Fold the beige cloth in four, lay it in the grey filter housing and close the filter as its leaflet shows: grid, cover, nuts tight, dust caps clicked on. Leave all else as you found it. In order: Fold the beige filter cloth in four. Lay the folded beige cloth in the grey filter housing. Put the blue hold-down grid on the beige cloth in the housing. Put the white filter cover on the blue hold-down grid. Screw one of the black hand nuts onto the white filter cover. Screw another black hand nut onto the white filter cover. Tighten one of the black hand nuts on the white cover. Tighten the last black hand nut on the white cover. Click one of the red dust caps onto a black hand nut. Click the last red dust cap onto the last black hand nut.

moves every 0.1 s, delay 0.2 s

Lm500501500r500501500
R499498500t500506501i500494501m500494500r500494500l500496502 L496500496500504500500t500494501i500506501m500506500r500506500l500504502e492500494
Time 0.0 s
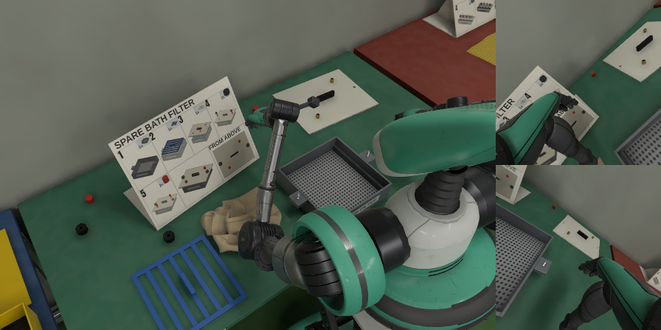C550 R617732471500600501456500590096t515488623i521606624m504606625r487607622l472604602e692639414 L513727467500600499544499410096t515512623i521394624m504394625r487393622l472396602e506728379

R498496500500499500500t500511501i500489501m500488500r500488500l500491504 L491502490500510500500t500489501i500511501m500512500r500512500l500509504e480499485
R496494499t500511501i500488501m500488500r500488500 L483504481500518500500t500489501i500512501m500512500r500512500e472501474
R494491498500499500500t500512500i500488500m500488500r500488500 L475505473500525500500t500488500i500512500m500512500r500512500
R493489498500498500500t500512500i500489500m500488500r500488500l501495503 L471507468500530500500t500488500i500511500m500512500r500512500l501505503
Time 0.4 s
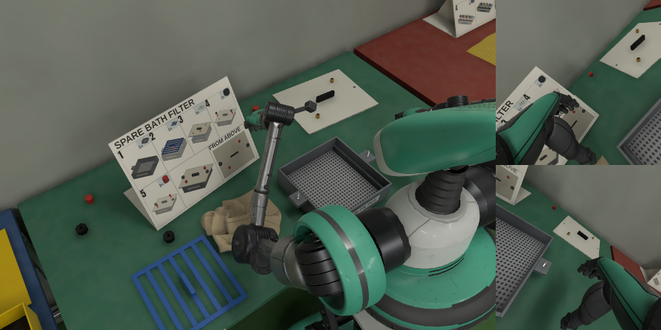C550 R617731471500600501455500589082t515498624i521595626m504596625r488596622l472596606e692639414 L509728463500600499530499405082t515502624i521405626m504405625r488404622l472403606e499728373

R492488499500498500500t500512500i500489500m500488500r500488500l501490503 L469507466500532500500t500488500i500511500m500512500r500512500l501510503
R491487499500498500500t500512500i500489500m500488500r500488500l501488502 L469507466500533500500t500488500i500511500m500512500r500512500l500515503
R491486499500497500500t500503500i500499500m500499500r500495500l500490501 L469507466500534500500t500489500i500511500m500512500r500512500l500515501
R491486499499497501500t501513498i500494499m500497499r500496500l500492500 L468508466500534500500t500490500i500505500m500505500r500505500l500511500
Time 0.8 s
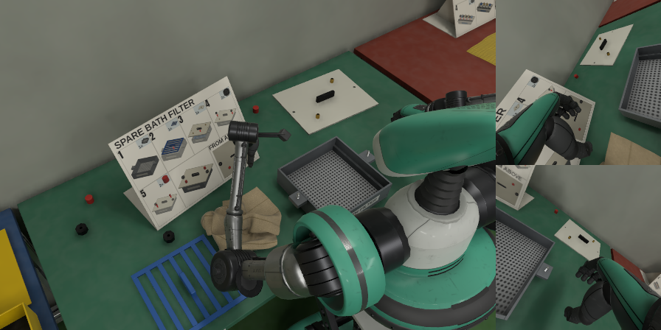C550 R613726470500600501453500588053t515512624i521580626m504581625r488581622l473586609e690636413 L497730449499600499485499401053t515487624i521420626m504420625r488420622l473415609e489729357

R491487500499498501500t500502500i500496500m500496500r500497500l500497500 L468508466500533499500t500498500i500505500m500505500r500505500l500503500e486493479
R493489500500498500500t500502500m500495500l500497500 L469507467499532499500t500498500r500502500l500503500e488492485
R494491499t500504500i500497500m500499500 L471507469499531500500t500498499i500503499m500502499
R495492499500499500500t501517497i500491498m500497499 L476506474499526500500t501487498i500507499m500503499l500502500
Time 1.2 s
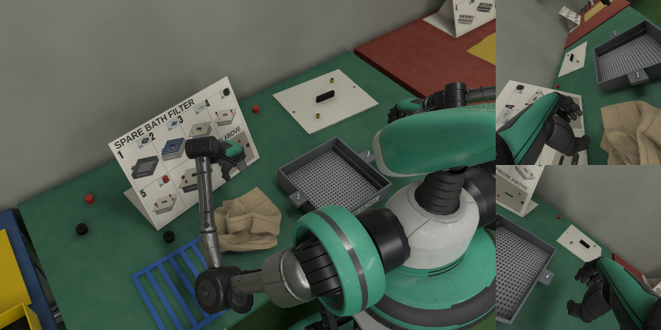C550 R609721470500600500450500586042t515518624i521575626m504576625r488576622l473579609e689633412 L484734435500600500441500420038t515480625i521427626m504428625r488427622l472424609e483726346

R497494499t500499500i500501500m500499500e497495499 L482505481499519500500t500498500i500502500m500501500e487485491
R498496500500499500500e497496499 L489502489499511500500t500493499i500504500m500502500e488486492
Ri500505501 L495500495500505500500t499505501i500497501m500499501
Li500497500
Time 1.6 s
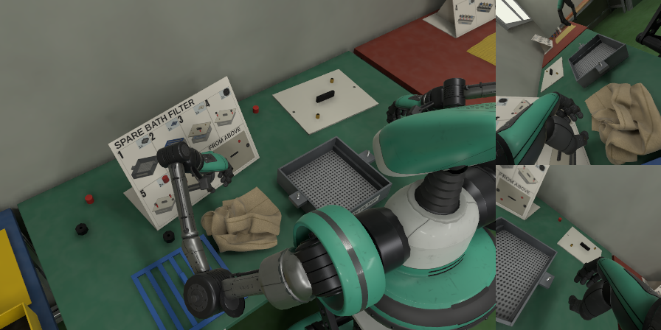C550 R608718469500600500449500586037t515522624i521574625m504575625r488576622l473578609e688632412 L476735426500600500420500440028t516473624i521432625m504430625r488428622l472426609e478720342

L501500500
Lm500499500
hold
R501499502500501501500
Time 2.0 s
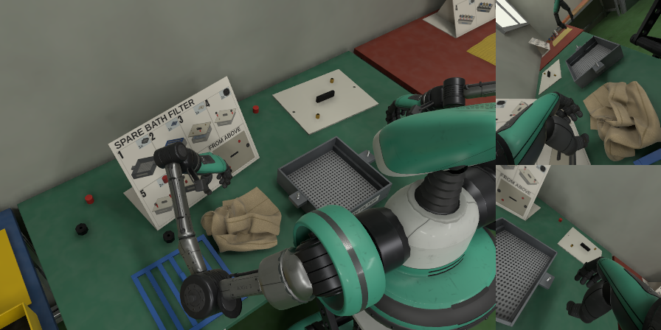C550 R608718470500600500448500586042t515518624i521575625m504575625r488576622l473578609e688632412 L476735426500600500419500441033t515477624i521429625m504429626r488428622l472426609e477720342

R501498504500502502500e505506500
R501498507500503504500e509512501
R501498509500504505500e511516502
R502498511500505506500e513520502
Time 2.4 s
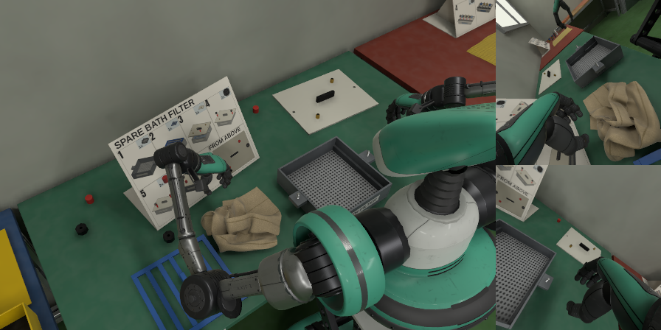C550 R608717471497600500451499587042t515518624i521575625m504575625r488576622l473578609e690634412 L476735426500600500419500441034t515477624i521429625m504428625r488428622l472426609e477720342

R502498513499505507500e514525503
R500499514498506508500e514529505
R498500515498506509500e513534507
R496502515498506510500e512539508
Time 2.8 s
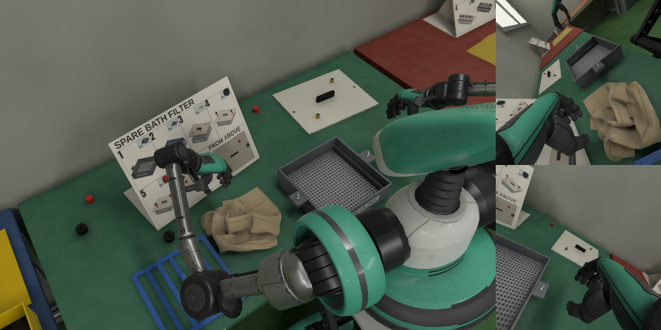C550 R608717476487599499458495591042t515518624i521575625m504575625r488576622l473578609e695644414 L476735426500600500419500441034t515477624i521429625m504428625r488428622l472426609e477720342

R493505514497506510500e509543511
R489507513496505510500e504544514
R483509513495503509500e501547517
R476512511495501508500e494549521
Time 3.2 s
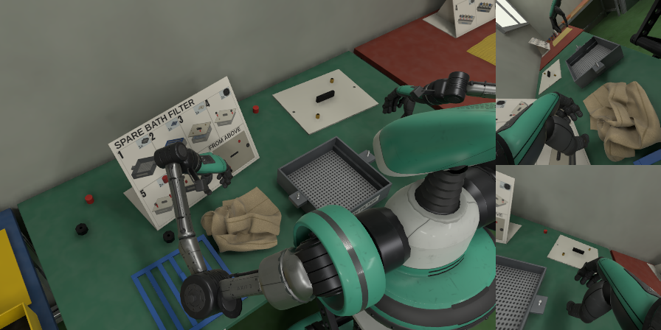C550 R605718482472596496466494594042t515518624i521575625m504575625r488576622l473578609e699662418 L476735426500600500419500441034t515477624i521429625m504428625r488428622l472426609e477720342

R469513509495500508500e488548524
R463514505494498507500e482546525
R455511502495496505500e473543529
R449512497495494503500e466538531
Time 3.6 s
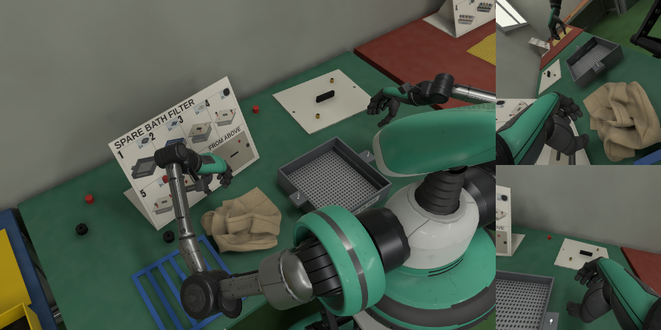C550 R592724486461591488467499594042t515518624i521575625m504575625r488575622l473578609e694683428 L476735426500600500419500441034t515477624i521429625m504428625r488428622l472426609e477720342

R443509492496492502500e460532532
R439506487498490500500e455526531
R436503482499489499500e450520530
R436500478501488497500e447513527
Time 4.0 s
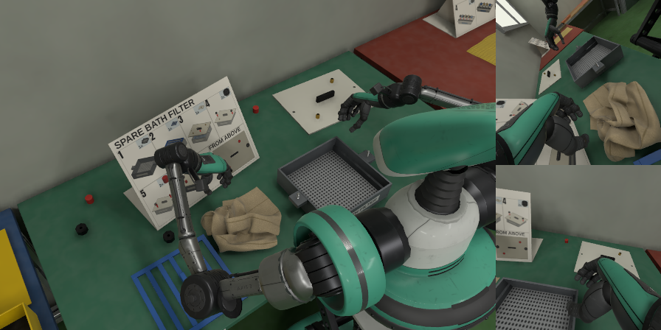C550 R568728482461589477456504590042t515518624i521575625m504575625r488575622l473578609e677697441 L476736426500600500419500441034t515477624i521429625m504428625r488428622l472426609e477720342

R438499473502488496500e445507524
R440496470504488495500e444501521
R444495468506487494500e444496518
R449494467508488493500e446491513
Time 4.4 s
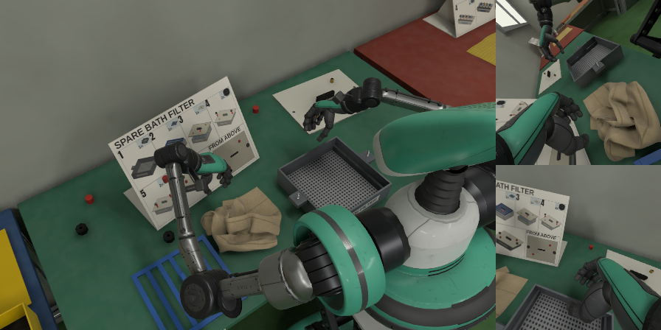C550 R542728471471592472441505580042t515518624i521575625m504575625r488575622l473578609e653700452 L476736426500600500419500441034t515477624i521429625m504428625r488428622l472426609e477720342

R455493467509489493500e449488509
R460493468509489493500e452486505
R466495470509490493500e456485502
R470494473510491494500e461484500
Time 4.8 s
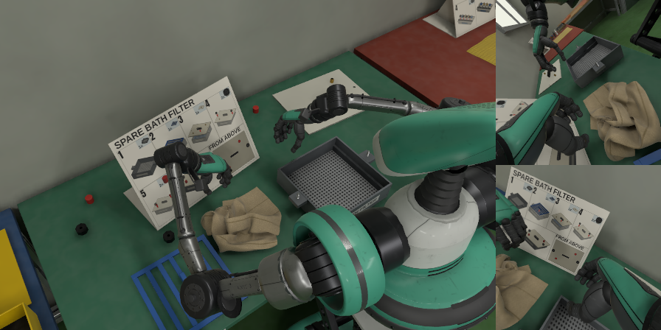C550 R522726457486597480428504569042t515518624i521575625m504575625r488575622l473578609e631696456 L476736426500600500419500441034t515477624i521429625m504428625r488428622l472426609e477720342

R475495476510493495500e466485498
R480496479509494495500e471487497
R485496482508495496500e476488496
R489498486506496497500e481492496
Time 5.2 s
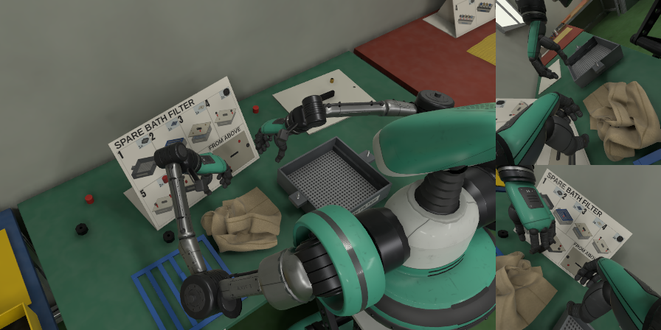C550 R511724447496600493421501561042t515518624i521575625m504575625r488575622l473578609e616689455 L476735426500600500419500441034t515477624i521429625m504428625r488428622l472426609e477720342

R492498490504497498500e487493497
R495499494503498498500
hold
hold
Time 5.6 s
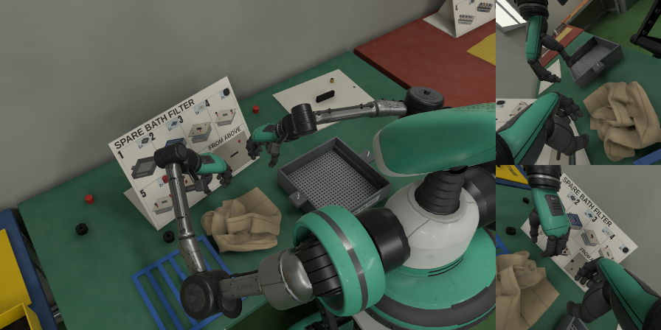C550 R508723443500600500418500557042t515518624i521575625m504575625r488575622l473578609e610686454 L476735426500600500419500441034t515477624i521429625m504428625r488428622l472426609e477720342

R500501500
R500511499
R500523500
R500536500500501501500
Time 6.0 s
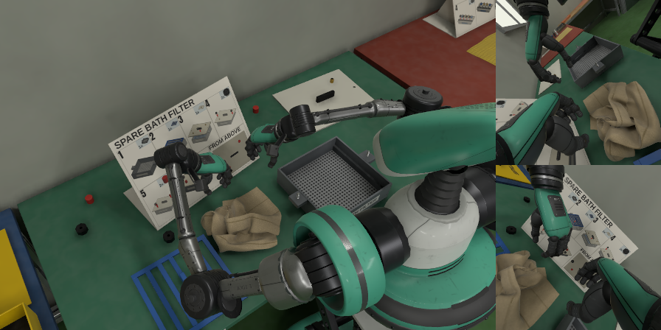C550 R508725443500600500418500557042t515518624i521575625m504575625r488575622l473578609e609687453 L476735426500600500419500441034t515477624i521429625m504428625r488428622l472426609e477720342

R499544501
R499549501e501520495
R499548501500501500500e501518495
R500543500e500518494
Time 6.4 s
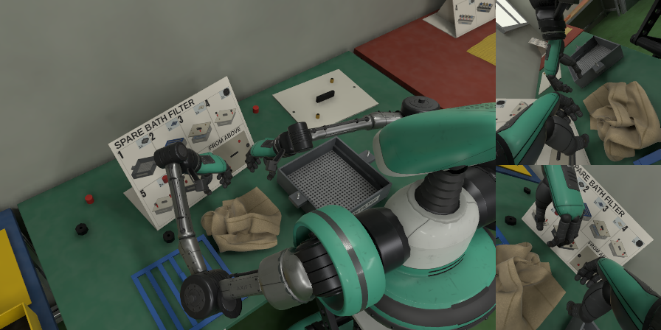C550 R507743443500600500418500558042t515518624i521575625m504575625r488575622l473578609e610695452 L476735426500600500419500441034t515477624i521429625m504428625r488428622l472426609e477720342

R500538499e500517494
R500530500500500501500e500513495
R500524500
R500513500
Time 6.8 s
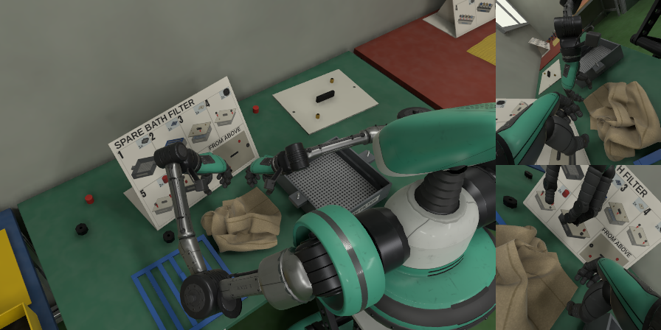C550 R507759443500600500419500558042t515518624i521575625m504575625r488575622l473578609e610702449 L476736426500600500419500441034t515477624i521429625m504428625r488428622l472426609e477720342

hold
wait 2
R500501500
R500503500
R500505500
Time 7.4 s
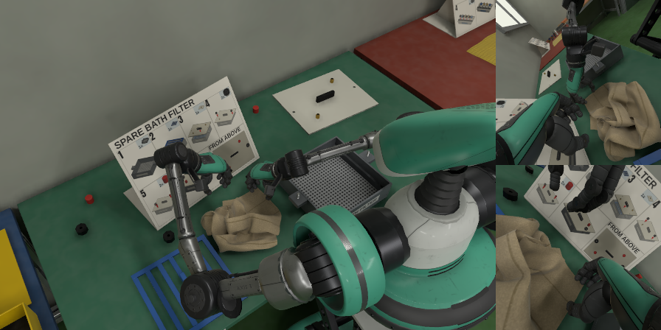C550 R507763443499600500419500559042t515518624i521575625m504575625r488575622l473578609e610704449 L476735426500600500419500441034t515477624i521429625m504428625r488428622l472426609e477720342

R500506500
R501506500
R501505500
R500505500
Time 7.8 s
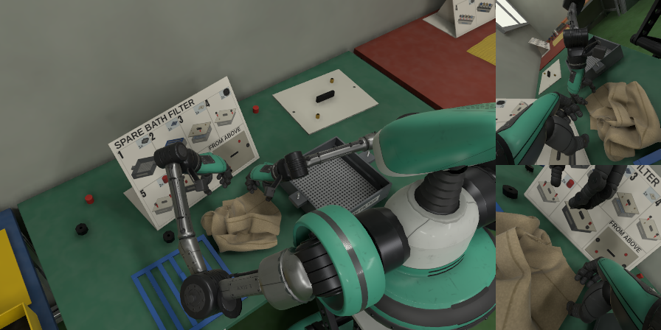C550 R507765443499600500419500559042t515518624i521575625m504575625r488575622l473578609e610705448 L476735426500600500419500441034t515477624i521429625m504428625r488428622l472426609e477720342

R500505500
R500500500
hold
R500500500
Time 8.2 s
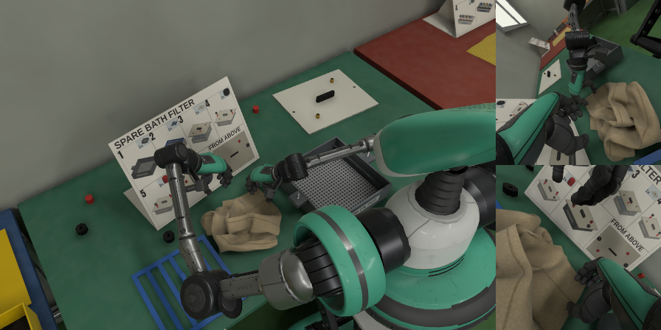C550 R507766443499600500419499559042t515518624i521575625m504575625r488575622l473578609e610705448 L476735426500600500419500441034t515477624i521429625m504428625r488428622l472426609e477720342

hold
hold
hold
Rm500501501
R500502500
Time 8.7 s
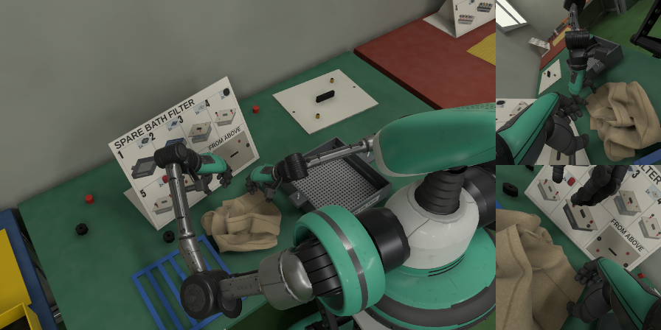C550 R507766443499600500419499559042t515518624i521575625m504575625r488575622l473578609e610705448 L476735426500600500419500441034t515477624i521429625m504428625r488428622l472426609e477720342

R500503500
hold
R500504500
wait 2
Rt500501501
hold
Rm500502501
R501505500t500501500m500502500
Rt500505500i500497500m500497500r500496500l500497500
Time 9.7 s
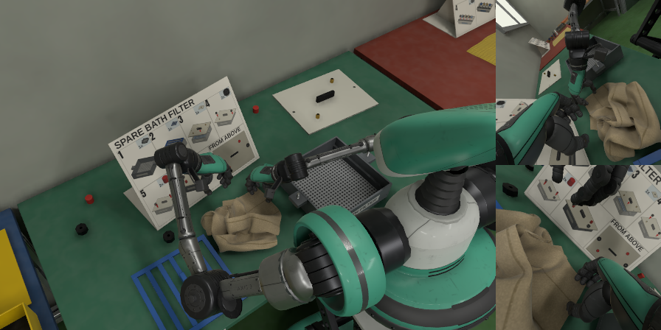C550 R507766443499600500419499559042t515518625i521575625m504575626r488575622l473578609e610705448 L476735426500600500419500441034t515477624i521429625m504428625r488428622l472426609e477720342

Rt500506500i500495500m500495500r500495500l500495500
R500504500i500495500r500495500l500495500
Rt500507500i500495500m500495500r500495500l500495500
Rt501507499i500495500m500495500r500495500l500495500
Rt501508499i500494500m500495500r500495500l500495500
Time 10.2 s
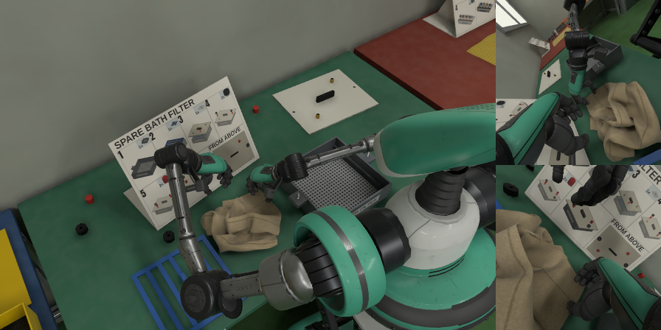C550 R507766443500600500419500559035t514521625i521570626m504570625r488570622l473573609e610705448 L476735426500600500419500441034t515477624i521429625m504428625r488428622l472426609e477720342

Ri500494500m500495500r500495500l500495500
Rt500505500i500494500m500495500r500495500l500495500
Rt500504500i500494500m500495500r500495500l500495500
Rt500504500i500494500m500495500r500494500l500495500
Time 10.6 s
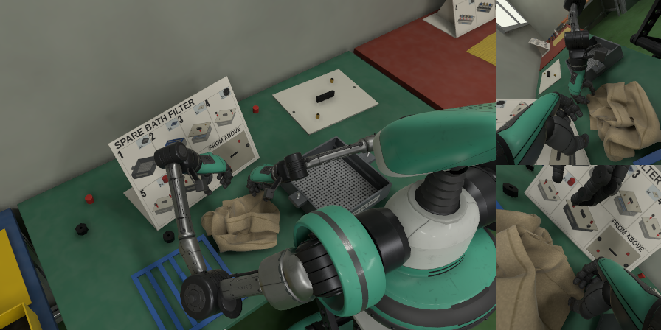C550 R507766443499600500419499559022t515527624i521564626m504564625r488564622l472566609e610705448 L476735426500600500419500441034t515477624i521429625m504428625r488428622l472426609e477720342

Rt500505500i500494500m500495500r500494500l500495500
Rt500505500i500493500m500495500r500494500l500495500
Rt500506500i500493500m500495500r500494500l500495500
Rt500506500i500492499m500495500r500494500l500495500
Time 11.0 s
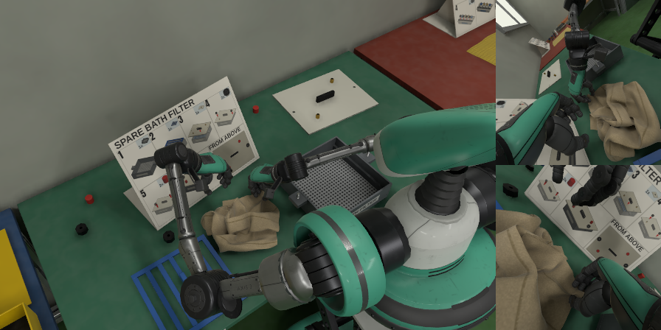C550 R507766443499600500419499559012t515531625i521557626m504558625r488556622l472560609e610705448 L476735426500600500419500441034t515477624i521429625m504428625r488428622l472426609e477720342

Rt500507500i500492498m500495500r500494500l500495500
Rt500503499m500494500r500495499l501495500
Ri500496499m500494500l501495500
Rt501508498i500496499m500499499
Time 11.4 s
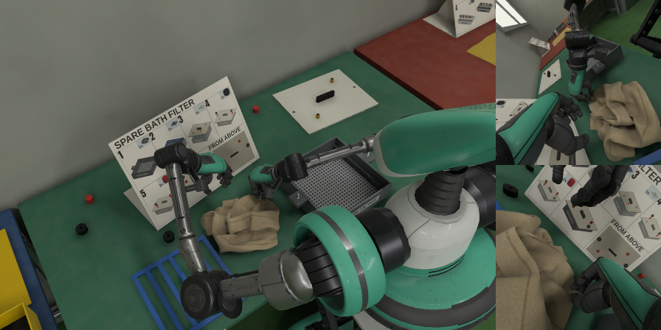C550 R507766443499600500419499559002t514534625i521551626m504552626r487549622l472553609e610705448 L476735426500600500419500441034t515477624i521429625m504428625r488428622l472426609e477720342

Rt501513497i499495498m500500498
Rt501514497i499495498l500499500
hold
R501504501
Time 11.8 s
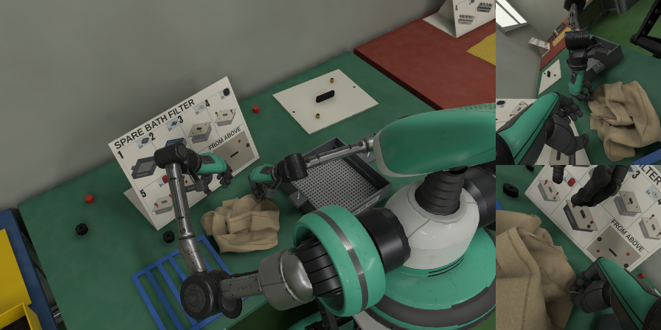C550 R507766443499600500419499559000t514536625i521550626m504550625r487547621l473549609e610705448 L476735426500600500419500441034t515477624i521429625m504428625r488428622l472426609e477720342

hold
hold
Rt502513496i499492497m501497499
Rt502519493i499489496m501495498
Rt502520493
Ri498488496
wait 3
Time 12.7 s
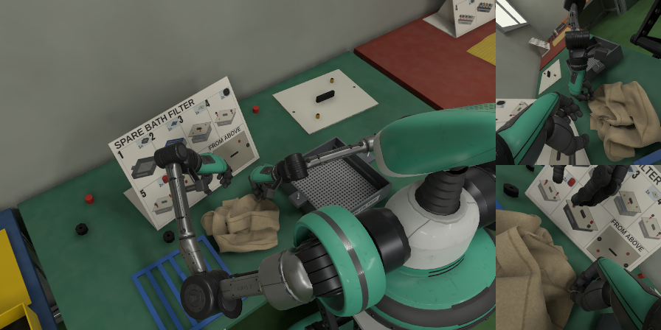C550 R507766443499600500419499558000t514537625i521551626m504551625r487547621l473549609e610705448 L476735426500600500419500441034t515477624i521429625m504428625r488428622l472426609e477720342

R501489502
R502477503
R501465504i500487495
R502460504
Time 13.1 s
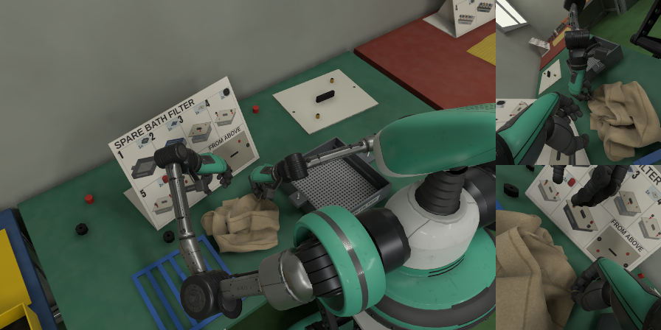C550 R507763443499600500419500559000t514538625i520551626m504551625r487547621l473549609e611704449 L476736426500600500419500441034t515477624i521429625m504428625r488428622l472426609e477720342

R506458507e505479510
R510460513500501499500
R514464520500502499500
R517468525500502500500
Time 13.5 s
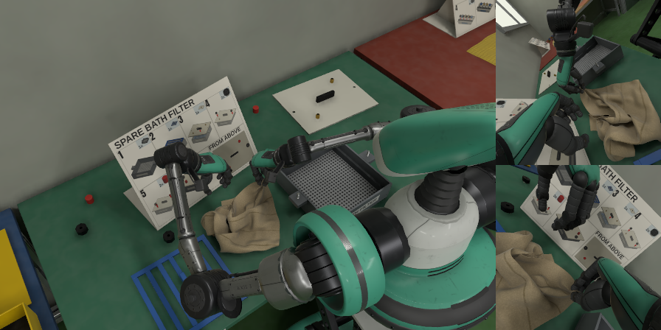C550 R509747446499600500419499559000t514537625i520551626m504551625r487547621l473549609e613696453 L476735426500600500419500441034t515477624i521429625m504428625r488428622l472426609e477720342

R520472528500502500500
R521475528500502499500
R518480524499502499500
R514484519
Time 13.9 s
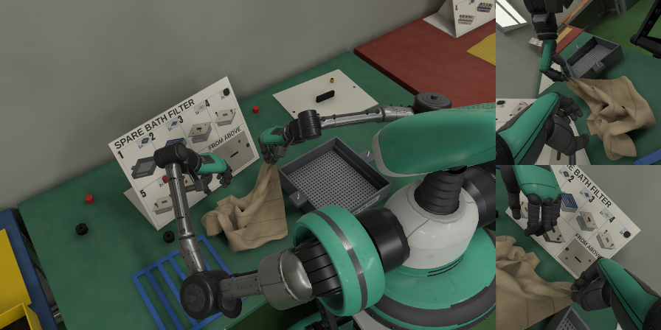C550 R516733457500600500421499561000t514537625i520551626m504551625r487547621l473549609e622691456 L476735426500600500419500441034t515477624i521429625m504428625r488428622l472426609e477720342

R508491511500501500500
R503497504
hold
R500500500
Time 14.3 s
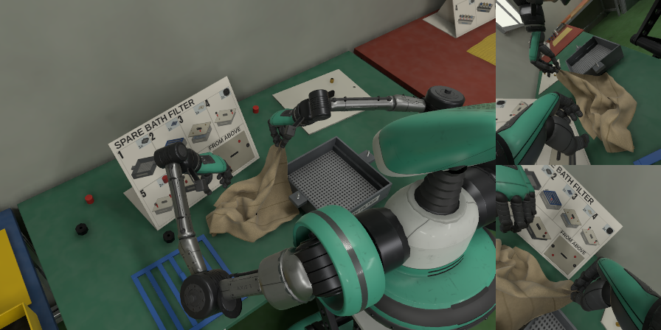C550 R521728464500600500422500563000t514537625i520551626m504551625r487547621l473549609e625689457 L476735426500600500419500441034t515477624i521429625m504428625r488428622l472426609e477720342

Re499496500
hold
hold
hold
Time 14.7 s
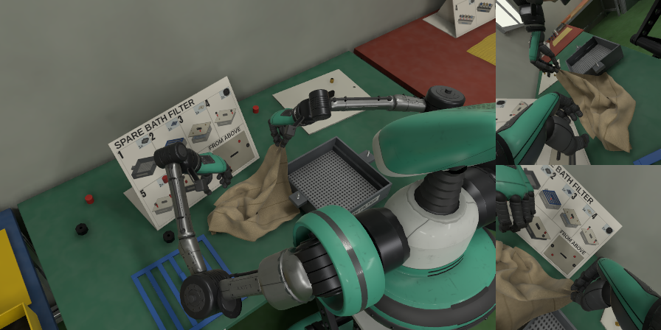C550 R521728464500600500422500563000t514537625i520551626m504551625r487547621l473549609e625688457 L476735426500600500419500441034t515477624i521429625m504428625r488428622l472426609e477720342

hold
hold
hold
L502510507500497500500t500503500i500497500m500498500r500498500l500497500
L504521516500494500500t500504500i500496500m500496500r500497500l500496500
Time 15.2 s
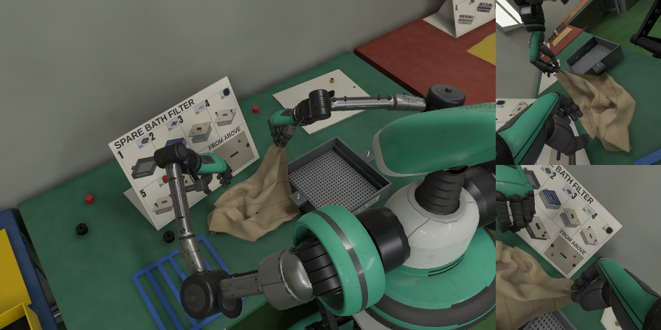C550 R521728464500600500422500563000t514537625i520551626m504551625r487547621l473549609e625688457 L476735426500600500419500441034t515477624i521429625m504428625r488428622l472426609e477720342

L505532524500492500500m500497500r500497500
L506536528500491500500
L506538525500491500500
L505536519500493501500
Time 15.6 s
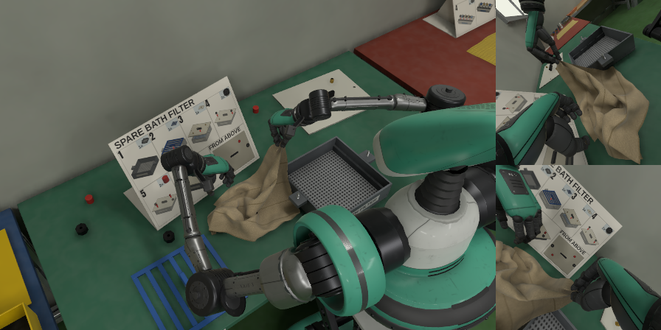C550 R521728464500600500422500563000t514537625i520551626m504551625r487547621l473549609e625688457 L478748435500600500426500433041t515481624i521425625m504425625r487425622l472422609e481724346

L503531511501496501500
L501525504
L500515500
L500505500
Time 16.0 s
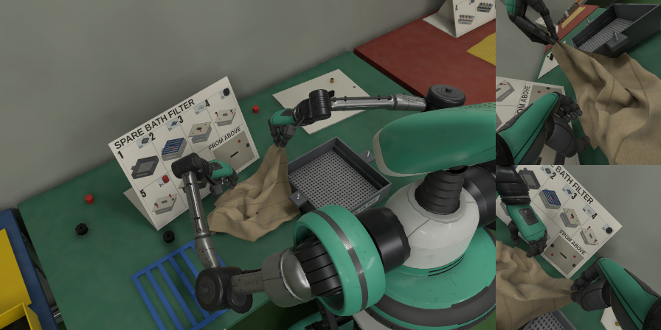C550 R521728464500600500422500563000t514537625i520551626m504551625r487547621l473549609e625688457 L479761440500600500431500428041t515481624i521425625m504425625r487424622l472422609e485727348

hold
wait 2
L500502499
L500504499
L500505500
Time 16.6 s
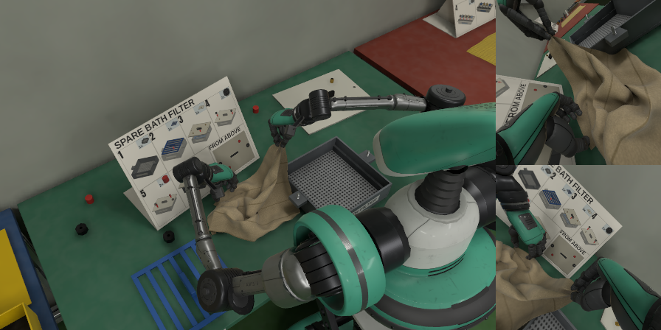C550 R521728464500600500422500563000t514537625i520551626m504551625r487547621l473549609e625688457 L479763441500600500431500428041t515481624i521425625m504425625r487424622l472422609e485728347

L500506501
L500506500
L500505500
L500505500
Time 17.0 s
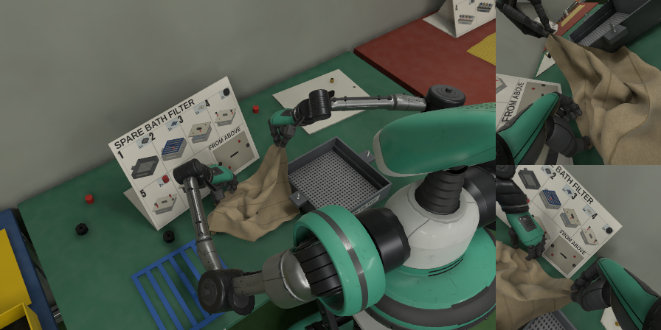C550 R521728464500600500422500563000t514537625i520551626m504551625r487547621l473549609e625688457 L479765440500600500431500428041t515481624i521425625m504425625r487424622l472422609e486728347

L500505500
L500506499
L500500500
hold
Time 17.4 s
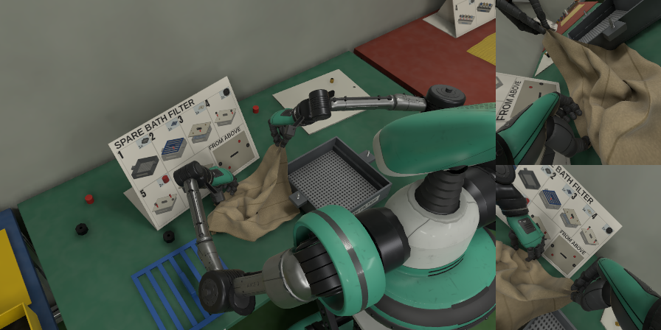C550 R521728464500600500422500563000t514537625i520551626m504551625r487547621l473549609e625688457 L479767441500600500431500428041t515481624i521425625m504425625r487424622l472422609e486728347

L500500500t501500500
hold
hold
hold
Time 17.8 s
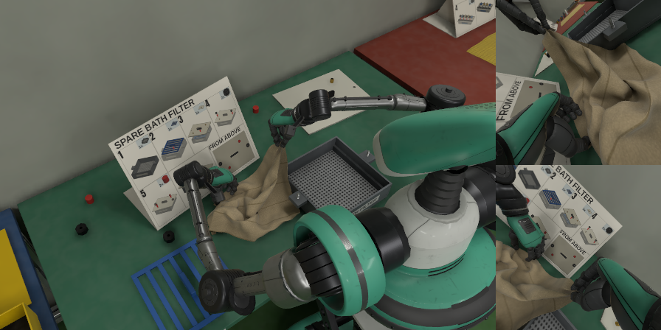C550 R521728464500600500422500563000t514537625i520551626m504551625r487547621l473549609e625688457 L479767441500600500431500428041t515481624i521425625m504425625r487424622l472422609e486728347

hold
L500501500
L500502500
L500503499m500499500
L500504499
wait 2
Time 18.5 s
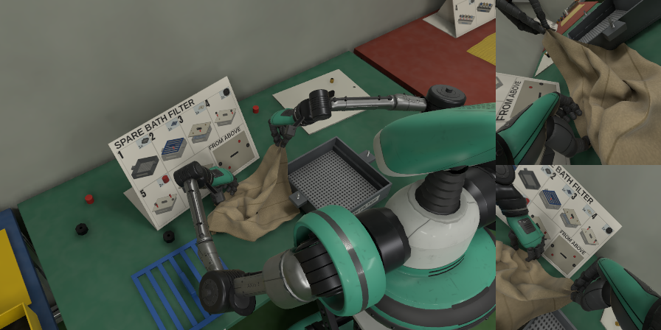C550 R521728464500600500422500563000t514537625i520551626m504551625r487547621l473549609e625688457 L479767441500600501431500428041t515481624i521425625m504425625r487424622l472422609e486728347

hold
Lr500501500
L500505500t500495500i500504500m500504500r500505500l500504500
hold
L500504499i500504500m500504500r500505500l500504500
Lt500496500i500504500m500504500r500505500l500504500
Lt500496500i500504500m500504500r500505500l500505500
Lt500496500i500504500m500504500r500505500l500505500
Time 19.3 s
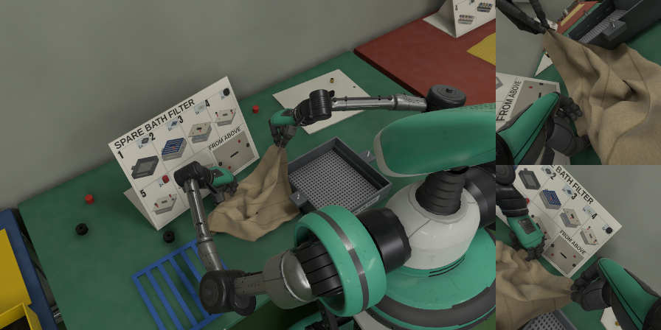C550 R521728464500600500422500563000t514537625i520551626m504551625r487547621l473549609e625688457 L479767441500600501431500428035t515478624i521428625m504429625r488430622l472427609e486728347

L500505500t501495500i500504500m500504500r500505500l500505500
Lt501495500i500504500m500504500r500505500l500506500
Lt501495500i500504500m500504500r500505500l500506500
L500504499t501494500i500504500m500504500r500505500l500506500
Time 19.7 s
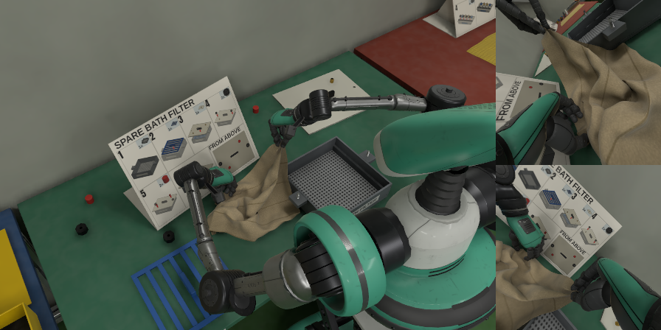C550 R521728464500600500422500563000t514537625i520551626m504551625r487547621l473549609e625688457 L479767441499600500431500428028t514476625i521432625m504434625r488437622l472433609e486728347

Lt500494500i500504500m500504500r500505500l500506500
Lt501494499i500504500m500504500r500505500l501506500
L500505500t501493499i500505500m500505500r500506500l501506500
Lt501494500i500505500m500505500r500506500l500506500
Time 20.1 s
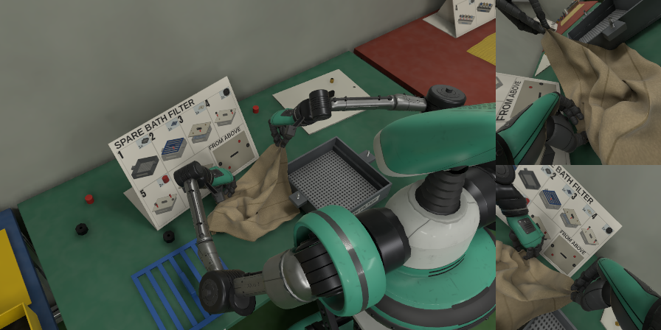C550 R521728464500600500422500563000t514537625i520551626m504551625r487547621l473549609e625688457 L479767440499600500431500428018t514471625i521437625m504439625r487443622l472441610e486728347

Li500505500m500505500r500506500l500506500
Lt500496500i500505500m500505500r500505500l500505500
Lt500494500i500505500m500505500
Lt500494500i500505500m500506500
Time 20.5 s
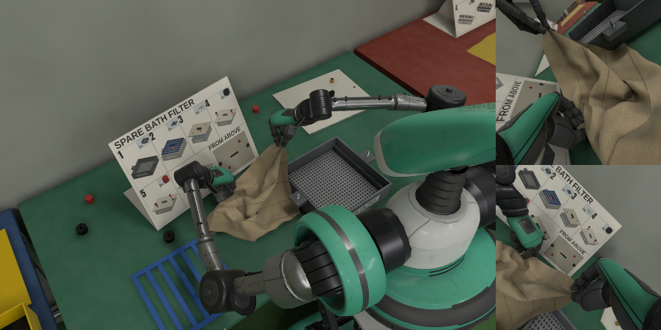C550 R522728464500600500422500563000t514537625i520551626m504551625r487547621l473549609e625688457 L479767441500600501431500428007t515465625i521442625m504444625r487450622l472449610e486728347

Lt500496500i500506500m500500499
L499505499t500498499i500507499
Li500508498
Lt500490497i499505498m500504499
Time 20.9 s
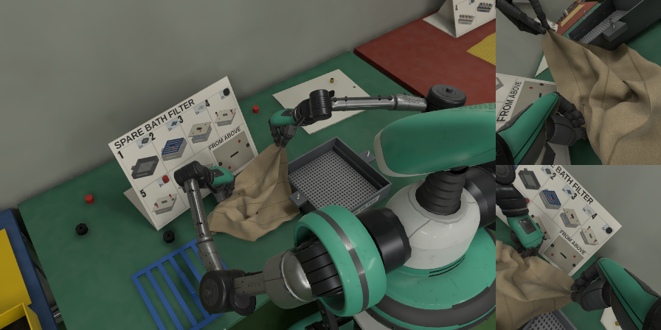C550 R522728464500600500422500563000t514537625i520551626m504551625r487547621l473549609e625688457 L479767441500600501431500428004t515465626i521446627m504445626r487453622l472451610e486728347

L500504499t501485496i499506497m500505499
L500504499
hold
Lt501485496
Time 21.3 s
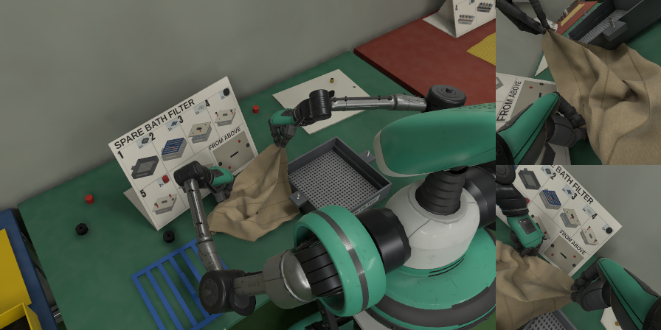C550 R521728464500600500422500563000t514537625i520551626m504551625r487547621l473549609e625688457 L479767441499600501431500428002t515465625i521449626m504447625r487453622l472451610e486728347

hold
Lm501503499
hold
Lt501483495i499506498m501504499
Lt502477492i499509496m500505498
Li499510496
Lt502477491m500505498
Lt502477492
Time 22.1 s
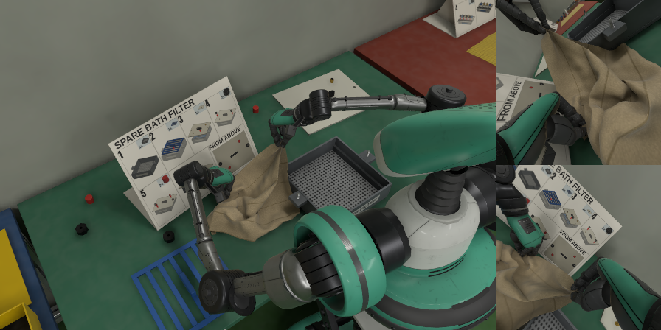C550 R521728464500600500422500563000t514537625i520551626m504551625r487547621l473549609e625688457 L479767441499600500431500428000t515463626i521449626m504448625r487453622l472451610e486728347

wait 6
R500495501 L500492498
R501491501 L499478496
R501487500 L498466496t502477492i499511496
R502485500 L498461495499500499500m500504499
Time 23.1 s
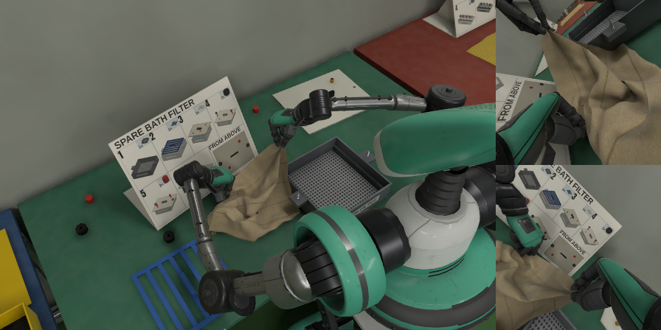C550 R521727464500600500422500563000t514537625i520551626m504551625r487547621l473549609e626687457 L479764440500600500431500428000t515463626i521449626m504449624r487453622l472451610e485727347

R503483500 L497459494499499499500
R503483500 L496458493
R503481500500501500500 L495455491500497500500t503477492m501505498
R504478500500502500500 L492452489500495500500
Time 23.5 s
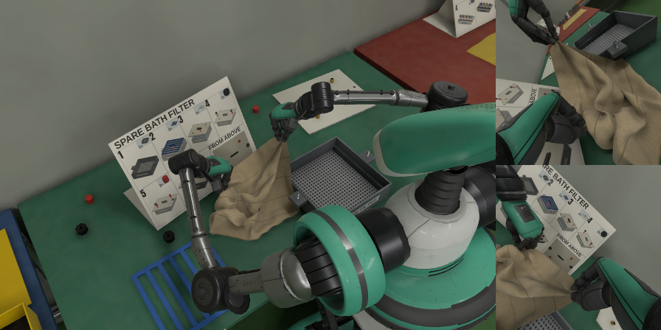C550 R522720464500600500422500563000t514537625i520551626m504551625r487547621l473549609e626685458 L478748438500600500431500427000t514462626i520448626m504449625r487453622l472451610e481723347

R505477500500502500500 L491451488500495500500
R505476500500502499500 L491451488500495499500
R505474500500502499500 L492450489499495499500i500513495
R505472500500502500500e500484501 L492449490499495500500e484475501
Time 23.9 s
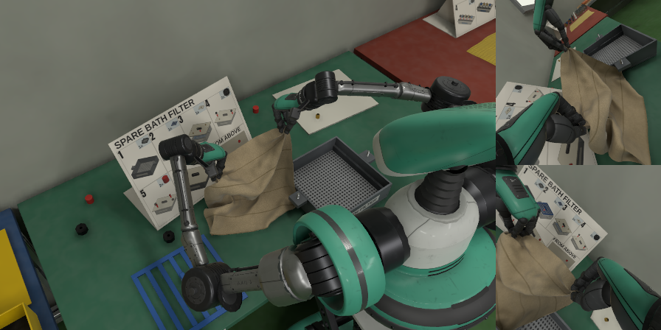C550 R524711464500600500424500565000t514537625i520551626m504551625r487547621l473549609e626681458 L474727433500600500436500423000t514462626i520448626m504449625r487453622l472451610e476717347

R505468499500502500500e500482500 L493449491500495500500t502477491e481467497
R505463498500503500500e497481500 L494448492500496500500t502476491e482464498
R505457496500504500500e495479499 L495445494500496500500e484462502
R505454496500504500500e493477498 L495445496500496500500e486461505
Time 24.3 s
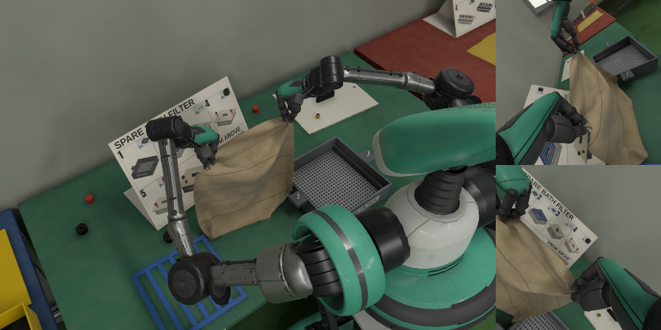C550 R526698464500600500426500567000t514537625i520551626m504551625r487547621l473549609e626673458 L471706429500600499442500419000t514462626i523449626m504450625r487453622l472451610e469704347

R504451497500504500500e491474496 L496444497500496499500e489459506
R504450496500504499500 L496444498500496499500e492459508
R505449496500504499500 L496443498500496500500e495459509
R505451495500503500500 L496446497500496500500e498461510
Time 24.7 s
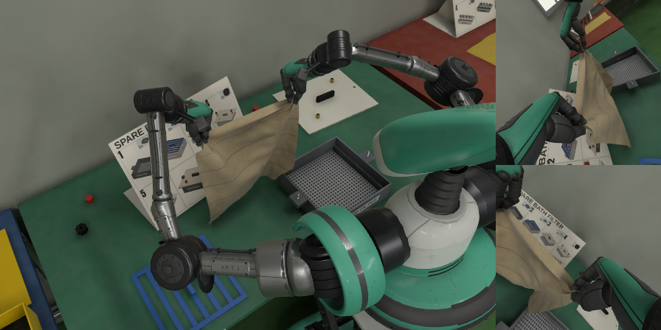C550 R528678462500600500430500572000t514537625i520551626m505551625r487547621l473549609e622663457 L469682427501600499447499415000t514462626i523450626m504449625r487453622l472451610e464687349

R504458496500503500500 L497454497501497500500m500506497e499463504
R503469497500503500500 L498466498501498500500e501474505
R502484498 L498482499500498500500t504477492e501487504
hold
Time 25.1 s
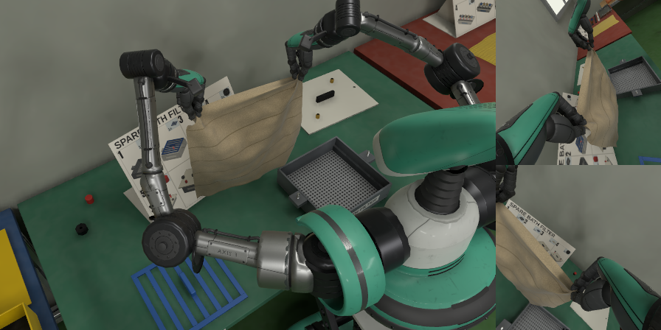C550 R530660460500600500434500575000t514537625i521551626m505551625r487547621l473549609e619653454 L468661426501600499451500413000t513461625i522450625m504448626r487453622l472451610e463673352

hold
hold
hold
L500500499
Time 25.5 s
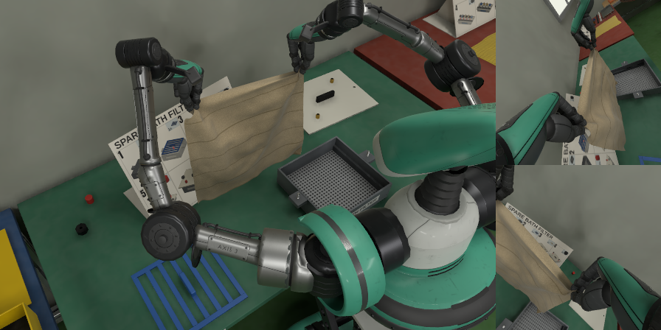C550 R530657460500600499434500575000t514537625i521551626m505551625r487547621l473549609e618653454 L467658426501600499452500412000t512460625i522451625m504447626r487453622l472451610e464671353

hold
hold
hold
hold
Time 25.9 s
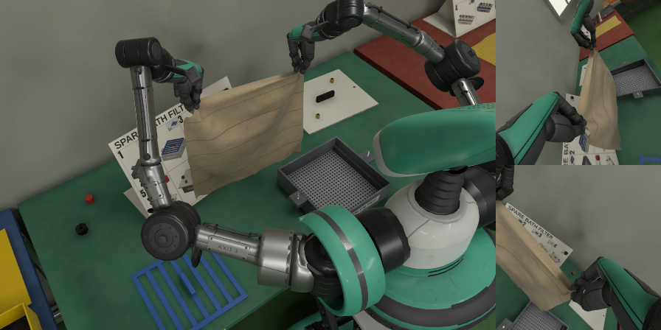C550 R530657460500600500434500575000t514537625i521551626m505551625r487547621l473549609e618653454 L467658426501600499452500412000t512460625i522451625m504447626r487453622l472451610e464671353

hold
hold
hold
hold
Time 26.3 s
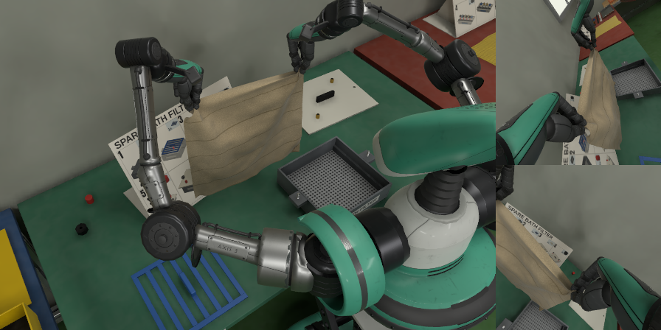C550 R530657460500600499434500575000t514537625i521551626m505551625r487547621l473549609e618653454 L467658426501600499452500412000t512460625i522451625m504447626r487453622l472451610e464671353

hold
hold
hold
hold
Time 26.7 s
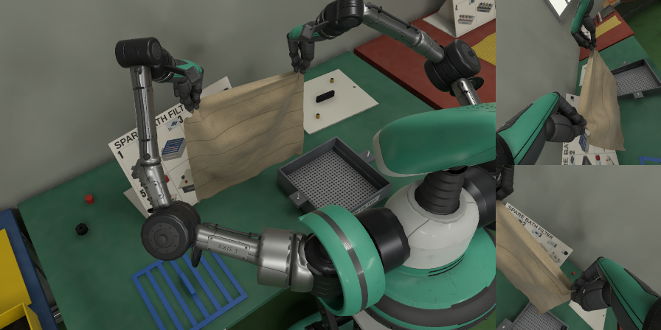C550 R530657460500600499434500575000t514537625i521551626m505551625r487547621l473549609e618653454 L467658426501600499452500412000t512460625i522450625m504447626r487453622l472451610e464671353

hold
hold
hold
hold
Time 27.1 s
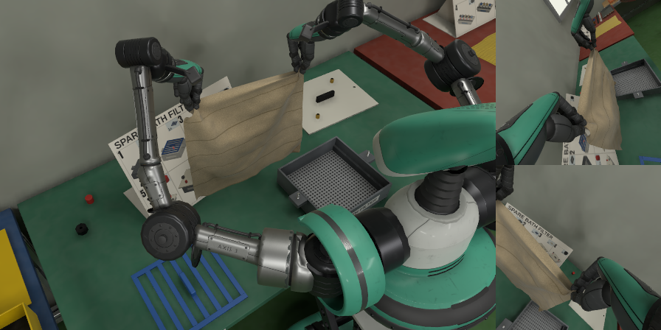C550 R530657460500600499434500575000t514537625i521551626m505551625r487547621l473549609e618653454 L467658426501600499452500412000t512460625i522450625m504447626r487453622l472451610e464671353

hold
hold
hold
hold
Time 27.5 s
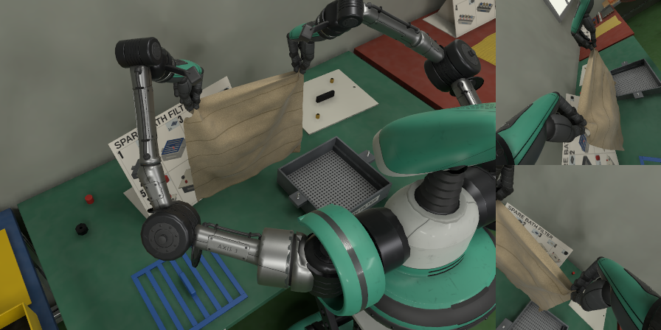C550 R530657460500600499434500575000t514537625i521551626m505551625r487547621l473549609e618653454 L467658426501600499452500412000t512460625i522450625m504447626r487453622l472451610e464671353

hold
hold
hold
hold
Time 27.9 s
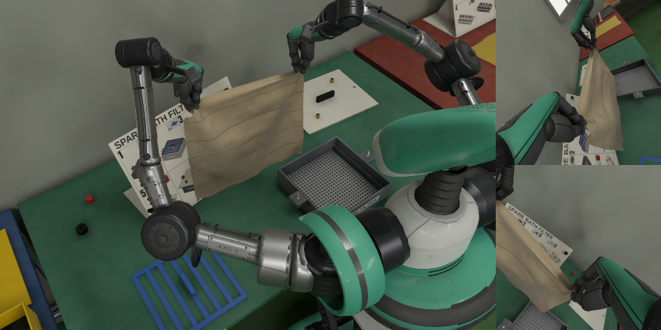C550 R530657460500600499434500575000t514537625i521551626m505551625r487547621l473549609e618653454 L467658426501600499452500412000t512460625i522450625m504447626r487453622l472451610e464671353

hold
hold
hold
hold
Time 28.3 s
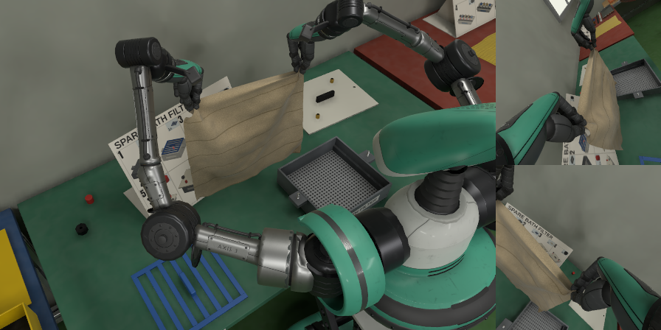C550 R530657460500600499434500575000t514537625i521551626m505551625r487547621l473549609e618653454 L467658426501600499452500412000t512460625i522450625m504447626r487453622l472451610e464671353

hold
hold
hold
hold
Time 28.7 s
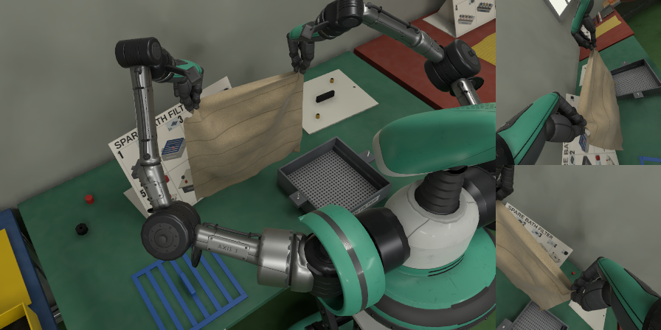C550 R530657460500600499434500575000t514537625i521551626m505551625r487547621l473549609e618653454 L467658426501600499452500412000t512460625i522450625m504447626r487453622l472451610e464671353

hold
hold
hold
hold
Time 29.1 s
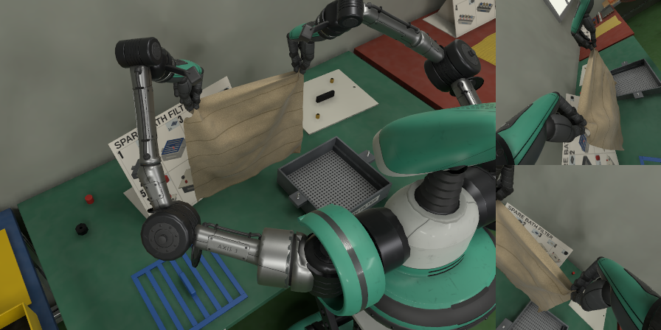C550 R530657460500600499434500575000t514537625i521551626m505551625r487547621l473549609e618653454 L467658426501600499452500412000t512460625i522450625m504447626r487453622l472451610e464671353

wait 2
B500498500
B499493502
B499486503
B499479505
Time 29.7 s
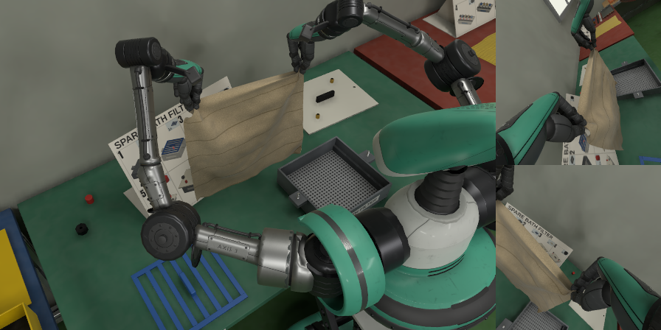C550 R530657460500600500434500575000t514537625i521551626m505551625r487547621l473549609e619653454 L467658426501600499452500412000t512460625i522451625m504447626r487453622l472451610e465671353

L504498501500500501500 B498472506
L503499502 B497465508
B497459509
B497453510
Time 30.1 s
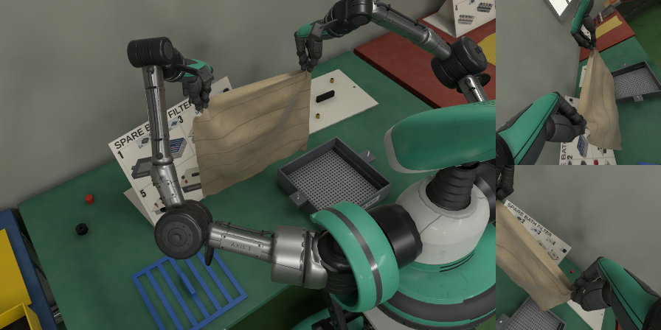C550 R538657463500600500433500574000t514537625i521551626m505551625r487547621l473549609e628653459 L476658428501600499453500412000t512460625i522451625m504447626r487453622l472451610e475671355

B497449511
B497445512
B497441513
B496438514
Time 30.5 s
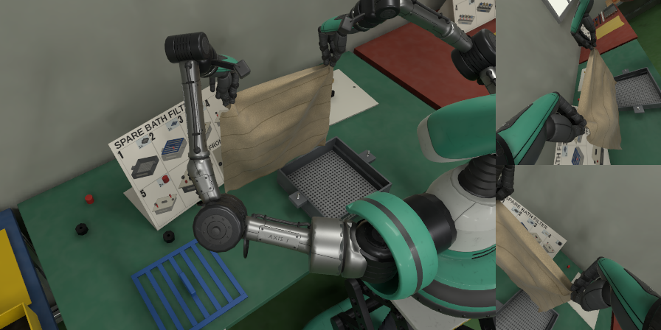C550 R553657469500600500431500572000t514537625i521551626m505551625r487547621l473549609e644653468 L492658432501600499456500410000t512460625i522451625m504447626r487453622l472451610e495671360

L501499500 B496437514
B496436514
B496435514
B496436514
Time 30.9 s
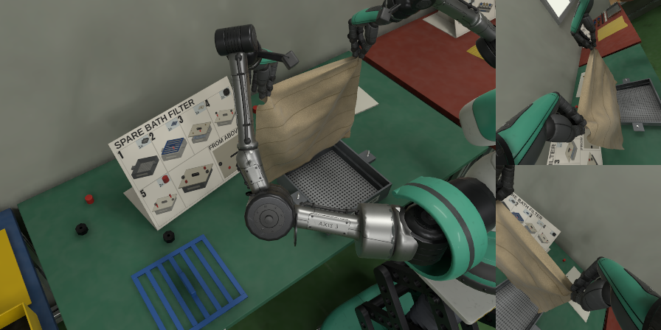C550 R573657478500600500428500569000t514537625i521551626m505551625r487547621l473549609e664653481 L514658439501600499459500409000t512460625i522451625m504447626r487453622l472451610e520671366

B496438513
B496441513
B497444512
B497448512
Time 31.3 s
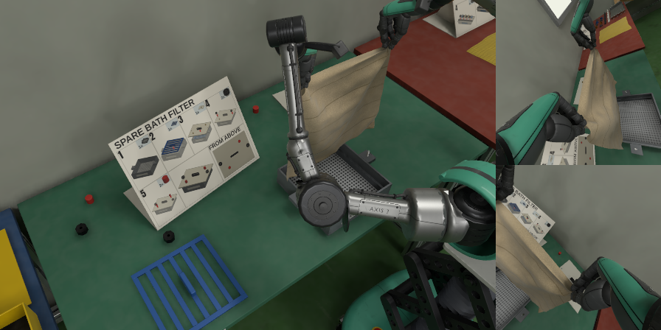C550 R594657488500600499425500566000t514537625i521551626m505551625r487547621l473549609e684653494 L536658446501600499463499407000t512460625i522451625m504447626r487453622l472451610e544671374

B497453511
B497458509
B497464507
B498470506
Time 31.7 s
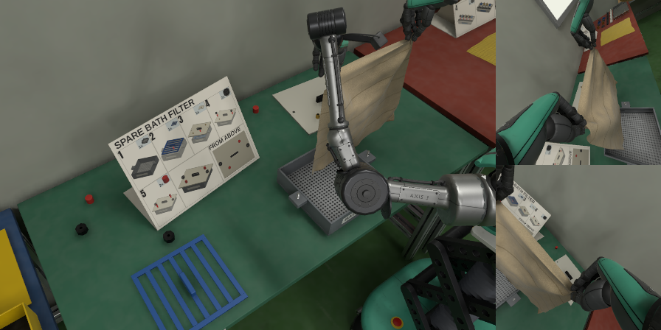C550 R609657496500600499423500564000t514537625i521551626m505551625r487547621l473549609e698653505 L552658453500600499466499406000t512460625i522451625m504447626r487453622l472451610e562671380

B499477505
B499484504
B499491502
hold
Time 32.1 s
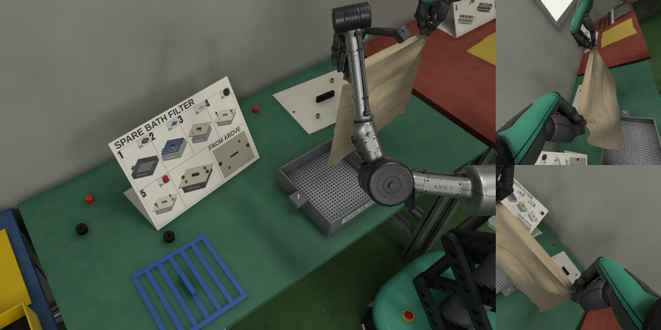C550 R618657501500600499422500562000t514537625i521551626m505551625r487547621l473549609e706653510 L562658457500600499468499405000t512460625i522451625m504447626r487453622l472451610e571671384

hold
hold
hold
hold
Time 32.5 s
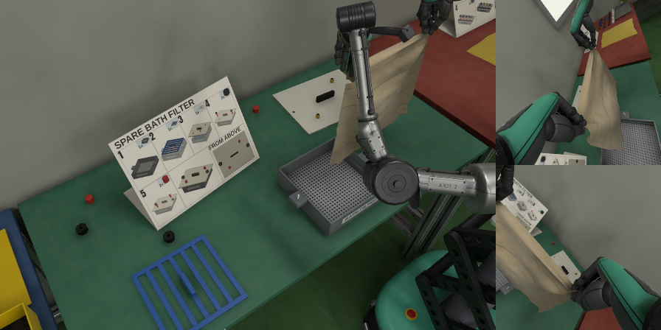C550 R618657501500600500422500562000t514537625i521551626m505551625r487547621l473549609e706653511 L562658457501600499468500405000t512460625i522451625m504447626r487453622l472451610e572671384

hold
hold
hold
hold
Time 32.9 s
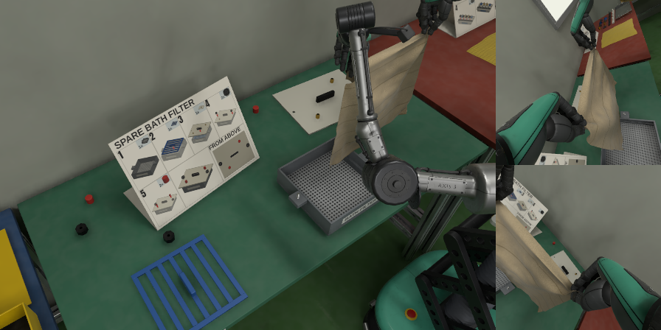C550 R618657501500600499422500562000t514537625i521551626m505551625r487547621l473549609e706653511 L563658457501600499468500405000t512460625i522451625m504447626r487453622l472451610e572671384

hold
hold
hold
R506501511 L506500512500501500500
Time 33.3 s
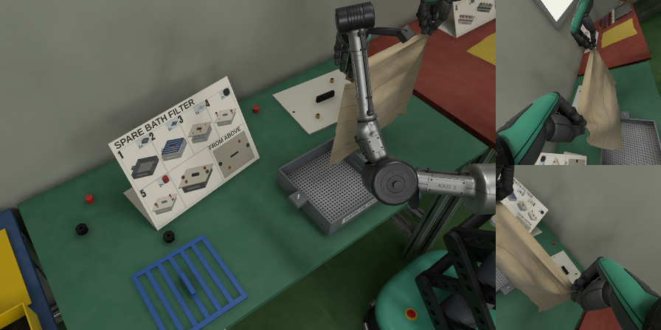C550 R618657501500600500422500562000t514537625i521551626m505551625r487547621l473549609e706653511 L562658457501600499468500405000t512460625i522451625m504447626r487453622l472451610e572671384

R511502523500501500500 L511501525500502500500
R517503536500502500500 L516502538500503500500
R521503543500502500500 L520502545500504501500
R523503546500502500500 L522502548500504501500
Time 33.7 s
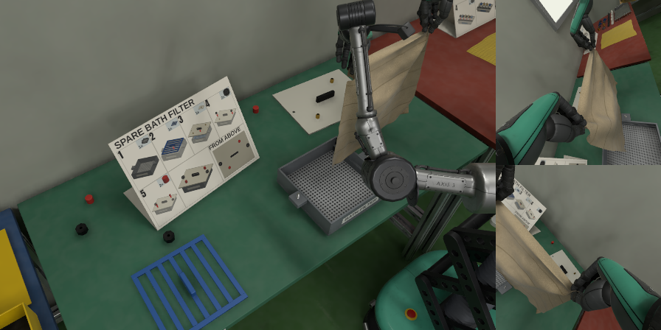C550 R621658507500600500422500563000t514537625i521551626m505551625r487547621l473549609e711655513 L565659463501600499466500406000t512460625i522451625m504447626r487453622l472451610e573671391

R522504545500503500500 L522502548501504500500
R521505544500503500500 L521503547501504500500
R521506543500502500500e522505506 L520504547501504500500
R520510543501502500500 L521508547501504501500
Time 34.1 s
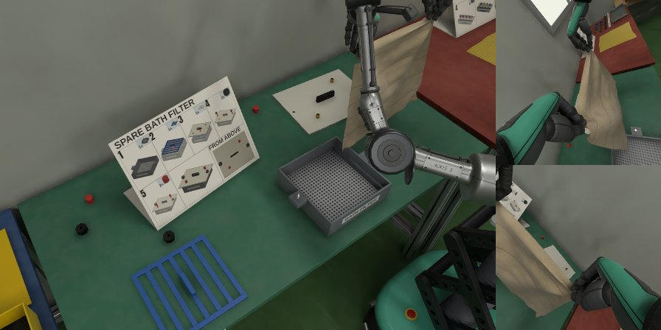C550 R630659527500600499425500566000t514537625i521551626m505551625r487547621l473549609e720659517 L574660484501600499460500408000t512460625i522451625m504448626r487453622l472451610e577668407

R520515542501503500500 L521512547501504501500
R519521541500503500500 L519515544501505501500
R518526539500503500500 L517518541501505500500
R516531537500503500500 L515521538501505500500
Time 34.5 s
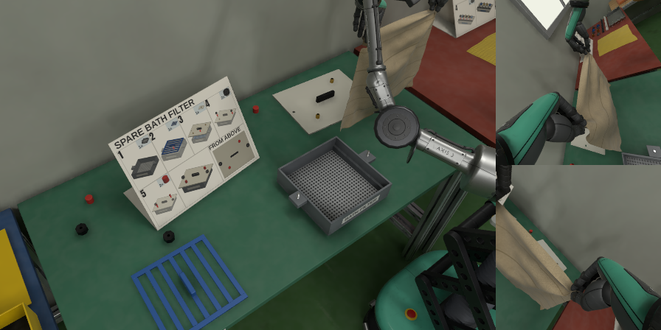C550 R638665545500600500427500569000t514537625i521551626m505551625r487547621l473549609e728663519 L582664504500600499455499411000t512460625i522451625m504448626r487453622l472451610e584666422

R514533533501503500500 L514523535501505500500
R512529526501502500500 L511520529501504501500
R509521518 L508515521
R505511509500501500500 L504508510501501500500
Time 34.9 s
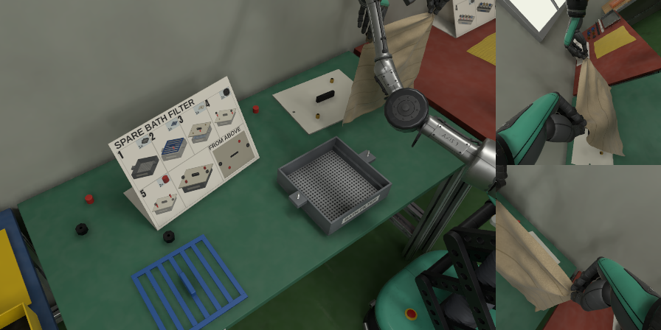C550 R645678561500600500430500571000t514537625i521551626m505551625r487547621l473549609e734670520 L588673520500600499448499415000t512460625i522451625m504448626r487453622l472451610e593665432

hold
hold
hold
hold
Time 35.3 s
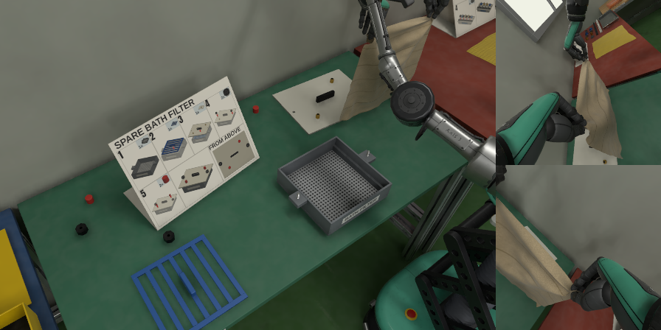C550 R646682564500600500431500572000t514537625i521551626m505551625r487547621l473549609e735671520 L590676524500600500447500415000t512460625i522451625m504448626r487453622l472451610e595666434

R500500500
hold
L500499500
hold
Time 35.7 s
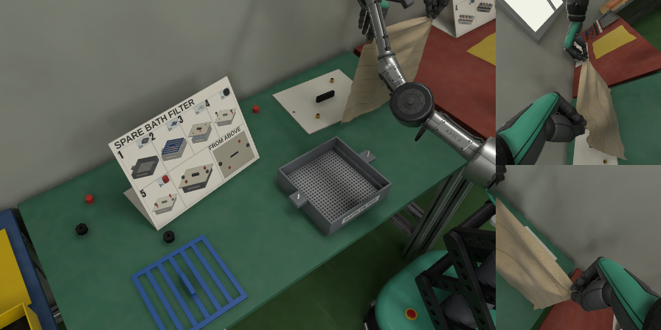C550 R646682564500600500431500572000t514537625i521551626m505551625r487547621l473549609e735671520 L590676524500600500447500415000t512460625i522451625m504448626r487453622l472451610e594666434

L501499500
hold
hold
hold
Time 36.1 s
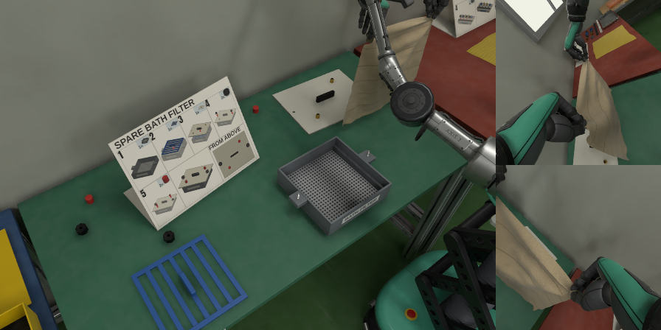C550 R646682564500600500431500572000t514537625i521551626m505551625r487547621l473549609e735671520 L590676524500600500447500415000t512460625i522451625m504448626r487453622l472451610e595665434

hold
hold
hold
hold
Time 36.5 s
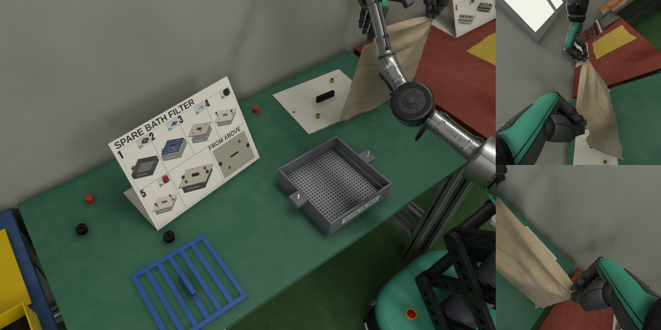C550 R646682564500600500431500572000t514537625i521551626m505551625r487547621l473549609e735671520 L590676524500600500447500415000t512460625i522451625m504448626r487453622l472451610e595665434

hold
hold
hold
hold
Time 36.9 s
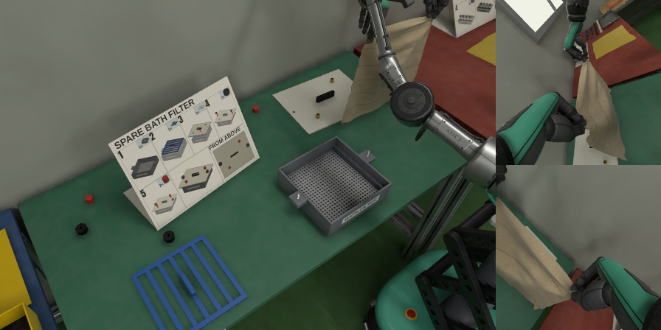C550 R646682564500600500431500572000t514537625i521551626m505551625r487547621l473549609e735671520 L590676524500600500447500415000t512460625i522451625m504448626r487453622l472451610e595665434

hold
R501507498 L501512498e492508493
R504515494 L503524494
R512520483 L511527483
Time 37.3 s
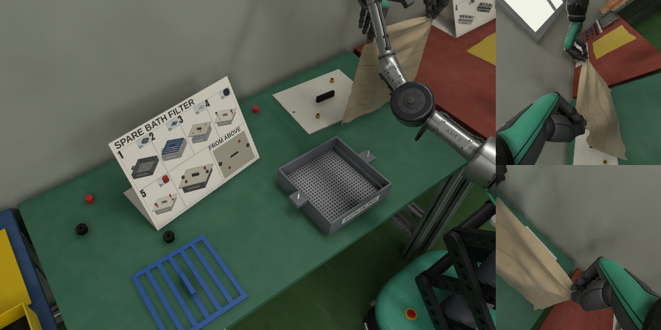C550 R646683564500600500431500572000t514537625i521551626m505551625r487547621l473549609e735672520 L590676524500600500447500415000t512460625i522451625m504448626r487453622l472451610e593667433

R521520471e534510497 L520522471
R526518464e540508494 L526519463
R528518461e538507492 L528518461
R527520462e537507490 L527520462
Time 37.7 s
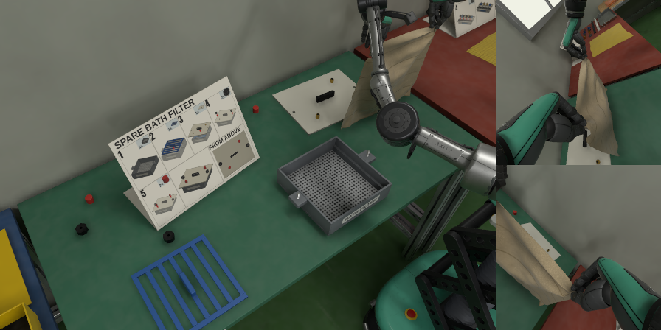C550 R652691556500600501431500572000t514537625i521551626m505551625r487547621l473549609e748676519 L596688516500600500447500415000t512460625i522451625m504448626r487453622l472451610e584680422

R526524464e536506488 L525523464
R524527466 L524526466
R523530467 L523529467
R521534469 L521534470
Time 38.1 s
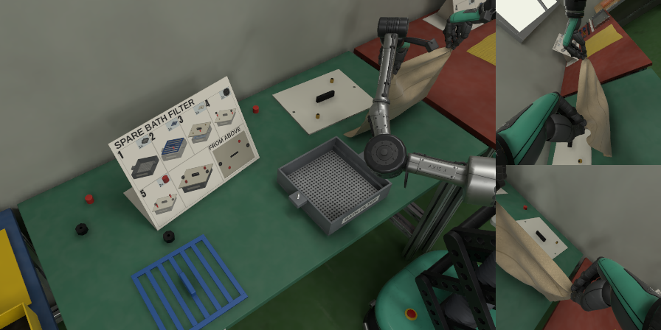C550 R664700540500600501431499572000t514537625i521551626m505551625r487547621l473549609e763679514 L607697500499600501447500415000t512460625i522451625m504448626r487453622l472451610e578690408

R520536472499500500500 L519536472
R519538474 L518538474
R517537475 L517537475
R515531478 L515532479
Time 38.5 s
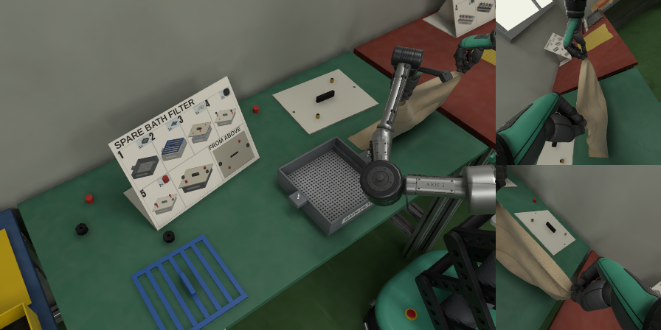C550 R672715528500600501431499572000t514537625i521551626m505551625r487547621l473549609e776680508 L616711488500600500447500415000t512460625i522451625m504448626r487453622l472451610e577698394

R511523484 L511524484
R506513491499500500500 L506513491
hold
R500501500
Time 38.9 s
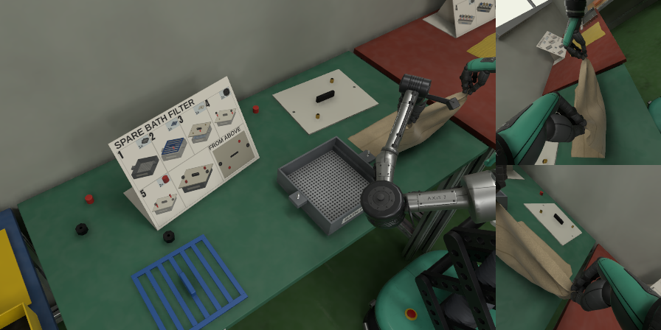C550 R678727520500600500431500572000t514537625i521551626m505551625r487547621l473549609e781680503 L622724479500600500447500415000t512460625i522451625m504448626r487453622l472451610e577702386

hold
hold
hold
hold
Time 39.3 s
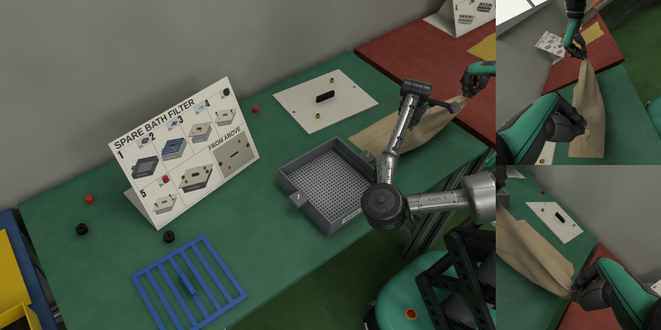C550 R678728519500600500431500572000t514537625i521551626m505551625r487547621l473549609e781680503 L622724479500600500447500415000t512460625i522451625m504448626r487453622l472451610e577702386

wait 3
R496490507 L495491507
R490480514 L490481514500499500500
R485471522 L485471522500498500500
R482466526 L481466526500497500500
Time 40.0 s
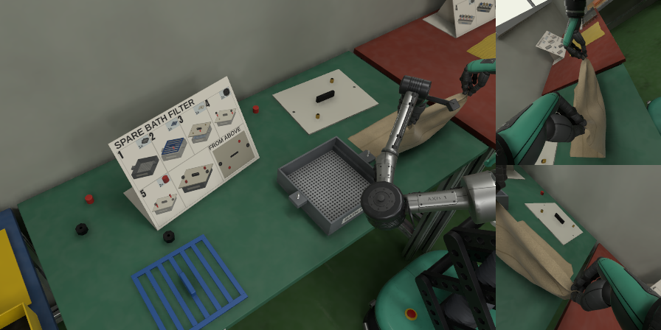C550 R676724522500600500431500572000t514537625i521551626m505551625r487547621l473549609e779681505 L620720482500600500447500415000t512460625i522451625m504448626r487453622l472451610e577701390

R480463528e475497517 L480463528500497500500
R480463528501500500500 L480463528500497501500
R479464529 L480464528500496501500
R479465530 L479465530501495500500
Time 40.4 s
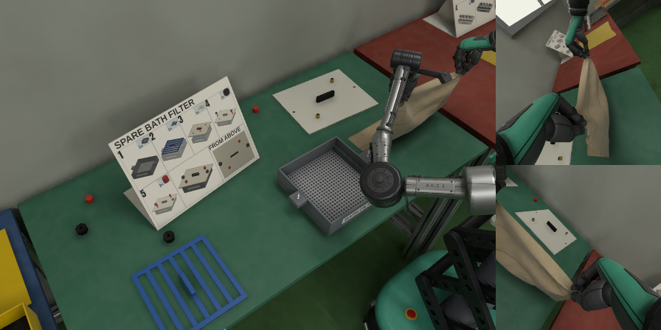C550 R668709534500600500431500572000t514537625i521551626m505551625r487547621l473549609e768680512 L612705494500600499451499413000t512460625i522451625m504448626r487453622l472451610e578695402

R478468532 L478468532501493500500e506476527
R476470534 L477470533500492501500
R476472535 L476472534500492501500
R476474534 L476474534501492500500
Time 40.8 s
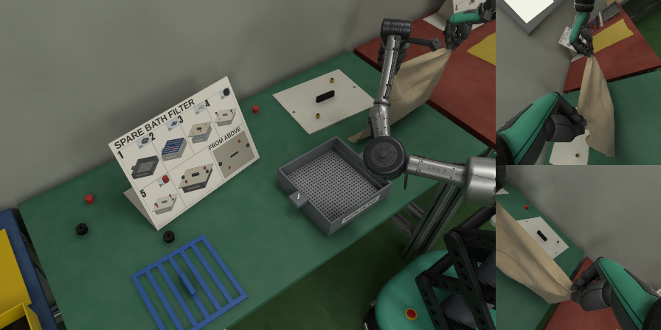C550 R658695547500600499431501572000t514537625i521551626m505551625r487547621l473549609e754678518 L602692507500600499459499409000t512460625i522451625m504448626r487453622l472451610e580685415

R478479532e466487506 L477479532501491501500
R479485530e471488503 L479485529501491501500
R480489529 L479489529501490501500
R481491528 L480491528501490501500
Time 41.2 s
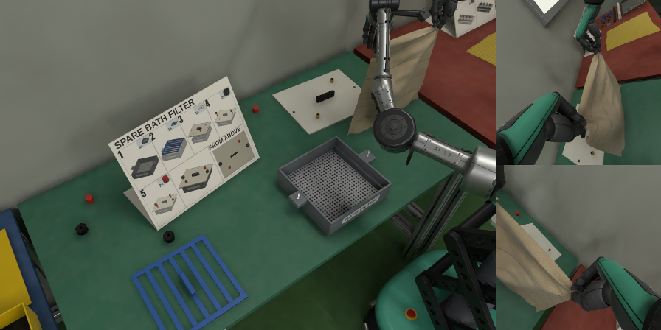C550 R648686561500600499431501572000t514537625i521551626m505551625r487547621l473549609e739673520 L592683521500600499470499405000t512460625i522451625m504448626r487453622l472451610e587675426

R483494525 L482494525501491501500
R487496521 L485495521501493501500
R493497512 L491497512
R498499504 L496499504501498501500
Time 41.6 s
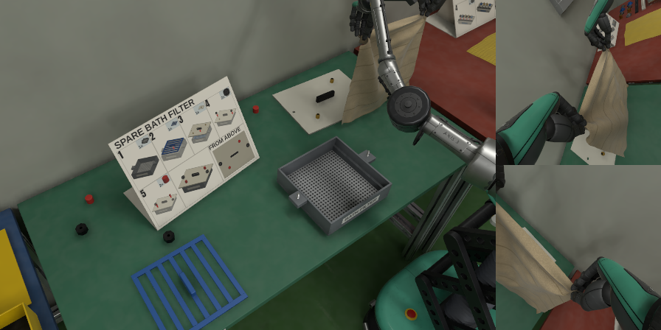C550 R641683571500600499431501572000t514537625i521551626m505551625r487547621l473549609e727669520 L585679531501600499482499402000t512460625i522451625m504448626r487453622l472451610e595666435

hold
R501500500501500500500
hold
hold
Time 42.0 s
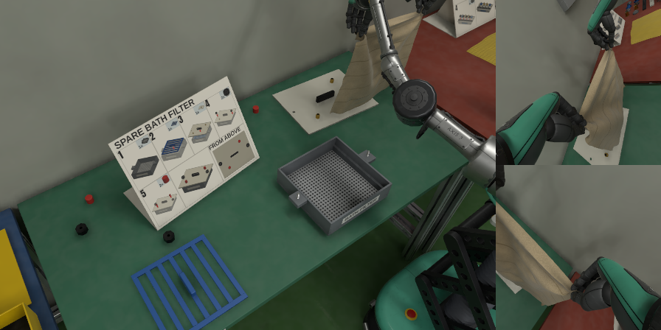C550 R640683572500600500431500572000t514538625i521551626m505551625r487547621l473549609e726669520 L584679532500600500484500401000t512460625i522451625m504448626r487453622l472451610e596666435

hold
hold
hold
hold
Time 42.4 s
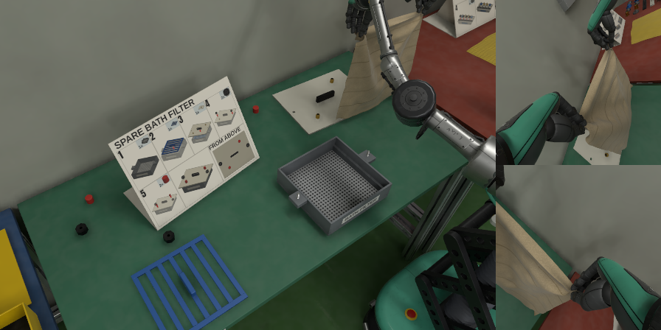C550 R640683572500600500431500572000t514538625i521551626m505551625r487547621l473549609e726669520 L584679532500600500484500401000t512460625i522451625m504448626r487453622l472451610e596666435

hold
hold
hold
hold
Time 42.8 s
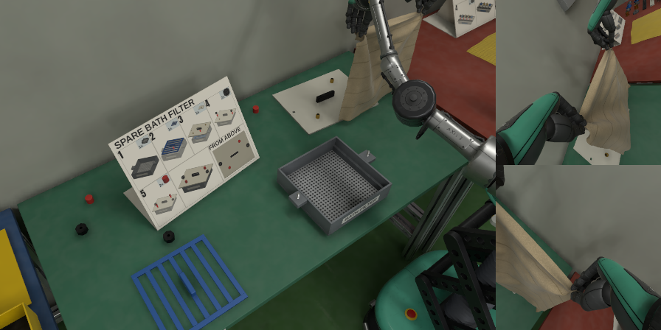C550 R640683572500600500431500572000t514538625i521551626m505551625r487547621l473549609e726669520 L584679532500600500484500401000t512460625i522451625m504448626r487453622l472451610e596666435

hold
hold
hold
hold
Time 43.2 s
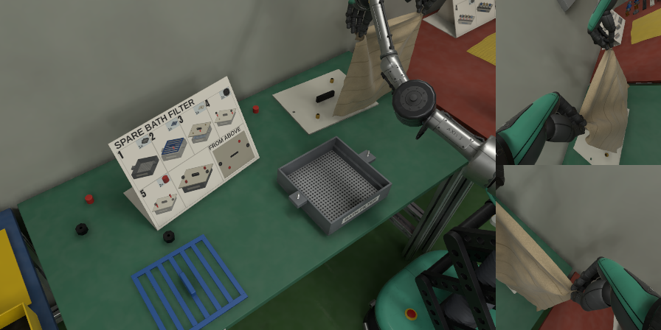C550 R640683572500600500431500572000t514538625i521551626m505551625r487547621l473549609e726669520 L584679532500600500484500401000t512460625i522451625m504448626r487453622l472451610e596666435

hold
hold
hold
hold
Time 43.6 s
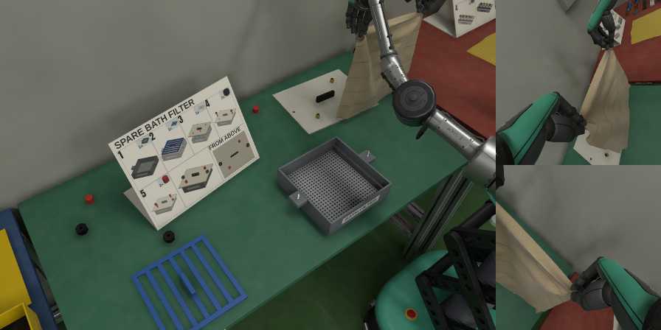C550 R640683572500600500431500572000t514538625i521551626m505551625r487547621l473549609e726669520 L584679532500600500484500401000t512460625i522451625m504448626r487453622l472451610e596666435

hold
hold
hold
hold
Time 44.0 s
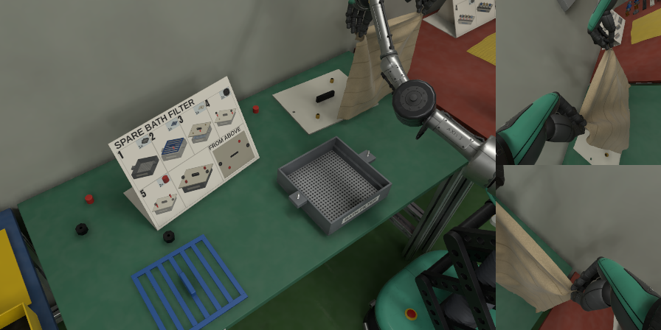C550 R640683572500600500431500572000t514538625i521551626m505551625r487547621l473549609e726669520 L584679532500600500484500401000t512460625i522451625m504448626r487453622l472451610e596666435

hold
hold
R505509493 L505509493499501500500
R510518486 L510518485499502500500
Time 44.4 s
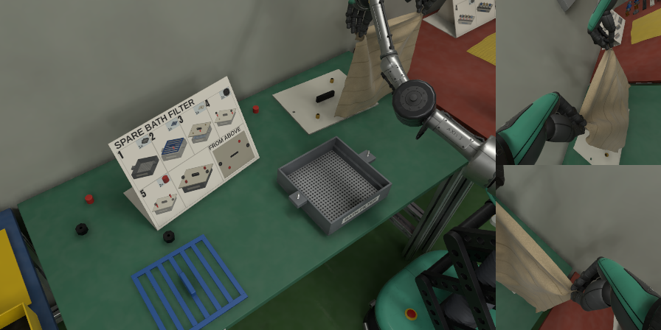C550 R640683572500600500431500572000t514538625i521551626m505551625r487547621l473549609e726669520 L584679532500600500484500401000t512460625i522451625m504448626r487453622l472451610e596666435

R515522479 L514522478500504500500
R518521473 L518521473500506500500e476526472
R522520469e536510498 L521520468500507500500e478525472
R524518467 L523518466500507499500e482524472
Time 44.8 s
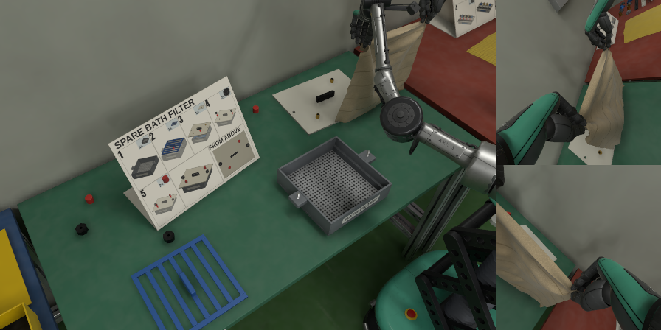C550 R646691564500600501431499572000t514538625i521551626m505551625r487547621l473549609e737675520 L590688524499600500478500402000t512460625i522451625m504448626r487453622l472451610e587676427

R525516465 L525516465500507499500
R525515465 L525514465499507499500
R525513464 L525513464499507499500
R526511464 L525510464499507500500
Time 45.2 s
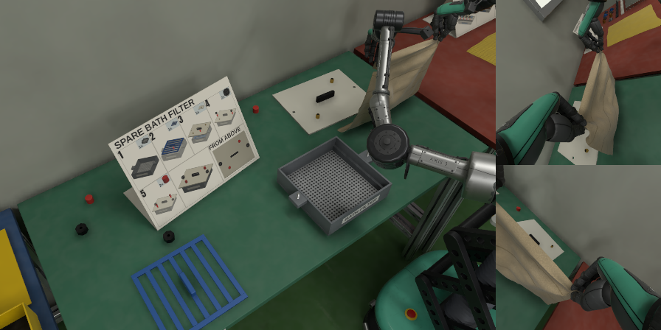C550 R656698550499600501431499572000t514538625i521551626m505551625r487547621l473549609e753678518 L600695510499600500468500405000t512460625i522451625m504448626r487453622l472451610e581686415

R526509464 L525509463499507500500
R526508463 L526508463499508499500
R526506463 L526507463499508499500
R525508464 L525508464499508500500e494505477
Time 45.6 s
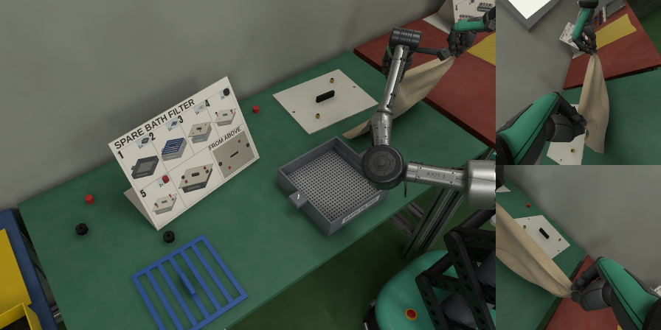C550 R667703536499600501431499572000t514538625i521551626m505551625r487547621l473549609e766679513 L610699495499600500459500409000t512460625i522451625m504448626r487453622l472451610e577691404

R521516469 L521516470500507500500
R517528476 L517528476500506499500
R511537484 L512537484499504499500
R507540490499500500500 L507540490499503500500
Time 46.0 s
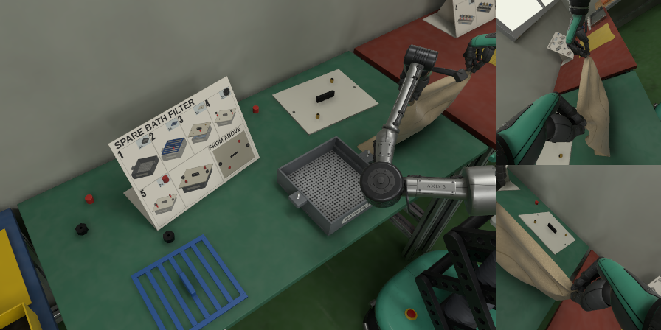C550 R676710523500600501431499572000t514538625i521551626m505550625r487547621l473549609e777678506 L620706482499600500450500414000t512460625i522451625m504448626r487453622l472451610e576695394

R505536493 L505536494
R504528494 L503528495500501500500
R502515496 L502515496
L501505498
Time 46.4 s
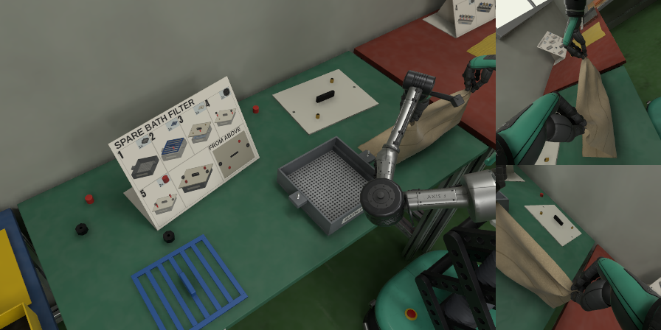C550 R678725519500600500431500572000t514538625i521551626m505550625r487547621l473549609e782680503 L622721479499600500447499415000t512460625i522451625m504448626r487453622l472451610e577701387

R500500500
hold
hold
hold
hold
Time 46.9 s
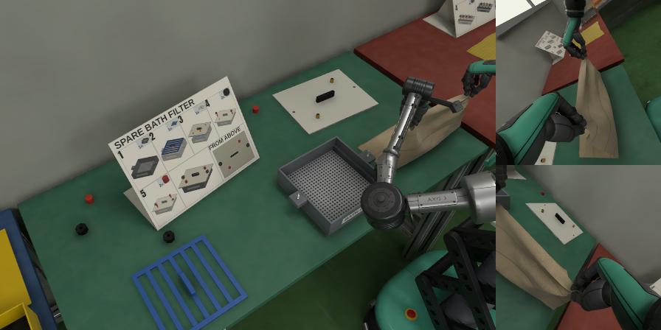C550 R679726519500600500431500572000t514538625i521551626m505550625r487547621l473549609e782680503 L622723479499600500447499415000t512460625i522451625m504448626r487453622l472451610e577701387

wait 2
R494505510 L492506511
R487512519 L484513521
R482521525e481509513 L479523528
R481528526e481511512 L478530530
R483533524 L480536528
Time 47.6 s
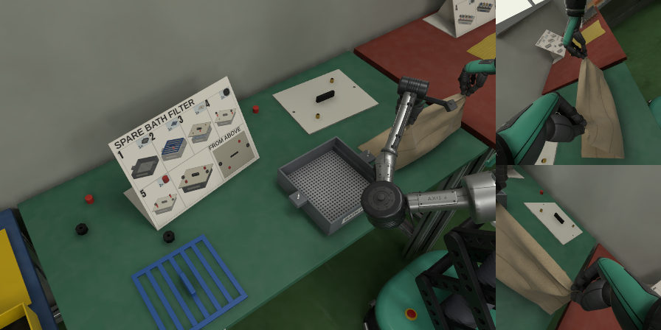C550 R675730524500600500431500572000t514538625i521551626m505550625r487547621l473549609e777683506 L618726484499600500447499415000t512460625i522451625m504448626r487453622l472451610e578703391

R486536520 L484538523
R489535515 L487538518
R491533512 L490537514
R493533510 L492537511
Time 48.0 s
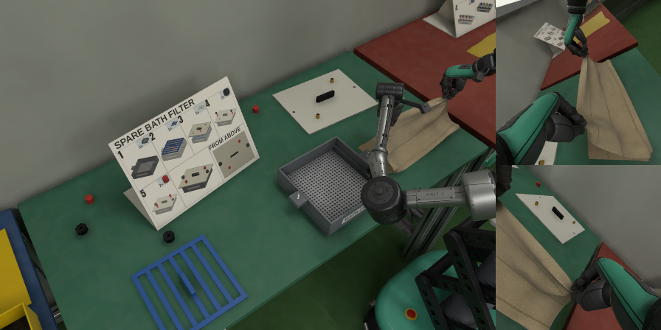C550 R668744534500600500431500572000t514538625i521551626m505550625r487547621l473549609e770689510 L610742495500600499447499415000t512460625i522451625m504448626r487453622l472451610e581708396

R494533508 L493537509
R495530506 L494533508
R497525505 L495527506
R498515503 L497515503
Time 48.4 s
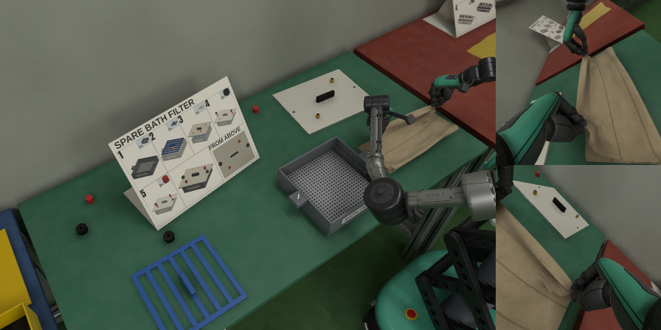C550 R665758538500600500431500572000t514538625i521551626m505550625r487547621l473549609e765695511 L607758500500600499447499415000t512460625i522451625m504448626r487453622l472451610e585713398

L499505501500500500500
hold
hold
hold
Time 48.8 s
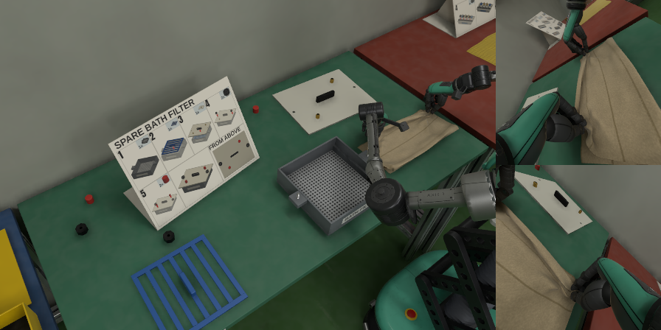C550 R664763539500600500431500572000t514538625i521551626m505550625r487547621l473549609e764697510 L606763501500600499447499415000t512459625i522451625m504448626r487453622l472451610e586714399

R502490498498499499500 L503489496e495494497
R504479495497498498500 L506476491499500499500e491490494
R506469492496498497500e506484502 L509464487
R508465489495498497500 L511458484499500498500
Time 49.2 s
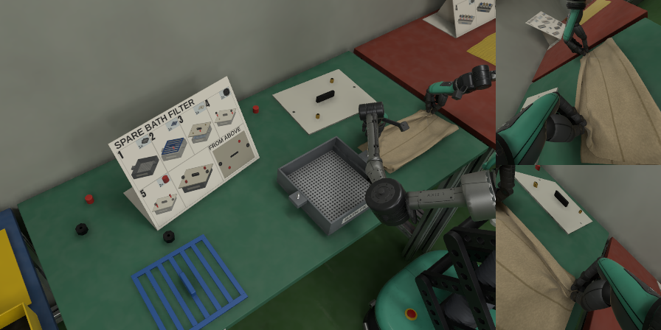C550 R665761538501600499430502572000t514538625i521551626m505550625r487547621l473549609e765695511 L606760500500600499447499415000t512459625i522451625m504448626r487453622l472451610e584712398

R509463486494497496500 L513456482498500498500
R512464484494496496500 L515458479497500498500
R514464480492496495500 L516461476497500498500
R517465476490496494500 L518464473496500498500
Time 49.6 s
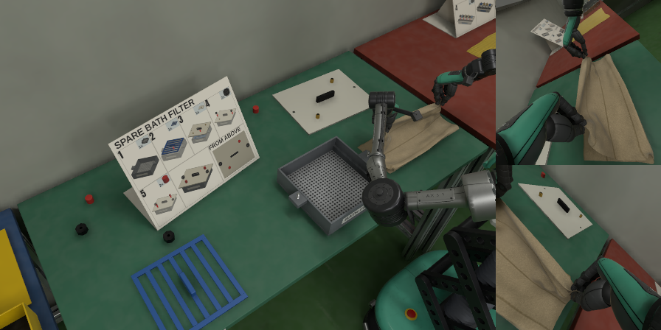C550 R668746533506599492428510568000t514538625i521551626m505550625r487547621l473549609e769688511 L612743493502600497447499415000t512459625i522451625m504448626r487453622l472451610e580707394

R520469472490495494500 L521469470496501497500
R522475469490494494500 L523475468496501497500
R522485469490495494500 L522485468496500498500
R521495471492496495500 L521495470497500498500
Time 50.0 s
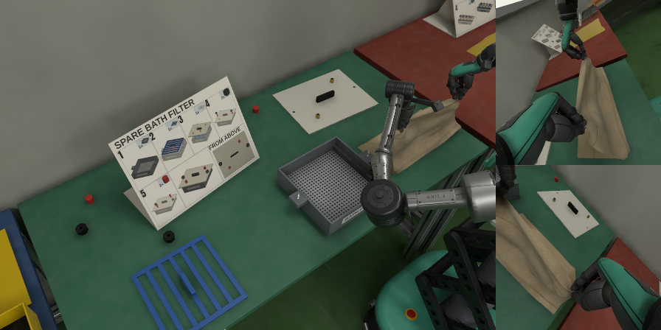C550 R676733522514597480425523562000t514538625i521551626m504550625r487547621l473549609e774683508 L620729482505600493446497416000t512460625i522451625m504448626r487453622l472451610e578703388

R518503475494497497500 L518503475498500498500
R514506480495498498500 L514506480498500498500
R508504489496499498500 L508504488
hold
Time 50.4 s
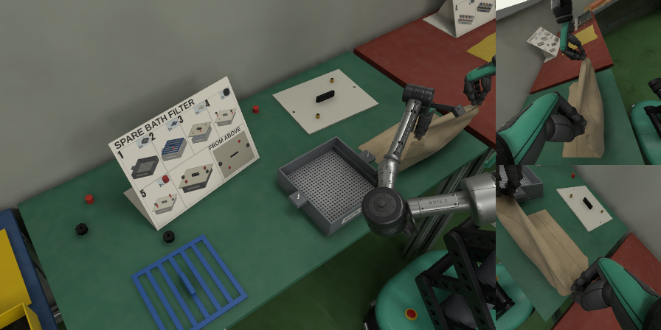C550 R685731510520594471423533555000t514538625i521551626m504550625r487547621l473549609e779681505 L628728470507599490447495416000t512460625i522451625m504448626r487453622l472451610e577702381

R500500500
hold
R500500500 L500500500
hold
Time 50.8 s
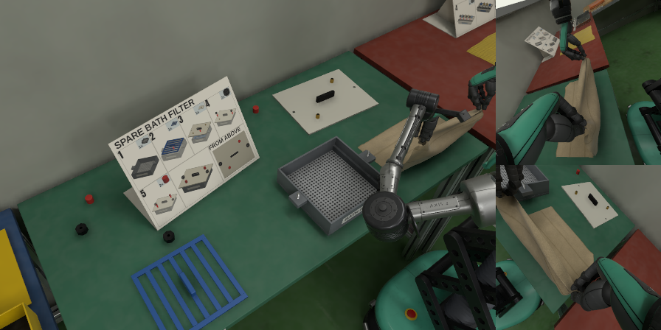C550 R686732508522593469423536553000t514538625i521551626m504550625r487547621l473549609e779681505 L630728468508599489447495416000t512460625i522451625m504448626r487453622l472451610e577702381

hold
hold
R499500501501500500500 L499501502
R495503507503501502500 L494505509501500501500
R490507514506503503500 L488510517
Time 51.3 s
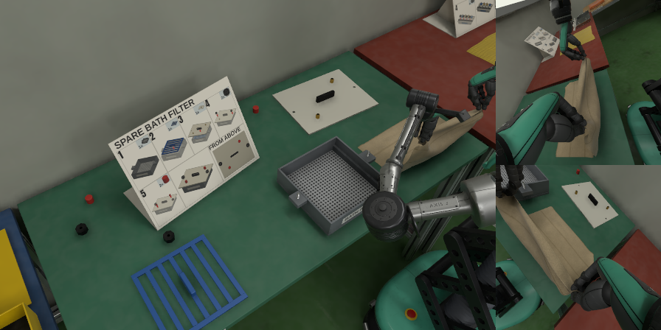C550 R686732508522593469423536553000t514538625i521551626m504550625r487547621l473549609e779681505 L630728468508599489446495416000t512460625i522451625m504448626r487453622l472451610e577703381

R485513521508504504500 L482515525502500502500
R482517526510504505500 L479520530503500503500e503505513
R480522528510505506500 L479524530504500503500
R480525528510505506500e490510506 L479525529504500503500
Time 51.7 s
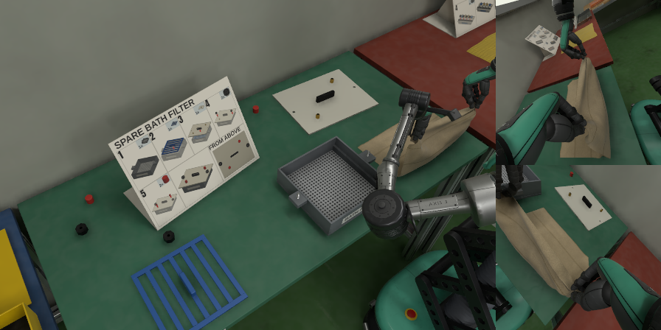C550 R681736515516596477424527559000t514538625i521551626m504550625r487547621l473549609e776684507 L624734476506599491446495416000t512460625i522451625m504448626r487453622l472451610e578705386

R481528527510505506500e488511506 L480527528504500502500
R482528526510505506500e488512505 L481528527504500502500
R485527522508504505500 L483528524503501502500
R487524518506503503500 L485527520502502502500
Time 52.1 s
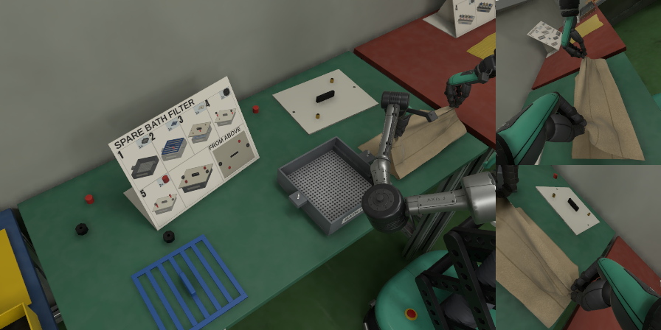C550 R672747528507599490427512567000t514538625i521551626m504550625r487547621l473549609e771689509 L615745489503600496446498416000t512460625i522451625m504448626r487453622l472451610e581709392

R489523515504502503500 L487527518502503502500
R490523514504502503500 L488527517502503501500
R492521512504502502500 L489524515502503501500
R493517509503501502500 L491519512502502501500
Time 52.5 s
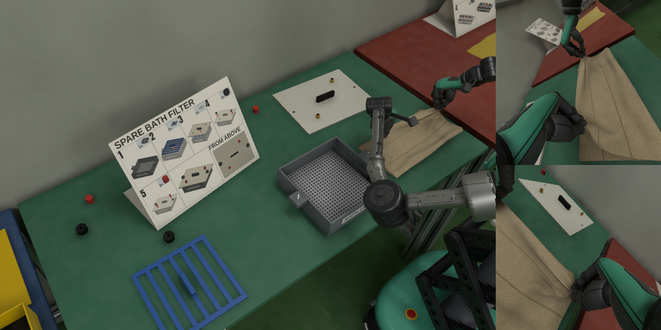C550 R666757536502600497429504571000t514538625i521551626m504550625r487547621l473549609e766694511 L609757497501600498443499418000t512459625i522451625m504448626r487453622l472451610e584712398

R496510505 L495510506
hold
hold
hold
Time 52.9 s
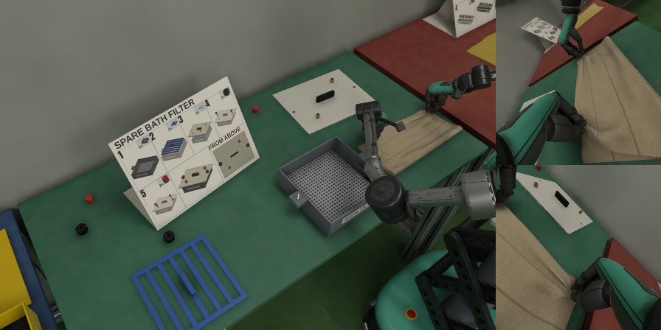C550 R664764539500600500430500572000t514538625i521551626m504550625r487547621l473549609e764696511 L605764501500600499441500419000t512459625i522451625m504448626r487453622l472451610e586714400

Rt503519493i499488495
R500499501t502510495i500496498m500503499r499507502l498506501 Lt504489496i498502499m500500499r499493501l499494501
Rt501494499i501512501m500511500r499517502l498518501 L500499500t503508499i500487501m500486500r499480502l498481501
R500496500t501482500i500518500m499522501r500525501l499524500 L500497500t503519500i500477501m501481501r499472501l499477500
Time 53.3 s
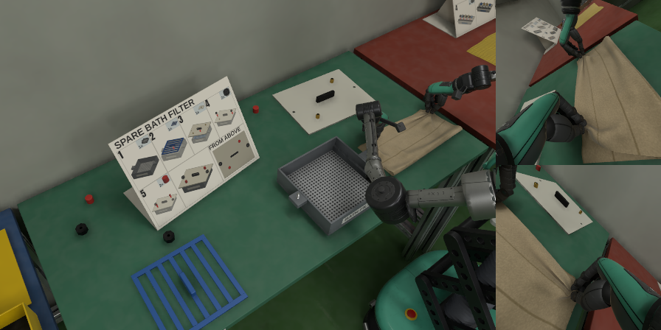C550 R664763539500600500430500572000t514538625i520551626m504551625r487547621l472549609e764696511 L605763501500600500441500419000t512460625i522451625m504448626r487452622l472451610e586714400

R499489501t501479501i500520500m500517501r500518499l501519499 L499489502t504524500i499478500m501485500r500482500l501480499
R498481502t500486500i500515499m500513500r501508498 L498481503500501500500t501516500i499486499m500489499r501493498
R498479499500498500500t500495500r501506499l501506499 L501478504i499494499m500494499r501497498l501494499
R499480493500493500500 L505480504500502500500
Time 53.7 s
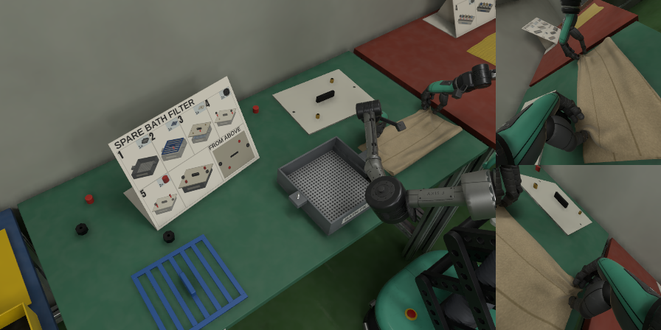C550 R663760540500600500430500572034t515521625i521570626m504571626r487571622l471573610e764695511 L605760502500600500441500419034t515479625i521429626m504430626r486427623l471426610e585712401

R500483483500483500500l501502500 L507483504500504500500
R501487475500474500500 L509488503500506500500
R502490468500468500500 L512490503500507500500
R502491463500465500500 L514491503500507500500
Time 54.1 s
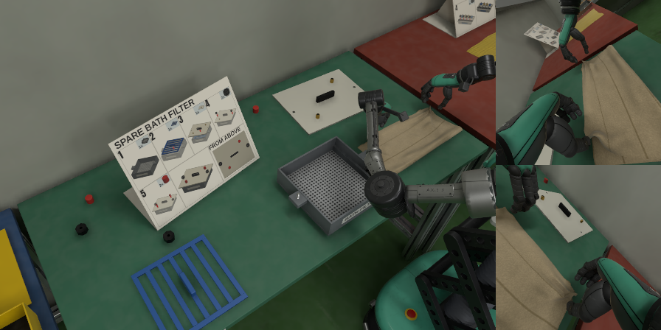C550 R663753535500600500419500559042t515519624i521575625m504575625r488576622l472578609e768692510 L607753504500600500438500422042t515482625i521425625m504425625r487424621l472422609e585710404

R501492462499464500500 L516492504500508500500
R498493463499463500500e500493502 L519492506500508500500
R492492462499463501500 L522492509500508500500
R485492460499464500500 L525492511500508500500
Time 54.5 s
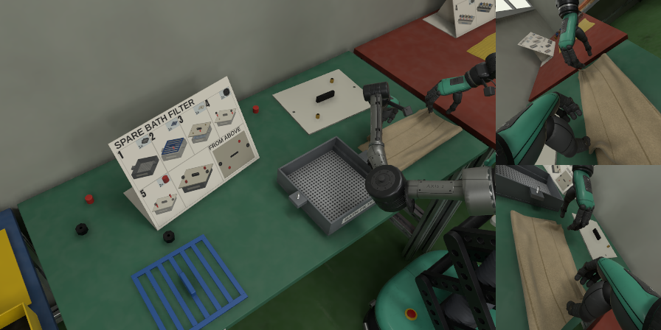C550 R664749520500600501401500512042t515519625i521575625m504575625r488576622l473577609e770688510 L613749505500600500429500429042t515482625i521425625m504425625r487424621l472422609e586710409

R474492457499465500500 L529492516500508500500
R466492458499468500500 L531493518500507500500e513493527
R468493466500475500500 L527494517500505500500
R476496477500483500500 L519495512500503500500
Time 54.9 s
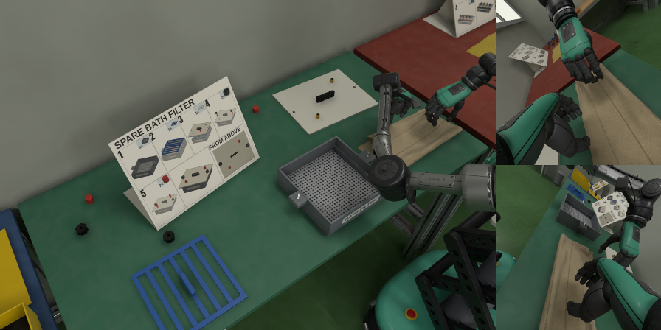C550 R656746502499600500408500460042t515519625i521575625m504575625r488576622l473577609e757692515 L625746511500600500421500438042t515482625i521425625m504425625r487424621l472422609e591708419

R488498488499491500500 L510497506
R497499496 L504499502
hold
hold
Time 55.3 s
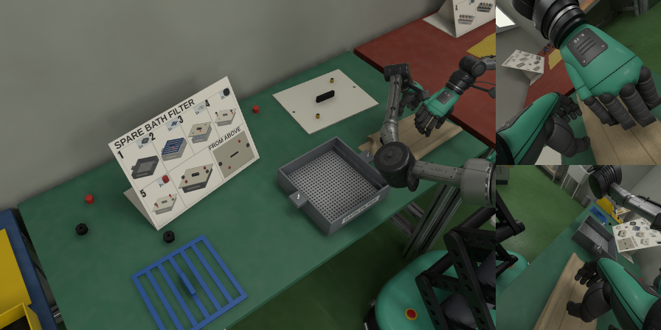C550 R647744494500600500419500441042t515519625i521575625m504575625r488576622l473577609e748694517 L631744516500600499419499441042t515482625i521425625m504425625r487424621l472422609e594707423

hold
hold
L499500499
hold
hold
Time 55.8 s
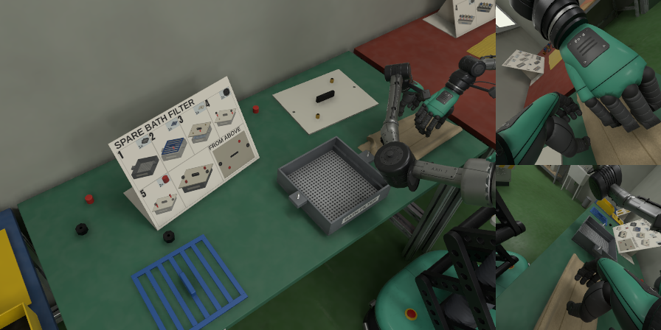C550 R647744494500600499419500442042t515519625i521575625m504575625r488576622l473577609e748694517 L631744516500600500419500441042t515482625i521425625m504425625r487424621l472422609e594707423

L500500500500501500500
hold
hold
R500511500501500500500 L501511500
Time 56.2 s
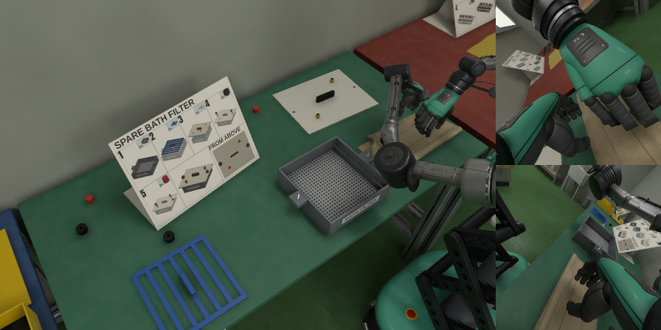C550 R647744494500600499419500442042t515519625i521575625m504575625r488576622l473577609e748694517 L631745515500600500419500442042t515482625i521425625m504425625r487424621l472422609e594707423

R500523500 L502523501
R501532500 L502532501500499500500
R501534500e499509498 L501533501
R501530500 L501531500
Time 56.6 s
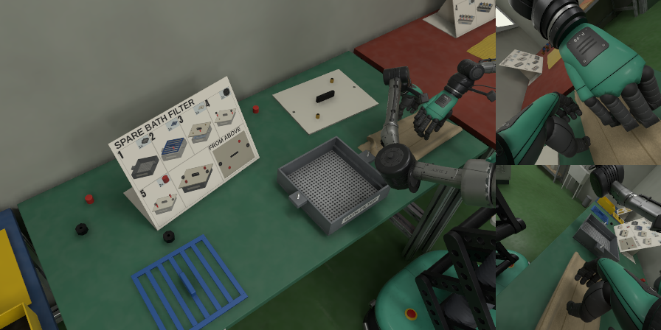C550 R647751494500600500419500442042t515519625i521575625m504575625r488576622l473577609e748697516 L632751516500600500419500442042t515482625i521425625m504425625r487424621l472422609e596710423

R500523500 L500524500
R500513500 L500513500
hold
hold
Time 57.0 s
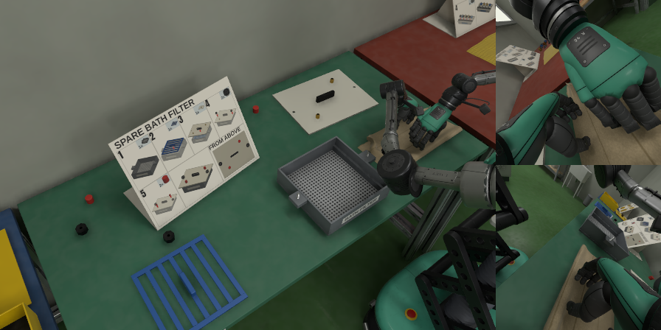C550 R647763494500600500419500442042t515519625i521575625m504575625r488576622l473577609e747700515 L632763516500600500419500441042t515482625i521425625m504425625r487424621l472422609e598714422

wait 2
R500500500
R500502499 L500502500
R500505499 L500504500
R500506500 L500506499
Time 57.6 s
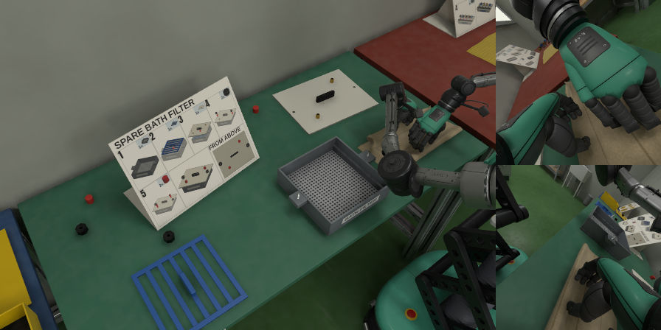C550 R648763494500600500419500442042t515519625i521575625m504575625r488576622l473577609e747700515 L632763516500600500419500441042t515482625i521425625m504425625r487424621l472422609e598714422

R500505500 L500506500
R500505500 L500506500
R500506500 L500505500
R500506500 L500505500
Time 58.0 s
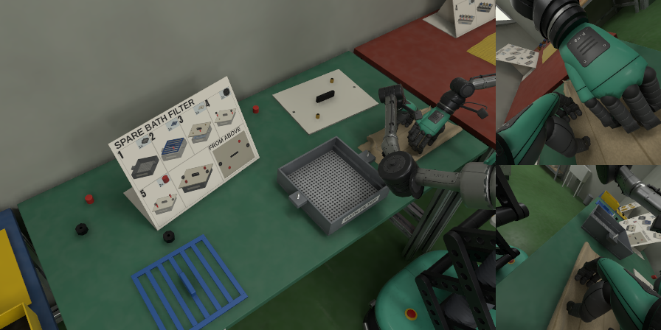C550 R647765494500600500419500442042t515519625i521575625m504575625r488576622l473577609e747701515 L632766516500600500419500441042t515482625i521425625m504425625r487424621l472422609e599715422

R500500500 L500499500
Lt500499500
R500500500
hold
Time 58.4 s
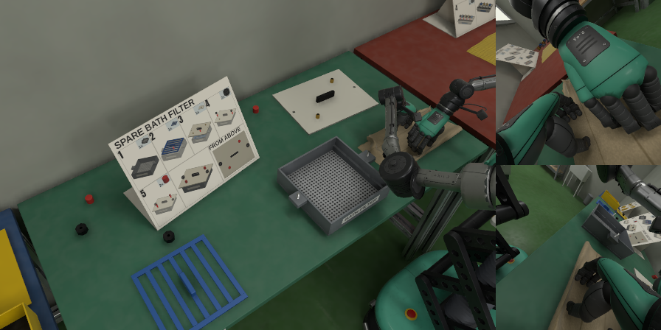C550 R647766494500600501419500442042t515518624i521575625m504575625r488576622l473577609e747701514 L632766516500600500419500441042t515482625i521425625m504425625r487424621l472422609e599715422

hold
hold
Rm499501500
R500501500 L500501500
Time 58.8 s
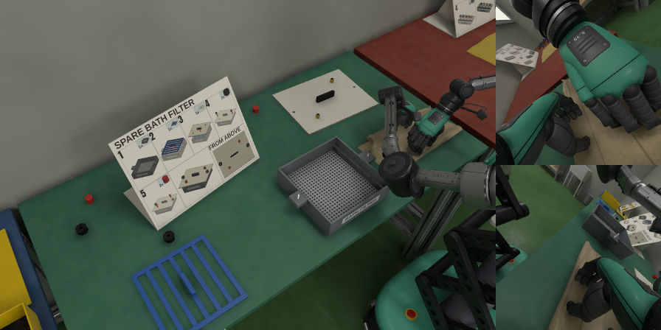C550 R647766494500600500419500442042t515519624i521575625m504575625r488576622l473577609e747701514 L632766516500600500419500441041t515481625i521425625m504425625r487424621l472422609e599715422

R500502500 L500502500
R500503500 L500504500
L500505500
R500504500
Rm500501501
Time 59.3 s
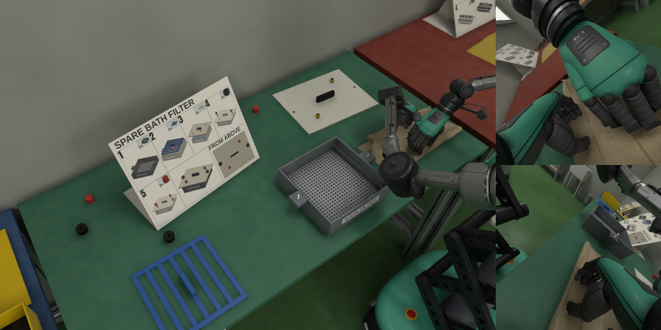C550 R647766494500600501419500442042t515518624i521575625m503575625r488576622l473577609e747701514 L632767516500600500419500441041t515482625i521426625m504425625r487424621l472422609e599715422

Rm501501501 Li501499500
Lm500499500
Li501498500
hold
R501504500i500500501
Rt500505500i500496500m500495500r500495500l500496500 Lt500494500i500504501m500504501r500505500l500505500
Ri500495500
Rt500505500i500494500m500495500r500495500l500496500 Li500505500m500505500r500505500l500505500
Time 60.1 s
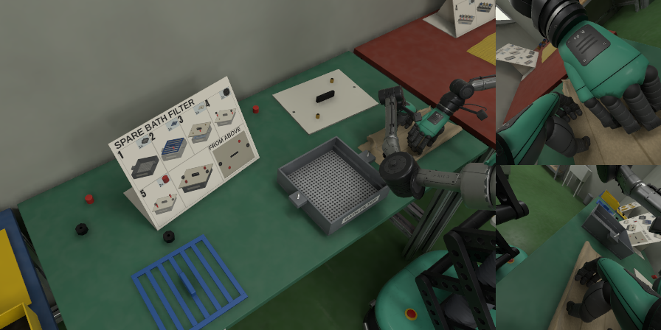C550 R647766494499600501419500442041t515519625i521574626m504574625r488575622l473577609e747701514 L632767516499600500419500441041t515482625i521426625m504426625r487425621l472423609e599715422

Rt500505500i500495500m500495500r500495500l500495500 L499506499t500495500i500507500m500506500r500505500l501505500
Rt500505500i500495500m500495500r500495500l500495500 Lt500495500i500507500m500506500r500505500l501505500
Rt500506500i500494500m500495500r500495500l500495500 Li500506500m500505500r500505500l500505500
Rt500506500i500494500m500495500r500495500l500495500 L498505499t500494500i500507500m500506500r500505500l500505500
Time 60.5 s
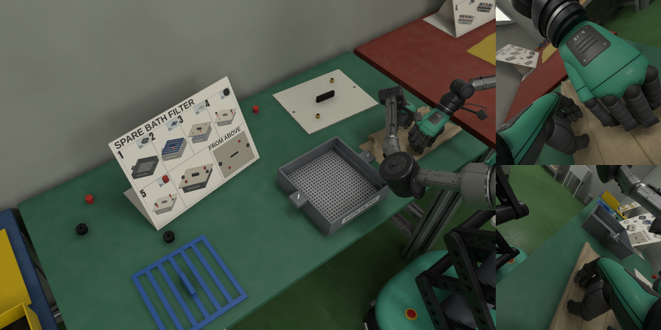C550 R648766494500600501419500442031t515522625i521568626m504567625r488568622l472570609e747701514 L632767516500600501419500441029t515476625i521432626m504432626r487432621l473430609e599715422

Rt500507500i500494500m500495500r500495500l500495500 Lt500494500i500507500m500506500r500505500l500505500
Rt500507500i500494500m500495500r500495500l500495500 Lt500494499i500508499m500506499r500505500l500505500
Rt500508500i500494500m500495500r500495500l500495500 Lt500493499i500508499m500506499r500505500l500505500
Rt500508499i500493499m500495500r500495500l500495500 Li500508500m500505500r500505500l500505500
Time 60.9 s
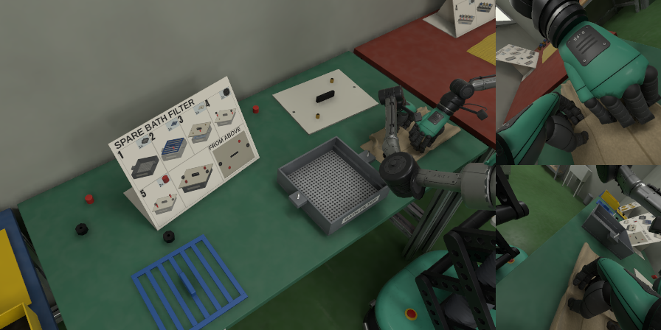C550 R648766494500600501419500442021t515526625i521562626m504561625r488561622l472564609e747701514 L632767516500600501419500441017t515471625i521439626m504439626r487439621l472437609e599715422

R500504500t500509499i500493499m500495500r500495500l500494500 L499505500i500506500m500504500r500505500l500505500
Rt501508499i500493500m500495500r500495500l500494500 Lt500496500i500503499m500505500r500505500l500505500
Rt501502500i500494500m500494500r500495500l500494500 L498506499t499495500i500501499m500505500r500505500l500505500
Ri500493499m500494500r500495500l500494500 Lt499494500m500505500r500505500l500506500
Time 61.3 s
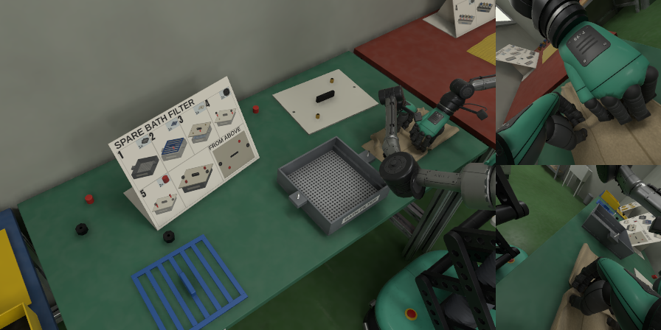C550 R647766494500600501419500442008t514533625i521555626m504555626r488555622l472557609e747701514 L633767516500600501419500441007t516467625i521445626m504445625r487445622l472443609e599715422

Rt500500499i500493498m500494499r500495500l501494500 Lt499497499i500502499m500501499r500505500l500505500
Rt501505499i500496499m500498499r500495500 Lt500492498i499506499m500503499r500505500l500505500
R501505501t501511498i499495499m500498499 Lt500488496i499508498m500504498
Rt502514497i499494498m500498499 Lt500489497
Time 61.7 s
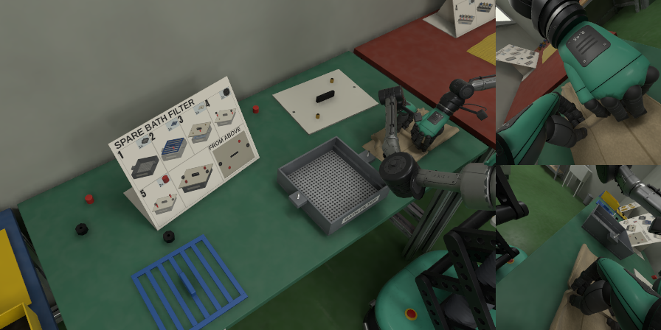C550 R647766494499600501419500442005t514531625i522551626m504551626r488549622l472550610e747701514 L632767516500600501419500441005t516465625i521445626m504446626r487451622l472449610e599715422

hold
Ri499492497m500497498
Rt502513496m500496498 Lm500503499
R501505500
hold
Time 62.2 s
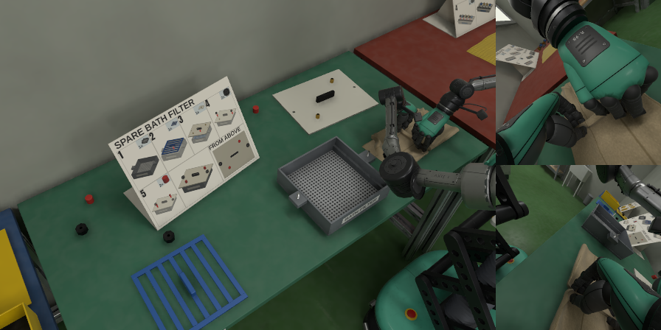C550 R647766494500600501419500442003t514534625i521551626m503551625r488548622l473549609e747701514 L632767516500600500419500441001t516463624i521447626m504448625r487453622l472451609e599715422

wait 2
Rt502517495i499490496m501496498 Lt500486496i499509497m500504499
Rt503521493i499488495m501495497 Lt500483494i499511496m500505498
Lt501482494
Lt501482493m501505497
Li499512496m501505498
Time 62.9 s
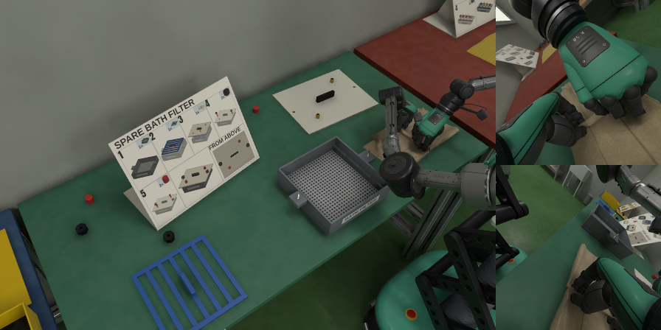C550 R647766494500600501419500442001t514534625i522551626m504551625r488548622l473549609e747701514 L632767516500600500419500441000t516463625i521447626m504448625r487453622l472451609e599715422

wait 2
Lt501481493i500512495
Lm500506497
R501498499 L498499500
R501486499 L498487499
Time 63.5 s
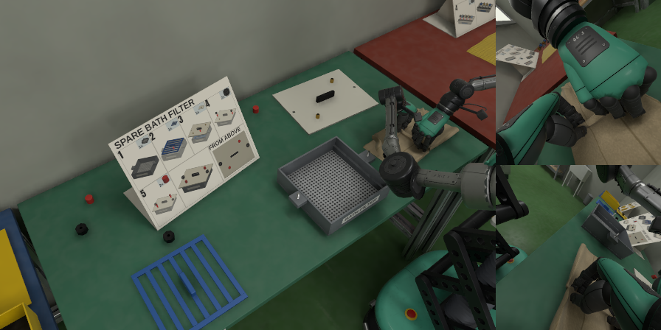C550 R647766494500600501419500442001t514534625i522551626m504551625r488548622l473549609e747701514 L632767516500600500419500441000t517463624i521447626m504448625r487453622l472451609e599715422

R500469500 L499468500
R500452500 L500451500
R500442499 L500441500
R500439499e500477506 L500437499
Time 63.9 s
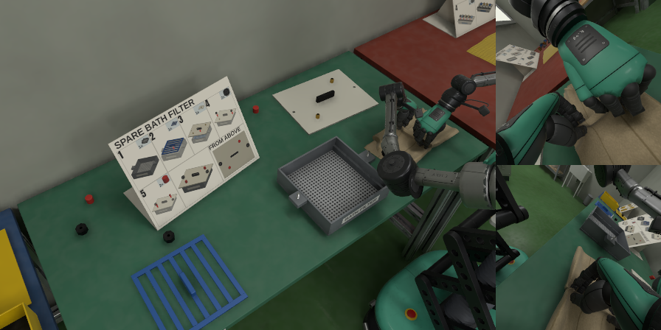C550 R647757494500600500419500442001t514535625i522551626m504551625r488548622l473549609e748697516 L632758516500600500419500441000t517462624i521447626m503449625r487453622l472451609e596712422

R500438500e499476506 L500436500
R500438501e497476506 L500436500
R501438503 L501436502
R503438506 L502437506e501467517
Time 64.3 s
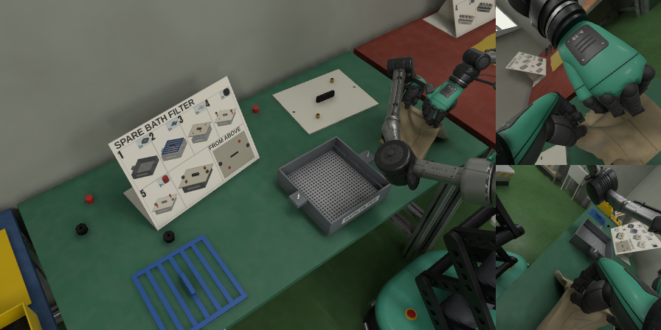C550 R647731494499600501419500442001t514535625i522551626m504551625r488548622l473549609e748688518 L632732516500600500419500441000t517462624i521447626m503449625r487453622l472451609e593702426

R505440511 L505439511e507463521
R507445517499499499500 L507443516
R508455518 L508454517
R507468516 L506467515
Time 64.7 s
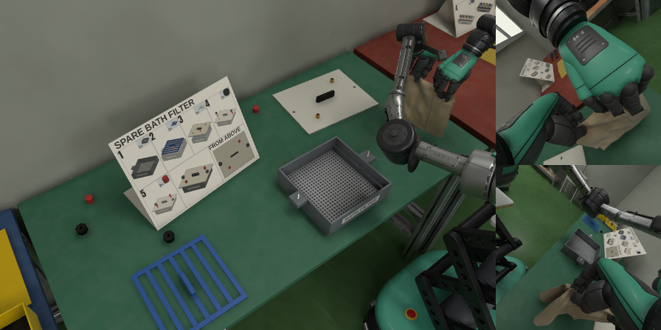C550 R649705498499600500419500442001t514535625i522551626m504551625r488548622l473549609e747679519 L633706519500600500419500441000t517462624i521447626m503449625r487453622l472451609e596687434

R505481511500499500500 L504481510500499500500
hold
R500498500
hold
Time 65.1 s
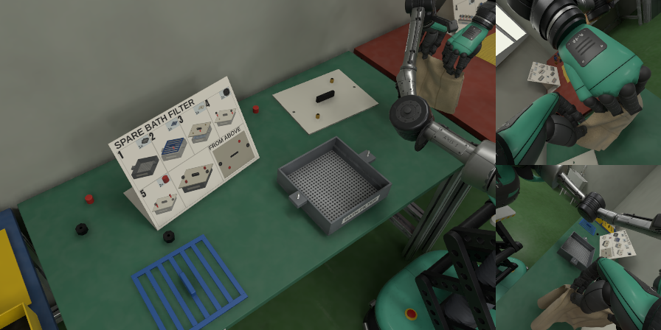C550 R652693504500600500420499440001t514535625i522551626m504551625r488548622l473549609e746676519 L636693525500600499419499441000t517462624i521447626m503449625r487453622l472451609e600680440

L500499500
hold
hold
L500500500
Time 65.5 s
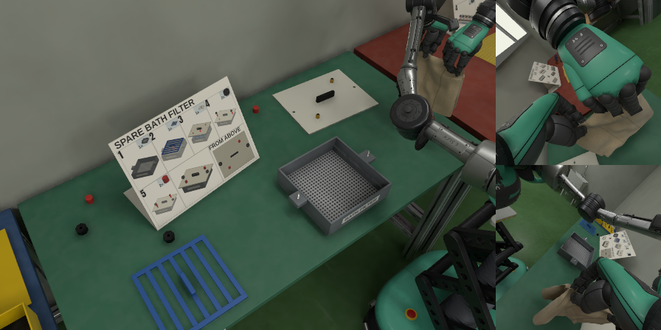C550 R652693503500600500420500440001t514535625i522551626m504551625r488548622l473549609e746676519 L635693525500600500420500441000t517462624i521447626m503449625r487453622l472451609e600680439

hold
hold
hold
hold
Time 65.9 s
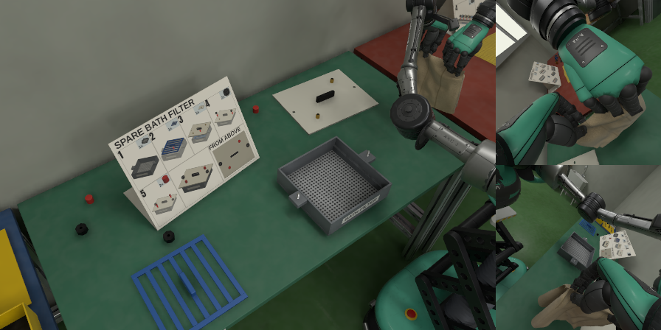C550 R652693503500600500420500440001t514535625i522551626m504551625r488548622l473549609e746676519 L635693525500600500420500441000t517462624i521447626m503449625r487453622l472451609e600680439

hold
hold
hold
hold
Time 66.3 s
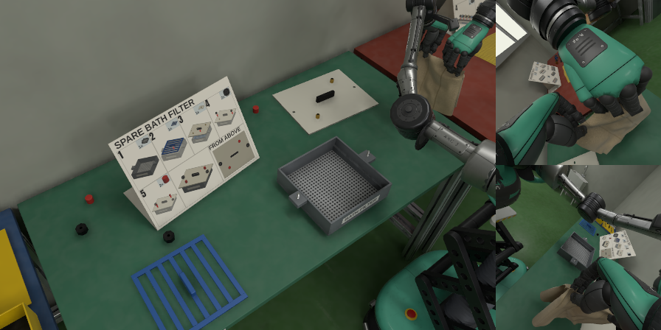C550 R652693503500600500420500440001t514535625i522551626m504551625r488548622l473549609e746676519 L635693525500600500420500441000t517462624i521447626m503449625r487453622l472451609e600680439

hold
hold
hold
hold
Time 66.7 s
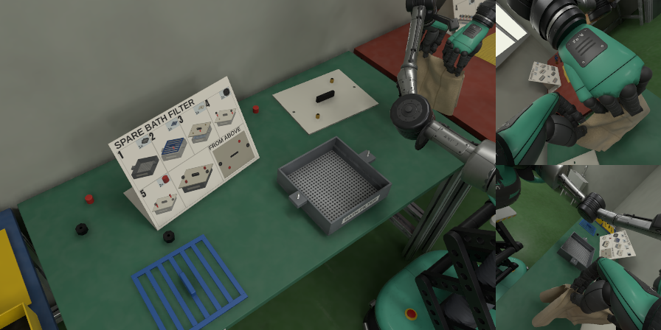C550 R652693503500600500420500440001t514535625i522551626m504551625r488548622l473549609e746676519 L635693525500600500420500441000t517462624i521447626m503449625r487453622l472451609e600680439

hold
hold
hold
hold
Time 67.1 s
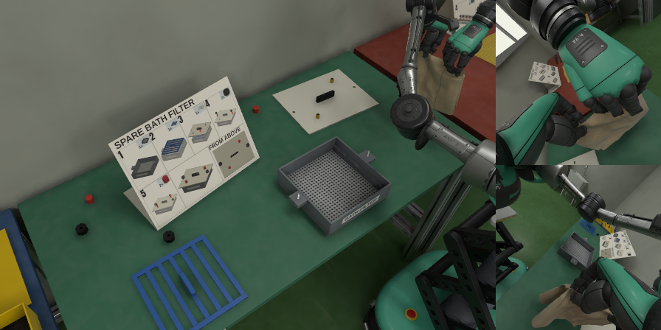C550 R652693503500600500420500440001t514535625i522551626m504551625r488548622l473549609e746676519 L635693525500600500420500441000t517462624i521447626m503449625r487453622l472451609e600680439

hold
hold
hold
hold
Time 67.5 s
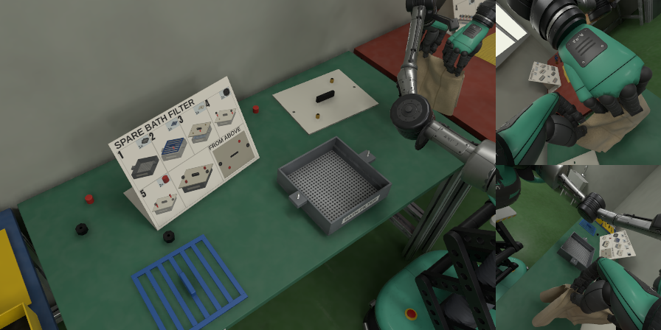C550 R652693503500600500420500440001t514535625i522551626m504551625r488548622l473549609e746676519 L635693525500600500420500441000t517462624i521447626m503449625r487453622l472451609e600680439

hold
hold
hold
hold
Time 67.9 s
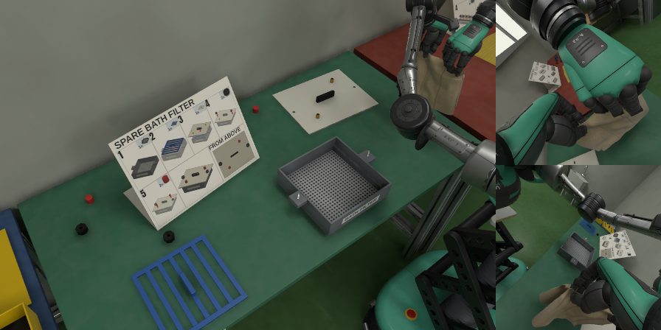C550 R652693503500600500420500440001t514535625i522551626m504551625r488548622l473549609e746676519 L635693525500600500420500441000t517462624i521447626m503449625r487453622l472451609e600680439

hold
hold
hold
hold
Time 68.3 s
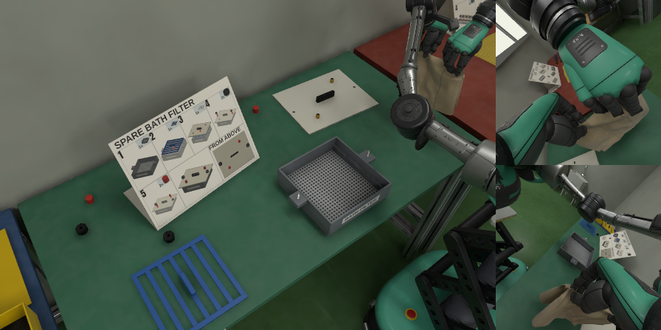C550 R652693503500600500420500440001t514535625i522551626m504551625r488548622l473549609e746676519 L635693525500600500420500441000t517462624i521447626m503449625r487453622l472451609e600680439

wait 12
B500501500
B500505500
B499514500
B499523500
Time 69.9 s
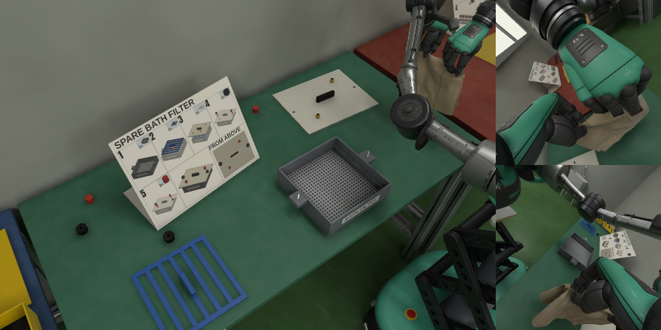C550 R651693503500600500420499440001t514535625i522551626m504551625r488548622l473549609e746676519 L635693525500600500420499441000t517462624i521447626m503449625r487453622l472451609e600680439

B498532499
B498540499
B498547499
B497553499
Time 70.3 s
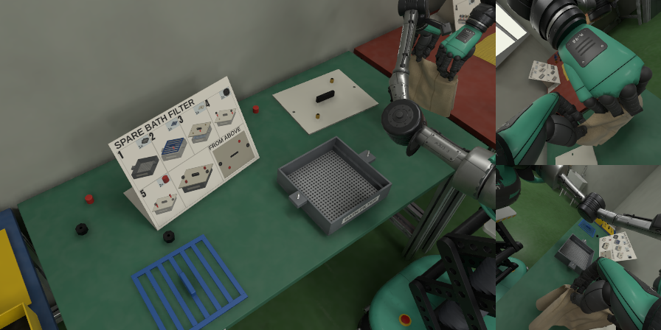C550 R642693495500600500420499441001t514535625i522551626m504551625r488548622l473549609e736676511 L625693517500600500419499441000t517462624i521447626m503449625r487453622l472451609e590680431

B497557499
B497560499
B497562499
B497562499
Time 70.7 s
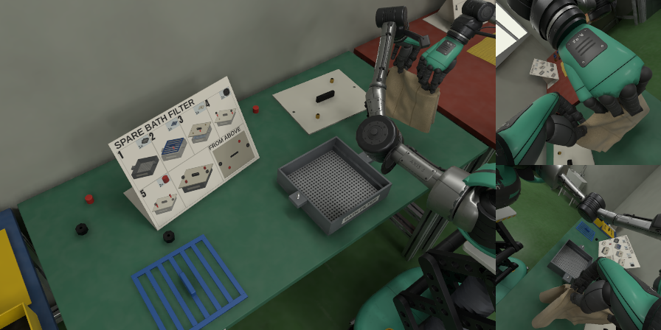C550 R623693480500600500419500441001t514535625i522551626m504551625r488548622l473549609e718676496 L607693502500600500419500441000t517462624i521447626m503449625r487453622l472451609e571680416

B497560499
B497556499
B497552499
B498546500
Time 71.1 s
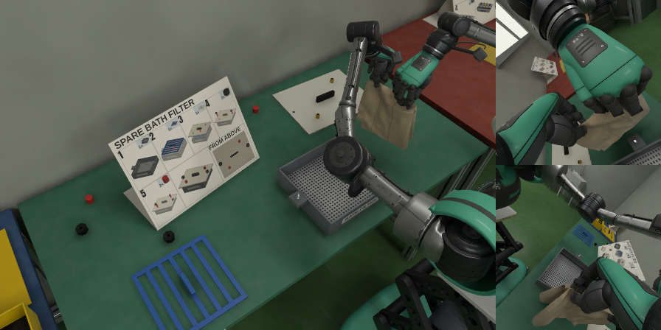C550 R603693464500600500419500441001t514535625i522551626m504551625r488548622l473549609e698676479 L587693486500600500419500441000t517462624i521447626m503449625r487453622l472451609e551680401

B498539500
B498531500
B499522499
B500512499
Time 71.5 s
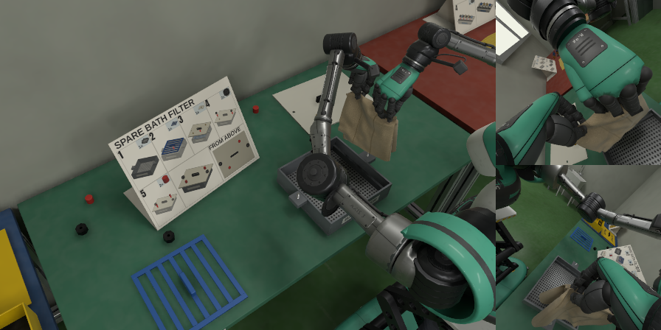C550 R589693453500600500419500441001t514535625i522551626m504551625r488548622l473549609e685676469 L573693475500600500419500441000t517462624i521447626m503449625r487453622l472451609e538680390

hold
hold
L502500501
hold
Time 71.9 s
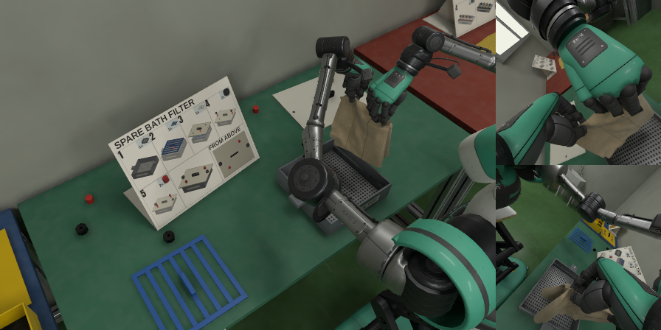C550 R588693452500600500419500441001t514535625i522551626m504551625r488548622l473549609e683676467 L572693473500600500419500441000t517462624i521447626m503449625r487453622l472451609e536680388

hold
hold
hold
hold
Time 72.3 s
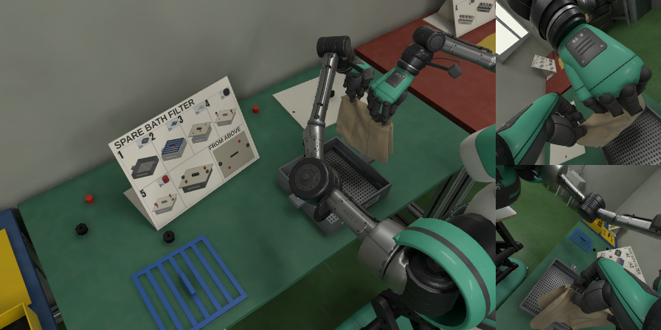C550 R588693451500600500419500441001t514535625i522551626m504551625r488548622l473549609e683676467 L572693473500600500419500441000t517462624i521447626m503449625r487453622l472451609e536680388

hold
hold
hold
hold
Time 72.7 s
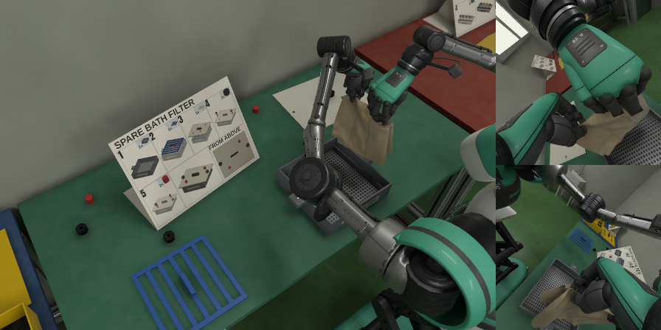C550 R588693452500600500419500441001t514535625i522551626m504551625r488548622l473549609e683676467 L572693473500600500419500441000t517462624i521447626m503449625r487453622l472451609e536680388

hold
hold
hold
hold
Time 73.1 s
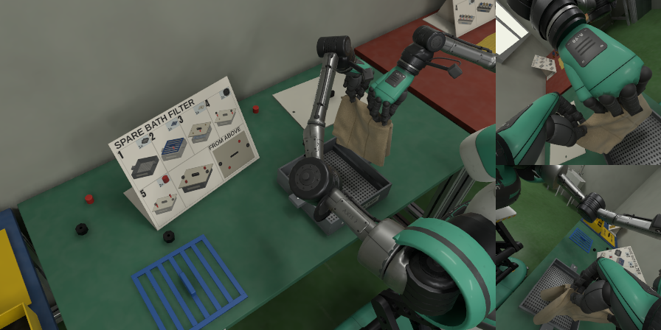C550 R588693452500600500419500441001t514535625i522551626m504551625r488548622l473549609e683676467 L572693473500600500419500441000t517462624i521447626m503449625r487453622l472451609e536680388

hold
hold
hold
hold
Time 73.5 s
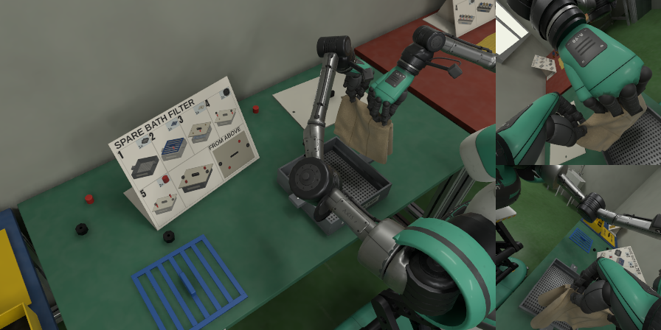C550 R588693452500600500419500441001t514535625i522551626m504551625r488548622l473549609e683676467 L572693473500600500419500441000t517462624i521447626m503449625r487453622l472451609e536680388

hold
hold
hold
hold
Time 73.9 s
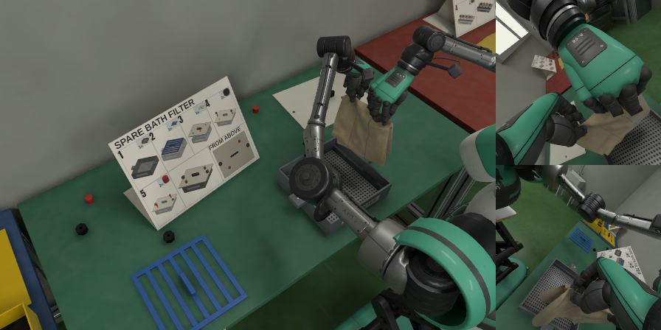C550 R588693452500600500419500441001t514535625i522551626m504551625r488548622l473549609e683676467 L572693473500600500419500441000t517462624i521447626m503449625r487453622l472451609e536680388

hold
hold
hold
hold
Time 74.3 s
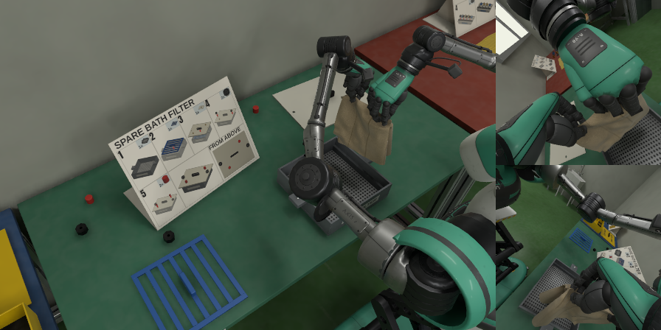C550 R588693452500600500419500441001t514535625i522551626m504551625r488548622l473549609e683676467 L572693473500600500419500441000t517462624i521447626m503449625r487453622l472451609e536680388

hold
hold
hold
hold
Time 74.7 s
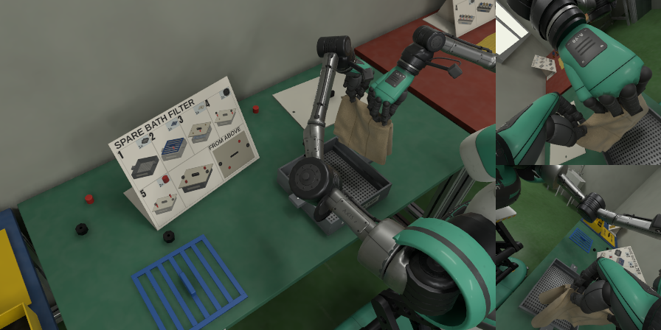C550 R588693452500600500419500441001t514535625i522551626m504551625r488548622l473549609e683676467 L572693473500600500419500441000t517462624i521447626m503449625r487453622l472451609e536680388

hold
hold
hold
hold
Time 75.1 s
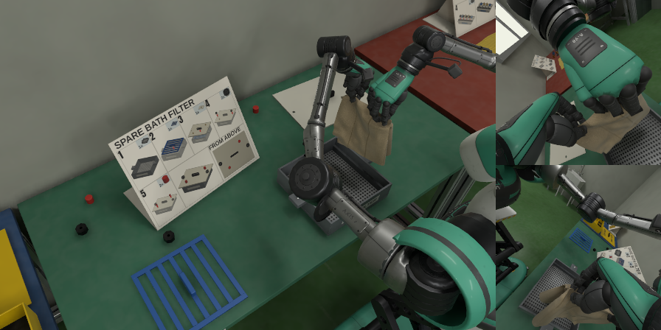C550 R588693452500600500419500441001t514535625i522551626m504551625r488548622l473549609e683676467 L572693473500600500419500441000t517462624i521447626m503449625r487453622l472451609e536680388

hold
hold
hold
hold
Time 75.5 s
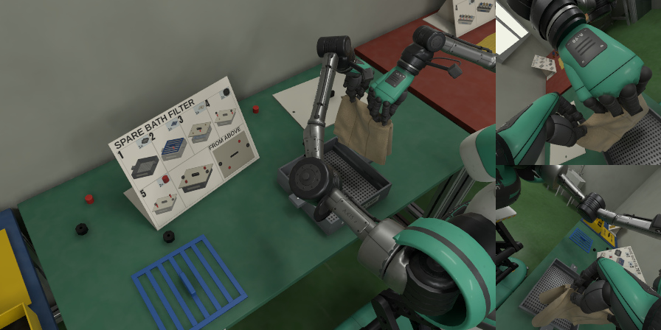C550 R588693452500600500419500441001t514535625i522551626m504551625r488548622l473549609e683676467 L572693473500600500419500441000t517462624i521447626m503449625r487453622l472451609e536680388

hold
hold
hold
hold
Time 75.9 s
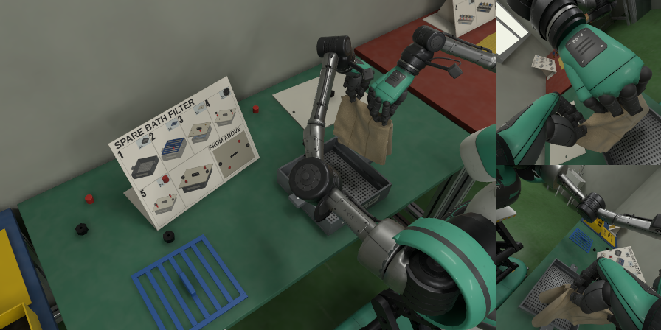C550 R588693452500600500419500441001t514535625i522551626m504551625r488548622l473549609e683676467 L572693473500600500419500441000t517462624i521447626m503449625r487453622l472451609e536680388

hold
hold
hold
hold
hold
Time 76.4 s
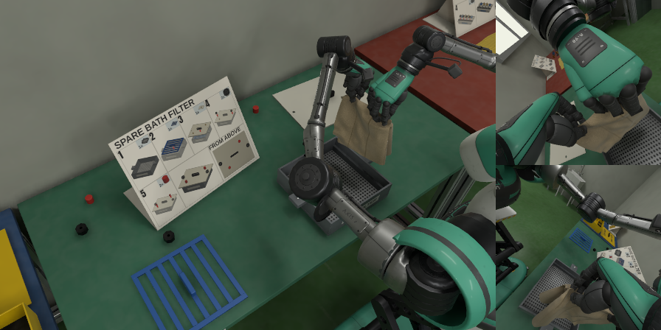C550 R588693452500600500419500441001t514535625i522551626m504551625r488548622l473549609e683676467 L572693473500600500419500441000t517462624i521447626m503449625r487453622l472451609e536680388

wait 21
R491510495 L491509496
R483521492 L483521492
R481534491 L482534492
R487542495 L488542496
R503543503 L503542504
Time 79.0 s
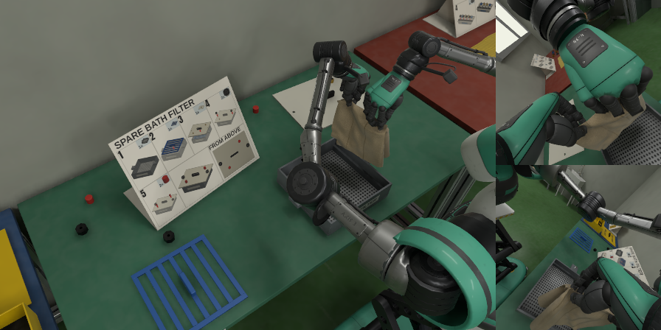C550 R584699450500600500419500441001t514535625i522551626m504551625r488548622l473549609e679679467 L568699471500600500419500441000t517462624i521447626m503449625r487453622l472451609e532686384

R517538511 L516537511
R518533511e521508495 L517534511
R509532505 L509532505
R490529493 L490529493
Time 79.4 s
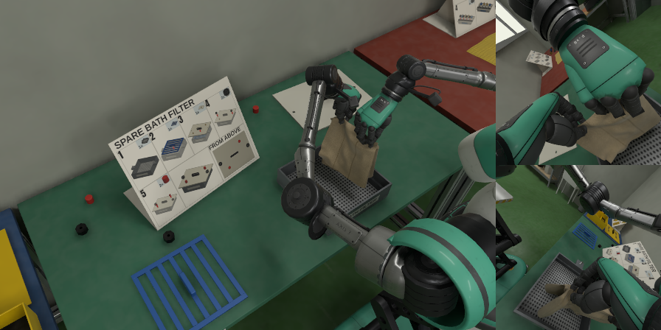C550 R585716452500600500419500441001t514535625i522551626m504551625r488548622l473549609e685685466 L570716474500600500419500442000t517462624i521447626m503449625r487453622l472451609e535694384

R474526482 L474525483e483514478
R468525477 L467525478
R469527477 L468527478
R473530480 L472530480
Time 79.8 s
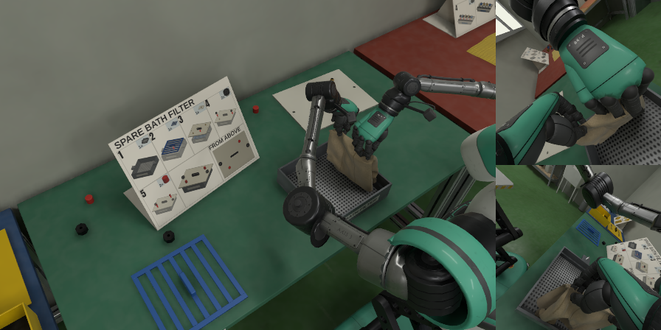C550 R580729448500600500419500441001t514535625i522551626m504551625r488548622l473549609e679690466 L564729470500600500419500441000t517462624i521447626m503449625r487453622l472451609e530701377

R475532482 L475532482
R476534482e476513496 L476534483
R476534482e476512495 L476535483
R479532484 L478532485
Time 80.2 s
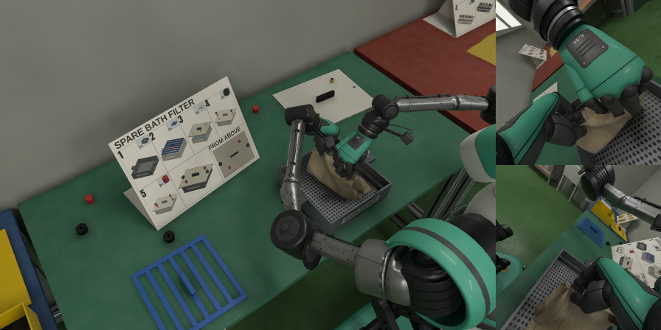C550 R568742440500600499419500441001t514535625i522551626m504551625r488548622l473549609e667696465 L553742461500600500419500441000t517462624i521447626m503449625r487453622l472451609e525707367

R483529487 L482529488
R488524491 L488524492
R492520494 L492520495
R496512496 L496512497
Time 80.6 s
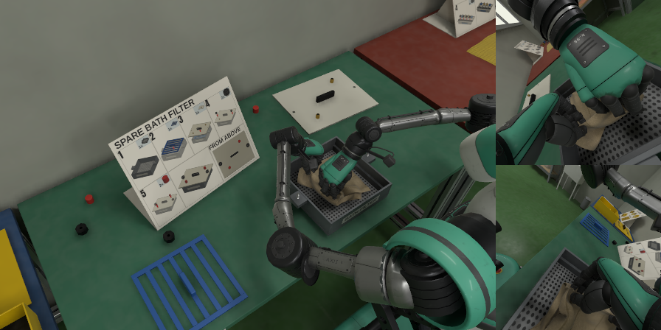C550 R560755433500600500419500441001t514535625i522551626m504551625r488548622l473549609e660702462 L544755455500600500419500441000t517462624i521447626m503449625r487453622l472451609e524711361

hold
hold
hold
hold
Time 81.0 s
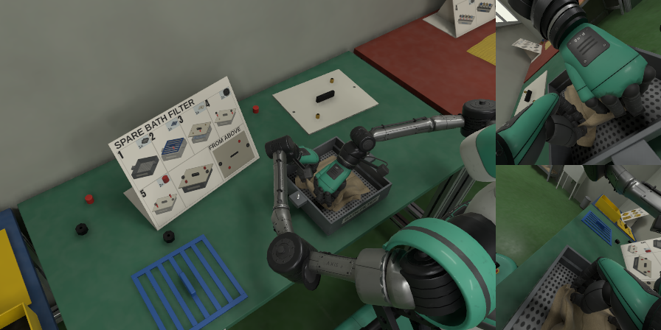C550 R558759432500600500419500441001t514535625i522551626m504551625r488548622l473549609e658703461 L543760454500600500419500441000t517462624i522447626m503449625r487453622l472451609e525712360

hold
R502488502 L502487502
R505475503 L504474503
R507462505 L506461504
R508454506 L508454506
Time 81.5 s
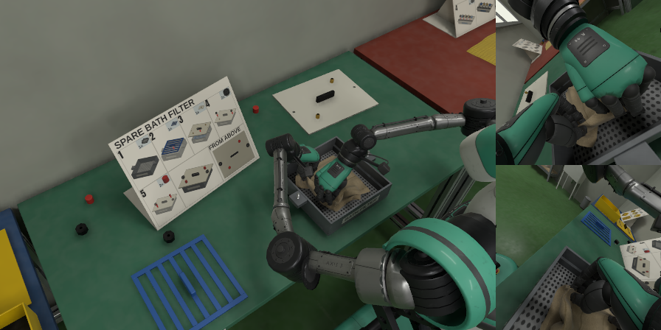C550 R559754433500600500419500441001t514535625i522551626m504551625r488548622l473549609e660701462 L543755455500600500419500441000t517462624i522447626m503449625r487453622l472451609e524711360

R511451508e510477509 L511450508e496480513
R514452509 L514452510e498479516
R517454512 L518454512
R521457515 L521457515
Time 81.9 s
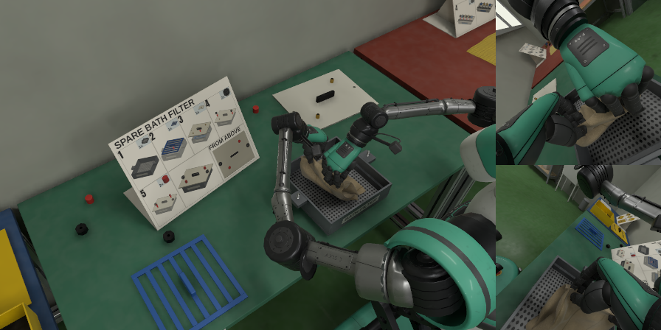C550 R564735436500600500419500441001t514535625i522551626m504551625r488548622l473549609e664692466 L548735458500600500419500441000t517462624i522447626m503449625r487453622l472451609e522703365

R526466518 L526465518
R530475521 L531474521
R533486523 L534486523
R534494524 L535494524
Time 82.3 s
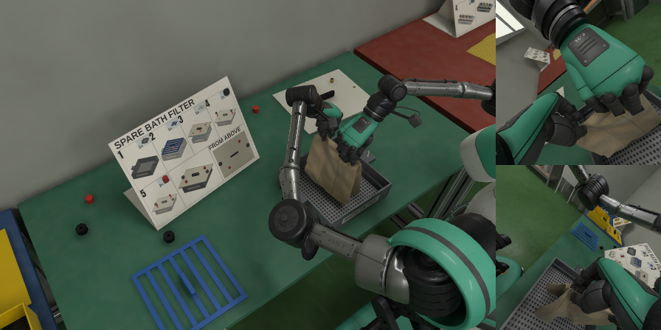C550 R574720444499600500419499441001t514535625i522551626m504551625r488548622l473549609e674687467 L558720466500600500419500441000t517462624i522447626m503449625r487453622l472451609e527696376

R534500524e533495495 L535499524
R533502524 L533502523
R529502520 L528502520
R522502515 L522501515
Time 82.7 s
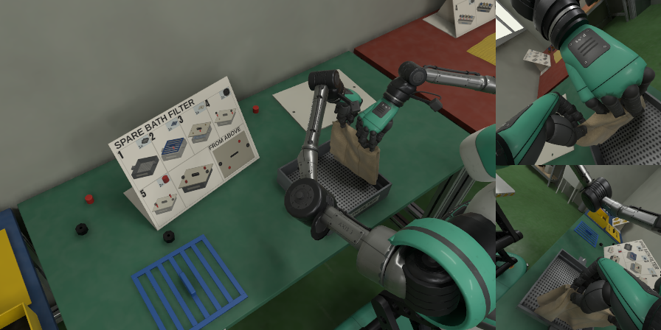C550 R589719454499600500419499441001t514535625i522551626m504551625r488548622l473549609e688685465 L573719476500600499419499442000t517462624i522447626m503449625r487453622l472451609e537693386

R512501508 L513501508
hold
hold
hold
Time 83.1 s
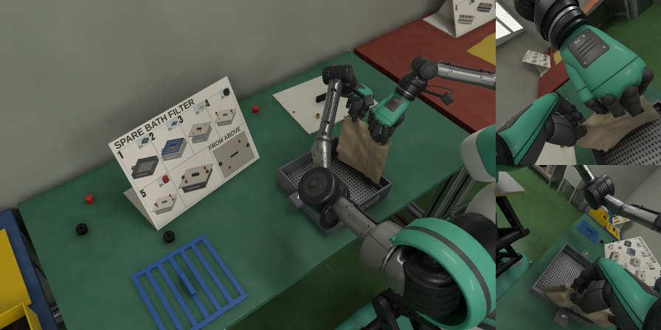C550 R595719459500600500419500441001t514535625i522551626m504551625r488548622l473549609e694685463 L579719480500600499419499441000t517462624i522447626m503449625r487453622l472451609e542692390

hold
hold
hold
hold
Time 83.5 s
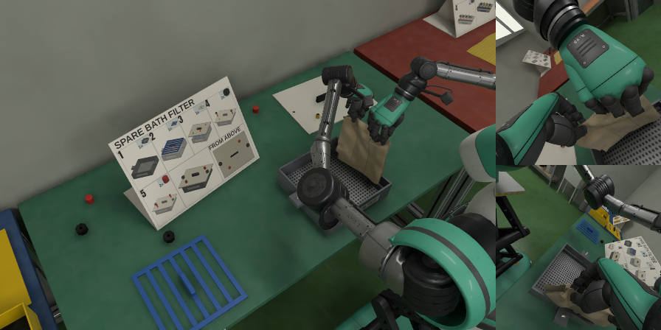C550 R595719459500600500419500441001t514535625i522551626m504551625r488548622l473549609e693685463 L579719480500600500419500441000t517462624i522447626m503449625r487453622l472451609e541692390

hold
hold
hold
hold
L500499500
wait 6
R497510498501501500500 L497511497
R492521494 L492522494
R484526488 L483527489e485514485
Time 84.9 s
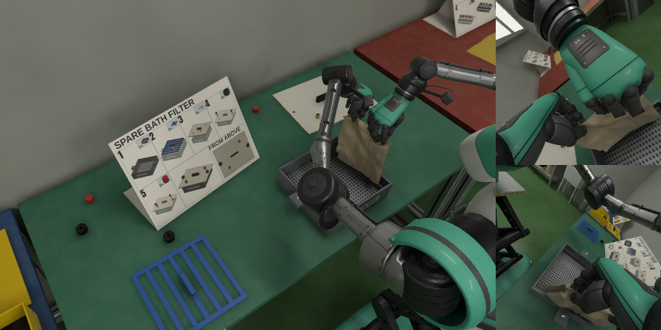C550 R594720459500600500419500441001t514535625i522551626m504551625r488548622l473549609e693686463 L579719480500600500419500441000t517462624i522447626m503449625r487453622l472451609e541693390

R477525483 L476524484
R473525480 L473525481
R473526480e477510503 L473526481
R474528481e476510502 L473528481
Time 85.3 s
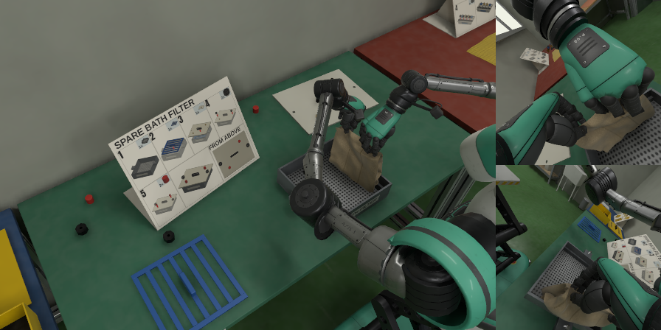C550 R587731453500600501419500442001t514535625i522551626m504551625r488548622l473549609e686691465 L571731475500600500419500441000t517462624i522447626m503449625r487453622l472451609e534700382

R474529481 L473530481
R474530480 L473530481
R473529480 L473529481
R473527480 L473527481
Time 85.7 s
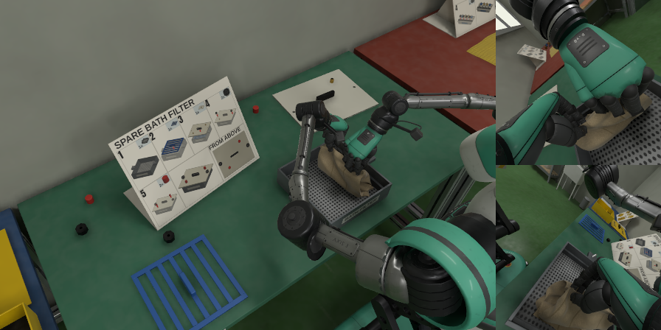C550 R576743445500600500419501442001t514535625i522551626m504551625r488548622l473549609e675696465 L560743467500600500419500441000t517462624i522447626m503449625r487453622l472451609e529706372

R474525481 L474525481
R476521482 L475521483
R478517484 L478517485
R481512486e480504496 L481512487
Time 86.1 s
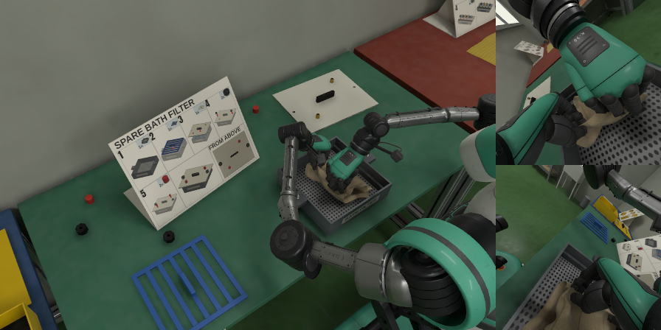C550 R564754437501600500419501442001t514535625i522551626m504551625r488548622l473549609e664702463 L549754458500600500419500441000t517462624i522447626m503449625r487453622l472451609e525711363

R485509488 L484509489
R491505493 L490505493
R497502497
hold
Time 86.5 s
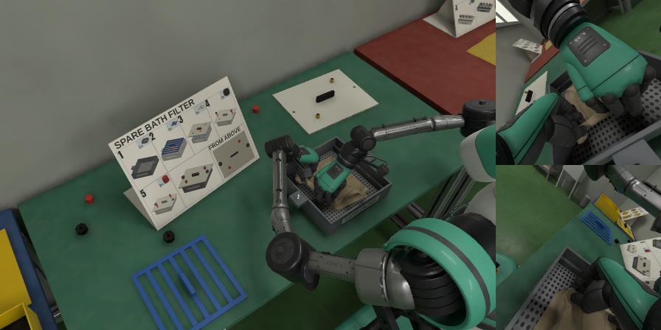C550 R557759431500600501419500442001t514535625i522551626m504551625r488548622l473549609e657704461 L541759453500600500419500441000t517462624i522447626m503449625r487453622l472451609e523712358

hold
Rt503517494i498491496m500496498r500500499l499502500 Lt499484494i499510496m501503498r500498500l500498500
R500499500t502508497i499500499m500503499r499507500l498508501 L500499500t499495498i499500499m501495500r500490501l499492501
R500498500t501497500i499512501m500511500r500514500l499515501 L500498500t498508499i499489499m500487500r500485500l499482500
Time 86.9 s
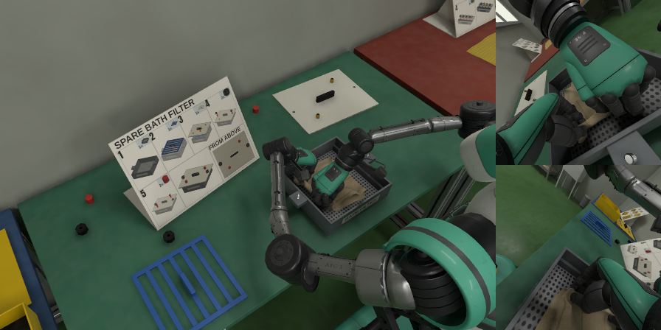C550 R557759431500600501419500442001t514535625i522551626m504551625r488548622l473549609e657704461 L541760453500600500419500441000t517462624i522447626m503449625r487453622l472451609e523712358

R500497500t501492500i500513500m500511499r500515500l500516500 L500496500t498512500i499486500m500486500r500485500l500482500
R501491501t501489501i500515500m500511500 L501487501t498513501i500487500m500488500r501491499l501488499
R501484501t500494500i500506499m500510501r500506499l501505499 L502477501t499507501m500495500r500492500l501494499
R501477501l501502499 L501468500i500498499
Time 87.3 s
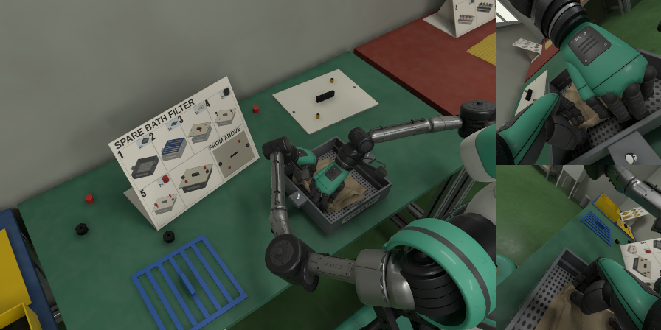C550 R557759431500600501419500442015t515531624i521562626m504559624r487563622l472565610e657703461 L541758453500600500419500441020t516470624i521436626m504435625r487437622l471433610e523711359

R502473501m500501501r500501500 L497464497r500497500e491485499
R505472503i500499500m500498500 L486464489
R509473506m500498500 L472466479
R516473511 L462470469
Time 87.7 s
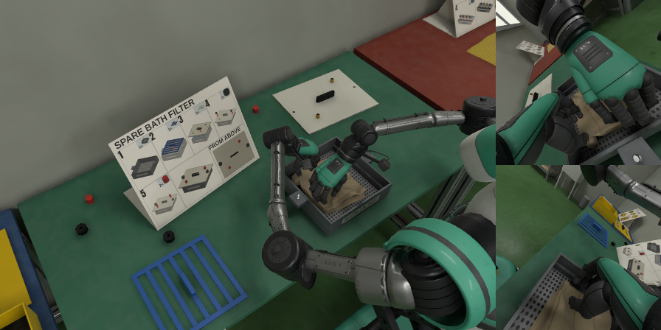C550 R557749432500600501419500442024t515528624i521566625m504567626r487566622l473568609e658699463 L540745452500600500419500441028t515475625i521432625m504432625r487432622l472430609e519706358

R523473516 L458475460500500500500
R529474521e530486506 L460485451
R533475525500501500500e534485504 L463494446
R535479527500510500500e541486501 L466500442499501500500
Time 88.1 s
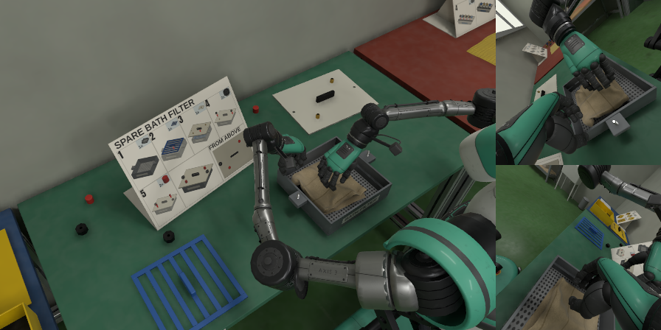C550 R565737437500600501419500442023t515527624i521566625m504566625r487566622l473568609e668694465 L524733438500600501419500441028t515475625i521432625m504432625r488432621l472429609e513702343

R536482529499520499500 L467502441
R537486531499525499500 L467503441
R537488532500525500500 L467503441
R536489531500525500500 L467503441e503476454
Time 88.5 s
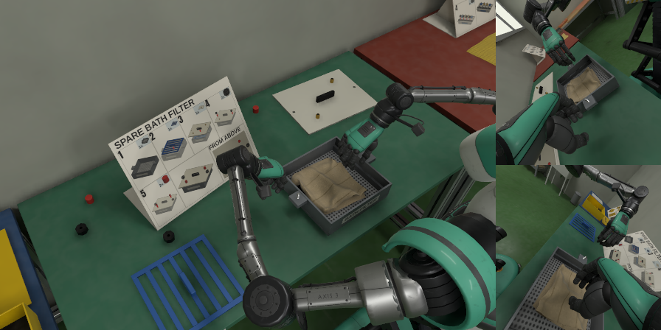C550 R580729449500600500409500459023t515527624i521566625m504566625r487566622l473568609e687689465 L510733413499600501419500442028t515475625i521432625m504432625r488432621l472429609e511697321

R536489531500525499500 L467504441499501500500e505472458
R536488532500524499500 L466504441
R537489532500524500500 L467503441
R537489532500524500500 L467503441
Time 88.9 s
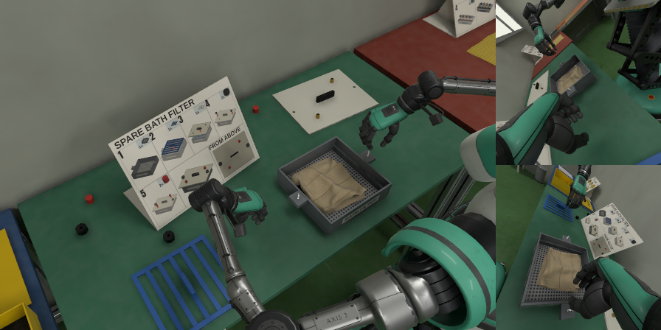C550 R596724463500600501400500495023t515527624i521566625m504566625r487566622l473568609e705683459 L496734388499600501418500442028t515475625i521432625m504432625r488432621l472429609e513686302

R536489531500524499500 L467503442
R533490528500522499500 L468502444498501500500
R528491525500520500500 L470502447
R521494519500515500500 L476502458
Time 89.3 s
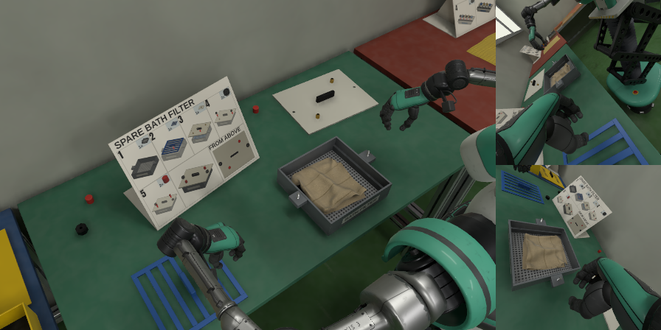C550 R611719477500600501405499530023t515527624i521566625m504566625r487566622l473568609e717678451 L482735363499600501418500442028t515475625i521432625m504432625r488432621l472430609e517675293

R515495513500510500500 L484502471
R508497507500505499500 L492501485
hold
hold
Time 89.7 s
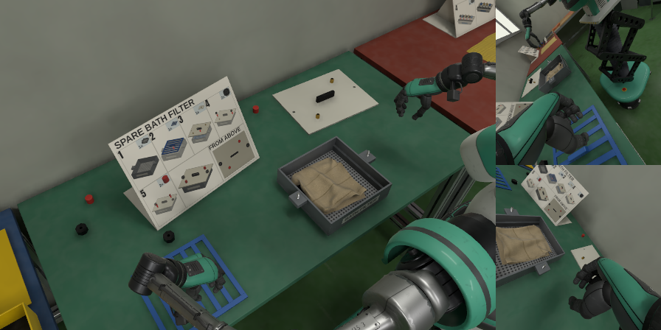C550 R619717484499600500412499548023t515527624i521566625m504566625r487566622l473568609e721676447 L473736347500600500418500443028t515475625i521432625m504432625r488432621l472430609e518672291

R500500500500500500500
R500500500
B505500500
B514500500
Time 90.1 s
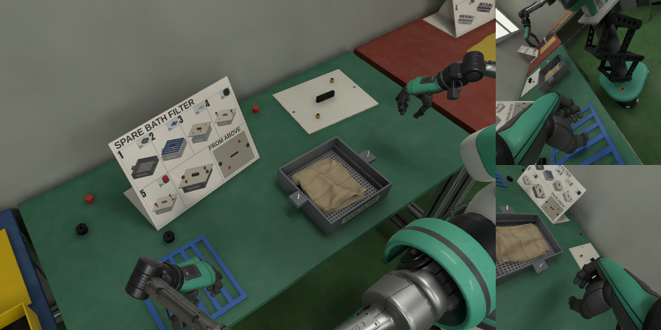C550 R619717484500600500413500549023t515527624i521566625m504566625r487566622l473568609e721676447 L473735347500600500418499443028t515475625i521432625m504432625r488432621l472430609e518672291

L499501502500500500500 B523500500
B530500500
B535500500
B537500501
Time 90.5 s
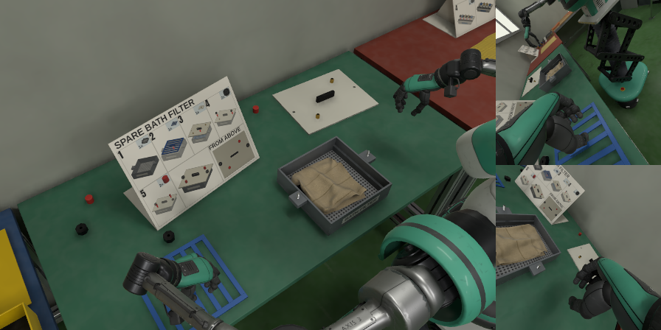C550 R616716489500600501413499549023t515527624i521566625m504566625r487566622l473568609e716676454 L470735352499600500418499443028t515475625i521432625m504432625r488432621l472430609e513672298

B535500501
B530500500
B523500500
B515500500
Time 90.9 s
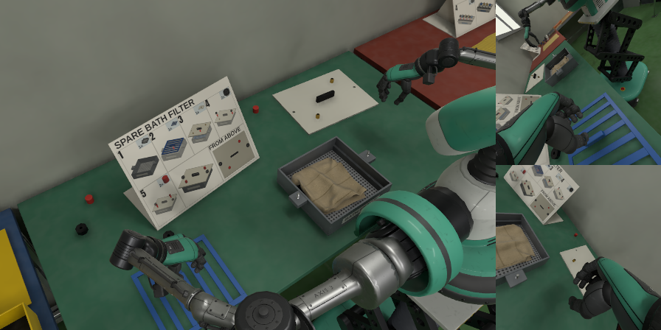C550 R606717502500600500413500549023t515527624i521566625m504566625r487566622l473568609e707676466 L460736365500600500418499443028t515475625i521432625m504432625r488432621l472430609e505672310

hold
hold
hold
hold
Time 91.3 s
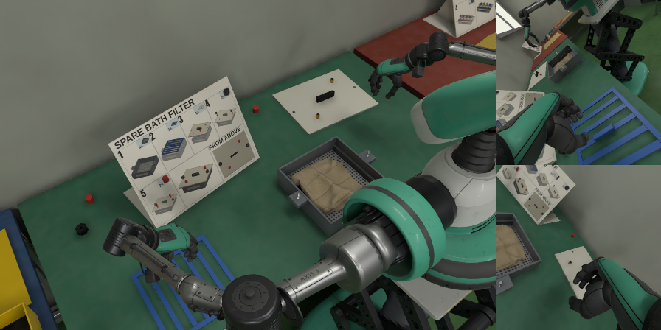C550 R603717507500600500413500549023t515527624i521566625m504566625r487566622l473568609e705676469 L457736369500600499418499443028t515475625i521432625m504432625r488432621l472430609e502672313

hold
L499512501
L500525499
L501538498
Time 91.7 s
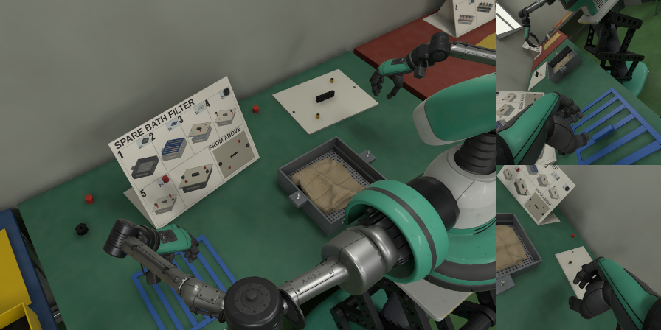C550 R603717506500600500413500549023t515527624i521566625m504566625r487566622l473568609e705676469 L457736369499600500418499443028t515475625i521432625m504432625r488432621l472430609e502672313

L501545498500499500500
L500544499
L500538499
L499530500500500500500
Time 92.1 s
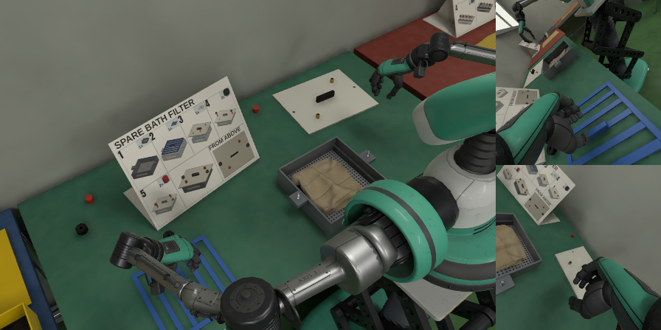C550 R604717506500600500413500549023t515527624i521566625m504566625r487566622l473568609e705676469 L458753368500600500419500442028t515475625i521432625m504432625r488432621l472430609e501679316

L500524500
L501513500
hold
hold
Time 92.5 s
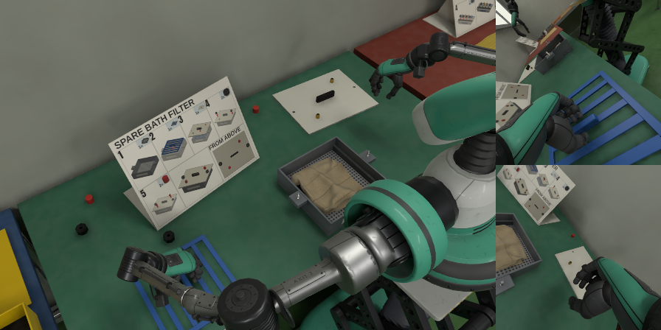C550 R603717506500600500413500549023t515527624i521566625m504566625r487566622l473568609e705676469 L458765368500600500419500442028t515475625i521432625m504432625r488432621l472430609e500685318

L500499500
Lt500496499i500501500m500503500r500502500l500503500
Lt500493499i500503500m500505500r500505500l500505500
Lt500494500m500505500l500505500
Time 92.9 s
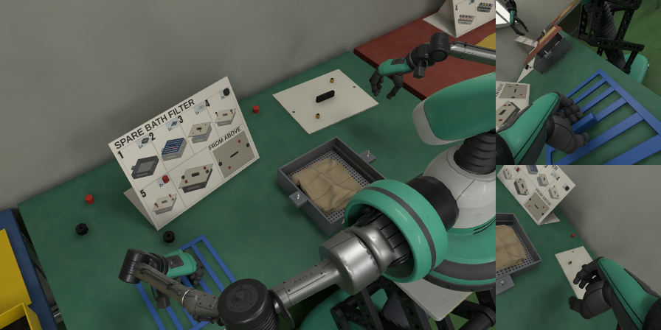C550 R604717506500600500413500549023t515527624i521566625m504566625r487566622l473568609e705676469 L458765368500600500419500442027t515474625i521432625m504433625r488432621l472430609e500685318

Li500503500m500505500r500505500l501505500
Lt500497500i500503500m500505500r500505500l501505500
Lt500496500i500503500m500505500r500505500l500505500
Lt500496500i500503501m500505500r500505500l500504500
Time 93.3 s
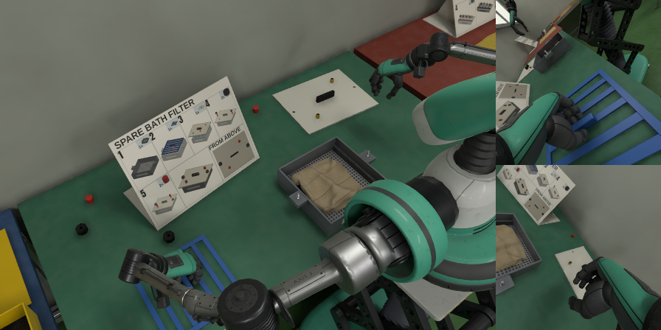C550 R603717506500600500413500549023t515527624i521566625m504566625r487566622l473568609e705676469 L458765368500600500419500442015t515468624i521436625m504440625r488439622l473437609e500685318

Lt500501500i500503501m500500499r500505500l500504500
Li500505500m500500499r500500499l500504500
Li500507499r500499499l500504500
Li500506499l500504500
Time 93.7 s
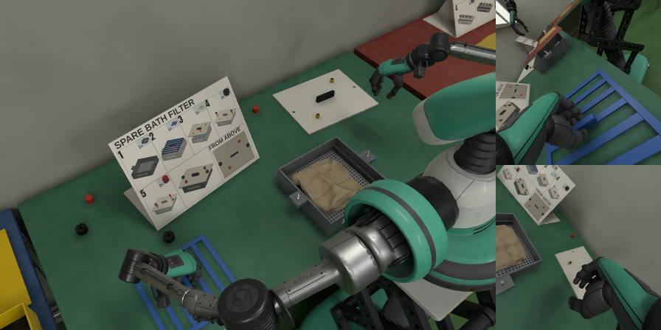C550 R604717506500600500413500549023t515527624i521566625m504566625r487566622l473568609e705676469 L458765368500600500418500442013t515469625i521440626m504441625r487442622l472442609e500685318

Lt500494499i500502499l500501500
Lt501485496i500505498m500503499r500501500
Lt502477492i500509496m501505498
L500500500t503477491i499512495m501506497r500502499
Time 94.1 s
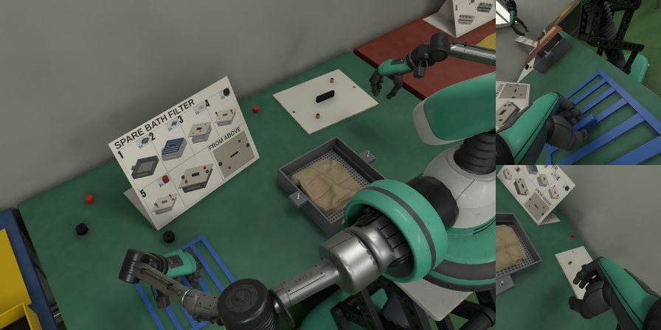C550 R603717506500600500413500549023t515527624i521566625m504566625r487566622l473568609e705676469 L458765368500600500419500442011t515467625i521442625m504441625r487441621l472445609e500685318

Li499513495r500503499
Lm500506498
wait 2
L500485500
L500469500
L501450501
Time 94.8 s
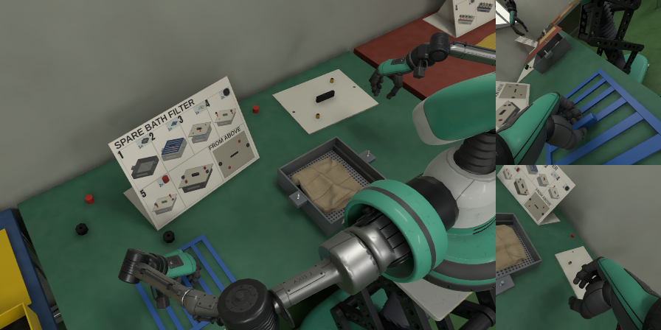C550 R603717506500600500413500549023t515527624i521566625m504566625r487566622l473568609e705676469 L458763368500600499418500442009t516465624i521441625m504441625r487442621l472445609e500684317

L505440503500501500500
L518442513500507500500t501479492i499515494m500506497
L533455524500514499500
L545475534500520499500
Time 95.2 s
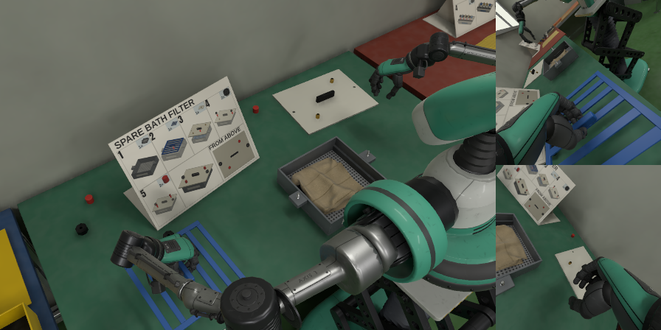C550 R603717506500600500413500549023t515527624i521566625m504566625r487566622l473568609e705676469 L461741370499600500416499445009t516465624i521441626m504442625r487442621l472445609e502672313

L552492540500523500500
L555500543500524500500
L556501542500524499500
L556501542500523499500t500480492
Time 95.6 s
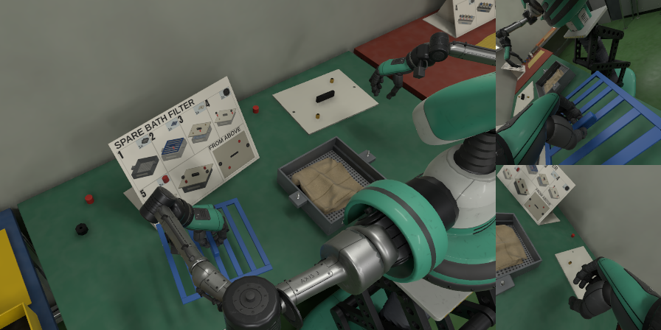C550 R603717506500600500413500549023t515527624i521566625m504566625r487566622l473568609e705676469 L481735386499600499403499475008t516465624i520441626m504442625r487443621l472445609e501676316

L556501542500523499500e491542537
L555501542501524499500
L555501542501524499500
L556501542501523500500e498528558
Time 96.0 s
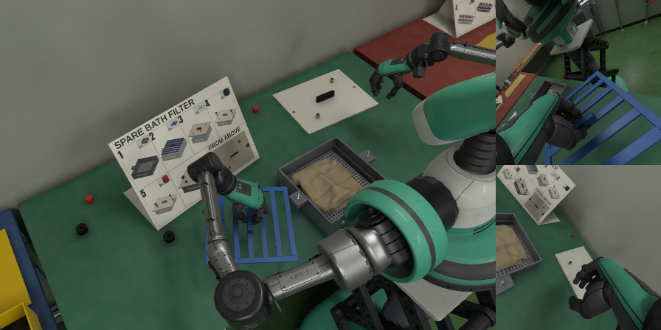C550 R603717506500600501413500549023t515527624i521566625m504566625r487566622l473568609e705676469 L505736404500600499400500510009t516465624i520441625m504442625r487443621l472445609e497694331

L556501542501523500500e498510561
L556500542501524500500e499496564
L556500542500524499500e504491568
L556501541500524499500e510486570
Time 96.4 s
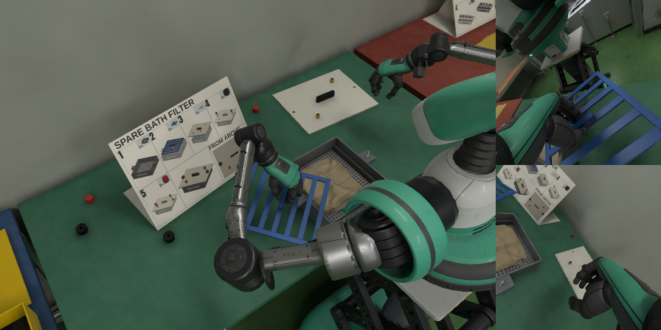C550 R603717506500600501413500549023t515527624i521566625m504566625r487566622l473568609e705676469 L528737423499600500410500544009t516465624i520441625m504442625r487443621l472445609e496701357

L556501541501523499500e518483570
L554501540501523500500e526481568
L551501537501522500500e532481563
L540500530501517500500e530483548
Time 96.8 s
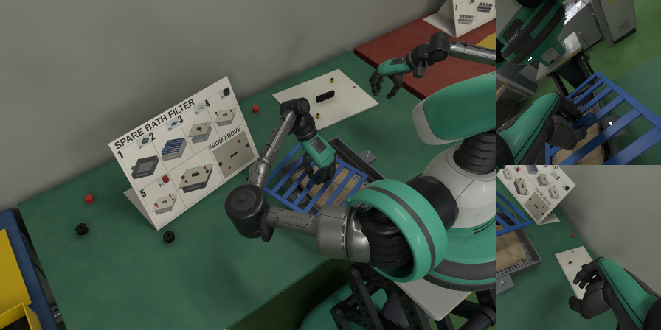C550 R603717506500600500413500549023t515527624i521566625m504566625r487566622l473568609e705676469 L551738441500600499431500572009t516465624i520441625m504442625r487443621l472445609e503694387

L528499521501511499500e524490532
L514499510501506499500t499480492
hold
L499499500
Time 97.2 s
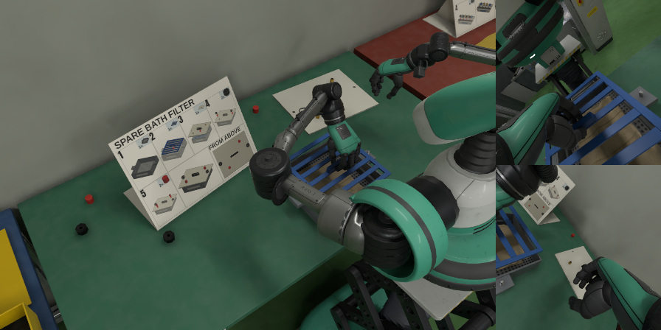C550 R604717506500600500413500549023t515527624i521566625m504566625r487566622l473568609e705676469 L564738451500600500446500584009t515465624i520441625m504442625r487442621l472445609e513689403

hold
L500500500
L500507500499500500500
L499514499497500500500
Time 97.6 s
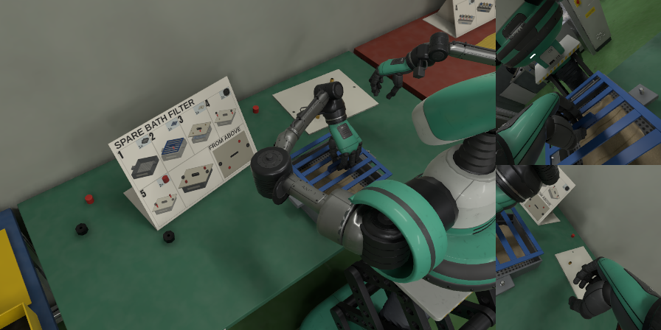C550 R603717506500600500413500549023t515527624i521566625m504566625r487566622l473568609e705676469 L564739451500600500446500584009t515465624i520442625m504442625r487442621l472445609e513690402

L498517499497501500500
L498515500497501500500
L499509500
hold
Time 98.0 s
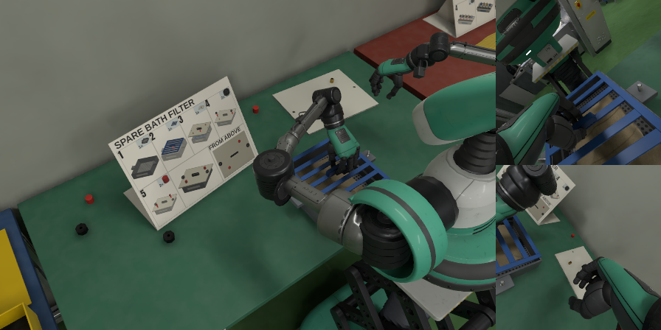C550 R603717506500600500413500549023t515527624i521566625m504566625r487566622l473568609e705676469 L563745450500600496446504584009t515465624i520442625m504442625r487442621l472445609e515693403

hold
hold
L500499499
hold
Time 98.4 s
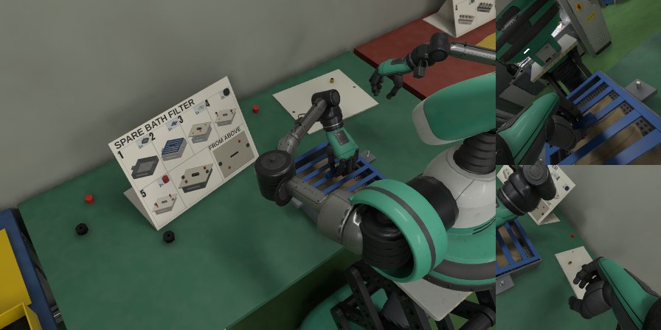C550 R603717506500600500413500549023t515527624i521566625m504566625r487566622l473568609e705676469 L563746450500600495446504584009t515465624i520442625m504442625r487442621l472445609e515693403

L501501500
L501503500
L501504499
L500504499
L500505500
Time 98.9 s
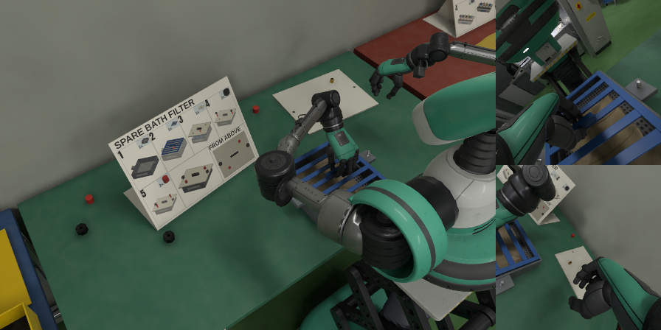C550 R603717506500600500413500549023t515527624i521566625m504566625r487566622l473568609e705676469 L563747450500600495446504584009t515465624i520442625m504442625r487442621l472445609e516694403

L500505500
L500505500
L500504500
L500504500
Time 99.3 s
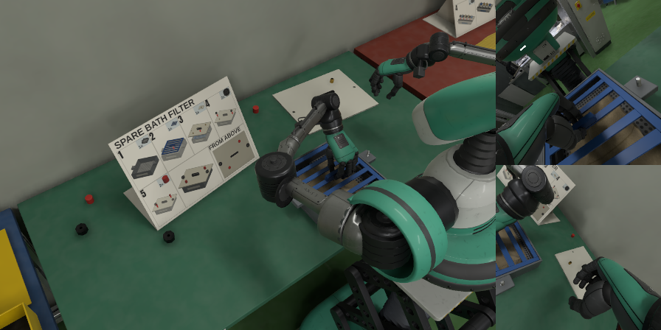C550 R603717506500600500413500549023t515527624i521566625m504566625r487566622l473568609e705676469 L563750450500600495446504584009t515465624i520442625m504442625r487442621l472445609e516695403

L500505500
L500505500
L500504499
L501504499
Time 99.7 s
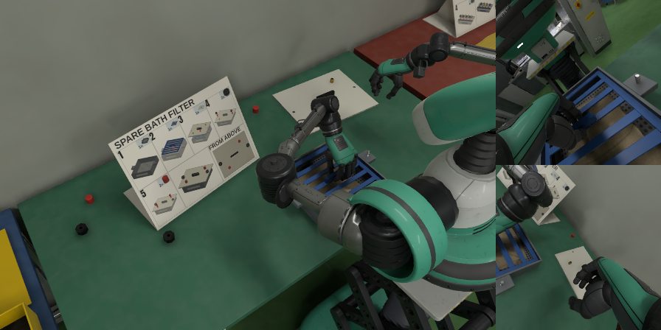C550 R603717506500600500413500549023t515527624i521566625m504566625r487566622l473568609e705676469 L563752450500600495446504584009t515465624i520442625m504442625r487442621l472445609e516696403

L501505499
L500505500
L500505500
L500505500t499481493m501506497r501503499e501499501
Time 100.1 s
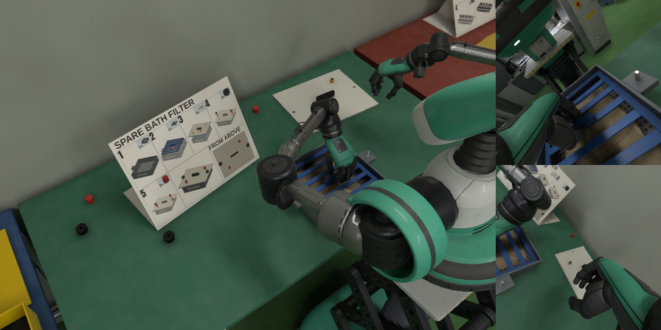C550 R603717506500600500413500549023t515527624i521566625m504566625r487566622l473568609e705676469 L563755450500600495446504584009t515465624i520442625m504442625r487442621l472445609e517697403

L500505500e501499501
L500499500
hold
hold
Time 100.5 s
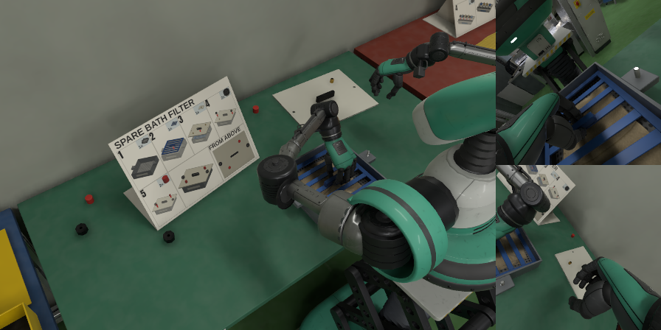C550 R604717506500600500413500549023t515527624i521566625m504566625r487566622l473568609e705676469 L563756450500600495446504584009t515465624i520442625m504442624r488443621l472445609e517697403

hold
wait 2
R500499500t500499500i500502500m500502500r500502500l500502500 L500499500t499482494i500513495r500502499
Rt500497500i500503500m500503500r500503500l500503500 Lt500492498i500506498m500502499r500501500
R500498500 Lt500501500i499500500m500499500r500499500
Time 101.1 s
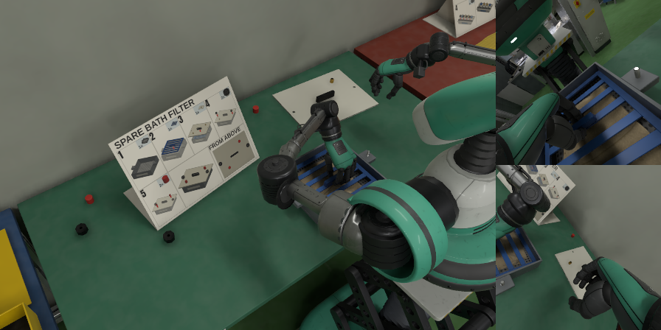C550 R604717506500600500413500549024t515527624i521566625m504566625r487566622l473568609e705676469 L563756450500600495446504584009t515466624i520442625m504442624r488443621l472445609e517697403

L500496500i499499500l500499500
R498501503500501500500 L500486500t500501500i500498500m500498500r500498500l500498500
R496504506501502501500 L500475500t500501500i500498500m500498500r500497500l500497500
R493505509501503501500 L499467499t500503500i500496500m500496500r500496500l500495500e494485500
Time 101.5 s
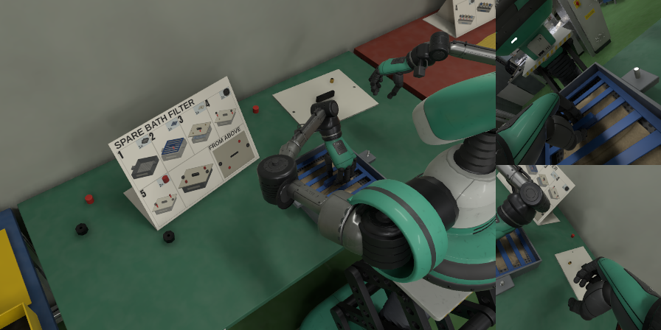C550 R603716506500600500413500549029t515525624i521569625m504569625r487569622l473571609e705676470 L563755450500600495446504584013t515468624i520440626m504441625r488442621l472444609e517696403

R491505512501504501500 L497464498t500508500i500492500m500492500r500491500l500488500e491476500
R489505516501505501500 L492467497500494500500i501493500e487478494
R488507518502505501500 L486474496500486500500t500504500l500491500e482486485
R486507520502506502500 L479481494500475500500e475493473
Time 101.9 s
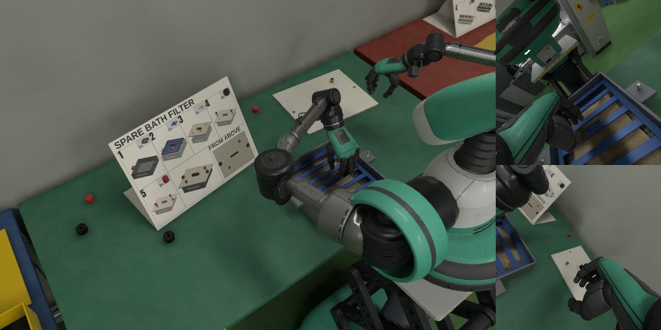C550 R600719511499600502415498553029t515524624i521569625m504569625r487569622l473571609e701679473 L563741450500600496446503584024t515473624i520434626m504434625r488434621l472435609e513688402

R485508522502507502500 L473486491500466500500m500499501e470496462
R484508523503507502500 L470488490501462500500r500499501
R484508522503507502500 L468490490501462500500
R485508522503507502500 L468491489501462500500
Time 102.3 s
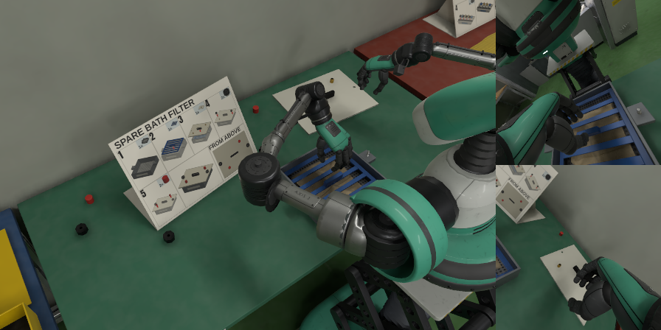C550 R594722520496600504421495561029t515524624i521569625m504569625r487569622l473571609e695682477 L553733447501600497417502556029t515475624i521431626m504431625r488431621l472429609e501686387

R485508523502507502500 L468491489501462500500
R485508523502507502500 L468490490501463501500
R484508523503507502500 L468490490501463501500
R484508523503507502500 L468491489501462500500
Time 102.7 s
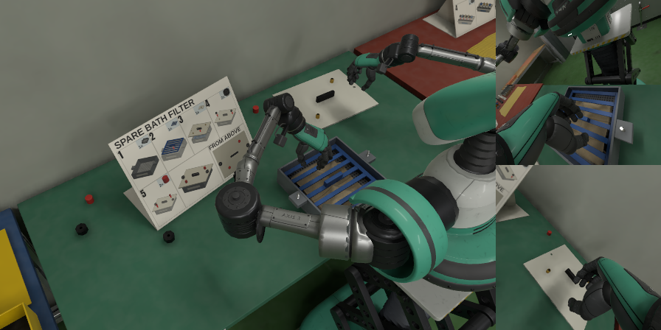C550 R587725530494600507427491568029t515524624i521569625m504569625r487569622l473571609e687685482 L540729443501600499400501503029t515475624i521431626m504431626r488430622l472429609e493684365

R485508523503507502500 L468491489501462500500
R485508523503507503500 L468490490501462500500
R485508523503507503500 L468490490500462500500
R485508523502507502500 L468490490500463500500
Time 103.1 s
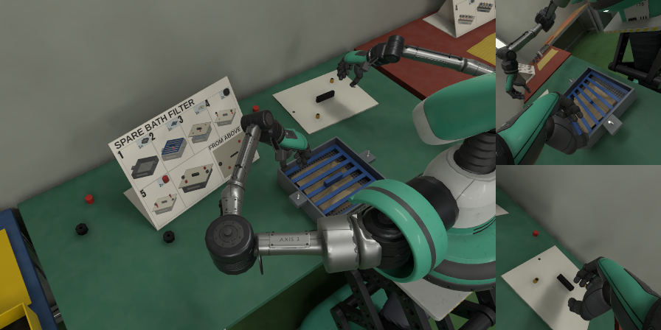C550 R580729540492599511435487575029t515524624i521569625m504569625r487569622l473571609e678689485 L526726438500600500414500449029t515475624i521431626m504431626r488430622l472429609e492681344

R485508522502507502500e478503506 L468490490500463500500
R486507520503506502500 L468490490500462500500
R488506518503505502500 L468491490500462500500
R490505515502505501500 L470491490500463500500
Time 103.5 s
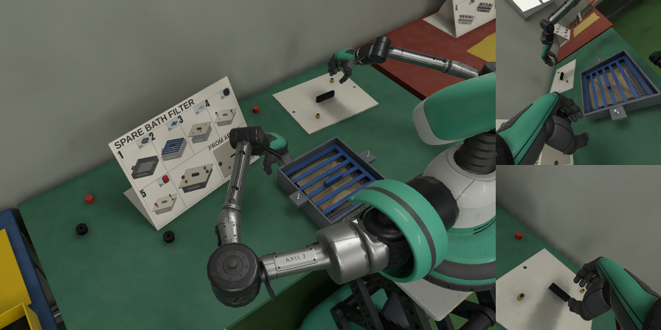C550 R574733550490599514443483581029t515524624i521569625m504569625r487569622l473571609e669691487 L512722434500600500454500411029t515475624i521431626m504431626r488430622l472429609e495678328

R492504513501504501500 L472491491501465500500
R493503510501503501500 L477492493500472500500
R496502507 L484495495500481500500
R498501504501501500500 L492497497500490500500
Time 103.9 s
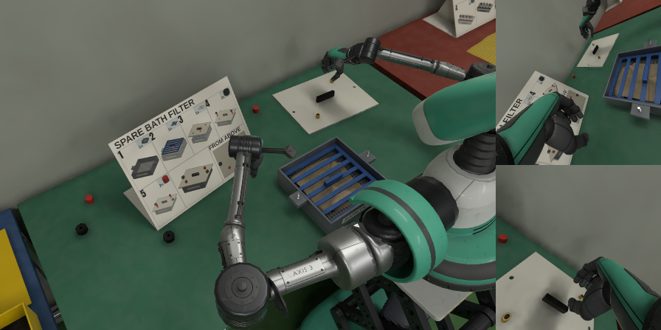C550 R570735556490598517449481584029t515524624i521569625m504569625r487569622l473571609e662693487 L499718430500600501505501400029t515475624i521431626m504431626r488430622l472429609e498676321

L497499499
hold
hold
R501511500497500499500r500499500
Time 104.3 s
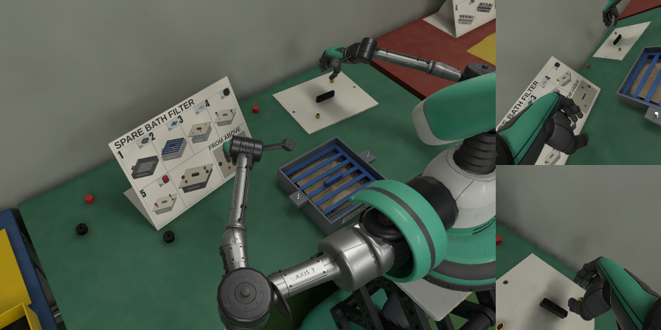C550 R569736557490598518450480584029t515524624i521569625m504569625r487569622l473571609e661693487 L496717429500600501518501402029t515475624i521431626m504431626r488430622l472429609e498676320

R501524502494500497500t501505500i500498500m500498500
R502536503490500495500t500501500i500499500m500499500
R503542504489500494500t500504500i500498500m500498500
R502541503491500495500t500499500i500501500m500501500
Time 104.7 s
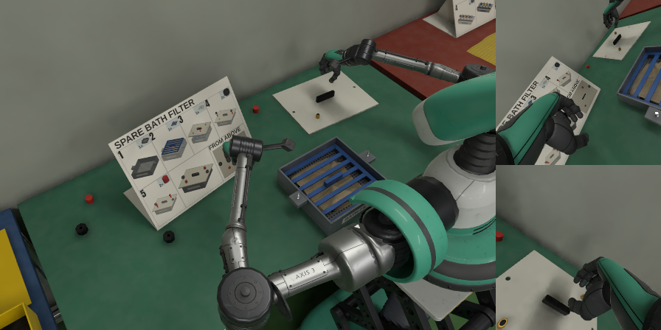C550 R569742558493599512449486585026t515527624i521568625m504568625r487568622l473571609e657695487 L496717429500600501518501402029t515475624i521431626m504431626r488430622l472429609e498676320

R501535501495500497500m500501500
R501528500i500501500m500501500
R501522500
R500513500e496501499
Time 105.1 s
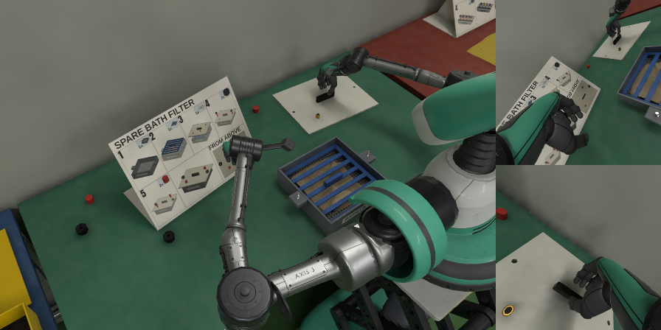C550 R570759558499600500449500586027t515527624i521568625m504568625r487568622l473571609e650699486 L496717429500600500518500402029t515475624i521431626m504431626r488430622l472429609e498676320

hold
hold
hold
Rt500502500i500497500m500497500r500497500l500497500
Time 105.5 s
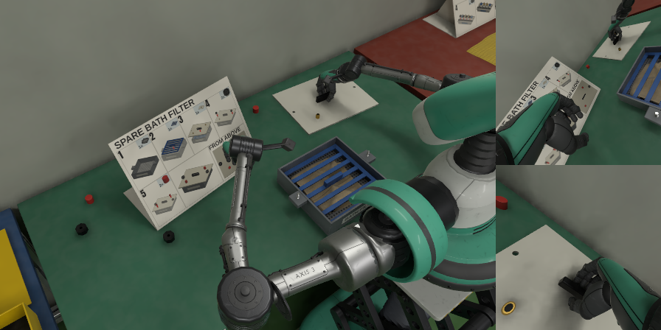C550 R570764558499600500449499586027t515526624i521568625m504568625r487568622l473571609e649700485 L496717429500600500518501402029t515475624i521431626m504431626r488430622l472429609e498675320

Rt500504500i500495500m500495500r500495500l500495500
Ri500495500m500495500r500495500
Rt500504500i500495500m500495500r500494500l500495500
Rt500503500i500495500m500495500r500494500l500495500
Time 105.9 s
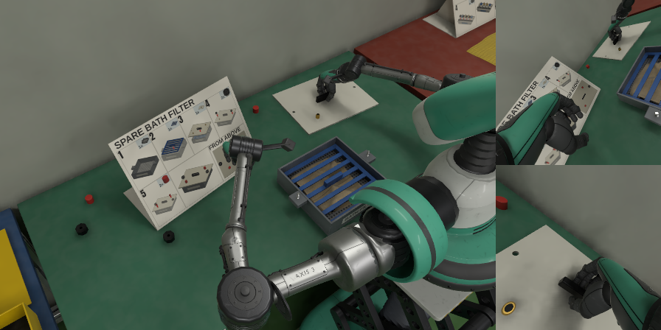C550 R570764558499600500449499586020t515529624i521564625m504564625r487564622l473567609e649700485 L496717429500600500518500402029t515475624i521431626m504431626r488430622l472429609e498675320

Rt500503500i500495500m500494500r500494500l500496500
Rt500503500i500495500m500494500r500497500l500496500
Rt500504500i500500499m500500499r500500499l500496500
Rt500504499i500497499m500498499r501498499l500493500
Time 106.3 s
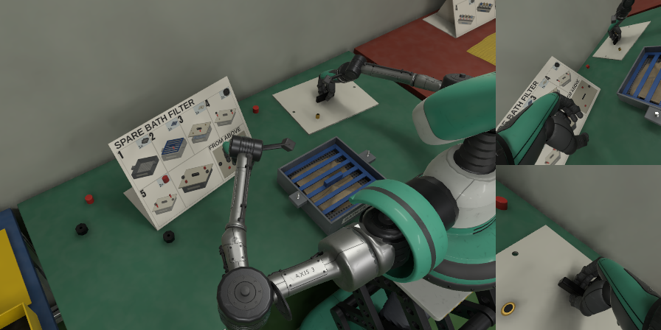C550 R570764558499600501449499586012t515532624i521559626m504559626r487559622l472561609e649700485 L496717429500600500518500402029t515475624i521431626m504431626r488430622l472429609e498675320

R501500499t501512496i499493498m500496498r501497499l500495500
Rt502519493i499488496m501492497l501499500
Rt502521492i499488496r500497499l501498500
Rt502522492i500487496m501492497r500497499
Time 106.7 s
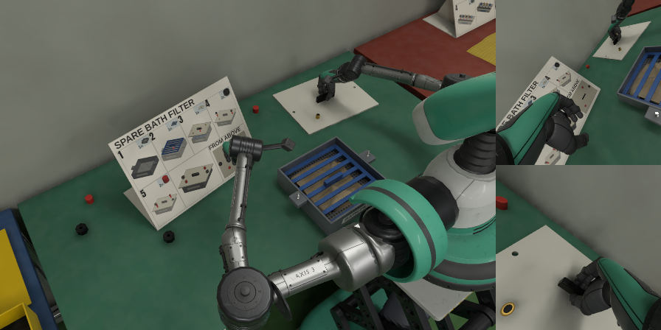C550 R570764558499600500449499586009t515534624i521558625m504558626r488558622l472557609e649700485 L496717429500600500518500402029t515475624i521431626m504431626r488430622l472429609e498675320

hold
Ri499488495r500496499l501497499
Rm500493497
hold
R500497499
R500486500
R500470500500501500500
R499447501
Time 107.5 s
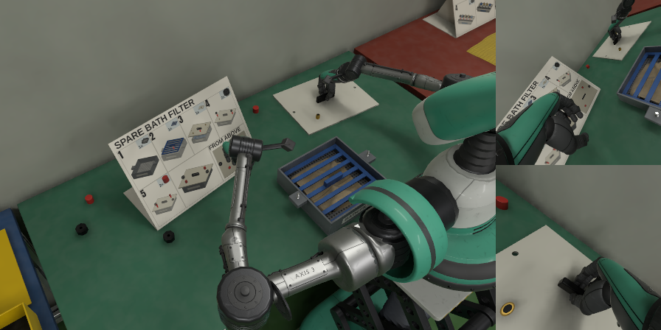C550 R570764558500600500449500586009t515534624i520557625m504558626r487557622l472556609e649699486 L496717429500600500518500402029t515475624i521431626m504431626r488430622l472429609e498675320

R499432497500499500500
R499436487500493500500
R498450477500485500500
R498470469500474500500t499521492i500485495e522491501
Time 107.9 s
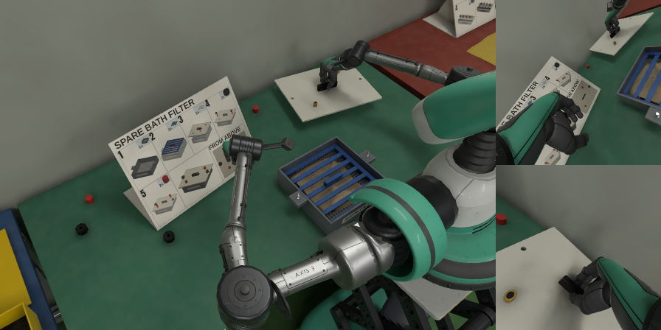C550 R570743558499600500448499585008t517535624i520559626m504557626r487555621l473554609e654692488 L496717429500600500518500402029t515475624i521431626m504431626r488430622l472429609e498675320

R498482465500466500500e521495500
R498492461499463499500e517500498
R497496458499462500500e513503498
R496498456499461500500e508503498
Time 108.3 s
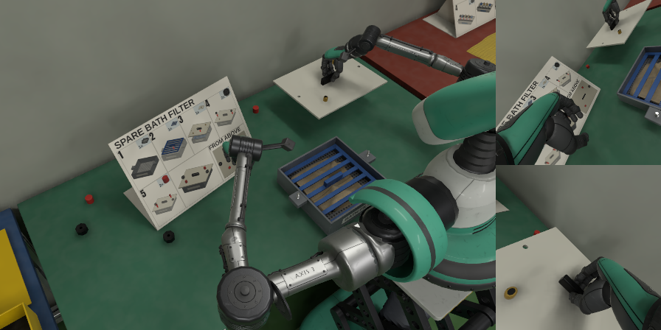C550 R569733544500600501419500559008t517535624i521559626m504557626r487555621l473554609e663690488 L496717429500600500518500402029t515475624i521431626m504431626r488430622l472429609e498675320

R497499455499461500500e504505498
R496497456499462501500e500506498
R496498456499462500500e495505499
R496498455500462500500e490504501
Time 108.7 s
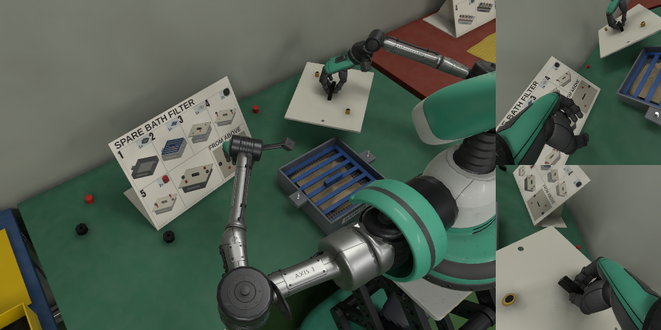C550 R568733526501600501400501507009t516534624i521558626m504557626r487556622l473554609e665692487 L496717429500600500518500402029t515475624i521431626m504431626r488430622l472429609e498675320

R496498455499462500500e489504500
R496499455499462500500e484504501
R496499456499461500500e481503501
R496499456499461500500e477502501
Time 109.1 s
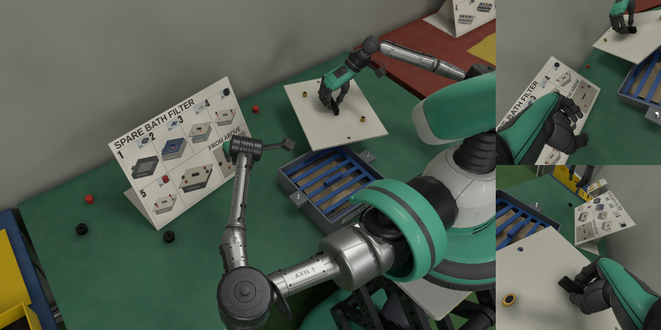C550 R567734508501600501411501454009t516534624i521558626m504557626r487556622l473554609e661694487 L496717429500600500518500402029t515475624i521431626m504431626r488430622l472429609e498675320

R496498456499462500500t498521491
R497498455499462500500
R497499455499462499500
R496498455499462499500
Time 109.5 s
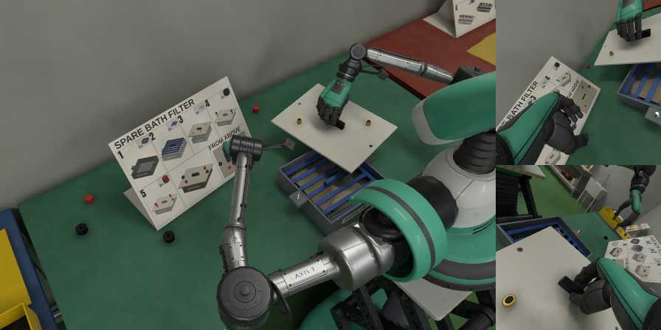C550 R566735490500600501450501414009t516534624i521558626m504557626r487556622l473554609e652696487 L496717429500600500518500402029t515475624i521431626m504431626r488430622l472429609e498675320

R496498456499462500500e469500496
R497499456499462500500e469499495
R497498456499463499500e468498494
R497498456499464499500e468490495
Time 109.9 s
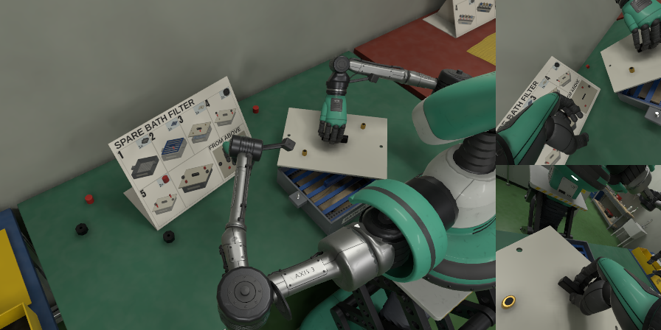C550 R565735472500600501503501400009t516534624i521558626m504557626r487556622l473554609e639696485 L496717429500600500518500402029t515475624i521431626m504431626r488430622l472429609e498675320

R497498460499466500500e470480496
R498498469499473500500e475478496
R499498478500481500500e482483497
R500498489500490500500e490490498
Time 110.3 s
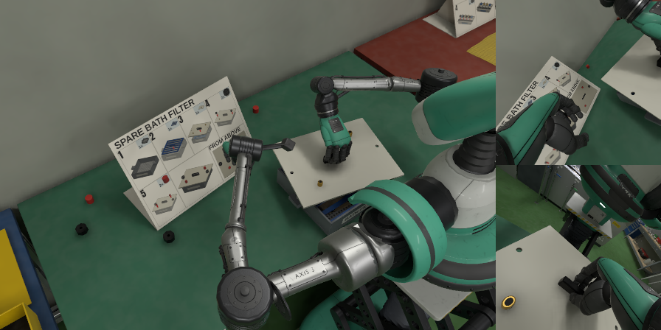C550 R563736454500600500552500415009t515534624i521558626m504557626r487557622l473554609e627690483 L496717429500600500518500402029t515475624i521431626m504431626r488430622l472429609e498675320

Re496497499
hold
R501498500 L501500499
hold
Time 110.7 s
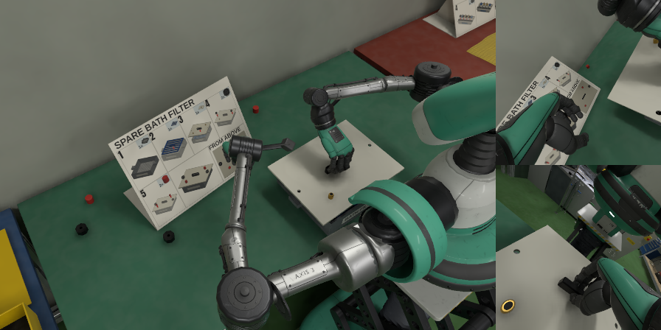C550 R563736450500600500563500422009t515534624i521558626m504557626r487557622l473554609e625688482 L496717429500600500518500402029t515475624i521431626m504431626r488430622l472429609e498675320

R501501500499501500500
R502504502498501500500
R502506503497501501500
R502505503497501501500
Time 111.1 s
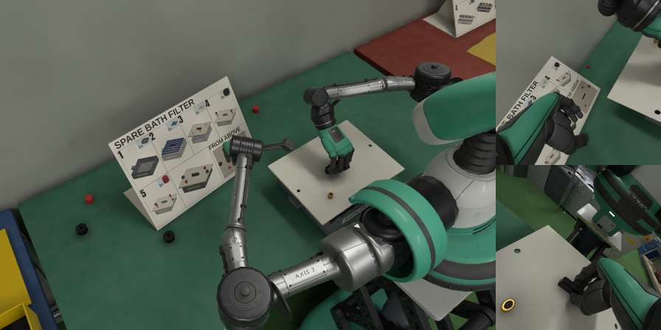C550 R563737450501600499562499422009t515534624i521558626m504557626r487557622l473554609e625689482 L496717428500600500518500402029t515475624i521431626m504431626r488430622l472429609e499675320

R502502501
hold
hold
R500497500
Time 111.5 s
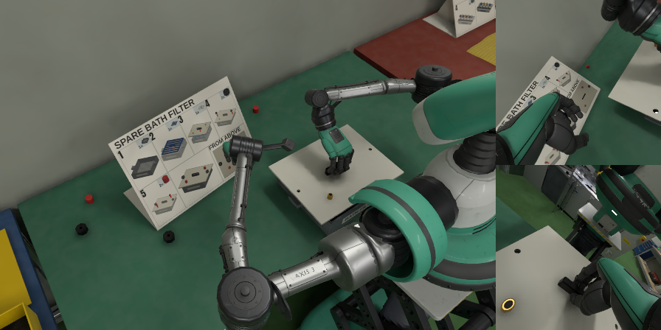C550 R564740451500600495561497421009t515534624i521558626m504557626r487557622l473554609e627691483 L496717429500600500518500402029t515475624i521431626m504431626r488430622l472429609e499675320

R500497500
R500496500499499500500
R499496499499498500500i499487495r501498500
hold
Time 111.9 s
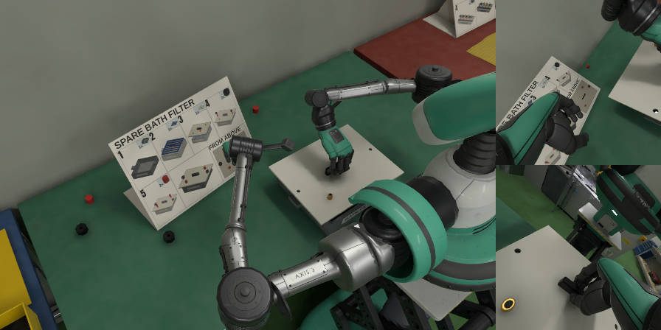C550 R564740451500600495561497421009t515534624i521558626m504557626r487557622l473554609e626691483 L496717429500600500518500402029t515475624i521431626m504431626r488430622l472429609e499675320

hold
hold
hold
hold
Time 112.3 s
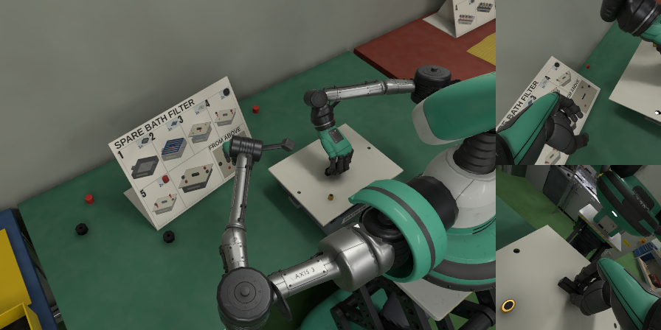C550 R564740451500600495563496422009t515534624i521558626m504557626r488557623l473554609e626691482 L496717429500600500518500402029t515475624i521431626m504431626r488430622l472429609e499675320

hold
R501496500
hold
hold
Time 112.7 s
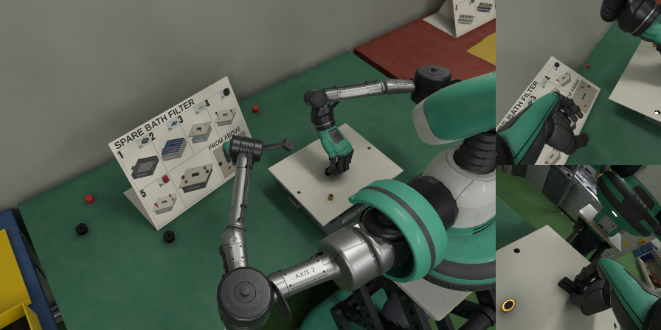C550 R564740451500600495563496422009t515534624i521558626m504557626r488557623l473554609e626691482 L496717429500600500518500402029t515475624i521431626m504431626r488430622l472429609e499675320

Rt501522492r500497499
hold
R500497499499500500500
R500498499498501501500
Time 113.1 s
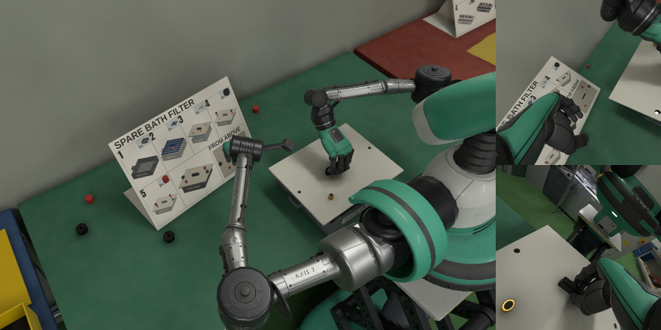C550 R564739451500600495563496422009t515534624i521558626m504557626r488557623l473554609e626691482 L496717429500600500518500402029t515475624i521431626m504431626r488430622l472429609e499675320

hold
R501497500499501500500
hold
hold
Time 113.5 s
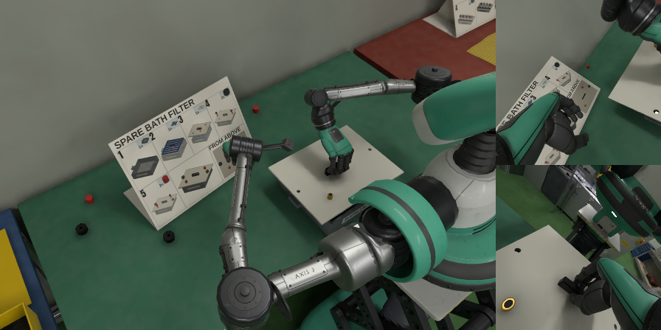C550 R564740451499600493562495422009t516534624i521558626m504557626r487557623l473554609e627691482 L496717429500600500518500402029t515475624i521431626m504431626r488430622l472429609e499675320

hold
R500497500501499500500
hold
hold
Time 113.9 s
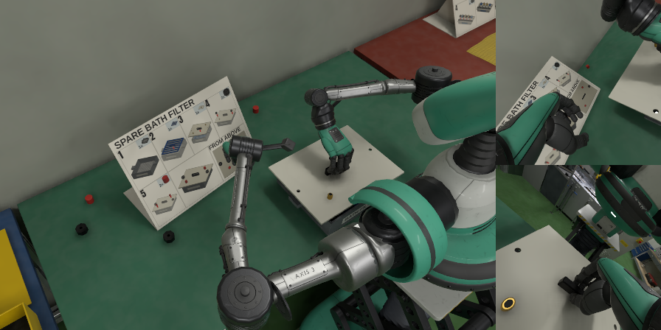C550 R564740451500600492562494422009t516534624i521558626m504557626r487557623l473554609e626691482 L496717429500600500518500402029t515475624i521431626m504431626r488430622l472429609e499675320

R501497499500499500500
hold
hold
hold
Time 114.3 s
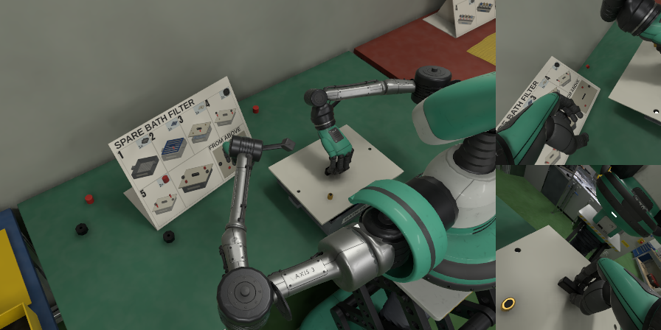C550 R564740451500600493563495422009t516534624i521558626m504557626r487557622l473554609e626691482 L496717429500600500518500402029t515475624i521431626m504431626r488430622l472429609e499675320

hold
R500498500
R500500500
R500502499
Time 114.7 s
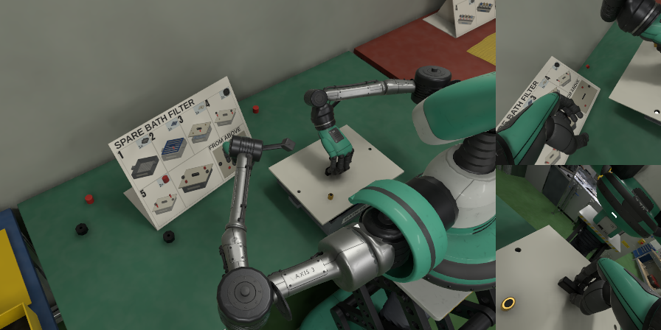C550 R564740451500600493563495422009t516534624i521558626m504557626r487557622l473554609e626691482 L496717429500600500518500402029t515475624i521431626m504431626r488430622l472429609e499675320

R500503499
R501503500e500499500
R501503500e500498501
R500502500
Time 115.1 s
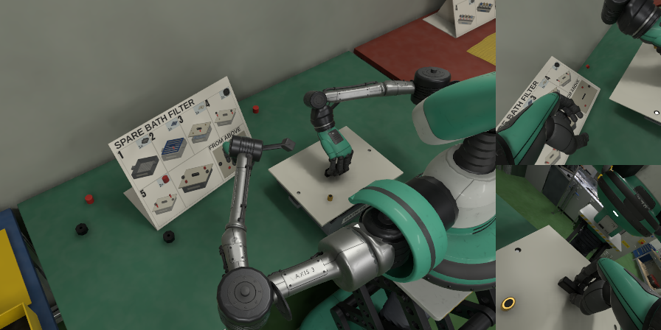C550 R564742451500600493563495422009t516534624i521558626m504557626r487557622l473554609e626692482 L496717429500600500518500402029t515475624i521431626m504431626r488430622l472429609e499675320

R500502499
R500502499
R501503499
R501503500
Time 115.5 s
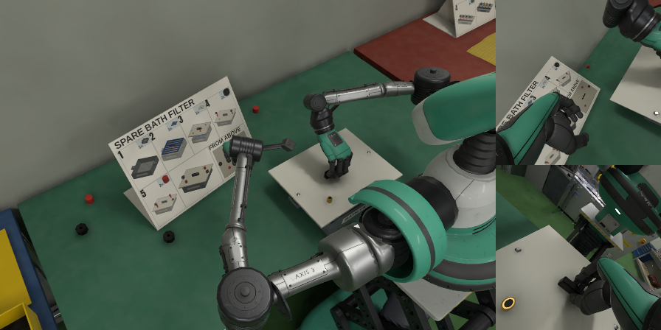C550 R564744451500600493563495422009t516534624i521558626m504557626r487557622l473554609e626693482 L496717429500600500518500402029t515475624i521431626m504431626r488430622l472429609e499676320

R501503500
R500503500
R500497500
hold
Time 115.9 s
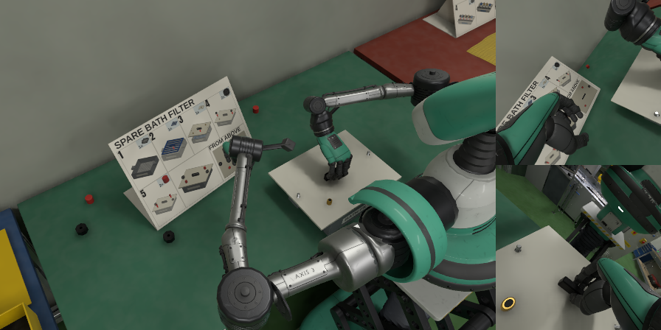C550 R564746451500600493563495423009t516534624i521558626m504557626r487557622l473554609e626693482 L496717429500600500518500402029t515475624i521431626m504431626r488430622l472429609e499675320

hold
hold
hold
hold
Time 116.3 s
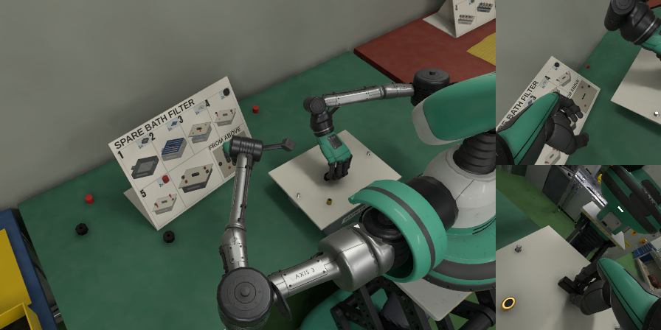C550 R564746451500600493563495422009t516534624i521558626m504557626r487557622l473554609e626693482 L496717429500600500518500402029t515475624i521431626m504431626r488430622l472429609e499676320

hold
Lt500504501i500494501m500504497r500501499
Lt500515502i498482502m500517486r500512493l502505499
Lt500526501i496471500m501524469r501526476l504520490
Rt500522491m500495497r500497499 Lt501528498i495472497m502518459r502528456l507533469
Lt500523496i496482496m502508467r501516458l506525459
Lt500513497m501500483r500503474l502510467
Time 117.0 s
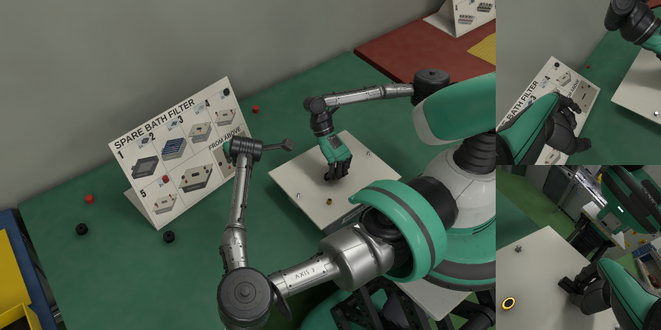C550 R564746451500600493563495422009t516534624i521558626m504557626r487557622l473554609e626693482 L496717429500600500518500402050t515495626i518407627m505453601r489452605l475444603e499676320

Lm500500493r501499491l500500482
Lr501500498l500499495
Lr501500498l501500498
R501500499t499519493i499489496m500496498 Lr500500498l500500498
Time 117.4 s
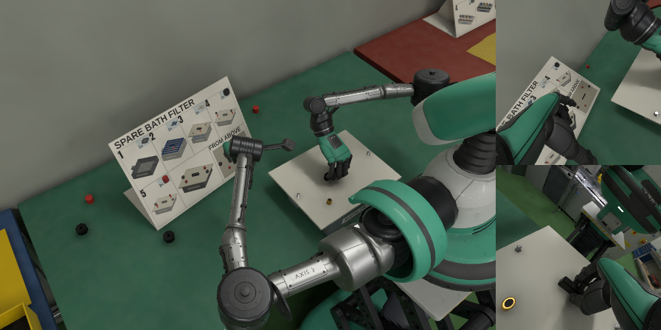C550 R564746451500600493563495422009t516534624i521558626m504558626r487557622l473554609e626693482 L496717429500600500518500402072t515512623i515395624m506456575r490461570l479462562e499676320

Rt498508498i499502500m500493495r501496498 Ll500500498
Rt498488503i499520503m501484477r502484484l504492494 Lr500500499
Rt499467502i497537501m502485462r503478463l508482478 Lr500499499l500499499
Rt499463499i496540497m502488458r503486453l507484460
R497499505t500472497i495527495m501494467r502494457l501495461 Lr500499499
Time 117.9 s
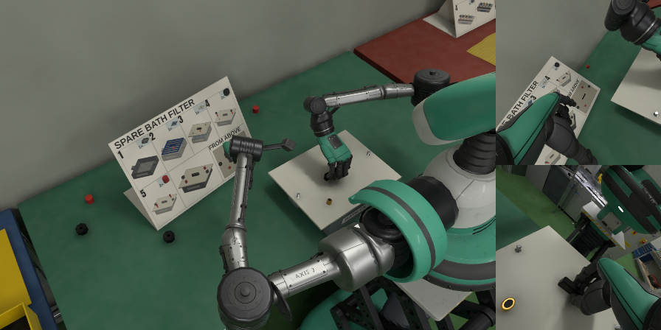C550 R564746450500600493563494423020t514526626i520570628m505552615r487550616l476548605e626694482 L496717428500600500518501402072t515513623i515395624m506456575r490461567l479462560e499676320

Rt501482496i497513496m501500486l498503476
Rm500501494r500502494
Rr500500498l500501497
hold
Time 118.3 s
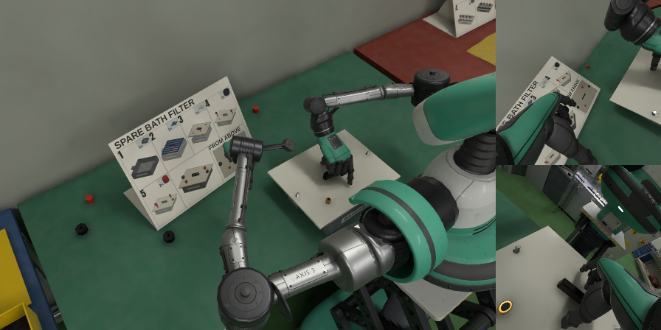C550 R564746451500600493563495423068t515491624i515604624m506543576r490541568l479538561e626693482 L496717429500600500518500402072t515513623i515395624m506456575r490460566l479461560e498676320

R501498499t500506501i500493502 Lt500498501i500507502
R500489500500499500500t500512501i500485502r500500499 L499501502t500492502i500513502
R499478501t500515501i500483501 L498502504500499500500t500488501i500516501
R496471502500501500500t500513500i500487500e498484503 L497503506500498500500t500487501i500511500
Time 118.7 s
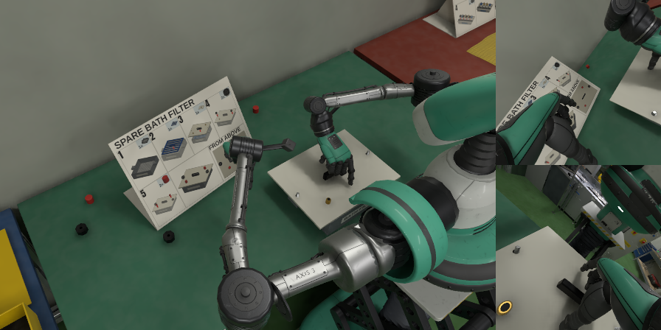C550 R564745451500600493563495423066t515492624i515601625m506544574r490540567l479539559e626693482 L496717428500600501518501402069t515512623i515399625m506456575r490460566l479461560e498676320

R494471504500503500500t500512500i500488500e496476503 L497503506500498500500i500510499
R491479505501513499500t500513500i500494500e502480504 L496504508500498500500i500511500
R489489505501524499500t500506500i500495500 L496505509500498500500t500497498i500505500
R487497507500531499500t500504500i500496500 L495507511500497500500t500492499i500505500
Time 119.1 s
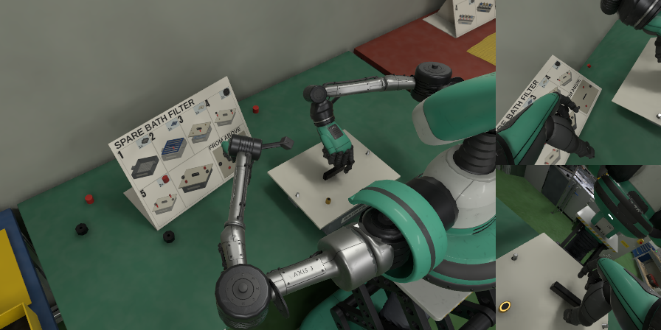C550 R562734452499600493560495421039t515509624i515582625m506544574r490540566l479539559e625685483 L495718431500600500520500402046t515497626i515416625m506456575r490460566l479461560e497676323

R484499509500534499500t500502500 L494507513500497500500t500490500i500503500
R482502510501535499500t500503500 L494508514500496500500t500499500i500501500
R481504511501535499500t500504500i500495500 L492508514500496500500t500495500i500507499m500500499r500500499l500500499
R480504510501535500500t500501500i500499500 L492508514500496500500t500499500i500501500r499500500l501500500
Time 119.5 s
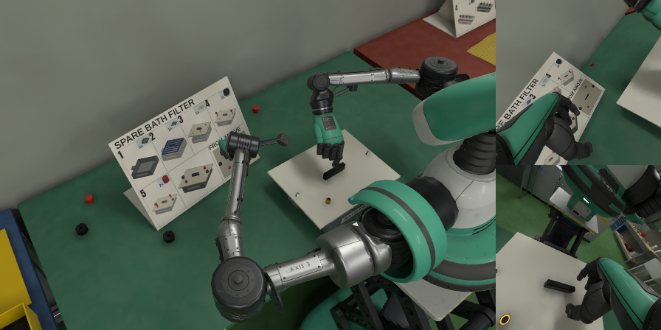C550 R556732455499600495519495402031t515515624i515577625m506544574r490540566l479539559e630686485 L492721436500600500524500403034t515489624i515422625m506456575r490460566l479461560e495678328

R480504511501536500500 L493508514501496500500t500496500r499500500
R481504510501536500500 L494508513501496501500i500500501
R481504510501535499500e512497503 L494507512500497501500t501490499i501510499m500500499r500500498l500500499
R481504511502535499500e510493503 L495506510500498500500t500497500i500499500m500500501r501500500l500501500
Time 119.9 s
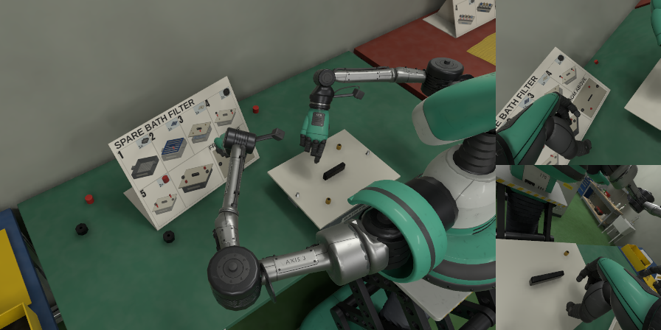C550 R547734460499600497467497406028t515517624i516576625m506544574r490540566l479539559e636688486 L489725442500600500530500405031t515486624i515424625m506456574r490460566l479461559e493680334

R480503511502535500500e508491503 L495505509500498500500m500500501l500500501
R481504509501534500500 L496504507500498500500r500500501l500500501
R482503509501532500500 L497503506500498500500
R486503507501526500500 L498503505500498500500
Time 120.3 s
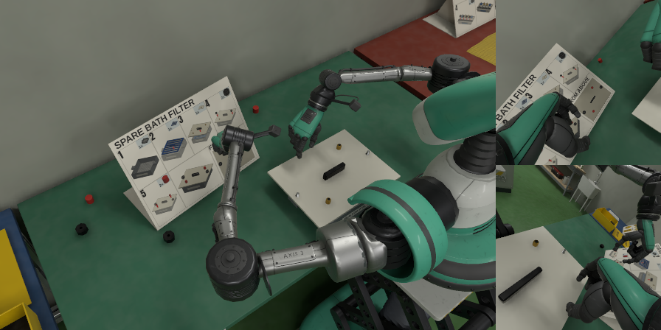C550 R539736464500600499425499434028t515517624i516576625m506544574r490540566l479539559e638684488 L487728446500600500533500406027t515482624i515424625m506456574r490460566l479461560e493681338

R490501505501518500500 L498502504
R495501502501510500500
hold
L500500500
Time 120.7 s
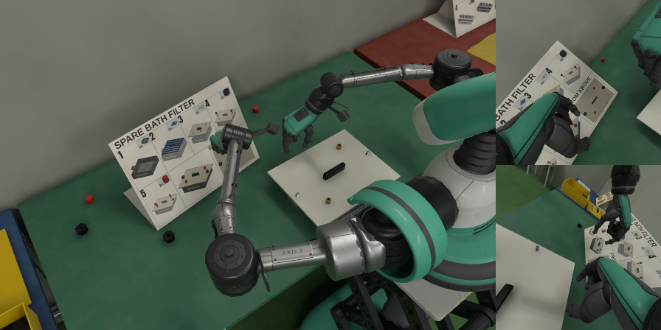C550 R533737467500600499407500463028t515517624i516576625m506544574r490540566l479539559e638682488 L486729448500600500535500406028t515483624i515423625m506456574r490460566l478461560e492682340

hold
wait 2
B500501500
B500506500
B500512500
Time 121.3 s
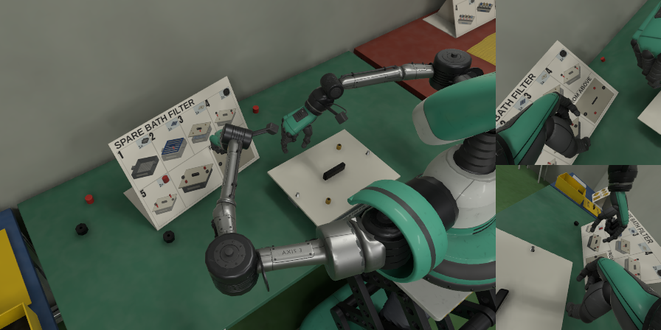C550 R533737467500600500407500464028t515517624i516576625m506544574r490540566l479539559e638682488 L486729448500600500535500406028t515483624i515423625m506456574r490460566l478461560e492682340

R498500499 B500519500
B501526500
B501533500
B501538500
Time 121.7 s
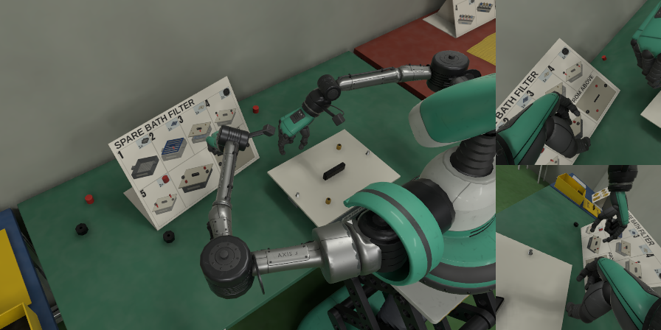C550 R528737464500600500407500464028t515517624i516576625m506544574r490540566l479539559e631682483 L481729445500600500535500406028t515483624i515423625m506456574r490460566l478461560e486682336

B501544500
B501549500
B501552500
B501555500
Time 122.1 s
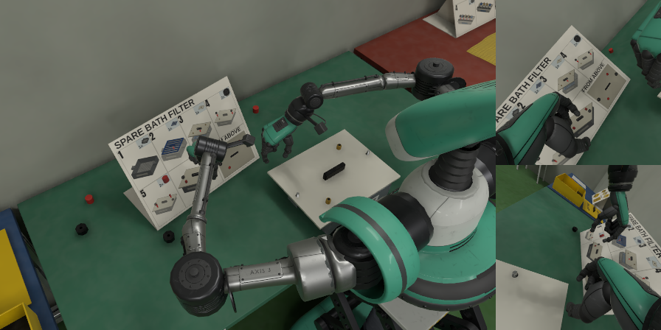C550 R514737454500600500407500464028t515517624i516576625m506544574r490540566l479539559e616682473 L467729435500600500535500406028t515483624i515423625m506456574r490460566l478461560e471682326

B501559500
B501561500
B502561500
B502561500
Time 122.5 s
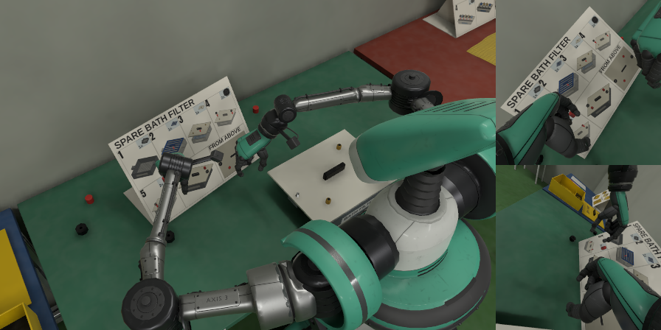C550 R494737440500600500407500464028t515517624i516576625m506544574r490540566l479539559e596682459 L447729422500600500535500406028t515483624i515423625m506456574r490460566l478461560e451682312

B501560500
B501559500
B501557500
B501554500
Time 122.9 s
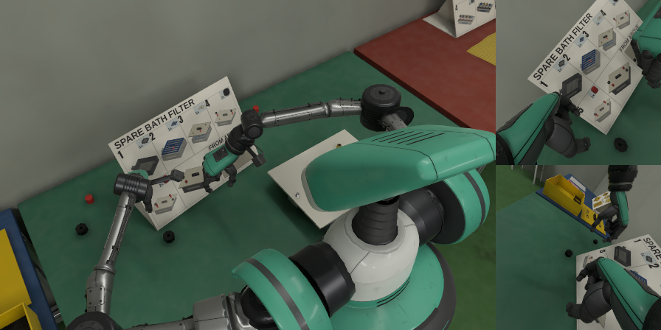C550 R472737426500600500407500464028t515517624i516576625m506544574r490540566l479539559e575682444 L425729407500600500535500406028t515483624i515423625m506456574r490460566l478461560e430682297

B501549500
B501544500
B501539500
B501534500
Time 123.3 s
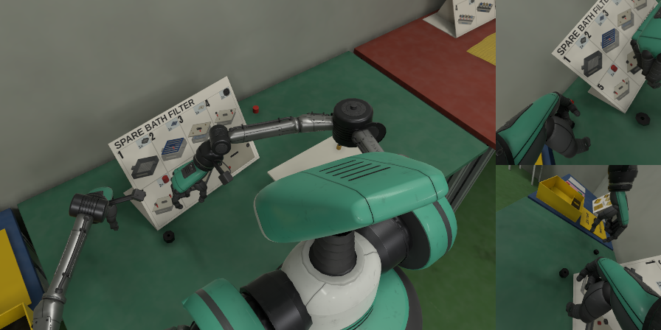C550 R454737413500600500407500464028t515517624i516576625m506544574r490540566l479539559e557682432 L407729394500600500535500406028t515483624i515423625m506456574r490460566l478461560e412682285

B501528500
B500521500
B500514500
B500507500
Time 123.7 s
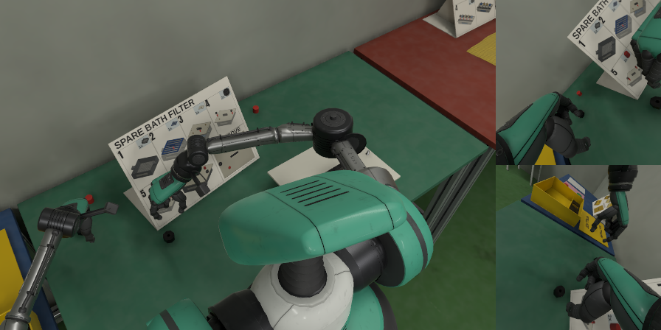C550 R443737405500600500407500464028t515517624i516576625m506544574r490540566l479539559e547682425 L395729386500600500535500406028t515483624i515423625m506456574r490460566l478461560e402682278

hold
hold
hold
hold
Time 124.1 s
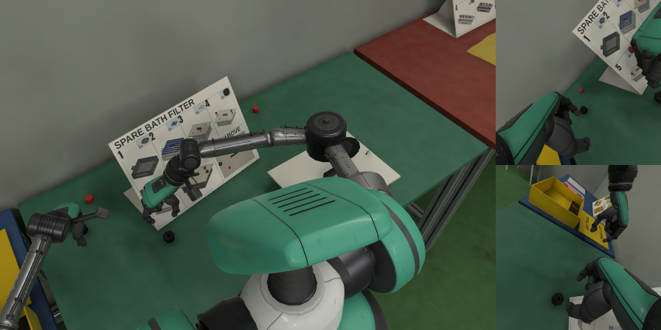C550 R441737404500600500407500464028t515517624i516576625m506544574r490540566l479539559e546682424 L394729385500600500535500406028t515483624i515423625m506456574r490460566l478461560e400682277

hold
hold
hold
L494502508
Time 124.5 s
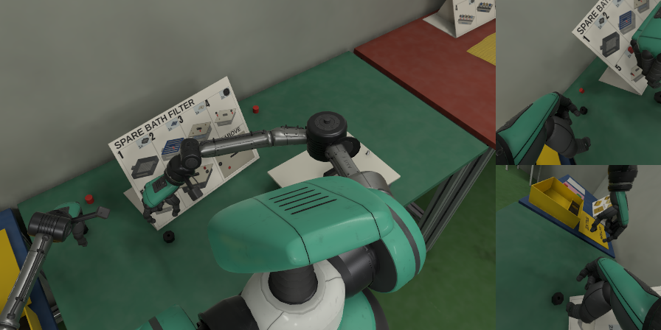C550 R441737404500600500407500464028t515517624i516576625m506544574r490540566l479539559e546682424 L394729385500600500535500406028t515483624i515423625m506456574r490460566l478461560e400682277

L486505517
L478509527
L472512535
L470513538
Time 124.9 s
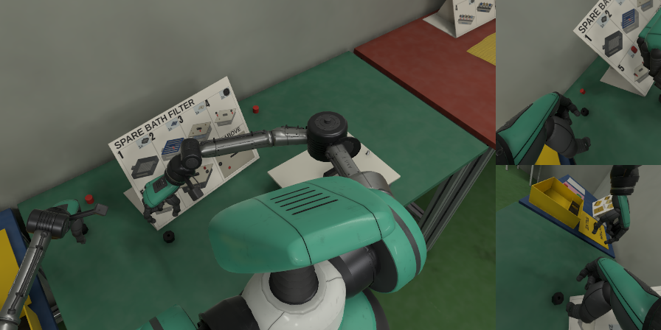C550 R441737404500600500407500464028t515517624i516576625m506544574r490540566l479539559e546682424 L390731390500600500535500406028t515483624i515423625m506456574r490460566l478461560e400684284

L471512536
L477509528
L484505519501499501500
L492502509
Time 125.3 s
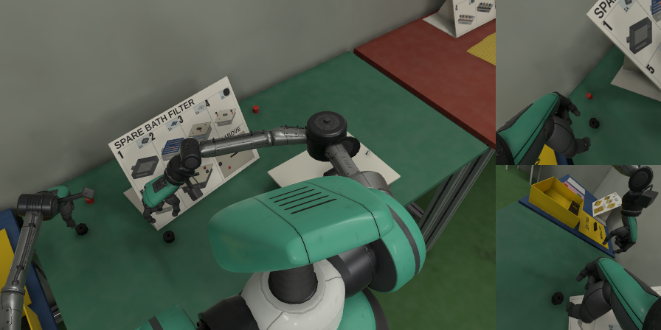C550 R441737404500600500407500464028t515517624i516576625m506544574r490540566l479539559e546682424 L377736405501600499535499406028t515483624i515423625m506456574r490460566l478461560e401687300

L498500503
hold
L500499500
R500501500500499500500 L500500500
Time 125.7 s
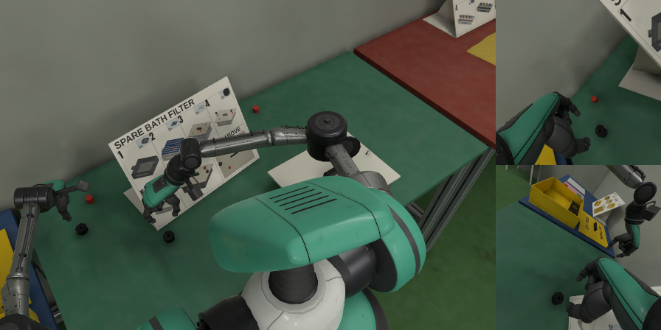C550 R441737404500600500407500464028t515517624i516576625m506544574r490540566l479539559e546682424 L374737408500600500536500407028t515483624i515423625m506456574r490460566l478461560e402688303

R500505500500495500500 L500505500500498500500e500498500
R499511500500491500500 L500512500500495500500
R499516501500486500500 L500519501500492500500
R498520501500483500500 L501526502500490500500
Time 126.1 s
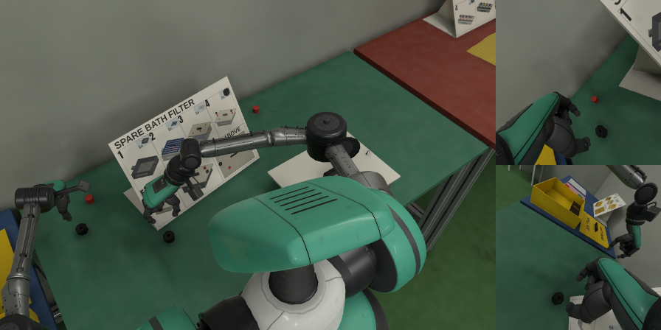C550 R441738404500600500408500460028t515517624i516576625m506544574r490540566l479539559e545684424 L374739408500600500538500407028t515483624i515423625m506456574r490460566l478461560e402688304

R498521501500481500500 L500529502500489500500
R498521502500481500500 L500529502500488500500
R499521502500481500500 L500527501500489500500
R499522501500482500500 L501524501500492501500
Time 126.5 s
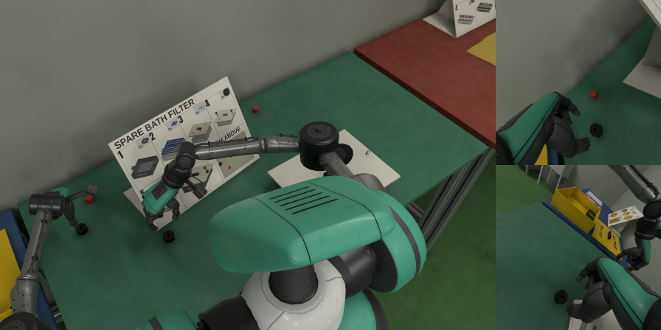C550 R440747405500600500421500438028t515517624i516576625m506544574r490540566l479539559e539691421 L374750409500600500551499414028t515483624i515423625m506456574r490460566l478461560e403692306

R499523500500486501500 L500523500500495501500
R499524500500490501500 L501522500
R500524500500494500500e491508494 L500519499
R500523500 L500514500e501502502
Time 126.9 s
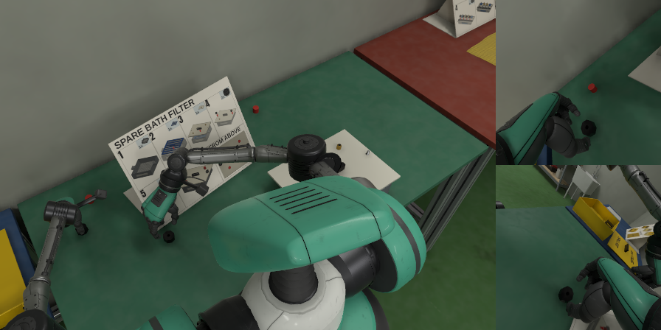C550 R440757405500600500438500422028t515517624i516576625m506544574r490540566l479539559e533697417 L374760410500600499560500420028t515483624i515423625m506456574r490460566l478461560e405696308

R500515500 L501508500
R500505500
hold
hold
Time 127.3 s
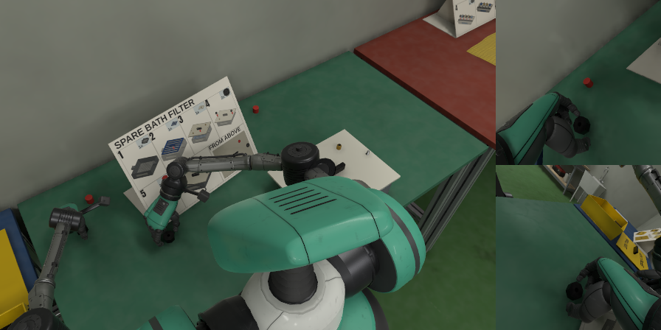C550 R439765405500600499441500419028t515517624i516576625m506544574r490540566l479539559e531699415 L374765409500600499560500420028t515483624i515423625m506456574r490460566l478461560e405697309

Rt500502500i499498500 Lt500496500i500503500
Rt500505500i499495500 Lt500494500i500505500
Lt500494500i500505500
Rt500504500i500495500 Lt500495500i500505500
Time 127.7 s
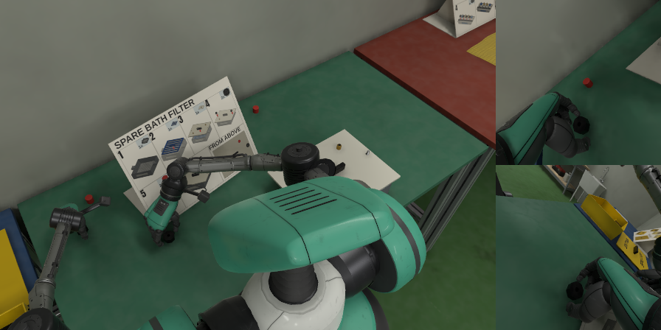C550 R440765405500600500441500419027t515517624i515575625m506544574r490540566l479539559e531699415 L374765409500600500560500420026t515481624i515425625m506456574r490460566l478461560e405697309

Rt500504500i500495500 Lt500496500i500505500
Rt500504500i500495500 Lt500496500i500505500
Rt500504500i500495500 Lt500496500i500505500
Rt500504500i500494500 Lt500496499i500504499
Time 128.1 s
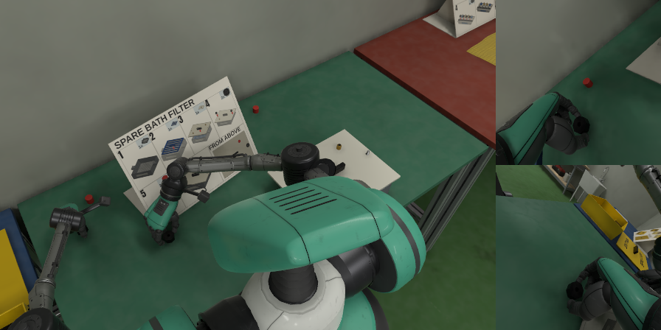C550 R440765405500600500441500419019t515523624i515569626m506544574r490540566l479539559e531699415 L374765409500600500560500420017t515475625i516430626m506456574r490460566l478461560e405697309

Rt500504499i501495499 Lt501489497i501511497m500500498r500500498l501500498
Rt501511497i502488496m500500498r500500498l500501498 Lt501482494i502518494m500500497r500500497l501500497
Rt502519495i503482494m500500497r500500497l501500497 Lt502480494i503519494m500500497r500500497
Rt502520494i503481494m500500497r500500497l501500497 Li503520494m500500497r500500497l501500497
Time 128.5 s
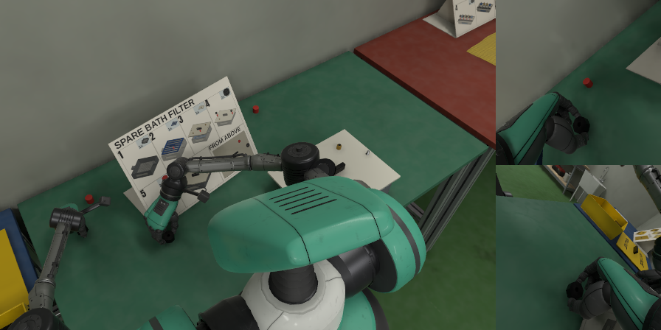C550 R440765405500600500441500419016t515524624i516567625m506544573r490540566l479539559e531699415 L374765409500600500560500420014t515473624i515432625m506456573r490460564l479461558e405697309

Rt501521494m500500497r500500497l501500498 Lm500500497r500500497
Ri502481494m500500497r500500497l500500498 Lm500500497r500500497l501500498
Rm500500497r500500497l500500498 Lt502480494m500500497r500500497l500500498
Rt503520495m500500497r500500497l500500498
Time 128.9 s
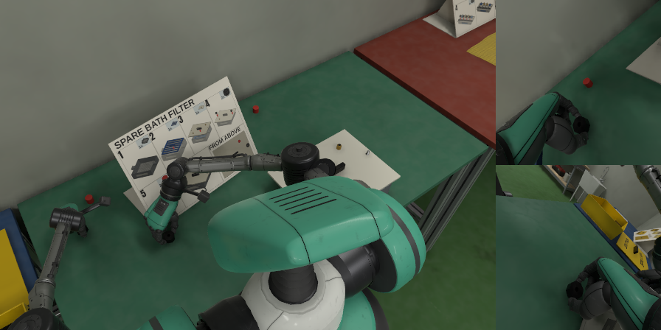C550 R440765405500600500441500419014t515526624i516566625m506544569r490540562l479539555e531699415 L374765409500600500560500420014t515473624i516433625m506456569r490460561l479461555e405697309

Lm500500497r500499497l500500498
R500498500m500500497r500501497l500501498 L500497500
R500488500 L500487500m500500497l500499498
R501475500m500500497 L500473500
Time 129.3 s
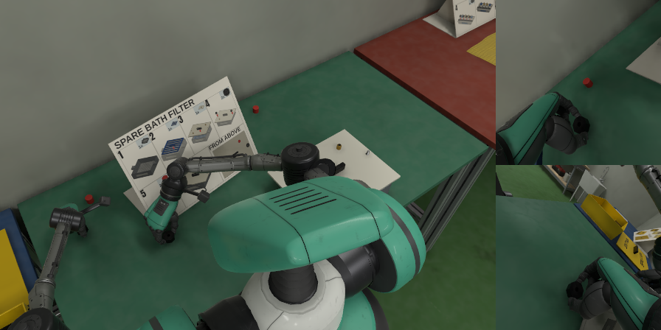C550 R440765405500600500441500419014t516526624i515566625m506544566r490540559l479540553e531699416 L374765409500600499560500420014t515473624i516433625m506456565r490460558l479461553e405697309

R502460501t501520494m500501498r499501499l500501499 L502457499m500499498r500499499l500499499
R505449503500499500500 L507447496
R515450508500493500500e511475511 L521447490500501499500
R527458514500486500500r500501499l500501499e514479510 L536456483500502499500r499499499l500499499
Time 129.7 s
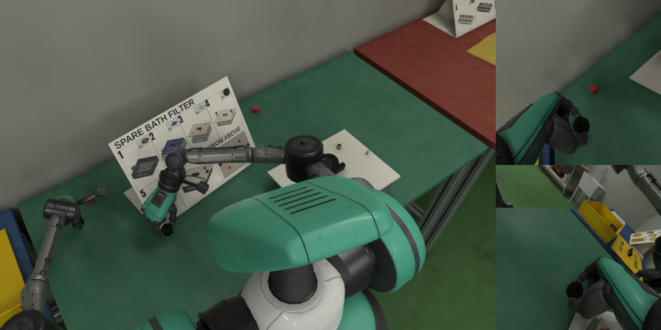C550 R440749406500600500441500419015t515526624i515566625m506545563r490542557l478541551e534693419 L375749409499600500560500420014t515473624i516433625m506455563r490459557l478460551e403691305

R538471520500478499500 L548472478500503500500
R546482524500471499500 L556485475500504500500e496493477
R551492527499467499500 L559494473499504499500e497495479
R553495528499467499500 L559496474499504499500e498496484
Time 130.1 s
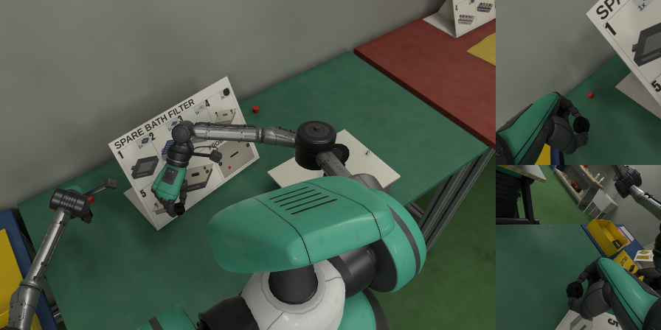C550 R455736413500600501467500405015t515526624i515566625m506545563r490542556l478542551e541686422 L394736401499600501557501418014t515473624i516433625m506455563r490458556l478459551e400687295

R552497527499468499500 L557497474499503499500
R548497526500471499500 L553497475499503499500
R538498520500477499500e511494503 L542497481499503499500
R527498514500484499500 L530499487
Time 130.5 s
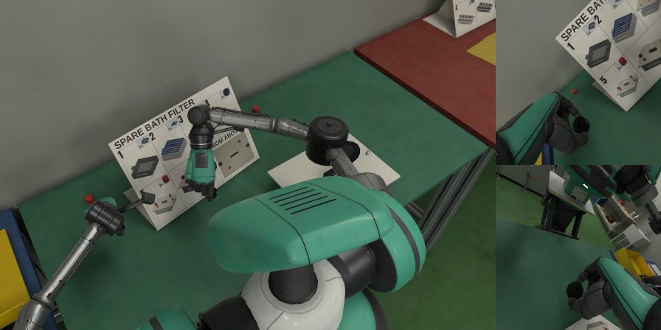C550 R476734425499600500512500401015t515526624i515566625m506545563r490542556l478542551e548685425 L418734391499600501553501415014t515473624i516433625m506455563r490458556l478459551e400686289

R514499507500491499500 L515500493
L505501497
hold
R500500500500500499500
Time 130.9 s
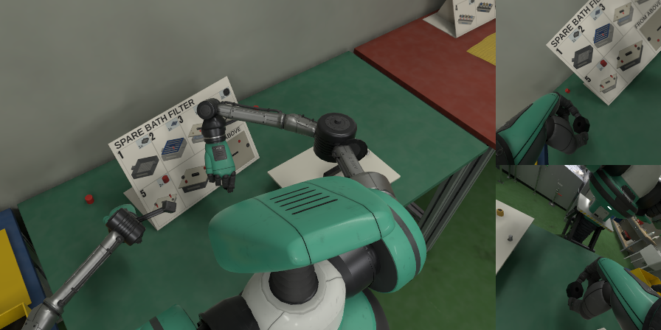C550 R484734429499600500527500404015t515526624i515566625m506545563r490542556l478542551e550684425 L426734387500600500551500414014t515473624i516433625m506455563r490458556l478459551e400686289

R500500500 L500499500
B499497500
B498492500
B497486500
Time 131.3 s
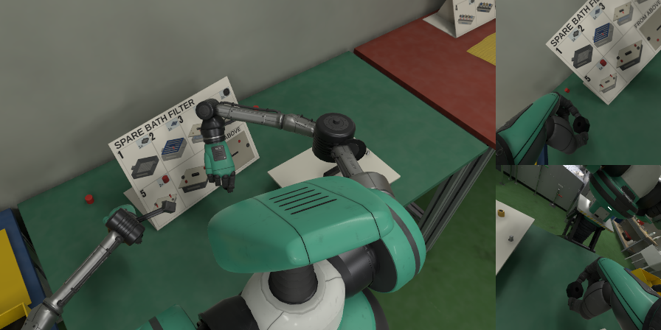C550 R484734429500600500527500404015t515526624i515566625m506545563r490542556l478542551e550684425 L426734387500600500551500414014t515473624i516433625m506455563r490458556l478459551e400686289

B495480500
B493474500
B492469500
B491464500
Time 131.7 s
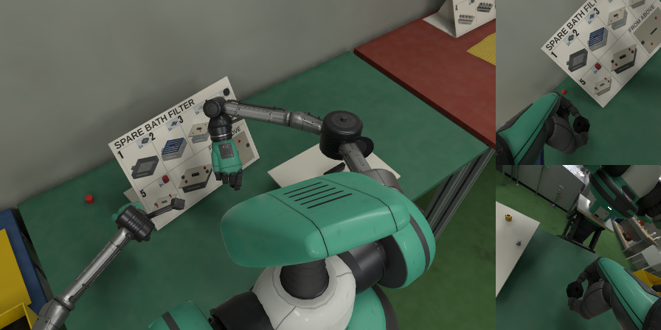C550 R491734432501600500527500404015t515526624i515566625m506545563r490542556l478542551e558684428 L433734390500600500551500414014t515473624i516433625m506455563r490458556l478459551e408686292

B490459500
B489455500
Lt503480494r500499500 B488452500
B487449500
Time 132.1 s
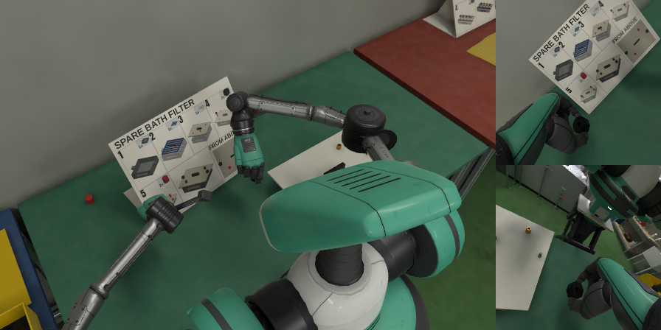C550 R508734438501600500527500404015t515526624i515566625m506545563r490542556l478542551e574684435 L450734397500600500551500414014t515473624i516433625m506455563r490458556l478459551e424686298

B486446500
B485444500
B485444500
B486443500
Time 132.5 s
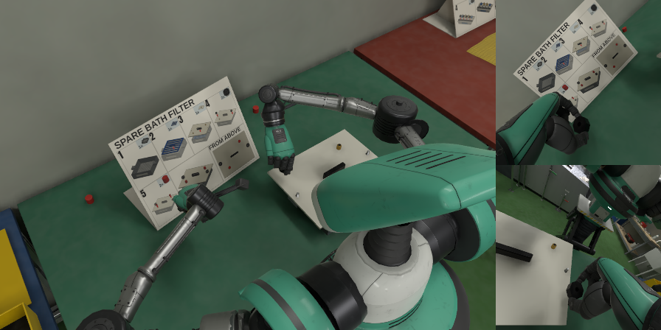C550 R530734447500600500527500404015t515526624i515566625m506545563r490542556l478542551e596684443 L472734405500600500551500414014t516473624i516433625m506455563r490457556l478459551e446686307

B486443500
B486444501
B486446500
B487448500
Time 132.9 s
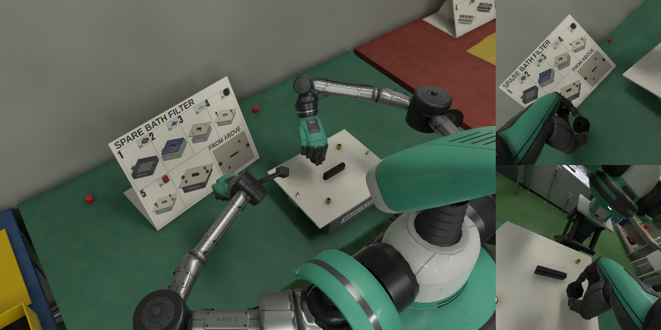C550 R553734456500600500527500404015t515526624i515566625m506545563r490542556l478542551e619684452 L495734414500600500551500414014t516473624i516433625m506455563r490457556l478459551e469686316

B487450500
B488453500
B489458500
B491462500
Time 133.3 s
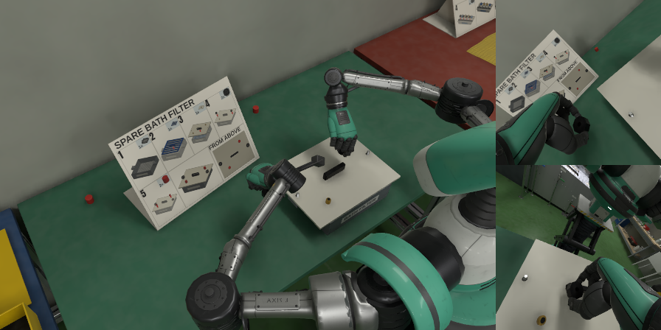C550 R573734464500600500527500404015t515526624i515566625m506545563r490542556l478542551e640684460 L516734422500600500551500414014t516473624i516433625m506455563r490457556l478459551e490686324

B492467500
B493472500
B494478500
B496483500
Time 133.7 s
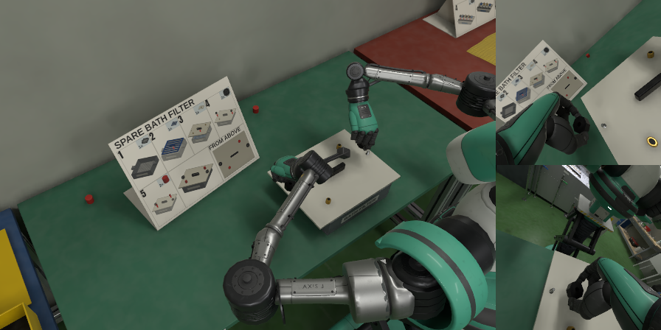C550 R587734470500600500527500404015t515526624i515566625m506545563r490542556l478542551e654684466 L530734428500600500551500414014t516473624i516433625m506455563r490457556l478459551e504686329

B497489500
hold
hold
hold
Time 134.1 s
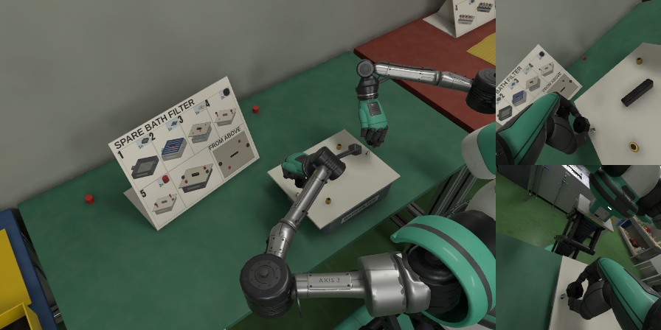C550 R592734472500600500527500404015t515526624i515566625m506545563r490542556l478542551e658684468 L535734430500600500551500414014t516473624i516433625m506455563r490457556l478459551e509686331

hold
hold
hold
R501507500 L500507500
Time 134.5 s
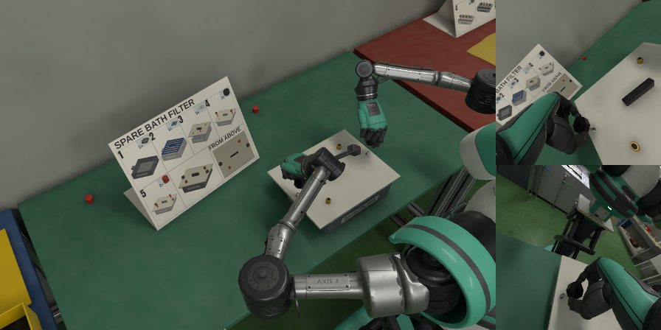C550 R592734471500600500527500404015t515526624i515566625m506545563r490542556l478542551e658684468 L534734430500600500551500414014t516473624i516433625m506455563r490457556l478459551e509686331

R500514500501500499500 L499516499
R500518501 L498520499
R500515501502500500500 L499517500
R500509501 L500510500
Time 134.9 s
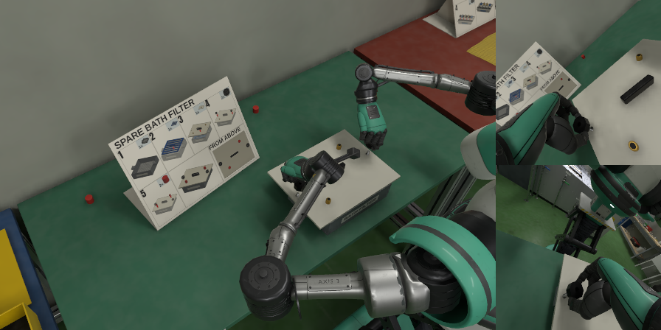C550 R592739472501600501527500404015t515526624i515566625m506545563r490542556l478542551e658686467 L534739429500600500551500414014t516473624i516433625m506455563r490457556l478459551e509688331

hold
hold
R500500499
hold
hold
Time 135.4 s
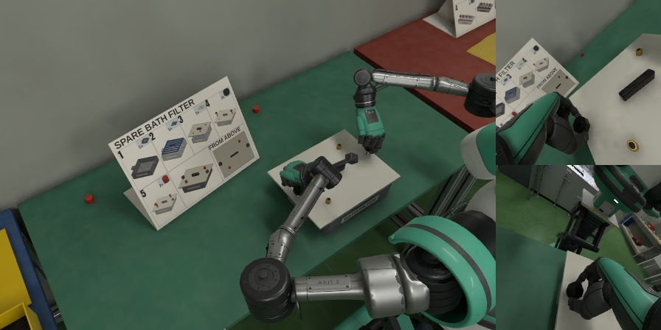C550 R592741472501600502527502404015t515526624i515566625m506545563r490542556l478542551e658687467 L534742429500600500551500414014t516473624i516433625m506455563r490457556l478459551e509689331

L499500500
R500500500
R499502500 L499502500500500499500
R499504499 L499504500
R500505499 L499505500
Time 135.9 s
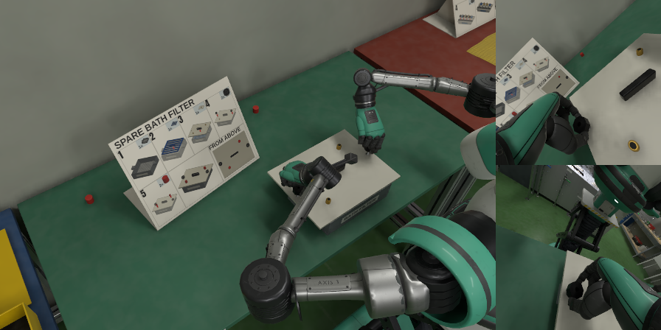C550 R592742472501600502527502404015t515526624i515566625m506545563r490542556l478542551e658687467 L533742430501600500551500414014t516473624i516433625m506455563r490457556l478459551e509689330

R500505500 L500505500
R500505500 L501506500
R500506500 L501506500
R500506500 L500505500
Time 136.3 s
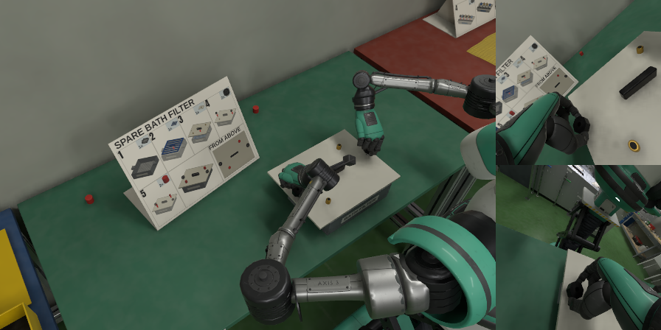C550 R592744472501600502527502404015t515526624i515566625m506545563r490542556l478542551e657688467 L533745430501600500551499414014t516473624i516433625m506455563r490457556l478459551e509690330

R500505500 L500505500
R500499500 L500499500
hold
hold
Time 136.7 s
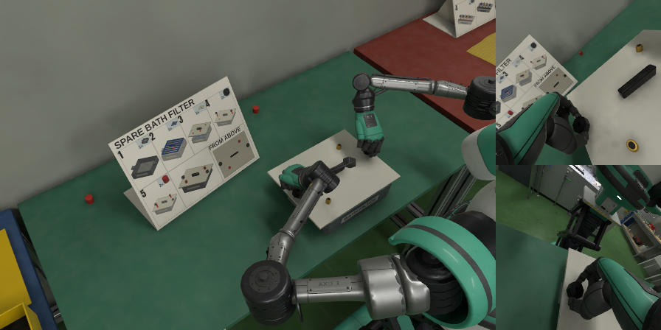C550 R592745472501600502527502404015t515526624i515566625m506545563r490542556l478542551e657688467 L533745430501600500551500414014t516473624i516432625m506455563r490457556l478459551e509691331

hold
hold
L500500500
R500500500500510500500t501516495i502484495r500501500 L500500500500510500500t502482495i502518494
R500500500500530500500t501514496i502486496 L500500500499531500500
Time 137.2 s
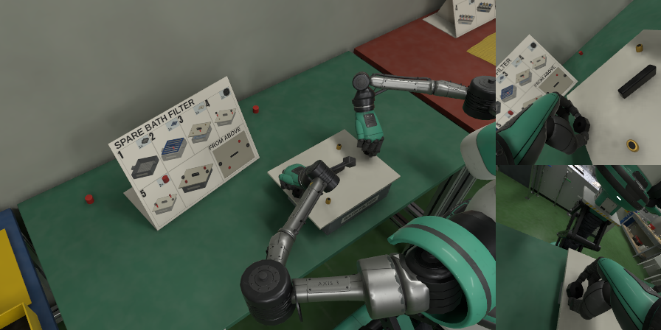C550 R592745472501600502527502404015t515526624i515567625m506545563r490542556l478542551e657688467 L533745430501600500551499414014t516473624i516433625m506455563r490457556l478459551e509691331

R500500500500545500500t501512497i502488497 L500501499499545500500t501483495i502517495e498486482
R500500500500548500500t501514497i502487497 L500501499500547500500
R500500500500545500500t501516496i502486496e542499499 L500501499501545500500t500483495i503518495
R500500500500544501500t502516496 L499501499501544500500
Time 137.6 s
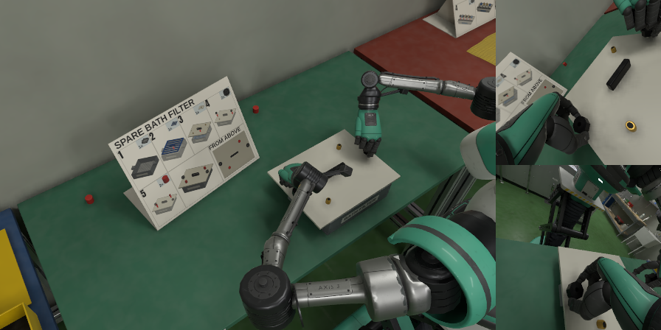C550 R592745472502600501481502402016t515525624i515566625m506545563r490543556l478542551e670690468 L533745430500600498508498400014t517473624i515432625m506455563r490457556l478459551e509686325

R500500500500544501500t503515496i502487496 L499501499500543500500
R500500499500544501500 L499501499500544500500
R500500499500546500500e536491493 L499501499499547500500t500482495i502520494
R501500499500549500500t504518495i502486496 L499501499499550500500
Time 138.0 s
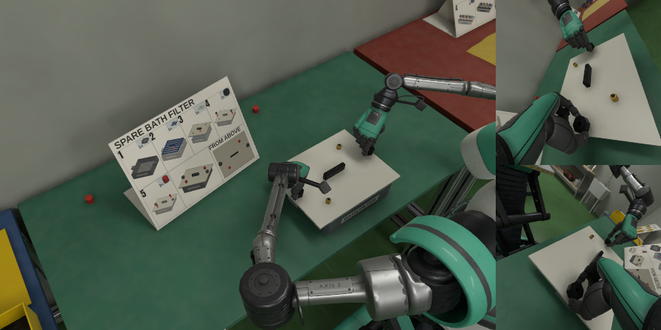C550 R592745472503600500426502433016t514525624i515566625m506545563r490543556l478542551e687689466 L533745430499600499447499415014t517473624i516432625m506455563r490457556l478459551e509687330

R501500498500548501500t504520495i502484496 L499501499499549500500
R500500498500545501500i502483495 L499501499499546500500t499484495i503519494e508503541
R500501497500544500500t505519495 L499501498499544500500t499485496i503518495
R499501497500544499500t505517496i502485496 L499502498499545501500e512498542
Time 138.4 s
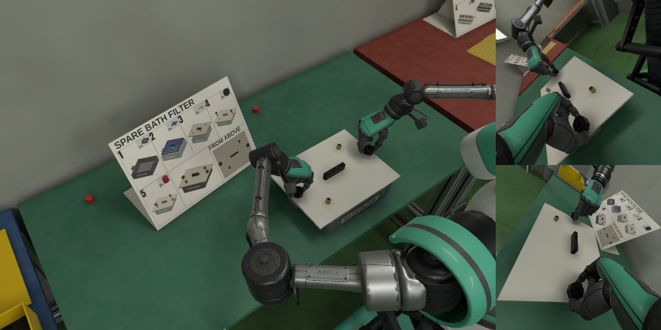C550 R592745473502600498400501496015t513525624i515566625m506545563r490543556l478542551e698685463 L533745430500600500405500470014t517472624i515432625m506455563r490457556l478459551e511690346

R499501497500545499500t505515496i502487496 L499501499499546501500e513493541
R499501497501549499500t505514497i502488497 L499501499499549501500
R499501497501554499500t506513497i502489497 L499502499499553501500t501486496i503517495
R498500497501556499500t506514497i502487497 L499502499499556502500i502517495e519486536
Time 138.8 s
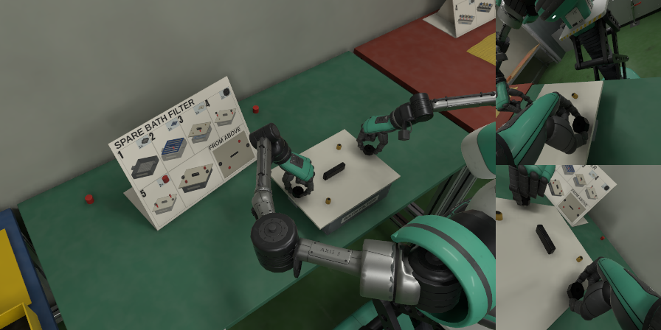C550 R592745473500600497419502558015t513526624i515567625m506545563r490543556l478542551e696687464 L533745430500600501406500535014t515472624i515432625m506455563r490457556l478459551e516688363

R498500498501555499500 L499502498499555502500e516474531
R497500498501538499500i502486496 L498501498499538501500t502482495i503519494
R497500498501516499500 L498501499499516500500t502480494i504520494
Rt506512497i502487497 Li503520494
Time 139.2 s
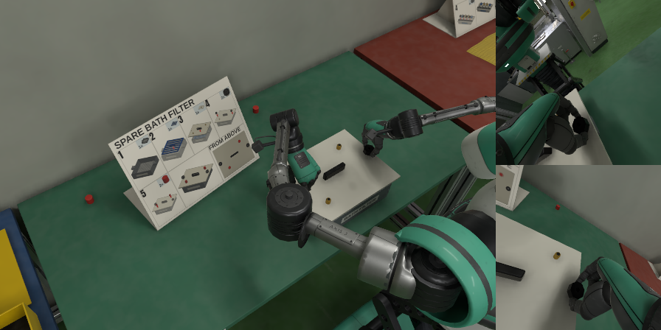C550 R592745472498600498483502599015t513526624i515567625m506545563r490543556l478542551e680693466 L534745430500600501458499591015t514474624i515433625m506455563r490457556l478459551e522681374

L498501499500500501500t503478493i503521493
hold
Rt505511498i502488497 Lt503481495i502518495
R498500499t502505499i501495499 L499501499t501492498i500508498
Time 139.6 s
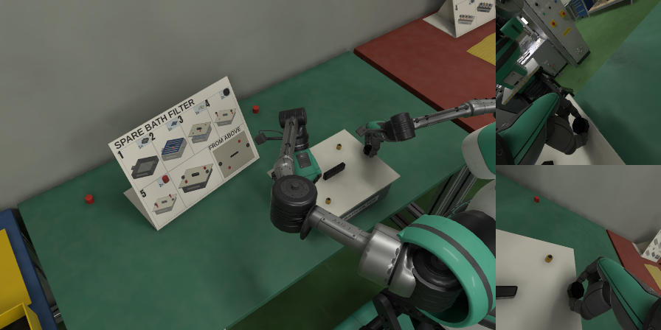C550 R592745472498600499490501599015t514526624i515567625m506545563r490543556l478542551e679693467 L534745430500600500465500594014t513473624i516433625m506455563r490457556l478459551e522681375

R499500500t500499500i500501500 L499501499500499500500t500501500i499500500
R499500500500498499500t500499500 L500501500500497500500i500499500
R499500500500495499500t500498500i500502500 L500501500500495500500t501501500i501498500
R500500500500477500500t500498500i500502500 L500501500500478500500t501502500i501498500e495501493
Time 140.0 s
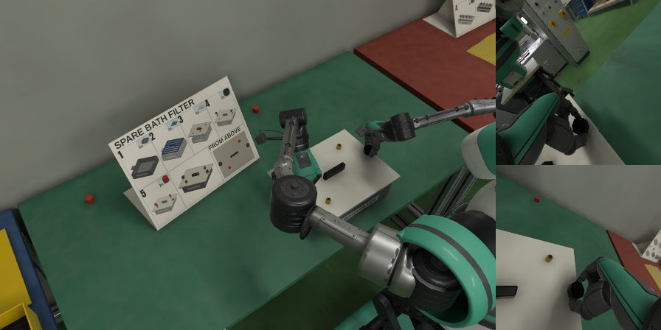C550 R592745472498600499490501599017t513525624i515569626m506545563r490543556l478542551e680693467 L533745430500600500464500593017t512475624i515432625m506455563r490457556l478459551e522682375

R500500500499455500500t500496500i500505500m500500501 L500501500501455500500t501505500i500496500m500500501
R501500500499444500500t501496500m500499505r500500503l500499501 L500499500501443500500t502505500i500495500m500501505r500501502l500501501
R500499500500442501500t501497500m500500506r500498506l501498505 L500498500500442499500i499495500m500500506r500502506l501502505e480504462
R500499500500446501500m500500506r500496505l500498504e525484494 L499499500500446499500i500498500m500500506r500501505l501501504
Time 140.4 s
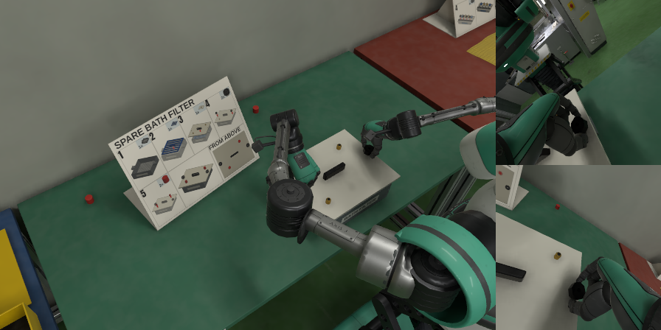C550 R592745472500600497448503585022t514522624i514573626m506545564r490543556l478542551e692690465 L533746430499600500428499569022t513479624i515428625m506455563r490457556l478459551e518683367

R500499501500452501500m500500506r500498505l501498506 L499499500501451499500m500500506l501501506
R500499502500456501500m500500502r500499504 L499499500501455499500m500501505r500502503e485498458
R499499501500456501500m500500502r500501503l501500504 L500498500501456499500r500502504l500501504
R499499500499456501500m500500502r500500502l500500502 L501499499501456499500l500500502
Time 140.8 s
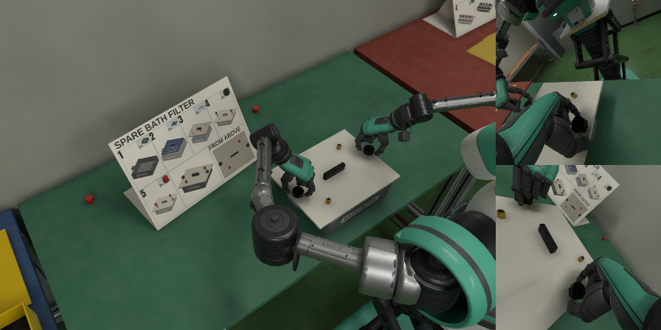C550 R592745472502600498404503527025t514520624i515575626m506544572r490540563l479539557e698685463 L533746430499600499400499501026t515481624i515425625m506456572r490459561l479461557e511684351

R500499500499456501500 L500498499501456499500m500500501
R500500500499455501500 L500498500501455500500r500499501e496491465
R499500500499454500500m500500501 L500499500501454500500r500499501
R499499500500455500500 L501498500502455499500
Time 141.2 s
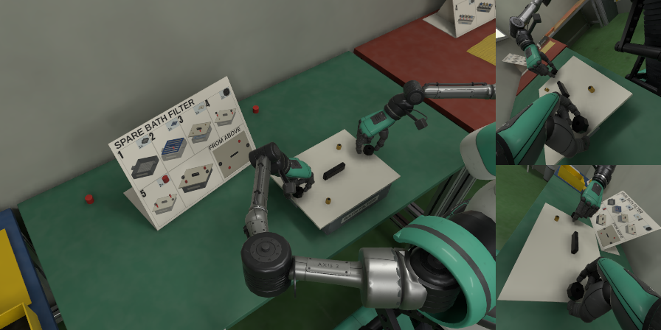C550 R592745472502600499407502464025t514519624i515575626m506544573r490540566l479539559e691687465 L533746430500600498419499441025t515481624i515425625m506457574r490461565l478461559e508681335

R500500499500458500500 L501499499501458499500
R500500500500460500500e464501505 L501498500501460500500
R500500500500460500500 L502499500501460500500e500505492
R500500500500458499500e460496502 L502499500501458500500e501520497
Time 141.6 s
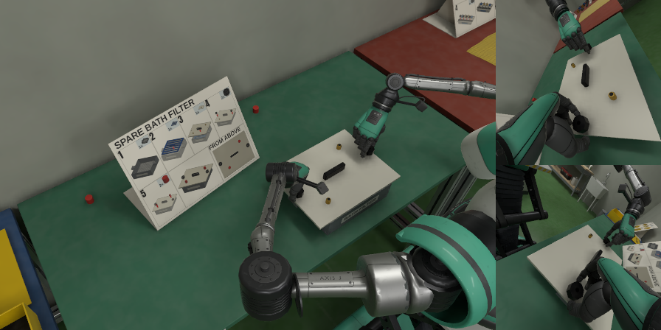C550 R592745472502600500447501415025t514519624i515575626m506544574r490540566l479539559e676689468 L533746429500600498471498404025t515481624i515425625m506457574r490460566l478461559e508678327

R500499500501457499500 L500499500501457500500e503527504
R500499500501469499500 L499498501501468500500
R500500500500486499500 L499499501501485500500
L500500500
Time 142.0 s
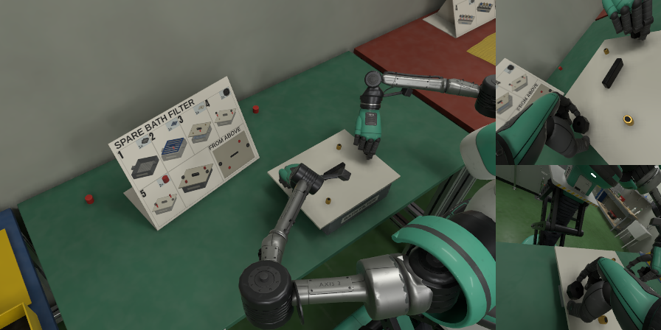C550 R591745472501600501504501400025t514519624i515575626m506544574r490540566l479539559e662687468 L533746430501600500529500404025t515481624i515425625m506457574r490460566l478461559e509686327

hold
R500499500501500500500
hold
Rt501503500i501495500 L500499500500501500500t500497500i499503500
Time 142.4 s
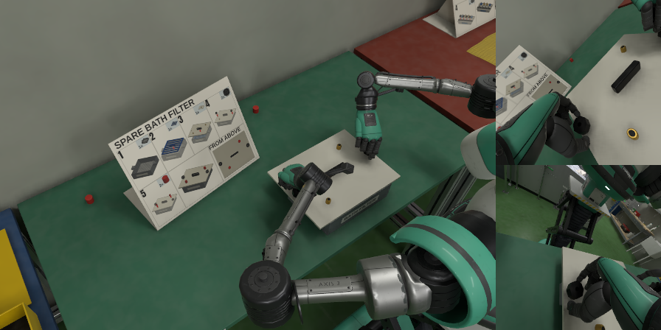C550 R592745472502600501510501401025t514519624i515575626m506544574r490540566l479539559e661688468 L533746430501600500536500407025t515481624i515425625m506457574r490460566l478461559e509686328

R502500500500498500500t501505500i501494500 L501499499500504500500t500496500i499504500
R503500500500497500500i500494500 L501499499500507501500t500496500i500504500
R502500499500500500500t500504500i500495500 L501499499500506500500t500496500i500504500
R500500499500507500500t500503500 L500500500499509500500t500497500i500504500
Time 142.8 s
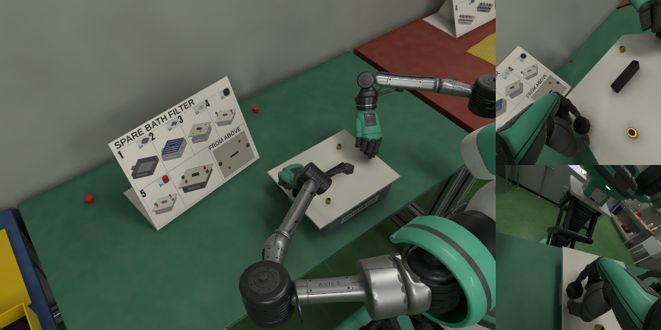C550 R592745472501600502512501401019t515523624i515570626m506544574r490540566l479539559e661687468 L533745430501600500532500405021t515478624i515428625m506457574r490460566l478461559e509686327

R500500500500522500500t500501500i500496499 L501500500499523500500t500497500i500504500
R500500500500536500500t501513497i502486496m500500498r500500498l500501499e531500502 L501501499499536500500t500501500i500501500
R501500501500542500500t502523493i503477492m500500497r500500497l501500497 L500500499500542500500t501490498i502511498m500500499r500500499l500500499
R501499501500543500500t503524493i503476492m500500497r500500497l501501497 L500500500500543500500t502479494i504523493m500500497r500500497l501500497
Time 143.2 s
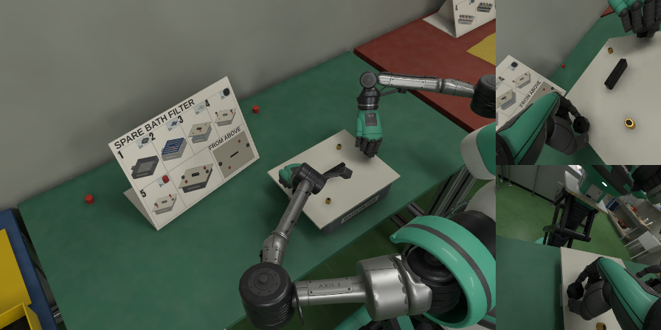C550 R592745472502600501491502400017t514524624i515568626m506544574r490540566l479539559e668688468 L533746430500600499507499400017t515475624i515430625m506457574r490460566l478461559e509685325

R501499501500544500500m500500497r500500497 L500500500500543500500t503472490i505531488
R501499501500546501500t504522493i504477492m500500497r500500497l501500498e542494495 L500500500500545500500m500500497r500500497l501499497e500503520
R501500501500548501500t503518495i503480494m500500497r500500497l500500498 L501500499500548500500t503472490i505531489m500500497r500500497
R501500500500548501500t503516496i503483495m500500497r500500497l500500498 L501500499500548500500i505530489m500500497l500500498
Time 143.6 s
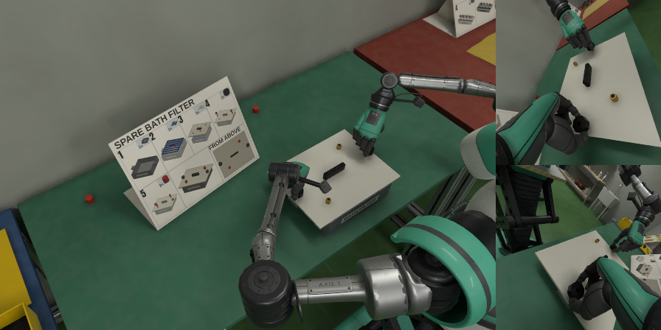C550 R592745472503600500434502425014t514526624i515566625m506544570r490540562l479540556e684687467 L533746430500600499447499415014t515472624i514431625m506457571r490460563l479461557e508685330

R502500500500546500500t502514496i502484495m500500497r500501497l500500498 L501500499500546500500t502474491i505529490m500500497r500500497l500500498
R502500500500545500500t502513497i502485496m500500497l500501498 L501500499500545500500t503476492i505526491m500500497l500500498e507503539
R502500499501544500500t502512497i502486496m500500497r500501498l500501498 L500500499499544500500t502484496i503518495m500500497r500499497l500499498
R502500499501543500500 L501500499499543501500t503490498i502513497m500500497r500499497l500499498
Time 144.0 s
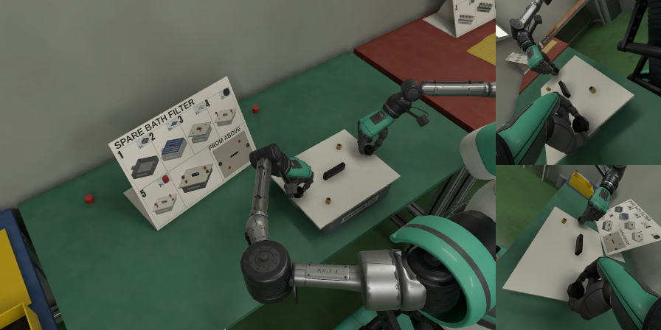C550 R592745472502600498401502484015t515526624i515567625m507544566r490540558l479540553e697684464 L533746430500600500405500468014t514473624i514431625m506457567r490460560l479460554e510688345

R502500499500545500500m500501498r499501499l500501499 L501500499500544501500t504492499i501510498m500500497l500499498e513496540
R502500499500547500500i502484496l500501499 L500501499500547501500t503493498i501508498m500499498r500499498
R501500499501550500500t502513497i503482495r499501499 L500501499499549501500t503489498i502510498l500499499e517493538
R501500499501553499500 L500501498499552501500t502491498i501509498m500499499r499498499
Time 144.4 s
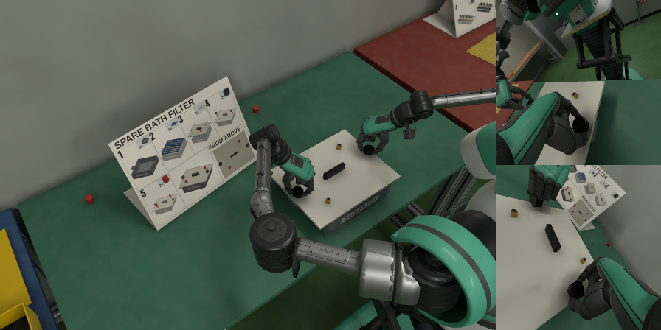C550 R592745472501600497412502547015t515526624i515568625m507545563r490541557l478541552e698684464 L534745430500600501405500532016t515474624i515431625m506457564r490459557l478459551e515687362

R501500499501555499500 L500500499499555501500t502486497i502513497m500499500e517486530
R501500499501556499500 L500500499500556501500t503481494i503517495e514476524
R501499498501548499500 L500500498500547501500t503478493i503519494e510478517
R501499498501527498500 L500500498499526501500t502482495i502517495
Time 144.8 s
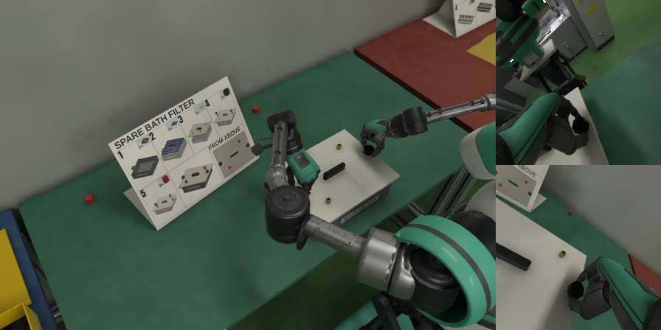C550 R593745472498600497469502595015t516526624i515567625m507545563r490542556l478542551e683690467 L534745430500600500455500589016t515474624i515432625m506455563r490457556l478458551e522681374

Ri502484496r500501500 L500500499t503478493i503519494
R501499499500502499500 L500500499500501500500t503475492i504522493
Lt503474491i504523492
R500500499t500512497i502486496
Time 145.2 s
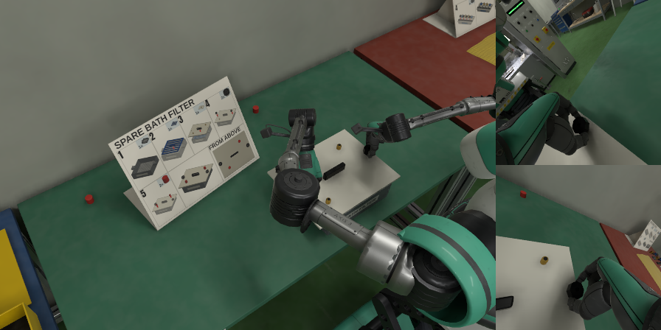C550 R593745472498600499503501600015t516526624i515567626m507545563r490542556l478542551e676691467 L534746430499600500487500599016t515474624i515433625m506455563r490457556l478458551e523678377

Rt500507498i501492498 Lt502484496i502514496
R500500499500499500500t500501500i500499500 Lt501497500i501502500
R500500499500498500500t500499500i500501500 L500500499500498500500t500501500i500499500
R501500500500497500500t500499500i500501500 L500500499500496500500t500501500i500498500
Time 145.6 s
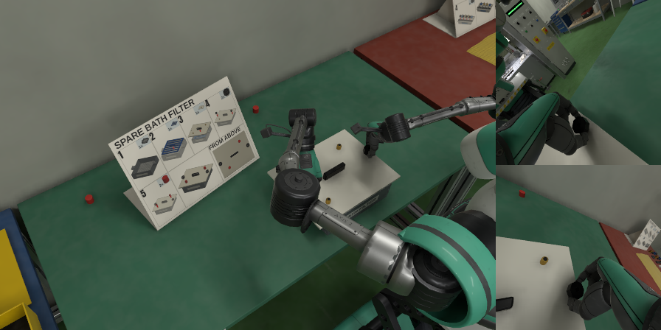C550 R593745472498600499503502600016t516525624i515567626m507545563r490543556l478542551e676691467 L534745430499600500487500599016t515475624i515432625m506455563r490457556l478458551e523678377

R500500500500488500500t500498500i500501500 L500501500500487500500t500501500i500498500
R499500500500467500500t500497500i500502500 L500501500501466500500t500502500i500497500
R500499500500449500500t500495500i500507500m500499503r500499502l500499502 L500500500501448500500t501503500i500497500e487506482
R500499499499441500500m500499506r500497504l501498503e548484491 L500499500501440499500t501503500i500497500m500501503r500502502l500501502
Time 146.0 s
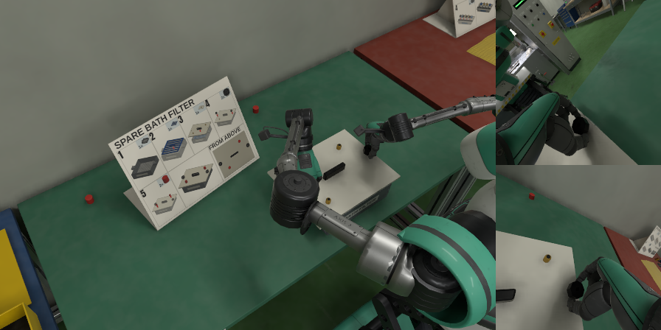C550 R593746472499600498480502598020t516523624i515570626m507545563r490543556l478542551e682690467 L534746430499600500464499593020t514477624i515429625m506455563r490457556l478458551e522680375

R500499499499441501500t499498500i500503499m500500506r500498506l501498505 L500498500500442499500m500500506r500501503l500501503
R499498501500447502500m500500506r500499504l500499503e528485492 L499498500500447499500t500502500i500498500m500500506r500500505l501502506
R499498501500453502500i500499500m500500505 L499499500501452499500m500500506r500501506l501501504
R499498501499456502500m500499504r500500502l500500502 L499499500501455499500m500501505r500501503l500500502e484499460
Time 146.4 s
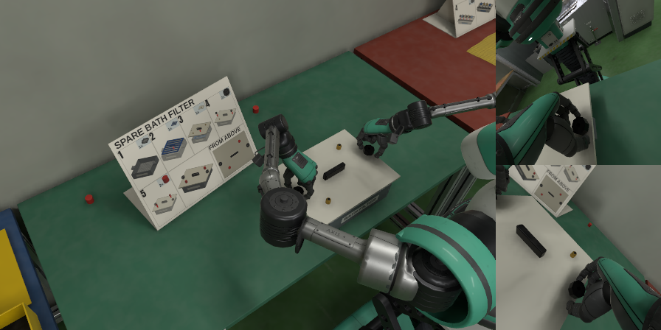C550 R593746472502600498414503551026t515519624i515575625m507544570r490540562l478539556e697684464 L534746430499600499407499537024t515480624i515426625m506455568r490458559l478460554e515682363

R499499501499457501500 L499499500501457499500m500501504r500500502l500500502
R499499501500458501500r500500502 L500499500501458499500r500500502
R499499500499456501500r500500502l501500502 L500498500502455500500e491494459
R500499500499453501500r500500502 L500498500502452500500r500500502l501500501
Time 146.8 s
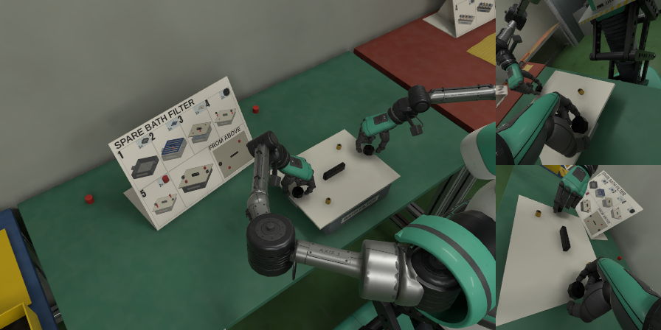C550 R592745472502600499400502490025t515519624i515574626m507543574r490540564l478539558e697683464 L533746430499600498403499475025t515481624i515425625m506457574r490459563l478460558e510681347

R499499499499452501500 L500498500502452499500r500500502e495487462
R499500499500456500500r500500501e466506508 L501499499501456499500l501500501
R499500500500460500500 L501498500501460499500l500501501
R500498500500462500500m500500501 L501497500501462500500
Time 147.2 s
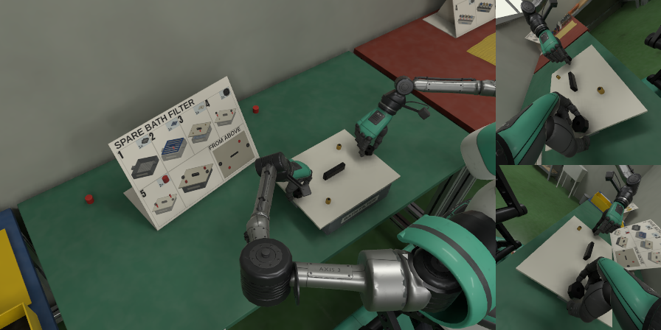C550 R592746472502600500428501431025t515519624i515574626m507543574r490540566l479539559e685687467 L533746429500600498441498419025t515481624i515425625m506457574r490459566l479460559e508676332

R501500499500463499500 L502500499500463500500e500498489
R500499500500463499500 L502499499501464500500e500509491
R500500500500464499500e466497501 L501499500501464500500e501519494
R500500500501475500500 L499499501501475500500
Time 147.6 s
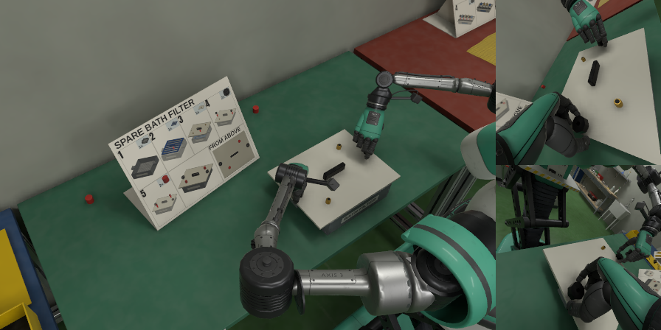C550 R592745472502600500475501403025t515519624i515574626m507543574r490540566l479539559e670687468 L534746429500600499491499400025t515481624i515425625m506457574r490459566l478461559e508675327

R500499500501490500500 L499499501501489500500
hold
hold
hold
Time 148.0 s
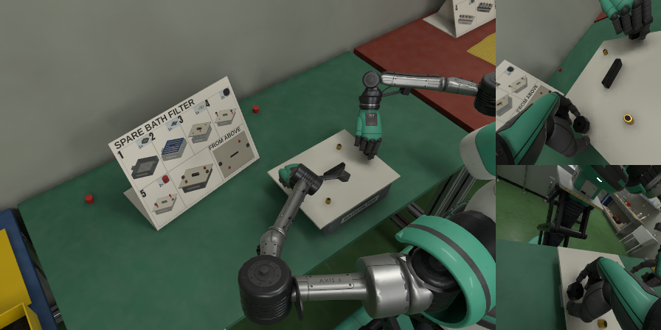C550 R592745472501600501497501400025t515519624i515574626m507543574r490540566l479539559e665687468 L533746430501600500514500401025t515481624i515425625m506457574r490459566l478461559e508679327

hold
R499500500
hold
hold
R500500500500494500500t500501500i500498500 L500499501500490500500t500498500i500501500
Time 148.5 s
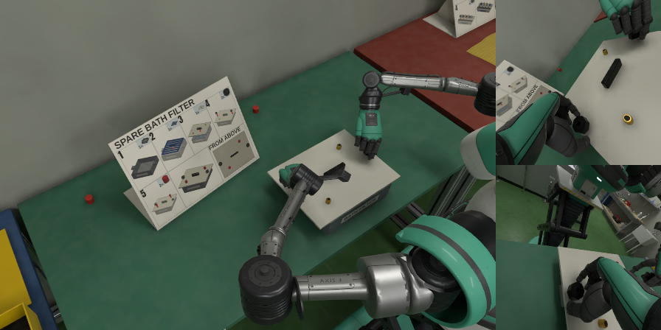C550 R592745472502600501497501400025t515519624i515574626m507543574r490540566l479539559e665687468 L533746429500600500514500401025t515481624i515425625m506457574r490459566l478461559e508679327

R499500500500490500500t500505500i500494500 L500499502500482500500t500495500i500504500
hold
R500500500500503500500t500504500i500494500 L500500500500500500500t500496500i500504500
R501500500500518500500t500504500 L500500500500517500500t500496500i500504500e500493496
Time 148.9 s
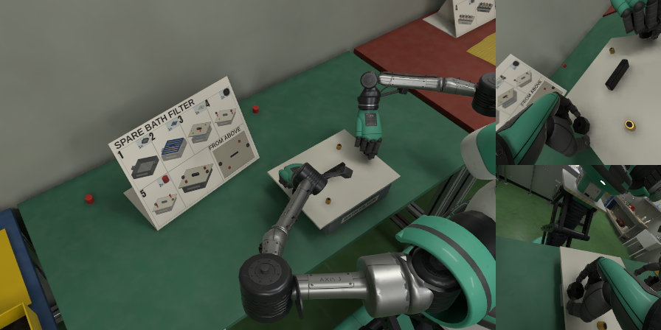C550 R592745472501600502505501400020t515522624i515571626m507543574r490540566l479539559e662687468 L533745430501600500529500404021t515478624i515428625m506457574r490459566l478461559e508680329

R500500500500532500500i500499500 L501500500499531500500t500499500i500504500e499482496
R500499501500539500500t501509498i501489497m500500499r500500499l500500499 L500500500499538500500t500498500i500502500e499479499
R501500501500540500500t503520494i503478493m500500497r500500497l500500497 L499500500500538500500t500487497i502513497m500500498r500500498l501500498
R501500500500539500500t504523493i504475491e536496497 L498499501501537500500t502475492i504524492m500500497r500500497
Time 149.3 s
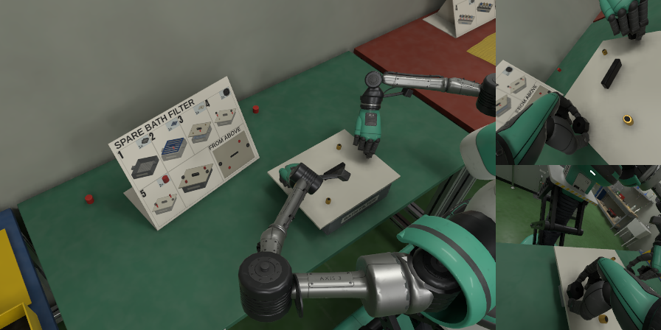C550 R592745472502600501474502403017t514524624i515568626m507543574r490540566l479539559e672687469 L534746430500600499499499400018t516476625i515430625m506457574r490459566l478461559e508675328

R501499500500538500500t503519495i503478493m500500497r500500497 L499499500501537500500t502471489i505528489m500500497l501499497
R501499500500541501500m500500497r500500497l501501498 L499499501500540500500t501473490i503527490m500500497r500500497e500505517
R501500500500546501500t503518495i502480494m500500497l501501498 L500500501500544500500t502472490i502529489m500500497r500500497l501499498
R501500500500547501500t503516496i503483495m500500497r500500497l501501498e531489492 L500499501500546500500t503472490i501530488m500500497l500500498
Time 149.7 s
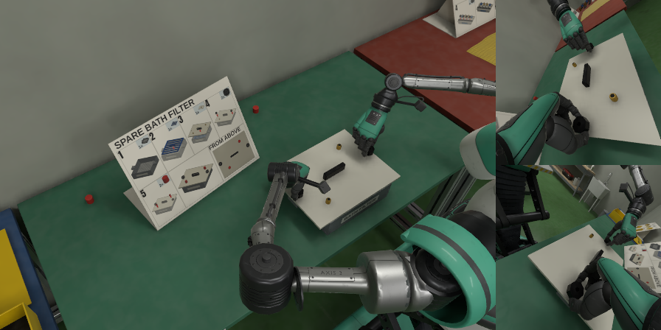C550 R592745472503600500426502433014t514525624i515566625m507543571r490540562l479539556e687686467 L533746430500600499447499415013t515473624i520432625m507456571r490459563l479460557e508675333

R501500500500545500500t503514497i503485496m500500497l500500498 L500500501500544500500t503473490i502528489m500500497r500500497l500500498
R501500499500543500500t503512497i502486496m500500497r500501497l500500498 L501500499500541500500t508473490i494528488m500500497l500500498
R501500498500543500500i501487497m500500497l500500498 L500499499500541500500t511472490m500500497r500499497l500499498e509504536
R501500498500544500500t502511498i501488497m500500497r500501498l500501498e507510496 L500500501500542501500t511473491i499526490m500500497l500499498
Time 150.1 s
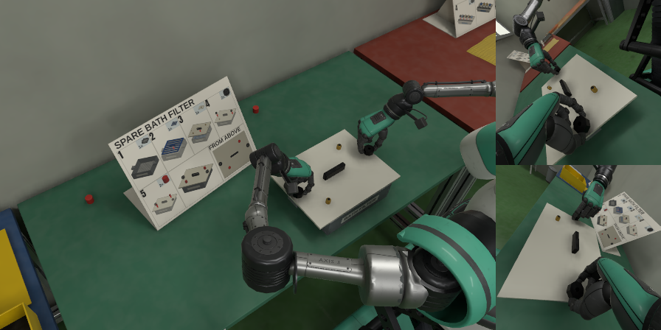C550 R592745473502600498400502493015t515525624i516567626m507543567r490540559l479540554e697682464 L533746430500600500407500464012t511472623i524434625m507456567r490460560l479460554e509679346

R501500499500545500500t503510498m500501498r500501498 L499500502499543501500t507477492i504521493m500499498r500499498l500499498
R501500498501549500500t504509498i502489497 L500500500499547501500t501484496i502515496m500499498r500499498
R500500498501554500500t503508498i502490497m500501499r500501499 L500500499500552501500t498488497i502512497m500499499l500499499e519498540
R500500498501558500500t502507499i501490498r499502499 L500500499500555501500t497490498i502511498r500499499
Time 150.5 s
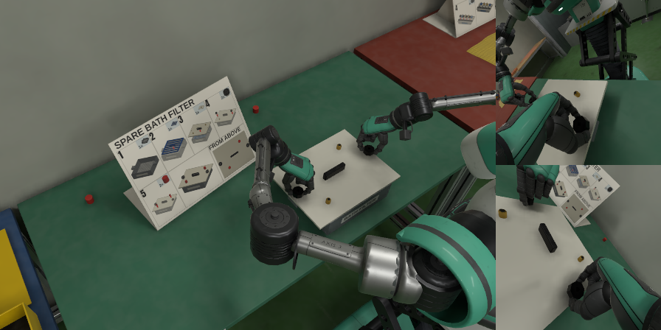C550 R592745473501600497416502555015t515525624i515567626m507544564r490541557l478541551e696686464 L534746430500600500403500526014t520473624i515432625m507456563r490459557l478459552e515680362

R500500498501559499500t502509498i501488497e451515510 L500501500499557501500t497490498i502510498r500499499e521494532
R499499498501545499500t503515496i502483495r500501500 L500500500499543501500t498487497i502513497
R499499498501522499500i503483495 L499500500499521501500i502514496
Rt503514497i502484496 Li502515496
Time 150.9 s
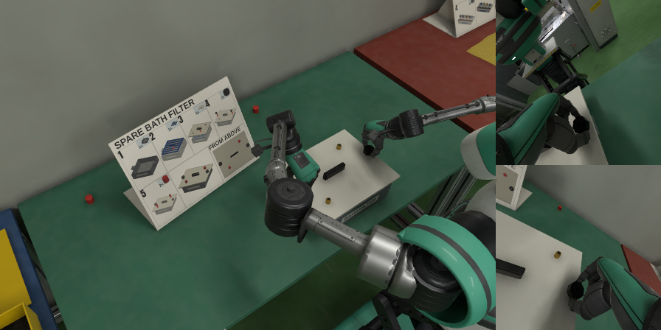C550 R593745473498600498482502598016t514525624i515567626m507545563r490543556l478541551e681692467 L534746430500600500450500587015t519474624i515431625m507455563r490457556l478458551e522678375

Ri502485496 Li502514496
Rt503513497i502486496 Lt499488497
Rt501506499i501493499 Lt499494499i501507499
R500499500500499500500t500499500i500499500 L500500500501499500500t501500500i500500501
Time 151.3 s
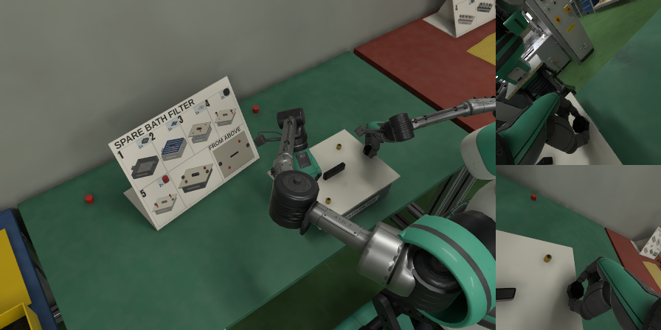C550 R593745472498600498493501600015t514526624i515567626m507545563r490543556l478541551e679692467 L534746430500600500459500591015t518473624i515431625m507455563r490457556l478458551e522678376

R500500500500498500500t500499500i500501500 L500500500501498500500t500501500i500499500
R500500500500497500500t500498500i500501500 L500500500500497500500t500502500i500499500
R500500500500482500500t500498500i500502500 L500501500500482500500t500502500i500498499
R500500501500460500500t500497500i500503500 L500500500500460500500t500503500i500497500e488504482
R500500500500446500500t500496500i500506499m500499505r500500503l500499503 L499500499500445500500t499505500i500496500m500501505r500501502l500500502
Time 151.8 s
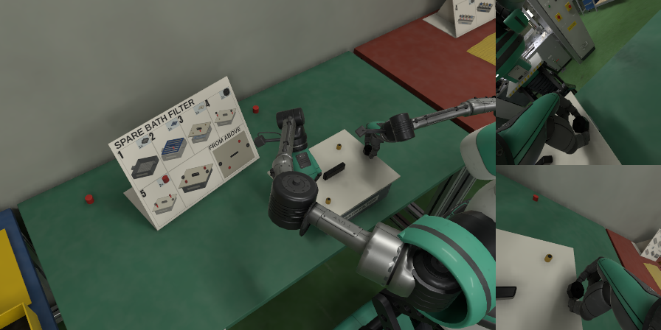C550 R592745472498600498487502599019t514523624i514569626m507545563r490543556l478541551e682691467 L534746430500600500454500589018t518475625i514429626m507455563r490457556l478458551e521679374

R500499499500441500500t501497500i501504499m500499506r500500504 L499499499500442500500t498505500m500502507r500502506l501502505e478501461
R500499500500444501500m499500507r500499504l501497504e529484492 L500499499500445499500i501499500m500502508r500501504l501503505
R499498501499451502500m499500506r500497506l501499504 L500498500501450499500t498501500m500500506r500501507l501502505
R499498501499456502500m500500505r500497504l500499504 L499499500501455499500m500499504l500500503
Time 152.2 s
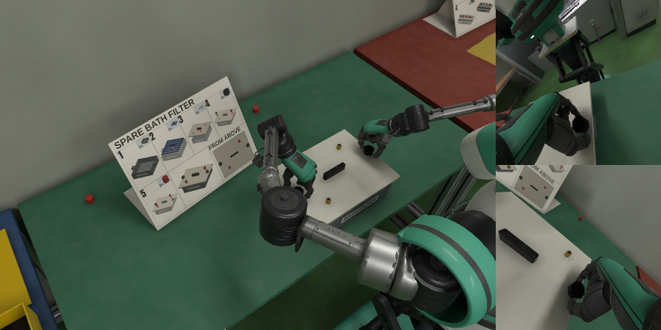C550 R593746472502600498422503562024t515520624i515574625m507543568r490543559l478540554e697686464 L533746430498600499405499532024t517480625i514425626m507457568r490459560l478459554e514680360

R500500501499457501500m500500503r500498503 L499500499501457499500t499500500r500501504l500500502
R499499501500457501500r500500502l500500502 L500499500501457499500m500500502l500500502e491493460
R498499500500456501500m500500501 L500499500501456500500r500500501
R499499500500457501500 L500499499501457500500
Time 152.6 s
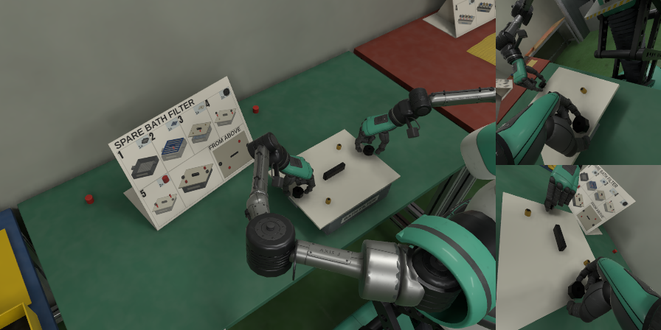C550 R592746473502600498400502502025t515519624i515575625m506544574r490540564l478539558e697684464 L533746430499600499406499467025t515481625i515425626m507456573r490460565l478461558e509679344

R500500499499458500500r500500501 L500499499501458499500e497486471
R500500499499459500500e470505508 L501499499501459499500
R499500499500461500500 L501499499501461500500
R499499500500463500500 L501498499501463500500e501493489
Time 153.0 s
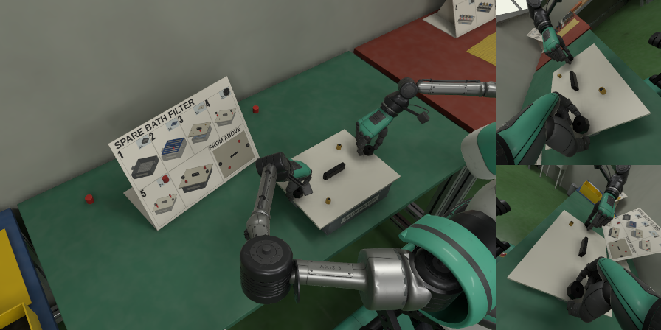C550 R592746472502600499418502443025t515519624i515575625m506543574r490540566l478539559e686687467 L533746430500600498443499418025t515481625i515425626m507457574r490460566l478461559e508673332

R500500499500464500500 L502499499501465499500e500507490
R500499499500462500500 L501500499500462500500e500520495
R501501499500457499500 L500501500500457500500e500528501
R500499500501458499500e461493500 L498498502501457500500
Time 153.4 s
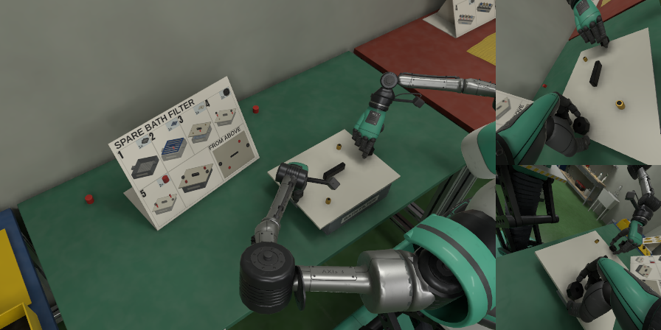C550 R592745472501600500460501408025t515519624i515575625m506543574r490540566l478539559e672688468 L534746430501600499493499400025t515481625i515425626m507457574r490460566l478461559e508675328

R500500500501473499500 L499499501501472500500e500511509
R500499501501490500500 L500498500501489501500
R501500500500498500500
R501499500
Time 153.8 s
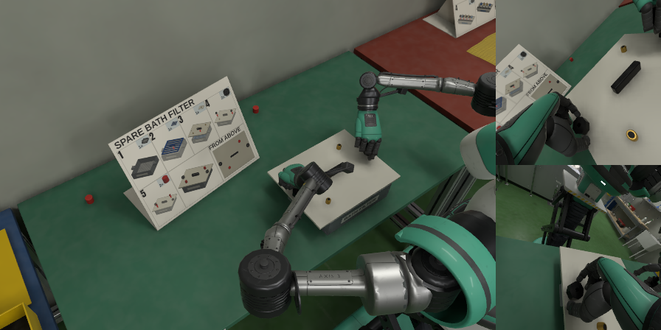C550 R592745472501600501507501400025t515519624i515575625m506543574r490540566l478539559e662686468 L533746430501600501540500409025t515481625i515425626m507457575r490460566l478461559e508681330

L500500500499500500500
hold
hold
R500500500500493500500t500503500i500499500 L500500500500484500500t500497500i500503500
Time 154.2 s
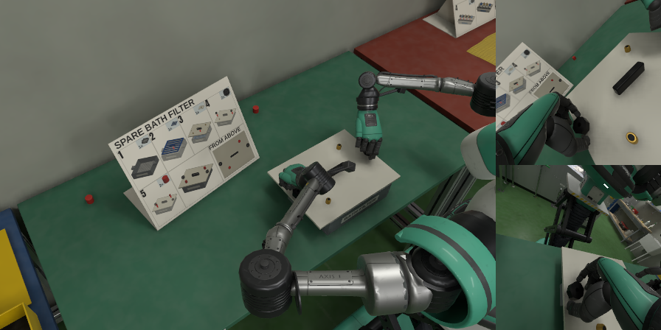C550 R592745472501600501507501400025t515519624i515575625m506543574r490540566l478539559e662686468 L533746430501600500541500409025t515481625i515425626m507457574r490460566l478461559e508681331

R500500500500486500500t500505500i500497500 L500499500500471500500t500494500i500506500
L501500501500479500500
R500500501501502500500t500504500i500497500 L500500501500497500500t500495500i500506500
R500500501501524500500t500504500i500497500 L500500500499523500500t500496499i500504499
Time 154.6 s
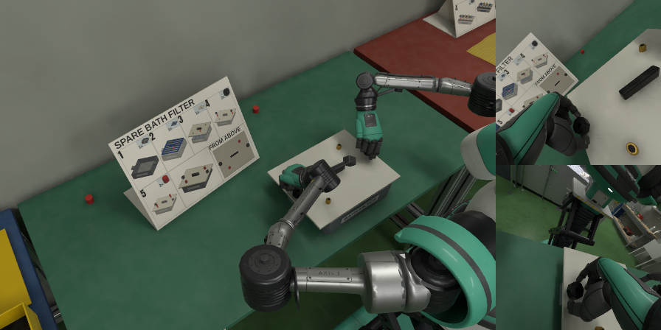C550 R592745472501600501519501402021t515523624i515573625m506543574r490540566l478539559e659686468 L533746430501600500562500422019t515477625i515429626m507457574r490460566l478461559e508682336

R500500500500542500500i500497500e535500503 L500500499499543501500t501487497i501512497m500500497r500500498l501500498
R500500500500546500500t500499500i499500500 L500500499500547501500t501479494i503519494r500500497e499487478
R500499500500542500500t502510497i501491498m500500499r500500499 L500500500501543500500t500478493i503521492m500500497l501500497e499479488
R501500500499539501500t503522493i502480494m500500497r500500497l501500498 L499500500501540499500i503522492m500500497r500500497
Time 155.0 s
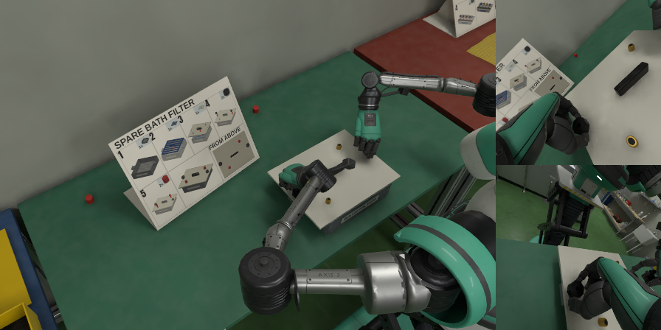C550 R592746472502600502480502402017t514525624i516570625m506543574r490540566l478539559e670686469 L533746430500600498528498404015t516475624i515433625m507457573r490460565l479461558e508679329

R501499500499538501500t504531489i504473490m500500497 L498499500500538500500t501477493i503523492m500500497r500500497l500500498
R501499500500537501500m500500497r500500497l501501497 L498499500500537500500t501476492i504523492m500500497r500500497l500500498e500499508
R500499500500537500500t506530489i504473490m500500497r500500497 L498500501501538500500m500500497r500500497l500500498
R500499500500541500500m500500497r500500497l501500498 L498500501501541500500
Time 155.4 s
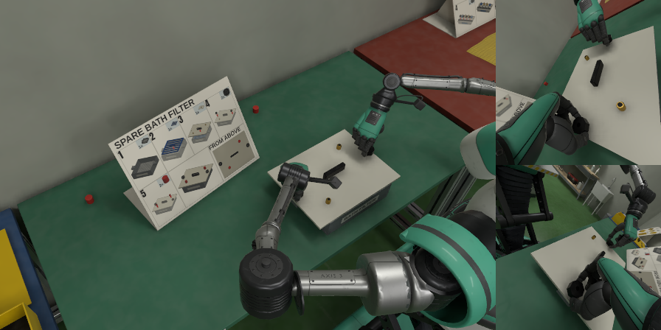C550 R592746473503600500430502428013t512527623i515567624m506543571r490540563l479539557e685686467 L534746430500600498471498404014t516474624i515433625m507457569r490460561l479460556e508675329

R500499500500544501500t507529490i505474491m500500497r500500497l500500498e528488493 L499500501500545499500t500477493m500500497r500499497l500499498
R500499500500544501500t506526492i504478493m500500497r500500497l500500498 L499500501500546499500
R500500499500543500500t506525492m500500497l500500498 L499500501500545500500t500479494i502522493m500500497l500499498e505506536
R500500498500543500500t506523493i500480494m500500497r500501498l500501498e511506495 L499500501500544500500i502521493m500499498r499499499
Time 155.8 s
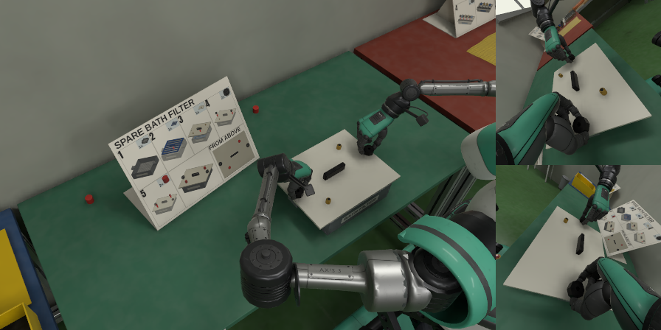C550 R592746473502600499402502481013t512527624i517567625m507544568r491540560l479540554e696682465 L534746430500600499421499438014t516474624i517433625m507457566r491459558l479460553e508680339

R500500498500544500500t507521494i501482495m500500497l500501498e506520495 L499500501500546500500t499480494l500499499
R500500499501547500500t507519495i502485496m500501498r499501498 L500500501500548500500t499483495i502519494m500499499r499499499l500499499
R500500500501550500500t507516496i502486496r499501499l500501499 L500501501499551501500r500499499
R499500499501553500500t506515497i502488497m500501499 L500501501499554501500t499484496i502518495r500498499e521499546
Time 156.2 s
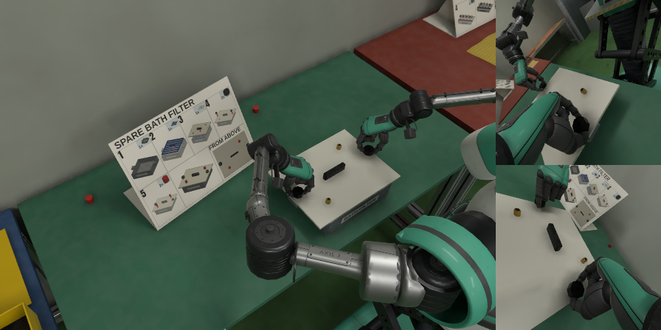C550 R593746473501600497410502543014t512527624i515568625m507544564r491541558l479541552e698687463 L534746430500600500400500500014t517473624i516433625m507456563r490458557l478459551e512681355

R499500499501555499500t505515496r500502499 L500501501499556500500
R499500499501554499500t505516496i502487497 L500501501499555500500t498484496
R499500500501537499500e466509505 L500500501499539501500e514496521
R499499500501516499500t505518495i502486496 L500500501500517501500t499485496i502517495
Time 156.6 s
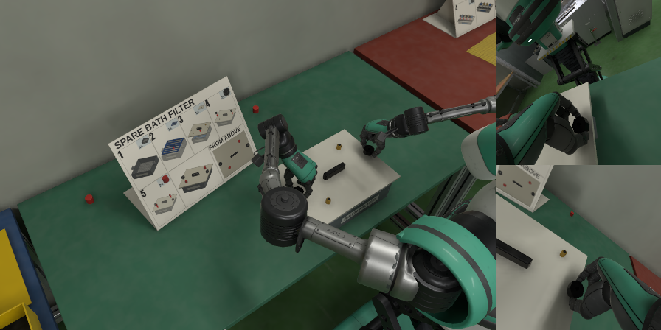C550 R593746472498600497466502594015t513526624i516568625m507545563r490542556l478542551e684693466 L534746430500600500429500570015t516473624i516432625m507455563r490457556l478458551e520681372

Lt499487496i501516495
Ri501486496 Lt499488497i501516496
Rt505515496i501488497 Lt499490498i501513497
R499500501500499500500t502506499i500495499 Lt500495499i501505499
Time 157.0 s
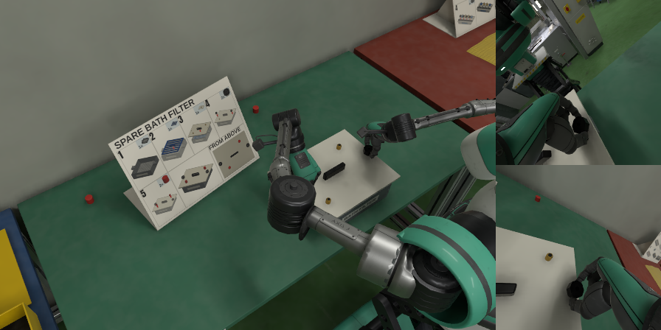C550 R593746472498600499489501599015t513526624i516567625m507545563r490543556l478542551e680693466 L534746430499600500448499585015t515473624i515432625m507455563r490457556l478458551e521680374

R500500500t500499500i501500500 L501501501500499500500t501500500i501500500
R500500500500498499500t500499500i501501500 L501501500500498500500t501501500i501499500
R500500501500495499500t500499500i501502500 L500501500500496500500t500502500i500499500
R500500501499478500500t500498500i500502500 L500500500500478500500t499502500i500498500
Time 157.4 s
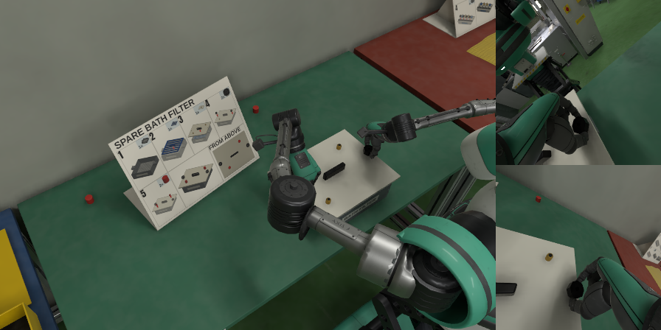C550 R593746472498600499488501599017t513525624i516569625m507545563r490543556l478542551e681693466 L534746430499600500447499585017t516474624i516430626m507455563r490457556l478458551e521680374

R500500501499456500500t501496500i500504500m500500501 L500500500500456500500t499505500i500496500m500500501e485503477
R500500500500444500500t501494500i499504500m500499505r500498503l500499504 L500499500500444500500t500505500i500495500m500501505r500501502l500501501
R499499500500441501500t501496500m500498507r500498507l500499503e535482491 L499499499501441499500t500504500i500497500m500501506r500502506l501502505e477500456
R499499500500446501500t501499500m500498507r500498506l501498506 L499499499501446499500m500500506r500502504l500502504
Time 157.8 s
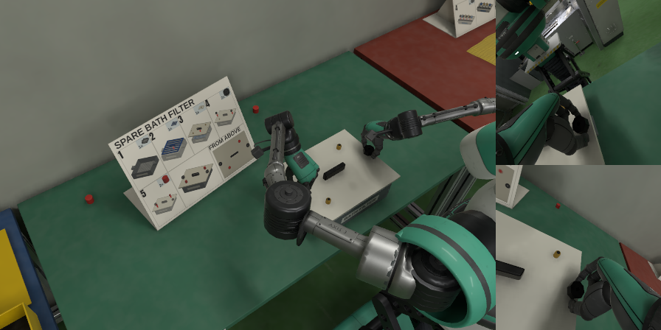C550 R593746473500600497447502585022t513521625i516572625m507545563r490543556l478541551e693690465 L534746430499600500417499555022t515478624i516427626m507455563r490457556l478458551e516681365

R499498501500452502500m500500506r500500502l501499504 L499499499501452499500m499500506r500502506l500500504
R499499501499455501500m500501504r500500502l500499504 L500499500501455499500m499500505r500501505l500501504
R499499501499457501500m500501503r500500502l500500502 L500499500501456499500l501501504e490494460
R499499500499457501500i500501500e488500505 L500499500501457499500r500500502
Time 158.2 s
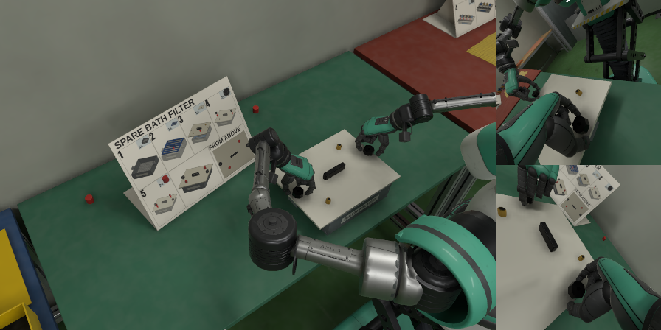C550 R593746473502600498403502525025t514519624i515574625m507543572r490541562l479539557e699685463 L533746430499600499401499483025t515481624i516425626m506456572r490460562l478460556e510681347

R499499500499457501500r500500502 L500499499501457499500i499501500m500500501r500500501
R498498500500459501500r500500502 L500498499501459499500e498487473
R499501499499461500500 L501500499501461500500
R499499500500462500500 L501499500501463500500
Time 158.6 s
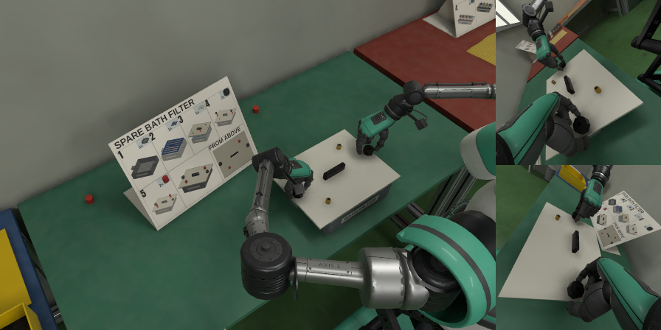C550 R592746473502600499407502464025t514519624i515575625m507544574r490540565l479539559e691687466 L533746430500600499431499428025t515481624i515425626m506456574r490460566l479461559e508676334

R500500499500463500500 L501499499500464499500
R500500499500464500500 L501499499500464499500e500501491
R500500499500464500500e467500504 L501500500500464500500e500513495
R500499499500461500500 L500500500500461500500e500523498
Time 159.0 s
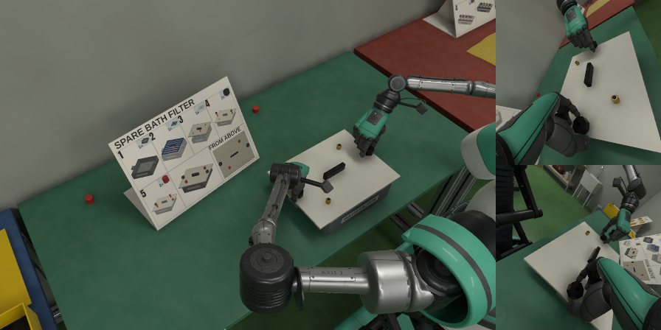C550 R592746472502600500440501420025t514519624i515575625m507544574r490540566l479539559e679689468 L533746430501600499478499402025t515481624i515425626m506457574r490460566l479461559e508674328

R500499499500455499500e457494501 L499499500500454500500e501528508
R500500499500456499500 L499499500501455500500
R500499500501473500500 L499499501501472501500
L500499501500490501500
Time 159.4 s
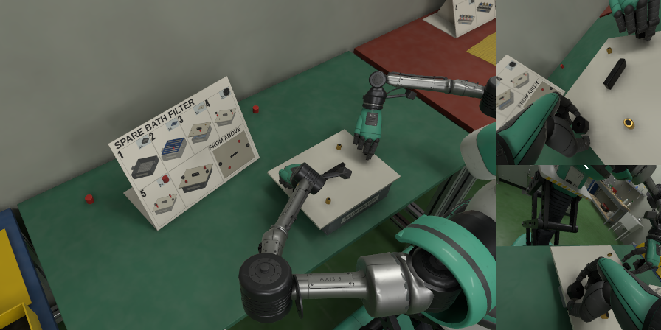C550 R592746472501600501496501400025t514519624i515575625m507544574r490540566l479539559e663688468 L534746430502600499537499407025t515481624i515425626m506457574r490460566l479461559e508683331

R501500500500499499500 L501500500
R500500500500500499500
hold
hold
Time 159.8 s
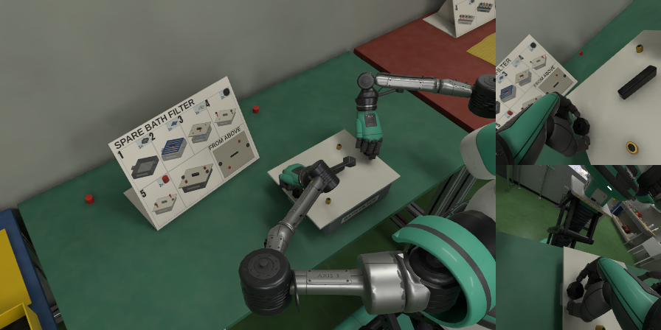C550 R592746472501600501512501401025t514519624i515575625m507544574r490540566l479539559e661688468 L533746430501600500552500414025t515481624i515425626m506457574r490460566l479461559e508684332

R501500500500503500500t501502500 L500499499500497500500t500499500i500502500
R501499501500506500500t501506500i500496500 L500499499500494500500t500495500i500506500
R501499501500506500500 L500499499500497500500i500506500
R501500500500508500500t500505500i500496500 L500500500500505500500t500495500i500507500
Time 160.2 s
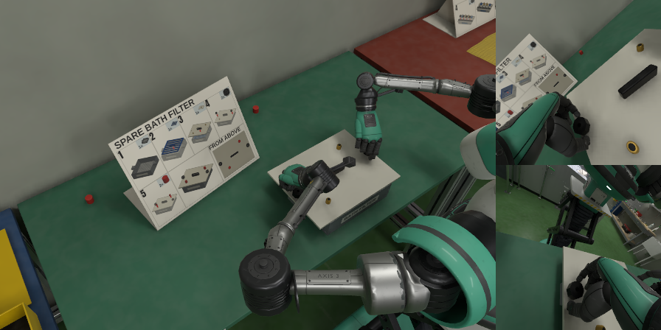C550 R592746472502600501509501400024t515520625i515575625m507544574r490540566l479539559e662688468 L533746430501600500554500416024t515480624i515426626m506457574r490460566l479461559e508684333

R500500500500524500500t500504500i500496500e522498502 L500500500499525500500t500496500
R500500500500541500500i500496500 L500501499499543500500t500495499i501507498e499488480
R500500501500545500500t500501500i499500500 L501500499500547500500t501484496i503518495m500500497r500500498l500499498e499480485
R501500501500541501500t502512497i501489498m500500499r500500499l500500499 L501499499501542500500t501477493i504525491r500500497l501500497
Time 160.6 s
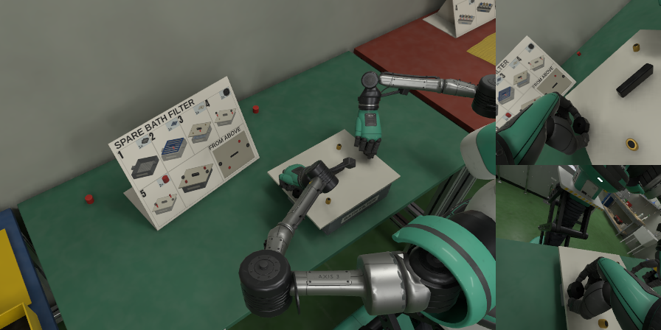C550 R592746472502600501483502402017t515525625i515570625m507544574r490540566l479539559e670687468 L533746430501600499534498406017t516476625i515431626m506457574r490460566l479461559e508682328

R501500501500538501500t503523493i503479494m500500497r500500497l500500497 L500499500501539500500t501480494i504524492m500500497r500500497l501500497e500491502
R501500500500537500500t504527491i504473491l501500497 L499500500500539500500i503523492m500500497r500500497l501499498
R501500500500536500500t503524492i503475492m500500497r500500497 L499499500500539500500t501482495i502522493m500500497r500500497l501500498
R501500500500537501500t504523492i503477492m500500497r500500497l501501498 L500499499500539500500i502521493m500500497r500500497l500500498
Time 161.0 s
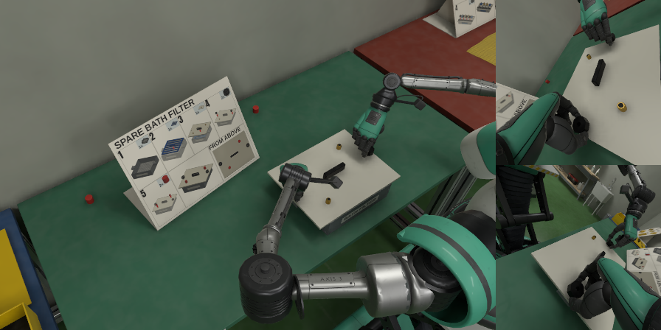C550 R592746473503600500430502428014t514527624i516569625m507544572r490540564l478539557e685687467 L533746430500600499474499403014t515473624i516432626m506456571r490460563l479461556e508677328

R502500500500541500500t505522493i503479493m500500497l500501498 L500500500500542500500t500483495i503520494m500500497r500500497l500500498
R502500500501544500500t505519494i503481494m500500497r500500497l500500498 L500500500500546499500t500485496i503519495m500500497l500500498e502507531
R502500499501544500500t505518495m500500497l500500498e519490494 L500500499500547499500i503518495m500500497r500499497l500499498
R501500499500543500500i501482495m500500497r500501497l500501498 L500500499500546500500t500486496i503517495m500500497
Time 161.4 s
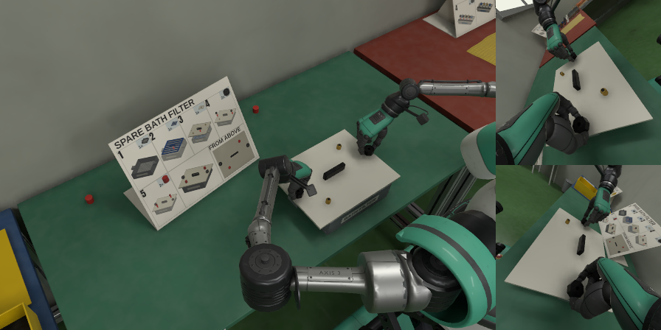C550 R592746473503600498403502477014t513528624i516569625m507544568r490540561l479540554e696684464 L533746430499600499424499435014t516474624i515432625m506456567r490460559l479460554e508680338

R501500499500543500500i501481495m500500497l500501498 L500500500499545500500t500488497i502516496m500499498l500499499
R501500499501544500500m500500497r500501498 L500500499499546500500t500489497r499499499l500499499
R501500499501546500500 L500500499499548501500i502515496m500499499
R501500499501549500500t503516496i503483496m500501499r499501499l500501499 L500500500500552501500r500498499l500499499e518498543
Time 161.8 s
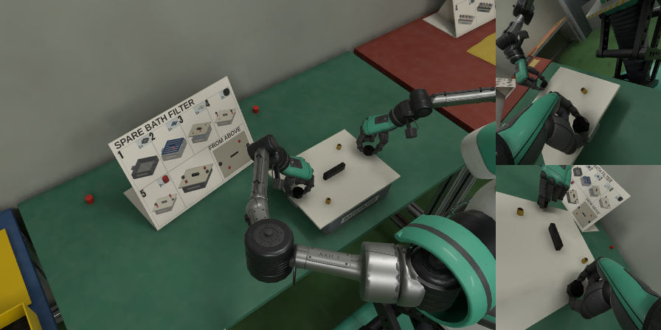C550 R593746473501600497408502539014t515528624i514569625m507544565r490541558l479541552e698683463 L534746430500600500400500497015t515474624i515432626m506456563r490459557l478459552e512683354

R501500499501552499500t502515496i502485496 L500500500500555501500i502514496
R500500500501554499500t502513497i502487497r499501499 L500500500499555501500
R500500500501551499500t502512497i502488497r500501499e455512508 L500500500499552501500t501487497i502515496e517493527
R500499500501532499500t502512497i502489497 L499500500499533501500t502486497i503516496
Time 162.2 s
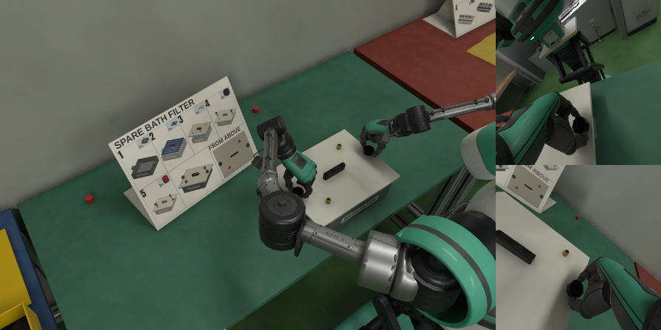C550 R593746473499600497457502590014t515527624i515568625m507545563r490542557l478542551e686689466 L534746430500600501426499567016t515474624i515433625m506455563r490457556l478458551e519682371

R500499500501512499500t502512497i501491497 L499500500500513501500t502485496i503517495
Lt501485496
Ri501491498 Li502516495
Rt502511497 Lt501489498i502512497
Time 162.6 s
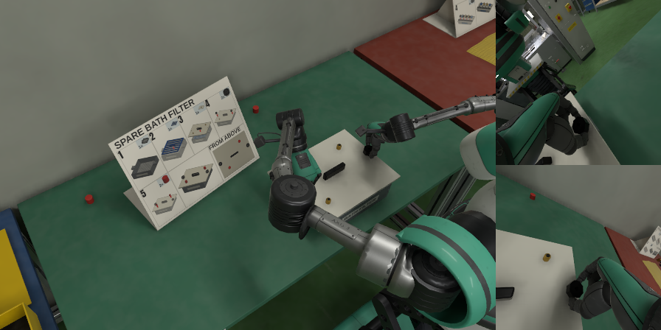C550 R593746472498600498494502600015t515526624i515567625m507545563r490543556l478542551e679690467 L534746430500600500459500591015t515474624i515433625m506455563r490457556l478458551e522681374

Rt501504499i501497499 L500500500500499500500t501496499i501504499
R500500500500499500500t500499500i500501500 L500500500500498500500t500501500i500499500
R500500500500498500500t500499500i500502500 L500500500500497500500t500501500i500499500
R500500500500493500500t500499500i500502500 L500500499500493500500t500502500i500498500
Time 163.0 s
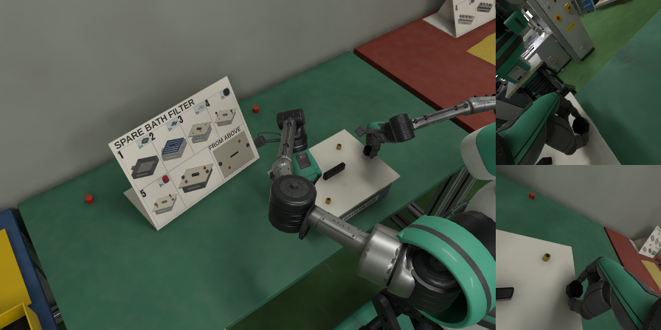C550 R593746472498600499494501600017t515525624i515568625m507545563r490543556l478542551e679690467 L534746430499600500457500590017t515475624i515431625m506455563r490457556l478458551e522681374

R500500501500474500500t500498500i500502500 L500500500500473500500t500502500i500498500
R500500501499453500500t500494500i500505500m500500502r500499501l500499501 L500500500500453500500t500505500i500495500m500501502r500501501l500501501e486505477
R500500500499443500500m500499506r500497503 L500500500500443500500m500501506r500501502
R499499500500442501500t500497500m500500506r500498506l501498505e537485490 L500499499501442499500m500502507r500502506l501502505e478502458
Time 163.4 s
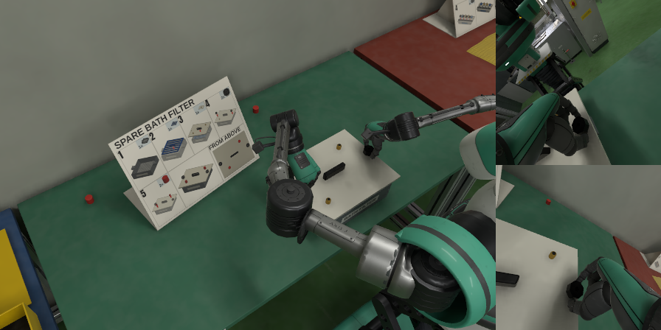C550 R593746473500600497458502591021t515522624i515572625m507545563r490542556l478542551e688688466 L533746430499600500427499569021t514478624i515428626m506455563r490457556l478458551e519682370

R499499500500448502500m500500506r500499504l501499503 L500499499501447499500t501501500m500501507r500501504l501501504
R499498501500454502500m500500505r500500503l501499506e513488496 L499499500501454499500m500500505l501501506
R499499501499457501500m499499504r500500502 L500499501501457499500m500499504r500502503
R499498501499458501500r500500502l500499504 L500499500501458499500r500502503l500501503e490495461
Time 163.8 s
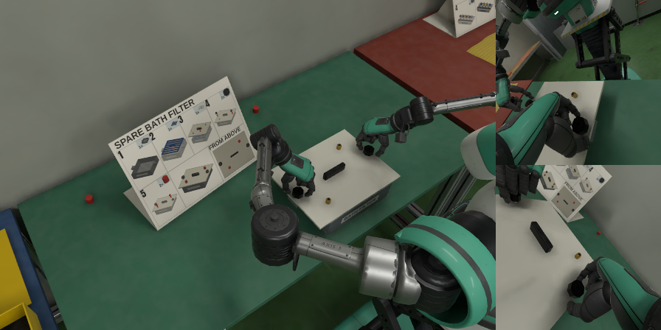C550 R593746473502600498407502536026t514519624i515574625m507544571r490540561l479540556e699683463 L533746430499600499400499499025t515481624i515425626m506457572r490459561l479460556e511683353

R499499500499458501500r500500502 L500499499501458499500r500501503
R498499500500458501500m500500501r500500502 L500499500501458500500l500500501
R498500499499458501500r500500502 L500500500501458500500
R499499499499457500500r500500502 L500499500501457499500r500499501e498490473
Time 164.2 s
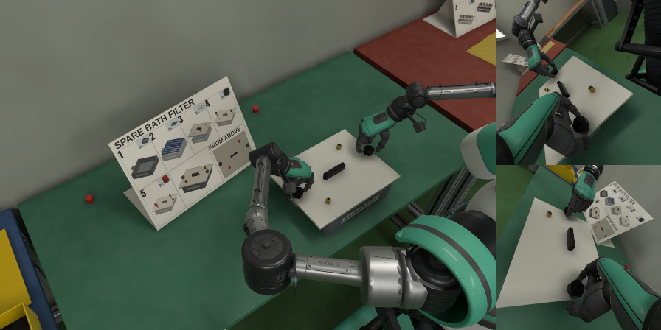C550 R593746473503600499403502476025t514519624i515575625m506543574r490540564l478539559e695683465 L533746430499600498419498442025t515481624i515425626m506456574r490461564l479461559e508681338

R499499499500457500500 L501499499501458499500
R499499499500460500500 L501499499501460500500r500499501
R499500499500462500500 L501499499501462500500
R500500500500461500500e464500504 L502499500501461500500e500509493
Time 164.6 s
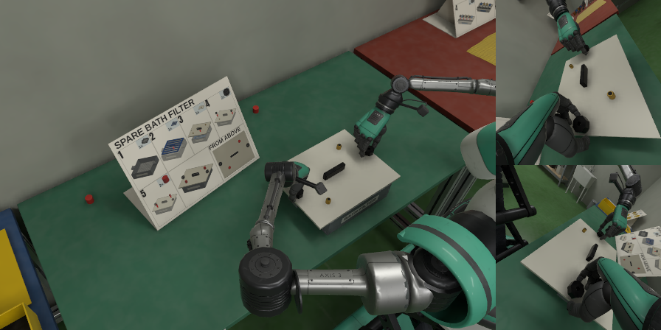C550 R592746472502600500434502425025t514519624i515575625m506543574r490540566l478539560e682686468 L533746430500600499467499406025t515481624i515425626m506456574r491460565l479461559e508677328

R500500499500457500500 L501499500500458500500e501524498
R500499499500454500500e457495501 L499499500500454500500e502528507
R499499500500465499500 L498499501501463500500
R500499501501483499500 L500499501501482500500
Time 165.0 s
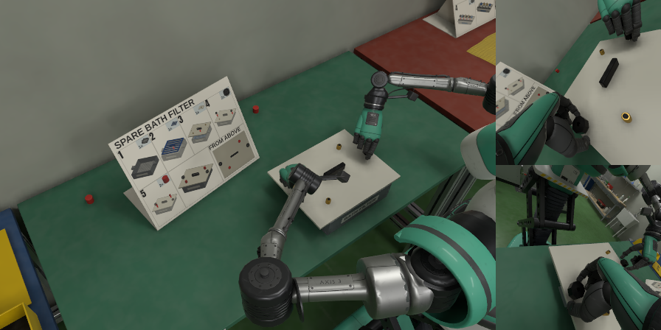C550 R592746472501600501491501400025t514519624i515575625m506543574r490540566l478539560e666686468 L533746429501600499527499404025t515481624i515425626m506456574r491460566l479461559e508684328

hold
R501500500 L501499499500499501500
hold
hold
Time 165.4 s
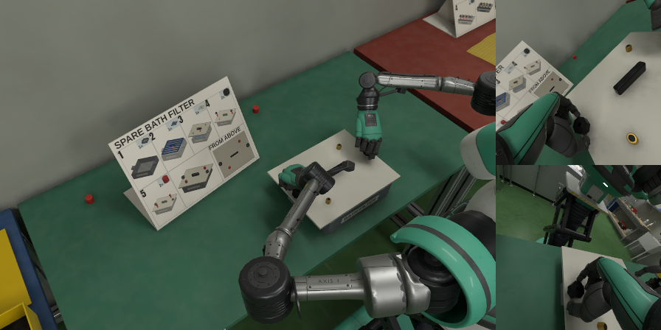C550 R592746472501600501506501400025t514519624i515575625m506543574r490540566l478539560e662686468 L533746430501600500542500409025t515481624i515425626m506456574r491460566l479461559e508686330

R500500500500497500500t501501500i500501501 Li500501500
R500500499500480500500t501505500i500496501 L500500500499494500500t500495500i500506500
R500499499500464500500e473495496 L499500500500489500500
R499499499500473500500t500505500i500493500 Li500506500
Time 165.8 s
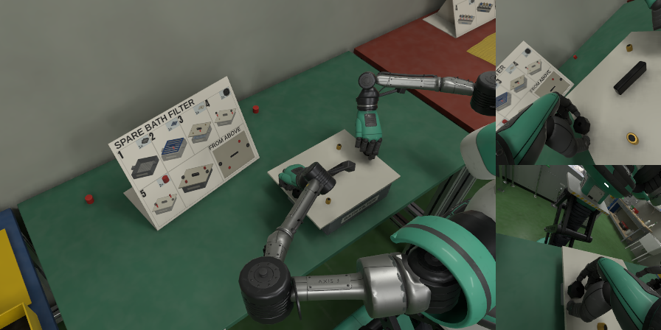C550 R592746472501600502517501401024t515520624i515575626m506543574r490540566l478539560e660686468 L533746430500600500545500411024t515480624i515427626m506456574r491460566l479461559e508686330

R499499500500495499500t500504500i500494500 L500500499500502500500t500496500i500504500
R501500500500521499500t500502500i500495499 L501500499499523500500t499500500i500502500
R501500501501540500500t501511497i502487496m500500498r500501498l500501498 L501501500499542500500t500492498i501510497m500500499r499500499l500500499
R501500501500546500500t502520494i503479493m500500497r500500497l501500497e538501504 L501500500500547500500t501481495i503521493m500500497r500500497l500500497e499488486
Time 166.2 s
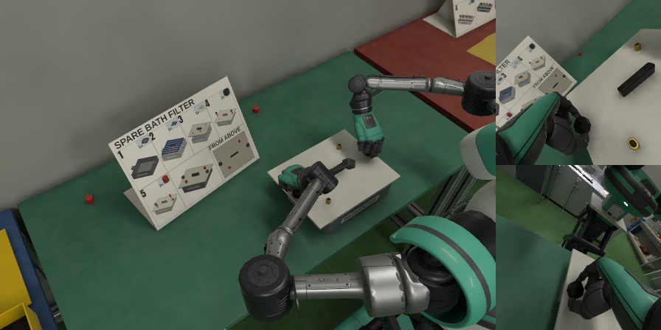C550 R592746472502600502528501404017t515525625i515569626m506543574r490540566l478539560e657685467 L533746429500600499539499408017t515476624i515431626m506456574r491460566l479461559e508686329

R501499501500543501500t503521494i503478493m500500497r500500497l501501497 L501500500500544500500t503474491i505528489r500500497l501500497
R501499501500541501500t503524492i503475491m500500497r500500497l501501497 L500499500500542500500t503474491i505529489m500500497r500500497
R501499501500541501500m500500497r500500497 L501499500500542499500t503474491m500500497r500500497l501499498
R501499501500541501500t503523493i503476492m500500497r500500497l500500498e538496497 L501499499500542499500i505529489m500500497l501499498
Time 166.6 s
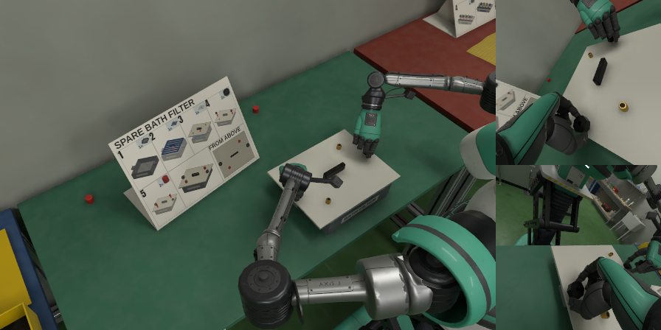C550 R592746472503600501466502406014t515527624i515567625m506543571r490540562l479540556e672686469 L533746430499600498475498403014t515473623i515432625m506456571r490460563l479461557e508682327

R502499501500544500500t503521493i504477492m500500497r500500497l500500498 L501499499500545500500t503476492i505528490m500500497r500500497l500500498
R502499501500549500500t503520494i504478493m500500497l500500498 L502500499500550500500t503479493i502526491m500500497l500500498
R503499501500550501500t502518495i504480494m500500497r500501497l500501498 L502500498500552500500t508478493i497528489m500500497r500499497l500500498
R503499501500547501500t501516495i503481494m500500497l500501498e530489492 L501500498499548500500t508479493i502526491m500500497l500499498e507504541
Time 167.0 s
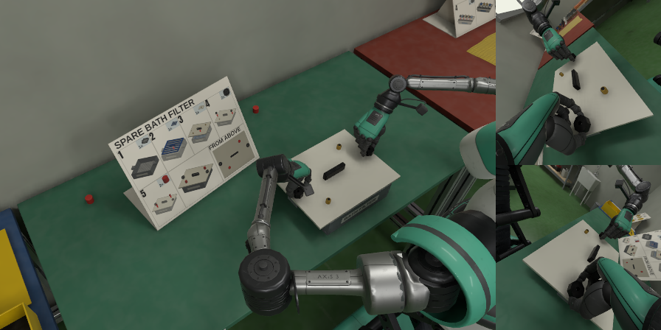C550 R592746473503600499416502446014t516527624i515568625m506544567r490540559l479540553e688684467 L533746430499600499421499439014t512473623i517432625m506456567r490460559l479460554e509686336

R503500500500544500500t501515496i502481495m500501498 L501500498499545500500t506482495i503522493l500499498
R503500499501542500500m500501498r499501499l500501499 L501500498499543500500t504485496i503519495m500499498r499499498
R503500498501540500500t501517495i502480494m500501499e511506495 L500500497499542501500t504486497i502518495l500499499
R502500498500542500500t501516495i502480494r500501499e505518496 L500500497499543501500t504487497i503516496r499499499e514493537
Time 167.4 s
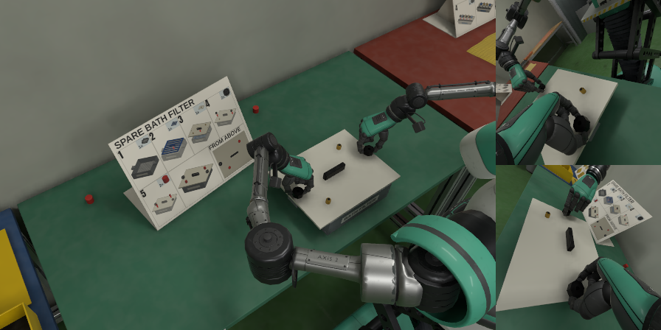C550 R593746473502600498400502508014t515527624i516569626m506544563r490541557l478541551e698680464 L533746431500600501400500502015t515474624i515432625m506456564r490459557l479459552e512687353

R502500499500548500500t502514496i502481495r500502499e496522499 L500501497499549502500t504488497r500498499
R502500499501553499500i502482495 L499501497499554502500i502515496
R502500498501554499500t501513496 L499501497499555502500e518492532
R502499498501548500500i503483495 L498500497499549502500t503485496i502515496e514484524
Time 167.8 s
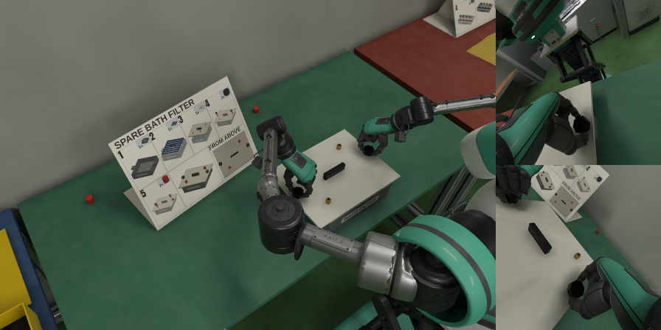C550 R593746473500600497427502569014t517527624i515569625m506545563r490543556l478542551e696688464 L534746430500600501425500566016t515475624i515433625m506455563r490457556l478458551e518685368

R502499499501529500500 L497500498499529502500t503483496i503516495
R501499499t499514496i503481495 Li503517495
Rt499518495i502479494
Rt500520494i503477493 L497500498500500501500
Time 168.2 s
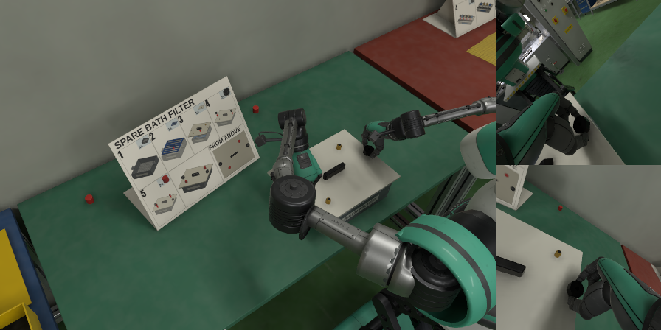C550 R593746472498600498464501593015t517527624i516568625m506545563r490543556l478542551e688691466 L534746430500600500462500593016t515475624i515433625m506455563r490457556l478458551e522681375

Rt500519494i503478493
R501499499500500499500t499517495i503480494
Rt499516495i503481494
Rt499511498i502487497 Lt503489497i502511497
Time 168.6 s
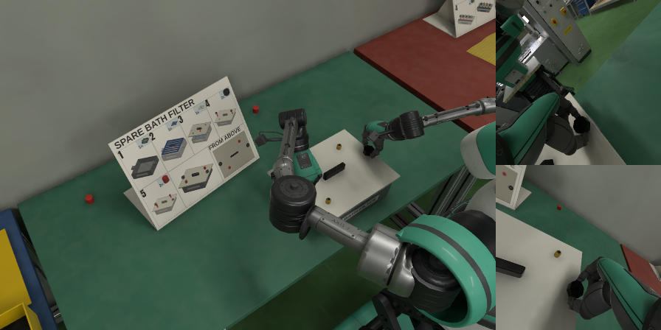C550 R593746472498600498464501593014t517527624i515568625m506545563r490543556l478542551e687691466 L534746430501600500463500593016t515475624i515433625m506455563r490457556l478458551e522681375

Rt500503499i500497499 L498501499500499501500t500497500i500503500
R500500500500499500500t500499500i500501500 L499501499500498501500t500501500i500499500
R500500500500497500500t500499500i500501500 L499500500500497501500t500501500i500499500
R500500500500490499500t500498500i500501500 L499501500500489501500t500502500i500498500
R499500500500469499500t500498500i500502500 L499501500500468501500t501502500i500498500e492501489
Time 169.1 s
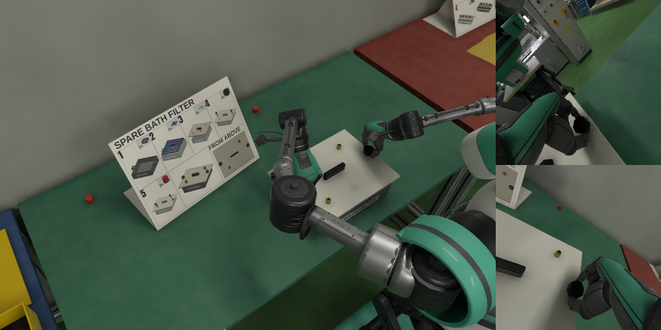C550 R593746472498600498463501593017t517525624i515570626m506545563r490543556l478542551e688691466 L534746430500600500461500592019t514477624i514432626m506455563r490457556l478458551e522682375

R499500500499451500500t499495500i500505500m500499503r500499502l500499501 L499500500500451500500t500505500i500494500m500501503r500501502l500501501
R500499500499448501500m500500506r500496504l501498505e528485493 L499499500500448500500t500503500i500495500m500501506r500504504l501503503
R499498500500451502500m500500506r500499505l500499503 L499499500501451500500t500502500m500500506r500501505l501502505e481503467
R498498500500454502500t499498500m500500506r500499503l501499505 L499499500501453499500m500500506r500501503l500501503
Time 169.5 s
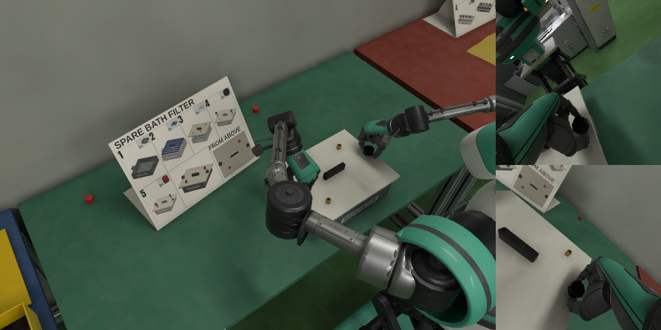C550 R593746472502600497423503564022t516522624i515573626m506544565r490542557l478541552e697687464 L534746430499600499422500562024t515480624i514427626m506456564r490458557l478459552e517683367

R498498500499455501500m500499505r500501504l500499504 L499498501501455499500m500500505r500499504l500500502
R499499500499456501500i500499500m500499504 L499500500501456499500m500500504r500500504l500500502e486497461
R499499500499455501500r500500503l500499502 L499499500501455500500
R499499500500453501500r500500502 L499499499501453500500r500500502l501500502
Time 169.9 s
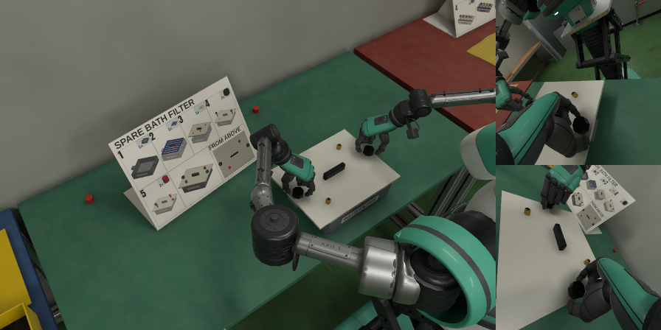C550 R592746472503600498400503502025t515519624i515575626m506543572r490541562l478539558e697685464 L534746430499600499400499500026t515481624i515425626m506456572r490459562l478461556e511683352

R498499499499452501500l501500501 L499499499501452499500m500500501r500500502
R499499498499452500500r500499501e463506508 L499499499501452499500r500501501l500500502e495490462
R499500498500453500500r500499501 L500498499501453499500r500501501
R500499499500456500500 L501498499501456500500l500500501
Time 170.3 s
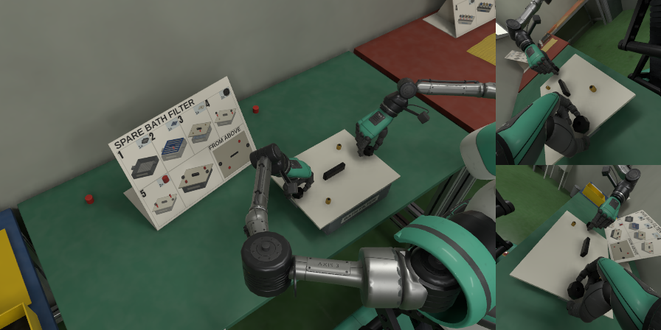C550 R592746472502600499421501439025t515519624i515574626m506543574r490541565l479539559e685688467 L533747430500600498422499437026t515481624i515425626m506456574r490459565l479461558e508680335

R500500499500460500500 L501499499501460500500
R500500500500462499500e462496502 L501499500501462500500
R500500500501460499500 L502499499501461500500e501510493
R501499499501456499500 L501499500501457500500e502525498
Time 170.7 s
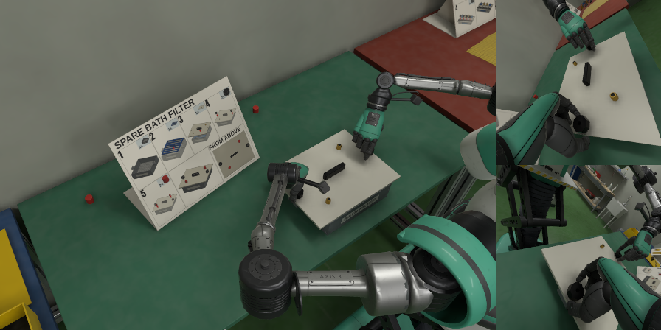C550 R592746472501600500472501404025t515519624i515574626m506543574r490540566l479539560e669689468 L533747430500600498474499403026t515481624i515425626m506456574r490460566l479461559e508677328

R501500499501456499500e465493497 L500499500501456500500e502528505
R500500500501471499500 L499498500501470500500
L500499500501487501500
R501499500500498499500
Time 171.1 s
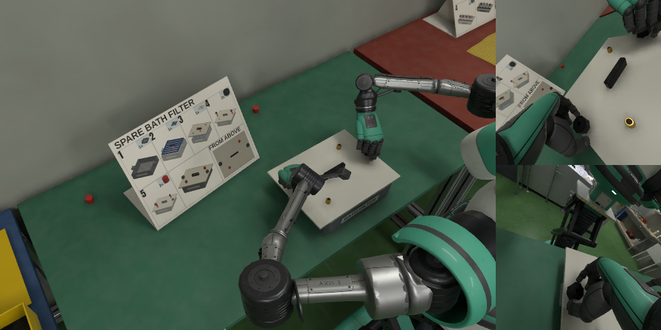C550 R592746471500600501532501405025t515519624i515574626m506543574r490540566l479539560e656686467 L533746430501600500533499406026t515481624i515425626m506456574r490460566l479461559e508686328

hold
hold
R500500500
hold
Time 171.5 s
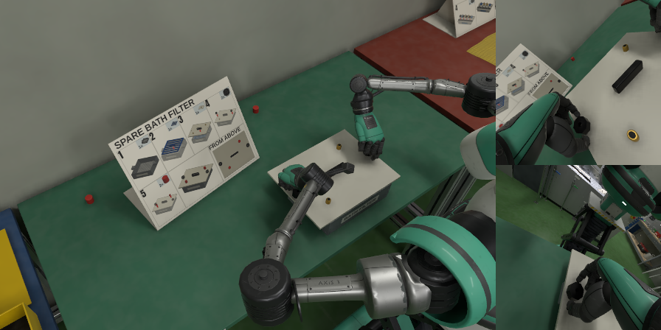C550 R592746471501600501536501407025t515519624i515574626m506543574r490540566l479539560e656686467 L533746430500600500538500408026t515481624i515425626m506456574r490460566l479461559e508686329

R500500501501497500500 L500500500500494499500
R500500501501492500500 L501499500500480499500
R500500501500490500500 L502499499500475500500
L501499500500485500500
R500499501500498500500 L500500500
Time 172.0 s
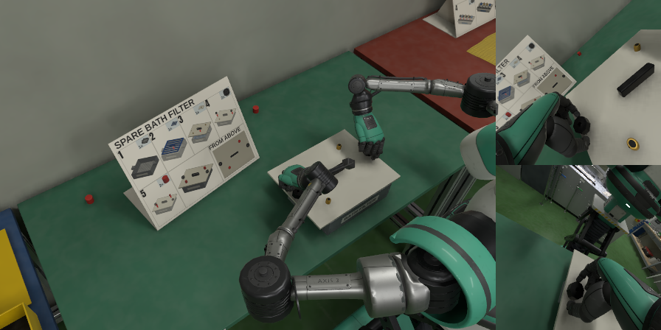C550 R592746472501600502544501410025t515519624i515574626m506543574r490540566l479539560e654686467 L533746430501600500557500418026t515481624i515425626m506456574r490460566l479461559e509688332

R500499500
hold
hold
Rt500502500i500497500 Lt500498500i500504500
R500500500500501500500t500504500i500494500 Lt500495500i500506500
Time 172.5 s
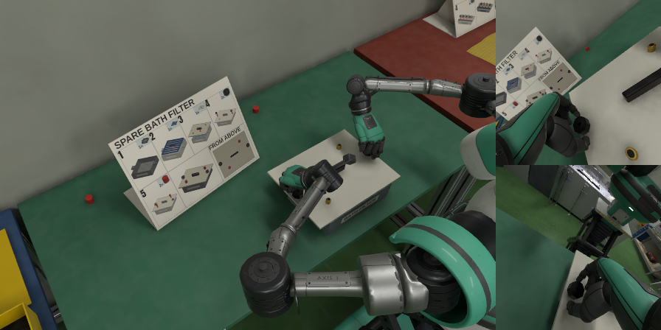C550 R592746472501600502546501411025t515519624i515574626m506543574r490540566l479539560e654686467 L533746430501600500560500420026t515481624i515425626m506456574r490460566l479461559e509688333

Rt500504500i500494500 Li500506500
Rt500504500i500494499 L500500500500501500500t500496500i500506500
R500500499500501500500t500504500i500494499 Lt500496500i500506500
Ri500499500 L500500500500501500500t500496500i500502500
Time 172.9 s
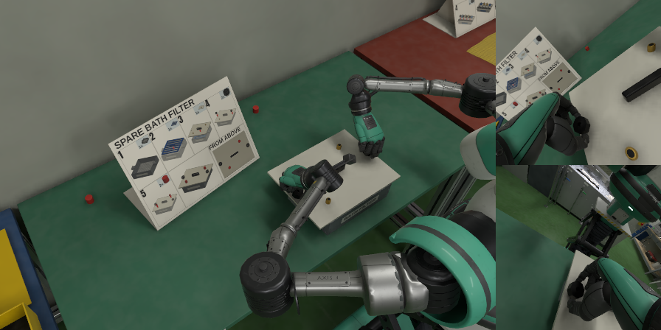C550 R592746472501600502545501411018t515523624i515569626m506543574r490540566l479539560e654686467 L533746430501600500560500420018t515477624i515431626m506456574r490460566l479461559e509688333

R500499500500502500500t499500500i500499500 L501499500500502500500t501500500i500504499
R500499500500506500500t500511498i501488497m500500499r500500499l500500499 L501499500500505500500t501489497i502515496m500500499r500500499l500500499
R500500500500525500500t502522493i503477492m500500497r500500497l500500497 L500500500500520500500t502478493i504526491m500500497r500500497l501500497
R500500501500545500500t503530489i505470488e534503504 L500500500499536501500t503470489i506533486
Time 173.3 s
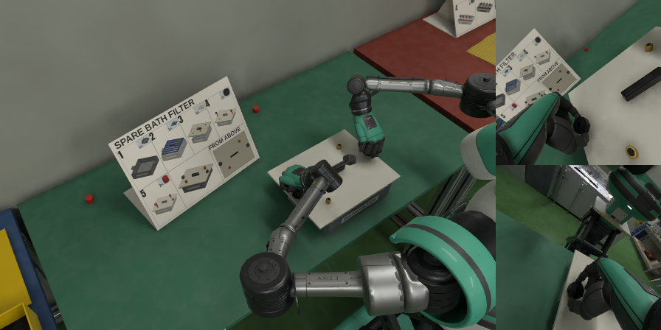C550 R592746472501600502541501409016t515525624i515568625m506543573r490540566l479539559e654686467 L533746430501600500557500418016t515475624i515432626m507456574r490460566l479461559e509688332

R500500501500555501500m500500497r500500497l501500497 L501500499499544501500i506531487m500500497r500500497l501499497
R500499501500557501500t503529489i505470488m500500497r500500497l501501498 L501500500500545500500i506532486m500500497r500500497
R500499501500556500500m500500497l501501498e553498498 L500500500500544499500m500500497r500500497l500500498
R500500501500554500500m500500497r500500497l500500498 L500500500500542499500t502471489m500500497r500500497l500500498
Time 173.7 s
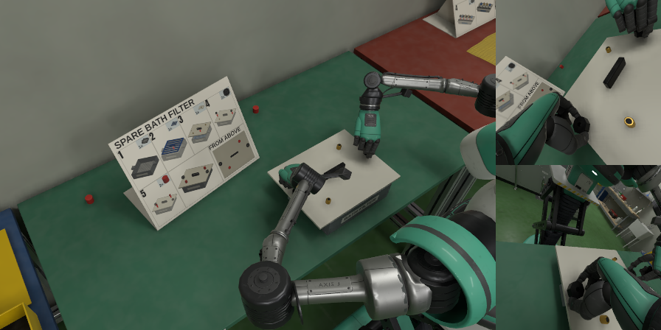C550 R592746472502600501470502405013t515527624i516567625m506543569r490540562l479539556e671688468 L533746430500600499502499400014t516473624i515434625m507456570r490460562l479460555e508685326

R501500501500541501500t507528489i500470487m500500497l500500498 L500500500501534500500
R501499500500527501500t510528490m500500497r500501497l500500498 L501500500501524500500i506532487m500500497r500499497l500499498
R500499501500519501500 L501500500500518500500
R500499501500517501500t507530489i505471489m500501498l500501498 L501500500500517500500t499471489m500500497l500499498
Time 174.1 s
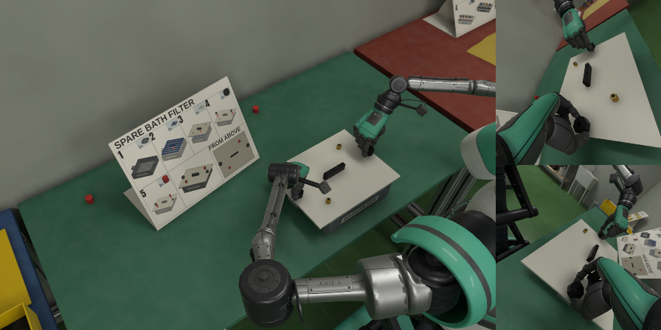C550 R592746472503600499421502439014t514526624i515566625m506543566r490540558l479540553e687687467 L533746430500600500455500411014t518473624i515434625m507456567r490460559l479460553e508685328

R501499500500516500500e511493498 L501500500500517500500r499499499
R501499500500516500500i505472489m500501498r499501499 L501500499500517500500
R501500500501516500500 L501500499499517500500t497471489m500499499r500499499l500499499
R501500500501516500500 L501500499499516500500e500499512
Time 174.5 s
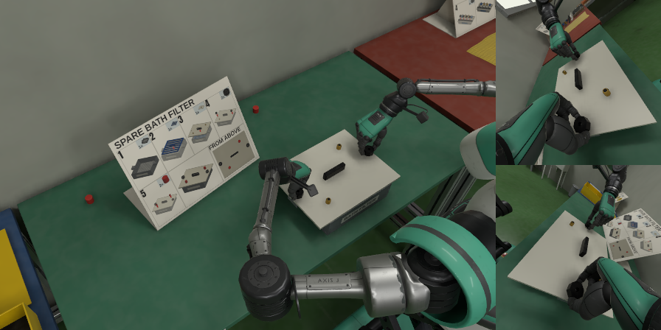C550 R592746473502600498408502460014t516526624i516566625m506544563r490541557l478541551e692685466 L533746430500600500435500424014t519473624i515434626m507456564r490459557l478459551e509686332

R501500499500513500500i502471487m500501500r500502499l500501500 L501500499500513500500
R501500499500508500500 L501500499500509500500t495471489i506532486r499499499
R501499500500506500500 L501500499500507500500
R500499501500506500500 L501500499499506500500
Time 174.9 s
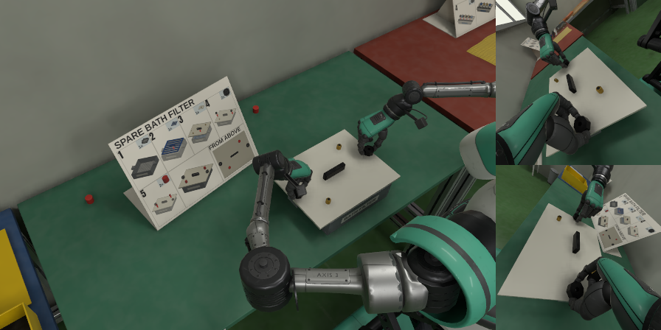C550 R592746473502600498403502478015t514526624i515566625m506545563r490543556l478542551e695684465 L533746431500600500422500437014t520473624i515434626m507455563r490458556l478458551e509686335

R500499501500506500500 L501500499499506500500
R501499501500506501500 L501500499500507500500t493471489i506533486
R501499501501506501500 L501500499500507500500
R501499500501506500500 L501500499499506501500
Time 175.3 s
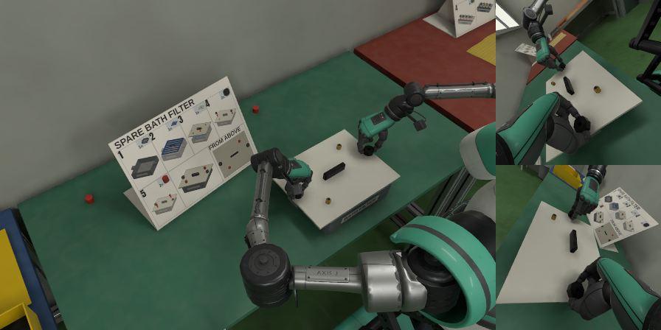C550 R592746473502600498401501486015t515526624i515566625m506545563r490543556l478542551e696684464 L533746431501600500417500444014t520473624i515434626m507455563r489457556l478458551e509687337

R500499501500506500500 L501500499499506501500
R500499501500506500500 L501500499500507500500
R501499501500506500500t507530489i505472489 L501500498500507500500t491471489
R500500500500500500500 L500500500500500500500
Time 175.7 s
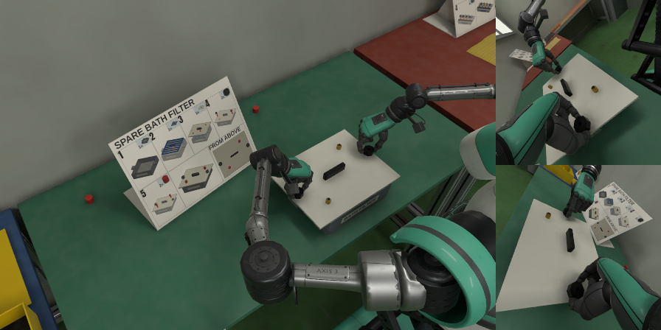C550 R592746473501600498400501494015t514526624i515566625m506545563r490543556l478542551e697683464 L533746431500600500413500451014t520473624i515434626m507455563r489457556l478458551e509687339

hold
hold
hold
Lt490471489i506533485
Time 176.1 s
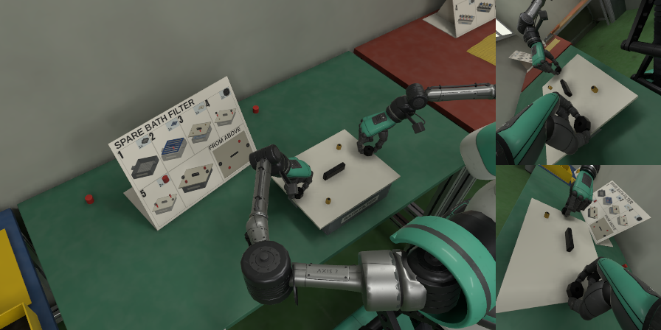C550 R592746473501600498400501493015t515526624i517566625m506545563r490543556l478542551e697683464 L533746431500600500414500450014t520474624i515434626m507455563r489457556l478458551e509688339

hold
R500499499500505500500
R500499499500512500500
R500500499500516500500t508530489i503471488 Lt489471488
R501500500500517500500
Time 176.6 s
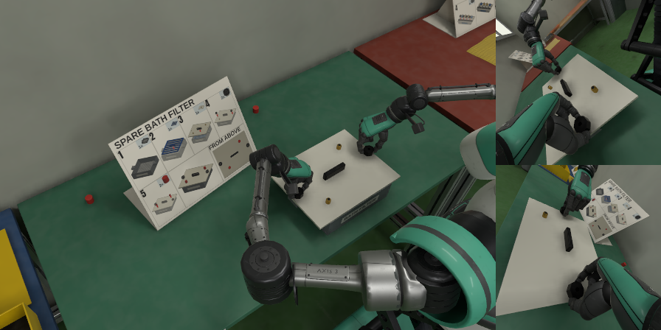C550 R592746473501600498400501501015t514526624i517566625m506545563r490543556l478542551e697683464 L533746431500600500414500450014t520474624i515434625m507455563r489457556l478458551e509688339

R501499500500518500500
R501500499500518500500t512530489 Lt488471488i506534485
R500500499500518500500
R501500500500518499500t515530489
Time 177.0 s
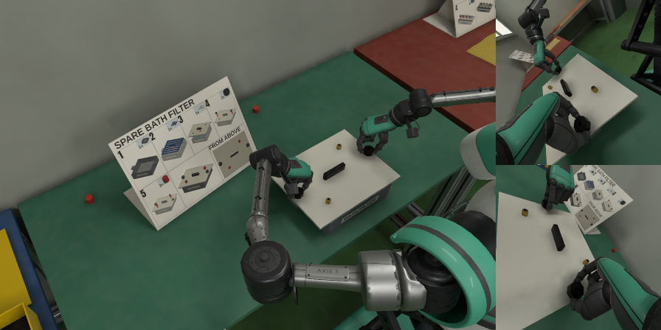C550 R592746473500600498403501526014t511527624i520566626m506545563r490543556l478542551e699683463 L533746431500600500414500450014t519474624i515434626m507455563r489457556l478458551e509688339

R500500500500518499500
R500500500501518500500t516530488i500470487
R501499500501515500500 Lt487471489
R500499500500510500500t518531488
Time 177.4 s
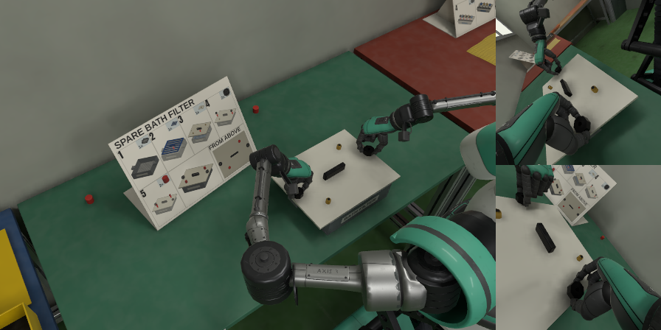C550 R592746473500600498413501549014t511527624i520566626m506545563r490543556l478542551e698684463 L533746431500600500414500449014t519474624i515434626m507455563r489457556l478458551e509688339

R500500500500508499500e497498502
R500500500500500500500 L500500500500500500500
hold
R500500500500499500500t519531487i502471488
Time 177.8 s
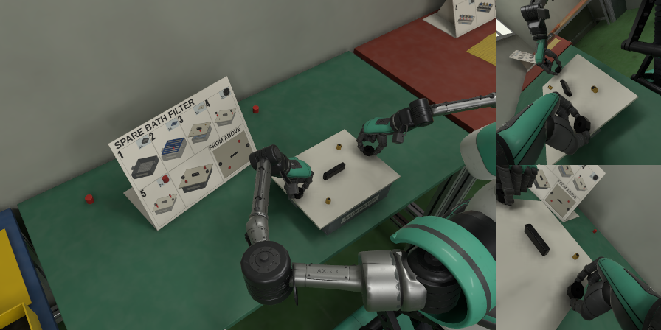C550 R592746473499600498417501555014t511526624i518566625m506545563r490543556l478542551e697684464 L533746431500600500414500449015t519474624i515434626m507455563r489457556l478458551e509687339

hold
hold
R500500500500505500500 L500500500500505500500
R500500500500509500500 L500500500500509500500
R500500500500511500500 L500500500500511500500
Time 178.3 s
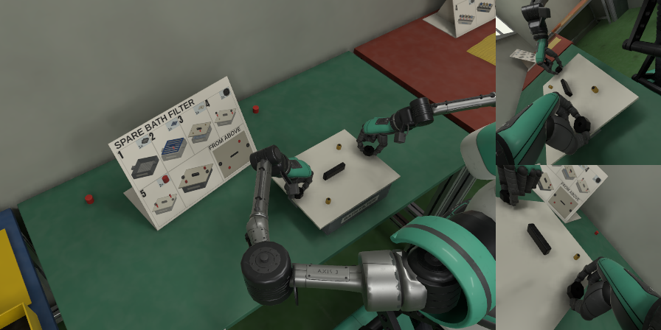C550 R592746473499600498416501554014t512526624i518566625m506545563r490543556l478542551e698684464 L533746431500600500414500449015t518474624i515434626m507455563r489457556l478458551e509688339

R500499500500511500500 L500500500500511500500
R500499500500508500500 L500500500500509500500
R500500499500505500500 L500500500500506500500
R500500500500500500500 L500500500500500500500
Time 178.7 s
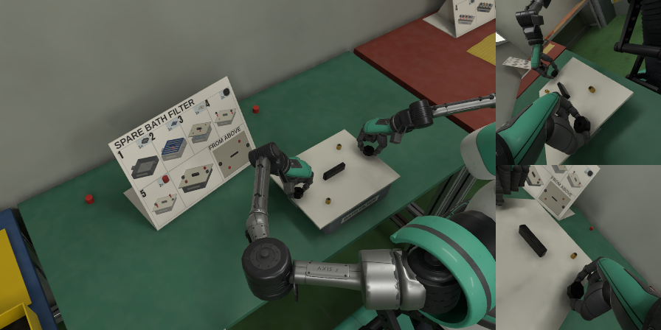C550 R592746473499600498423501564014t511526624i519566625m506545563r490543556l478542551e697685464 L533746431500600500408500460015t519474624i515434626m507455563r489457556l478458551e510688342

hold
hold
hold
hold
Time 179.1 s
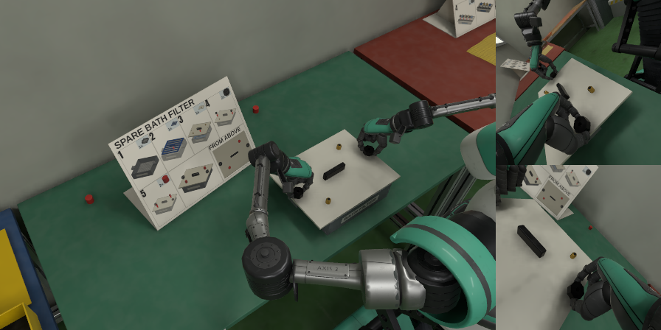C550 R592746473499600497423500563014t511527624i519566625m506545563r490543556l478542551e697685464 L534746431500600500409500459015t518474624i515434626m507455563r489457556l478458551e510688342

R500499500500498500500t516527491i501472489 L500499500500498500500t489474491i505530488
R500498500500494500500t507511498i499489497 L500498500500494500500t494489497i502513496
R500497500500494500500t500499500i501500500 L500497500500494500500t500501500i499500500
R500495500500496500500i501501500 L500495499500496500500i499499500
R500488500500498500500t500499500i500502500 L500488500t500502500i500499500
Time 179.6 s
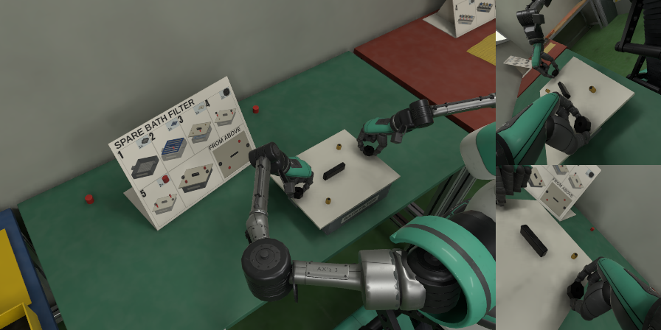C550 R592746473499600497419501558015t511526624i518566626m506545563r490543556l478542551e698685464 L533746431500600500412500453015t519475624i515433626m507455563r489457556l478458551e509688340

R500481500t500499500i500502500 L500481499t500502500i500499500
R500476499t500496500i500504500m500500501 L501476499t500504500i500496500m500500501r500500501
R500476499t502492500i499508500m500499505r500500503l500500503 L500476500t498507500i500492500m500501505r501503503l500501501
R500484500t503494500i497506500m500499506r500498506l501498505 L500484500t497505500m500500506r500502506l501502505
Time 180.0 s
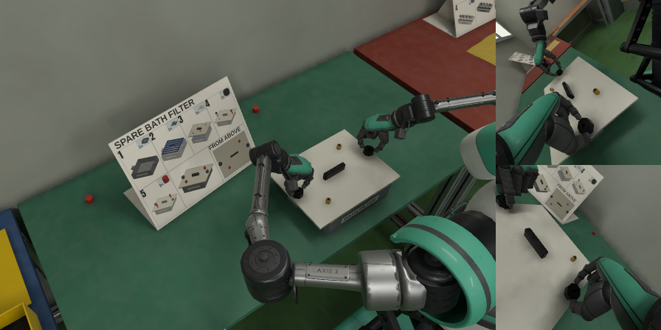C550 R592740473499600497417501556019t511524624i519569626m506545563r490543556l478542551e698682464 L533740431500600500413500451019t519477624i515431626m507455563r489457556l478458551e509686339

Rt503497500m500500506r500496505l500499503 Lm499500506r500501504l500502504
Rm500500506r500498505l501498504 Lm499500506r500500506l501501506
Ri499500499m500499505r500501503l501499504 Lt499500500m500501505r500499504
R500499501t501503500i499497499m500499504r500500504l501499504 L498499499500498500500t499496500i500504500r500500504l501501504
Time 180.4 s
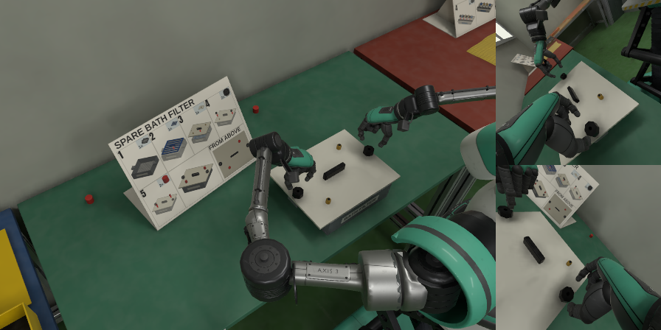C550 R592735473499600497417501556028t514517624i516576626m506545570r490540562l478540555e699681464 L534735431500600500413500451028t516483624i515424626m506456570r490460561l478460555e509685339

R501495504500502500500t501505500i499495499m500499501 L490493495500492500500t500492499i501508499
R501491508501504500500t502514498i501486498m500500498r500500499l500500499 L479485491500484500500t500498500i500503500
R501486512501506500500t501500500i500501500m499500500r500500501l500500501 L467476485500474500500t500499500e498486464
R500482515500508499500t501509499i501492499m500500499r500500499l500500499 L458470481500466500500t500501500e500484457
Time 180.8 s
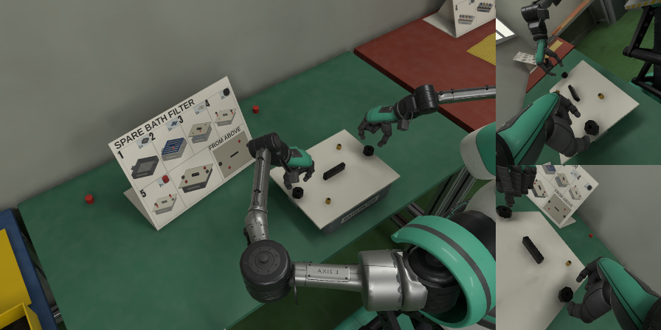C550 R592734474499600497418501558022t515521624i515572625m506543574r490540566l479539559e699681464 L531733429500600500417500444020t515478624i515429625m507457574r490460566l479461559e508683334

R500478519500511499500t499495501i499506501m500500502r500500501l500500501 L453467479501463500500e502484458
R501476523501512500500e494491503 L451467479500462500500e505486462
R501474525501512500500r500500501 L451466480500462500500
R501471526501513499500 L452465480500462500500
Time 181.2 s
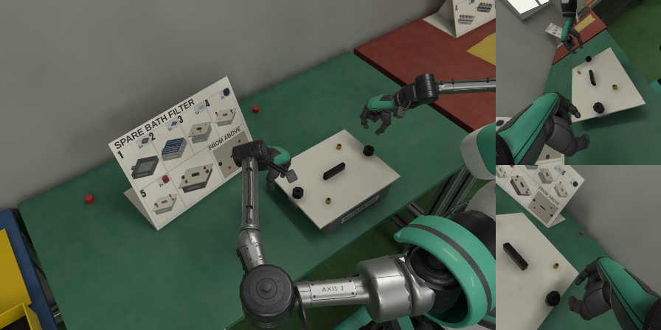C550 R593726481499600498427501568016t515525624i516569625m506543574r490540565l479539559e697678465 L513721421500600500453500412021t515478624i515427626m507457574r490460566l479461559e509677317

R502474525501513499500 L452467479500462500500
R501472526501513499500 L451466479500462500500
R501473525501513499500 L451466479500461500500
R500475523501512500500 L451467480499461500500
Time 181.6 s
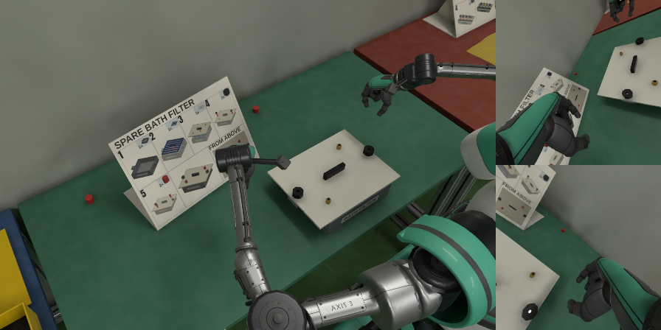C550 R593714492499600499441500581022t515521624i515572625m506543574r490540566l478539560e692674466 L492706412500600501508501400022t515478624i515427626m507457574r490460566l479461559e512674307

R500479520501510500500 L453467481499463500500
R501482517501508499500 L456469482499465501500
R501487513501506499500 L465475485500472501500
R501490509501505500500 L475482489500480501500
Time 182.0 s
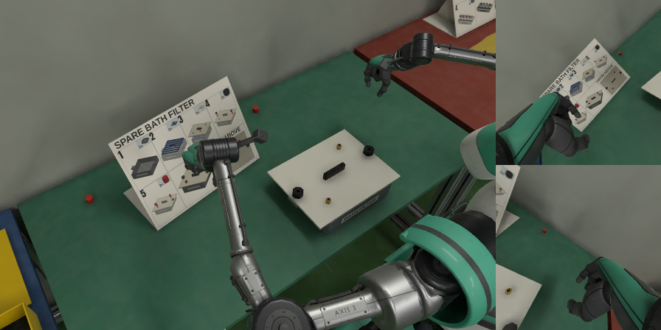C550 R593704501500600500455500589022t515521624i515572625m506543574r490540566l478539560e688671467 L472692403501600500559500420022t515478624i515427626m507457574r490460566l479461559e512671308

R500495504 L487490495499489501500
R500498501
hold
hold
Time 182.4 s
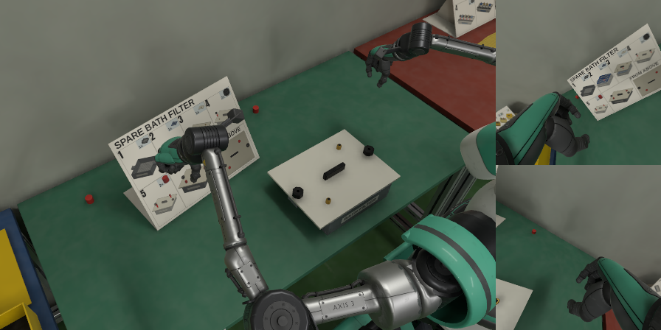C550 R593701505500600500460500592022t515521624i515572625m506543574r490540566l478539560e686670468 L462686399500600500578500437022t515478624i515427626m507457574r490460566l479461559e511670311

hold
hold
R500502500 L500502500
R499508500499500500500e497517503 L500509501e499511502
R499517500e495534505 L499517501e497523504
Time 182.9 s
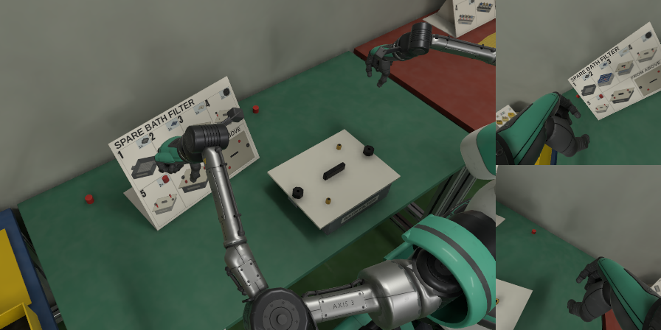C550 R593701505500600501460499592022t515521624i515572625m506543574r490540566l478539560e686670468 L463686399500600500578500437022t515478624i515427626m507457574r490460566l479461559e511670311

R500526501e494545506 L499525501499500499500e496533505
R499527502e495545505 L499527501e496533504
R499527501e494542505 L500527501e497532503
R500522500e495536505 L500522499e497529503
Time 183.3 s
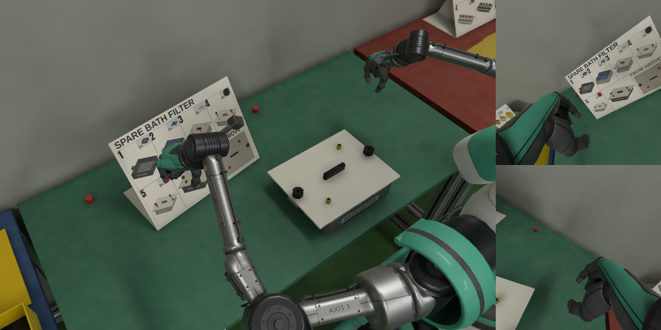C550 R593709505500600500460500592022t515521624i515573625m506543574r490540566l478539560e684687470 L462694400500600499578499437022t515478624i515427626m507457574r490460566l479461559e509682312

R501520499e495534505 L500520499e497528503
R500521499e495534505 L500520499e497528503
R500520500e494534505 L500520500e497526503
R500520500e493535505 L500520500e497526503
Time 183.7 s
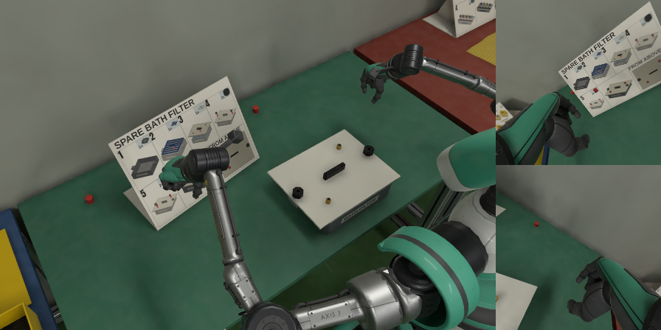C550 R593720505500600500460500592022t515521624i515573625m506543574r490540566l478539560e682702472 L462705400500600499578499437022t515478624i515427626m507457574r490460566l479461559e508694313

R500518499e493535505 L501518500e496527503
R500515499e491534506 L501515499e496528504
R501510499e489533506 L501510498e495527507
R501503499e490523503 L501503498e497519506
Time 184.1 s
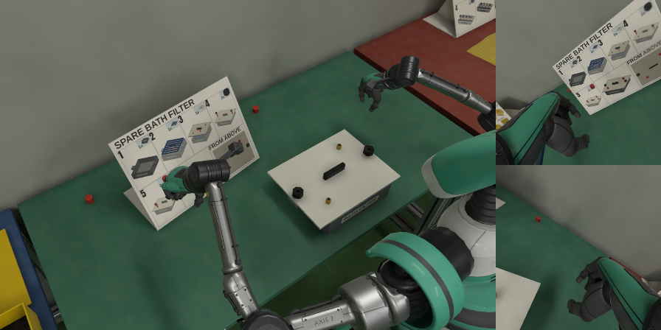C550 R593728505500600500460500592022t515521624i515573625m506543574r490540566l478539560e680717474 L462713400500600499578499437022t515478624i515427626m507457574r490460566l479461559e507706314

R501497499501500500500e494509500 L501498499501500500500e499507503
L501497499
L501501499500500500500
hold
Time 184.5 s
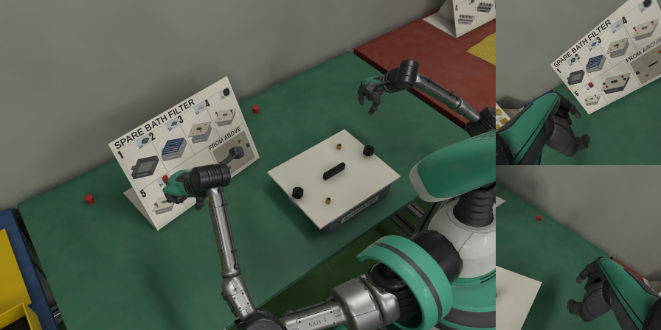C550 R593729505500600501460499592022t515521624i515573625m506543574r490540566l478539560e677723474 L462714399500600500578500437022t515478624i515427626m507457574r490460566l479461559e506711316

hold
B503505500
B508513500
B514524500
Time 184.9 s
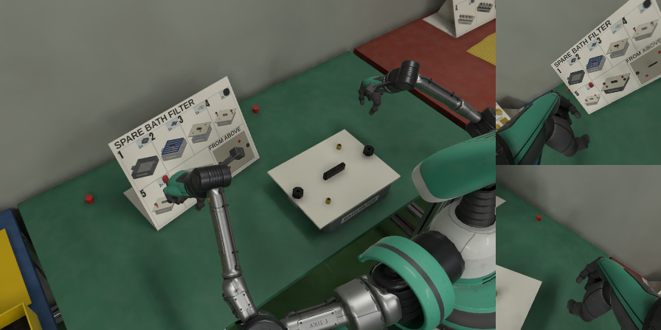C550 R593729505500600500460500592022t515521624i515573625m506543574r490540566l478539560e676723474 L462715399500600500578500437022t515478624i515427626m507457574r490460566l479461559e505711316

B519533501
B524542501
B528548501
B531553500
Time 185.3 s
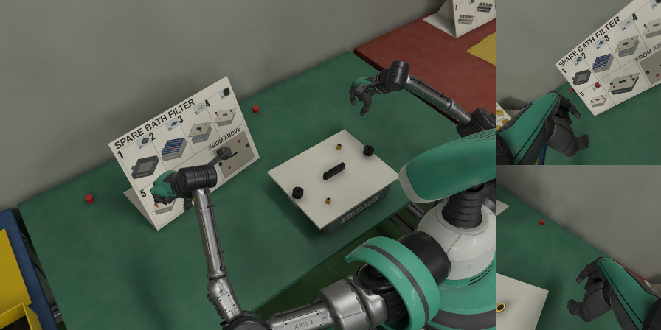C550 R580729503500600500460499592022t515521624i515573625m506543574r490540566l478539560e661723473 L450714398500600500578500437022t515478624i515427626m507457574r490460566l479461559e490711314

B533556501
B533558501
B533558501
B532555500
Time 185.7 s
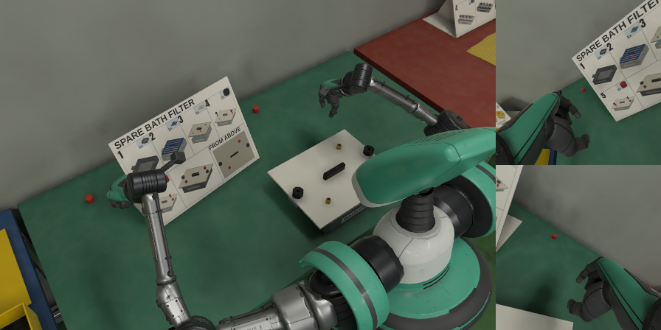C550 R553729501500600500460500591022t515521624i515573625m506543574r490540566l478539560e634723470 L423714395500600500578500437022t515478624i515427626m507457574r490460566l479461559e463711311

R501500500 B529549501
B524542501
B520534501
B515525500
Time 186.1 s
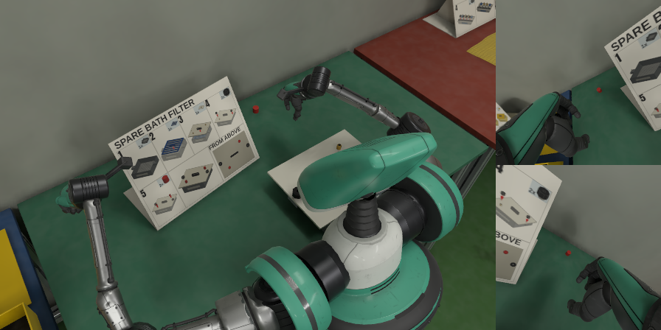C550 R527729498500600501459500591022t515521624i515573625m506543574r490540566l478539560e609723468 L396715392501600500578500437022t515478624i515427626m507457574r490460566l479461559e439711308

B508515500
hold
hold
hold
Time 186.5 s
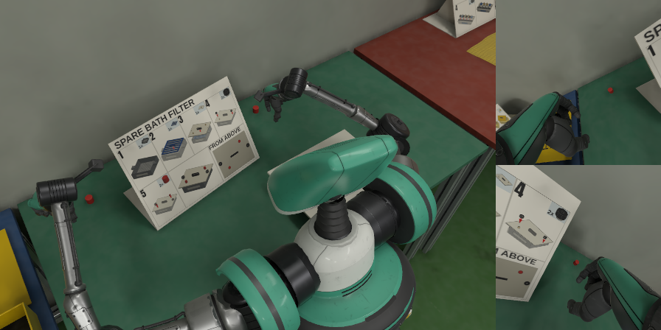C550 R516730497501600500459500591022t515521624i515573625m506543574r490540566l478539560e601723467 L386715390501600500578499437022t515478624i515427626m507457574r490460566l479461559e431711307

hold
hold
hold
hold
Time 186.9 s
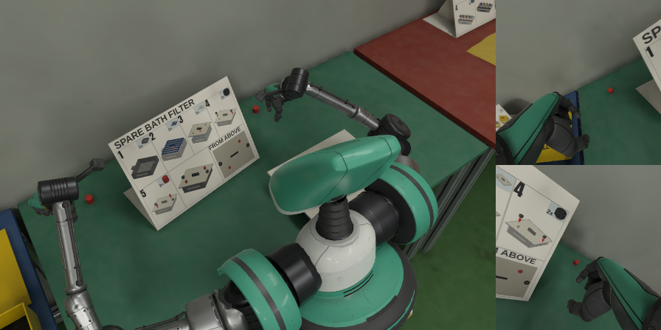C550 R517729497500600500459500591022t515521624i515573625m506543574r490540566l478539560e601723467 L387715390500600500578500437022t515478624i515427626m507457574r490460566l479461559e431711307

hold
hold
hold
R497502511 L497506511
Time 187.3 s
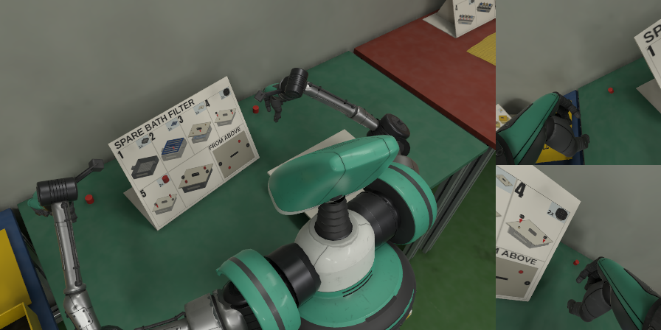C550 R517729497500600501459500591022t515521624i515573625m506543574r490540566l478539560e601723467 L387715390500600500578500437022t515478624i515427626m507457574r490460566l479461559e431711307

R493504525 L493512525
R488507540 L489519540
R485510551 L486525550
R484511557 L485528556
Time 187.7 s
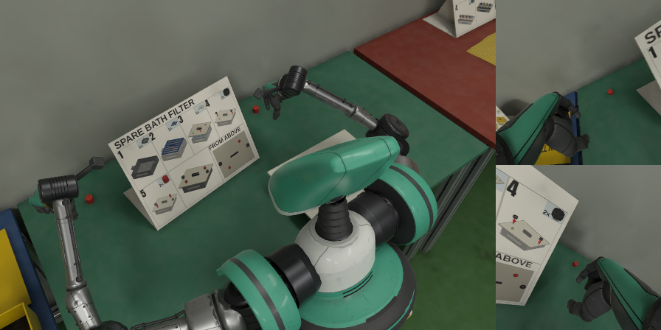C550 R515730504500600500459500591022t515521624i515573625m506543574r490540566l478539560e597723467 L385718397501600500578500437022t515478624i515427626m507457574r490460566l479461559e429714316

R484510558 L485529558
R484509557 L486527556
R485508553 L487526552
R488507541 L489520541
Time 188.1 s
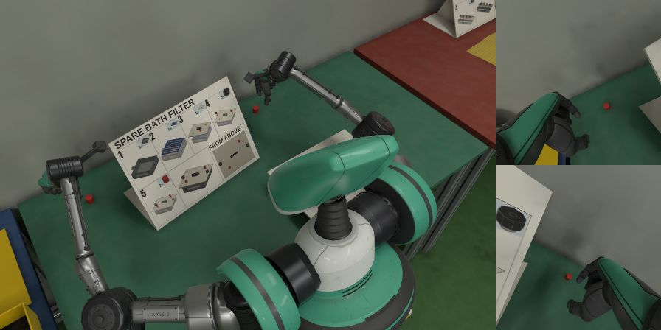C550 R508735527501600499459501591022t515521624i515573625m506543575r490540566l478539560e584720468 L378730421501600499578499437022t515478624i515427626m507457574r490460566l479461559e428719339

R492505529 L492514529
R496501515 L496506514
L499502504
hold
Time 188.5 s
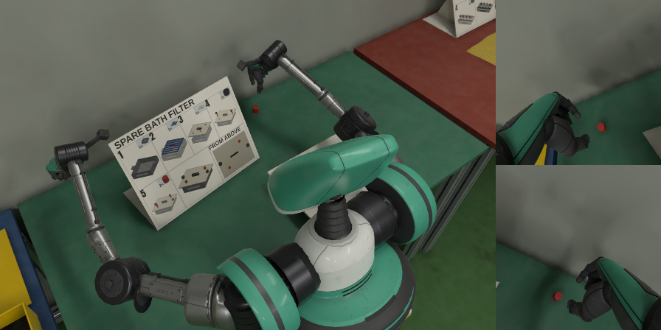C550 R503738543500600499459501591022t515521624i515573625m506543575r490540566l478539560e573716467 L374738436501600499578499437022t515478624i515427626m507457574r490460566l479461559e430719351

hold
R501512500 L499511500
R501524499 L499524501e500507495
R501536498 L498536502
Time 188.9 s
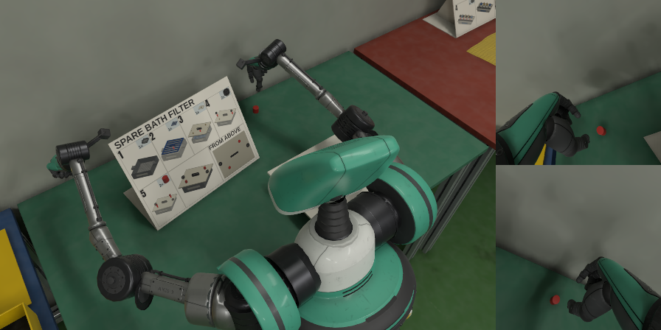C550 R503738543500600500459500591022t515521624i515573625m506543574r490540566l478539560e574717467 L374738437500600500578500437022t515478624i515427626m507457574r490460566l479461559e431720351

R501540498e510517499 L498540503
R502540498 L499541502
R502533500 L500534501
R500527499 L500527500
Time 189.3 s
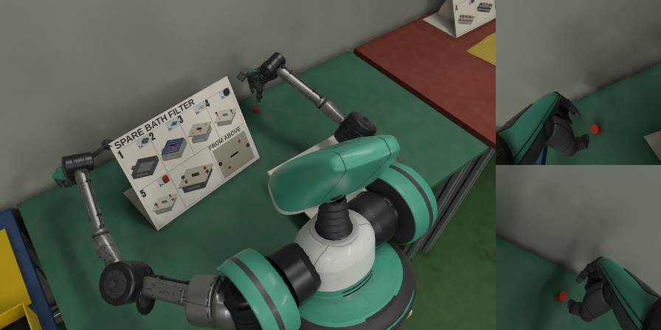C550 R504754543500600500459500591022t515521624i515573625m506543575r490540566l478539560e578724467 L373754437500600500578500437022t515478624i515427626m507457574r490460566l479461559e431726349

R500522499 L500522499
R500512499 L500513500
hold
L501499500
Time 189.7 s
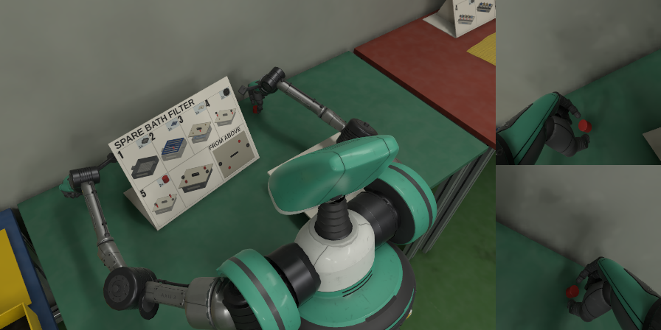C550 R504765543500600500459500591022t515521624i515573625m506543575r490540566l478539560e578728466 L373765437500600500578500438022t515478624i515427626m507457574r490460566l479461559e432729348

hold
hold
R500500500
Rt500505500i500496500 Lt500496500i500507499
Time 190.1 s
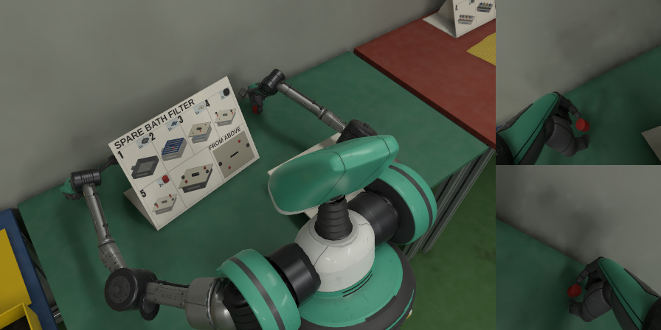C550 R504765543500600500459500591022t515521624i515573625m506543575r490540566l478539560e579728466 L373765438500600500578500438022t515478624i515427626m507457574r490460566l479461559e432729348

hold
Ri500496500 Li500506500
Rt500504500i500496500 Lt499497500i500504500
Ri500496500 Lt499497500i500505500
Rt500503500i500496500 Lt500497500i501506500
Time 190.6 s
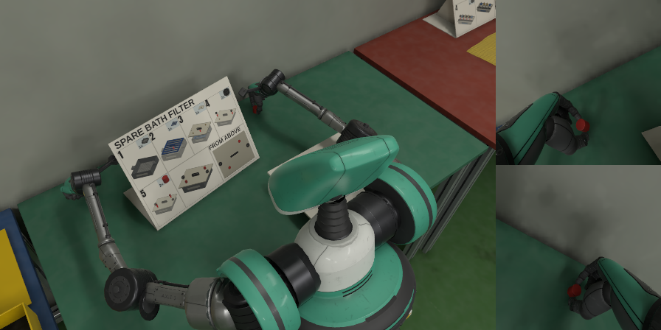C550 R504765543500600500459500591014t515527624i515568625m506543574r490540566l478539560e578728466 L373765438500600500578500438014t515474624i515435626m507457574r490460566l479461559e432729348

Rt500503500i500496500 Lt500496500
Rt500504500i500496500 Lt500497500i500503499
Rt500501500i499500500 Lt501490497i501510496m500500498r500500498l500499498
Rt501506498i501493498m500500499r500500499l500500499 Lt502483495i503517494m500500497r500500497l501500497
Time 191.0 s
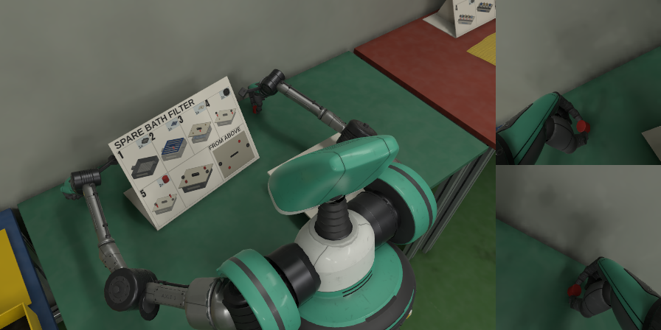C550 R504765543500600500459500591009t515530624i515564626m506543574r490540566l478539560e578728466 L373765438500600500578500438011t515473625i516438626m507457574r490460566l479461559e432729348

Rt501513496i502486495m500500497r500500497l501500497 Lt502481494i503518493m500500497r500500497l501500497
Rt502519494i504480493 Lt502481494i503518493m500500497r500500497l501500497
Ri503482494m500500497r500500497l501501497 Lm500500497r500500497
Rm500500497r500500497l501500497 Lm500500497r500500497l500500498
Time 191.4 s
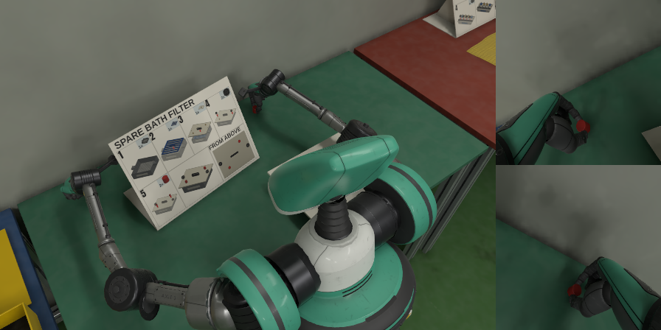C550 R504765543500600500459500591007t515531624i516562625m506543572r490540564l479539557e578728466 L373765438500600500578500438008t515471624i516440625m507456571r490460562l479461556e432729348

Rm500500497r500500497l500500498 Lm500500497r500500497l500500498
Rt502518494m500500497r500500497l500500498
Lm500500497r500499497l500499498
R500498500m500500497r500501497l500501498 L500492500
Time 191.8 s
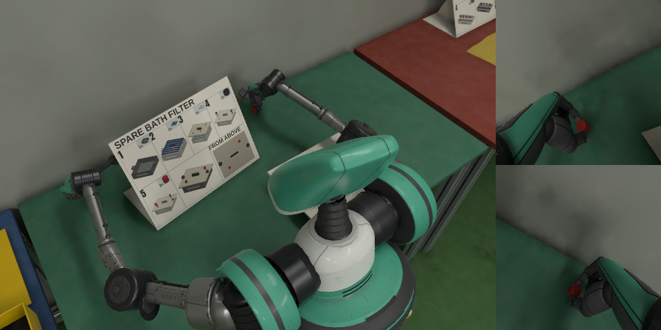C550 R504765543500600500459500591007t515531624i516562625m506544569r490540560l479540554e578728466 L373765438500600500578500438008t515471624i516440625m507456567r490460559l479461553e432729348

R500495500 L500479500m500500497
R500491499m500500497l500501498 L501463498
R501489499m500500497r499501498 L502449495m500499498r500499499l500499499
R501487500 L504441486500501500500e493478493
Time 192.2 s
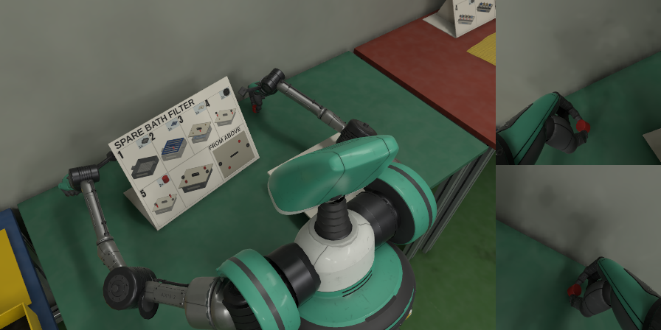C550 R504763543500600500459500591007t515531624i516562625m507544565r490541557l478541552e578727466 L373757437500600500578500437008t515471624i516440625m507456564r490459557l479460552e432727349

R500485500 L508442473500504500500e491480479
R500482499m500501499r500502499l500501499 L512451459500506500500r499498499l500499500
R500479499 L515462449500507500500
R501477499 L517470443499507499500
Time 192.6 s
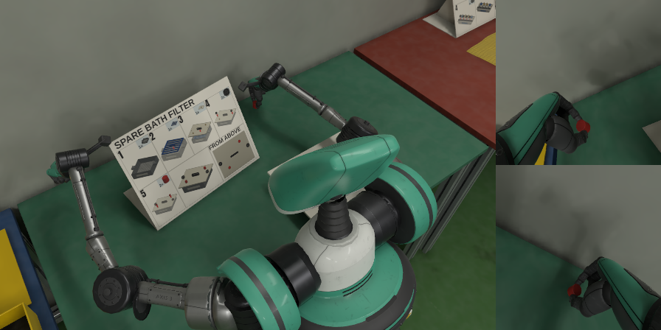C550 R504757543500600500459500591007t515532624i516562625m507544563r490542556l478541551e578725466 L376734427499600501575501434008t515471624i516440625m507455563r490458556l478459551e428719340

R501477497 L519474441499508499500
R501476495 L522475441499508499500
R502477493 L525475443499509499500
R503479490500498500500 L534477452499510499500
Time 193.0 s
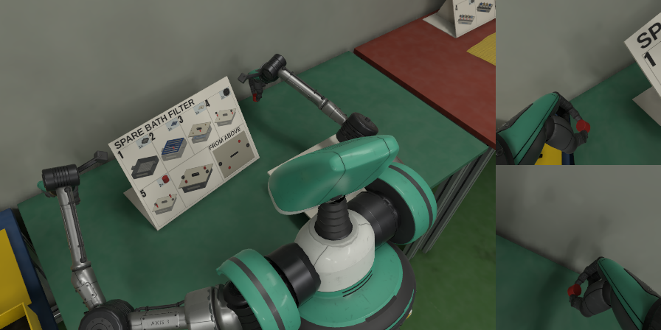C550 R504748542500600500459500591007t515532624i516562625m507545562r490543555l478542551e578721467 L385722403499600501567501426008t515471624i516440625m507455563r490457556l478458551e429716317

R503482489499496500500 L548483468499512499500
R503486488499493500500 L558491490499512499500
R503489488500489500500 L560501513499511498500
R504493487500487500500 L558508528500509498500e492511517
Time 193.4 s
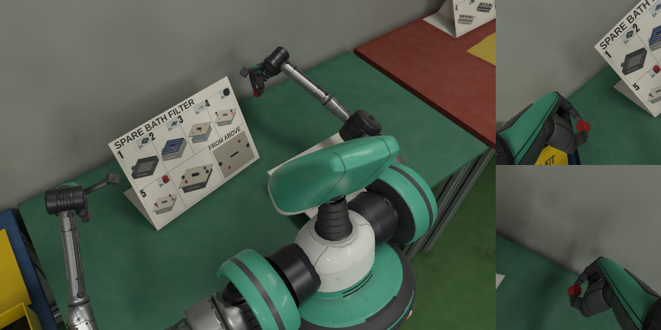C550 R505739537500600500454500589007t515532624i516562625m507545562r490543555l478542551e581720468 L403714390498600500555501417008t515471624i516440625m507455563r490457556l478458551e435706297

R503494486499487500500e515500501 L555512536500508498500e487518532
R504495484499487500500 L554512538500508499500
R504494482500487500500 L554511539500508499500
R505497481500487500500 L554511538500508499500
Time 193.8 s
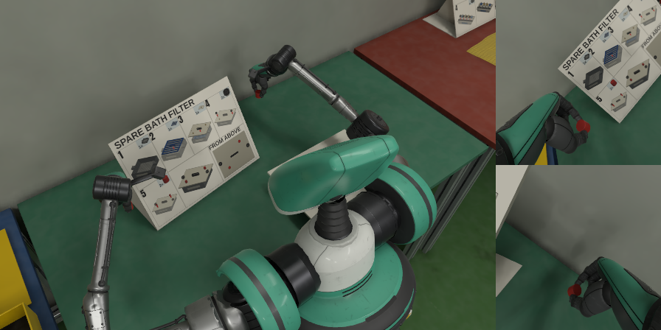C550 R507737531500600500438500579007t515532624i516562625m507545562r490543555l478542550e587721468 L427719404500600500544500410008t515471624i516440625m507455563r490457556l478458551e430713309

R506497480499487500500 L554512538500508499500
R505498480499487500500 L554512538501508500500
R505498480499488500500 L554511538501508500500
R505498480499488500500 L553511538501507500500
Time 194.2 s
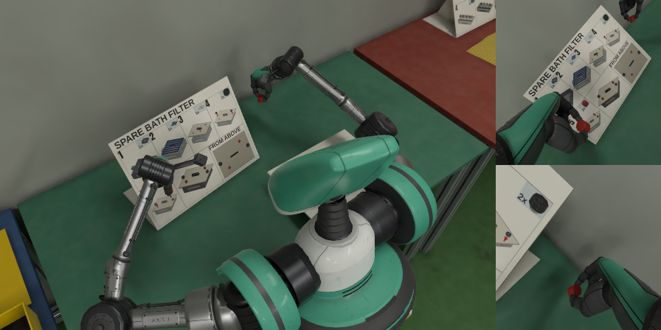C550 R509736522500600500424500565007t515532624i516562625m507545562r490543555l478542550e593723468 L450724421500600500533500406008t515471624i516440625m507455563r490457556l478458551e428720332

R505499481499488500500 L553511538500507500500e512504553
R505499483500489500500 L553512538500508500500e515502551
R504498485500491500500 L554511538501508499500
R503499487499493500500 L553512537501507499500
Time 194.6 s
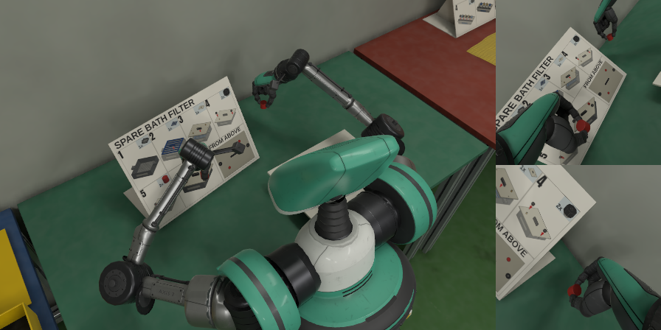C550 R511735515500600500414500551007t515532624i516562625m507545562r490543555l478542550e598724467 L472729437500600499523499403008t515471624i516440625m507455563r490457556l478458551e433723355

R502499490499494500500 L550510536501507500500
R502499492500494500500 L543509531501506500500
R502499493500495500500 L532507523501505500500
R501499495 L519504513501503499500
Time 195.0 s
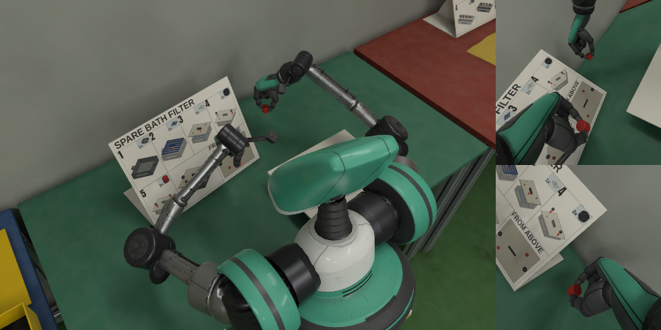C550 R512735510500600500409500542007t515532624i516562625m507545562r490543555l478542550e600725467 L493733453500600499513499401008t515471624i516440625m507455563r490457556l478458551e443723374

L507501505
L501501501
hold
hold
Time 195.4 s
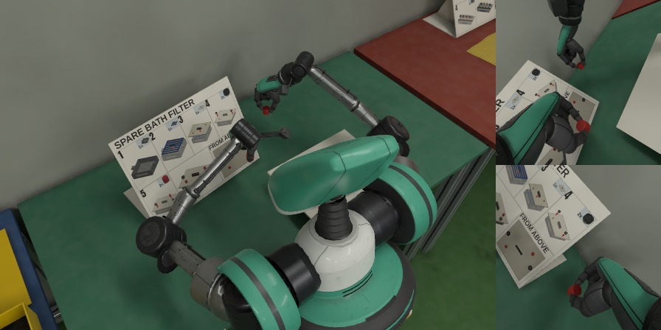C550 R512735509500600500409500541007t515532624i516562625m507545562r490543555l478542551e601725467 L498734456500600500510500401008t515471624i516440625m507455563r490457556l478458551e446724378

B498499500
B491495500
B481490500
L503498498500500501500 B471486500
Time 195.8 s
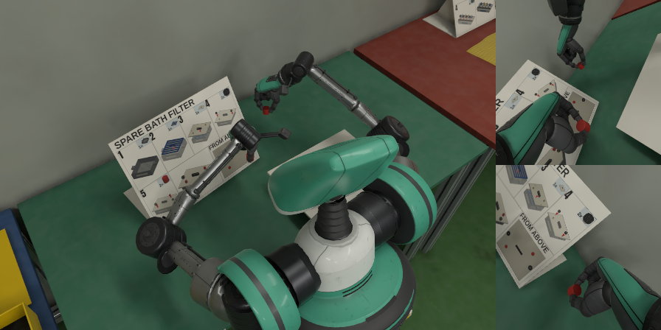C550 R513735509501600500409501541007t515532624i516562625m507545562r490543555l478542551e602725466 L499735456501600500510500401008t515471624i516440625m507455563r490457556l478458551e447724377

B462482500
B455478500
Rt503518494 B450475500
B446473500
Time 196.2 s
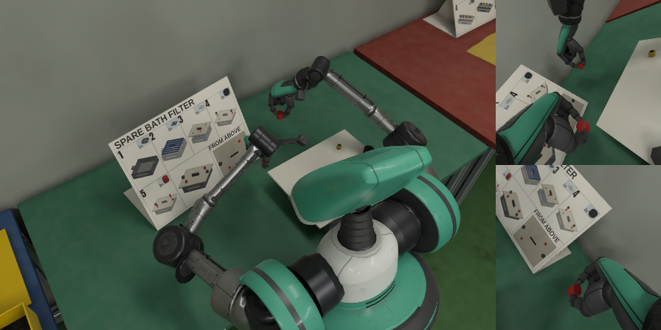C550 R529735500500600500409500541007t515532624i516562625m507545562r490543555l478542551e617725458 L514735448500600500510500401008t515471624i516440625m507455563r490457556l478458551e462724369

B445473500
B446474500
B449475500
B454477500
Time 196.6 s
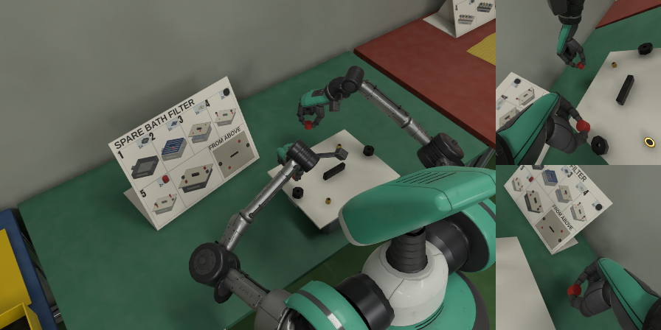C550 R552735488500600500409500541007t516532624i516562625m507545562r490543555l478542551e640725446 L537734436500600500510500401008t515471624i516440625m507455563r490457556l478458551e485724357

B461481500
B470485500
B479489500
B489495500
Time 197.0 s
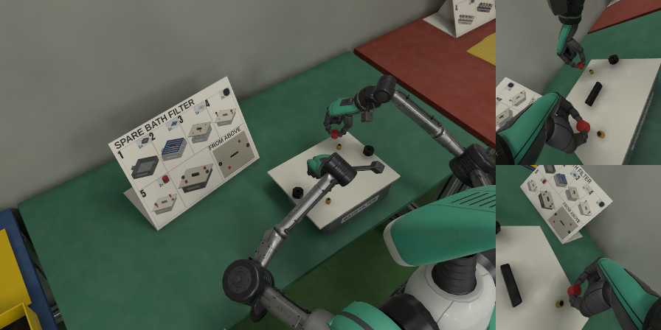C550 R569734479500600500409500541007t516532624i516562625m507545562r490543555l478542551e657725437 L554734427500600500510500401008t515471624i516440625m507455563r490457556l478458551e502724348

hold
hold
hold
hold
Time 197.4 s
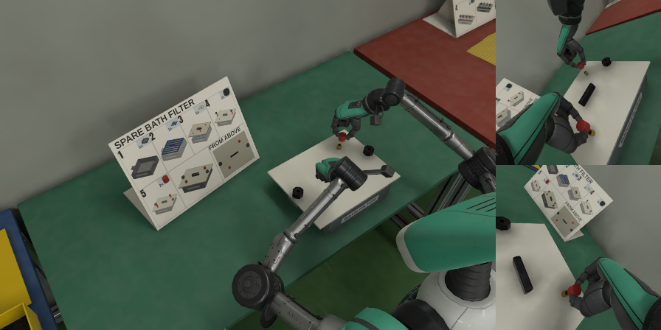C550 R571735478500600500409500541007t516532624i516562625m507545562r490543555l478542551e659725436 L556735425500600500510500401008t515471624i516440625m507455563r490457556l478458551e504724347

hold
hold
hold
hold
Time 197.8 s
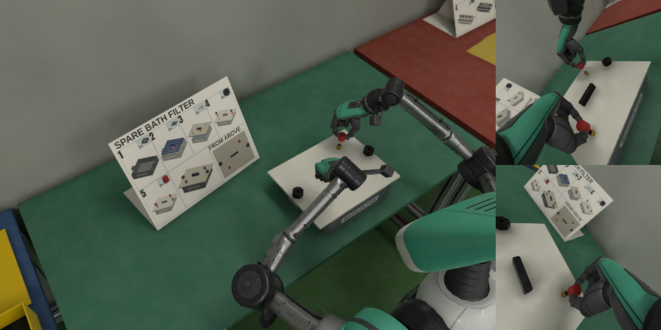C550 R571735478500600500409500541007t516532624i516562625m507545562r490543555l478542550e659725436 L557734425500600500510500401008t515471624i516440625m507455563r490457556l478458551e504724347

hold
hold
R500505500 L499506499501500500500
R500512501500500501500 L497513498
R500515501 L495516498502500499500
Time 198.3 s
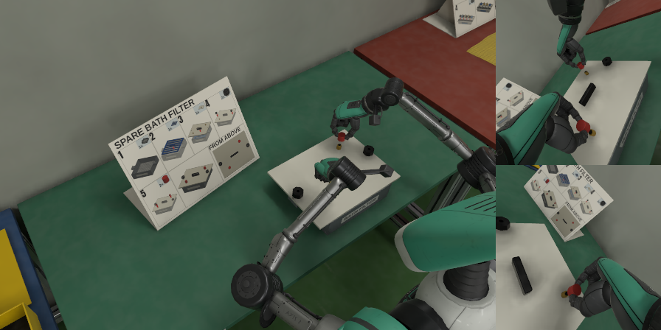C550 R571735478500600500409500541007t516532624i516562625m507545562r490543555l478542550e659725436 L556735425500600500510500401008t515471624i516440625m507455563r490457556l478458551e504724346

R501513500499500501500 L496514498
L498509498
R500502500
R500500500
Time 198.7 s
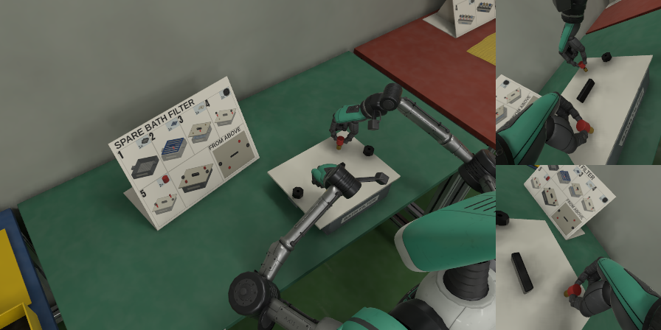C550 R571741479499600499409499541007t516532624i516562625m507545562r490543555l478542551e661728435 L555741425501600502510502401008t515471624i516440625m507455563r490457556l478458551e502728343

hold
hold
L500500500
R499500500
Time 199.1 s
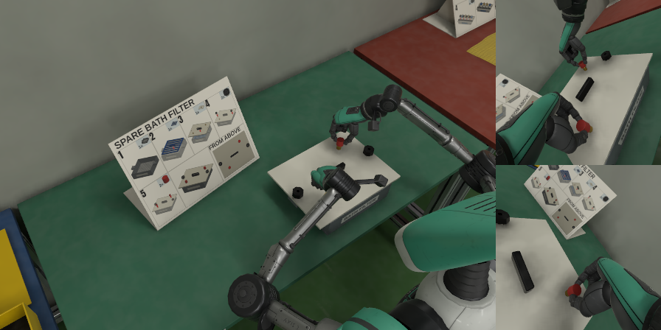C550 R571741479499600499409499541007t516532624i516562625m507545562r490543555l478542550e661728435 L555741425501600502510502401008t515471624i516440625m507455563r490457556l478458551e502728343

R499503500 L500503500
R500505500 L500505500
R500506500 L500505500
R500505500 L500505500
R500505499 L500506500
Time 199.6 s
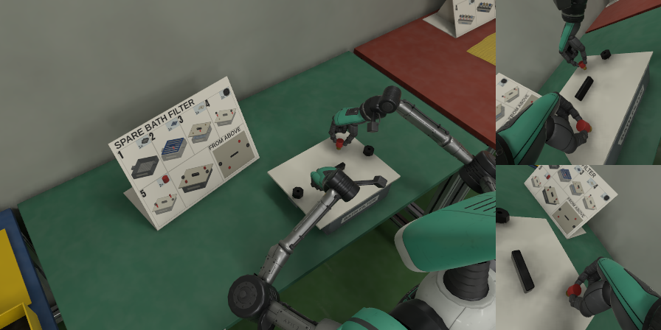C550 R571743479499600499409499541007t516532624i516562625m507545562r490543555l478542550e661728434 L555743425501600502510502401008t515471624i516440625m507455563r490457556l478458551e502729342

R500505499 L500506500
R500506500 L500505500
R500506500 L500505499
R500505500 L500505499
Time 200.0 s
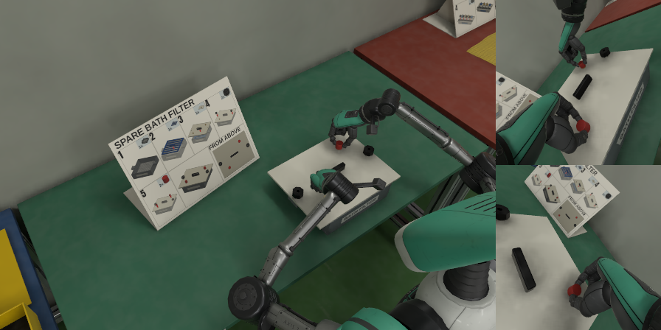C550 R571745479499600499409499541007t516532624i516562625m507545562r490543555l478542550e662729434 L555746425501600502510502401008t515471624i516440625m507455563r490457556l478458551e502730342

R500505500 L500505500
R500506500500500500500
L500505500
hold
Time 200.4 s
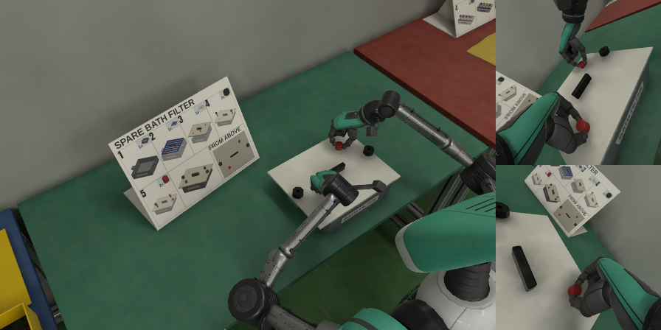C550 R571746478498600500409498541007t516532624i516562625m507545562r490543555l478542550e662730434 L555747425501600503510503401008t515470624i516440625m507455563r490457556l478458551e502731341

hold
L499506500
L499507500
L500509500
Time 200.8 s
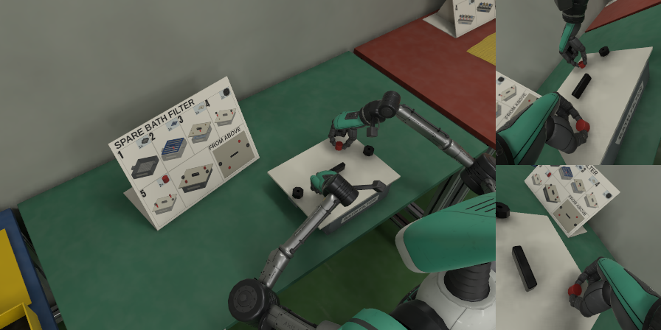C550 R571746478498600500409498541007t516532624i516562625m507545562r490543555l478542551e662730434 L555747425501600503510503401008t516470623i516439625m507455563r490457556l478458551e502731341

L499510500
L499512500
L499513500499500500500
L499514500
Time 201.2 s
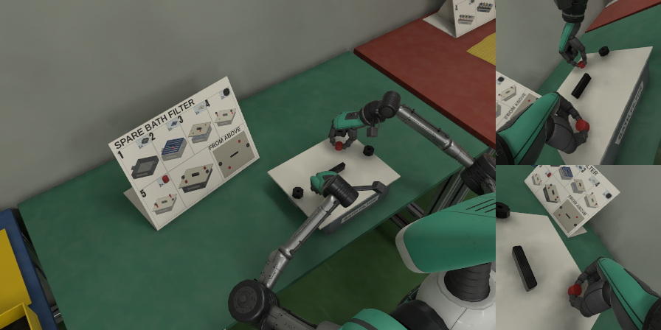C550 R571746478498600500409498541007t515532624i516562625m507545562r490543555l478542550e662730434 L555747425501600504510503401007t515470623i516439625m507455563r490457556l478458551e502732341

hold
hold
R499501502500500500500 L499501501499500500500
hold
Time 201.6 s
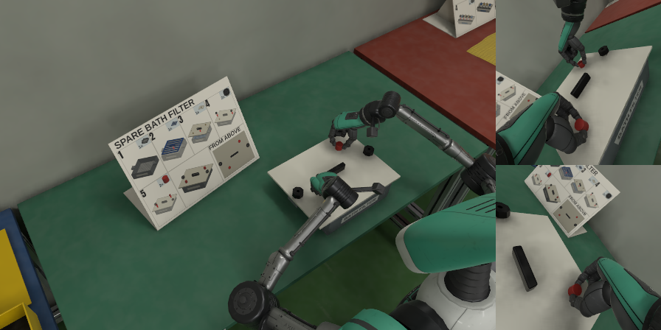C550 R571746478498600500409498541007t515532624i516562625m507545562r490543555l478542550e662730434 L555748425501600504510504401007t515469623i516439625m507455563r490457556l478458551e502732340

hold
hold
hold
hold
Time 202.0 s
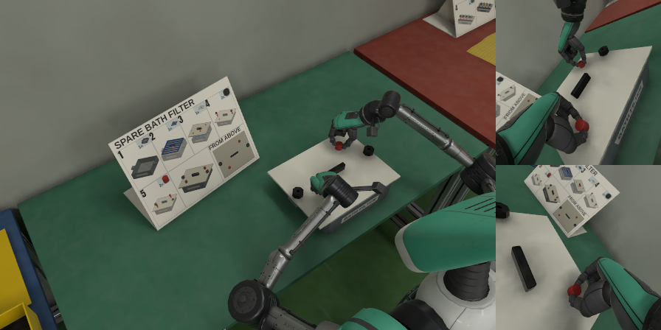C550 R571746479498600500409498541007t516531624i516562625m507545562r490543555l478542550e662730434 L555748425501600503510503401008t515470623i516439625m507455563r490457556l478458551e502732341

R500503500
R500505500 L499503500499500500500
R500506501
R500508501
R499510500
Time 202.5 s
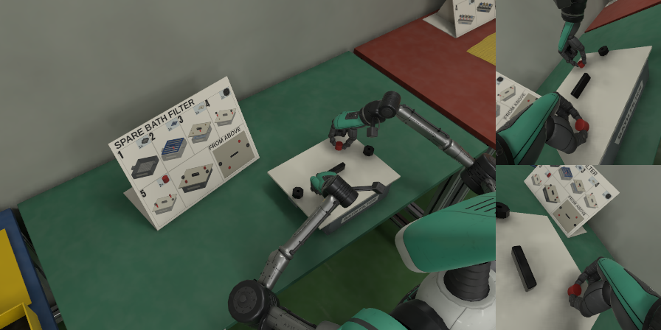C550 R571746479497600500409497541007t516531624i516562625m507545562r490543555l478542551e663730434 L555748425501600503510503401008t515470623i516439625m507455563r490457556l478458551e502732341

R499511501
R499511501t501518494
R499501501 L499501501500500500500
hold
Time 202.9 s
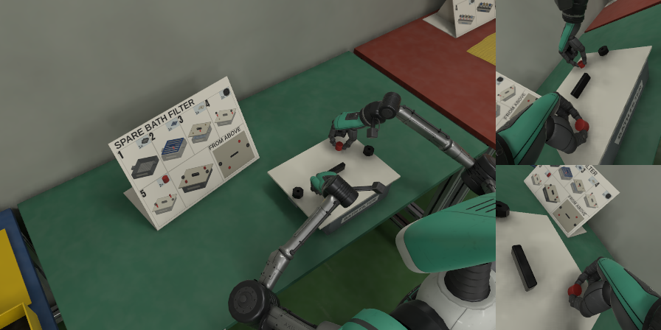C550 R571746479497600501409497541007t516531624i516561625m507545562r490543555l478542550e663730433 L555748425501600503510503401008t515470623i516439625m507455563r490457556l478458551e502732341

L499501501
hold
hold
hold
R500501500t500512497i501490497 Lt501489497i502511496
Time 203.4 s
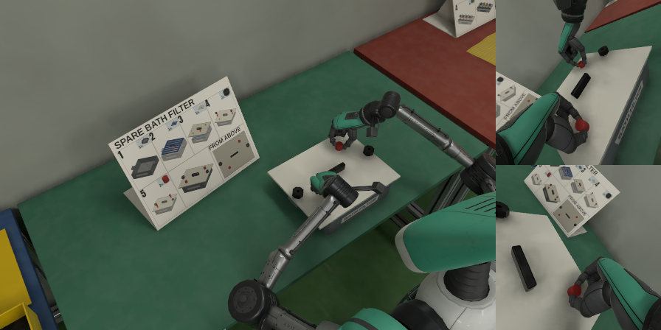C550 R571746479498600500409498541008t516531624i516562625m507545562r490543555l478542551e662730434 L555747425501600503510503401008t515470624i516439625m507455563r490457556l478458551e502732341

Rt500502500i500498500 L499500501t500498500i500502500
Rt500499500i500501500 Lt500501500i500499500
R500499501t500499500i500501500 L500497500t500501500i500498500
R500491501t500498500i500502500 L500488500t500501500i500498500
R500482500t500498500i500502500 L499476499t500502500i500498500
R501474497t500493500i500508500m500499503r500498502l500499502 L495469494t500507500i500492500m500501503r500502502l500501502
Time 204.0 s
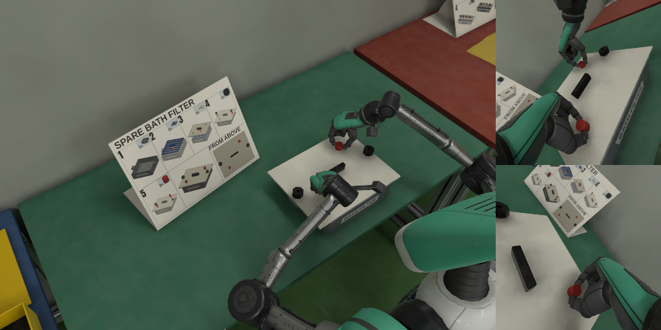C550 R571745479498600500409498541012t516528624i515564625m507545562r490543555l478542551e662730434 L555745425501600503510503401012t515473624i516437625m507455563r490457556l478458551e502731341

R504471493t500491500i500510500m500499506r500499504l500499503 L490467486t500508500i500489500m500501506r500501504
R509472485m500500507r500498507l501498506 L478471472499500500500r500502507l501502505
R516474476m500500506l501499503 L467476459i499495500m499500506l501501503
R522477466500500499500m500500506r500500504 L461480451m499500506r500500504
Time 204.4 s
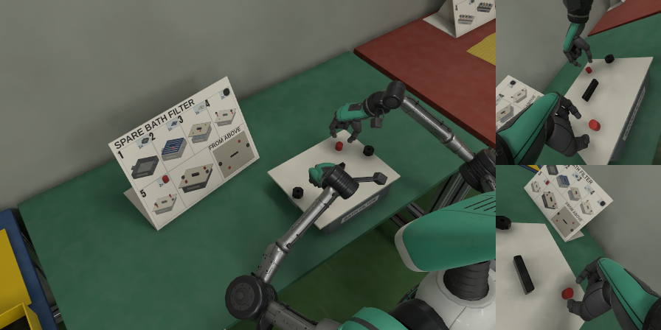C550 R572733476498600500409498541024t515520624i515573625m507544568r490542560l478540554e662726435 L550732419501600503510503401024t515480624i516427625m507456568r490458560l478460554e499726339

R527479459i500501500r500500502l501499503 L459482448498499500500r500500502l501501503e475493449
R529481456499499499500r500500502l500499504 L458482447498499501500r500500502
R529481456r500500502l500499503 L459482448498500501500m500500501
R529481456r500500502e532485488 L459482448r500500501l500500502
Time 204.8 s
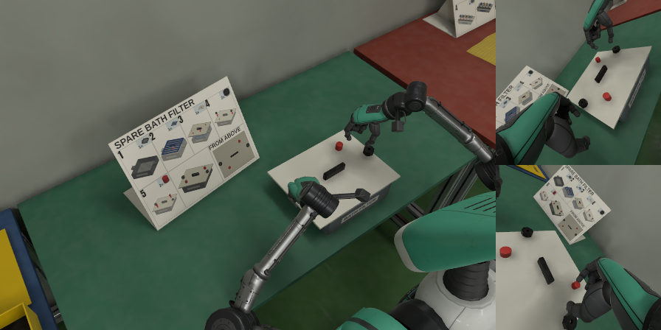C550 R583724460498600501409498540026t515518624i515575625m507544574r490541564l479539558e674723432 L533724397501600503511502401026t515481624i515425625m506456573r490459564l479461558e489724318

R529481456499500498500r500499501 L458482448498500500500r500501501
R528481458 L459483449498499500500
R525484463 L462484452
R519488472 L470487462498500500500
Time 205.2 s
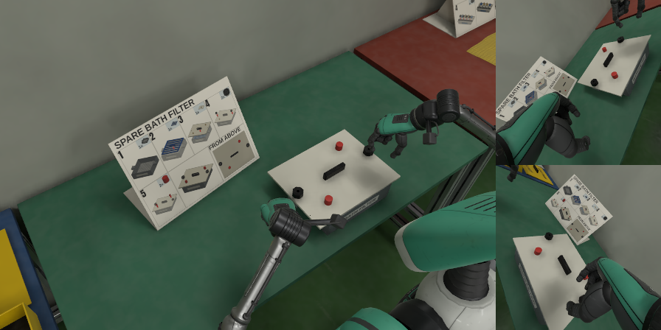C550 R595716442499600501409499540026t515518624i515575625m507544574r490540566l478539559e687717427 L516716375501600502511501401026t515481624i515425625m506457574r490460566l479461560e487719290

R513491480 L479491474
R507496490 L488495487
L496499496499500501500
hold
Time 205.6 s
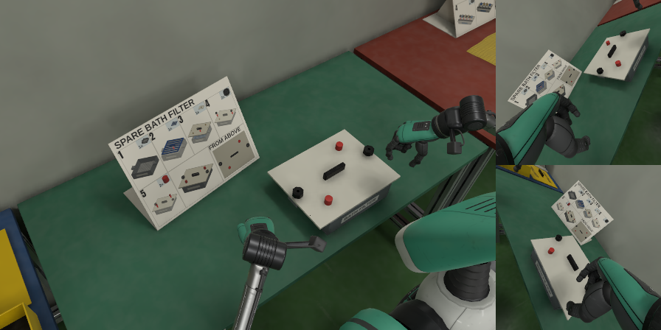C550 R601712433500600501408499540026t515518624i515575625m507544574r490540566l478539559e693712423 L507712363501600500511500401026t515481624i515425625m506457574r490460566l479461560e491712272

L500500500499500500500
hold
hold
hold
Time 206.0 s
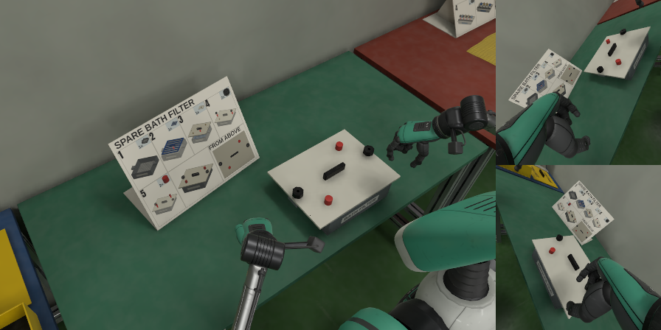C550 R601712433500600500408500540026t515518624i515575625m507544574r490540566l478539559e693712423 L506712363500600499511499401026t515481624i515425625m506457574r490460566l479461560e491713273

hold
hold
hold
hold
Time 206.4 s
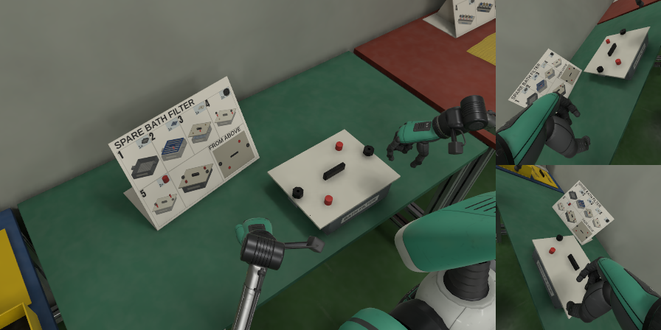C550 R601712433500600500408500540026t515518624i515575625m507544574r490540566l478539559e693712423 L506712363500600499511499401026t515481624i515425625m506457574r490460566l479461560e491713273

hold
hold
hold
hold
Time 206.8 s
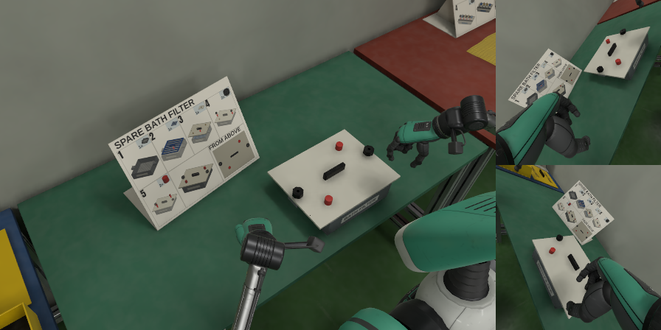C550 R601712433500600500408500540026t515518624i515575625m507544574r490540566l478539559e693712423 L506712363500600499511499401026t515481624i515425625m506457574r490460566l479461560e491713273

done
